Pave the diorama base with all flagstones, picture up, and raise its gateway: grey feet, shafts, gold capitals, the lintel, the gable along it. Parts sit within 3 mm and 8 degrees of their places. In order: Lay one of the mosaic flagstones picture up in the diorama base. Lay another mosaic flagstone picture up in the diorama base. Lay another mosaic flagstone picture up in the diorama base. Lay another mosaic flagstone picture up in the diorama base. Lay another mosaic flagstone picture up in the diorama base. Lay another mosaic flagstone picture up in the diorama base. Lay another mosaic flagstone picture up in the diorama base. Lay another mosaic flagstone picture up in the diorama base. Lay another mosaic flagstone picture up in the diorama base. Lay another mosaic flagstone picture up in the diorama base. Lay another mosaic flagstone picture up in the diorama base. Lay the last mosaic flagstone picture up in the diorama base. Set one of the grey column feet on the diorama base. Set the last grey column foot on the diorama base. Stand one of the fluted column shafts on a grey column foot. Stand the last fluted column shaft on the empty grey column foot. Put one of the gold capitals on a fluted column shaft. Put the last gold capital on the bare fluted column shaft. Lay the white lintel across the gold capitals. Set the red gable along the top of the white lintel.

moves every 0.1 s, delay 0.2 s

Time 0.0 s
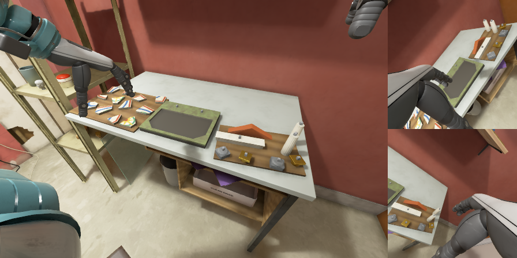C539 R544502301500600500563500578096t515488623i521606624m504606625e571482229 L450545334500600500437500422096t515512623i521394624m504394625e382545299 E538540

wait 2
R500501500 L500501500
Re502497499 Le498497497
Le497494494
R500500500e502494498 Le496493493
Re503494499 L500501500e496493492
Re503492498 Le495491492
Re503490497 Le494489490
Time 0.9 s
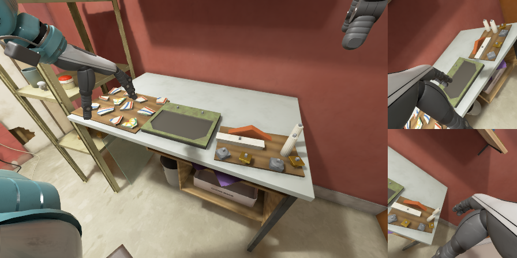C539 R545505303500600500563500578096t515488623i521606624m504606625e572483230 L451548335500600500437500422096t515512623i521394624m504394625e382546299 E538540

R500501500e503490498 Le494488489
Re504489498 Le494487489
Re504488497 Le493485488
Re503487497 L500501500e493483488
Re503487497 Le493483488
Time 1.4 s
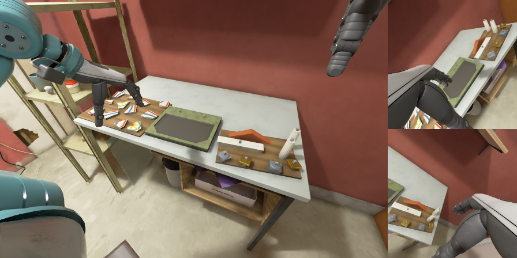C539 R548513306500600500563500578096t515488623i521606624m504606625e576486232 L453556338500600500437500422096t515512623i521394624m504394625e382548297 E538540

Re503487497 Le494483489
Re503487497 Le494482490
Re502487498 Le495482491
Re502487498 Le495482491
Re502487498 Le495481492
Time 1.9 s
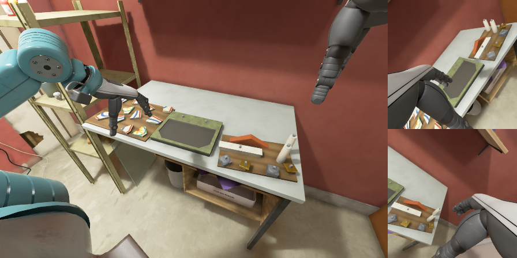C539 R551524310500600500563500578096t515488623i521606624m504606625e581490234 L456567342500600500437500422096t515512623i521394624m504394625e381550295 E538540

Re502487498 Le495481493
Re502487498 Le496481494
Re501487499 Le496480494
Re501487499 Le496480495
Re501487499 Le497480496
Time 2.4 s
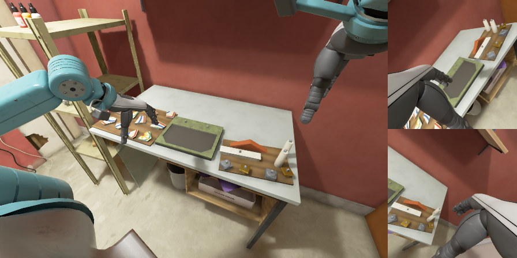C539 R554535313500600500563500578096t515488623i521606624m504606625e585495237 L459578345500600500437500422096t515512623i521394624m504394625e382551294 E538540

Re501487499 Le497479496
R500500499e501487499 L500499500e497478497
Re500487499 Le497479498
R500499500e500488500 Le498481499
Re500489501 Le498482499
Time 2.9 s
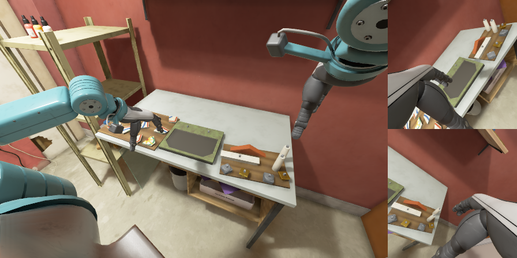C539 R556547316500600500563500578096t515488623i521606624m504606625e587499239 L461589348500600500437500422096t515512623i521394624m504394625e382551295 E538540

Re500490500 Le499485499
hold
Re500495500 L500499500e499492500
Le499492500
R500498500
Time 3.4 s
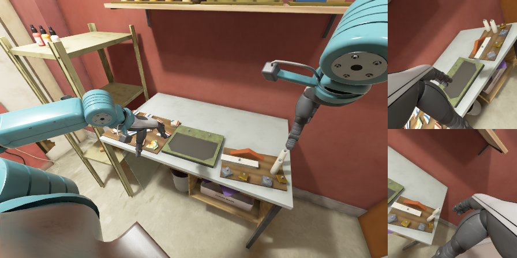C539 R558555318500600500563500578096t515488623i521606624m504606625e589502242 L463598350500600500437500422096t515512623i521394624m504394625e383551297 E538540

hold
L500499500
hold
hold
hold
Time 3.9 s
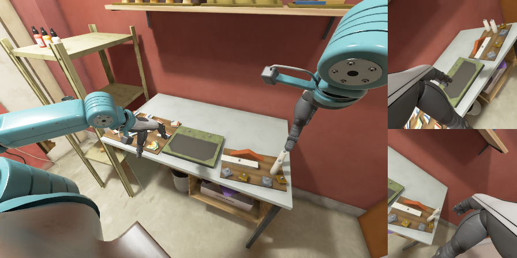C539 R558556318500600500563500578096t515488623i521606624m504606625e589503242 L463599350500600500437500422096t515512623i521394624m504394625e383551297 E538540

B502503502
B508509505
B515517508
B521524512
B526531516
B530537519
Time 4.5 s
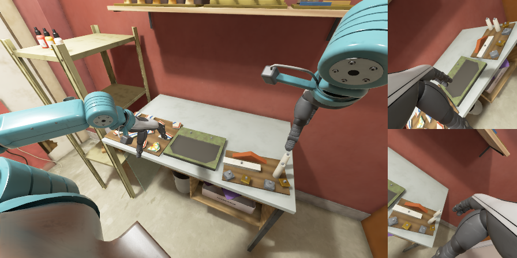C539 R558556318500600500563500578096t515488623i521606624m504606625e589503243 L463599351500600500437500422096t515512623i521394624m504394625e383551298 E538540

B534542522
B538545524
B541548525
B542550526
B542552527
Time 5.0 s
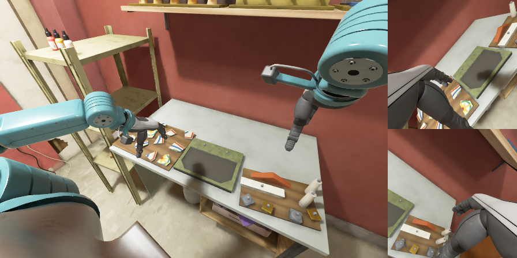C539 R558556318500600500563500578096t515488623i521606624m504606625e589503242 L463599350500600500437500422096t515512623i521394624m504394625e383551297 E538540

B542551527
B541549526
B539546524
B535543522
B531538520
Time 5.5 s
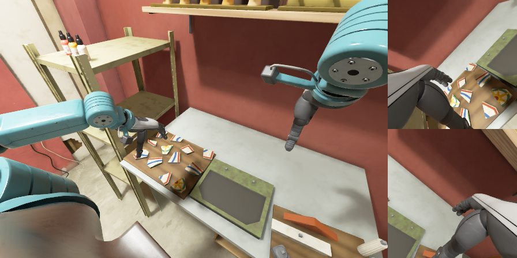C539 R558556318500600500563500578096t515488623i521606624m504606625e589503241 L463599350500600500437500422096t515512623i521394624m504394625e384551297 E538540

B527532517
B522526514
B516519510
B510512506
hold
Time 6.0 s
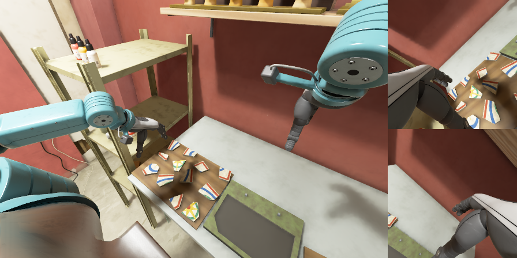C539 R558556318500600500563500578096t515488623i521606624m504606625e589503243 L463599350500600500437500422096t515512623i521394624m504394625e383551298 E538540

hold
hold
hold
hold
E498501
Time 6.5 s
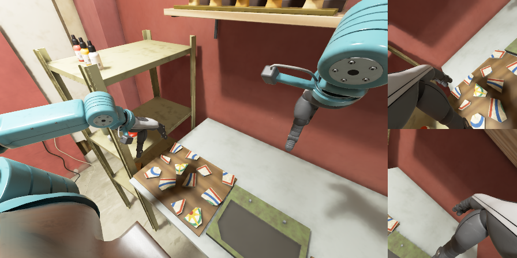C539 R558556318500600500563500578096t515488623i521606624m504606625e589503242 L463599350500600500437500422096t515512623i521394624m504394625e383551298 E538540

E482506
E453515
E420525
E396533
E388536
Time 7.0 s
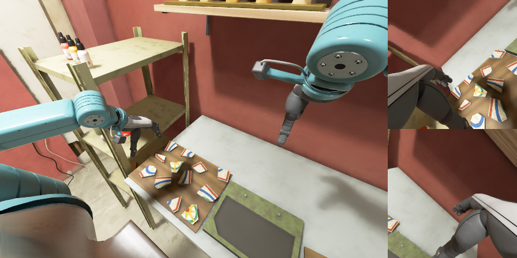C541 R551556323500600500557500582096t515488623i521606624m504606625e588502249 L454599348500600500443500418096t515512623i521394624m504394625e379550289 E534541

E399532
E428523
hold
hold
hold
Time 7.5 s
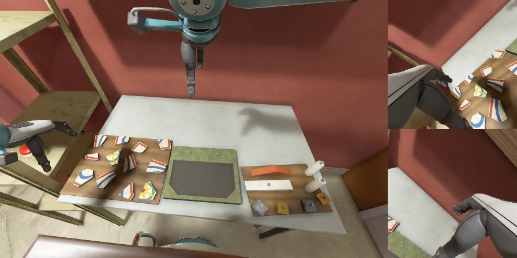C550 R496552339500600500507500600096t515488623i521606624m504606625e566499294 L400595311500600500493500400096t515512623i521394624m504394625e365547222 E503551

hold
hold
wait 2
R504500499500499500500
R509501498500498500500
R517503496500496500500
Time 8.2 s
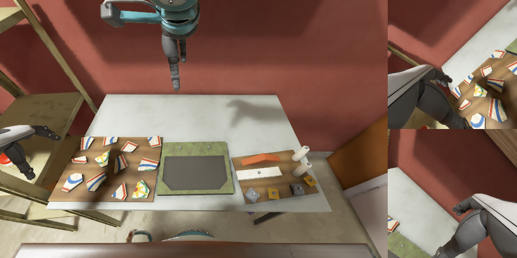C551 R490552339500600500501500600096t515488623i521606624m504606625e562498298 L396595306500600500498500400096t515512623i521394624m504394625e366547214 E500552

R525507495500494500500
R534513493500492500500
R540519491500490500500
R543524490500489500500e551514490
R544528490499489500500e551518487
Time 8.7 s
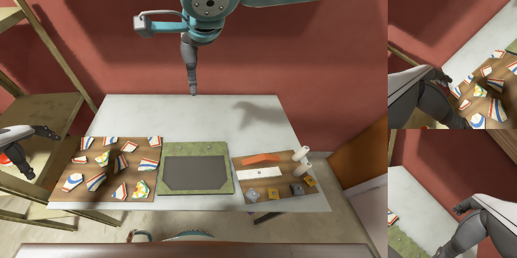C551 R499554337500600500494500600096t515488623i521606624m504606625e575500297 L396595306500600500498500400096t515512623i521394624m504394625e366547214 E500552

R544530490499489500500e549522484
R545531490500489500500e549524479
R545531490500489500500
R544531490499489500500
R544531491499489499500
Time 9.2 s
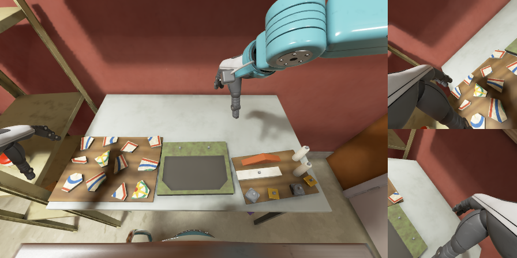C551 R524570331500600501472499596096t515488623i521606624m504606625e602511289 L396595305500600500498500400096t515512623i521394624m504394625e366547214 E500552

R545531491500489499500
R545531490500489500500e532522460
R545531490500489500500
R544531490500489500500
R544531490500489500500
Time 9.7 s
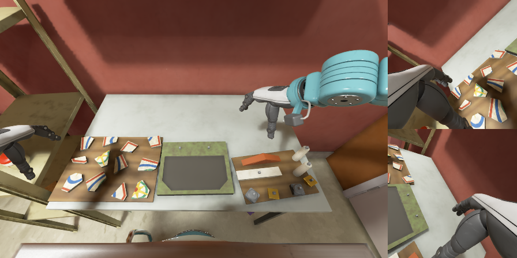C551 R548586326500600500453500588096t515488623i521606624m504606625e623525270 L396595306500600500498500400096t515512623i521394624m504394625e366547214 E500552

R544530491500489499500
R542529491500489499500
R537526492500491499500
R530521494500493500500
R520514496500495500500
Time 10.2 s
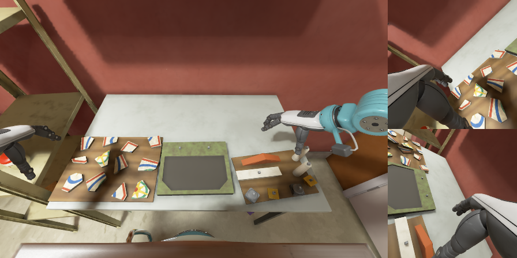C551 R571602320500600500437500577096t515488623i521606624m504606625e632534250 L396595306500600500498500400096t515512623i521394624m504394625e366547214 E500552

R512508497500496499500
R506504499
R502501500
hold
hold
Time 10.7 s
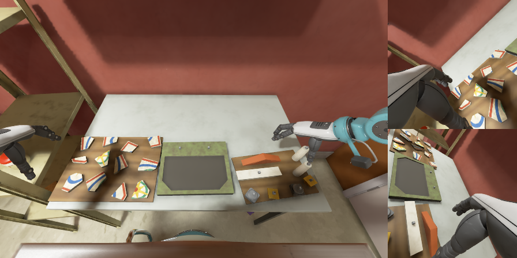C551 R581609318500600500430500572096t515488623i521606624m504606625e634537244 L396595306500600500498500400096t515512623i521394624m504394625e366547214 E500552

hold
L501502500500501500500
L502504500499503500500e501507502
L503507500499504500500e501510500
L505510500499506499500e502513501
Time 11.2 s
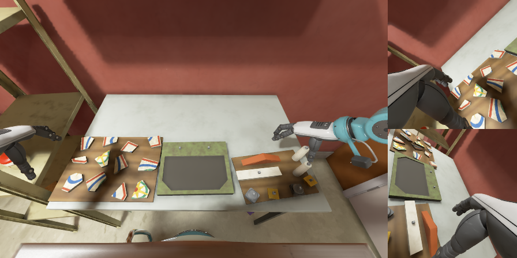C551 R581609318500600500430500572096t515488623i521606624m504606625e634537244 L396596306500600500497500400096t515512623i521394624m504394625e366547214 E500552

L507512500498509499500e502515503
L510513501498511499500e503519506
L514515503498513499500e503521509
L518516504499515499500e504522512
L521515505500516499500e505522513
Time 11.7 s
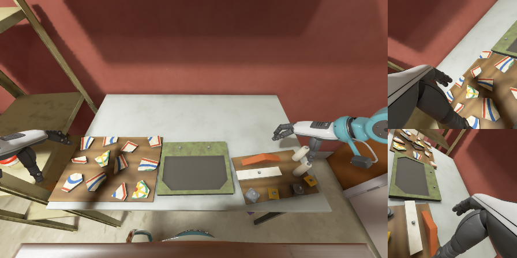C551 R581609318500600500430500572096t515488623i521606624m504606625e634537244 L400601306501600497482497402096t515512623i521394624m504394625e367554216 E500552

L523514507500517499500e505522515
L524512508501519499500e505520518
L525510508501519499500e504518517
L524508507502517500500e505515518
L522506507502516500500e504513517
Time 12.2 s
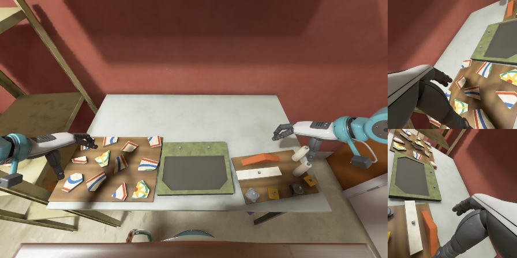C551 R581609318500600500430500572096t515488623i521606624m504606625e634537244 L412609309501600496452497412096t515512623i521394624m504394625e370565224 E500552

L519505506502514500500e504510515
L515504505502511500500e503507512
L511502503502508500500e502504508
L506501502501504500500e501503505
hold
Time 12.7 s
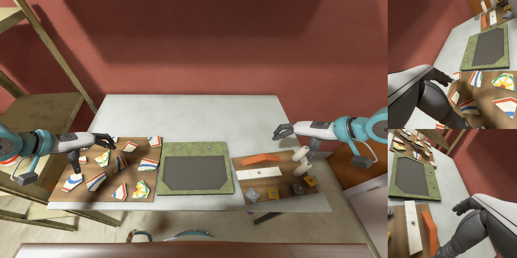C551 R581609318500600500430500572096t515488623i521606624m504606625e634537244 L422612312500600499432500427096t515512623i521394624m504394625e372571232 E500552

L500500500
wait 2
Lm500501500
L502500501500496500500t500494501i500506501m500506500
L505500502500490500500i500507501m500501500
L510501503500480500500t500487503i500508502m500506500
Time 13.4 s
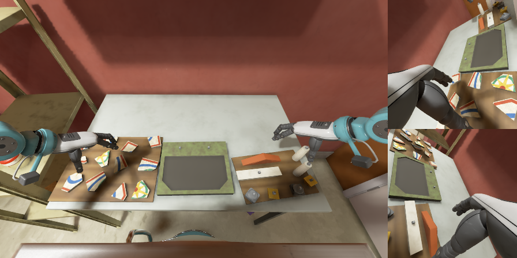C551 R581609318500600500430500572096t515488623i521606624m504606625e634537244 L423612312500600500430500429096t515512623i521394624m504394625e372572234 E500552

L515501505500471500500t500497500i500502500m500502500e516525504
L519500507500462500500t500498500i500502500m500505500e527537511
L521500509500457501500t500496500i500502500e539546521
L522504510501454501500t500479501i500513501m500509500
L523509510501453500500t500499500i500500499m500501500
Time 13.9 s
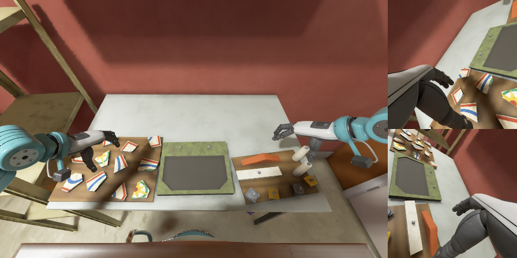C551 R581609318500600500430500572096t515488623i521606624m504606625e634537244 L429612314500600499465499406086t515502625i521403626m504400625e379582235 E500552

L523517510501453500500t500491500i500506500m500504500
L523525509500454501500t500511498i500494499m500498500
L523532508500454501500
L523535508500454501500t500510499
L521537508500457501500i500498500
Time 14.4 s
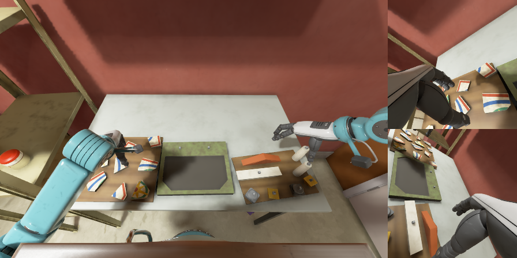C551 R581609318500600500430500572096t515488623i521606624m504606625e634537244 L441619319500600500547500412070t515493625i521409626m504406625e409604248 E500552

L519537507501461501500e560505507
L514533506501470501500
L510528504500479501500
L505520502500489501500
L502512500
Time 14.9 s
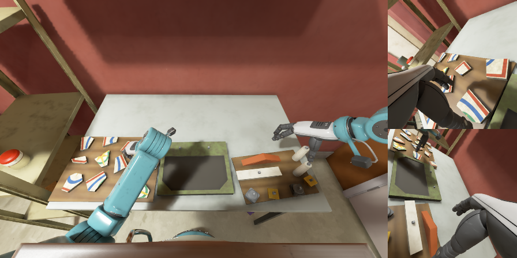C551 R581609318500600500430500572096t515488623i521606624m504606625e634537244 L451636322500600500592500462084t515503624i521404626m504404625e440609253 E500552

L500506499
hold
hold
hold
L499504501500499499500
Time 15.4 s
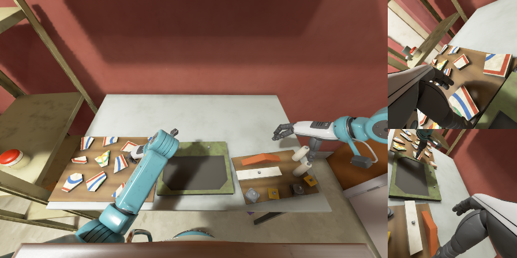C551 R581609318500600500430500572096t515488623i521606624m504606625e634537244 L453643323498600500597502475084t515503624i521404626m504404625e444608253 E500552

L499508502501498499500
L500511501
L500511501500499500500e496500502
L500510500500499500500e495499503
L500509500t501499500e498500500
L500509499
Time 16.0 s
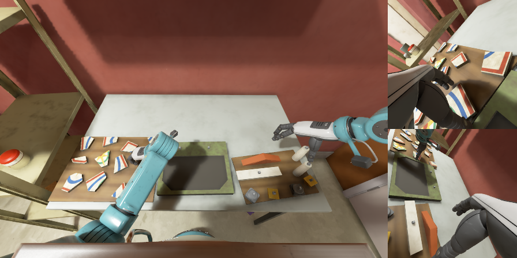C551 R581609318500600500430500572096t515488623i521606624m504606625e633537244 L453647324499600501597501477084t514503624i521404626m504404625e444608254 E500552

hold
Lt503497501
hold
Lt504497501
L501506498t502492501i500505500m500506500
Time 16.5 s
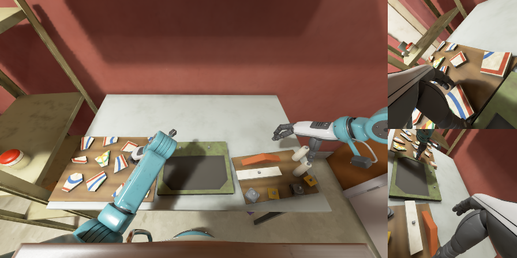C551 R581609318500600500430500572096t515488623i521606624m504606625e634537245 L453647325502600501597498478085t513504624i521404626m504404625e443608254 E500552

L501504498t502488501i500510500m500510500
L500499499500501504500t502493501i500502500m500501500
L498492499500502503500t502479500i500509500m500504499
L498488500500507503500t502476499i500511500m500505499
L500490500500516502500t501480498i500512499m500508499
L500495500500526501500t499508500i500497500m500502501
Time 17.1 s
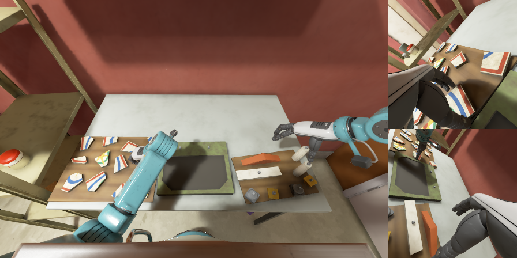C551 R581609318500600500430500572096t515488623i521606624m504606625e633537244 L453646324501600501597500476068t515493625i521412626m504410625e443608253 E500552

L499498500500535500500m500499501e462501486
L499499499500541500500i500494500
L499500499500544500500
L500500499500545500500
L500500500500545499500e445484494
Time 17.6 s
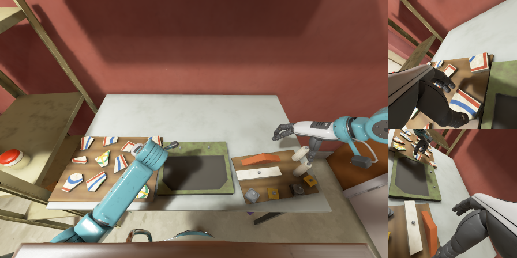C551 R581609318500600500430500572096t515488623i521606624m504606625e634537244 L452643324499600501573501432060t515490625i521415626m504415625e428609248 E500552

L500500500500542499500
L499499500500537499500
L500499500500529499500
L500500500500519499500
L499500501500510500500
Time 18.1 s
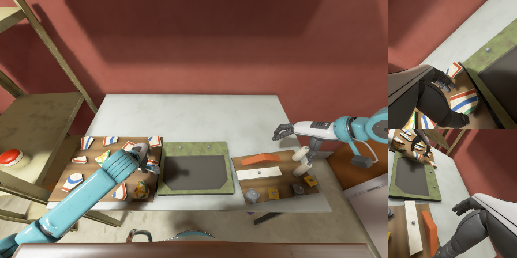C551 R581609318500600500430500572096t515488623i521606624m504606625e634537244 L452643323499600501504501400062t515492625i521415625m504415625e402601246 E500552

L499500501
hold
L500500500500500499500
hold
hold
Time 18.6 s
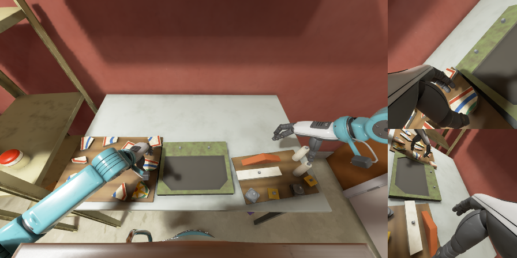C551 R581609318500600500430500572096t515488623i521606624m504606625e634537244 L452643323500600501485501401062t515492625i521415625m504415625e397597247 E500552

L500504500
L501509500
L501512500501499500500
L500513500
L500511500
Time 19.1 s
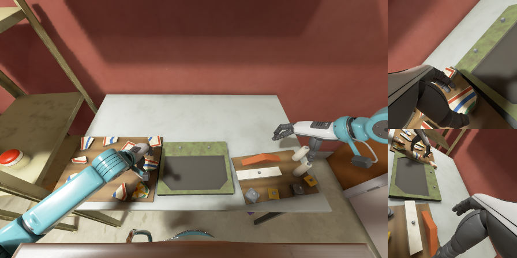C551 R581609318500600500430500572096t515488623i521606624m504606625e634537244 L452644323501600501485501401062t515492625i521415625m504415625e397597246 E500552

L500507500
L500503500
hold
hold
Lt500495500i500505500m500505500
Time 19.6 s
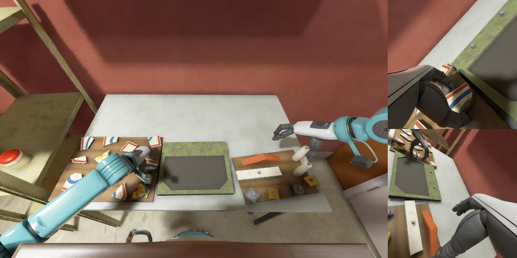C551 R581609318500600500430500572096t515488623i521606624m504606625e634537244 L452649323500600502486502401062t515492625i521415625m504415625e398598245 E500552

hold
Lt500494500i500505500m500505500
Lt500496500i500505500m500505500
Lt500496500i500505500m500505500
Lt500501500i500505500m500501500
Li500505500m500499500
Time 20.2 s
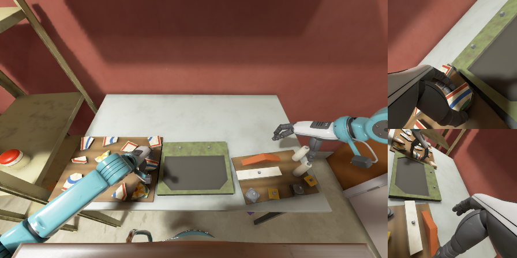C551 R581609318500600500430500572096t515488623i521606624m504606625e634537244 L452649323501600502486502401050t515486625i521421625m504421625e398598245 E500552

Lt500499500i500501500m500501500
Lt501493499i500502499m500503499
Lt501488499i500504499m500504499
Lt501487498i500507499m500505499
hold
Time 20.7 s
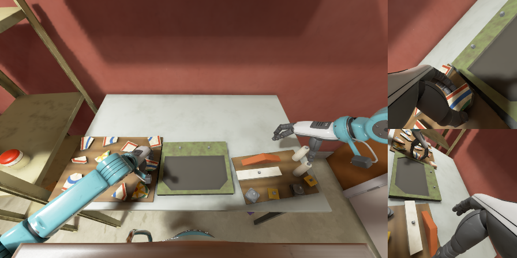C551 R581609318500600500430500572096t515488623i521606624m504606625e634537244 L452649323501600502486502401048t515486625i521425625m504422625e398598245 E500552

L500498500t500488498i500508499m500506499
L500494500
L501487500500501500500
L502479499500504501500
L507475498499510501500e488489512
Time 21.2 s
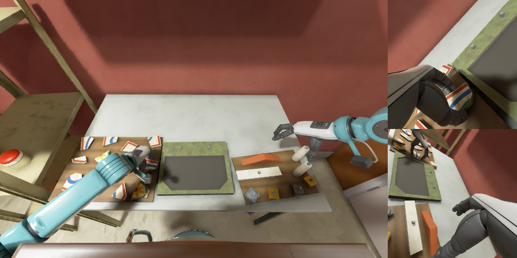C551 R581609318500600500430500572096t515488623i521606624m504606625e634537244 L452648323501600502486502401046t515485624i521426625m504423625e398598245 E500552

L513476496499518500500
L520483494499529500500
L527491491498538500500
L530495490498544500500
L532498489498546499500
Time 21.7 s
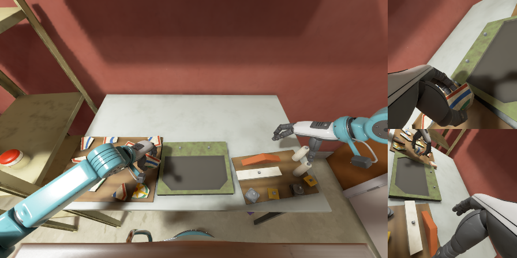C551 R581609318500600500430500572096t515488623i521606624m504606625e634537244 L458637322500600501460501408046t515485624i521426625m504423625e392593252 E500552

L532499489498547499500
L533500490498547499500
L533500490498547498500
L534500489498547498500
L533499489498547498500
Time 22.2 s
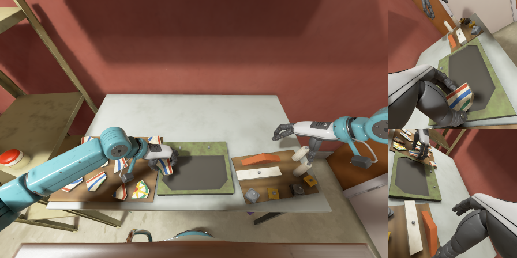C551 R581609318500600500430500572096t515488623i521606624m504606625e634537244 L474636316499600498406499467046t515485624i521426625m504423625e394586268 E500552

L533499489498547497500
L533500489498547497500
L533500489499547497500
L533499490499546497500
L532499490499546497500
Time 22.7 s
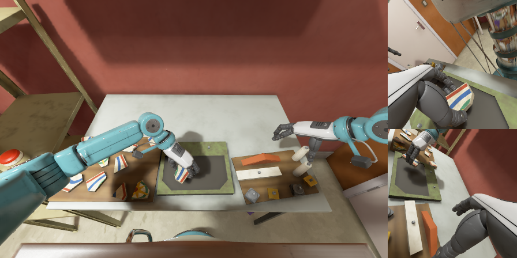C551 R581609318500600500430500572096t515488623i521606624m504606625e634537244 L491636309500600494413503550046t515485624i521426625m504423625e415584286 E500552

L529501490499541497500
L524503492499534497500
L516507494499524498500e539488504
L509512497500514499500e524490503
L504514499e513494502
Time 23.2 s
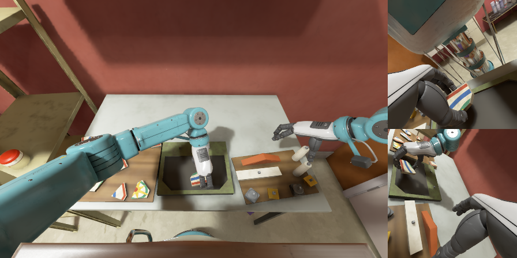C551 R581609318500600500430500572096t515488623i521606624m504606625e633537244 L507637304501600491473509596046t515485624i521426625m504423625e446579295 E500552

L501511500e506497501
L500507500500500500500e503498500
hold
hold
hold
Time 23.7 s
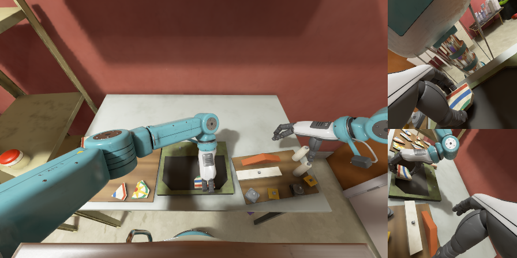C551 R581609318500600500430500572096t515488623i521606624m504606625e634537244 L509642303500600491486509599046t515485624i521426625m504423625e454576296 E500552

L500501503500500499500
L500502504499500499500
L500502503498500499500
L500503501
L500503500500500500500
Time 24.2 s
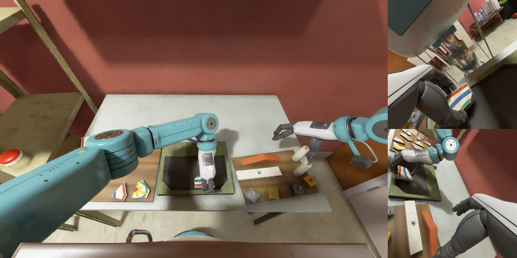C551 R581609318500600500430500572096t515488623i521606624m504606625e634537244 L509643304501600490486510598046t515485624i521426625m504423625e455576296 E500552

L500504500
L500504500
L500504500
L500504500
L500504500
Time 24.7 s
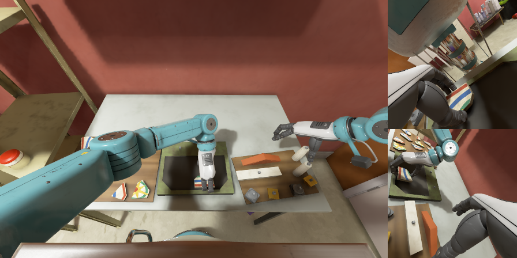C551 R581609318500600500430500572096t515488623i521606624m504606625e634537244 L509645304501599489486511598046t515485624i521426625m504423625e457576295 E500552

L500503499
L500503498
hold
hold
L500500500
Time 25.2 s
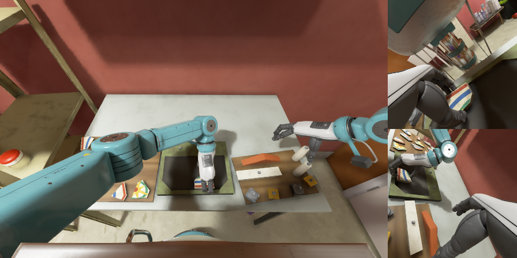C551 R581609318500600500430500572096t515488623i521606624m504606625e634537244 L509647304501599489486511598046t515485624i521426625m504423625e458577294 E500552

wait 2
Lt501494500i499504500m500502500
Lt500501500i500501500m500501500
L500500500i500499500m500499500
Lt500501500i500498500m500498500
Lt500501500i500497500m500497500
Lt500502500i500497500m500497500
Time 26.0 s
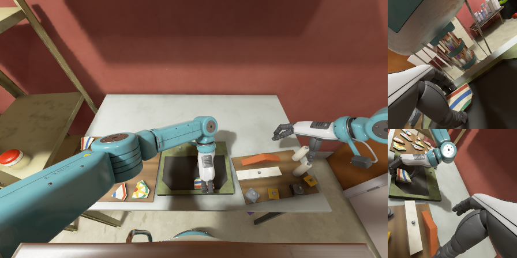C551 R581609318500600500430500572096t515488623i521606624m504606625e634537244 L509647304501599489486511598049t515487624i521425626m504422626e458577294 E500552

Li500494500m500497500
hold
hold
hold
L500498500
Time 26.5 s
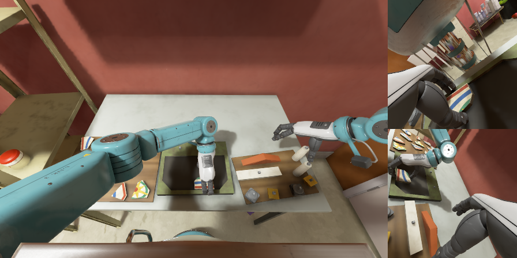C551 R581609318500600500430500572096t515488623i521606624m504606625e634537244 L509647304501599489486511598056t515489624i521418626m504418626e458577294 E500552

L500495500
L498489500
L496483501
L489482503500498500500e478493509
L479486505500497500500e469491511
L467492508501495501500e460493509
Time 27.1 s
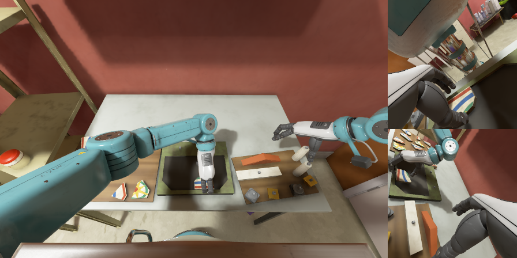C551 R581609318500600500430500572096t515488623i521606624m504606625e634537244 L509643304501599490486510598056t515489624i521418626m504418626e454576296 E500552

L457497510501494501500
L450499512501493501500
L448500512501492501500
L448501512501492501500
L448501512501493500500e458493492
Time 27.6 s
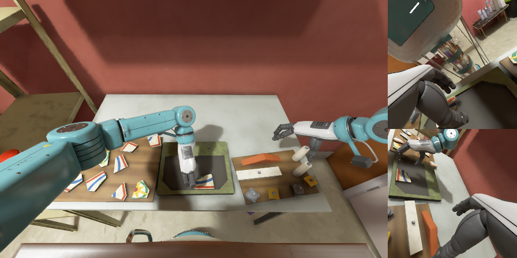C551 R581609318500600500430500572096t515488623i521606624m504606625e634537244 L490638308501600492476508597056t515489624i521418626m504418626e433573299 E500552

L448500513501493500500e461491492
L448500513501492501500
L448500512501492501500
L447500512502493501500
L447500512502493501500
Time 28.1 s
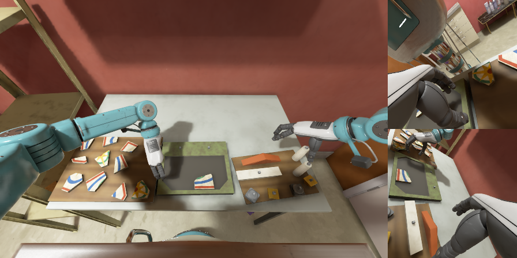C551 R581609318500600500430500572096t515488623i521606624m504606625e634537244 L463639315501600494463506593056t515489624i521418626m504418626e411570295 E500552

L448500512501492501500
L450501512501492501500e481491491
L453501511502493501500e485492494
L461503510502495500500e491495495
L472509507501496500500e498500498
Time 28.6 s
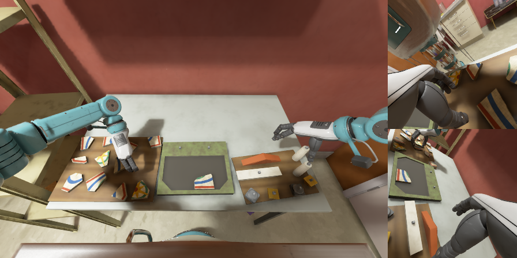C551 R581609318500600500430500572096t515488623i521606624m504606625e634537244 L435639322501600497450503586056t515489624i521418626m504418626e397567289 E500552

L484511504
L494510501500499501500
L498507500
hold
hold
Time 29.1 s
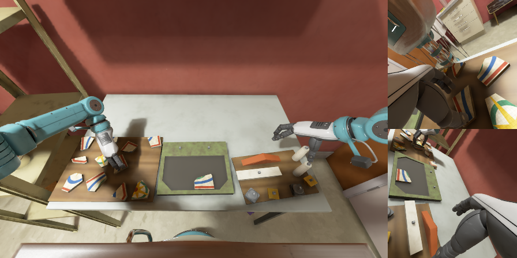C551 R581609318500600500430500572096t515488623i521606624m504606625e634537244 L422643326501600499444502583056t515489624i521418626m504418626e396567288 E500552

hold
hold
hold
L501500500
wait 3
L500502500t500505500i500495500m500495500
L500504501t500510500i500489500m500489500
L500505501i500491500
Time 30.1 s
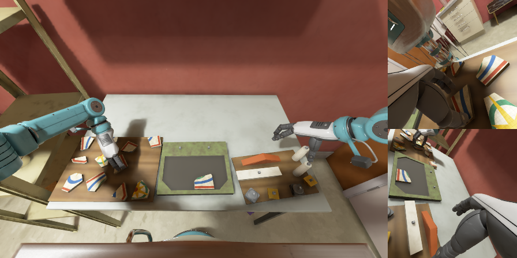C551 R581609318500600500430500572096t515488623i521606624m504606625e634537244 L422644326501600499444501583057t515489624i521417626m504418626e396567288 E500552

L499506500500501500500t500506500
L499508500
L499511500
L500510500
L500507500
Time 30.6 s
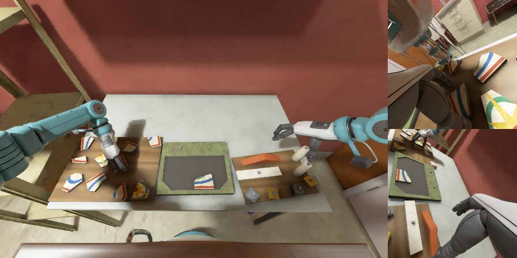C551 R581609318500600500430500572096t515488623i521606624m504606625e634537244 L422647326501600499445502584077t515500624i521408626m504407626e398568288 E500552

L500504500
hold
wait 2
Lt500495500i500504500m500505500
hold
Lt500495500i500504500m500505500
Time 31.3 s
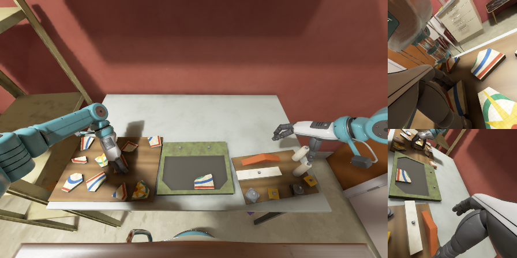C551 R581609318500600500430500572096t515488623i521606624m504606625e634537244 L422650326501600499445502584077t515500624i521408626m504407626e400570289 E500552

Lt500495500i500504500m500505500
Lt500495500i500504500m500505500
Lt500495500i500504500m500505500
Lt500501500i500504500m500500499
Lt500496500i500501500m500501499
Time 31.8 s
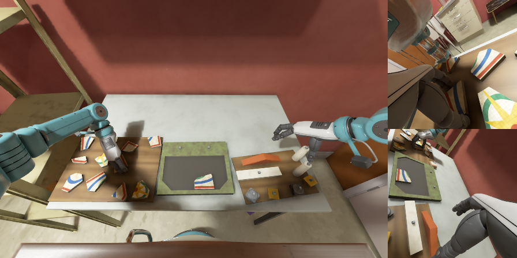C551 R581609318500600500430500572096t515488623i521606624m504606625e634537244 L422650326501600499445501584065t515494624i521414626m504414626e400570289 E500552

Lt500491500i500503500m500503499
Lt501486500i500506500m500504500
L500497500
L500494500t501487500i500507500m500506500
L501487500t500488499
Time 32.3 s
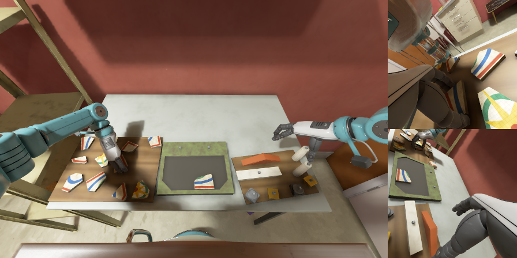C551 R581609318500600500430500572096t515488623i521606624m504606625e634537244 L422650326501600499445501584063t515492624i521415626m504414625e400570289 E500552

L504478500500499499500
L512474501500496499500
L523477501500492500500
L536483501500488500500
L547490501500485500500e502500502
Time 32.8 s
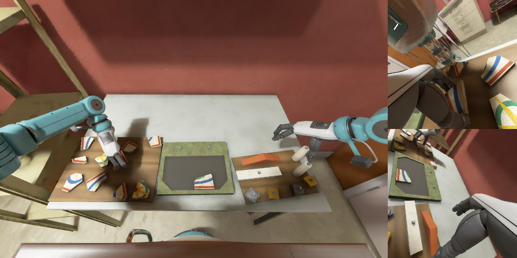C551 R581609318500600500430500572096t515488623i521606624m504606625e634537244 L426640326501600499442502581062t515492624i521415626m504415626e396567288 E500552

L553496501499483500500e507503504
L556499501500483500500e510506505
L556500501500482499500e512508504
L556500501500482499500e514508505
L555500501500482500500e515507506
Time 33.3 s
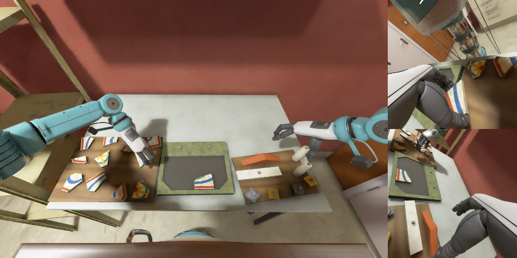C551 R581609318500600500430500572096t515488623i521606624m504606625e634537244 L451637326500600499421501562062t515492624i521415626m504415626e397567289 E500552

L555501500500482500500e517507507
L555500501500482499500
L555500501500482499500
L555500501500482500500
L555499501500482500500
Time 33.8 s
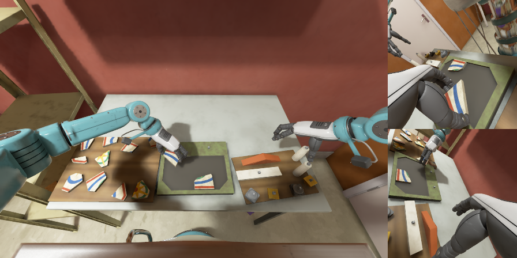C551 R581609318500600500430500572096t515488623i521606624m504606625e634537244 L481637326501600499406501533062t515492624i521415626m504415626e406571292 E500552

L550500501501484500500
L542503500501486499500e524503507
L530508500500490499500
L517514500500494500500
L507516500
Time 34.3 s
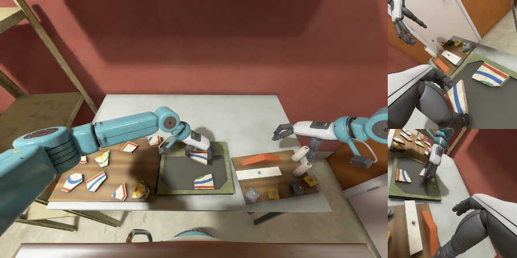C551 R581609318500600500430500572096t515488623i521606624m504606625e633537244 L507638326501600500400501505062t515492624i521415626m504415626e420574296 E500552

L502512500
L500507500
L500503500
hold
hold
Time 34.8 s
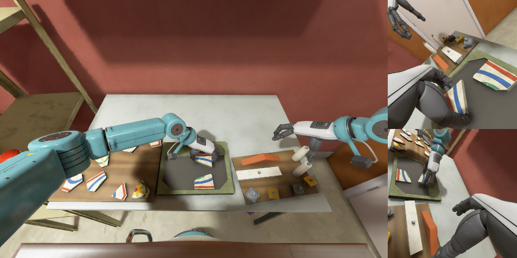C551 R581609318500600500430500572096t515488623i521606624m504606625e634537244 L510644326501600500400501502062t515492624i521415626m504415626e425577296 E500552

hold
L499501500500499499500
L498502500501499499500
L498502500
L500502500
L500503501
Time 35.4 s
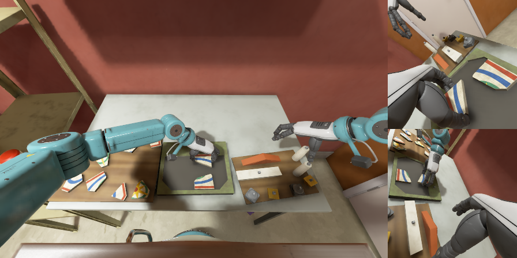C551 R581609318500600500430500572096t515488623i521606624m504606625e634537244 L509644327502600500400502501062t515492624i521415626m504415626e425578295 E500552

L500504500
L500504500
L500504500
L500503501
L500503501
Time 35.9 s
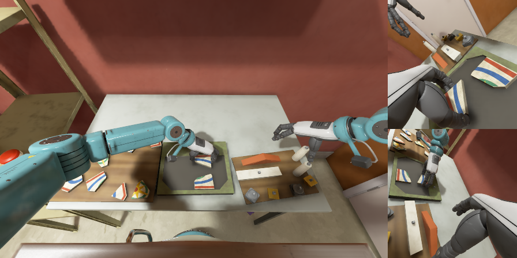C551 R581609318500600500430500572096t515488623i521606624m504606625e634537244 L509646327502600501400502501062t515492624i521415626m504415626e425578295 E500552

L500504501
L500504501
hold
hold
hold
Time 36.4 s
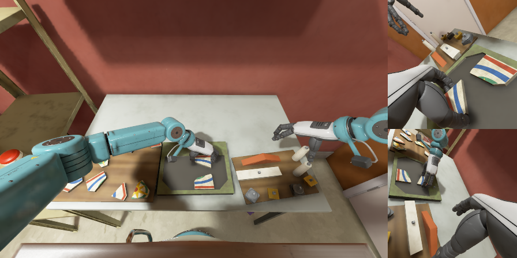C551 R581609318500600500430500572096t515488623i521606624m504606625e634537244 L509648327502600501400502501062t515492624i521415626m504415626e426579294 E500552

Lt500494500i500504500m500503500
Lt499500500i500501500m500501500
Lt500501500i500499500m500499500
Lt500501500i500498500m500498500
Lt500501500i500497500m500497500
Lt500502500i500497500m500497500
Lt500503500m500497500
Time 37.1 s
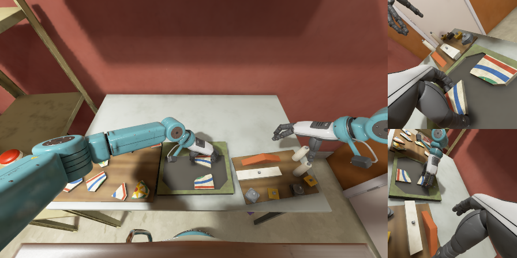C551 R581609318500600500430500572096t515488623i521606624m504606625e634537244 L509648327502600501400502501066t515494624i521413626m504413626e426579294 E500552

Lt500502500
L500499500i500499500
L500495500
L498488501
L495481502
L488480505500498500500
L478484510500496500500
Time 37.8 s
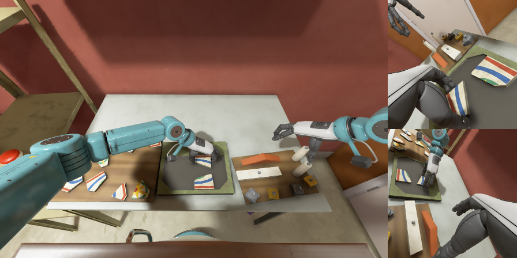C551 R581609318500600500430500572096t515488623i521606624m504606625e633537244 L509646327502600501400502501072t515497624i522411626m504410626e425578295 E500552

L467490515499494500500
L457495520499492500500e472491495
L452499522500491500500e471492493
L450500523500490500500e473493491
L450501523499490500500
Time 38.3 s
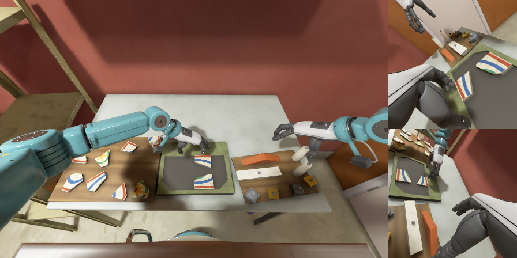C551 R581609318500600500430500572096t515488623i521606624m504606625e634537244 L495638334502600500400502492072t515497624i522410626m504410626e414574294 E500552

L450500523500491500500
L451501522500491500500
L453501521500491501500
L461504517500493501500
L472508513500495500500
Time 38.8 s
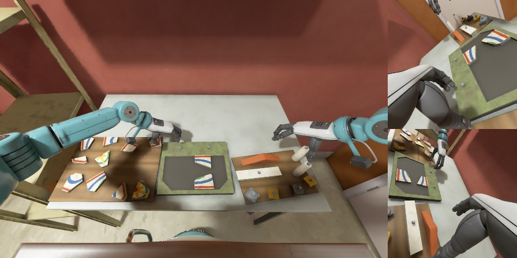C551 R581609318500600500430500572096t515488623i521606624m504606625e634537244 L469639346502600501403502475072t515497624i522410626m504410626e402571289 E500552

L483511508500497500500
L493511504
L498508501500499501500
hold
L500500500500500500500
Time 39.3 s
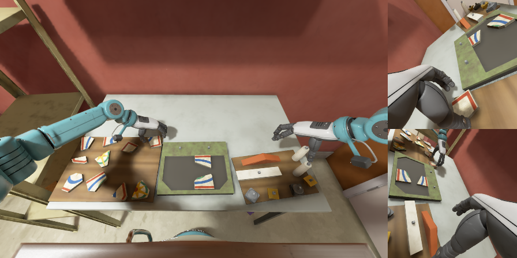C551 R581609318500600500430500572096t515488623i521606624m504606625e634537244 L456643352502600500406502467072t515497624i522410626m504410626e400572287 E500552

hold
hold
L501504500t500497500i500501500m500502500
L500509500t500495500i500504500m500505500
L500512500500499500500
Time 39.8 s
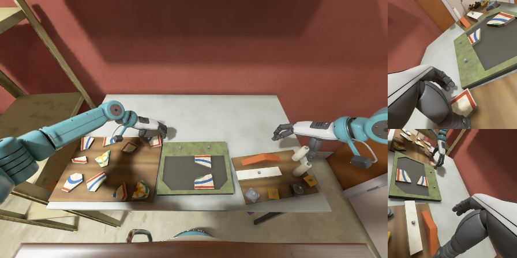C551 R581609318500600500430500572096t515488623i521606624m504606625e634537244 L456643352502600500406502467072t515497624i522410626m504410626e400573287 E500552

L499512501t500496500i500502500m500501499
L500510500t500499500m500501500
L500507500
L500504500
hold
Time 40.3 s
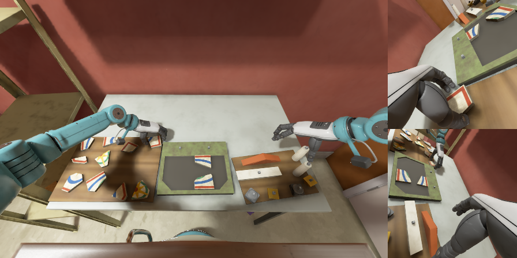C551 R581609318500600500430500572096t515488623i521606624m504606625e634537244 L456649352502600500406502466063t515491624i521414626m504414625e403575287 E500552

L500500500
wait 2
Lt500495500i500504500m500505500
hold
Lt500495500i500504500m500505500
Lt500496500i500505500m500506500
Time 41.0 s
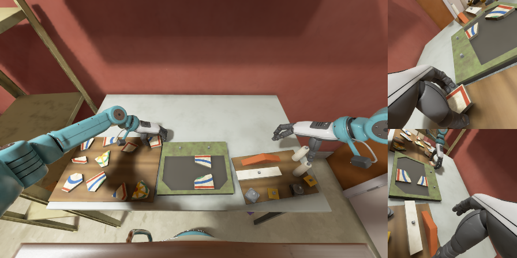C551 R581609318500600500430500572096t515488623i521606624m504606625e633537244 L456650353501600500406502466060t515491624i521415626m504416626e403576287 E500552

Lt500496500m500506500
Lt500501500i500505500m500501500
Li500505500
Li500506500
Lt500499500i500501500m500502499
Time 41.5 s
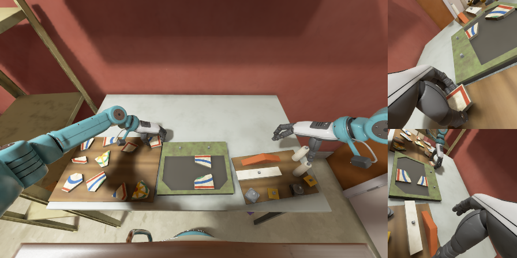C551 R581609318500600500430500572096t515488623i521606624m504606625e633537244 L456650353501600500406502466050t515487624i521422626m504422626e403576287 E500552

Lt500493500i500503499m500503499
Lt501488499i499505499m500504499
Lt501486498i499507498m500504499
L500498500
L500494500i500509499m500506499e495494502
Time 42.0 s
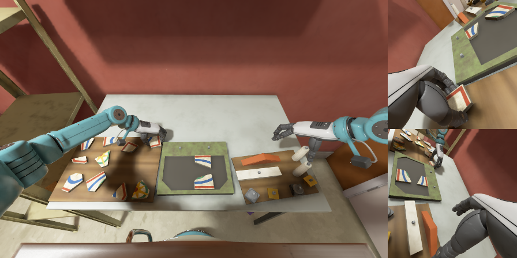C551 R581609318500600500430500572096t515488623i521606624m504606625e634537244 L456650353501600500406501466048t515486624i521425625m504423625e403576287 E500552

L501487500
L504478499500498500500
L511474496500494500500
L521476492500488500500
L531484488501483500500
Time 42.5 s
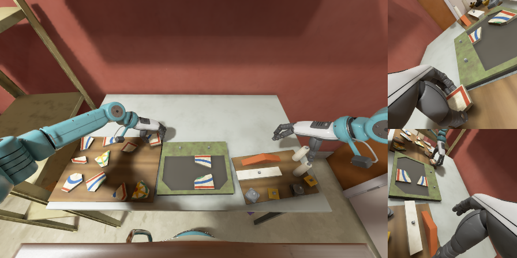C551 R581609318500600500430500572096t515488623i521606624m504606625e634537244 L457643352501600501407501464047t515487624i521426626m504424625e400572288 E500552

L540491485501479500500e501504498
L545496483501477499500
L549498482501474499500
L551500482501472499500
L552499483502471499500
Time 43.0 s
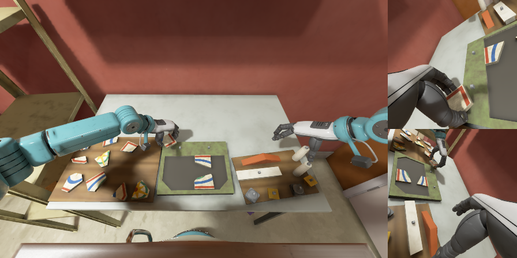C551 R581609318500600500430500572096t515488623i521606624m504606625e634537244 L476637344501600502424502435047t515487624i521426626m504424625e399572287 E500552

L552499482503471499500
L552499482502471499500
L551500482502471499500
L551501482502472499500e568517492
L549501482502474499500e567510491
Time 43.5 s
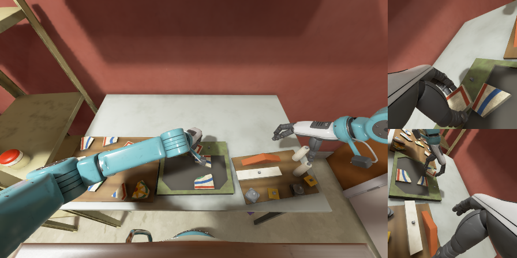C551 R581609318500600500430500572096t515488623i521606624m504606625e634537244 L503636334501600505467505406047t515487624i521426626m504424625e422589285 E500552

L541502484502478499500e557502494
L531505487501483499500e543494499
L518511493501490500500e526492503
L509514497501495500500e513493504
L503513499e504496504
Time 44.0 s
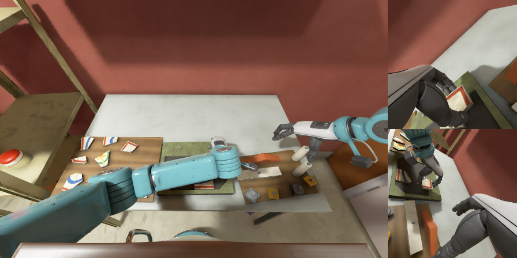C551 R580609318500600500430500572096t515488623i521606624m504606625e633537244 L524638326500600508506508401047t515487624i521426626m504424625e452593281 E500552

L501508500e501497503
L499504500e499498502
hold
hold
L501501501t499487499
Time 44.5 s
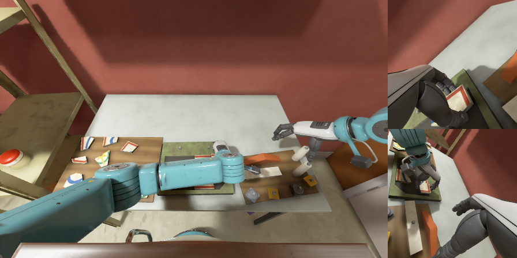C551 R581609318500600500430500572096t515488623i521606624m504606625e634537244 L525643326500600509509509401047t515487624i521426626m504424625e456591283 E500552

L501502502501500500500
L501502502
L500503500
L500503500
L500504500
L500504500t502486499i500507499
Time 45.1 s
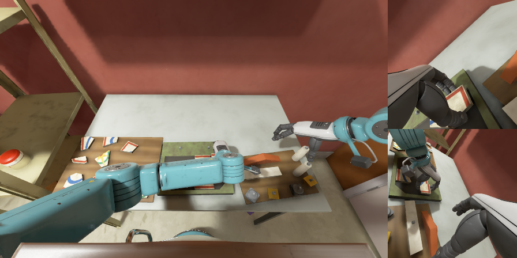C551 R581609318500600500430500572096t515488623i521606624m504606625e633537244 L526644327500600510509510401047t514487624i521426626m504424625e456591282 E500552

L499504500
L499503500
L500504500
L500504501
L500503501
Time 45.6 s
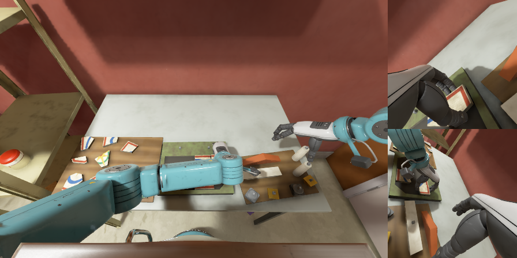C551 R581609318500600500430500572096t515488623i521606624m504606625e634537244 L526646327500600510509510401047t515487625i521426626m504424625e456591282 E500552

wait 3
Lt500493499i500504499m500502499
Lt500499500i500501500m500501500
Lt500501500i500499500m500499500
Lt500501500i500498500m500498500
Lt500502500i500498500m500497500
Lt500503500i500497500m500497500
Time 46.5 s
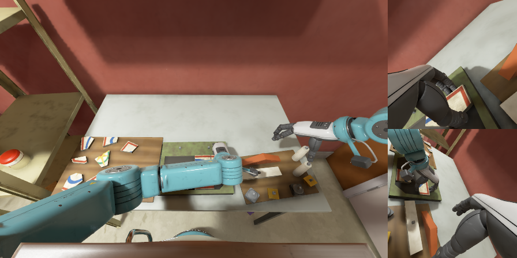C551 R581609318500600500430500572096t515488623i521606624m504606625e634537244 L526647327500600510509510401049t515488625i522425626m504423625e457591281 E500552

Li500493500m500496500
Lt501500500i500494500
L500501500t500499500
hold
L500498500t500499500
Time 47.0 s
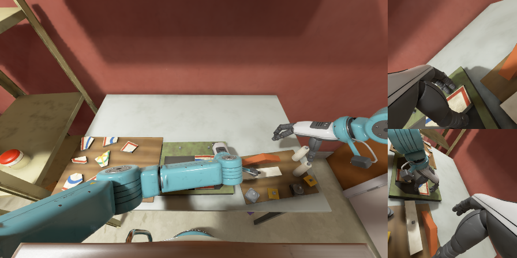C551 R581609318500600500430500572096t515488623i521606624m504606625e634537244 L526647327500600510509510401058t515491625i522418626m504418625e457591281 E500552

L500494500i499500500
L498488500e496496506
L495482498500498500500e492492512
L486481495500496499500e486494512
L475486492499492499500e479500505
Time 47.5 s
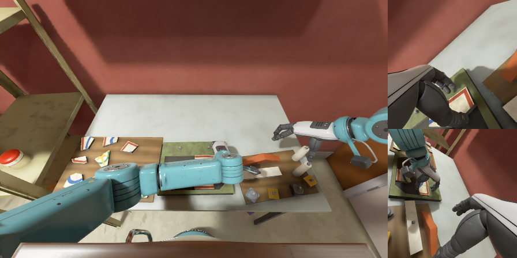C551 R581609318500600500430500572096t515488623i521606624m504606625e633537244 L525645327500600510509510401057t515490625i521417626m504417625e456591282 E500552

L462493487499489500500e472507498
L453497483499486500500e466511493
L448500482498484499500e463512490
L446500482498483499500e463513484
L446501481498484500500
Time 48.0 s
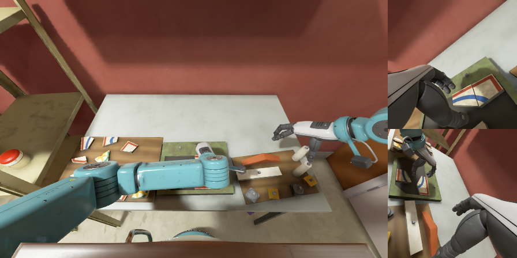C551 R581609318500600500430500572096t515488623i521606624m504606625e634537244 L507638321500600508528508404057t515489625i521417626m504417625e443592284 E500552

L446501480498484500500
L450501483499485500500
L459500486499487500500
L466500488499489500500e484516464
L464501487499488500500e490524446
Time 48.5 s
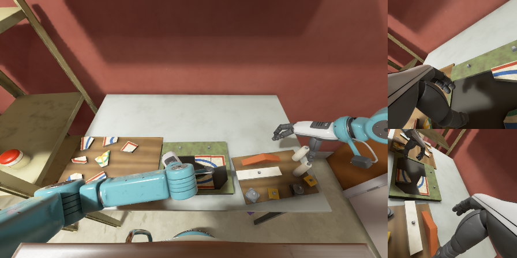C551 R581609318500600500430500572096t515488623i521606624m504606625e634537244 L480638311500600506553505415057t515489625i521417626m504417625e423597275 E500552

L454502483498486501500e489521439
L447501482499485501500e484512444
L445500481499484500500e481505452
L447500481499484500500e480499460
L449501482499484501500e479495467
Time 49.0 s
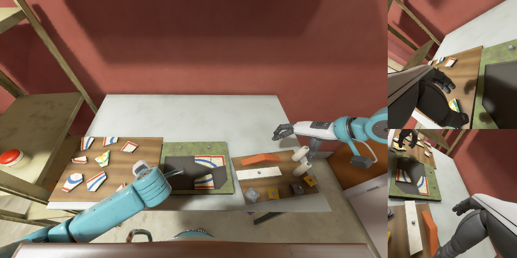C551 R581609318500600500430500572096t515488623i521606624m504606625e634537244 L457639303499600503572502431057t515489625i521417626m504417625e415605250 E500552

L455503485499486501500
L466507488499490501500
L478510492499494501500
L490511496500496501500
L497509499
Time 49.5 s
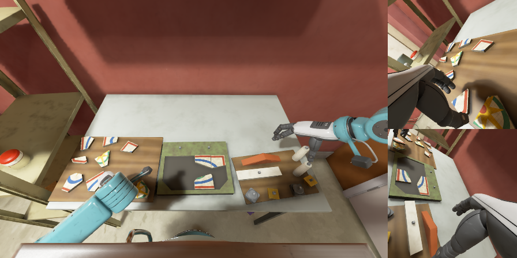C551 R581609318500600500430500572096t515488623i521606624m504606625e634537244 L435640296499600501586501449057t515489625i521417626m504417625e404603234 E500552

L500505500500500500500
hold
hold
L501503501t500499500i500501500
L501508501
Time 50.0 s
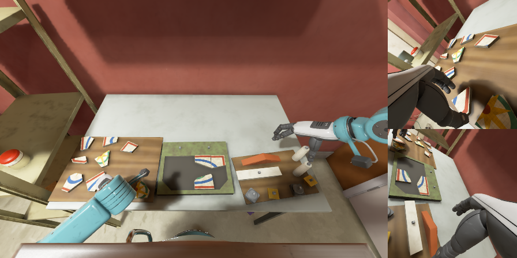C551 R581609318500600500430500572096t515488623i521606624m504606625e634537244 L432643295498600501587502451057t515489625i521417626m504417625e403602231 E500552

L501511501500499500500
L500512500
L500509500
L500506500
hold
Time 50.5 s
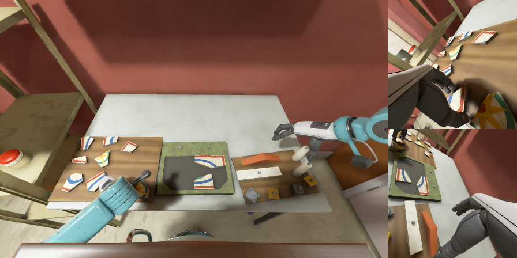C551 R581609318500600500430500572096t515488623i521606624m504606625e634537244 L432647295498600501588502452056t515489625i521418626m504417625e404603231 E500552

L500501500
L500501500
hold
hold
Lt500496500i500504500m500505500
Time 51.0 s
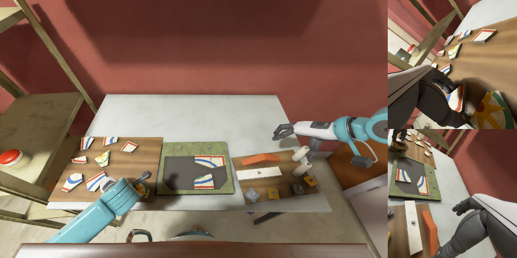C551 R581609318500600500430500572096t515488623i521606624m504606625e634537244 L432649295498600501588502452056t515489625i521418626m504417625e404603231 E500552

hold
Lt500495500i500505500m500505500
Lt500496500i500505500m500505500
Lt500496500i500506500m500505500
Lt500501500i500506500m501500500
Lt500497499i500502499m500501499
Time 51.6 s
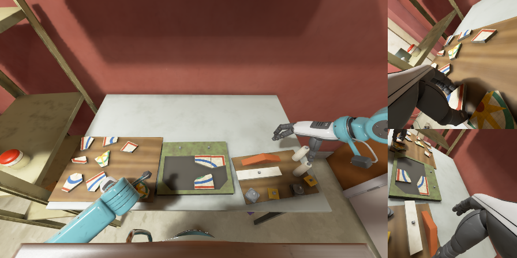C551 R581609318500600500430500572096t515488623i521606624m504606625e634537244 L432649295498600501588502452046t515485625i521423626m504423625e404603231 E500552

Lt500491499i500503499m500502499
Lt501486498i500506499m500504499
Li500507499
L500498500t501487498i500508498m500505499
L500494500
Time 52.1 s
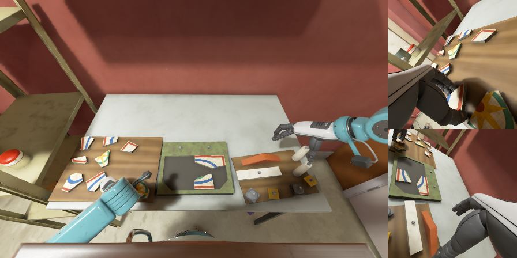C551 R581609318500600500430500572096t515488623i521606624m504606625e634537244 L432649295498600501588502452045t515484624i521425625m504424625e404603231 E500552

L501487500i500508499
L504479501500501500500e498499508
L511476501499504500500e501501511
L521477502499508500500e515507506
L532483504499512500500e532514497
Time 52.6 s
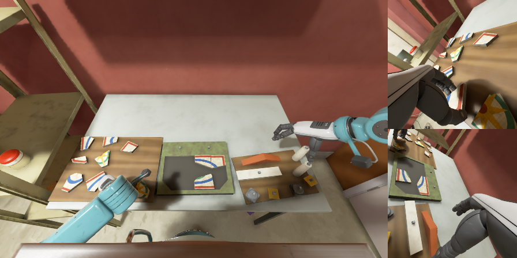C551 R581609318500600500430500572096t515488623i521606624m504606625e634537244 L433644295498600501588502452044t515483624i521426625m504424625e404603232 E500552

L542491504499516500500e541516495
L548497505498518500500e536512503
L551499505498519500500e527508512
L552499506499520499500e523505517
L552500505499520499500e523504517
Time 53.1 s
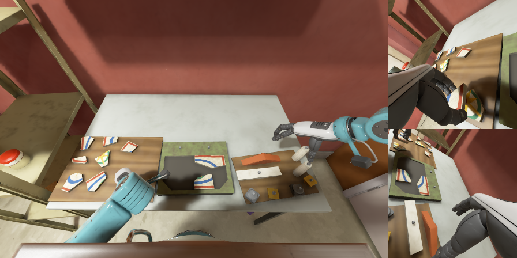C551 R581609318500600500430500572096t515488623i521606624m504606625e633537244 L451637297498600499574500433044t515483624i521426625m504424625e418608233 E500552

L552500505498519499500e524503517
L552500506498519499500e524502518
L552500506499520498500
L551500505499520498500
L551500505498519499500
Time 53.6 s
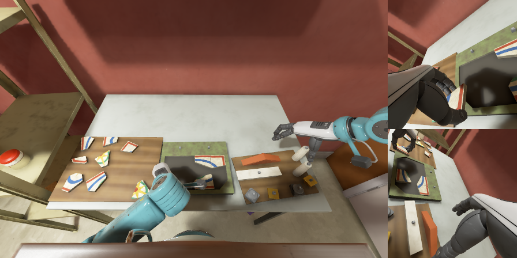C551 R581609318500600500430500572096t515488623i521606624m504606625e634537244 L478636300498600496545498411044t515483624i521426625m504424625e431610243 E500552

L551500505498519499500
L551500505498519498500e523494521
L551499505499519498500e518490531
L546500505499517498500e513487537
L537503504499514498500e508486534
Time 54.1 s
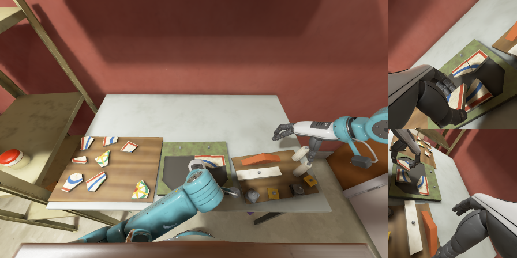C551 R581609318500600500430500572096t515488623i521606624m504606625e633537244 L506637302498600494511494401044t515483624i521426625m504424625e445609252 E500552

L525508503499510498500e503488527
L514513502499506498500e499492519
L506514501e497495512
L502511500e496496508
L500507500500500500500e497497505
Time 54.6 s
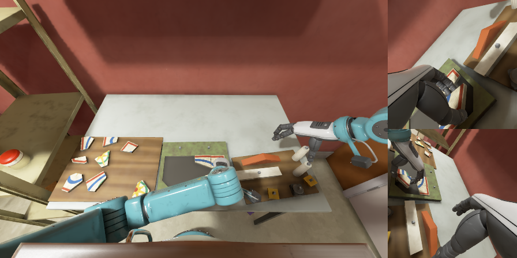C551 R581609318500600500430500572096t515488623i521606624m504606625e633537244 L523640303498600493488493401044t515483624i521426625m504424625e450602267 E500552

hold
hold
hold
L501500503501500500500
L501501505502499501500e502496507
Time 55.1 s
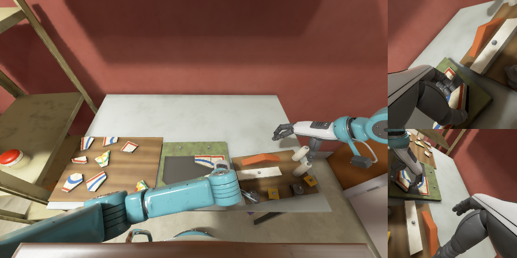C551 R581609318500600500430500572096t515488623i521606624m504606625e634537244 L524643303498600493488493401044t515483624i521426625m504424625e449601269 E500552

L501502504e501495509
L501502502e499496508
L500503500e498497506
L499503500e498496506
L499504500e497496506
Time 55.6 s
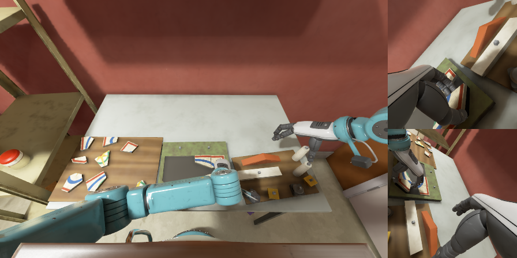C551 R581609318500600500430500572096t515488623i521606624m504606625e634537244 L524644305498600495489495401044t515483624i521426625m504424625e450600272 E500552

L499504500e497497505
L499504499e498499503
L500503498
L500503498
L501503498
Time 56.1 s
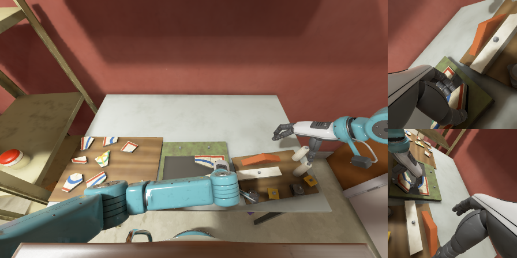C551 R581609318500600500430500572096t515488623i521606624m504606625e634537244 L523646305497600495489494401044t515483624i521426625m504424625e449598275 E500552

hold
L501501499
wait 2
Lt500491499i499506499m501504499
Lt500497500i500502500m500501500
Lt500501500i500499500m500499500
Lt500501500i500499500
Lt500501500i500498500m500498500
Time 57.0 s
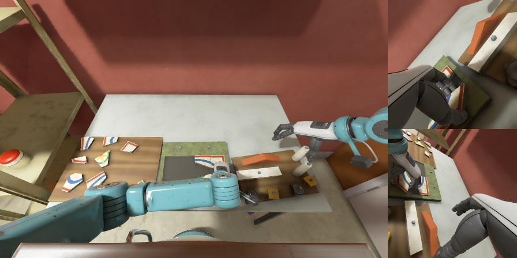C551 R581609318500600500430500572096t515488623i521606624m504606625e634537244 L524647304498600495489494401045t515484624i521425626m504424625e449599274 E500552

Lt500502500i500498500m500497500
Lt500503500i500497500m500497500
Li500496500
Lt500501500
Lm500499500
hold
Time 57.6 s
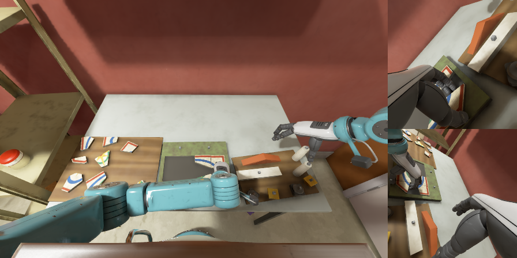C551 R581609318500600500430500572096t515488623i521606624m504606625e634537244 L524647304498600495489494401052t515488624i521421626m504420625e449599274 E500552

L499496500
L499492500
L497485501500499500500
L493481503500497500500
L484483507500493500500
L474489512501489501500
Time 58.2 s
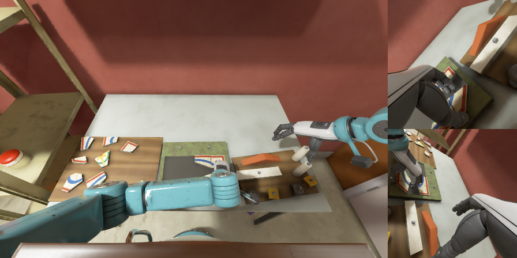C551 R581609318500600500430500572096t515488623i521606624m504606625e634537244 L523645304498600495489494401054t515488624i521419626m504419625e448598275 E500552

L463495515501485501500
L457498518501481501500e477501500
L453500519501480501500e476500500
L453501519501480501500e476500499
L453501519501480501500e478500497
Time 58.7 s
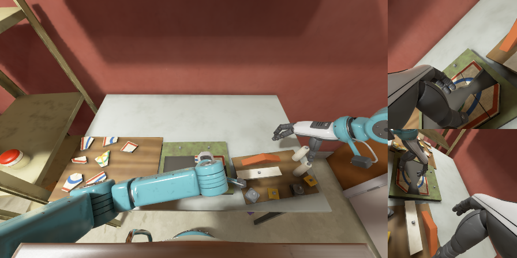C551 R581609318500600500430500572096t515488623i521606624m504606625e634537244 L508638311498600495512496401054t515488624i521419626m504419625e440599275 E500552

L453500519501480501500e479499498
L453500519501480501500
L453500519501480502500
L453500519501480502500
L453500519501480501500
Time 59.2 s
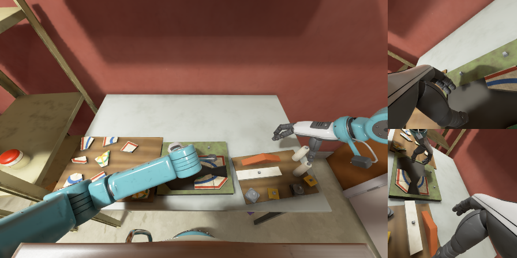C551 R581609318500600500430500572096t515488623i521606624m504606625e634537244 L483638321499600496547497412054t515488624i521419626m504419625e428598274 E500552

L453501519501480501500e483495501
L453501519501480501500
L453500520501480501500
L453500519501480501500
L453500519501480501500
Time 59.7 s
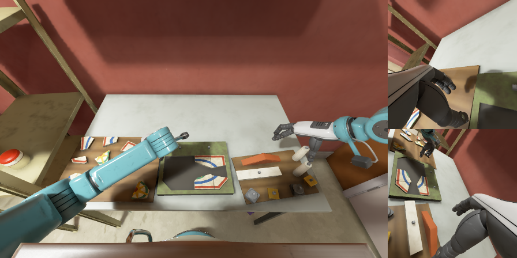C551 R581609318500600500430500572096t515488623i521606624m504606625e634537244 L458638332498600497576500435054t515488624i521419626m504419625e419597274 E500552

L453500519501480500500
L453500519501480500500e492490508
L453499519501480501500e493489510
L453499519502480501500e496489512
L454500519502480501500e498489513
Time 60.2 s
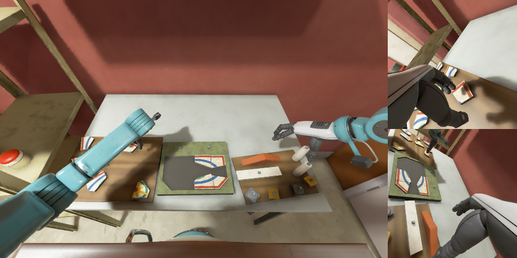C551 R581609318500600500430500572096t515488623i521606624m504606625e634537244 L433639342499600498594500467054t515488624i521419626m504419625e414593276 E500552

L456500518501481500500
L460501517501483500500
L469506513501486501500
L478510509501491501500
L488510505501495500500
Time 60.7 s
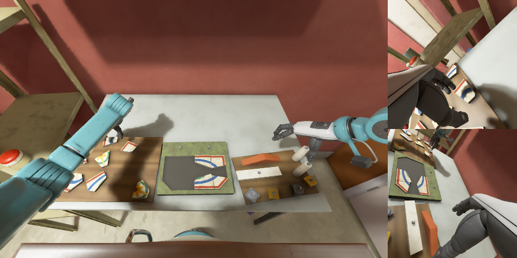C551 R581609318500600500430500572096t515488623i521606624m504606625e634537244 L412639351499600499600501499054t515488624i521419626m504419625e414587283 E500552

L496509502
hold
L500502500
hold
hold
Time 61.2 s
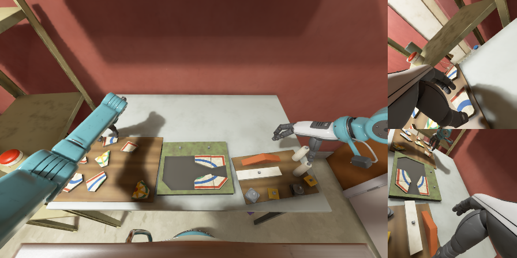C551 R581609318500600500430500572096t515488623i521606624m504606625e634537244 L403643355499600500599501511054t515488624i521419626m504419625e416585287 E500552

hold
L500502500t500505500i500494500m500494500
L499504500500501501500t500509500i500490500m500490500
L499505500
L499505500500501500500
L500508500500501500500
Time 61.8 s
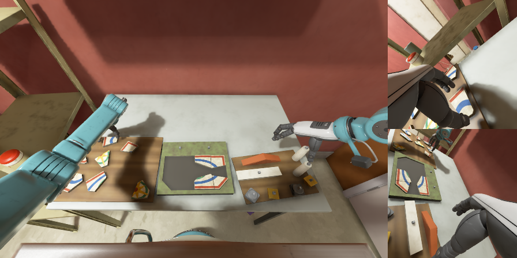C551 R581609318500600500430500572096t515488623i521606624m504606625e634537244 L403644355498600500599502510067t515494625i521412626m504412625e416585286 E500552

L500511500
L500510500500501500500
L500506500
L500503500
hold
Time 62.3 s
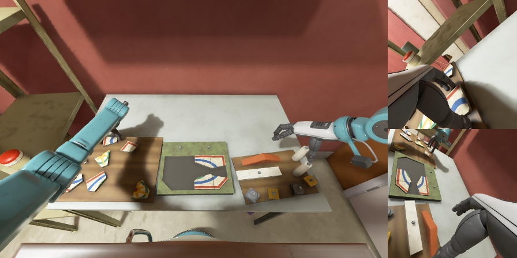C551 R581609318500600500430500572096t515488623i521606624m504606625e634537244 L403649355498600500600502509072t515497624i521409626m504409625e418586286 E500552

hold
Lt500497500i500502500m500503500
L500500500t500495500i500504500m500505500
Lt500495500m500505500
Lt500496500i500504500m500505500
Lt500496500i500504500m500505500
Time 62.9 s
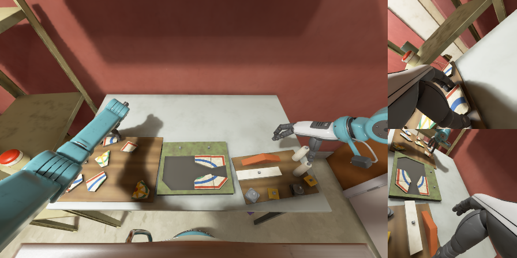C551 R581609318500600500430500572096t515488623i521606624m504606625e634537244 L403649355498600500600502509066t515493624i521412626m504413625e418586287 E500552

Lt500496500i500504500m500505500
Lt500501500i500504500m500505500
Lt500497500i500501500m500501500
Lt500491500i500503500
Lt500486499i500505499m500502499
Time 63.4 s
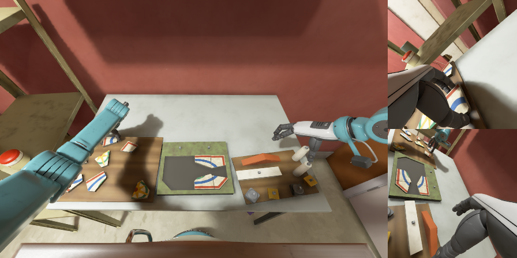C551 R581609318500600500430500572096t515488623i521606624m504606625e634537244 L403649355498600500600502509059t515492624i521417626m504419625e418586286 E500552

hold
L500496500t501488499i500508499m500506499
L500491500
L502483499500502500500
L506477498500504500500i500508500
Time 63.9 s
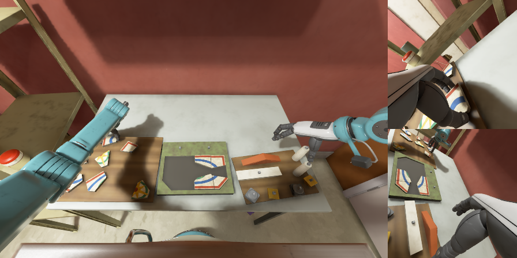C551 R581609318500600500430500572096t515488623i521606624m504606625e634537244 L403648355498600500600502509057t515489624i521416625m504417625e418586286 E500552

L515476495499511500500
L525480492499520499500e483505485
L536487488499529499500e480508480
L544493485500535499500e482509478
L550498484500538498500e485508479
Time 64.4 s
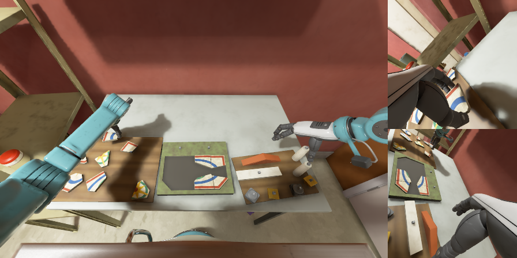C551 R581609318500600500430500572096t515488623i521606624m504606625e633537244 L411637353499600500599501487057t516489624i521417625m504418625e411587282 E500552

L551499484500540498500e487504482
L551500483499540498500e488502486
L551500483500540498500e489501490
L551501484500540498500e491499493
L552500484501540498500e493498496
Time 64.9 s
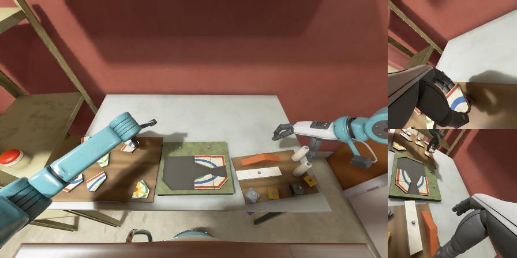C551 R581609318500600500430500572096t515488623i521606624m504606625e634537244 L437636343501600500567499425057t516489624i521417625m504418625e403590272 E500552

L552499485501540498500
L551500485501540498500
L551500485501540498500
L551500484501541498500
L551499484502541498500e504492514
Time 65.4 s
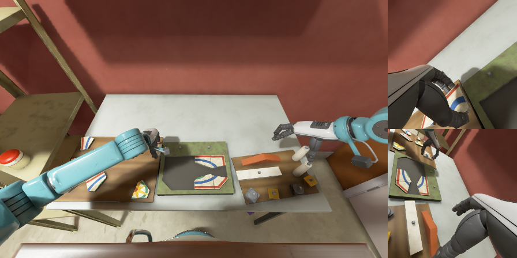C551 R581609318500600500430500572096t515488623i521606624m504606625e634537244 L464636334503600500499500400057t516489624i521417625m504418625e400590270 E500552

L551499485502540498500
L551499486502540498500
L552500486502540498500
L552499485502540498500
L552499485502540498500
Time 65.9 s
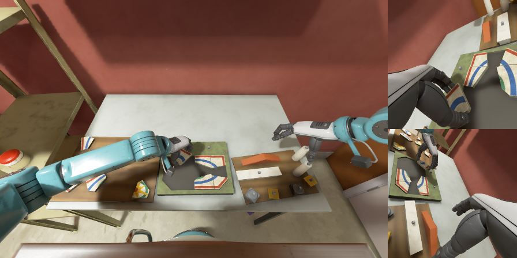C551 R581609318500600500430500572096t515488623i521606624m504606625e634537244 L491637325505600500432503427057t516489624i521417625m504418625e404587278 E500552

L551499486502539498500
L548500487502538498500
L541501489503532498500
L532504491502525498500
L520509494501516499500
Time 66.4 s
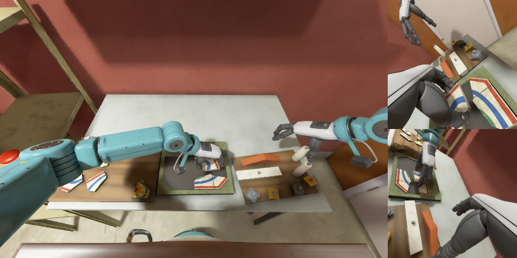C551 R581609318500600500430500572096t515488623i521606624m504606625e633537244 L517637316507600499401507489057t516489624i521417625m504418625e421580292 E500552

L510513497501508500500
L504513499
L501510500
hold
hold
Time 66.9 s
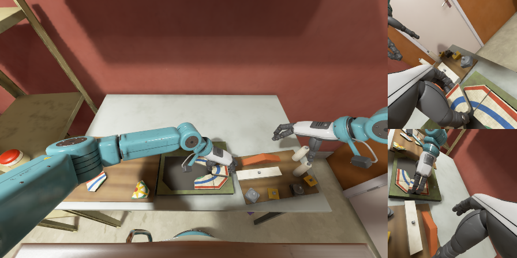C551 R581609318500600500430500572096t515488623i521606624m504606625e634537244 L525642314508600500401508509057t516489624i521417625m504418625e432580294 E500552

hold
L501501501
L503502502499500500500t499488499
L503502502
L501502501
L500503500
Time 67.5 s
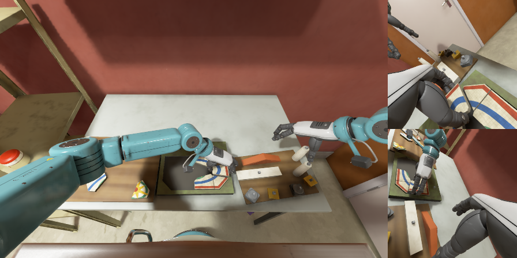C551 R581609318500600500430500572096t515488623i521606624m504606625e634537244 L526643314508600499401508509057t515489624i521417625m504418625e433581294 E500552

L500504500
L499504500
L499503500
L497503500
L497504500
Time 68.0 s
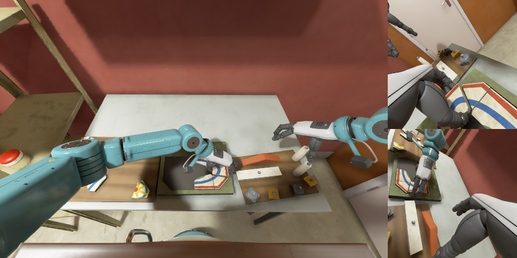C551 R581609318500600500430500572096t515488623i521606624m504606625e633537244 L526645314508600499401508509057t514489624i521417625m504418625e434582293 E500552

L498504500t501488499
L499504500
L500502500
hold
hold
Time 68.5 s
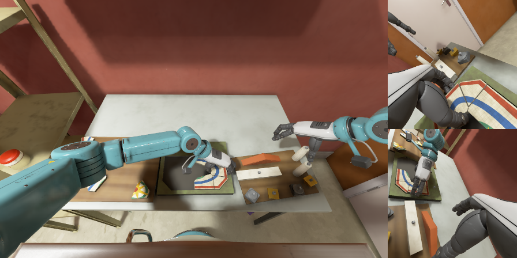C551 R581609318500600500430500572096t515488623i521606624m504606625e634537244 L525647314508600499401508509057t515489624i521417625m504418625e434583293 E500552

hold
Lt501494500i500504500m500503500
Lt499500500i500501500m500501500
Lt500501500i500499500m500499500
Lt500501500i500498500m500498500
Lt500501500i500497500m500497500
Lt500502500i500497500m500497500
Lt500503500m500496500
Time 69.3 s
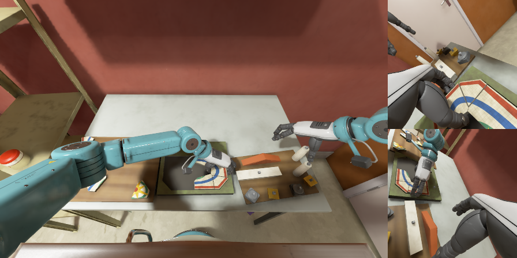C551 R581609318500600500430500572096t515488623i521606624m504606625e634537244 L525647314508600499401508509061t515492624i521415625m504417625e434583293 E500552

hold
hold
hold
L500498500
L500494500
L498488501500501501500
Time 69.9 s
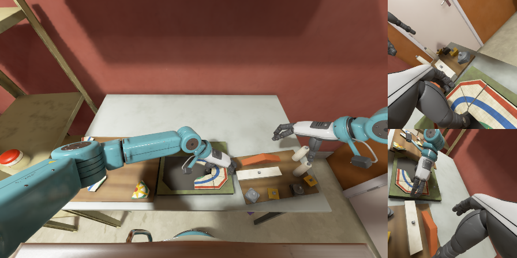C551 R581609318500600500430500572096t515488623i521606624m504606625e634537244 L525647314508600499401508509067t515494624i521412625m504412625e434583293 E500552

L494482501500502501500
L485481502500503500500e484488507
L474486503500506500500
L461493504501509501500
L451497505501511501500
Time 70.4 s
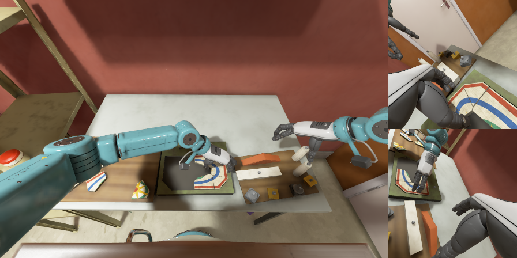C551 R581609318500600500430500572096t515488623i521606624m504606625e633537244 L523641315507600499401507511067t515494624i521412625m504412625e430579295 E500552

L445499506500512501500
L443501506500512501500
L444501506500512501500
L444500506500513501500
L443500506500513501500e475489493
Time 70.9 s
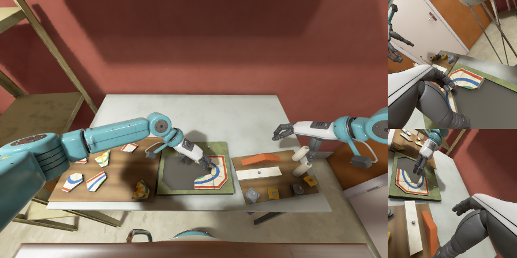C551 R581609318500600500430500572096t515488623i521606624m504606625e634537244 L496638318506600499405506531067t515494624i521412625m504412625e413576292 E500552

L443501506501513501500e477488493
L444500506501513501500e480490493
L444500506500512501500e483491494
L444501506500512502500
L444501506500513502500
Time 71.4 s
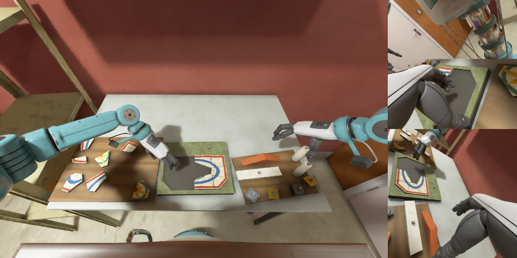C551 R581609318500600500430500572096t515488623i521606624m504606625e634537244 L466638321505600499415505552067t515494624i521412625m504412625e400571288 E500552

L444500506500513501500
L444500506500512501500
L444500506500512501500
L443500506501513502500e497491503
L445500506501513502500e500491505
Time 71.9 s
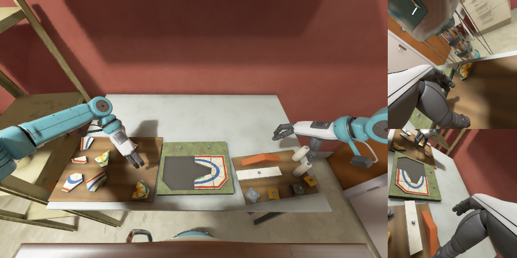C551 R581609318500600500430500572096t515488623i521606624m504606625e634537244 L436638325503600498428503570067t515494624i521412625m504412625e393567286 E500552

L448500506500512501500e504493507
L456504504500510501500
L468509504500508501500
L480512502500505501500
L491511501
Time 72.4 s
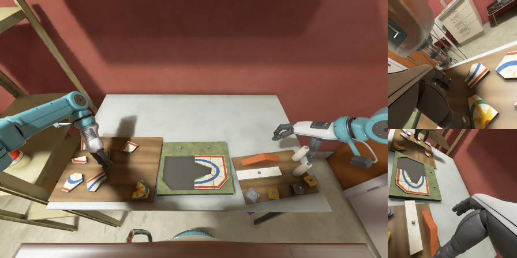C551 R581609318500600500430500572096t515488623i521606624m504606625e634537244 L408639328502600499445502583067t515494624i521412625m504412625e394564288 E500552

L497508501
hold
L501501500
L501500500500500501500
hold
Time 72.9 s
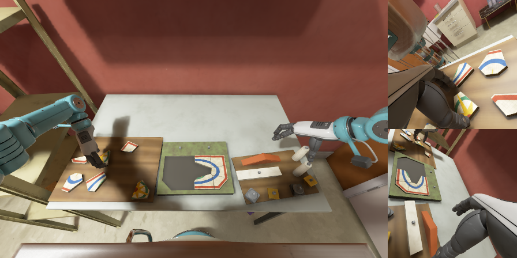C551 R581609318500600500430500572096t515488623i521606624m504606625e634537244 L403643329501600498449502586067t515494624i521412625m504412625e399566291 E500552

Lt500502500i500497500m500498500
L500504500
L500509500i500498500
L500512500
L499512500
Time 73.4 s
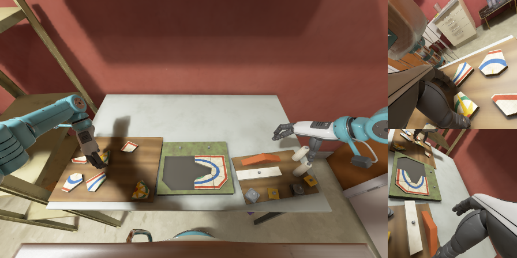C551 R581609318500600500430500572096t515488623i521606624m504606625e634537244 L403643329501600498449502586069t515495624i521411625m504411625e399566291 E500552

L500510500
L500507500501500501500
hold
L499501500500500500500
hold
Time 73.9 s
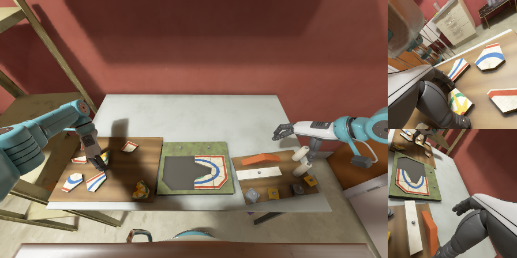C551 R581609318500600500430500572096t515488623i521606624m504606625e633537244 L403649329500600499449501586071t515496624i521410625m504410625e404569292 E500552

hold
hold
Lt500495500i500505500m500505500
hold
Li500505500m500505500
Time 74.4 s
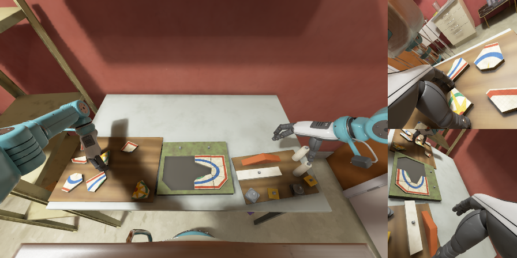C551 R581609318500600500430500572096t515488623i521606624m504606625e634537244 L403649329500600499449501586071t515496624i521410625m504410625e405569293 E500552

Lt500496500i500505500m500505500
Lt500496500i500505500m500505500
Lt500501500i500505500m500501500
Li500505500m500499500
Lt500497500i500501500m500501500
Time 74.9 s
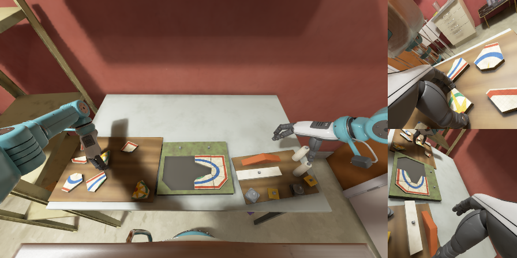C551 R581609318500600500430500572096t515488623i521606624m504606625e634537244 L403649329500600499449501586058t515491625i521418625m504417626e405569293 E500552

Lt501490500i500502500m500503500
Lt501486499i500505499m500505499
L500498500i500507499
L500494500t500487499i500508499m500506499
L502487500
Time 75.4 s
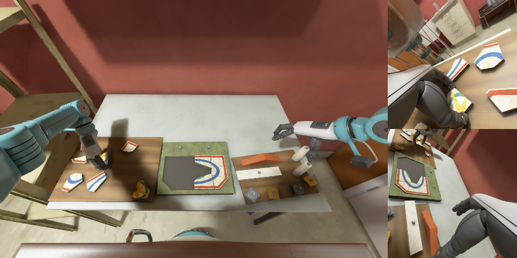C551 R581609318500600500430500572096t515488623i521606624m504606625e634537244 L403649329500600499449501586057t515490625i521419625m504417626e405569293 E500552

L504479500500499500500
L511475499500497499500
L521476497500494499500
L533482495500491499500e482492489
L543490494500488498500e488497491
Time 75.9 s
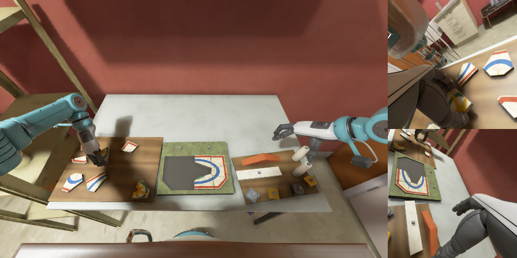C551 R581609318500600500430500572096t515488623i521606624m504606625e634537244 L406640328501600499446501584056t515490624i521420625m504418625e396565289 E500552

L550496494500486497500e493502493
L553499493499485497500
L555500493499486497500
L555501494499486497500
L554500494500485497500
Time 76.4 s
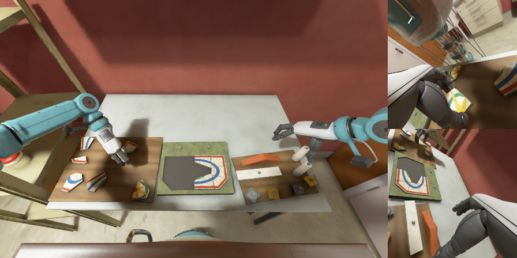C551 R581609318500600500430500572096t515488623i521606624m504606625e634537244 L430636325504600499428503570056t515490624i521420625m504418625e390564284 E500552

L554500493499485497500e505507500
L553500493499485497500e507507502
L554500494499486497500e510508503
L554500493499486497500e512510504
L554500494499485498500e514509505
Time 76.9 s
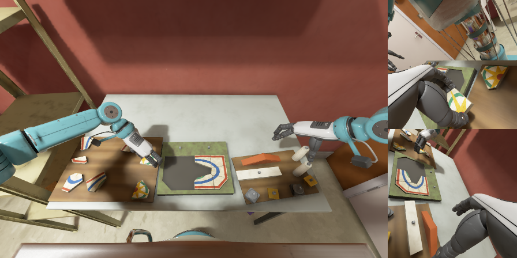C551 R581609318500600500430500572096t515488623i521606624m504606625e634537244 L459636321508600499413507548056t515490624i521420625m504418625e393569284 E500552

L553500493499485498500e516510506
L553500493499486497500e518509507
L553500493499486497500
L552499494498486497500
L547500494498487498500
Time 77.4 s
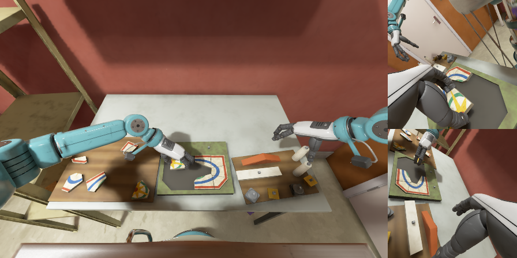C551 R581609318500600500430500572096t515488623i521606624m504606625e634537244 L488637317512599500404512524056t515490624i521420625m504418625e401574287 E500552

L539502495499489498500
L527506496499492498500
L515511498
L506513499500498500500
L502511500
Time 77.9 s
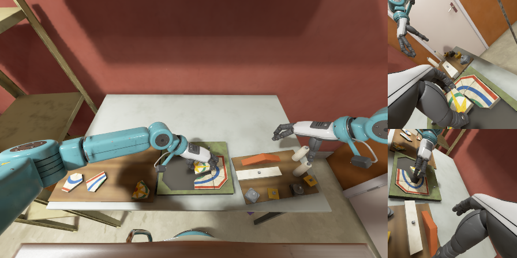C551 R581609318500600500430500572096t515488623i521606624m504606625e633537244 L508638314515599499401515504056t515490624i521420625m504418625e413579290 E500552

L500507500
hold
hold
hold
L497501501502500499500
L496502502503500498500
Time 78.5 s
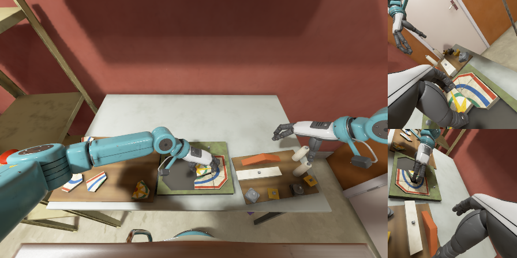C551 R581609318500600500430500572096t515488623i521606624m504606625e634537244 L509642314515599500401515503056t515490624i521420625m504418625e415581290 E500552

L497502501
L499502501501500499500
L500503500
L500504500
L500504500
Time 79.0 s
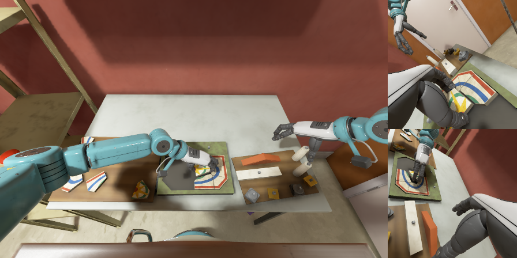C551 R581609318500600500430500572096t515488623i521606624m504606625e634537244 L508643315517598503402517504056t515490624i521420625m504418625e414582288 E500552

L500503500
L500503500
L500504500
L501504500
L503504499
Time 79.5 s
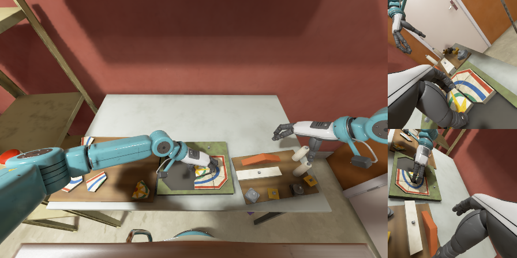C551 R581609318500600500430500572096t515488623i521606624m504606625e634537244 L508645315518598503402517504056t515490624i521420625m504418625e414582288 E500552

hold
hold
hold
Lt501494500i499504500m500503500
Lt500501500i500501500m500501500
Li500499500m500499500
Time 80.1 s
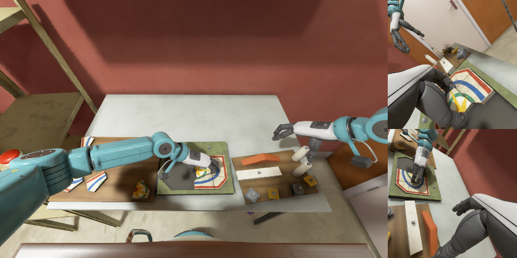C551 R581609318500600500430500572096t515488623i521606624m504606625e634537244 L509646315517598503402517504056t515490624i521420625m504418625e415583288 E500552

Lt500501500i500498500m500498500
Lt500502500i500497500m500497500
Lt500503500i500497500m500497500
Lt500504500i500497500m500497500
Lt500504500
Lt500504500
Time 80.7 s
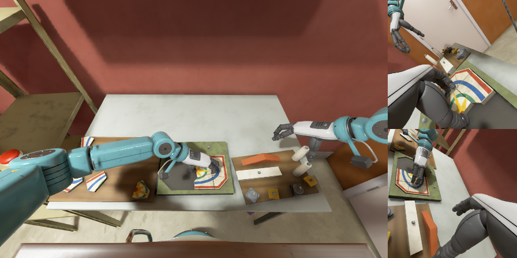C551 R581609318500600500430500572096t515488623i521606624m504606625e634537244 L509646315517598503402517504063t515493624i521416625m504414626e415583288 E500552

hold
L500499500
L500496500
L498490501500499500500t500499500i500498500
L496483502500498500500t500498500e491490504
L489482503499493500500
L479487506497485500500t500498500
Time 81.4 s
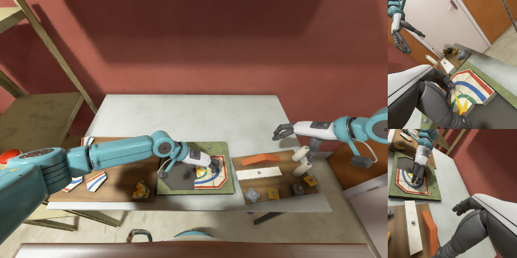C551 R581609318500600500430500572096t515488623i521606624m504606625e633537244 L509644315517598503402517503068t515497625i521414625m504412626e414582288 E500552

L467493509495477501500
L457497512494470501500
L451499514495465501500
L448500514495463501500
L448500514494463501500
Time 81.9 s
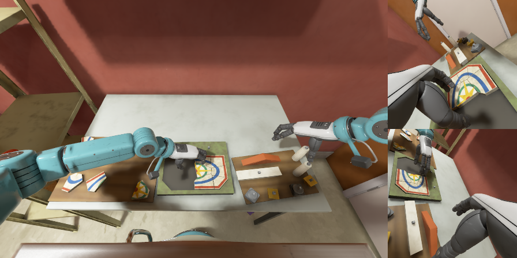C551 R581609318500600500430500572096t515488623i521606624m504606625e634537244 L495638319515599502405515471067t515494625i521413625m504412626e401579283 E500552

L448500515494463501500
L448501515495463502500
L448501514496463502500
L448500514496463502500
L448500514496463502500
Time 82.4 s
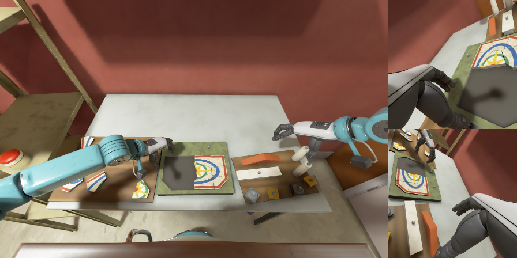C551 R581609318500600500430500572096t515488623i521606624m504606625e634537244 L470638326512599501439509421067t515494625i521413625m504412626e388582266 E500552

L448500514496463502500
L448501514497463502500e498501496
L449501515497463502500e501501500
L449501515497462502500e504503503
L449501514497462502500e507504506
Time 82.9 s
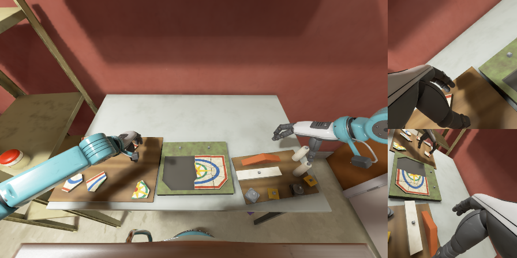C551 R581609318500600500430500572096t515488623i521606624m504606625e634537244 L440638334508600501508501400067t515494625i521413625m504412626e385583259 E500552

L449501514497463502500e508504509
L449500515498463502500
L449500515498463503500
L449501514498463503500
L449501515499463503500
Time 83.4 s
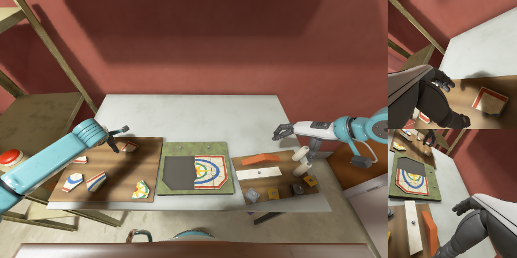C551 R581609318500600500430500572096t515488623i521606624m504606625e634537244 L412638343504600501570498428067t515494625i521413625m504412626e388584262 E500552

L451501514499465502500
L454501513500467502500
L462504511500472502500
L473508509500480502500
L485511506500488501500
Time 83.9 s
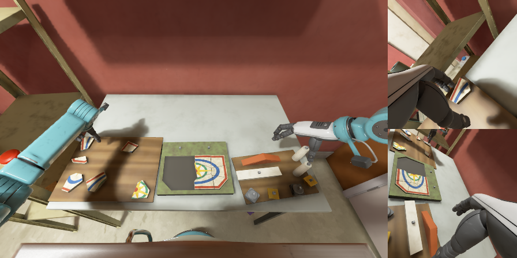C551 R581609318500600500430500572096t515488623i521606624m504606625e634537244 L385639350500600500599500486067t515494625i521413625m504412626e397584274 E500552

L494511503
L499507501
L500503500500500501500
hold
hold
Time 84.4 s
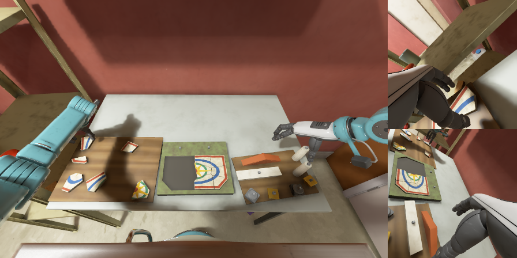C551 R581609318500600500430500572096t515488623i521606624m504606625e634537244 L377643353499600500600501507067t515494625i521413625m504412626e403582282 E500552

hold
L500504501i500501500
L500508501500499499500t500496500i500504500m500502500
L500511501t500499500i500502500
L500512501500499500500t500498500i500502500
L500510501t500493500i500505500m500503499
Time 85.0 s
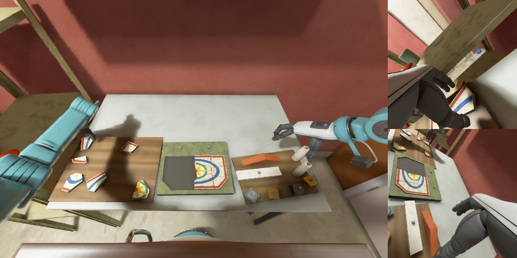C551 R581609318500600500430500572096t515488623i521606624m504606625e634537244 L377645353498600500600502508065t515493625i521414625m504413626e404582283 E500552

L500506500t500499500i500501500m500501500
L500503500i500498500
Li500497500
hold
hold
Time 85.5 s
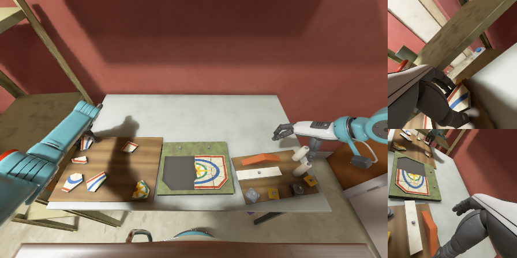C551 R581609318500600500430500572096t515488623i521606624m504606625e634537244 L377649353498600500600502509058t515489625i521418625m504415625e407582284 E500552

Lt500495500i500505500m500505500
hold
Li500505500m500505500
Lt500496500i500505500m500505500
Lt500496500i500505500m500506500
Lt500496500i500501500m500506500
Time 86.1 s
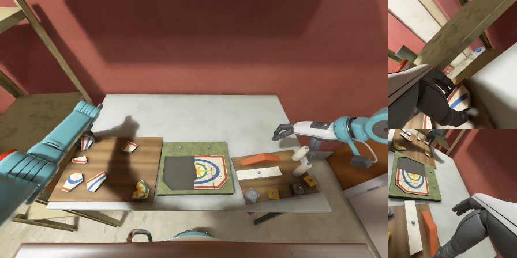C551 R581609318500600500430500572096t515488623i521606624m504606625e634537244 L377649353498600500600502509051t515486625i521421625m504421626e407582284 E500552

Lt500501500i500499500m500506500
Lm500506500
Lt500496499i500503499m500501499
Lt500489499i500506500m500500499
Lt501485498i500508499m500502499
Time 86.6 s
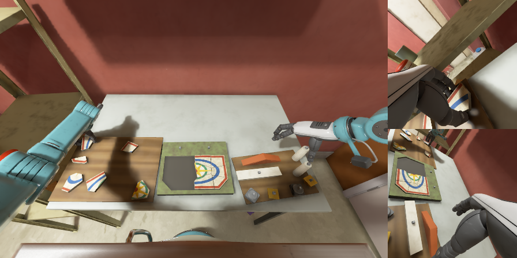C551 R581609318500600500430500572096t515488623i521606624m504606625e634537244 L377649353498600500600502509047t515487625i521422625m504428626e407582284 E500552

Lt501487498
L500498500i499509499m500506499
L500494500
L500486500500501500500
L502479499500503500500e484498491
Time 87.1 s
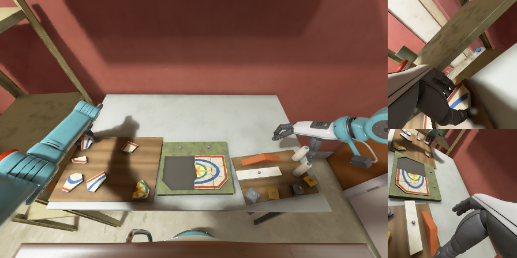C551 R581609318500600500430500572096t515488623i521606624m504606625e634537244 L377649353498600500600502508044t515484624i521423625m504427626e407582284 E500552

L508475496500510500500e478500483
L516477493499520500500e474503474
L524483490499531499500e471503468
L531492486498540499500e469501463
L535497485498545499500e470495463
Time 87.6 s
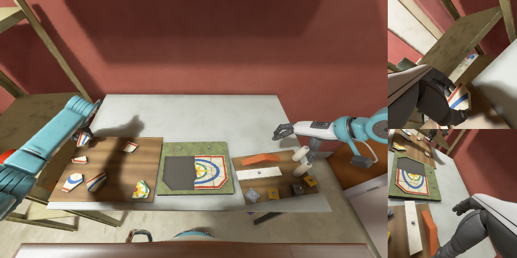C551 R581609318500600500430500572096t515488623i521606624m504606625e634537244 L381638351498600500599502487044t515484624i521424625m503428626e398582277 E500552

L537500484498547499500e471490467
L538500484498548499500
L539501484498548498500
L538500485498548498500t500487499i500508499m501504499
L538500485499548498500
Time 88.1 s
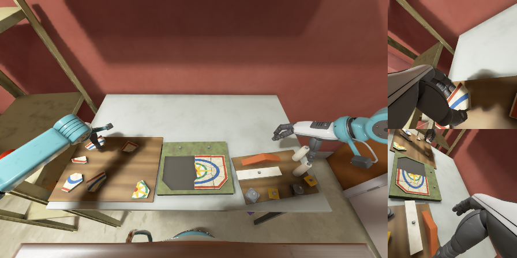C551 R581609318500600500430500572096t515488623i521606624m504606625e634537244 L400636343498600498558500418044t515484624i521424625m503428626e382579260 E500552

L538500485499548497500
L537500485498548497500
L537499485498548497500
L537499486499548497500
L537499486499548497500
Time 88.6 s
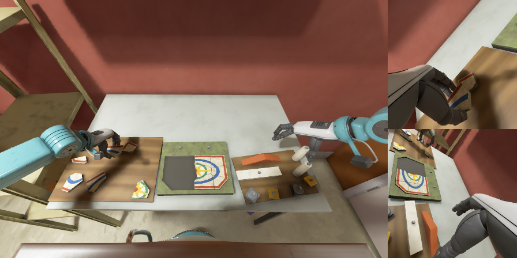C551 R581609318500600500430500572096t515488623i521606624m504606625e634537244 L420637333498600496474495403044t515484625i521424625m504427626e374570254 E500552

L537499486499548497500
L538499486499548497500
L538499487499548497500
L538500486499548496500
L538500485499548496500
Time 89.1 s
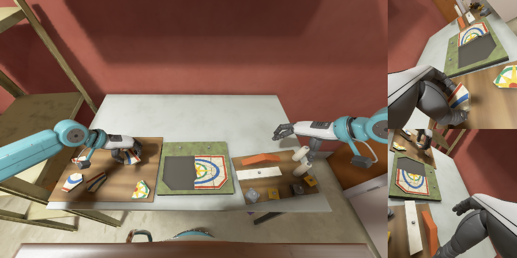C551 R581609318500600500430500572096t515488623i521606624m504606625e634537244 L438636326498600495413496450044t515484625i521424625m504427626e377569262 E500552

L538500485499548497500
L538499485499548497500
L537499485499548497500e542506537
L537500485499547497500e546503535
L537500485499547497500e550502532
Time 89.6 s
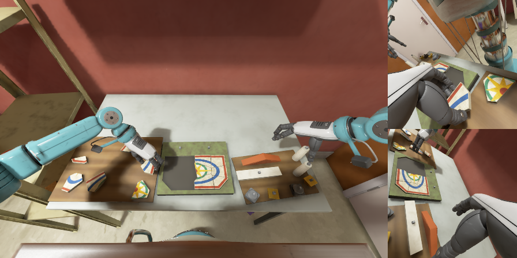C551 R581609318500600500430500572096t515488623i521606624m504606625e634537244 L460636316500600494410502543044t515484625i521424625m504427626e393576278 E500552

L538500484499547497500
L537500484499547497500
L537500484499547496500
L534500486499543496500e553490518
L528502488500535497500e544489513
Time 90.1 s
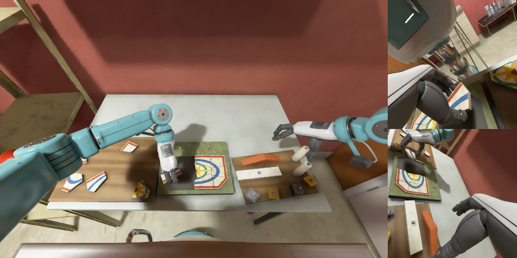C551 R581609318500600500430500572096t515488623i521606624m504606625e633537244 L479637308499600492475508597044t515484625i521424625m504427626e420578294 E500552

L519507492500525498500e534494506
L511513495500515499500
L505514498500507499500
L502511499
L501507500
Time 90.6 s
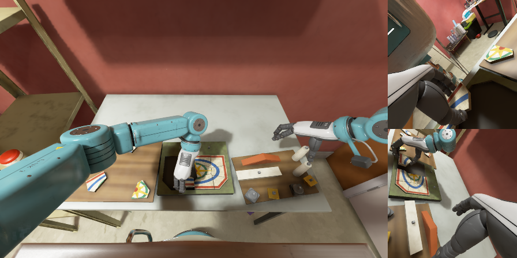C551 R581609318500600500430500572096t515488623i521606624m504606625e633537244 L490640303499600491525509597044t515484625i521424625m504427626e441575298 E500552

hold
L500501500
hold
hold
L497501501500499500500
L496501502500498500500
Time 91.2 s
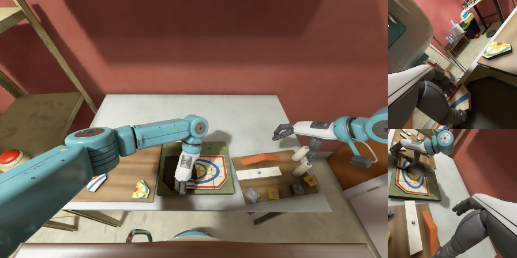C551 R581609318500600500430500572096t515488623i521606624m504606625e634537244 L490643303500600491525509596044t515484625i521424625m504427626e443576297 E500552

L497502502
L499502501
L500503500
L500503500
L500504500
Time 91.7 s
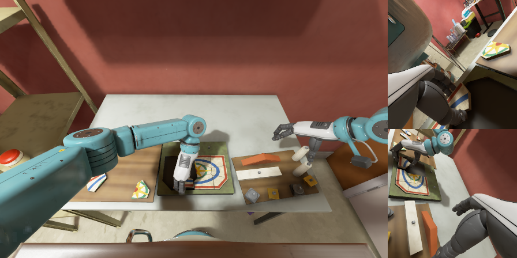C551 R581609318500600500430500572096t515488623i521606624m504606625e634537244 L489644304500600491523509597044t515484625i521424625m504427626e442576297 E500552

L500504500
L500504500
L501503500
L501503499
L501503498
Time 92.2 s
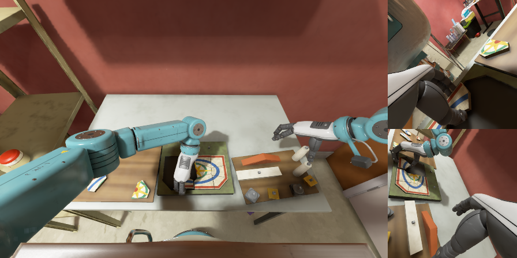C551 R581609318500600500430500572096t515488623i521606624m504606625e634537244 L489646304500600491523509597044t515484625i521424625m504427626e443577297 E500552

hold
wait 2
Lt501493499i500504499m500502499
Lt500501500i500501500m500501500
L500501500i500499500m500499500
Lt500501500i500498500m500498500
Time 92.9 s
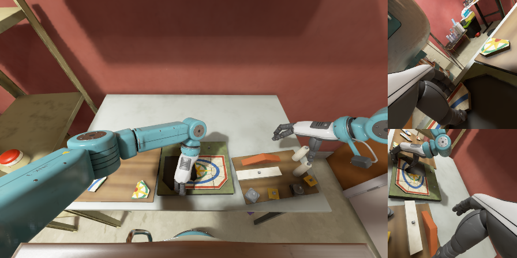C551 R581609318500600500430500572096t515488623i521606624m504606625e634537244 L490647303500600491524509597044t515484625i521423625m504427626e444578296 E500552

Lt500501500i500497500m500497500
Lt500502500i500497500m500496500
Lt500503500i500497500m500490500
Lt500502500m500490500
Lm500492500
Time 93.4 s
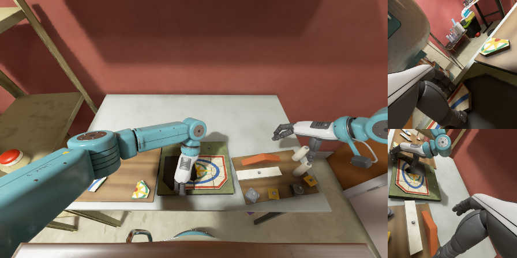C551 R581609318500600500430500572096t515488623i521606624m504606625e634537244 L490647303500600491523509597049t515487625i521420625m504425625e444578296 E500552

Lt500499500m500499500
L500498500m500502500
L500494500m500503500
L500489500500499500500
L499483500500496500500
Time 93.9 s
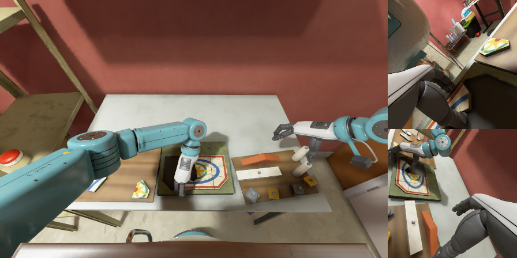C551 R581609318500600500430500572096t515488623i521606624m504606625e634537244 L490647303500600491524509597056t515488625i521418625m504416625e444578296 E500552

L497481500500490501500
L494485499500481501500
L491491498500471502500
L489496498500462503500e458505491
L488499498501457504500e452505486
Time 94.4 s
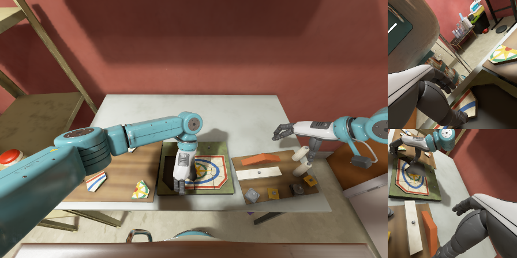C551 R581609318500600500430500572096t515488623i521606624m504606625e633537244 L488639303500600492509508599055t515488625i521418625m504418625e436576297 E500552

L487501498501455504500e450506481
L486501498500454503500e450506475
L486500498500454503500e451503472
L487500497501454503500
L487500497501454503500
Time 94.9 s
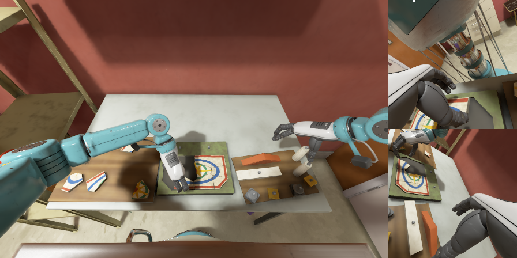C551 R581609318500600500430500572096t515488623i521606624m504606625e634537244 L482638302500600493437505577055t515488625i521418625m504418625e412579289 E500552

L487500498501453502500
L487500498500453502500
L487500497500454502500
L487500497501454502500
L487500498501454502500
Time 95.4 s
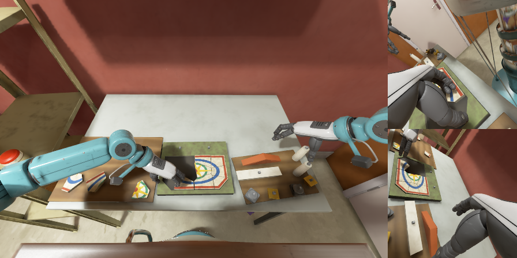C551 R581609318500600500430500572096t515488623i521606624m504606625e634537244 L475638301499600495400499503055t515488625i521418625m504418625e390579273 E500552

L487500498501453502500
L487500498501453502500
L487500499502453502500
L487501499502453502500
L487501498501453502500
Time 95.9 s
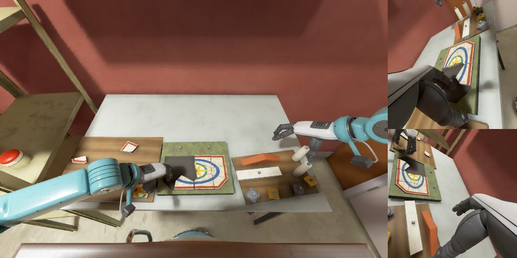C551 R581609318500600500430500572096t515488623i521606624m504606625e634537244 L468638299500600496431497428055t515488625i521418625m504418625e385584255 E500552

L487501498501453503500
L487501498501453503500
L487501497501453502500
L486501497501453502500e542523491
L487501497501453502500e549521489
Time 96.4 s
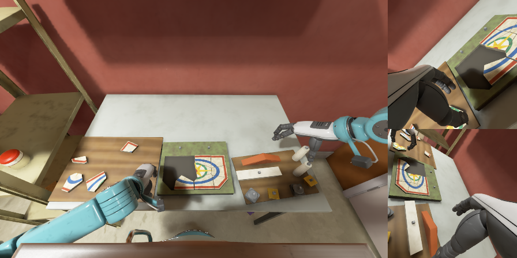C551 R581609318500600500430500572096t515488623i521606624m504606625e634537244 L461638299500600498509498400055t515488625i521418625m504418625e399599241 E500552

L488501498501453502500e563521479
L489502497500455501500e569517477
L490502496500458501500e570510480
L491505497500465501500e560503486
L494510497499475501500e540500494
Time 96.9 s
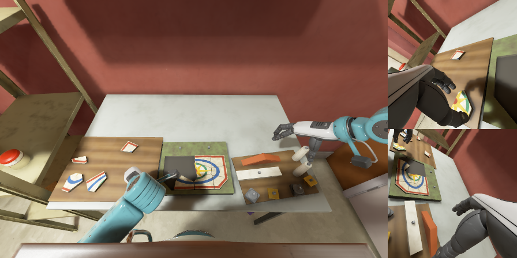C551 R581609318500600500430500572096t515488623i521606624m504606625e633537244 L454638298500600501580501440055t515488625i521418625m504418625e426610232 E500552

L498512498499485501500
L500511499500493500500
L500507500500498500500
hold
L501501500
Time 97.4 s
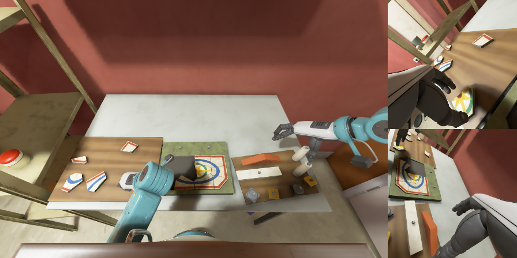C551 R581609318500600500430500572096t515488623i521606624m504606625e634537244 L451642297499600500597502478055t515488625i521418625m504418625e444611227 E500552

hold
hold
L500504501t500503500i500497500m500497500
L500509501t500506500i500494500m500494500
L500512501m500495500
L500512501
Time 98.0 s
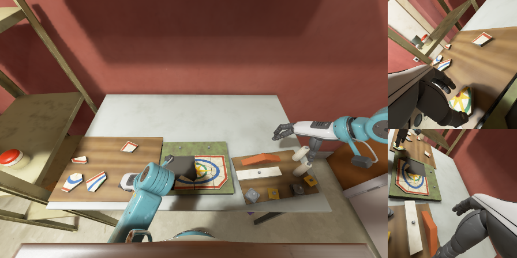C551 R581609318500600500430500572096t515488623i521606624m504606625e634537244 L451643297498600500597502478055t515488625i521418625m504418625e444611227 E500552

L500510500
L500506500501500500500
L500503500
hold
hold
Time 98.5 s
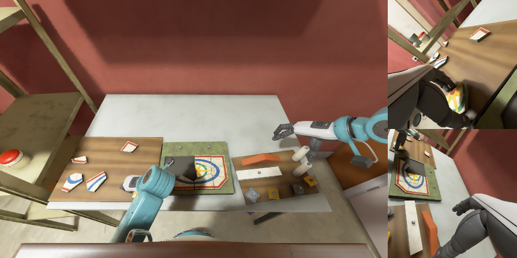C551 R581609318500600500430500572096t515488623i521606624m504606625e634537244 L451649297498600500597502478066t515493625i521413625m504413625e444611226 E500552

hold
Lt500497500i500505500m500505500
hold
Lt500496500i500505500m500505500
Lt500497500i500505500m500505500
Lt500497500i500505500m500505500
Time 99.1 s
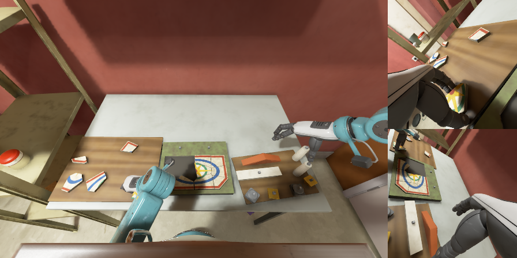C551 R581609318500600500430500572096t515488623i521606624m504606625e634537244 L451649297498600501597502478060t515492625i521416625m504416625e444611226 E500552

Lt500497500i500505500m500505500
Lt500501500i500501500m500501500
Lt500496500i500502500
Lt501491499i500505499m500502499
Lt501487499i500507499m500503499
L500498500m500504499
L500494500t500487499i500509499m500506499
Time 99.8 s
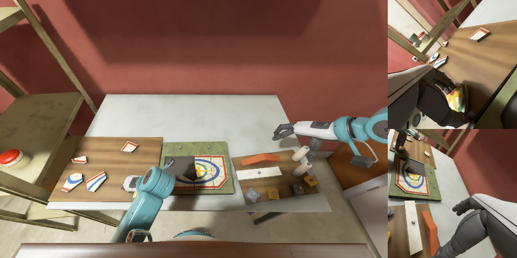C551 R581609318500600500430500572096t515488623i521606624m504606625e634537244 L451649297498600501597502478052t515489625i521422625m504421625e444611226 E500552

L500488500500501500500
L501480501500503500500
L505476502500509499500i499508499m500505499
L510477504500517499500e488500504
L514482506500527498500e480500503
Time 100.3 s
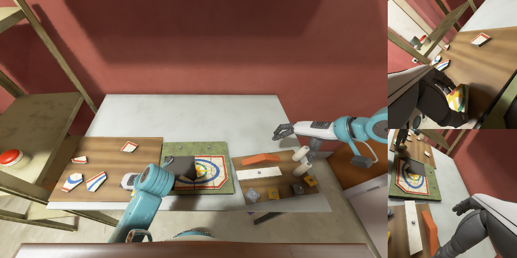C551 R581609318500600500430500572096t515488623i521606624m504606625e634537244 L451643298499600501597502474051t515488625i522422625m504422625e444611227 E500552

L519490508500537498500e473500501
L522496509500543498500e467499500
L524499509501545497500e463497503
L525499510502545497500e460495506
L525500510503546497500e459493511
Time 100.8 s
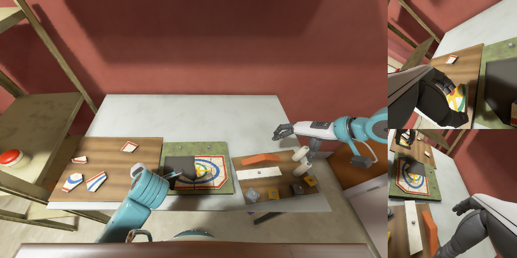C551 R581609318500600500430500572096t515488623i521606624m504606625e633537244 L461636301502600501565499424051t515488625i521422625m504422625e433611228 E500552

L525500510503546496500e459490516
L524500510503546496500e459487522
L524500510504546497500e462484529
L524500510504546497500e465482534
L524500510505546496500e471479539
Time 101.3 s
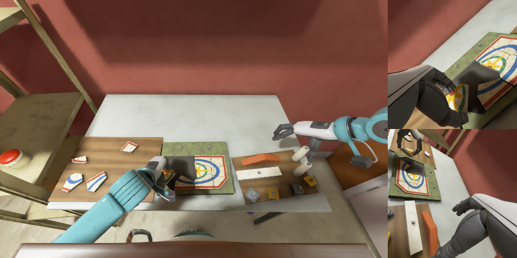C551 R581609318500600500430500572096t515488623i521606624m504606625e634537244 L474636306508600501486502401051t515488625i521422625m504422625e412606236 E500552

L525500510505545496500e477477544
L524500510505545497500e485476548
L524499511506544497500
L521500511506539497500
L517502509505532497500
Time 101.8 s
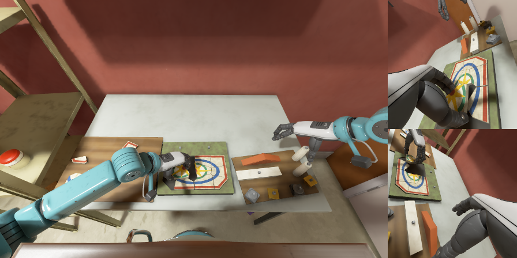C551 R581609318500600500430500572096t515488623i521606624m504606625e634537244 L487637310513599502418511444051t515488625i521422625m504422625e400596257 E500552

L512506506503523498500
L507511503502513499500
L503512501501505499500
L501510501
L500507500
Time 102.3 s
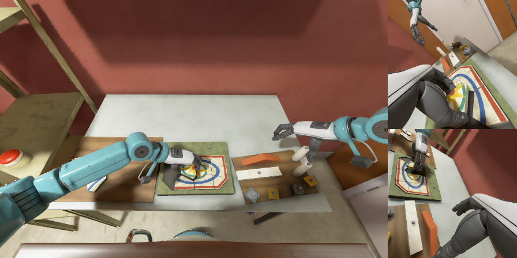C551 R581609318500600500430500572096t515488623i521606624m504606625e633537244 L494640313517599502403517485051t515488625i521422625m504422625e403589273 E500552

L500503500500500500500
hold
hold
L500500502500500499500
L499501504
L499502504499500499500
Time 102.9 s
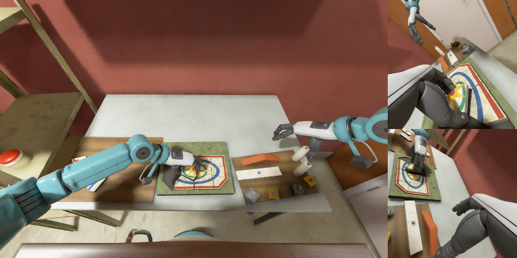C551 R581609318500600500430500572096t515488623i521606624m504606625e634537244 L494642313517598502403517486051t515488625i521422625m504422625e403590272 E500552

L500502501
L500503500
L500504500
L500504500
L500503499
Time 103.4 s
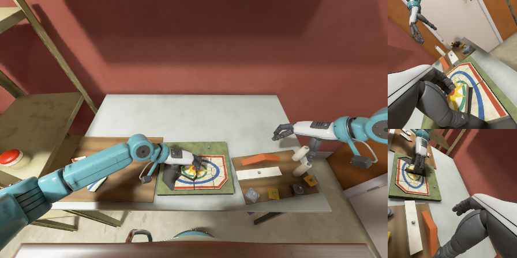C551 R581609318500600500430500572096t515488623i521606624m504606625e634537244 L494643315519598501403519486051t515488625i521422625m504422625e404590273 E500552

L500503499
L500504499
L501504499
L502504499
L501502499
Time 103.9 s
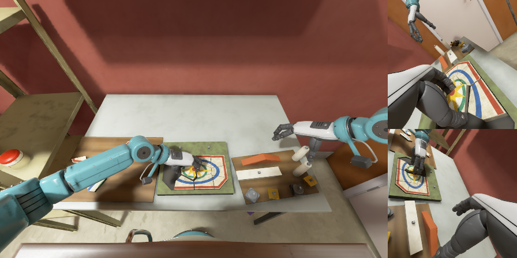C551 R581609318500600500430500572096t515488623i521606624m504606625e634537244 L494645314519598501403519486051t515488625i521422625m504422625e404591272 E500552

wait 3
Lt500493500i500504500m500502500
Lt499500500i500501500m500501500
Lt500501500i500499500m500499500
Lt500501500i500498500m500498500
Lt500502500i500498500m500497500
Lt500503500i500497500m500497500
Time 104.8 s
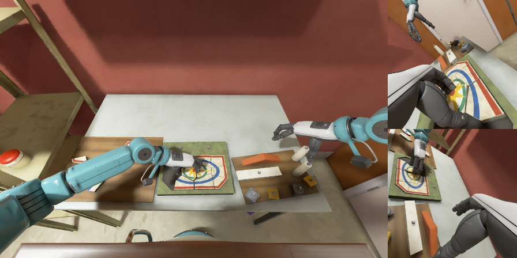C551 R581609318500600500430500572096t515488623i521606624m504606625e634537244 L495646314519598501403519486054t514490625i521421625m504421626e405591272 E500552

Lt500504500
hold
L500499500t500503500
L500495500
L498489500t501500500i500498500m500498500
L496483501500499500500t500497500
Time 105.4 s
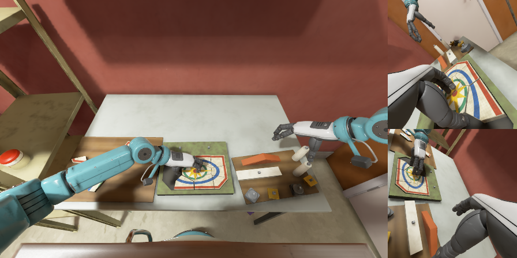C551 R581609318500600500430500572096t515488623i521606624m504606625e634537244 L495646314519598501403518486061t515494625i521418625m504418625e405591272 E500552

L489483502499495501500
L478488503499491501500
L467494504498486501500t500499500
L458497505497483501500
L453499506497481502500
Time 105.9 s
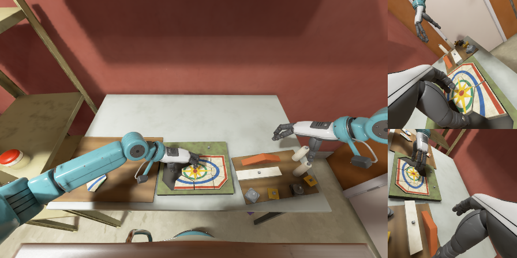C551 R580609318500600500430500572096t515488623i521606624m504606625e633537244 L490639315517598501404517479061t515492625i521416625m504416625e399589271 E500552

L451500506497480502500
L452500506497480502500
L452501506497480502500
L451501507497479502500
L451500506498479502500
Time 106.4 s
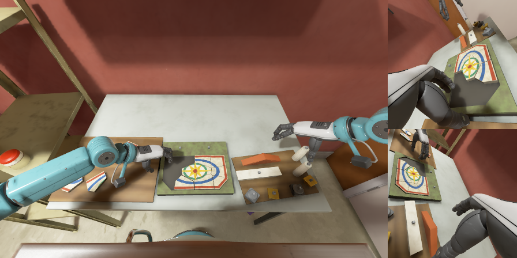C551 R581609318500600500430500572096t515488623i521606624m504606625e634537244 L465638318514599501416513447061t515492625i521416625m504416625e385582259 E500552

L452500506498480503500
L452500506498480503500
L452500507498480502500
L451500506498480502500
L451501506499480503500
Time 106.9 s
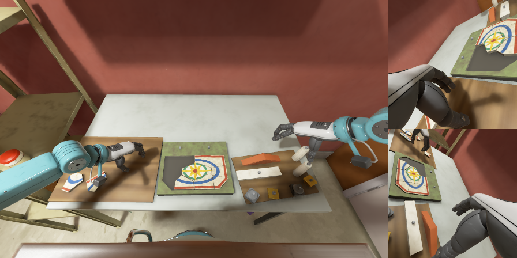C551 R581609318500600500430500572096t515488623i521606624m504606625e634537244 L440638322510600502442507419061t515492625i521416625m504416625e375574249 E500552

L451501506499479503500
L452500506499479502500
L452500506499480502500
L451500507499480502500
L451500507500479502500
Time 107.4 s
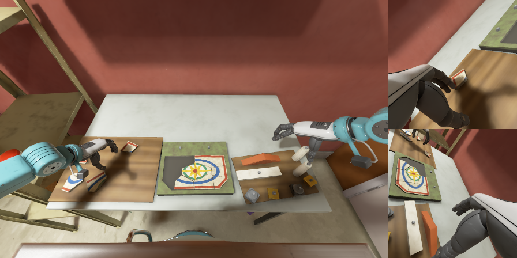C551 R581609318500600500430500572096t515488623i521606624m504606625e634537244 L414639325505600502476503403061t515492625i521416625m504416625e370566242 E500552

L453500506500480503500
L455501505500481503500
L462503505500484502500
L472508503500488501500
L483511502500493501500
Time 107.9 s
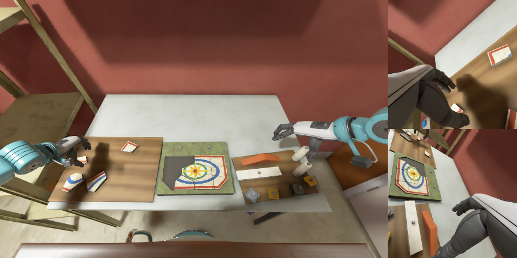C551 R581609318500600500430500572096t515488623i521606624m504606625e634537244 L388639329501600502512502401061t515492625i521416625m504416625e368563240 E500552

L492511501500497501500
L498507501
L500504500
hold
hold
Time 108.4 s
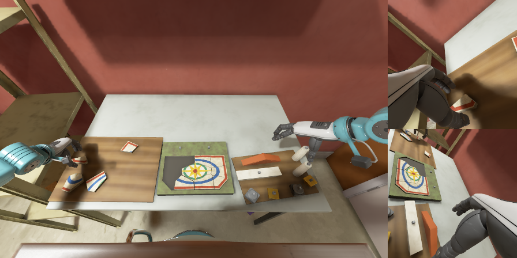C551 R581609318500600500430500572096t515488623i521606624m504606625e634537244 L380643330500600502524502403061t515492625i521416625m504416625e370567240 E500552

hold
L501501500t500496500i500505500m500505500
L501502500500501500500t500490500
L500503500t500490500i500505500m500505500
L500503500500501500500t500497500i500505500m500505500
L500503500500502500500i500501500m500502500
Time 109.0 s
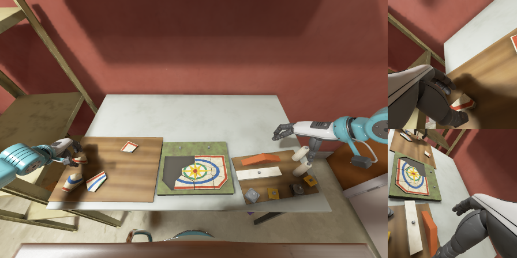C551 R581609318500600500430500572096t515488623i521606624m504606625e634537244 L380644330499600502523502403050t515485625i521420625m504420625e370568240 E500552

L500504500t500497499i500503499m500502499
L500507500500502500500t500498500i500502500m500502500
L500511500t500498500
L500510500t501494499i500504500m500503500
L500507500t500498500i500501500m500501500
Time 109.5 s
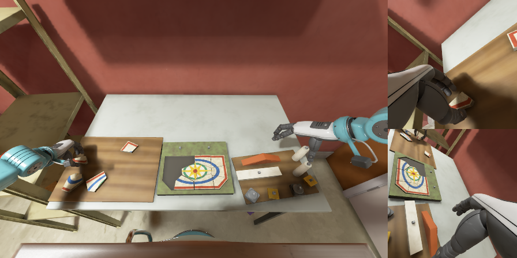C551 R581609318500600500430500572096t515488623i521606624m504606625e634537244 L380647330499600502520502402042t515482625i521425625m504425625e371569240 E500552

Lt500501500
hold
hold
Lt500495500i500505500m500505500
Lt500495500
Lt500495500i500505500m500505500
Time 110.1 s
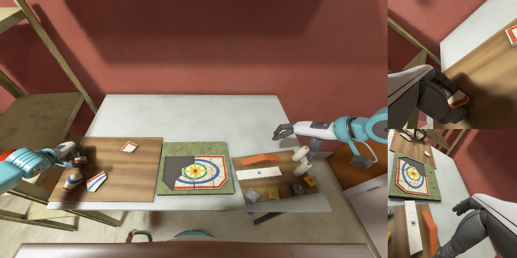C551 R581609318500600500430500572096t515488623i521606624m504606625e634537244 L380649330499600502520502402039t515480624i521426625m504426625e372571241 E500552

Lt500496500i500505500m500505500
Lt500496500i500505500m500505500
Lt500501500i501500500m500505500
Lt500496499i500502499m500500499
Lt500491498i500505499m500501499
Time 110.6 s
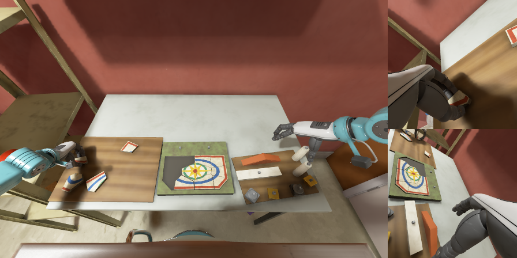C551 R581609318500600500430500572096t515488623i521606624m504606625e634537244 L380649330499600502520502402028t515475625i521432626m504433625e372571241 E500552

Lt501486497i499507498m500502499
Lt501488497
L500498500t501488497i500508498m500505498
L500494500
L502487500500501500500i500509498
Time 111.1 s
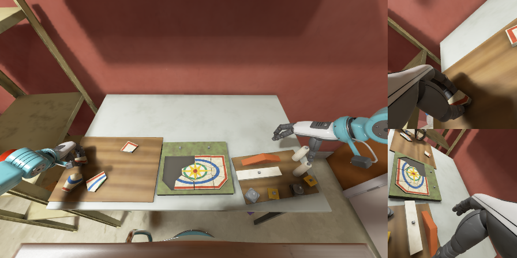C551 R581609318500600500430500572096t515488623i521606624m504606625e634537244 L380649330499600502520502402025t515474624i521433625m504434625e372571241 E500552

L505478499
L512475497500502500500
L523477494499505500500
L535484491498507500500
L545492489498509500500
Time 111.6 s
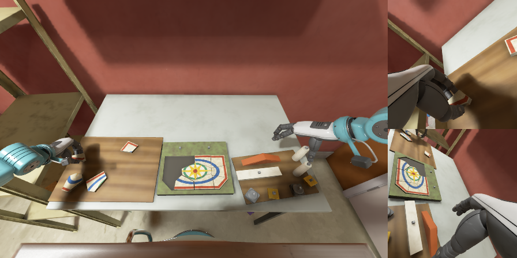C551 R581609318500600500430500572096t515488623i521606624m504606625e634537244 L382641330499600502518503402025t515474624i521433625m504434625e369565240 E500552

L552497488498511500500
L554499487498511500500e506514504
L554500487498511501500e508517505
L555500487498511500500
L555500487497511500500
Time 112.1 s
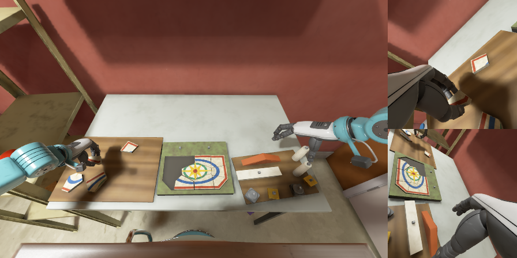C551 R581609318500600500430500572096t515488623i521606624m504606625e634537244 L406636323499600499502499400025t515474624i521434625m504434625e370567240 E500552

L554500486497511500500
L554500487498511500500
L554500487498511499500
L554500487497511499500
L554499487497511500500
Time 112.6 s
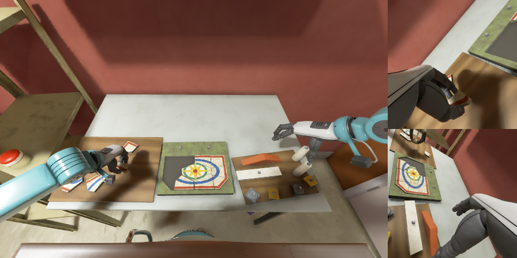C551 R581609318500600500430500572096t515488623i521606624m504606625e634537244 L434637316497600496482495402025t515474624i521434625m504434625e378580244 E500552

L554500487497511500500
L554500487498511499500
L550501488498510499500
L541503489498508499500
L529507492499506499500
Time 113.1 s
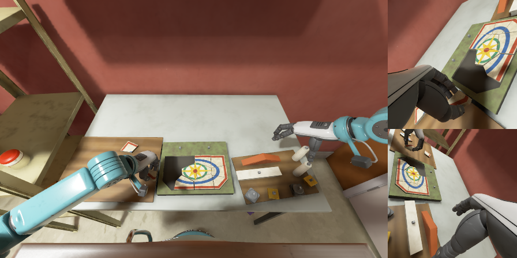C551 R581609318500600500430500572096t515488623i521606624m504606625e634537244 L463637308496600492462491408025t515474624i521434625m504434625e394594251 E500552

L517513496499503500500
L508514498
L502512499500501500500
L500507500
hold
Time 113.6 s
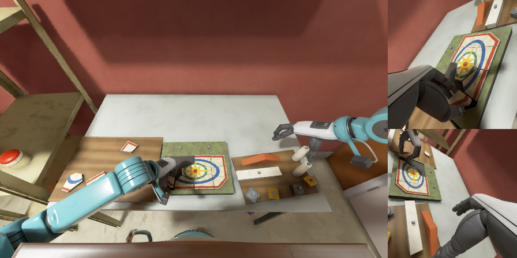C551 R581609318500600500430500572096t515488623i521606624m504606625e634537244 L477641304496599490454489412025t515474624i521434625m504434625e404600253 E500552

L500501500m501503499
hold
hold
L499500503500500501500
L499501505
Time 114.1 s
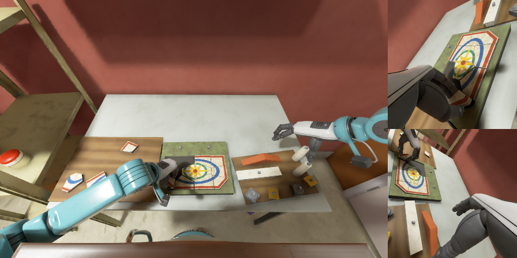C551 R581609318500600500430500572096t515488623i521606624m504606625e634537244 L477643304496599490453489412025t515474624i521434625m504434625e404600253 E500552

L499502504500501501500
L499502501
L500503500
L500503500
L501504500
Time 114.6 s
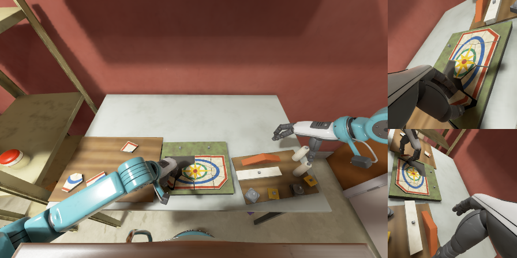C551 R581609318500600500430500572096t515488623i521606624m504606625e634537244 L476644306494599490453489413025t515474624i521434625m505434625e404600254 E500552

L501504500
L501504499e500500502
L501504498e500499502
L500504498
L499503498
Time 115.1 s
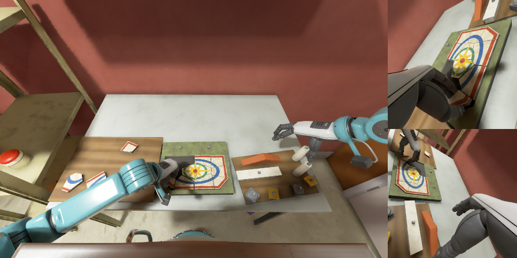C551 R581609318500600500430500572096t515488623i521606624m504606625e634537244 L477646305494599490453488413025t515474624i521434625m505434625e404600253 E500552

hold
hold
hold
Lt501494499i500504499m500502500
Lt500501500i500501500m500501500
Li500499500m500499500
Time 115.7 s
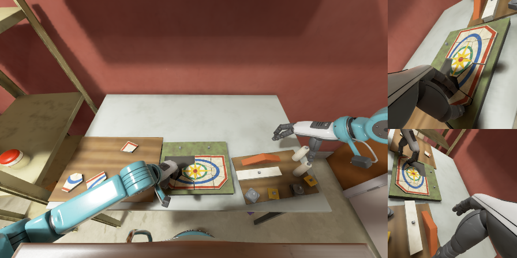C551 R581609318500600500430500572096t515488623i521606624m504606625e634537244 L477647305494599490453489413025t515474624i521434625m505434625e404600253 E500552

Lt500501500i500498500m500498500
Lt500501500i500497500m500497500
Lt500502500m500497500
Li500498500
Lm500498500
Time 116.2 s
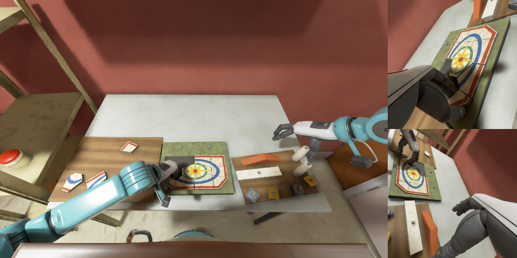C551 R581609318500600500430500572096t515488623i521606624m504606625e634537244 L477647305494599490453489413030t515476624i522431626m505432625e404600253 E500552

L500499500
L500495500
L499489500500499500500
L495482500500498500500
L487481500500495501500
L476485501501492501500
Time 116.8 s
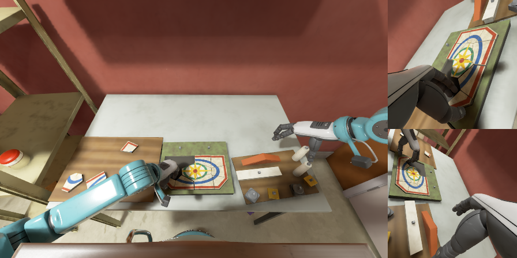C551 R581609318500600500430500572096t515488623i521606624m504606625e634537244 L476645305494599490453489412034t515477624i522429626m504429625e403600253 E500552

L463491501502488501500
L453497501502484501500
L447500501503481501500
L445500501503481501500
L445500501503481501500
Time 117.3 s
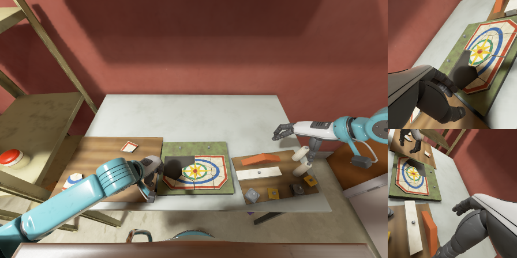C551 R581609318500600500430500572096t515488623i521606624m504606625e634537244 L461638305495600491470490405034t515477624i522429626m504429625e394595248 E500552

L445500502503481501500e472473481
L445500501503481500500
L444500501502480500500
L444501501502480500500
L445500502502481501500
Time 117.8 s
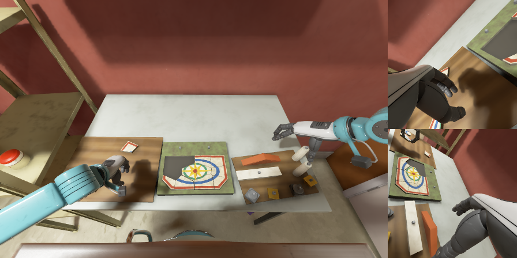C551 R581609318500600500430500572096t515488623i521606624m504606625e634537244 L432638307497600495504496400034t515477624i522429626m504429625e379582237 E500552

L445500502502481501500
L445500501503481500500e486471494
L446500501503481500500e487471497
L449501501502482500500
L458504501501485500500
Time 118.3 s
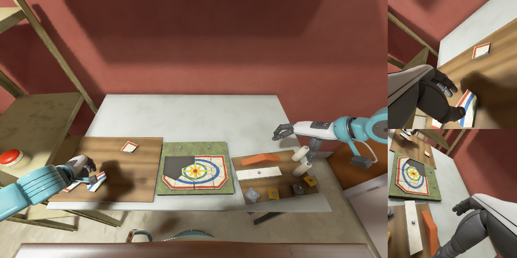C551 R581609318500600500430500572096t515488623i521606624m504606625e634537244 L403638308498600499539499408034t515477624i522429626m504429625e370567231 E500552

L469508500501489500500
L481510500501494500500
L492510500501497500500
L498508500
hold
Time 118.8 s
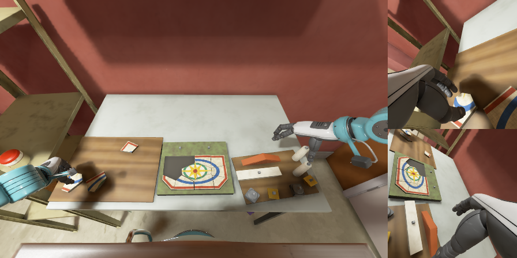C551 R581609318500600500430500572096t515488623i521606624m504606625e634537244 L383641309499600501560501420034t515477624i522429626m504429625e367561230 E500552

hold
hold
L501501500t500505500i499495500m500495500
L501503500t500511500i499489500m500489500
L500503500t500515500i500485500m500485500
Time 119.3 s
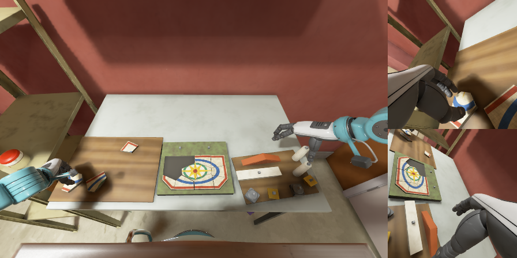C551 R581609318500600500430500572096t515488623i521606624m504606625e634537244 L383643309499600501560502420034t515478624i522429626m504428625e368563229 E500552

L500503500t500513500i500488500m500488500
L500503500
L500504500t500503500
L500507500500501500500
L500511500
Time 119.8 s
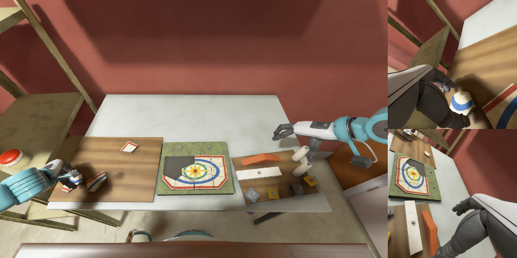C551 R581609318500600500430500572096t515488623i521606624m504606625e634537244 L383645309499600501560502420067t515494624i521412626m504412626e369564229 E500552

L500510500
L500507500
hold
hold
hold
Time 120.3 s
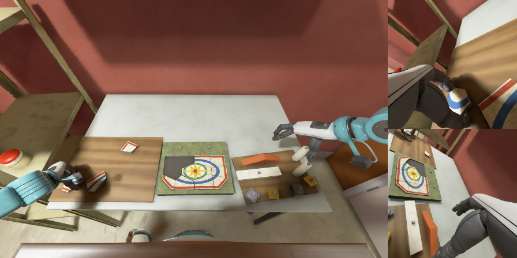C551 R581609318500600500430500572096t515488623i521606624m504606625e634537244 L383649309499600501560501420068t515495624i521412626m504412626e370568228 E500552

Lt500495500i500504500m500505500
hold
Lt500495500i500504500m500505500
Lt500496500i500504500m500505500
Lt500496500i500504500m500505500
L500501500t500496500i500505500m500505500
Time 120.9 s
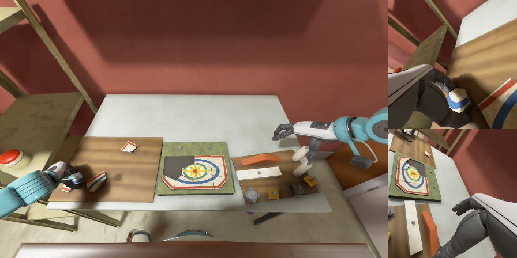C551 R581609318500600500430500572096t515488623i521606624m504606625e634537244 L383649309499600501560502420058t515490624i521416626m504417626e370568228 E500552

Lt500501500i500505500m500500499
Li500505500
Lt500498500i500501500m500502500
L500500500t500492499i500503499m500504500
Lt501487499i500505499m500505500
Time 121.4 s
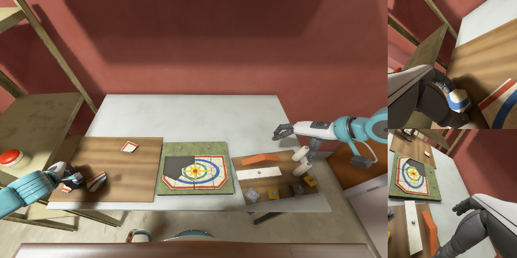C551 R581609318500600500430500572096t515488623i521606624m504606625e634537244 L383649309499600501560502420054t515490624i521422626m504419625e371568228 E500552

Lt501487499i500506499
L500498500t501487499i500508499m500506499
L500493500
L501486500
L504478500499502501500
L513475501499505501500
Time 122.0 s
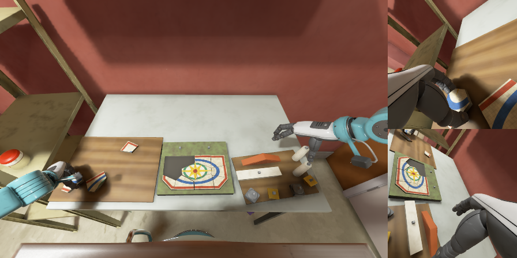C551 R581609318500600500430500572096t515488623i521606624m504606625e634537244 L383648309499600501560502420051t515488624i521423625m504420626e370567228 E500552

L524477502499509500500
L536484503498513500500
L546491504497517500500
L553497505497519500500
L555499505498520500500
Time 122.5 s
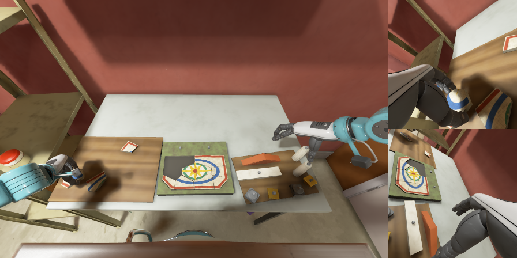C551 R581609318500600500430500572096t515488623i521606624m504606625e634537244 L392637309498600500549501413051t515488624i521423625m504420625e367561231 E500552

L555500504498520499500
L555500504497520499500
L555500504497520499500e518526520
L555500505497520499500
L555500504497520499500
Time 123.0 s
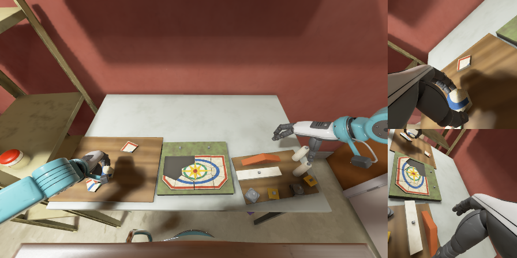C551 R581609318500600500430500572096t515488623i521606624m504606625e634537244 L421637311497600495516496401051t515488624i521423625m504420625e375577237 E500552

L555500504497520498500
L554500504497520498500
L554500504497520498500
L554500504498520498500
L554499504498520498500
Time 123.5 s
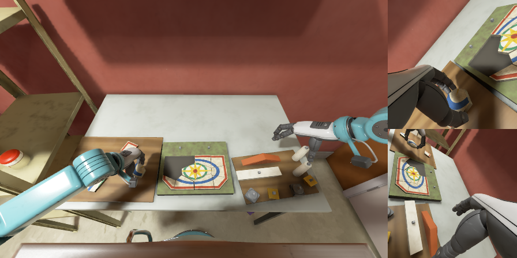C551 R581609318500600500430500572096t515488623i521606624m504606625e634537244 L450637313496600491479491403051t515488624i521423625m504420625e388590249 E500552

L550500504497518498500
L542501504497515498500
L529505503498511498500
L517511501500506499500
L508514500500503499500
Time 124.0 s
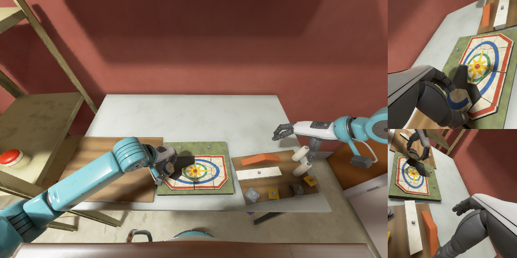C551 R581609318500600500430500572096t515488623i521606624m504606625e633537244 L475637314495599488449487415051t515488624i521423625m504420625e404596263 E500552

L502511500
L500507500500500500500
hold
hold
hold
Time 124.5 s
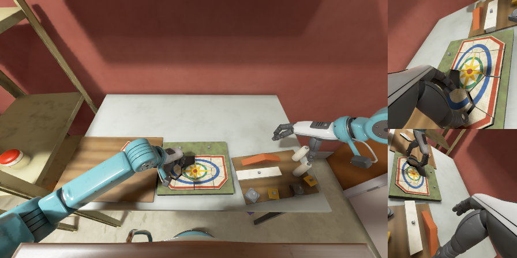C551 R581609318500600500430500572096t515488623i521606624m504606625e634537244 L481642314496599487442487420051t515488624i521423625m504420625e407598263 E500552

L499501502501501502500
L499501504501501504500
L500501503
L500502501
L500503500
L500503500
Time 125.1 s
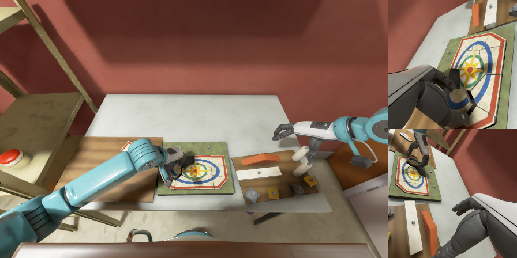C551 R581609318500600500430500572096t515488623i521606624m504606625e633537244 L481643315492599488442486420051t515488624i521423625m504420625e409598264 E500552

L500503500
L500504500
L500504500
L501504500
L501504499
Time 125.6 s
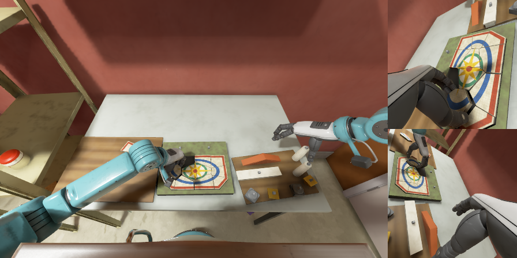C551 R581609318500600500430500572096t515488623i521606624m504606625e634537244 L481645315492599488442486420051t515488624i521423625m504420625e409598264 E500552

L500503498t499487498
L500502498
hold
hold
hold
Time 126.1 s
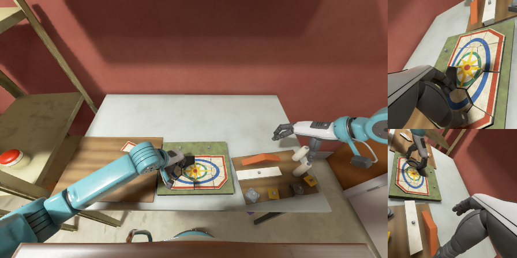C551 R581609318500600500430500572096t515488623i521606624m504606625e634537244 L481647315492599488442486420051t515488624i521423625m504420625e409599263 E500552

Lt501493500i500503500m500503499
Lt501500500i500500501m500501500
Lt500501500i500499500m500499500
Lt500501500i500499500m500498500
Lt499502500i500498499m500497500
Lt499502500i500497500m500497500
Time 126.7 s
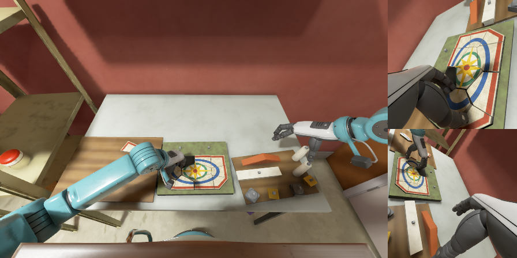C551 R581609318500600500430500572096t515488623i521606624m504606625e634537244 L481647315492599488442486420054t515489624i521422626m504420626e409599263 E500552

Lt500503500i500494500m500496500
Lt501501500
Lm500499500
hold
L500498500
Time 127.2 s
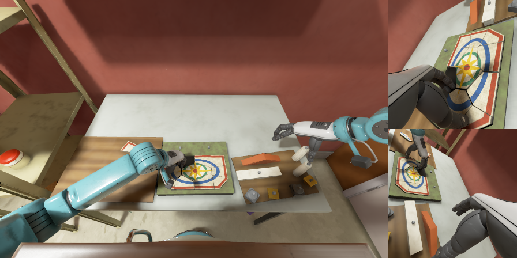C551 R581609318500600500430500572096t515488623i521606624m504606625e634537244 L481647315492599488442486420062t515492624i521416625m504415625e409599263 E500552

L500495500
L498490500
L496484500501501500500e493494505
L489483499
L480486498501502499500
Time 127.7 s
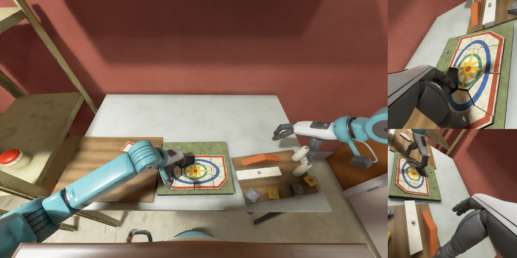C551 R581609318500600500430500572096t515488623i521606624m504606625e633537244 L481644315492599488442486420062t515492624i521415625m504415626e408598264 E500552

L468492496501504498500
L457496495501505498500
L450499494501505498500
L448500494502506498500
L447501494502506498500
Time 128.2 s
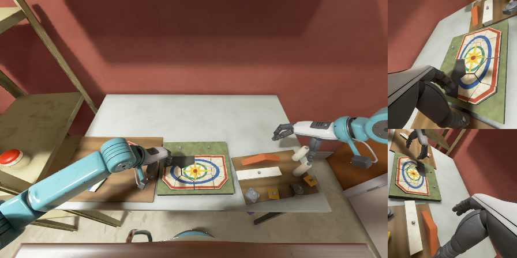C551 R581609318500600500430500572096t515488623i521606624m504606625e634537244 L465638313494599491437489423062t515492624i521415625m504415626e395591260 E500552

L447500494502506498500
L447500494502506498500
L447501494502506498500
L447501494502505498500
L447500494502506498500
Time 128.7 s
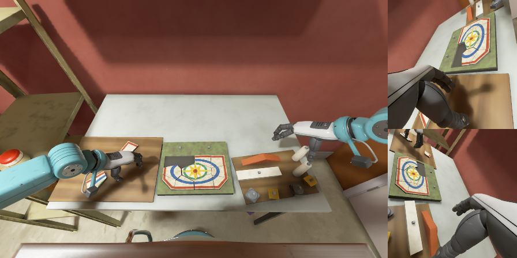C551 R581609318500600500430500572096t515488623i521606624m504606625e634537244 L437638310497600496428495431062t515492624i521415625m504415626e374571249 E500552

L449500494502506498500
L453501495502505498500
L461504496502504499500
L472508497501503499500
L484511498
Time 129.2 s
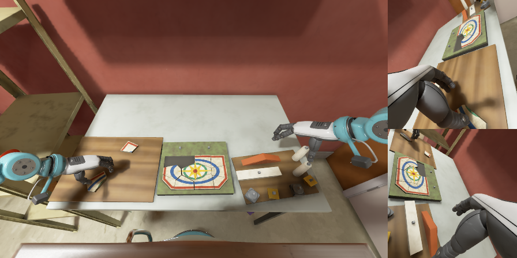C551 R581609318500600500430500572096t515488623i521606624m504606625e634537244 L413639308500600499422500437062t515492624i521415625m504415626e365552242 E500552

L493510499500501500500
L499507500
L501503500
hold
hold
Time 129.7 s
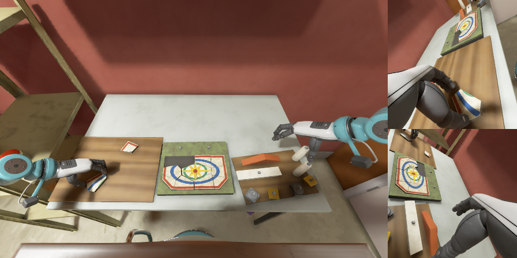C551 R581609318500600500430500572096t515488623i521606624m504606625e634537244 L405643308501600500420501440062t515492624i521415625m504415626e365552241 E500552

L500502500t500505500i500495500m500495500
L499504500t500510500i500490500m500490500
L499505499
L500506499500501499500t500505500
L500509500
L500511500
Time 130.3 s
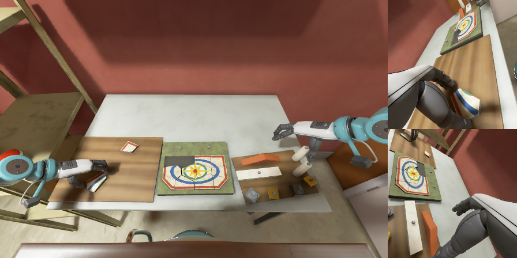C551 R581609318500600500430500572096t515488623i521606624m504606625e634537244 L405644308501600500420501439079t515500624i521406626m504406626e365553242 E500552

L500510499
L500507499
L500504500
hold
hold
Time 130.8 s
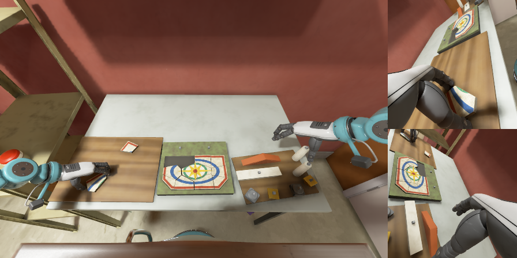C551 R581609318500600500430500572096t515488623i521606624m504606625e634537244 L405649307502600500420502440082t515502624i521405625m504405626e366557242 E500552

hold
Lt500494500i500505500m500505500
hold
Lt500494500i500505500m500505500
Lt500495500i500505500m500505500
Lt500495500i500505500m500505500
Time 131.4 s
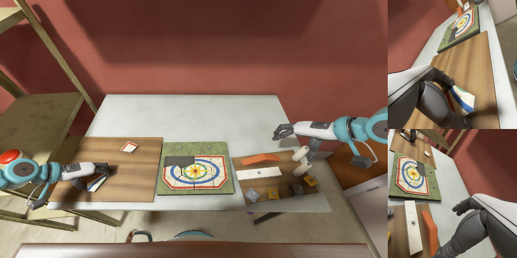C551 R581609318500600500430500572096t515488623i521606624m504606625e634537244 L405649307502600500420502440071t515496624i521410625m504410626e367558242 E500552

Lt500499500i499500500m500500499
Lt500494500i500502500m500500499
Lt500489500i500505500m500502500
Lt500487500i500508500m500504500
Lm500505500
L500497500t501487500i500509500m500506500
L500493500
L502486500
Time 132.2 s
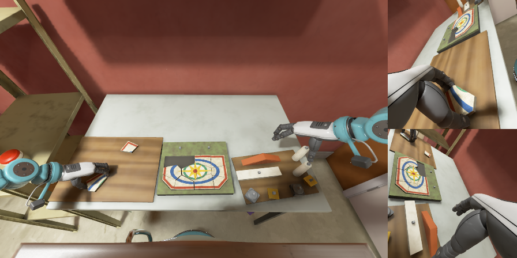C551 R581609318500600500430500572096t515488623i521606624m504606625e634537244 L405649307502600500420502440067t515494624i521412625m504411625e367558242 E500552

L505478501500501500500
L512475504500503500500
L523477506500505499500
L536483509500508498500
L547491511501510498500
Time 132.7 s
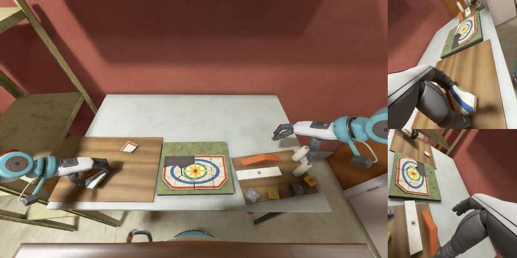C551 R581609318500600500430500572096t515488623i521606624m504606625e634537244 L408640308502600500418502443067t515494624i521412625m504412625e365552242 E500552

L553497513501512498500
L555499513500512498500e517534524
L555499513500512497500e520532527
L555499513501512497500
L554500513501512497500
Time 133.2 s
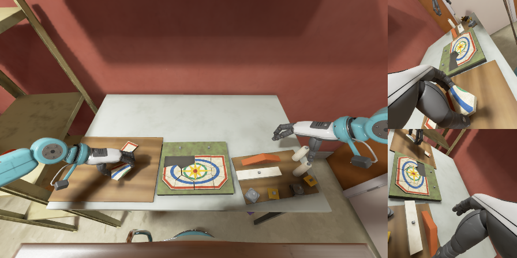C551 R581609318500600500430500572096t515488623i521606624m504606625e634537244 L431637313505600500410504458067t515494624i521412625m504412625e370564250 E500552

L554500513501512498500
L555500513501512498500
L555500513501512498500
L554499513501511498500
L554499513502511497500
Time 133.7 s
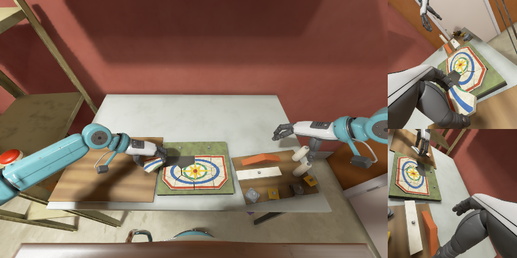C551 R581609318500600500430500572096t515488623i521606624m504606625e634537244 L463637321509600500402509481067t515494624i521412625m504412625e386580265 E500552

L549500511502511497500
L541501510501509498500
L530505507501506499500
L517511504501503499500
L507513501
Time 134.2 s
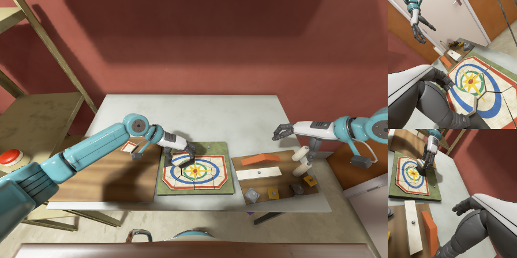C551 R581609318500600500430500572096t515488623i521606624m504606625e633537244 L489637326513599499401513500067t515494624i521412625m504412625e406586279 E500552

L502511500500501500500
L501507500
L500503500
hold
hold
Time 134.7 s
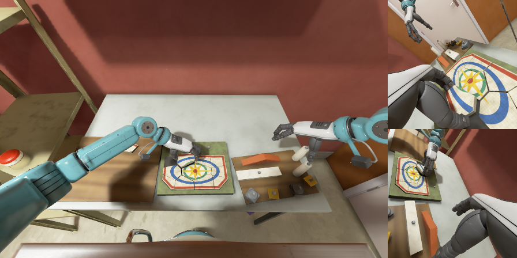C551 R581609318500600500430500572096t515488623i521606624m504606625e633537244 L492642327513599500401513502067t515494624i521412625m504412625e412588281 E500552

hold
L499501502500499499500
L498502503501498499500
L498502503
L499501501500499500500
L500502500
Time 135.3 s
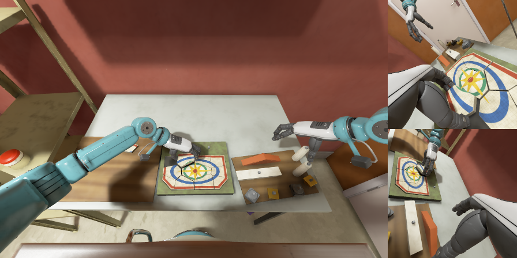C551 R581609318500600500430500572096t515488623i521606624m504606625e633537244 L492643328514599500401514501067t515494624i521412625m504412625e412589280 E500552

L500503499
L499504499
L499504499
L499504499
L500504499
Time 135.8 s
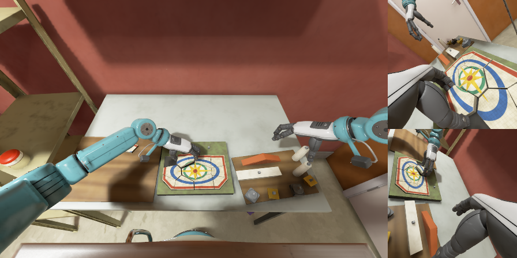C551 R581609318500600500430500572096t515488623i521606624m504606625e634537244 L491644328514599500401514500067t515494624i521412625m504412625e412589280 E500552

L500504500
L501503500
L501502500
hold
hold
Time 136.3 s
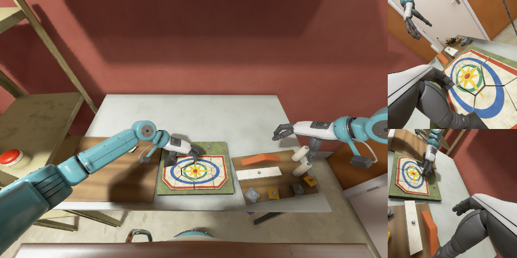C551 R581609318500600500430500572096t515488623i521606624m504606625e634537244 L491646328514599500401514500067t515494624i521412625m504412625e413590280 E500552

hold
Lt500493500i500504500m500502500
Lt500499500i500501500m500501500
Lt500501500i500499500m500499500
Lt500501500i500498500m500498500
Lt500502500i500497500m500497500
Lt500502500i500497500m500497500
Lt500503500
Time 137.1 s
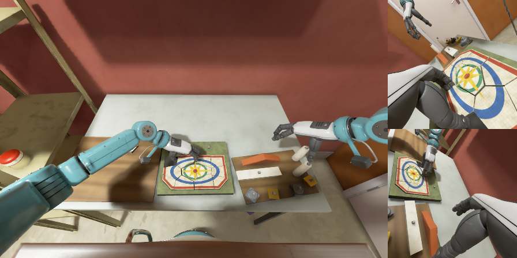C551 R581609318500600500430500572096t515488623i521606624m504606625e634537244 L491647328514599500401514500070t515496624i521411625m504411626e413590280 E500552

hold
L500498500t500501500
L500495500
L499490501500499500500
L497484501500498500500
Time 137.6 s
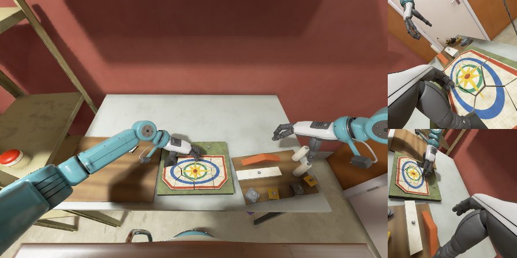C551 R581609318500600500430500572096t515488623i521606624m504606625e634537244 L491646328514599500401514500076t515499624i521408625m504408626e413590280 E500552

L490483503499495501500
L480487505499489501500e479492496
L469492508498483501500
L458496511497477502500
L452499513497474503500
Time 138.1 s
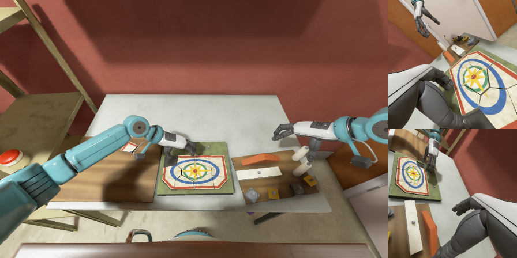C551 R581609318500600500430500572096t515488623i521606624m504606625e633537244 L485639329513599501402513488076t515499624i521408625m504408626e407587279 E500552

L450500514497472503500
L450501514498472503500
L450500514498472503500
L449500513498471503500
L449500513499471503500
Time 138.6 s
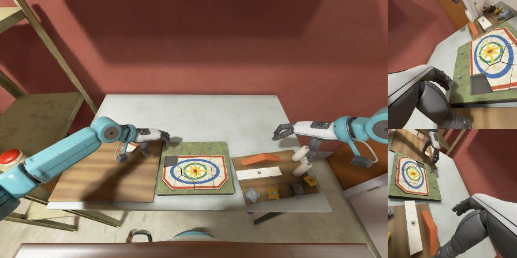C551 R581609318500600500430500572096t515488623i521606624m504606625e634537244 L460638337507600501418507443076t515499624i521408625m504408626e392583270 E500552

L451501513499473503500
L455501512499475503500
L463504510500479502500
L473509507500484502500
L484512504500490501500
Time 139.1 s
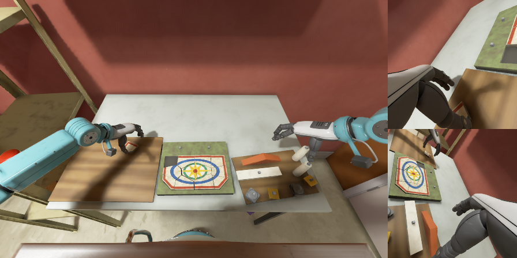C551 R581609318500600500430500572096t515488623i521606624m504606625e634537244 L434638344502600501455502411076t515499624i521408625m504408626e384580262 E500552

L494510502
L499507501
hold
hold
hold
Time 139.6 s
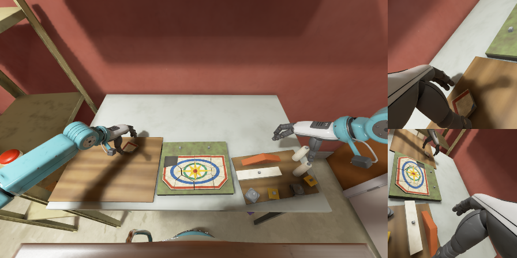C551 R581609318500600500430500572096t515488623i521606624m504606625e634537244 L428643345501600502466502406076t515499624i521408625m504408626e385582260 E500552

L500501500t500495500i500505500m500505500
L499503500
L499504500t500495500i500505500m500505500
L499503500t500499500i500501500m500501500
L500503500t500496500i500503500m500501499
L500504500t500498500m500502500
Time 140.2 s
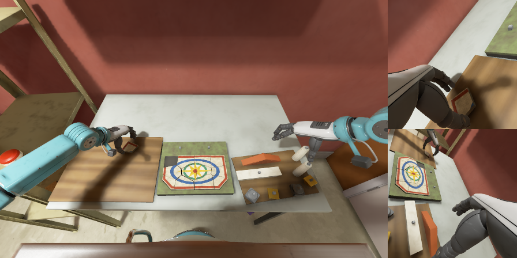C551 R581609318500600500430500572096t515488623i521606624m504606625e634537244 L428644345501600502466502406066t515494624i521413625m504413626e385582260 E500552

L500507500t500497500
L499510500500499501500t500493500i500505500m500503500
L499510500t500498500i500502500m500501500
L500507500500500500500t500501500i500499500
hold
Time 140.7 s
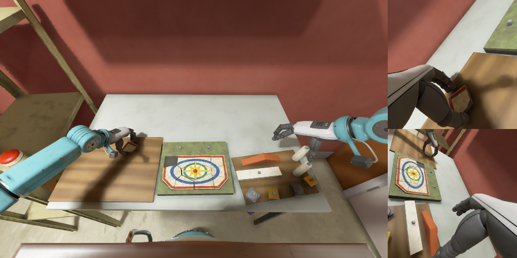C551 R581609318500600500430500572096t515488623i521606624m504606625e634537244 L428648345500600502466501406056t515488624i521418625m504416625e386583260 E500552

L500501500
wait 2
Lt500495500i500505500m500505500
hold
Lt500495500i500505500m500505500
Lt500496500i500505500m500505500
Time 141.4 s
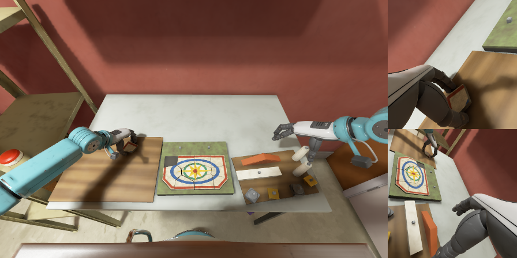C551 R581609318500600500430500572096t515488623i521606624m504606625e634537244 L428649345500600502466502406055t515488624i521418625m504418625e387584260 E500552

Lt500496500i500505500m500505500
Lt500501500i500505500m500502500
Li500502500m500499500
Lt500495499m500502499
Lt501489499i500504499m500504499
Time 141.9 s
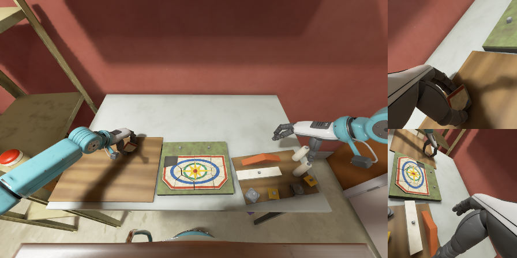C551 R581609318500600500430500572096t515488623i521606624m504606625e634537244 L428649345500600502466502406047t515486625i521425625m504423626e387584260 E500552

Lt501486498i500506499
L500498500t501488499m500504499
L500494500t500488498i499508499m500506499
L501487500
L504478499500499500500
L511474496499497500500
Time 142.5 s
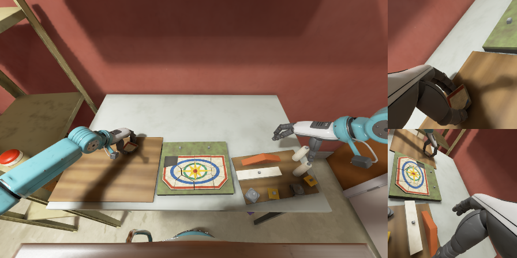C551 R581609318500600500430500572096t515488623i521606624m504606625e634537244 L428648345500600502466502406044t515483624i521425625m504423625e386584260 E500552

L522477492499494499500
L534484488498492499500
L544491484498489499500
L549496482498488499500
L551499481498487499500
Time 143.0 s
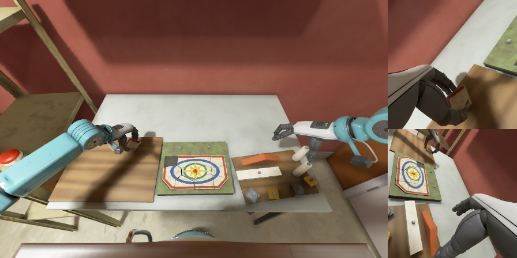C551 R581609318500600500430500572096t515488623i521606624m504606625e634537244 L437637342501600500473500404044t515484624i521426625m504424625e387584260 E500552

L552500482498487500500
L552500482497487500500e542522508
L547501483497489500500e539517507
L538503486498491500500e535514504
L527507490499494500500e526511501
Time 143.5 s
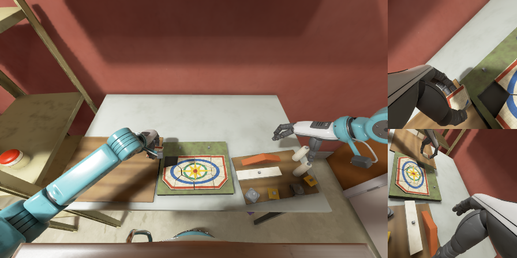C551 R581609318500600500430500572096t515488623i521606624m504606625e634537244 L461636333502600497494497400044t515484624i521426625m504424625e406597262 E500552

L516512494499496500500e515507498
L507514497
L502512499
L500508500
hold
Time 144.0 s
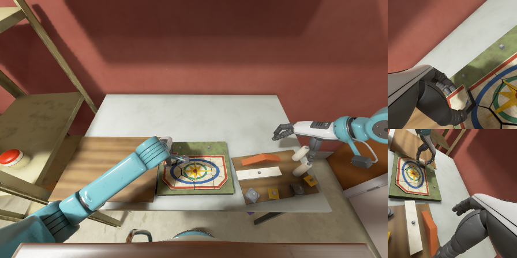C551 R581609318500600500430500572096t515488623i521606624m504606625e633537244 L476641327503600494508494400044t515484624i521426625m504424625e417602262 E500552

hold
hold
L500500502500501502500
L499501503499501504500
hold
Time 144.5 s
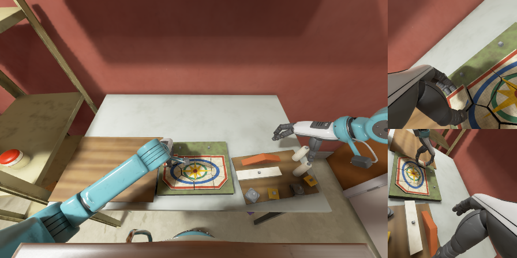C551 R581609318500600500430500572096t515488623i521606624m504606625e634537244 L476643327503600494507494400044t515484624i521426625m504424625e418603262 E500552

L500502501
L500502500
L500503500
L500504500500500501500
L501504500
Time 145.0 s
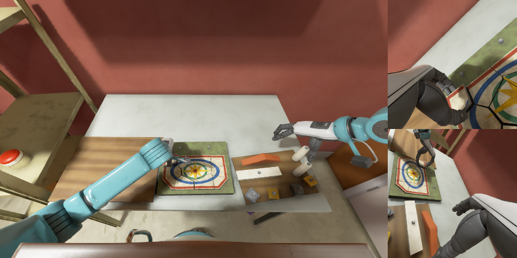C551 R581609318500600500430500572096t515488623i521606624m504606625e634537244 L476644328499600494507494400044t515484624i521426625m504424625e419602263 E500552

L501503500
L501503500
hold
hold
hold
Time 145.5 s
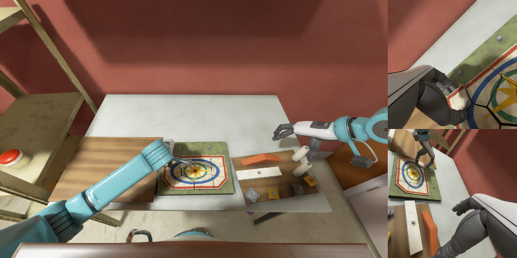C551 R581609318500600500430500572096t515488623i521606624m504606625e634537244 L476646328498600494507494400044t515484624i521426625m504424625e419603263 E500552

R497503497500501500500t500505501i500495501m500494500 Lt500494500i500503500m500502500
R493507493500502500500t500511501i500489501m500489500 Lt500499500i500501500m500501500
R487513487500504500500t500511501i500487501m500488500 Lt500501500i500499500m500499500
R481519480500505500500t500512500i500489500m500488500 Lt500501500i500498500m500498500
R474525473500507500500t500512500i500489500m500488500 Lt500502500i500498500m500498500
R470530469500508500500t500512500i500489500m500488500e498511506 Lt500503500i500497500m500497500
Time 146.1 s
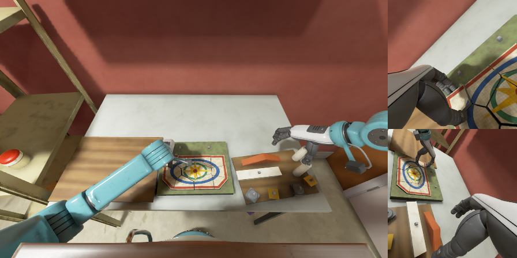C551 R578612315500600500433500574082t515498624i521594626m504596625e634537244 L476646328499600494507494400046t515485624i521425626m504423626e419603263 E500552

R467531468500509500500t500505500i500498500m500498500e496517513 Lt500502500i500496500m500497500
R468532468500509500500t501518498i500490499m500495499 Li500496500
R471531472501508501500t500502500i500497500m500497500 L500497500
R476530477501507501500t500509499i500492499m500494499 L500492499
R483526484500505501500t499495500i500502500m500499500 L499483500500502500500
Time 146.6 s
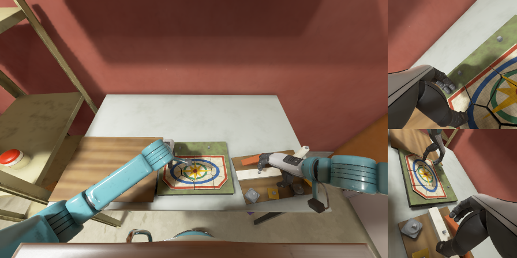C551 R562628299501600499444501583053t515514624i521581626m504584625e632544249 L476646328499600494507494400053t515488624i521420626m504419626e419603263 E500552

R489522490500503500500t500496500 L497476502500504499500
R495515496 L492471506500511499500
R499509499 L486471509500520499500
R500504500 L478476513501531498500
L473484515501539497500
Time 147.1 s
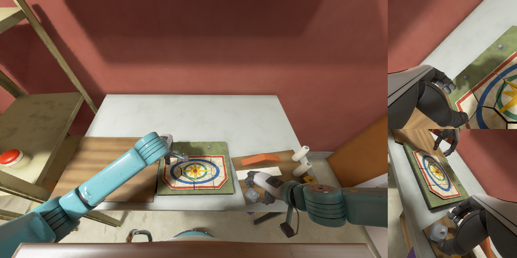C551 R554640292500600500450500587049t515515624i521579625m504580625e628555256 L475638328499600494502494400054t515488624i521419626m504419626e416601265 E500552

L470492517501544498500
L469497518501545498500
L469499519501544497500
L469500519501543497500
L472500518502539498500
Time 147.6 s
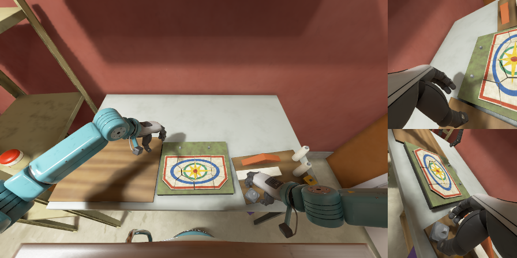C551 R554641292500600500450500587051t515514624i521580625m504580625e628556256 L461629337498600496435496424054t515488624i521419626m504419626e395586270 E500552

L476500515502535499500
L484499510501526499500
L491499506501516499500
L495500502501508500500
hold
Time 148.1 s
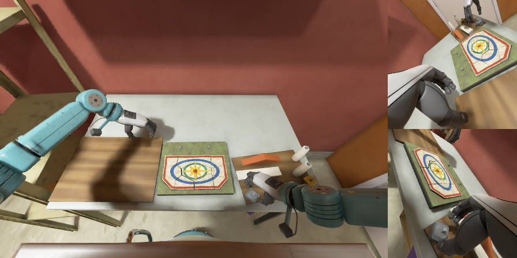C551 R554641292500600500450500587051t515514624i521580625m504580625e628556256 L448629345500600499403500476054t515488624i521419626m504419626e395577279 E500552

hold
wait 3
L500501500
hold
hold
hold
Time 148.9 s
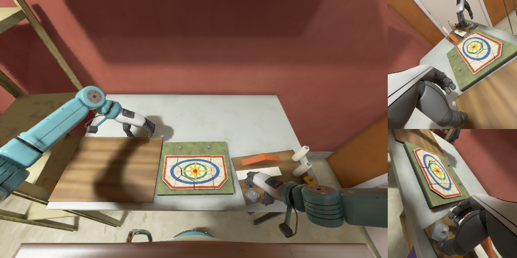C551 R554641292500600500450500587051t515514624i521580625m504580625e628556256 L446629346500600500401500486054t515488624i521419626m504419626e396576281 E500552

R500498500500498500500
R500496500500495500500
R499496500500490500500
R498498499500486500500
R498500499500486500500
R499501500500489500500e500493505
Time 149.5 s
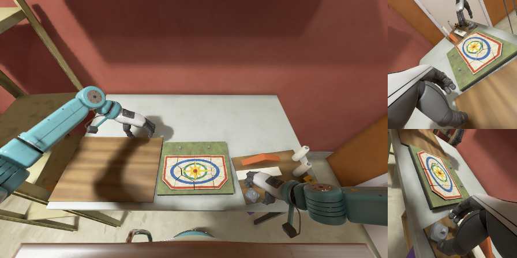C551 R554640292500600500444500583051t515514624i521580625m504580625e628554256 L446629346500600500401500486054t515488624i521419626m504419626e396577281 E500552

R500503500500493500500
R500504500
hold
R499501500
hold
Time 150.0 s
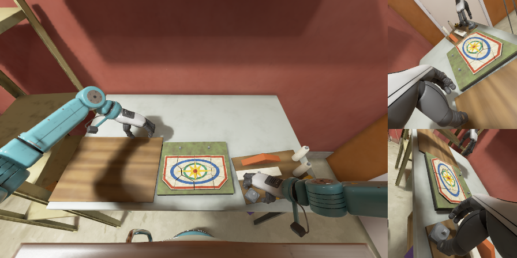C551 R553641291500600500431500572051t515514624i521580625m504580625e628552258 L446629346500600500401500486054t515488624i521419626m504419626e396577281 E500552

hold
hold
R501506499500499501500
R501511499499498501500
R501514500
R500515500500499500500
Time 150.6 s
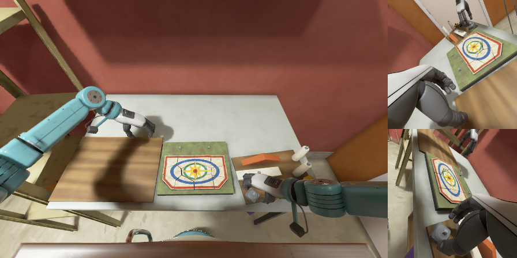C551 R553642291500600500430500572051t515514624i521580625m504580625e628553258 L446629346500600500401500486054t515488624i521419626m504419626e396577281 E500552

R500513500
R500508500
R500504500
hold
hold
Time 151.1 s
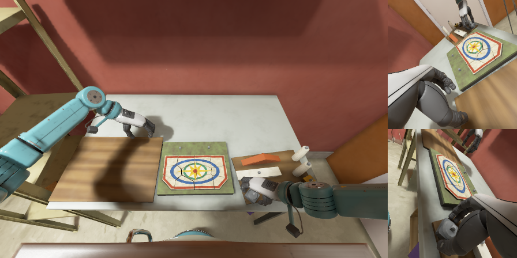C551 R553649291499600500429500571051t515514624i521580625m504580625e626556259 L446629346500600500401500486054t515488624i521419626m504419626e396577281 E500552

hold
Rt500505500i500495500m500496500
hold
Rt500505500i500495500m500496500
Rt500504500i500495500m500496500
Rt500503500i500495500m500496500
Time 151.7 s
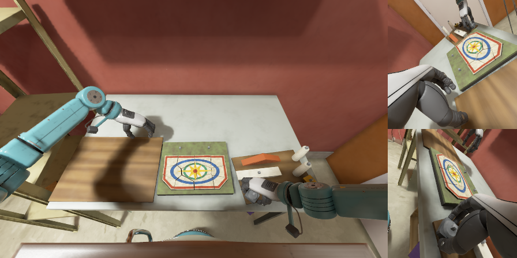C551 R553649291499600500429500571043t515518624i521575625m504577625e626557259 L446629346500600500401500486054t515488624i521419626m504419626e396577281 E500552

Rt500499500i500498500m500496500
Ri500501500m500496500
Rt500503500i500498500m500501500
Rt500509499i500494499m500501500
Rt501514498i500491498m500498499
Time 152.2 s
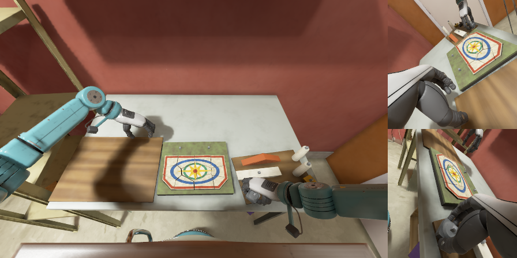C551 R553649291499600500429500571039t515518624i521573625m504572625e626557259 L446629346500600500401500486054t515488624i521419626m504419626e396577281 E500552

R500498500t501513498m500496499
R500494500t501513498i499491498m500495499
R499487501
R498481502500499500500
R492479506500497500500
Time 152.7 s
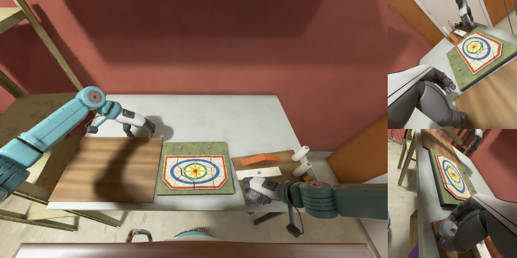C551 R553647291500600500429500571036t515521624i521571625m504572625e627556259 L446629346500600500401500486054t515488624i521419626m504419626e396577281 E500552

R483483512500495500500
R472490520500491500500e484497535
R462496527500488500500e473498549
R457499532500486500500e464496555
R454500533500485500500e456492555
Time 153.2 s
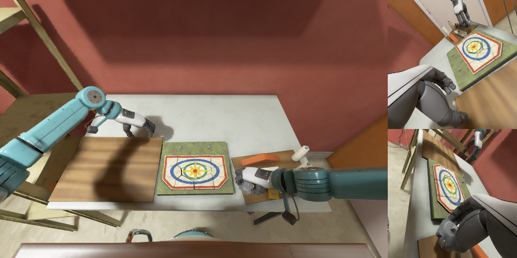C551 R544639298499600500422500563036t515521624i521571625m504572625e624552266 L446629346500600500401500486054t515488624i521419626m504419626e396576281 E500552

R454500533500485500500
R453499534500485500500
R453499534500484500500
R453500533501484500500
R460499528501487500500
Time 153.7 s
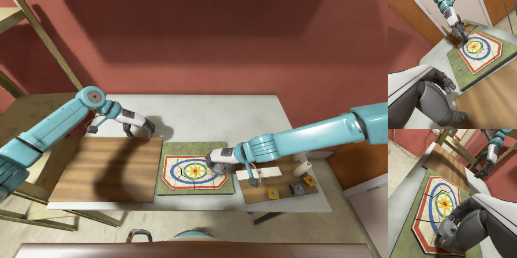C551 R520640316500600499408500540036t515521624i521571625m504572625e601546294 L446629346500600500401500486054t515488624i521419626m504419626e395576281 E500552

R473499519500492500500
R483499512500495500500
R487500509500496501500
R486499509501496501500e483501502 L500500500
R486500510501496500500e488505501
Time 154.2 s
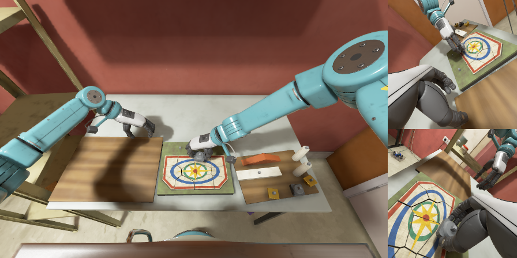C551 R505639327500600500403500523036t515521624i521571625m504572625e569534307 L446629346500600500401500486054t515488624i521419626m504419626e396576281 E500552

R486500510500495500500e486506501
R478500516500493500500e475507500
R467500524500489500500e463516499
R465500525500489500500e463522497
R472501519500491500500e471523495
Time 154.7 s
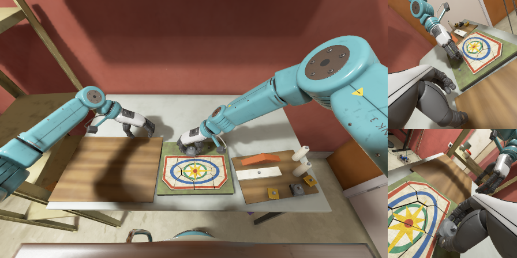C551 R495639335500600500401500512036t515521624i521571625m504572625e559536308 L446628346500600500401500486054t515488624i521419626m504419626e395577281 E500552

R483503512501495500500e484520496
R493507506501498500500
R498506502
hold
R500500500
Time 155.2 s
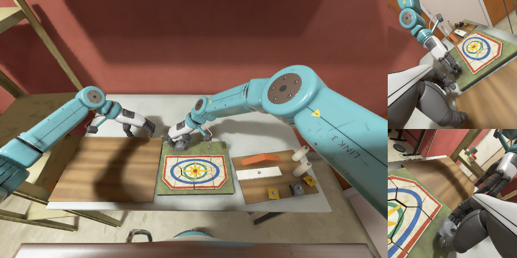C551 R485641342500600500400500500036t515521624i521571625m504572625e546547306 L446629346500600500401500486054t515488624i521419626m504419626e396576281 E500552

hold
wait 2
R499502500500501499500
R499503499500502499500
R499503499e502503500
R500502500e504505500
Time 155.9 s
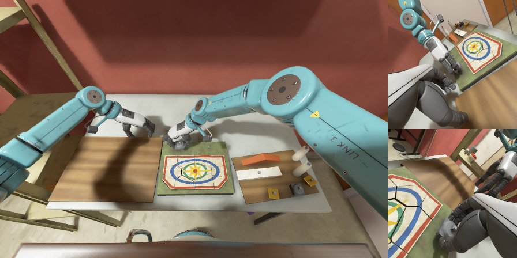C551 R485642342500600500400500501036t515521624i521571625m504572625e546547306 L446629346500600500401500486054t515488624i521419626m504419626e395576281 E500552

R500504500e502506499
R500504500e501506499
R500506500e501508499
R500505501e501507499
R500505500e501507499
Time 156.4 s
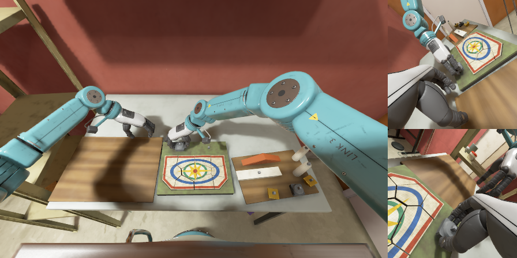C551 R485644342501600500400501502036t515521624i521571625m504572625e547550305 L446629346500600500401500486054t515488624i521419626m504419626e396576281 E500552

R500504500e501506499
hold
R500501500
hold
hold
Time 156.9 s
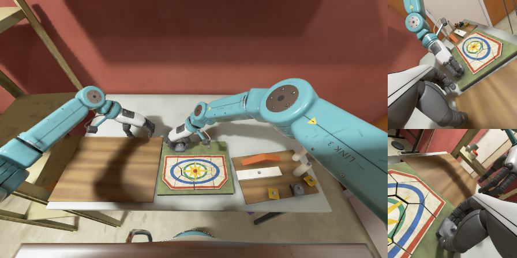C551 R485646342501600500400501502037t515520625i521572625m504572625e547553305 L446628346500600500401500486054t515488624i521419626m504419626e395576281 E500552

Rt500510498i500493499m500497499
Rt500503500i500498500m500499500
Rt500499500i500501500m500501500
Rt500499500i500501500m500501500
Rt500498500i500502500m500502500
Rt500498500i500502500m500503500
Rt500497500i500503500m500503500
Rt500498500
Rt500499500i500502500
hold
R500499500
R500496500
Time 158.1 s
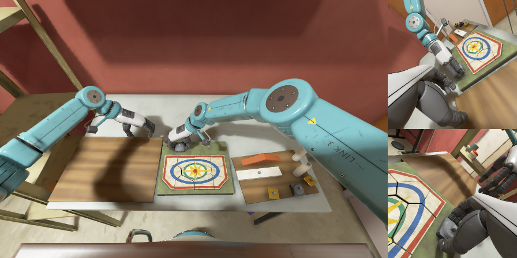C551 R485646342501600500400501502045t515516625i521576625m504576625e547553305 L446628346500600500401500486054t515488624i521419626m504419626e395576281 E500552

R500491500
R500483500e508486504
R501476500e511481505
R503477499500501500500e513481504
R507483497500503500500e515483504
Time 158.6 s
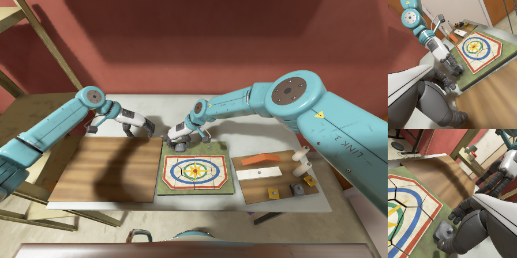C551 R485641341501600500400501502045t515516625i521577625m504577625e549549306 L446628346500600500401500486054t515488624i521419626m504419626e396576281 E500552

R517490493500507500500
R529496489500510500500
R541499485500515500500
R548500481499518500500
R550500480499518501500
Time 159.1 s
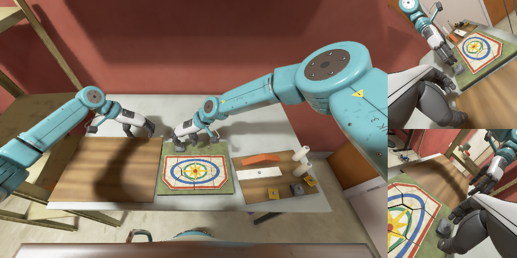C551 R494634338501600501401501514045t515516625i521577625m504577625e559538308 L446628346500600500401500486054t515488624i521419626m504419626e396576281 E500552

R549500480500518501500
R550501480500518500500e545493489
R552501479499519499500e554501483
R553501479499519499500e558507477
R553500479500519500500e561510469
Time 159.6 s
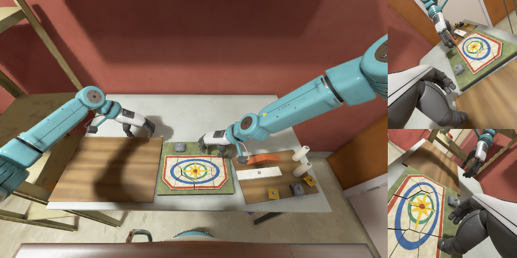C551 R520634327500600501411500546045t515516625i521577625m504577625e581529304 L446629346500600500401500486054t515488624i521419626m504419626e396576281 E500552

R552500479500520500500e561515461
R552500479500520500500e559518452
R553500479500520500500e554520444
R554501479500519500500e548517438
R553501479499519500500e540516434
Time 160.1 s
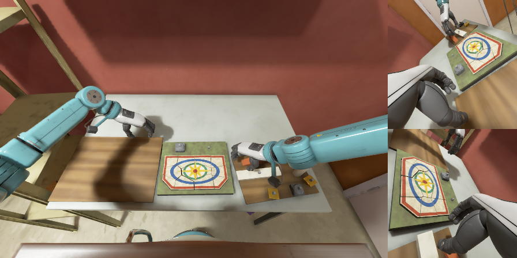C551 R548634316500600501434500575045t515516625i521577625m504577625e612536285 L446629346500600500401500486054t515488624i521419626m504419626e395577281 E500552

R553500480499520500500e532512432
R554501480500520500500e523506435
R554500480500520500500e515500440
R551502480500519500500
R548504481500518499500
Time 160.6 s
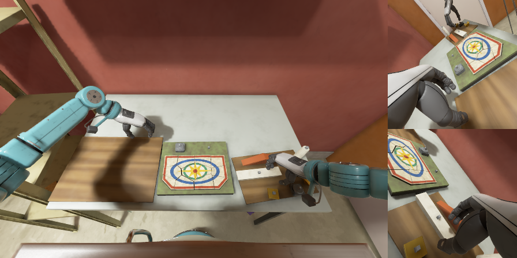C551 R576635304500600500464500593045t515516625i521577625m504577625e632543251 L446629346500600500401500486054t515488624i521419626m504419626e395577281 E500552

R538509485500514499500
R527515490500510500500
R515515495500506500500
R505512498
hold
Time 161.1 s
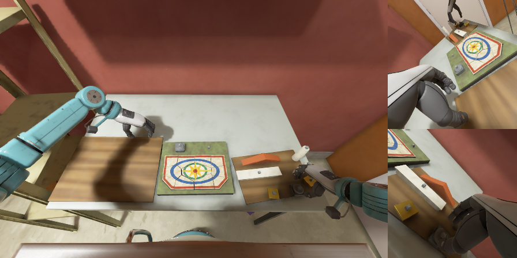C551 R596639296500600500490500599045t515516625i521577625m504577625e634540233 L446628346500600500401500486054t515488624i521419626m504419626e395576281 E500552

R500502500
hold
hold
R500505501500505500500t500499500i500502500m500502500
R500511501500509500500t500497500i500503500m500503500
R499515501500507500500m500503500
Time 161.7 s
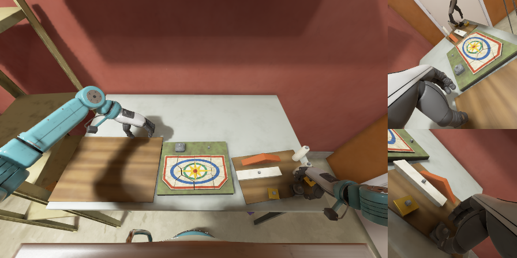C551 R597641296500600500491500600046t515516625i521577625m504577625e634541234 L446628346500600500401500486054t515488624i521419626m504419626e395576281 E500552

R499515501500503500500
R500512500500501500500e498507507
R500508500
R500505499
R500501501
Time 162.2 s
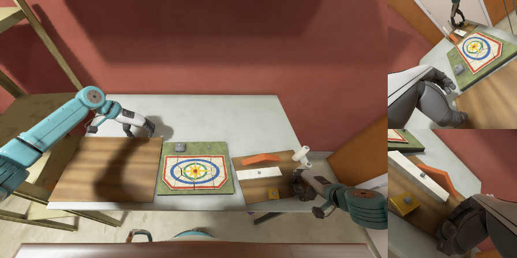C551 R597648296500600500500500600051t515513625i521579625m504580625e633545241 L446629346500600500401500486054t515488624i521419626m504419626e396577281 E500552

hold
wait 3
Rt500504500i500497500m500497500
Rt500506500i500495500m500495500
Ri500495500m500495500
Rt500505500i500495500m500495500
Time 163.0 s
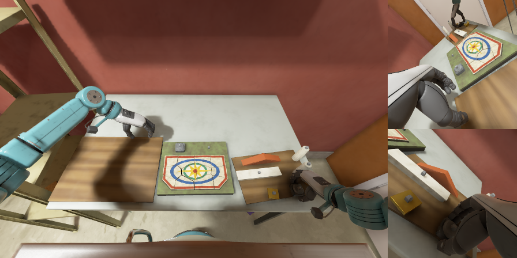C551 R597649296500600500500500600048t515515625i521578625m504578625e633546242 L446629346500600500401500486054t515488624i521419626m504419626e396576281 E500552

Rt500505500i500495500m500495500
Ri500495500m500495500
Rt500502500i500498500m501500500
Rt501508498i500496499m500499499
Rt501513497i500493498m500498499
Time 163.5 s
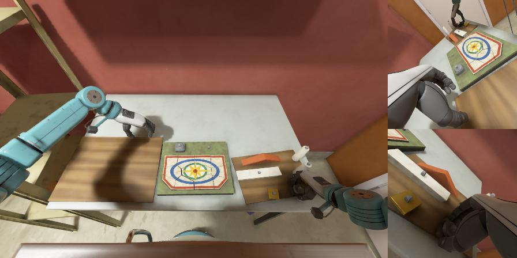C551 R597649296500600500500500600038t515519625i521572626m504572626e633546242 L446629346500600500401500486054t515488624i521419626m504419626e396576281 E500552

Rt501514497i500492498m500496499
Ri500490498m500495499
R500496500
R500491500
R500484500
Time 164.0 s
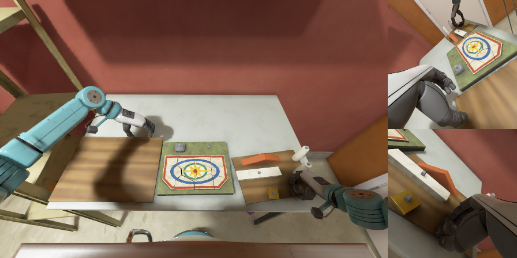C551 R597649296500600500500500600036t515521624i521572625m504572625e633546242 L446629346500600500401500486054t515488624i521419626m504419626e396576281 E500552

R500478500
R498478501
R494483503
R485491509
R475496514
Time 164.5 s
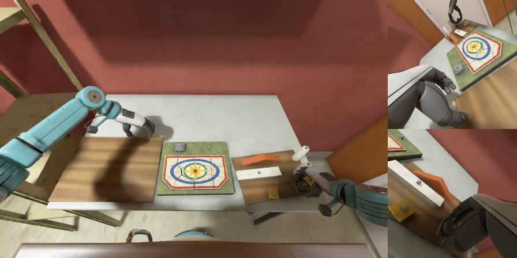C551 R596640297500600500500500600036t515521624i521572625m504572625e634542236 L446629346500600500401500486054t515488624i521419626m504419626e396576281 E500552

R465499520
R457500524
R453500526
R452500527e480519550
R452500527e476516550
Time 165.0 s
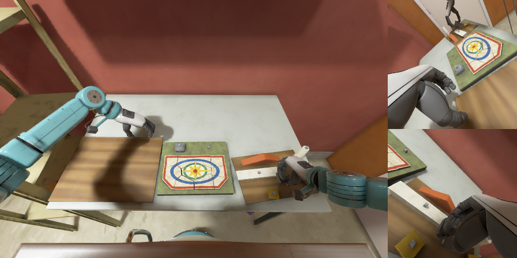C551 R579638306500600500500500600036t515521624i521572625m504572625e632547248 L446629346500600500401500486054t515488624i521419626m504419626e396576281 E500552

R452499527e472515548
R452499527e469514544
R452500526e465513541
R452500526e462512538
R453500526e461510534
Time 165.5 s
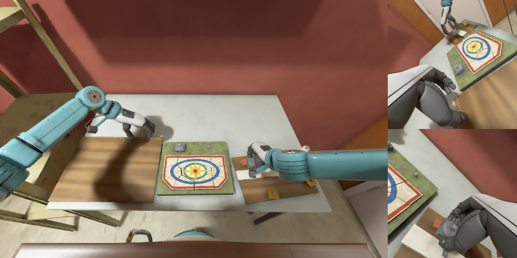C551 R554638321500600500500500600036t515521624i521572625m504572625e619556274 L446629346500600500401500486054t515488624i521419626m504419626e395577281 E500552

R453499527e459509531
R453499527e458508527
R454499525e458507523
R458500523e460504519
R467502518
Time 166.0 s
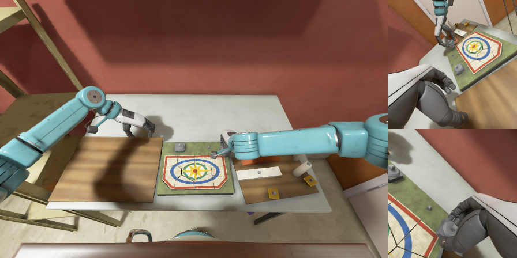C551 R532638334500600500500500600036t515521624i521572625m504572625e597561292 L446629346500600500401500486054t515488624i521419626m504419626e396576281 E500552

R478505512
R489508506
R496508503
R499506501
hold
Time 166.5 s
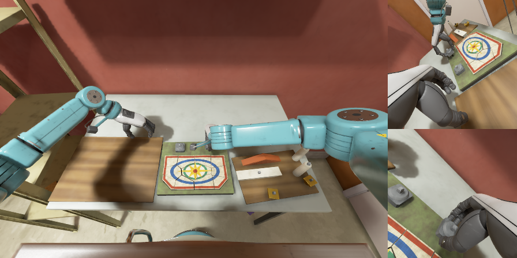C551 R516640342500600500500500600036t515521624i521572625m504572625e582564298 L446629346500600500401500486054t515488624i521419626m504419626e396576281 E500552

R500500499
hold
hold
hold
R500501501501500499500
R500502501501500498500
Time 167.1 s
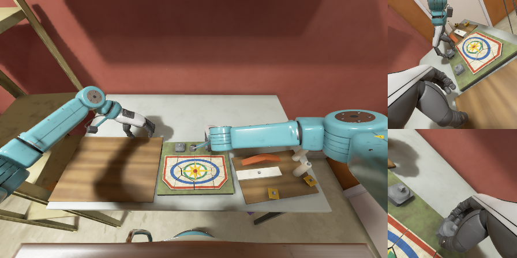C551 R516642342500600500500500600036t515521624i521572625m504572625e582565298 L446629346500600500401500486054t515488624i521419626m504419626e396576281 E500552

R500503501
R500503500
R500504500
R500505500
R500505500
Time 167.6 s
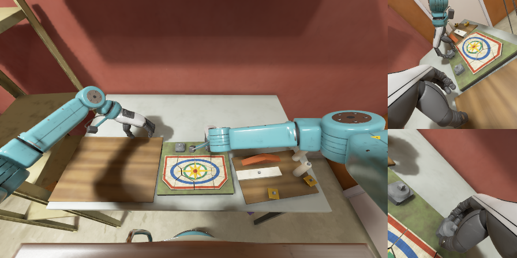C551 R516643343502600501500499600036t515521624i521572625m504572625e581566298 L446629346500600500401500486054t515488624i521419626m504419626e396576281 E500552

R500506500
R500505500
R500504500
hold
R500501500
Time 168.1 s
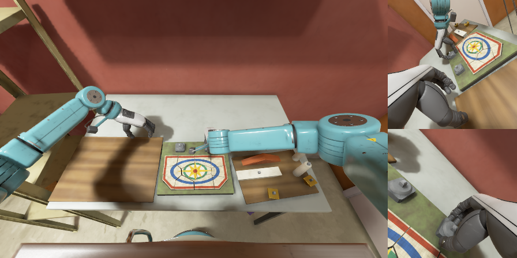C551 R516646343502600501500499600036t515521624i521571625m504572625e580567297 L446629346500600500401500486054t515488624i521419626m504419626e396576281 E500552

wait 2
Rt501507499i499495499m500498499
Rt500499500i500499500m500499500
Ri500501500m500501500
Rt500499500i500502500m500502500
Rt500499500i500503500m500503500
Rt500498500i500503500m500503500
Rt500497500
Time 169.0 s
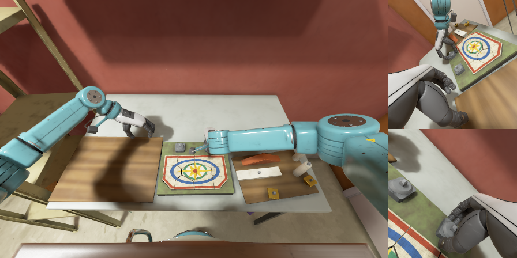C551 R516646343502600501500499600039t515519624i521573625m504573625e580568297 L446629346500600500401500486054t515488624i521419626m504419626e396576281 E500552

Rt500498500i500502500
Rm500501500
hold
R500498500
R500494500
R502488500
R503480499500499500500
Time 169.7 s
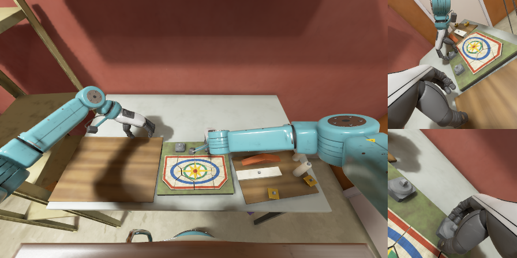C551 R516646343502600501500499600045t515517624i521577625m504577625e580568297 L446629346500600500401500486054t515488624i521419626m504419626e396576281 E500552

R509472497500497500500e517481503
R519466494500494500500e528474500
R530466490500490500500e541471492
R540468487499486500500
R547475485499484500500
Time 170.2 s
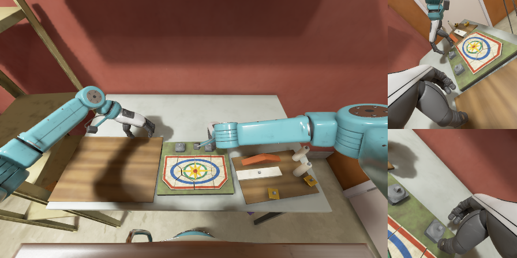C551 R521634341502600501496499600045t515517624i521577625m504577625e588560298 L446628346500600500401500486054t515488624i521419626m504419626e396576281 E500552

R549483484499483500500
R549491484499483500500
R550497484499483500500e541481459
R550499484499483500500e535480459
R550500484499483500500e529482459
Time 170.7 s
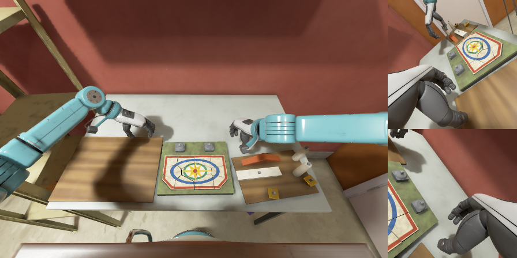C551 R544622333501600501468499595045t515517624i521577625m504577625e614547282 L446629346500600500401500486054t515488624i521419626m504419626e395576281 E500552

R548501484499484500500e523483462
R546501485499485500500
R542500487499485500500
R539500489500486500500
R536500489500487500500e509503472
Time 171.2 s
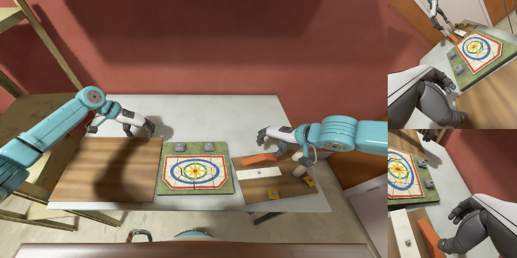C551 R570622324501600500441500581045t515517624i521577625m504577625e629538261 L446629346500600500401500486054t515488624i521419626m504419626e396576281 E500552

R537501487500487500500e508510470
R543501485499485500500e506508472
R544499485499484500500
R538499487500486500500
R529501491500489500500
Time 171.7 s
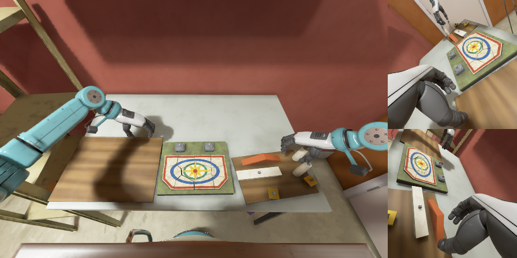C551 R591622317500600500424500565045t515517624i521577625m504577625e633539246 L446628346500600500401500486054t515488624i521419626m504419626e395576281 E500552

R518503495500493500500
R509506497500496500500
R504508499
R501508500
R500505500
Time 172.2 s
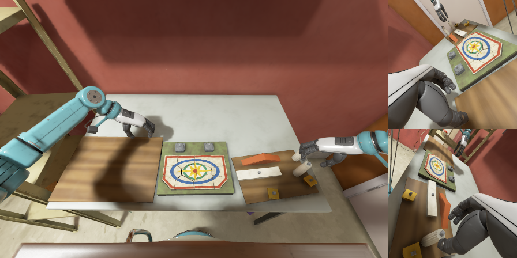C551 R604623313499600500414499551045t515517624i521577625m504577625e634539243 L446629346500600500401500486054t515488624i521419626m504419626e396576281 E500552

hold
hold
R499501500t500502500i500498500m500498500
R499503500t500505500i500495500m500495500
R499506500t500505500i500495500m500495500
R499508500i500498500m500499500
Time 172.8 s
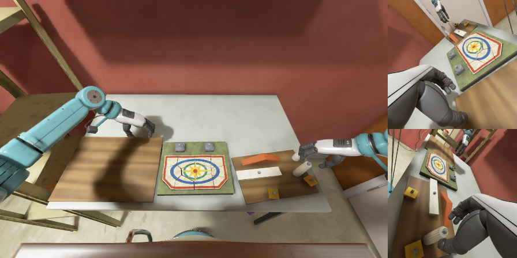C551 R604626313500600500414500550045t515517624i521577625m504577625e633540244 L446629346500600500401500486054t515488624i521419626m504419626e396576281 E500552

R499511500t500507499i500496499m500498499
R500514500t500501500i500499500m500499500
R501512500t500504499i500496499m500497499
R500508500t500498500i500501500m500500501
R500504500
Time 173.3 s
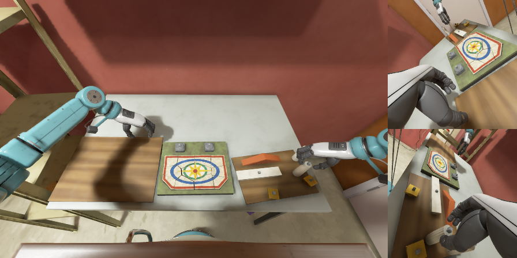C551 R604631313500600500414500550032t515524624i521570625m504572625e633541246 L446629346500600500401500486054t515488624i521419626m504419626e396576281 E500552

hold
hold
hold
Rt500504500i500496500m500494499
hold
Rm500494500
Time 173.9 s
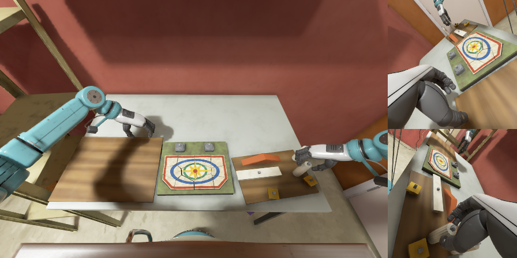C551 R604633313500600500414500550034t515523624i521571625m504571626e633541247 L446629346500600500401500486054t515488624i521419626m504419626e396576281 E500552

Rt500503500i500496500m500495500
Rt500503500m500495500
Rt500503500i500496500m500495500
Rt500498500i500496500m500500499
Ri500496500m500501499
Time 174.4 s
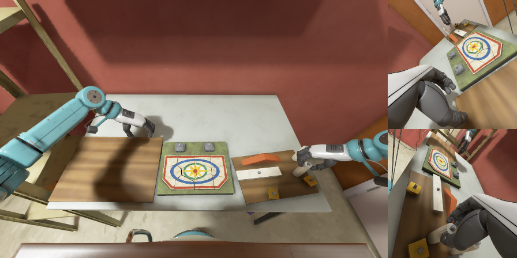C551 R604633313500600500414500550022t515527624i521565625m504563625e633541247 L446629346500600500401500486054t515488624i521419626m504419626e396576281 E500552

Ri500496500m500501500
Rt500503500i500499500m500499500
Rt501508499i500498499m500497500
Ri500499499m500498499
R500498500t500506499i500497499
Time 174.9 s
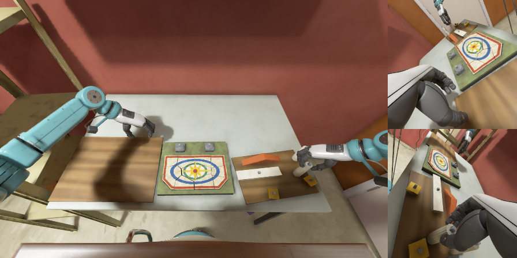C551 R604633313500600500414500550021t515526624i521561625m504563625e633541247 L446629346500600500401500486054t515488624i521419626m504419626e396576281 E500552

R500494500t500506498i499496498m500498499
R499487500t500507498i499495498m500497499
R498480500
R492475502500499500500t500508498i500494499
R484475504499498500500
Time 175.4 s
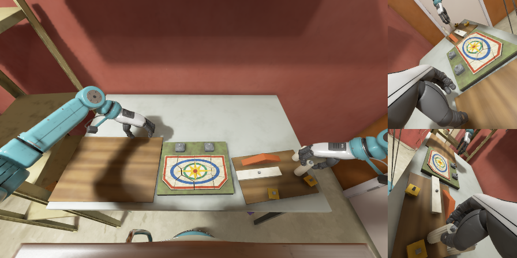C551 R604630313500600500414500550019t515528624i521562625m504562625e633541246 L446629346500600500401500486054t515488624i521419626m504419626e396576281 E500552

R472480507499496500500t500509498m501497499
R460488509500494500500m501496499
R452494511500493500500t501510498i499494498
R449498512500493500500m500496499e491497534
R448499512500493500500
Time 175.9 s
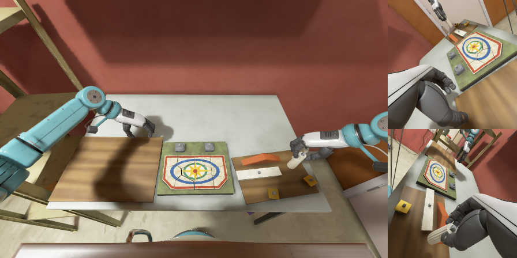C551 R590619316500600500410500544018t515528624i521561625m504562625e633539247 L446629346500600500401500486054t515488624i521419626m504419626e396576281 E500552

R448499512500493500500
R447500511500493501500
R447500512501493501500e478497541
R448500512501493500500
R448500513500493500500i500493498
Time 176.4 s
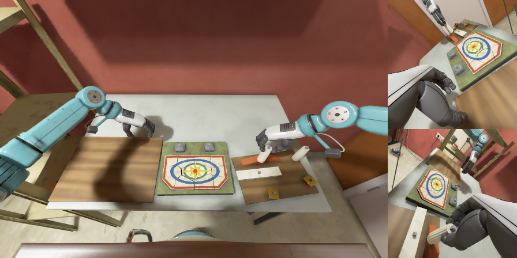C551 R562619323500600499405500532018t515528624i521561625m504562625e626538266 L446629346500600500401500486054t515488624i521419626m504419626e395576281 E500552

R448500512500493501500t501511497
R448500512500493501500m500496498e465501536
R448500512500493500500
R448499512501493500500t501512497
R448500512501493500500i500492497
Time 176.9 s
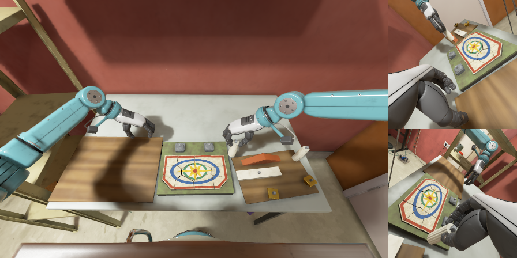C551 R535619330500600499402500520018t515528624i521561625m504562625e611538287 L446629346500600500401500486054t515488624i521419626m504419626e395576281 E500552

R448500512501493501500e456506525
R448500512500493501500
R448499512500493500500
R449499512500493500500
R452500511501494500500
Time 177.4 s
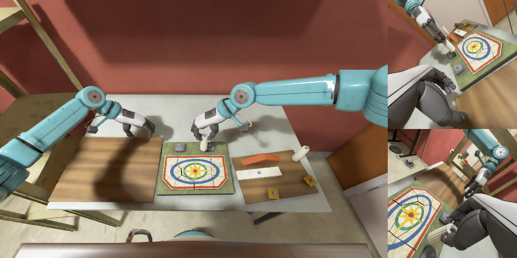C551 R507619336500600499400500507017t515529624i522560625m504562625e588541301 L446629346500600500401500486054t515488624i521419626m504419626e396576281 E500552

R460500509501495500500e460508506
R470500507501496501500e469505503
R481501505501497501500
R491503502
R498504501
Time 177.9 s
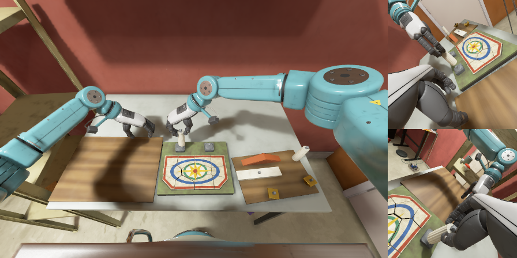C551 R486619341500600500400500497017t515529624i522560625m504562625e566547307 L446629346500600500401500486054t515488624i521419626m504419626e396577281 E500552

hold
R500501500
R500500500
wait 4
R501500500
hold
hold
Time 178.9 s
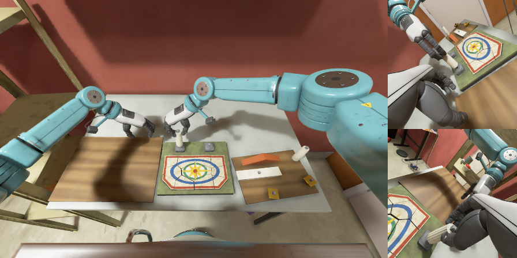C551 R485620342500600500400500496017t515529624i522560625m504562625e563548307 L446629346500600500401500486054t515488624i521419626m504419626e396577281 E500552

hold
R499501499501498498500
R498502499502497498500
R498502500
R499503500500499499500
R500504500
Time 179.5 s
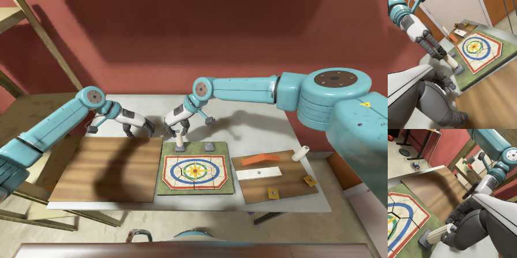C551 R485621342501600502400501494017t515529624i522560625m504562625e563548307 L446629346500600500401500486054t515488624i521419626m504419626e396576281 E500552

R500505499
R500505500
R500505500
R500505500
R500504500
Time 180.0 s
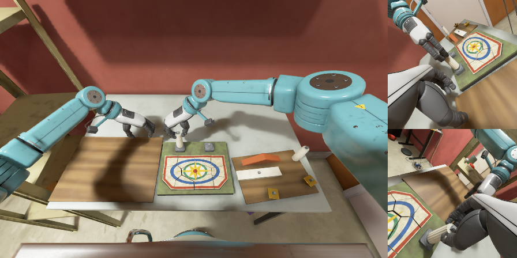C551 R485623342502600502400502493017t515529624i522560625m504562625e561549306 L446629346500600500401500486054t515488624i521419626m504419626e396576281 E500552

R500502500
hold
hold
Rt501506498i499497499m500498499
Rt500501500i500500501m500499500
Rt500499500i500501500m500501500
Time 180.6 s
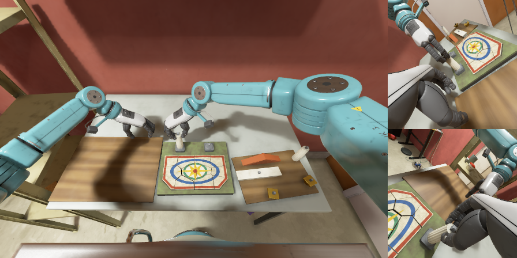C551 R485624342502600502400502493018t515528624i522560625m504562625e561551306 L446629346500600500401500486054t515488624i521419626m504419626e396576281 E500552

Rt500499500i500501500m500502500
Rt500498500i500502500m500503500
Rt500498500i500503500m500503500
Rt500495500i500508500m500507500
Rt500497500
hold
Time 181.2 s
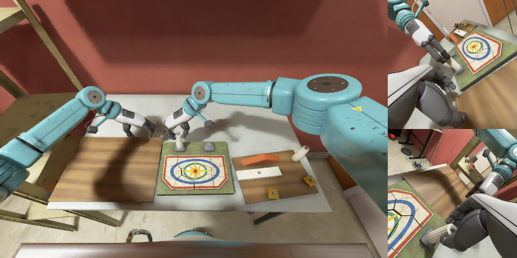C551 R485624342502600502400502493023t515526624i522563625m504564625e561550306 L446629346500600500401500486054t515488624i521419626m504419626e396577281 E500552

hold
R500498500
R500495500i499501500
R500489500
R500482500
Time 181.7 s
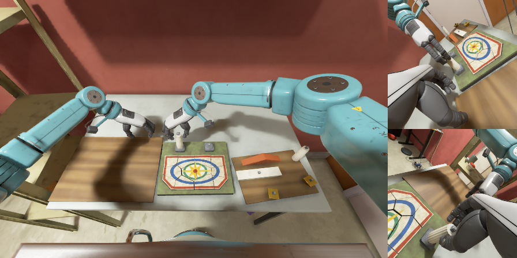C551 R485624342502600502400502493033t515522624i522570625m504571625e561550306 L446629346500600500401500486054t515488624i521419626m504419626e396577281 E500552

R502479500
R505482500
R513489499500501500500e516487500
R524495498500503501500e526489499
R536498497500505501500e536491496
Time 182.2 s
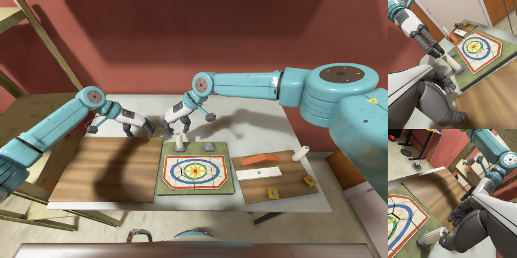C551 R485617342502600502400502493034t515522624i521571625m504571625e564545307 L446629346500600500401500486054t515488624i521419626m504419626e396576281 E500552

R546500496500506500500e543492492
R552500496500506500500e547493488
R554501495499506500500e546495485
R554500496499506500500e545496481
R554500496499506500500e543497478
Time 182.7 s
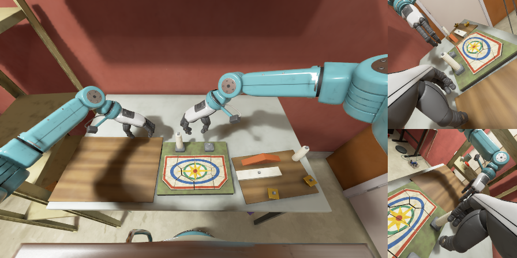C551 R505615340502600502400502502034t515522624i521571625m504571625e583540304 L446629346500600500401500486054t515488624i521419626m504419626e396576281 E500552

R554500495499506500500e541498476
R554500495500506500500e538498474
R554500496500507500500e536499472
R554500496499507500500e533500470
R554501495499506500500e529501471
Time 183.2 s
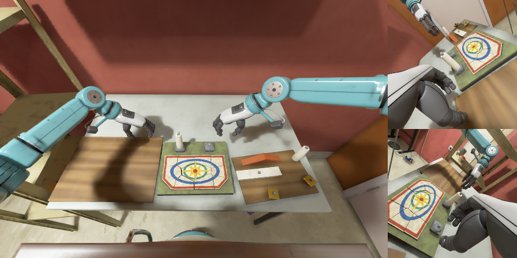C551 R534615337501600502401501513034t515522624i521571625m504571625e606539291 L446629346500600500401500486054t515488624i521419626m504419626e396577281 E500552

R554500496499506500500e526501470
R554501496500506500500e524502469
R554500496500506500500e520501472
R554500496499506500500e517501473
R553500496499507500500e514501475
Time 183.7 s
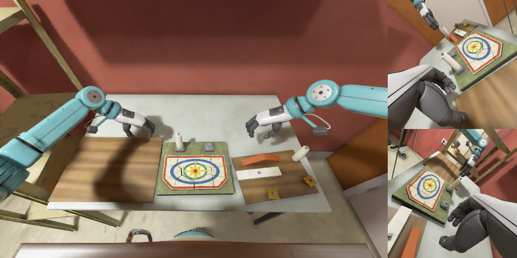C551 R563615334500600501403500525034t515522624i521571625m504571625e621539275 L446629346500600500401500486054t515488624i521419626m504419626e396576281 E500552

R554501496500507500500e512500477
R554502495500507500500
R552504496500506500500
R549510496499506500500
R541517497499505500500
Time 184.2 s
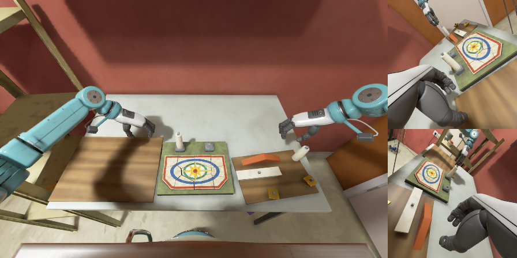C551 R591615331500600501407500536034t515522624i521571625m504571625e628539261 L446629346500600500401500486054t515488624i521419626m504419626e395576281 E500552

R530522498500503499500
R517520499500502499500
R507515499
R502508500
hold
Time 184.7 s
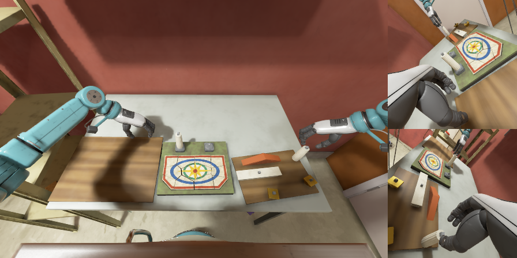C551 R609622330500600500410500543034t515522624i521571625m504571625e629543259 L446628346500600500401500486054t515488624i521419626m504419626e395576281 E500552

hold
hold
R499506500
R499511500
R499514501
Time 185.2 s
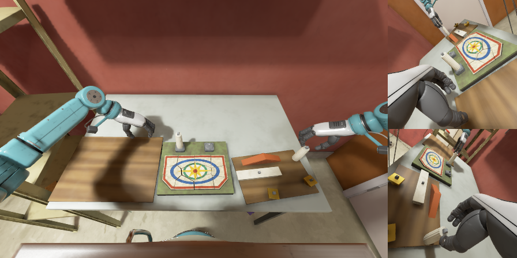C551 R611625329500600500410500544034t515522624i521571625m504571625e629544260 L446628346500600500401500486054t515488624i521419626m504419626e395576281 E500552

R499514501
R499513500
R500509500
hold
R500501500
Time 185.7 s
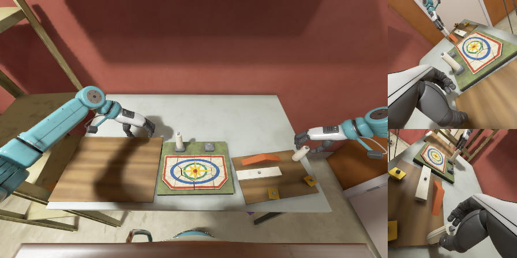C551 R610632330500600500410500544034t515522624i521571625m504571625e627547262 L446628346500600500401500486054t515488624i521419626m504419626e395576281 E500552

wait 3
Rt500505500i500496500m500496500
hold
Ri500495500m500496500
Rt500504500i500495500m500496500
Rt500504500i500495500m500496500
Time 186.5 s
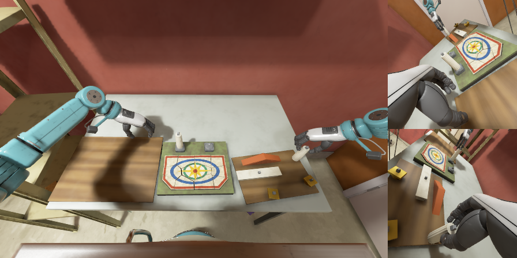C551 R610633330500600500410500544026t515526624i521568625m504567625e627548263 L446628346500600500401500486054t515488624i521419626m504419626e395576281 E500552

Rt500504500i500495500m500496500
Rt500499500i501500500m500495500
Rt500503499i500498499m501500500
Rt501509498i500495498m501500499
Rt501511497i500494498m500499499
R500498500
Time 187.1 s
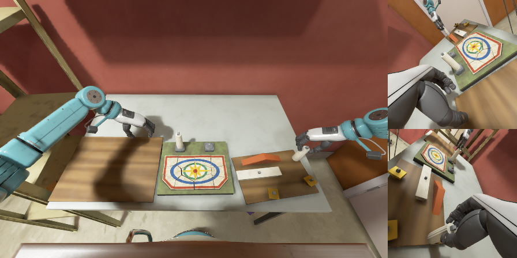C551 R610633330500600500410500544020t515528625i521563625m504562626e627548263 L446628346500600500401500486054t515488624i521419626m504419626e396576281 E500552

R500494500m500497499e501494500
R499486500i499494499
R497477501
R491474501i499493498m500496499
R480475502500501500500
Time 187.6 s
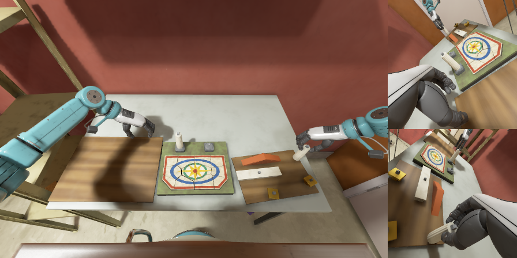C551 R610630330500600500410500544018t515530624i522563625m504564625e628546262 L446629346500600500401500486054t515488624i521419626m504419626e395576281 E500552

R467480504500502501500t501509498
R456488505500503501500t501510498
R449495506500503500500e496494511
R445499507500503500500t501511497e493494516
R444499507500503500500i500493498e490496521
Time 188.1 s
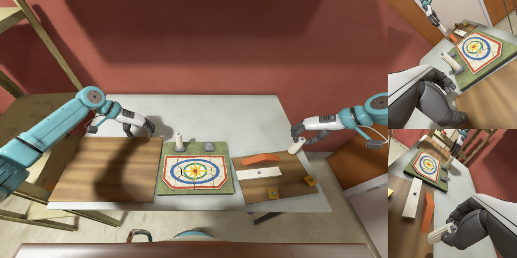C551 R597619331500600500411500546018t515530624i521563625m504563625e629541260 L446629346500600500401500486054t515488624i521419626m504419626e396576281 E500552

R444500506500504501500t501512497e487495525
R444500506500504501500i499492498m500496498
R444499507500504500500
R444499506500504500500
R445500506500504501500
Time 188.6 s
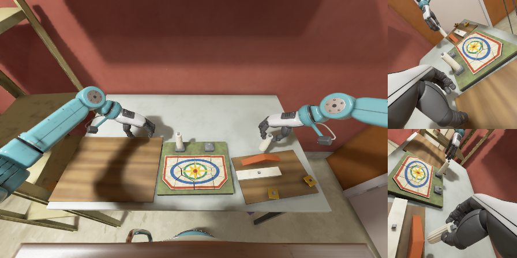C551 R568619335500600500414500551018t515530624i521563625m504563625e623538272 L446629346500600500401500486054t515488624i521419626m504419626e396577281 E500552

R445500506500503501500e470498532
R444500506500503500500e469501530
R445500506500504500500e467503528
R448500506500504500500e465506526
R456499506500504501500
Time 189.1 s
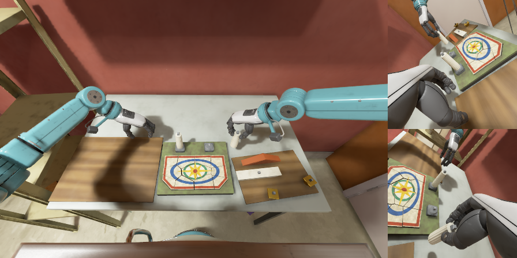C551 R538619339500600500417500556018t515530624i521563625m503563625e609536289 L446629346500600500401500486054t515488624i521419626m504419626e396577281 E500552

R466499505
R479501503
R491504501501501500500
R498504500
R499502500500500500500
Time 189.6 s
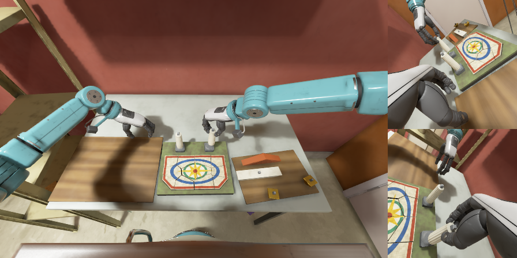C551 R517619342500600499420500560018t515530624i521563625m503563625e595539298 L446628346500600500401500486054t515488624i521419626m504419626e396576281 E500552

hold
R500500500
hold
Rt500512496i500492497
R501501500500497501500
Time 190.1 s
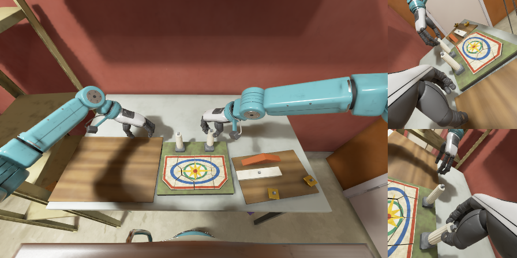C551 R517620342500600500420500561018t515530624i521563625m503563625e594540299 L446628346500600500401500486054t515488624i521419626m504419626e396576281 E500552

R501503500499495502500
R501503501499497502500
R500503500500499501500
R500504500
R500505500
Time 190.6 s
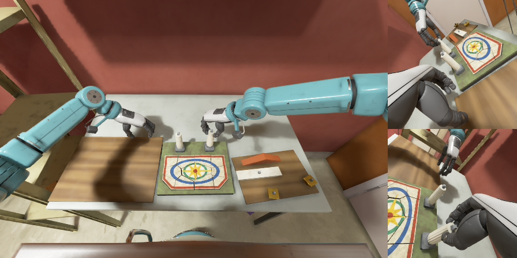C551 R517621342498600499418499557018t515530624i521562625m503563625e594539299 L446628346500600500401500486054t515488624i521419626m504419626e395576281 E500552

R500506500
R500506500
R500505500
R500504500
hold
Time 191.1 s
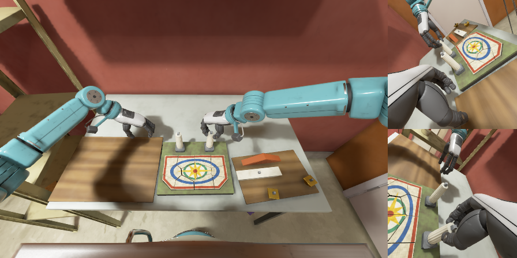C551 R517624342498600499418498557018t515530624i521562625m503563625e594541299 L446628346500600500401500486054t515488624i521419626m504419626e395576281 E500552

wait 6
Rt501511497
Rt500505499i500497499m500498499
Rt500499500i500501500m500501500
hold
Rt500499500i500501500m500502500
Rt500498500i500502500m500502500
Rt500497500i500503500m500503500
Rt500491500i500510500m500509500
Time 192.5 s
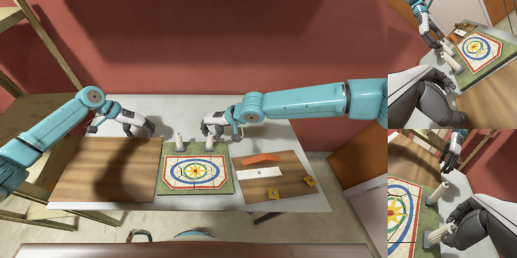C551 R517624342498600499418498557021t515528624i521564625m503564625e594542299 L446628346500600500401500486054t515488624i521419626m504419626e395576281 E500552

Rt500489500i500512500m500512500
Rm501509500
hold
Rt501498500
hold
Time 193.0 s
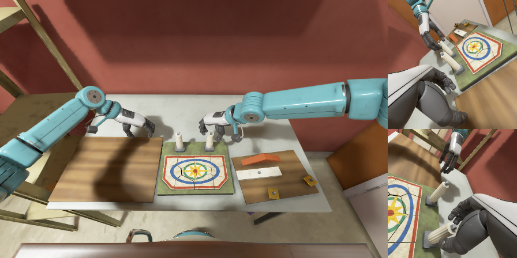C551 R517624342498600499418498557044t514518624i521576625m504576625e594542299 L446628346500600500401500486054t515488624i521419626m504419626e395576281 E500552

R500498500
R500496500
R500490500
R500484500e503487499
R501481500e503485499
R501482499e503487499
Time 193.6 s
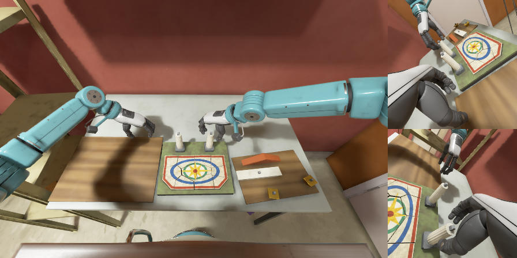C551 R517622342497600499418498557047t515516624i521578625m504578625e594541299 L446628346500600500401500486054t515488624i521419626m504419626e395576281 E500552

R505487495500499500500
R511493490500497500500
R519497484500495500500
R526499477500493500500
R531500473500492500500
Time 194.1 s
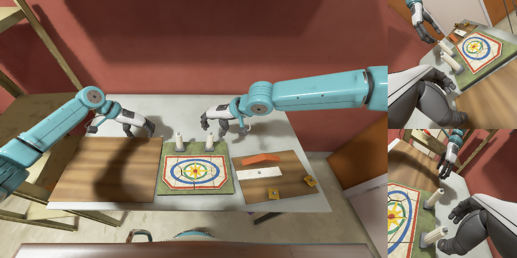C551 R519615340498600500417498555047t515516624i521578625m504578625e598535297 L446629346500600500401500486054t515488624i521419626m504419626e396576281 E500552

R534500470500491499500
R535500468500490499500
R536500468500490499500
R536502468499491500500
R536504468499491500500
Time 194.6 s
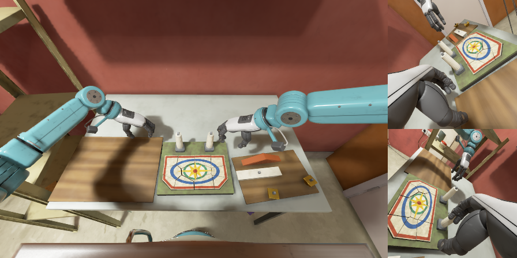C551 R535614325498600500409498542047t515516624i521578625m504578625e613534284 L446628346500600500401500486054t515488624i521419626m504419626e395576281 E500552

R536510468500490499500
R536515469500490499500
R536522469500490499500
R536528469500490499500
R533531471500491499500
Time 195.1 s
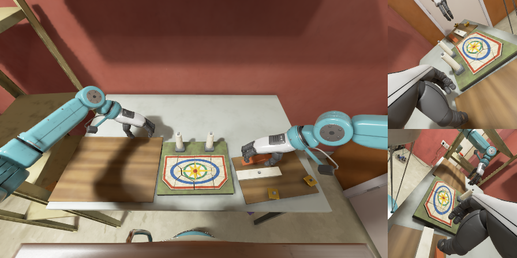C551 R554618308499600500404499526047t515516624i521578625m504578625e627537264 L446628346500600500401500486054t515488624i521419626m504419626e395576281 E500552

R529532474500492499500
R523530480500493499500
R516525486500495499500
R509518493
R504512497500499500500
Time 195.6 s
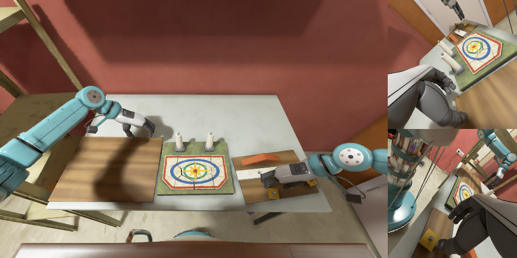C551 R570634294500600500401500511047t515516624i521578625m504578625e632542252 L446628346500600500401500486054t515488624i521419626m504419626e395576281 E500552

R501506500
hold
hold
R500501500
R499505500500503500500
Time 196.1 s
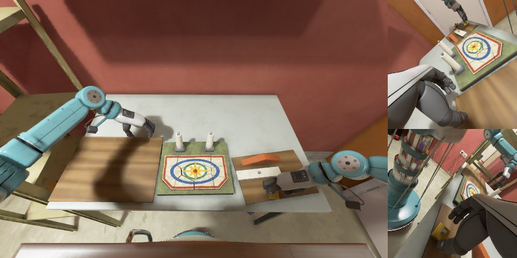C551 R573639292500600500400500509047t515516624i521578625m504578625e631544252 L446628346500600500401500486054t515488624i521419626m504419626e395576281 E500552

R499510500500506500500
R499514500500505500500
R500516500500503500500
R500513500
R500508500
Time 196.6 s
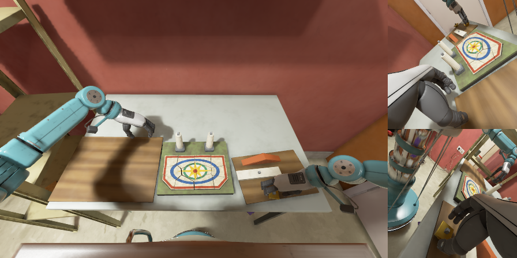C551 R572644292500600500401500515047t515516624i521578625m504578625e631545253 L446628346500600500401500486054t515488624i521419626m504419626e395576281 E500552

R500504500
hold
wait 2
Rt500505500i500495500m500496500
hold
Rt500505500i500495500m500496500
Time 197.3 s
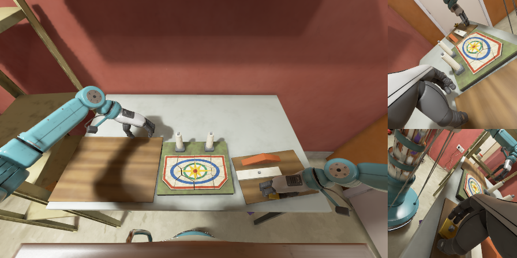C551 R572647292500600500401500516047t515516624i521578625m504578625e630547255 L446628346500600500401500486054t515488624i521419626m504419626e395576281 E500552

Rt500504500i500496500m500496500
Rt500503500i500496500m500496500
Rt500503500i500496500m500496500
Rt500499500i500501500m500499500
Rt500504500i499498500
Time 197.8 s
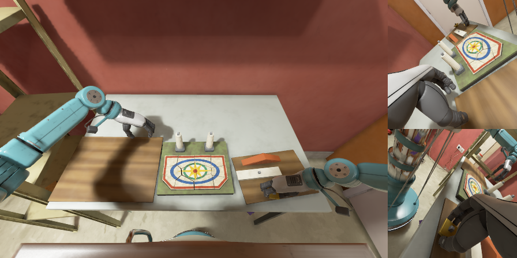C551 R572647292500600500401500516035t515521624i521571625m504571625e630547255 L446628346500600500401500486054t515488624i521419626m504419626e395576281 E500552

Rt500510498i499495499m500499499
Rt501514497i500492498m500497499
R500498500t501512497i500492498m500496499
R500496500t501512498i500491498m500495499
R500490500
R500484501m500495499
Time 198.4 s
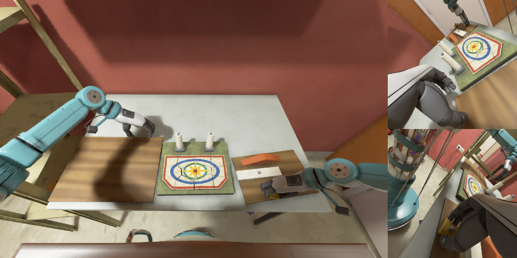C551 R572647292500600500401500516032t515524624i521570625m504571625e630547255 L446628346500600500401500486054t515488624i521419626m504419626e395576281 E500552

R497477502
R491471505
R483468509500499500500
R476467514500498500500
R468467518
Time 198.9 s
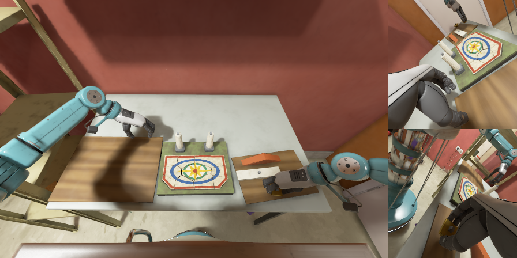C551 R571637293500600500401500516032t515523624i521569625m504570625e632544251 L446628346500600500401500486054t515488624i521419626m504419626e395576281 E500552

R463466521500498500500
R460468522
R459471522500498500500e482489539
R458476522500498501500
R459483523500498501500
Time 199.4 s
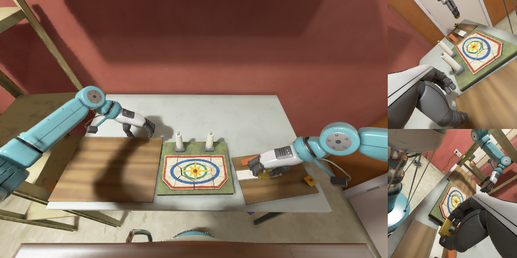C551 R556621301500600500401500513032t515523624i521569625m504570625e628540262 L446628346500600500401500486054t515488624i521419626m504419626e395576281 E500552

R459490523500498500500
R459495523500498500500
R459499522500498500500e466499535
R460500522500498501500e464499532
R460500523500498501500e464502528
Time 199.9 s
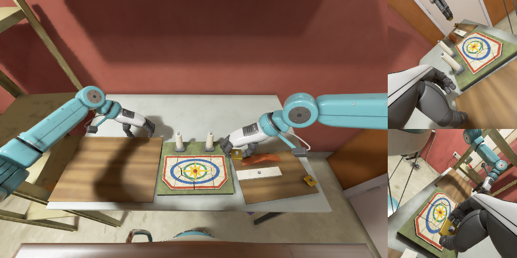C551 R532612315500600500400500509032t515523624i521569625m504570625e614537283 L446628346500600500401500486054t515488624i521419626m504419626e395576281 E500552

R459500523501498500500
R459500522501498500500
R460500522
R460500523500498501500
R459499523
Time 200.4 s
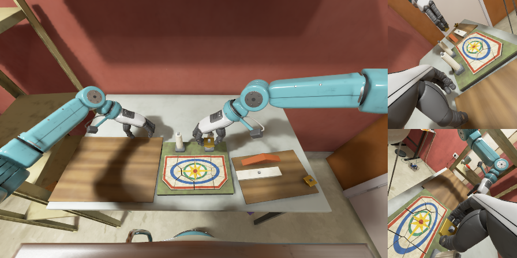C551 R513612326500600500400501505032t515523624i521569625m504570625e594539299 L446629346500600500401500486054t515488624i521419626m504419626e396576281 E500552

R462500521501498500500e458506512
R466500519501498500500
R473500515
R481500510
R489501507501500500500
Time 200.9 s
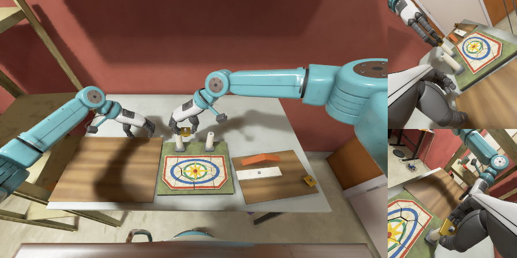C551 R491612339500600499400500501032t515523624i521569625m504570625e573543306 L446629346500600500401500486054t515488624i521419626m504419626e396576281 E500552

R496504503
R499504501
hold
hold
hold
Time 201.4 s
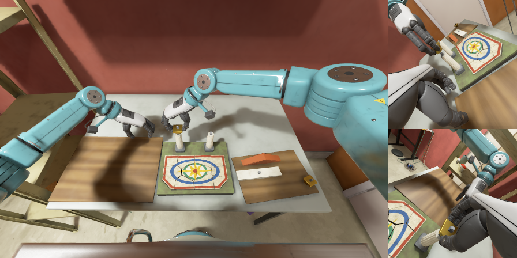C551 R485613342500600500400500501032t515523624i521569625m504570625e566546307 L446629346500600500401500486054t515488624i521419626m504419626e396576281 E500552

R500501499502500501500
R500503498503500501500
R500503499503500501500
R499503499
R500504500
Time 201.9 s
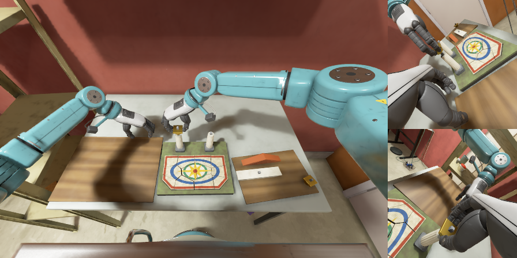C551 R485614342499600503400499501032t515523624i521569625m504570625e567546307 L446629346500600500401500486054t515488624i521419626m504419626e395576281 E500552

R500505500
R500505500
R499505500
R500505500
R500504500
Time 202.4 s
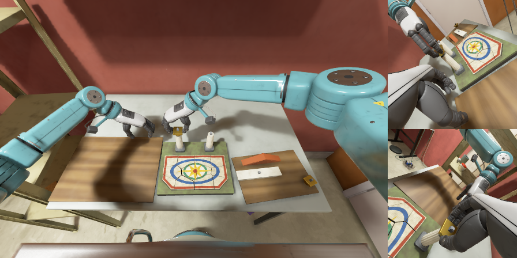C551 R485616342499600503400499501032t515523624i521569625m504570625e567547306 L446629346500600500401500486054t515488624i521419626m504419626e396576281 E500552

R500502500
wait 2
Rt501507498i500496499m500498499
Rt501500500i500499500m500499500
Rt500499500i500501500m500501500
Rt500499500i500502500m500502500
Rt500498500i500502500m500503500
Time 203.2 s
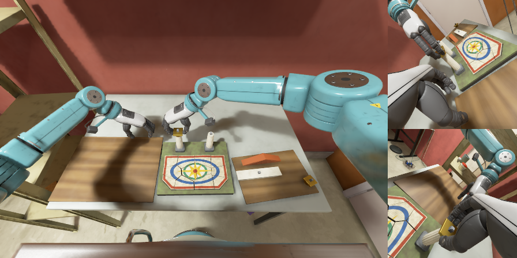C551 R485618342499600503400499501033t516522624i521570625m504570625e567548306 L446629346500600500401500486054t515488624i521419626m504419626e396576281 E500552

Rt500498500i500503500m500503500
Rt500495500i500506500m500506500
hold
Rm500503500
hold
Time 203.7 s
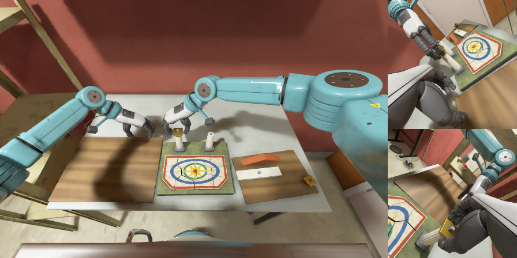C551 R485618342499600503400499501043t515518624i521576625m504576625e567548306 L446629346500600500401500486054t515488624i521419626m504419626e396576281 E500552

R500499500
R500497500
R500492500
R500486500e501488502
R501484500
R503485499500501500500
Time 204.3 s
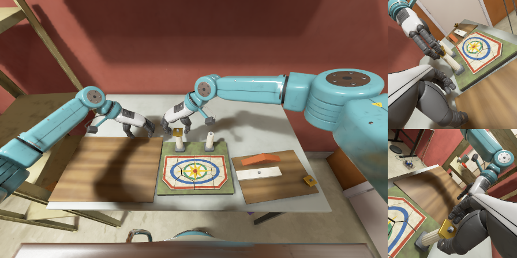C551 R485616342499600503400499501047t515516624i521577625m504578625e567547306 L446629346500600500401500486054t515488624i521419626m504419626e396576281 E500552

R508489497499502500500
R515493496499504500500
R524498494500506500500
R533500492500509500500
R539500489499510500500e538483490
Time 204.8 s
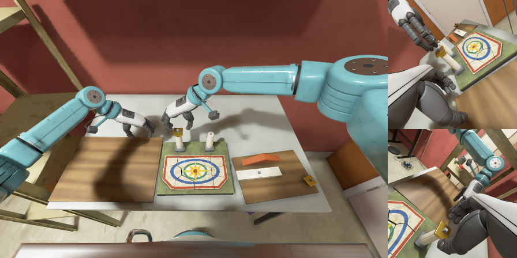C551 R488609341499600503400499504047t515516624i521577625m504578625e572542306 L446629346500600500401500486054t515488624i521419626m504419626e396576281 E500552

R542500487499511500500
R544500487499512500500
R545500487499512500500
R545500487499512500500
R544500487499511500500e535489477
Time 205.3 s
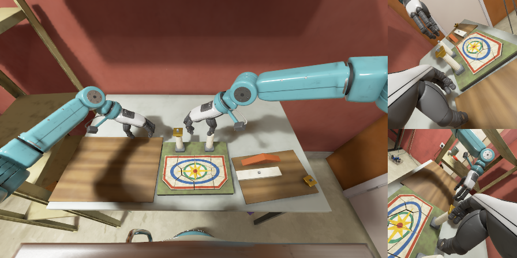C551 R508609335499600503403499523047t515516624i521577625m504578625e592534300 L446629346500600500401500486054t515488624i521419626m504419626e396577281 E500552

R544500487499511500500
R544500487499512500500
R544500487499512500500
R544500487499512499500
R544501488500512499500e533510459
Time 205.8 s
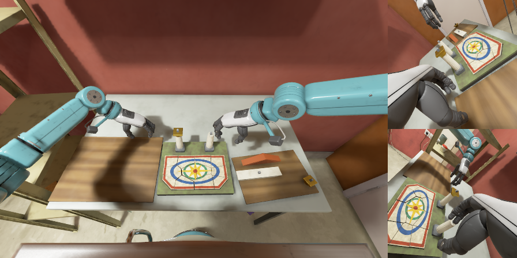C551 R529609328499600502409498541047t515516624i521577625m504578625e611530286 L446629346500600500401500486054t515488624i521419626m504419626e396576281 E500552

R545501488500511500500
R545501487499511500500
R544500487499512500500
R544501487499512499500
R545503487499511499500
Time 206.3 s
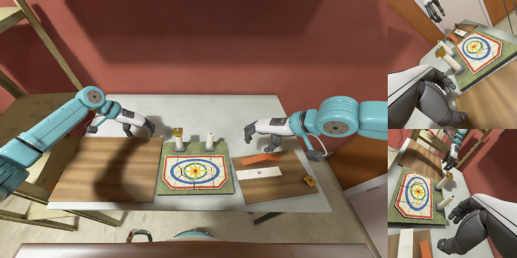C551 R555609320499600502421498561047t515516624i521577625m504578625e627534264 L446628346500600500401500486054t515488624i521419626m504419626e395576281 E500552

R545508488499512500500
R544514488500512500500
R544520488500512499500
R545526487499512499500
R545530487499511500500
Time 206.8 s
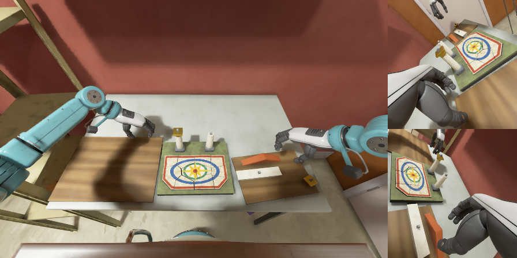C551 R579612313499600501436499577047t515516624i521577625m504578625e634538241 L446629346500600500401500486054t515488624i521419626m504419626e395576281 E500552

R544531487500511500500
R541531489500511500500
R536531490500510499500
R529528492500508499500
R520524494500505500500
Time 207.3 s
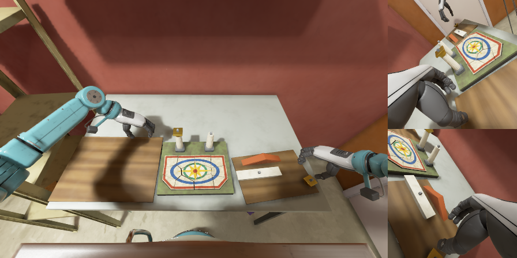C551 R602628306499600500454499589047t515516624i521577625m504578625e634540229 L446628346500600500401500486054t515488624i521419626m504419626e395576281 E500552

R512518497500503500500
R505512499
R501506500
hold
hold
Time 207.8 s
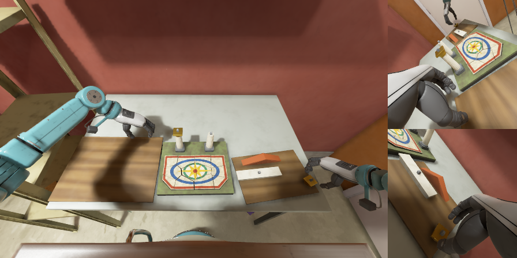C551 R611639303500600500462500592047t515516624i521577625m504578625e634540233 L446629346500600500401500486054t515488624i521419626m504419626e395576281 E500552

hold
R500505501499500500500
R500511501
R500514500
R500515500
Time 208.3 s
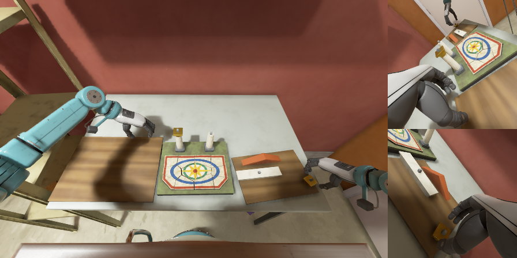C551 R611640304500600500462500592047t515516624i521577625m504578625e634541234 L446628346500600500401500486054t515488624i521419626m504419626e396576281 E500552

R501512500
R500509500
hold
R500501500
hold
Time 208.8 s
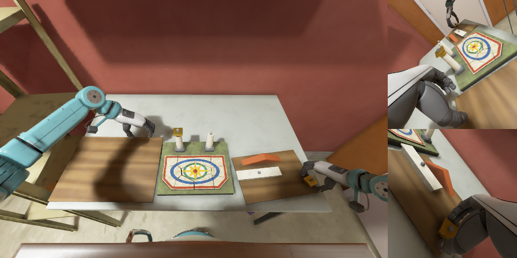C551 R611647304500600499462501592047t515516624i521577625m504578625e634542240 L446629346500600500401500486054t515488624i521419626m504419626e396576281 E500552

hold
Rt500506500i500495500m500495500
hold
Rt500506500i500495500m500495500
Rt500504500i500495500m500495500
Rt500504500i500495500m500495500
Rt500499500i499500500m500498500
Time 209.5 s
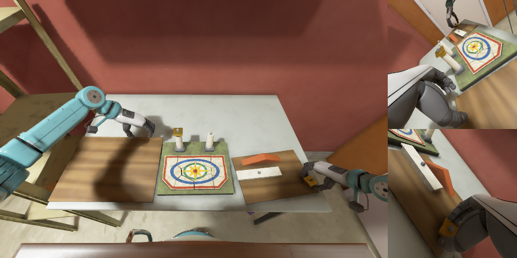C551 R611647304500600499462501592038t516521624i521573625m504573625e634542240 L446629346500600500401500486054t515488624i521419626m504419626e396576281 E500552

Rt500505499i500498499
Rt500511498i500495499m500498499
Rt501514497i500492498m500497498
Rm500496498
R500498500t501513497i499491498m500495498
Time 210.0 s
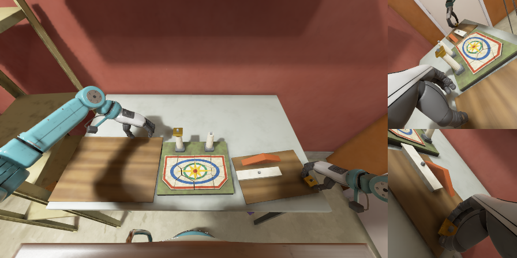C551 R611647304500600499462501592033t515523624i521570625m504571626e634542240 L446629346500600500401500486054t515488624i521419626m504419626e396576281 E500552

R499495500m500495499
R499490500
R499484500500501500500
R496477501
R491471504500501500500
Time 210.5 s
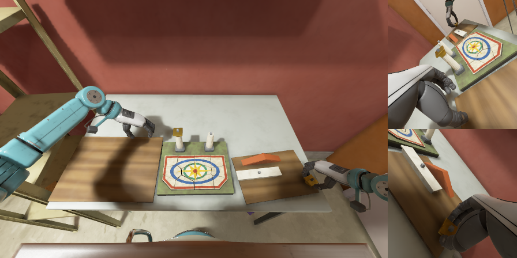C551 R611645304500600499462500592032t515524624i521570625m504570625e634542238 L446629346500600500401500486054t515488624i521419626m504419626e395576281 E500552

R482467508500502500500
R473466511500503500500
R466466514500504500500
R460466516500505500500
R457468518501506500500
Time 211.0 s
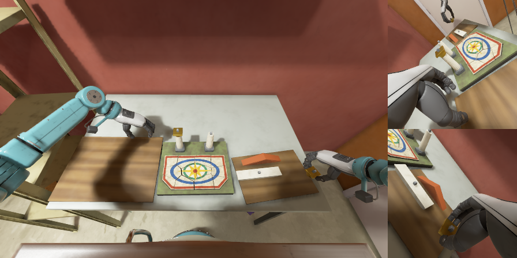C551 R604630307500600499465501594032t515524624i521570625m504570625e634540230 L446629346500600500401500486054t515488624i521419626m504419626e395576281 E500552

R456472518501506500500
R456478518500505501500
R456484518500505501500
R456490518500505500500
R455496517500506500500
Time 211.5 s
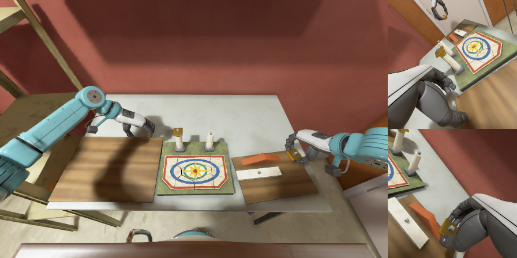C551 R582614316501600500474500597031t516524624i521570625m504570625e634539242 L446629346500600500401500486054t515488624i521419626m504419626e396576281 E500552

R455499518500506501500
R456500518500505501500
R457501517500505500500
R456500517500505500500
R456500518501505500500
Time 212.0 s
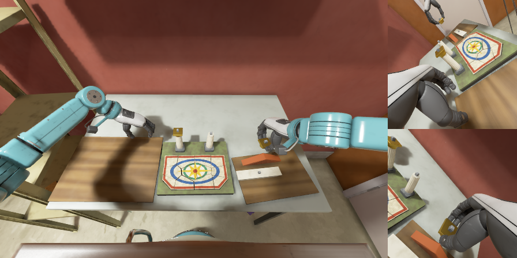C551 R559612326500600500484500599031t516524624i521570625m504570625e625539269 L446629346500600500401500486054t515488624i521419626m504419626e396576281 E500552

R456500518501505500500
R456500517500505500500
R457500517500505500500
R459500517501505500500e459504526
R463500515501505500500e462502521
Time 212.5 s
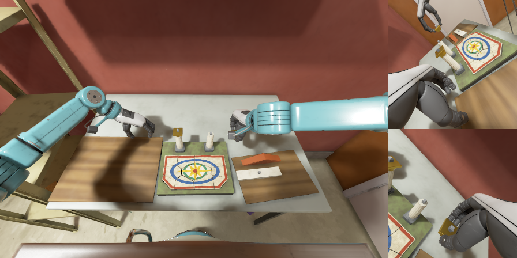C551 R535612335500600500493500600031t516524624i521570625m504570625e605543291 L446629346500600500401500486054t515488624i521419626m504419626e395576281 E500552

R471500512500504500500t500513497i500491498
R480500508
R488501505
R495503502501501500500
R499504501
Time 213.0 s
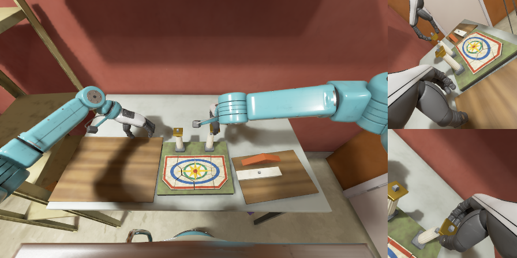C551 R518612343501600500501500600031t515524624i521570625m504570625e588546301 L446629346500600500401500486054t515488624i521419626m504419626e396576281 E500552

hold
hold
hold
R499501498500499501500
R498502496501498502500
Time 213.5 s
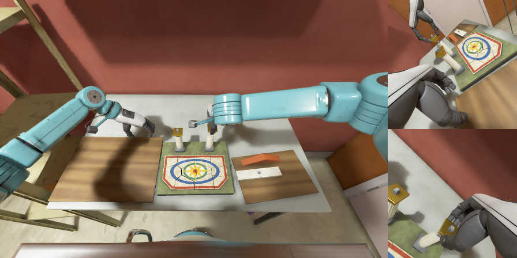C551 R517613343501600501501499600031t515524624i521570625m504571625e586547302 L446629346500600500401500486054t515488624i521419626m504419626e396576281 E500552

R499503497
R500503499
R500504500
R500505500
R500505500
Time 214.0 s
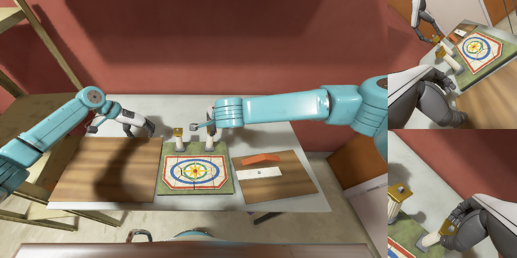C551 R516615342499600501500499600031t515524624i521570625m504571625e587548301 L446629346500600500401500486054t515488624i521419626m504419626e396576281 E500552

R500506500
R500505500
R500504500
hold
R500501500
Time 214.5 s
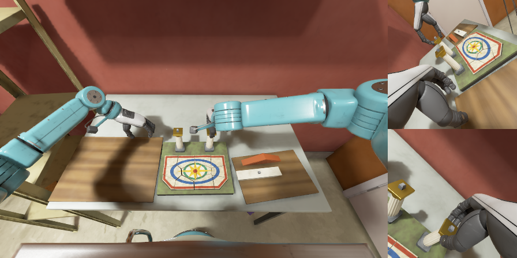C551 R516617342499600501500499600031t515524624i521570625m504571625e586549301 L446629346500600500401500486054t515488624i521419626m504419626e396576281 E500552

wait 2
Rt500506499i500496499m500497499
Rt500499500i500499500m500499500
Ri500501500m500501500
Rt500499500i500502500m500502500
Rt500499500i500503500m500503500
Rt500498500i500503500m500503500
Rt500495500i500504500m500504500
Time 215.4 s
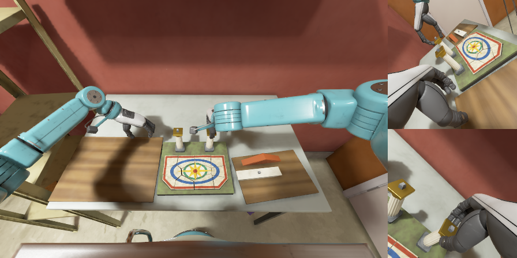C551 R516618342499600501500499600036t515522624i521572625m504572625e586550301 L446629346500600500401500486054t515488624i521419626m504419626e396576281 E500552

Rt500496500
Ri500502500
hold
R500498500
R500495500
R500489500
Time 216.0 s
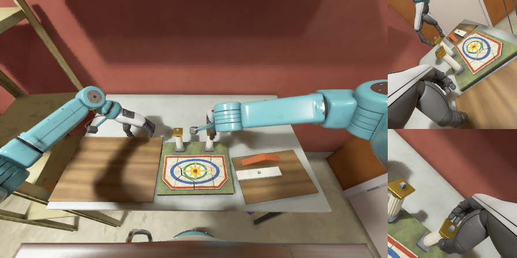C551 R516618342499600501500499600044t515517624i521576625m504577625e586550301 L446629346500600500401500486054t515488624i521419626m504419626e396576281 E500552

R500483500e502487502
R502482500500497500500
R504486498500492500500
R508491495500484500500
R513496491500474499500
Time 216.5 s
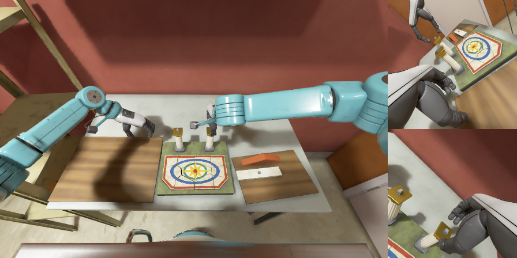C551 R517611342499600501498498600044t515517624i521576625m504577625e588545301 L446628346500600500401500486054t515488624i521419626m504419626e396576281 E500552

R518499489500465499500
R522501486499457499500e539481477
R521501486499458499500e530478480
R517500489500464500500e519476486
R515500491500469500500e509476492
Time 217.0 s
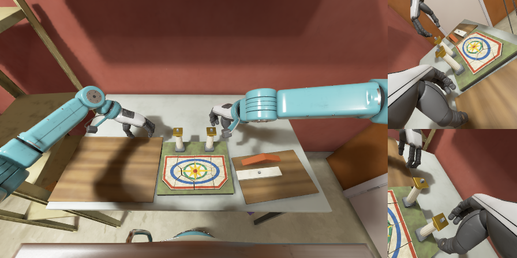C551 R524609337500600501449499586044t515517624i521576625m504577625e603539293 L446628346500600500401500486054t515488624i521419626m504419626e395576281 E500552

R515500492500472500500e506479494
R514499493500473500500e508493493
R513500492500473499500e510513492
R513500491500473499500e512524490
R516501489499468499500e508528492
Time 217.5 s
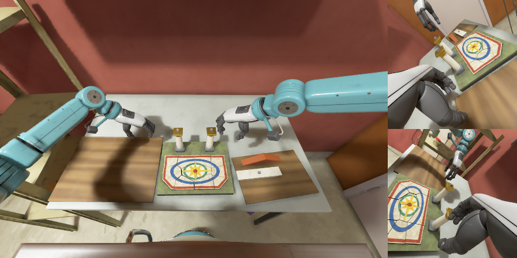C551 R532609332500600501410499544044t515517624i521576625m504577625e610530288 L446629346500600500401500486054t515488624i521419626m504419626e396576281 E500552

R520500487499459500500
R522502485500454500500
R522504485500452500500
R523511485500452499500e486508512
R523519485500452499500e483507514
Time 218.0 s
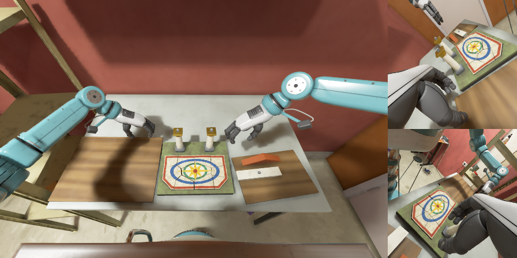C551 R542609326500600501402500481044t515517624i521576625m504577625e613542285 L446629346500600500401500486054t515488624i521419626m504419626e395576281 E500552

R524527485500452499500e481509515
R524534485500452499500
R523537486500453498500
R522538486500456498500
R518535489500463499500e486513506
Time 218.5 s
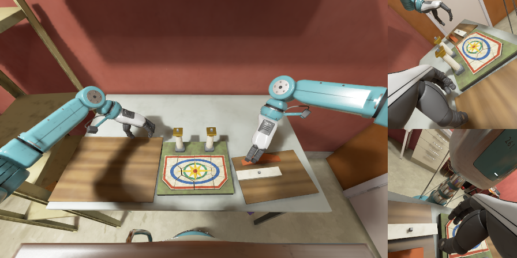C551 R554620318499600500451500413044t515517624i521576625m504577625e605547291 L446629346500600500401500486054t515488624i521419626m504419626e396576281 E500552

R513532492500473499500e488510505
R508524495501484499500
R504516498501493499500
R501508500
R500503500500499500500
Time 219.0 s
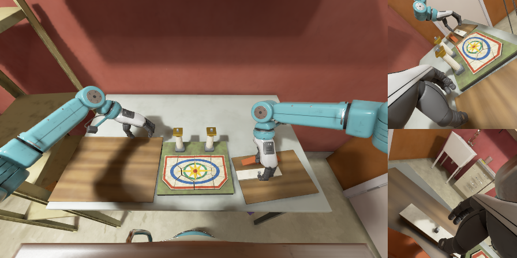C551 R562637312500600500507500400044t515517624i521576625m504577625e598554294 L446628346500600500401500486054t515488624i521419626m504419626e396576281 E500552

hold
hold
R499506499t500502500
R499511499t500501500i500499500m500499500
R499514499
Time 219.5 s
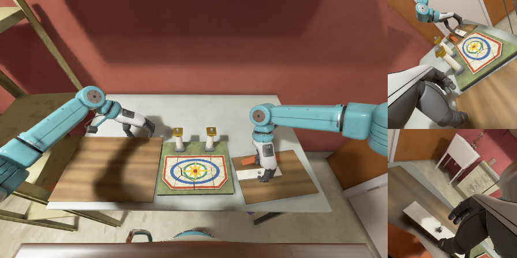C551 R562639312500600500509500400044t515517624i521576625m504577625e598555294 L446628346500600500401500486054t515488624i521419626m504419626e395576281 E500552

R500515500
R500513500
R500509500
hold
hold
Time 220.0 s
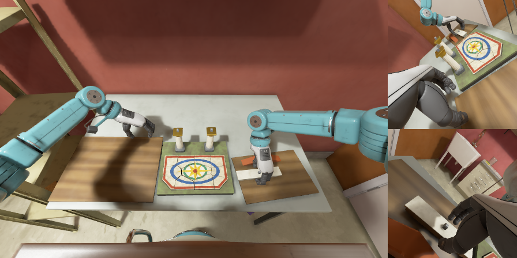C551 R562646312500600500509500400043t515518624i521576625m504576625e595559294 L446628346500600500401500486054t515488624i521419626m504419626e395576281 E500552

hold
Rt500505500i500495500m500495500
hold
Ri500495500m500495500
Rt500504500i500495500m500495500
Rt500502500i500499500m500499500
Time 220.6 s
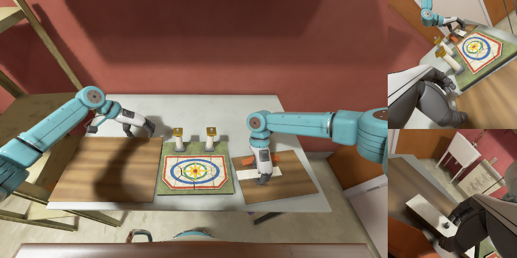C551 R562647312500600500509500400036t515521624i521572625m504572625e595560294 L446628346500600500401500486054t515488624i521419626m504419626e395576281 E500552

Rt501510498i500495499m500498499
Rt502518496i500491498m500496498
Rt502520495i499489497m500494498
R500498500t501520495i499487497m501492498
R500494500
R499485500
R498475501500502501500
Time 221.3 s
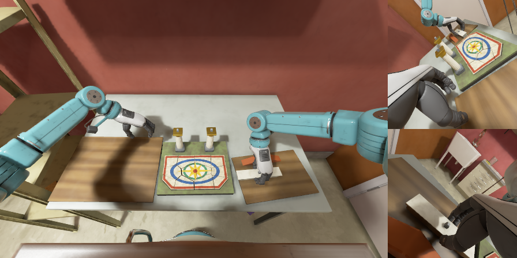C551 R562647312500600500509500400031t515524624i521570625m504570625e595560294 L446628346500600500401500486054t515488624i521419626m504419626e395576281 E500552

R494467503500509500500e509480501
R488461506499519500500
R481459510499530500500
R475459513500539500500
R471459515500545500500e514485493
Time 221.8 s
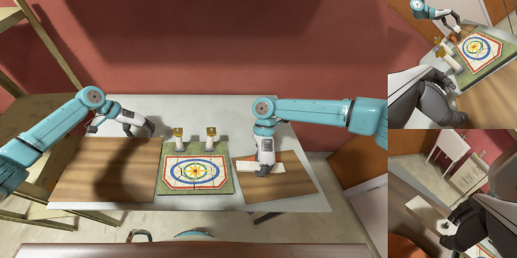C551 R558631314500600500490500401031t515524624i521569625m505570625e599552294 L446628346500600500401500486054t515488624i521419626m504419626e396576281 E500552

R470458516500548500500e515481493
R469461516500549500500e516483491
R469468516500549501500e515486490
R469477516500550501500e512488491
R469486516500550500500e509485494
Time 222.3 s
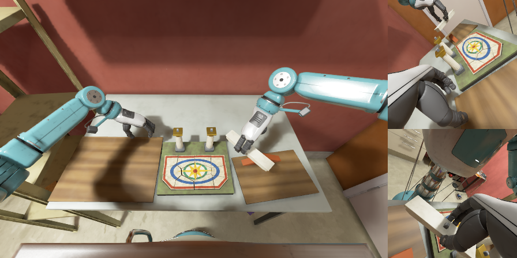C551 R545612321501600500425501434031t515524624i521569625m505570625e606544291 L446629346500600500401500486054t515488624i521419626m504419626e395576281 E500552

R471493515500546501500
R475497513501539501500e497482503
R479499512501534500500e491477507
R480500510501532500500e488478509
R480501509500531500500e487493510
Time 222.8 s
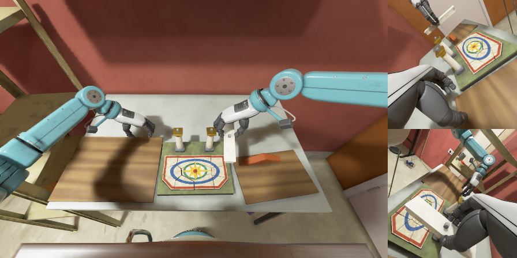C551 R529605330501600500402501518031t515524624i521569625m505570625e609536289 L446628346500600500401500486054t515488624i521419626m504419626e395577281 E500552

R480500509500530501500e490511508
R479500510500532501500e489529508
R476499513501539500500e478535513
R472499516501546500500
R470498517501548501500
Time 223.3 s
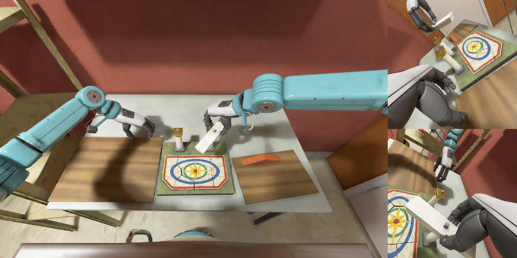C551 R518605335501600499427501569031t515524624i521569625m505570625e602536294 L446628346500600500401500486054t515488624i521419626m504419626e395576281 E500552

R472499515501544501500
R479500511501535500500
R486501507501524499500e464503510
R493503504500513499500
R497504501500505500500
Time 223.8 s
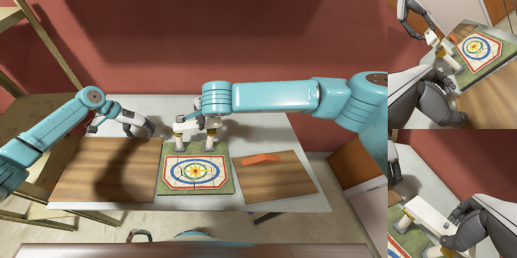C551 R505605343500600500493500600031t515524624i521569625m505570625e581547304 L446628346500600500401500486054t515488624i521419626m504419626e396576281 E500552

hold
hold
hold
R501502499501500504500
R501504498501500507500
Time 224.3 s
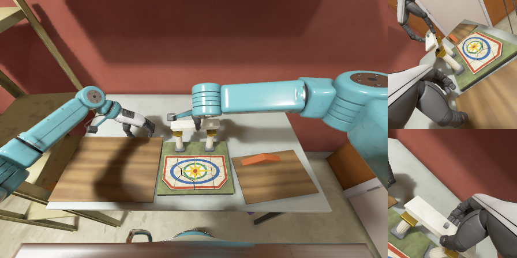C551 R503606343500600500500500600031t515524624i521569625m505570625e575548305 L446628346500600500401500486054t515488624i521419626m504419626e395576281 E500552

R501506497500500506500
R500506499
R499505500
R499505500
R500505500t503520495m499493498
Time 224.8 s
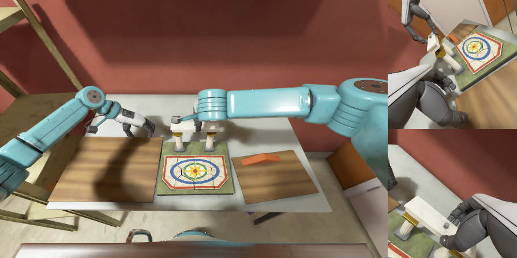C551 R503609343493600501501499600031t515524624i521569625m505570625e579551304 L446628346500600500401500486054t515488624i521419626m504419626e395576281 E500552

R500505500
R500504500
R500504500
hold
hold
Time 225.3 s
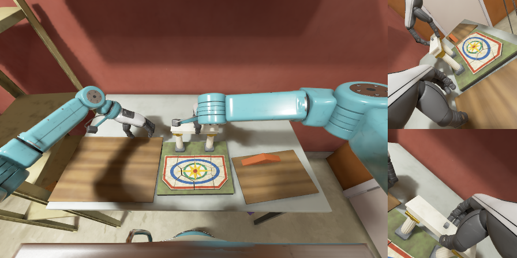C551 R503612343493600501500499600031t516524624i521569626m503570625e578552303 L446628346500600500401500486054t515488624i521419626m504419626e395576281 E500552

R500501500t501515496i500490497m501495498
Rt500505499i500497499m500498499
Rt500499500i500501500m500501500
Rt500499500i500502500
Rt500499500i500502500m500502500
Rt500498500i500502500m500503500
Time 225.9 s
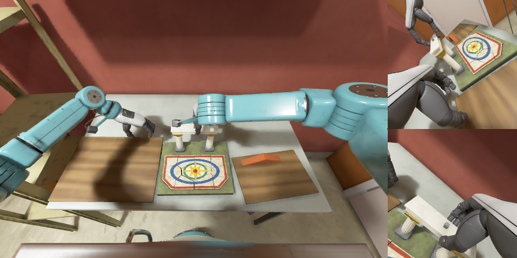C551 R503612343493600501500499600034t515522625i521571625m503571625e578553303 L446628346500600500401500486054t515488624i521419626m504419626e395576281 E500552

Rt500495500i500505500m500506500
Ri500505500
Rt500497500
Ri500501500m501501500
hold
R500498500
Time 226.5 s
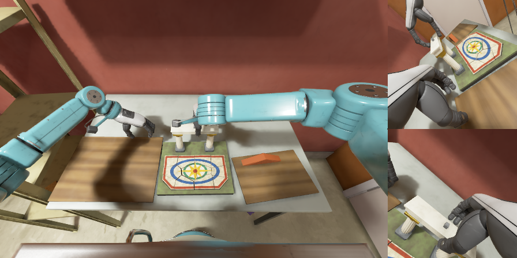C551 R503612343493600501500499600045t515517624i521577625m504577625e578553303 L446628346500600500401500486054t515488624i521419626m504419626e395576281 E500552

R500495500
R500490500
R501487500
R502487500
R505490499
R512494497500499499500
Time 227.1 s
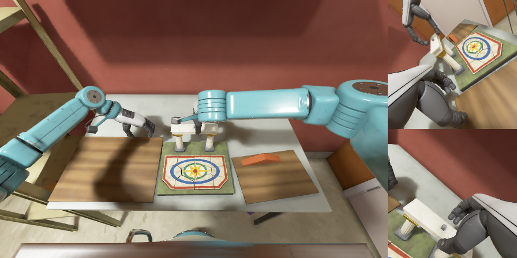C551 R503609343493600501500499600045t515516624i521577625m504577625e579551303 L446628346500600500401500486054t515488624i521419626m504419626e395576281 E500552

R520497496e519493495
R529499494500499499500e527493492
R536500493500499499500e532495488
R541502492499498499500e537497483
R543502492500498499500e539497479
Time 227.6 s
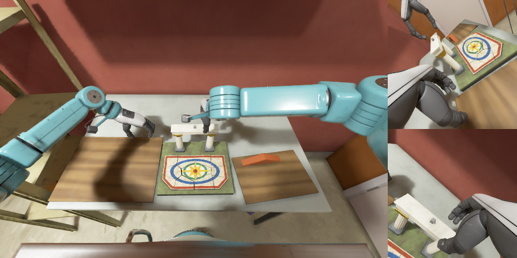C551 R512606341494600501499499600046t515516625i521577625m504577625e587548301 L446629346500600500401500486054t515488624i521419626m504419626e396576281 E500552

R544507491500498498500e537498477
R543512491e535499475
R543518492499499499500
R544523491499499499500
R544527491500498498500
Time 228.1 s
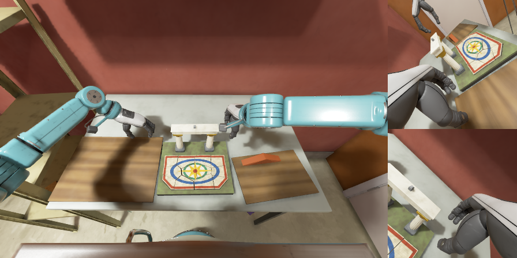C551 R534608336496600501496499600046t515516625i521577625m504577625e606547290 L446629346500600500401500486054t515488624i521419626m504419626e396576281 E500552

R544529491
R544531492500499499500
R542530492500499499500e517501474
R537530493500498498500
R531528495
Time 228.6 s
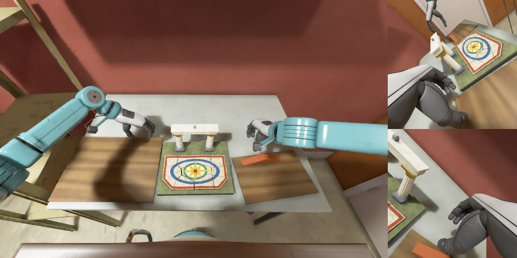C551 R557623331498600501494499600046t515516625i521577625m504577625e621550273 L446629346500600500401500486054t515488624i521419626m504419626e396576281 E500552

R522525496
R514520497
R506513498
R502508500
hold
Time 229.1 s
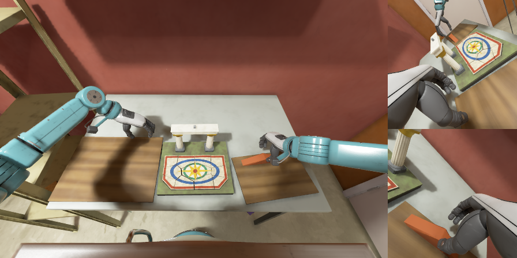C551 R572637328500600501492499600046t515516625i521577625m504577625e625552265 L446629346500600500401500486054t515488624i521419626m504419626e395576281 E500552

R500501500
hold
hold
hold
R499505500499497500500t500503500i500499500m500499500
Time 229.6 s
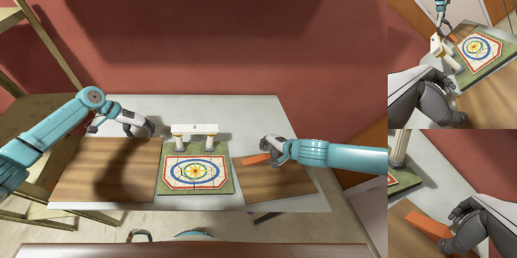C551 R572639328500600501492499600046t515516625i521577625m504577625e625553265 L446629346500600500401500486054t515488624i521419626m504419626e396576281 E500552

R498511499499494500500t500509499i500495499m500497499
R498515499t500503500i500498500m500499500
R499515500500498500500t500508499i500494500m500497500
R499512500t500497500i500501500m500499500
R500509500
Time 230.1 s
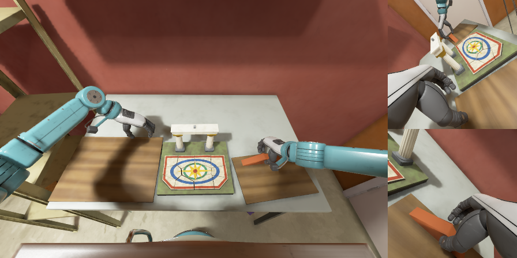C551 R572643328500600500486500599038t515522624i521574625m504575625e624554266 L446629346500600500401500486054t515488624i521419626m504419626e396576281 E500552

Ri500503500
hold
R500500500
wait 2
Rt500505500i500496500m500496500
hold
Ri500496500m500496500
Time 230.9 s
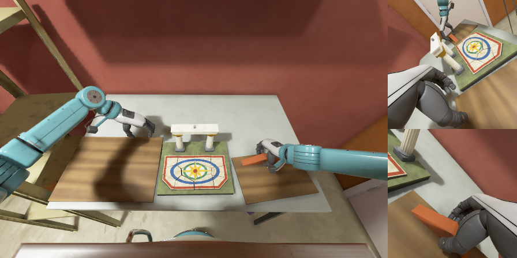C551 R572646328500600500486500599040t515519624i521574625m504574625e623556267 L446629346500600500401500486054t515488624i521419626m504419626e396576281 E500552

Rt500504500i500496500m500496500
Ri500496500m500496500
Rt500503500i500496500m500496500
Rt500499500i500501500m500501500
Rt500507498i500496499m500499499
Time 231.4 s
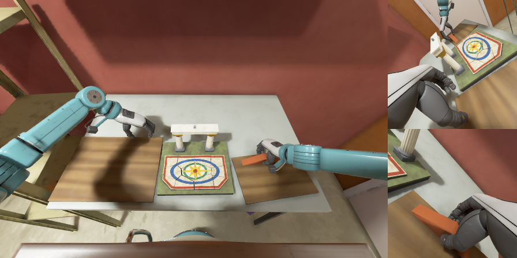C551 R572646328500600500486500599028t515525624i521568625m504567625e623556267 L446629346500600500401500486054t515488624i521419626m504419626e396576281 E500552

Rt501515497i500492498m500497499
Rt501519495i500488497m500494498
R500499500
R500496500t502518495i499487497m500492498
R500491500
R500485500m500493498
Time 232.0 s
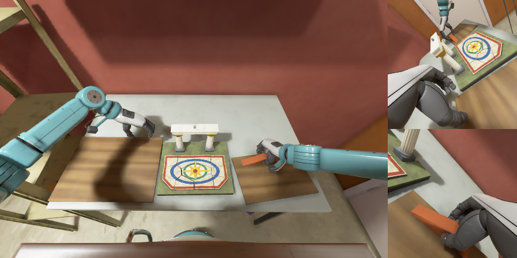C551 R572646328500600500486500599025t515528624i522567625m504568625e623556267 L446629346500600500401500486054t515488624i521419626m504419626e396576281 E500552

R500478500
R500472501e506484497
R498469501e506483497
R496467501e504486497
R490467501500501500500e502488500
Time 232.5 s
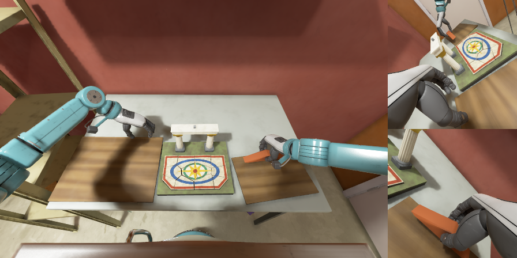C551 R572637328500600500486500599025t515527624i521567625m504567625e625551265 L446629346500600500401500486054t515488624i521419626m504419626e395576281 E500552

R483467503
R473467506500501500500
R465467508500502500500
R459468508500502500500
R457468508500503500500e476493535
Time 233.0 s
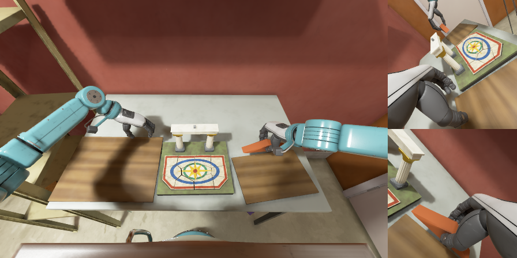C551 R565620330500600500487500599025t515527624i521567625m504567625e625545267 L446628346500600500401500486054t515488624i521419626m504419626e395576281 E500552

R456470509500503500500e472490537
R455474510500502500500e469491536
R455480510500502500500e466494534
R456486509500503500500e462497532
R456491509e459500529
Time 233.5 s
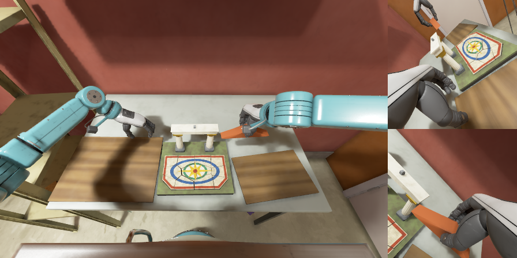C551 R542604334500600500492500600025t515527624i521567625m504567625e612542285 L446629346500600500401500486054t515488624i521419626m504419626e396576281 E500552

R456497509500502500500e457502526
R456500509501503500500e456502523
R456500509501503500500
R459500508
R464500507500502501500
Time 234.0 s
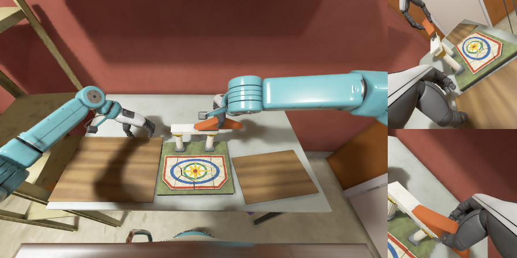C551 R519600340501600500497500600025t515527624i521567625m504567625e591541300 L446628346500600500401500486054t515488624i521419626m504419626e395576281 E500552

R472500505
R481499504
R489501502
R496503501
R499504500
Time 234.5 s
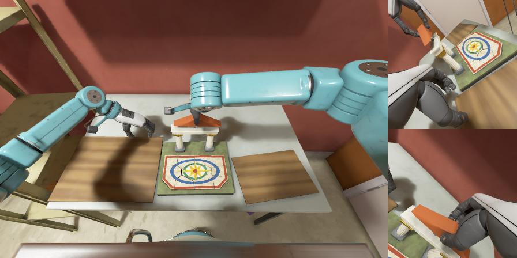C551 R502600343500600500500500600025t515527624i521567625m504567625e574543306 L446628346500600500401500486054t515488624i521419626m504419626e396576281 E500552

R500502501500501500500
hold
R500500500
hold
hold
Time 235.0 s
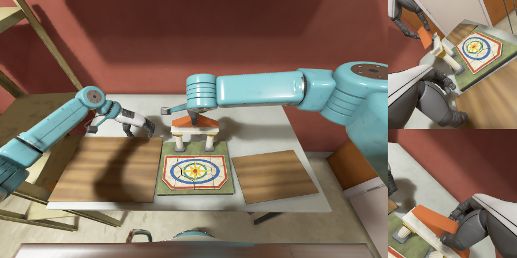C551 R500601344500600500500500600025t515527624i521567625m504567625e573544306 L446628346500600500401500486054t515488624i521419626m504419626e395576281 E500552

R500501498501499500500
R499503496502498500500
R499504497
R500503499
R500504500
R500505500
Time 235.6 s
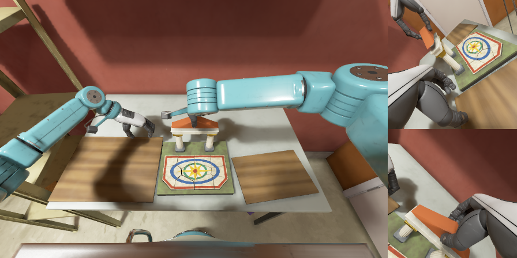C551 R500603343500600502499498600025t515527624i521567625m504567625e573545306 L446628346500600500401500486054t515488624i521419626m504419626e395576281 E500552

R500505500e500499500
R500505500
R500505500
R500504500
R500502500
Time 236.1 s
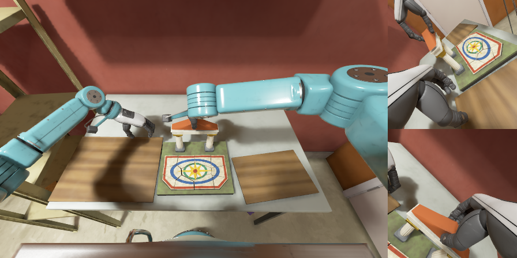C551 R500605343500600502499498600025t515527624i521567625m504567625e573546306 L446628346500600500401500486054t515488624i521419626m504419626e395576281 E500552

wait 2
Rt500509498i500494498m500497499
Rt501500500i500499500m500499500
Rt500499500i500501500m500501500
Rt500499500i500502500m500502500
Rt500499500i500502500m500503500
Rt500498500i500503500m500503500
Rt500495500i500505500m500504500
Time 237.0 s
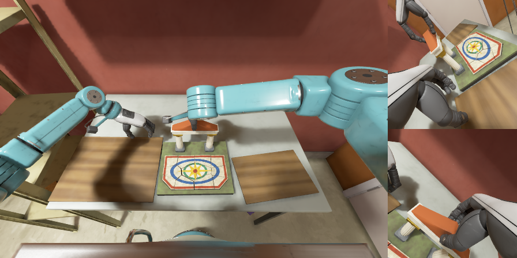C551 R500606343500600502499498600028t516525624i521569626m504568625e573546306 L446629346500600500401500486054t515488624i521419626m504419626e396576281 E500552

Ri500504500
Rm500502500
hold
R500498500
R500493500
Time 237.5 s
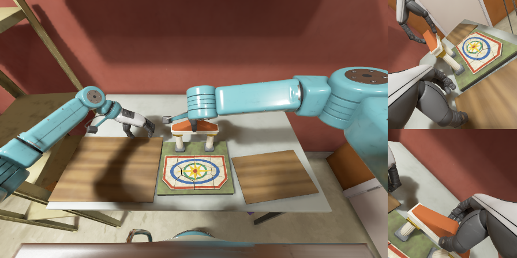C551 R500606343500600502499498600038t515520624i521574626m504573625e573546306 L446629346500600500401500486054t515488624i521419626m504419626e396576281 E500552

R500485500500499500500
R500475500
R505471499500498500500
R512472497500495500500
R524479494499490500500e531484493
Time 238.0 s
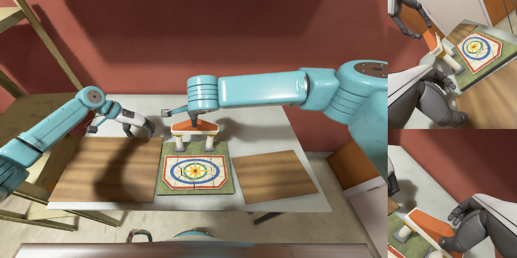C551 R500598343500600502497498600038t515520624i521574626m504573625e573543306 L446629346500600500401500486054t515488624i521419626m504419626e396576281 E500552

R536489491499485500500e545488486
R545496489499482499500
R549498488499480499500
R547499488499480500500
R543500490499481500500
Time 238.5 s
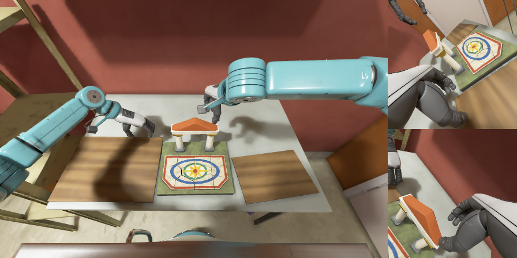C551 R517591338500600501474499596038t515520624i521574626m504573625e592537300 L446628346500600500401500486054t515488624i521419626m504419626e395576281 E500552

R535501492499485500500e535494470
R524500494500490500500e521495479
R513500497500495500500
hold
hold
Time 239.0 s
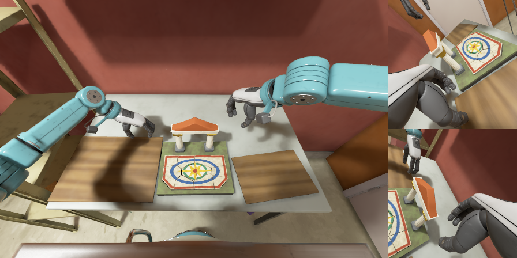C551 R535591333500600501449499586038t515520624i521574626m504573625e614536283 L446628346500600500401500486054t515488624i521419626m504419626e395576281 E500552

R500500500
hold
hold
hold
hold
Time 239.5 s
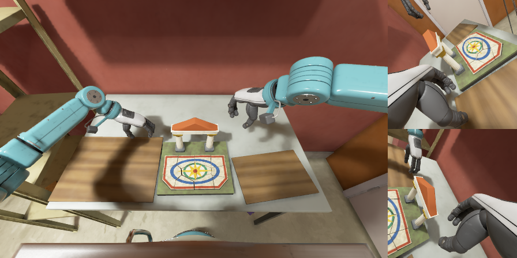C551 R536591333500600501449499586038t515520624i521574626m504573625e616536282 L446628346500600500401500486054t515488624i521419626m504419626e395576281 E500552

hold
hold
hold
hold
hold
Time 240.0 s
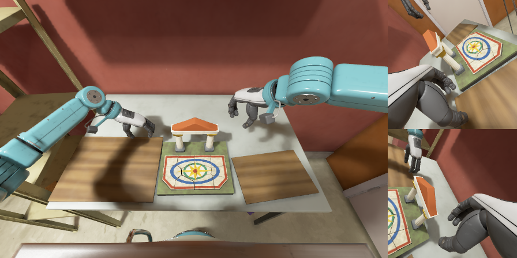C551 R536591333500600501449499586038t515520624i521574626m504573625e616536282 L446628346500600500401500486054t515488624i521419626m504419626e395576281 E500552

done
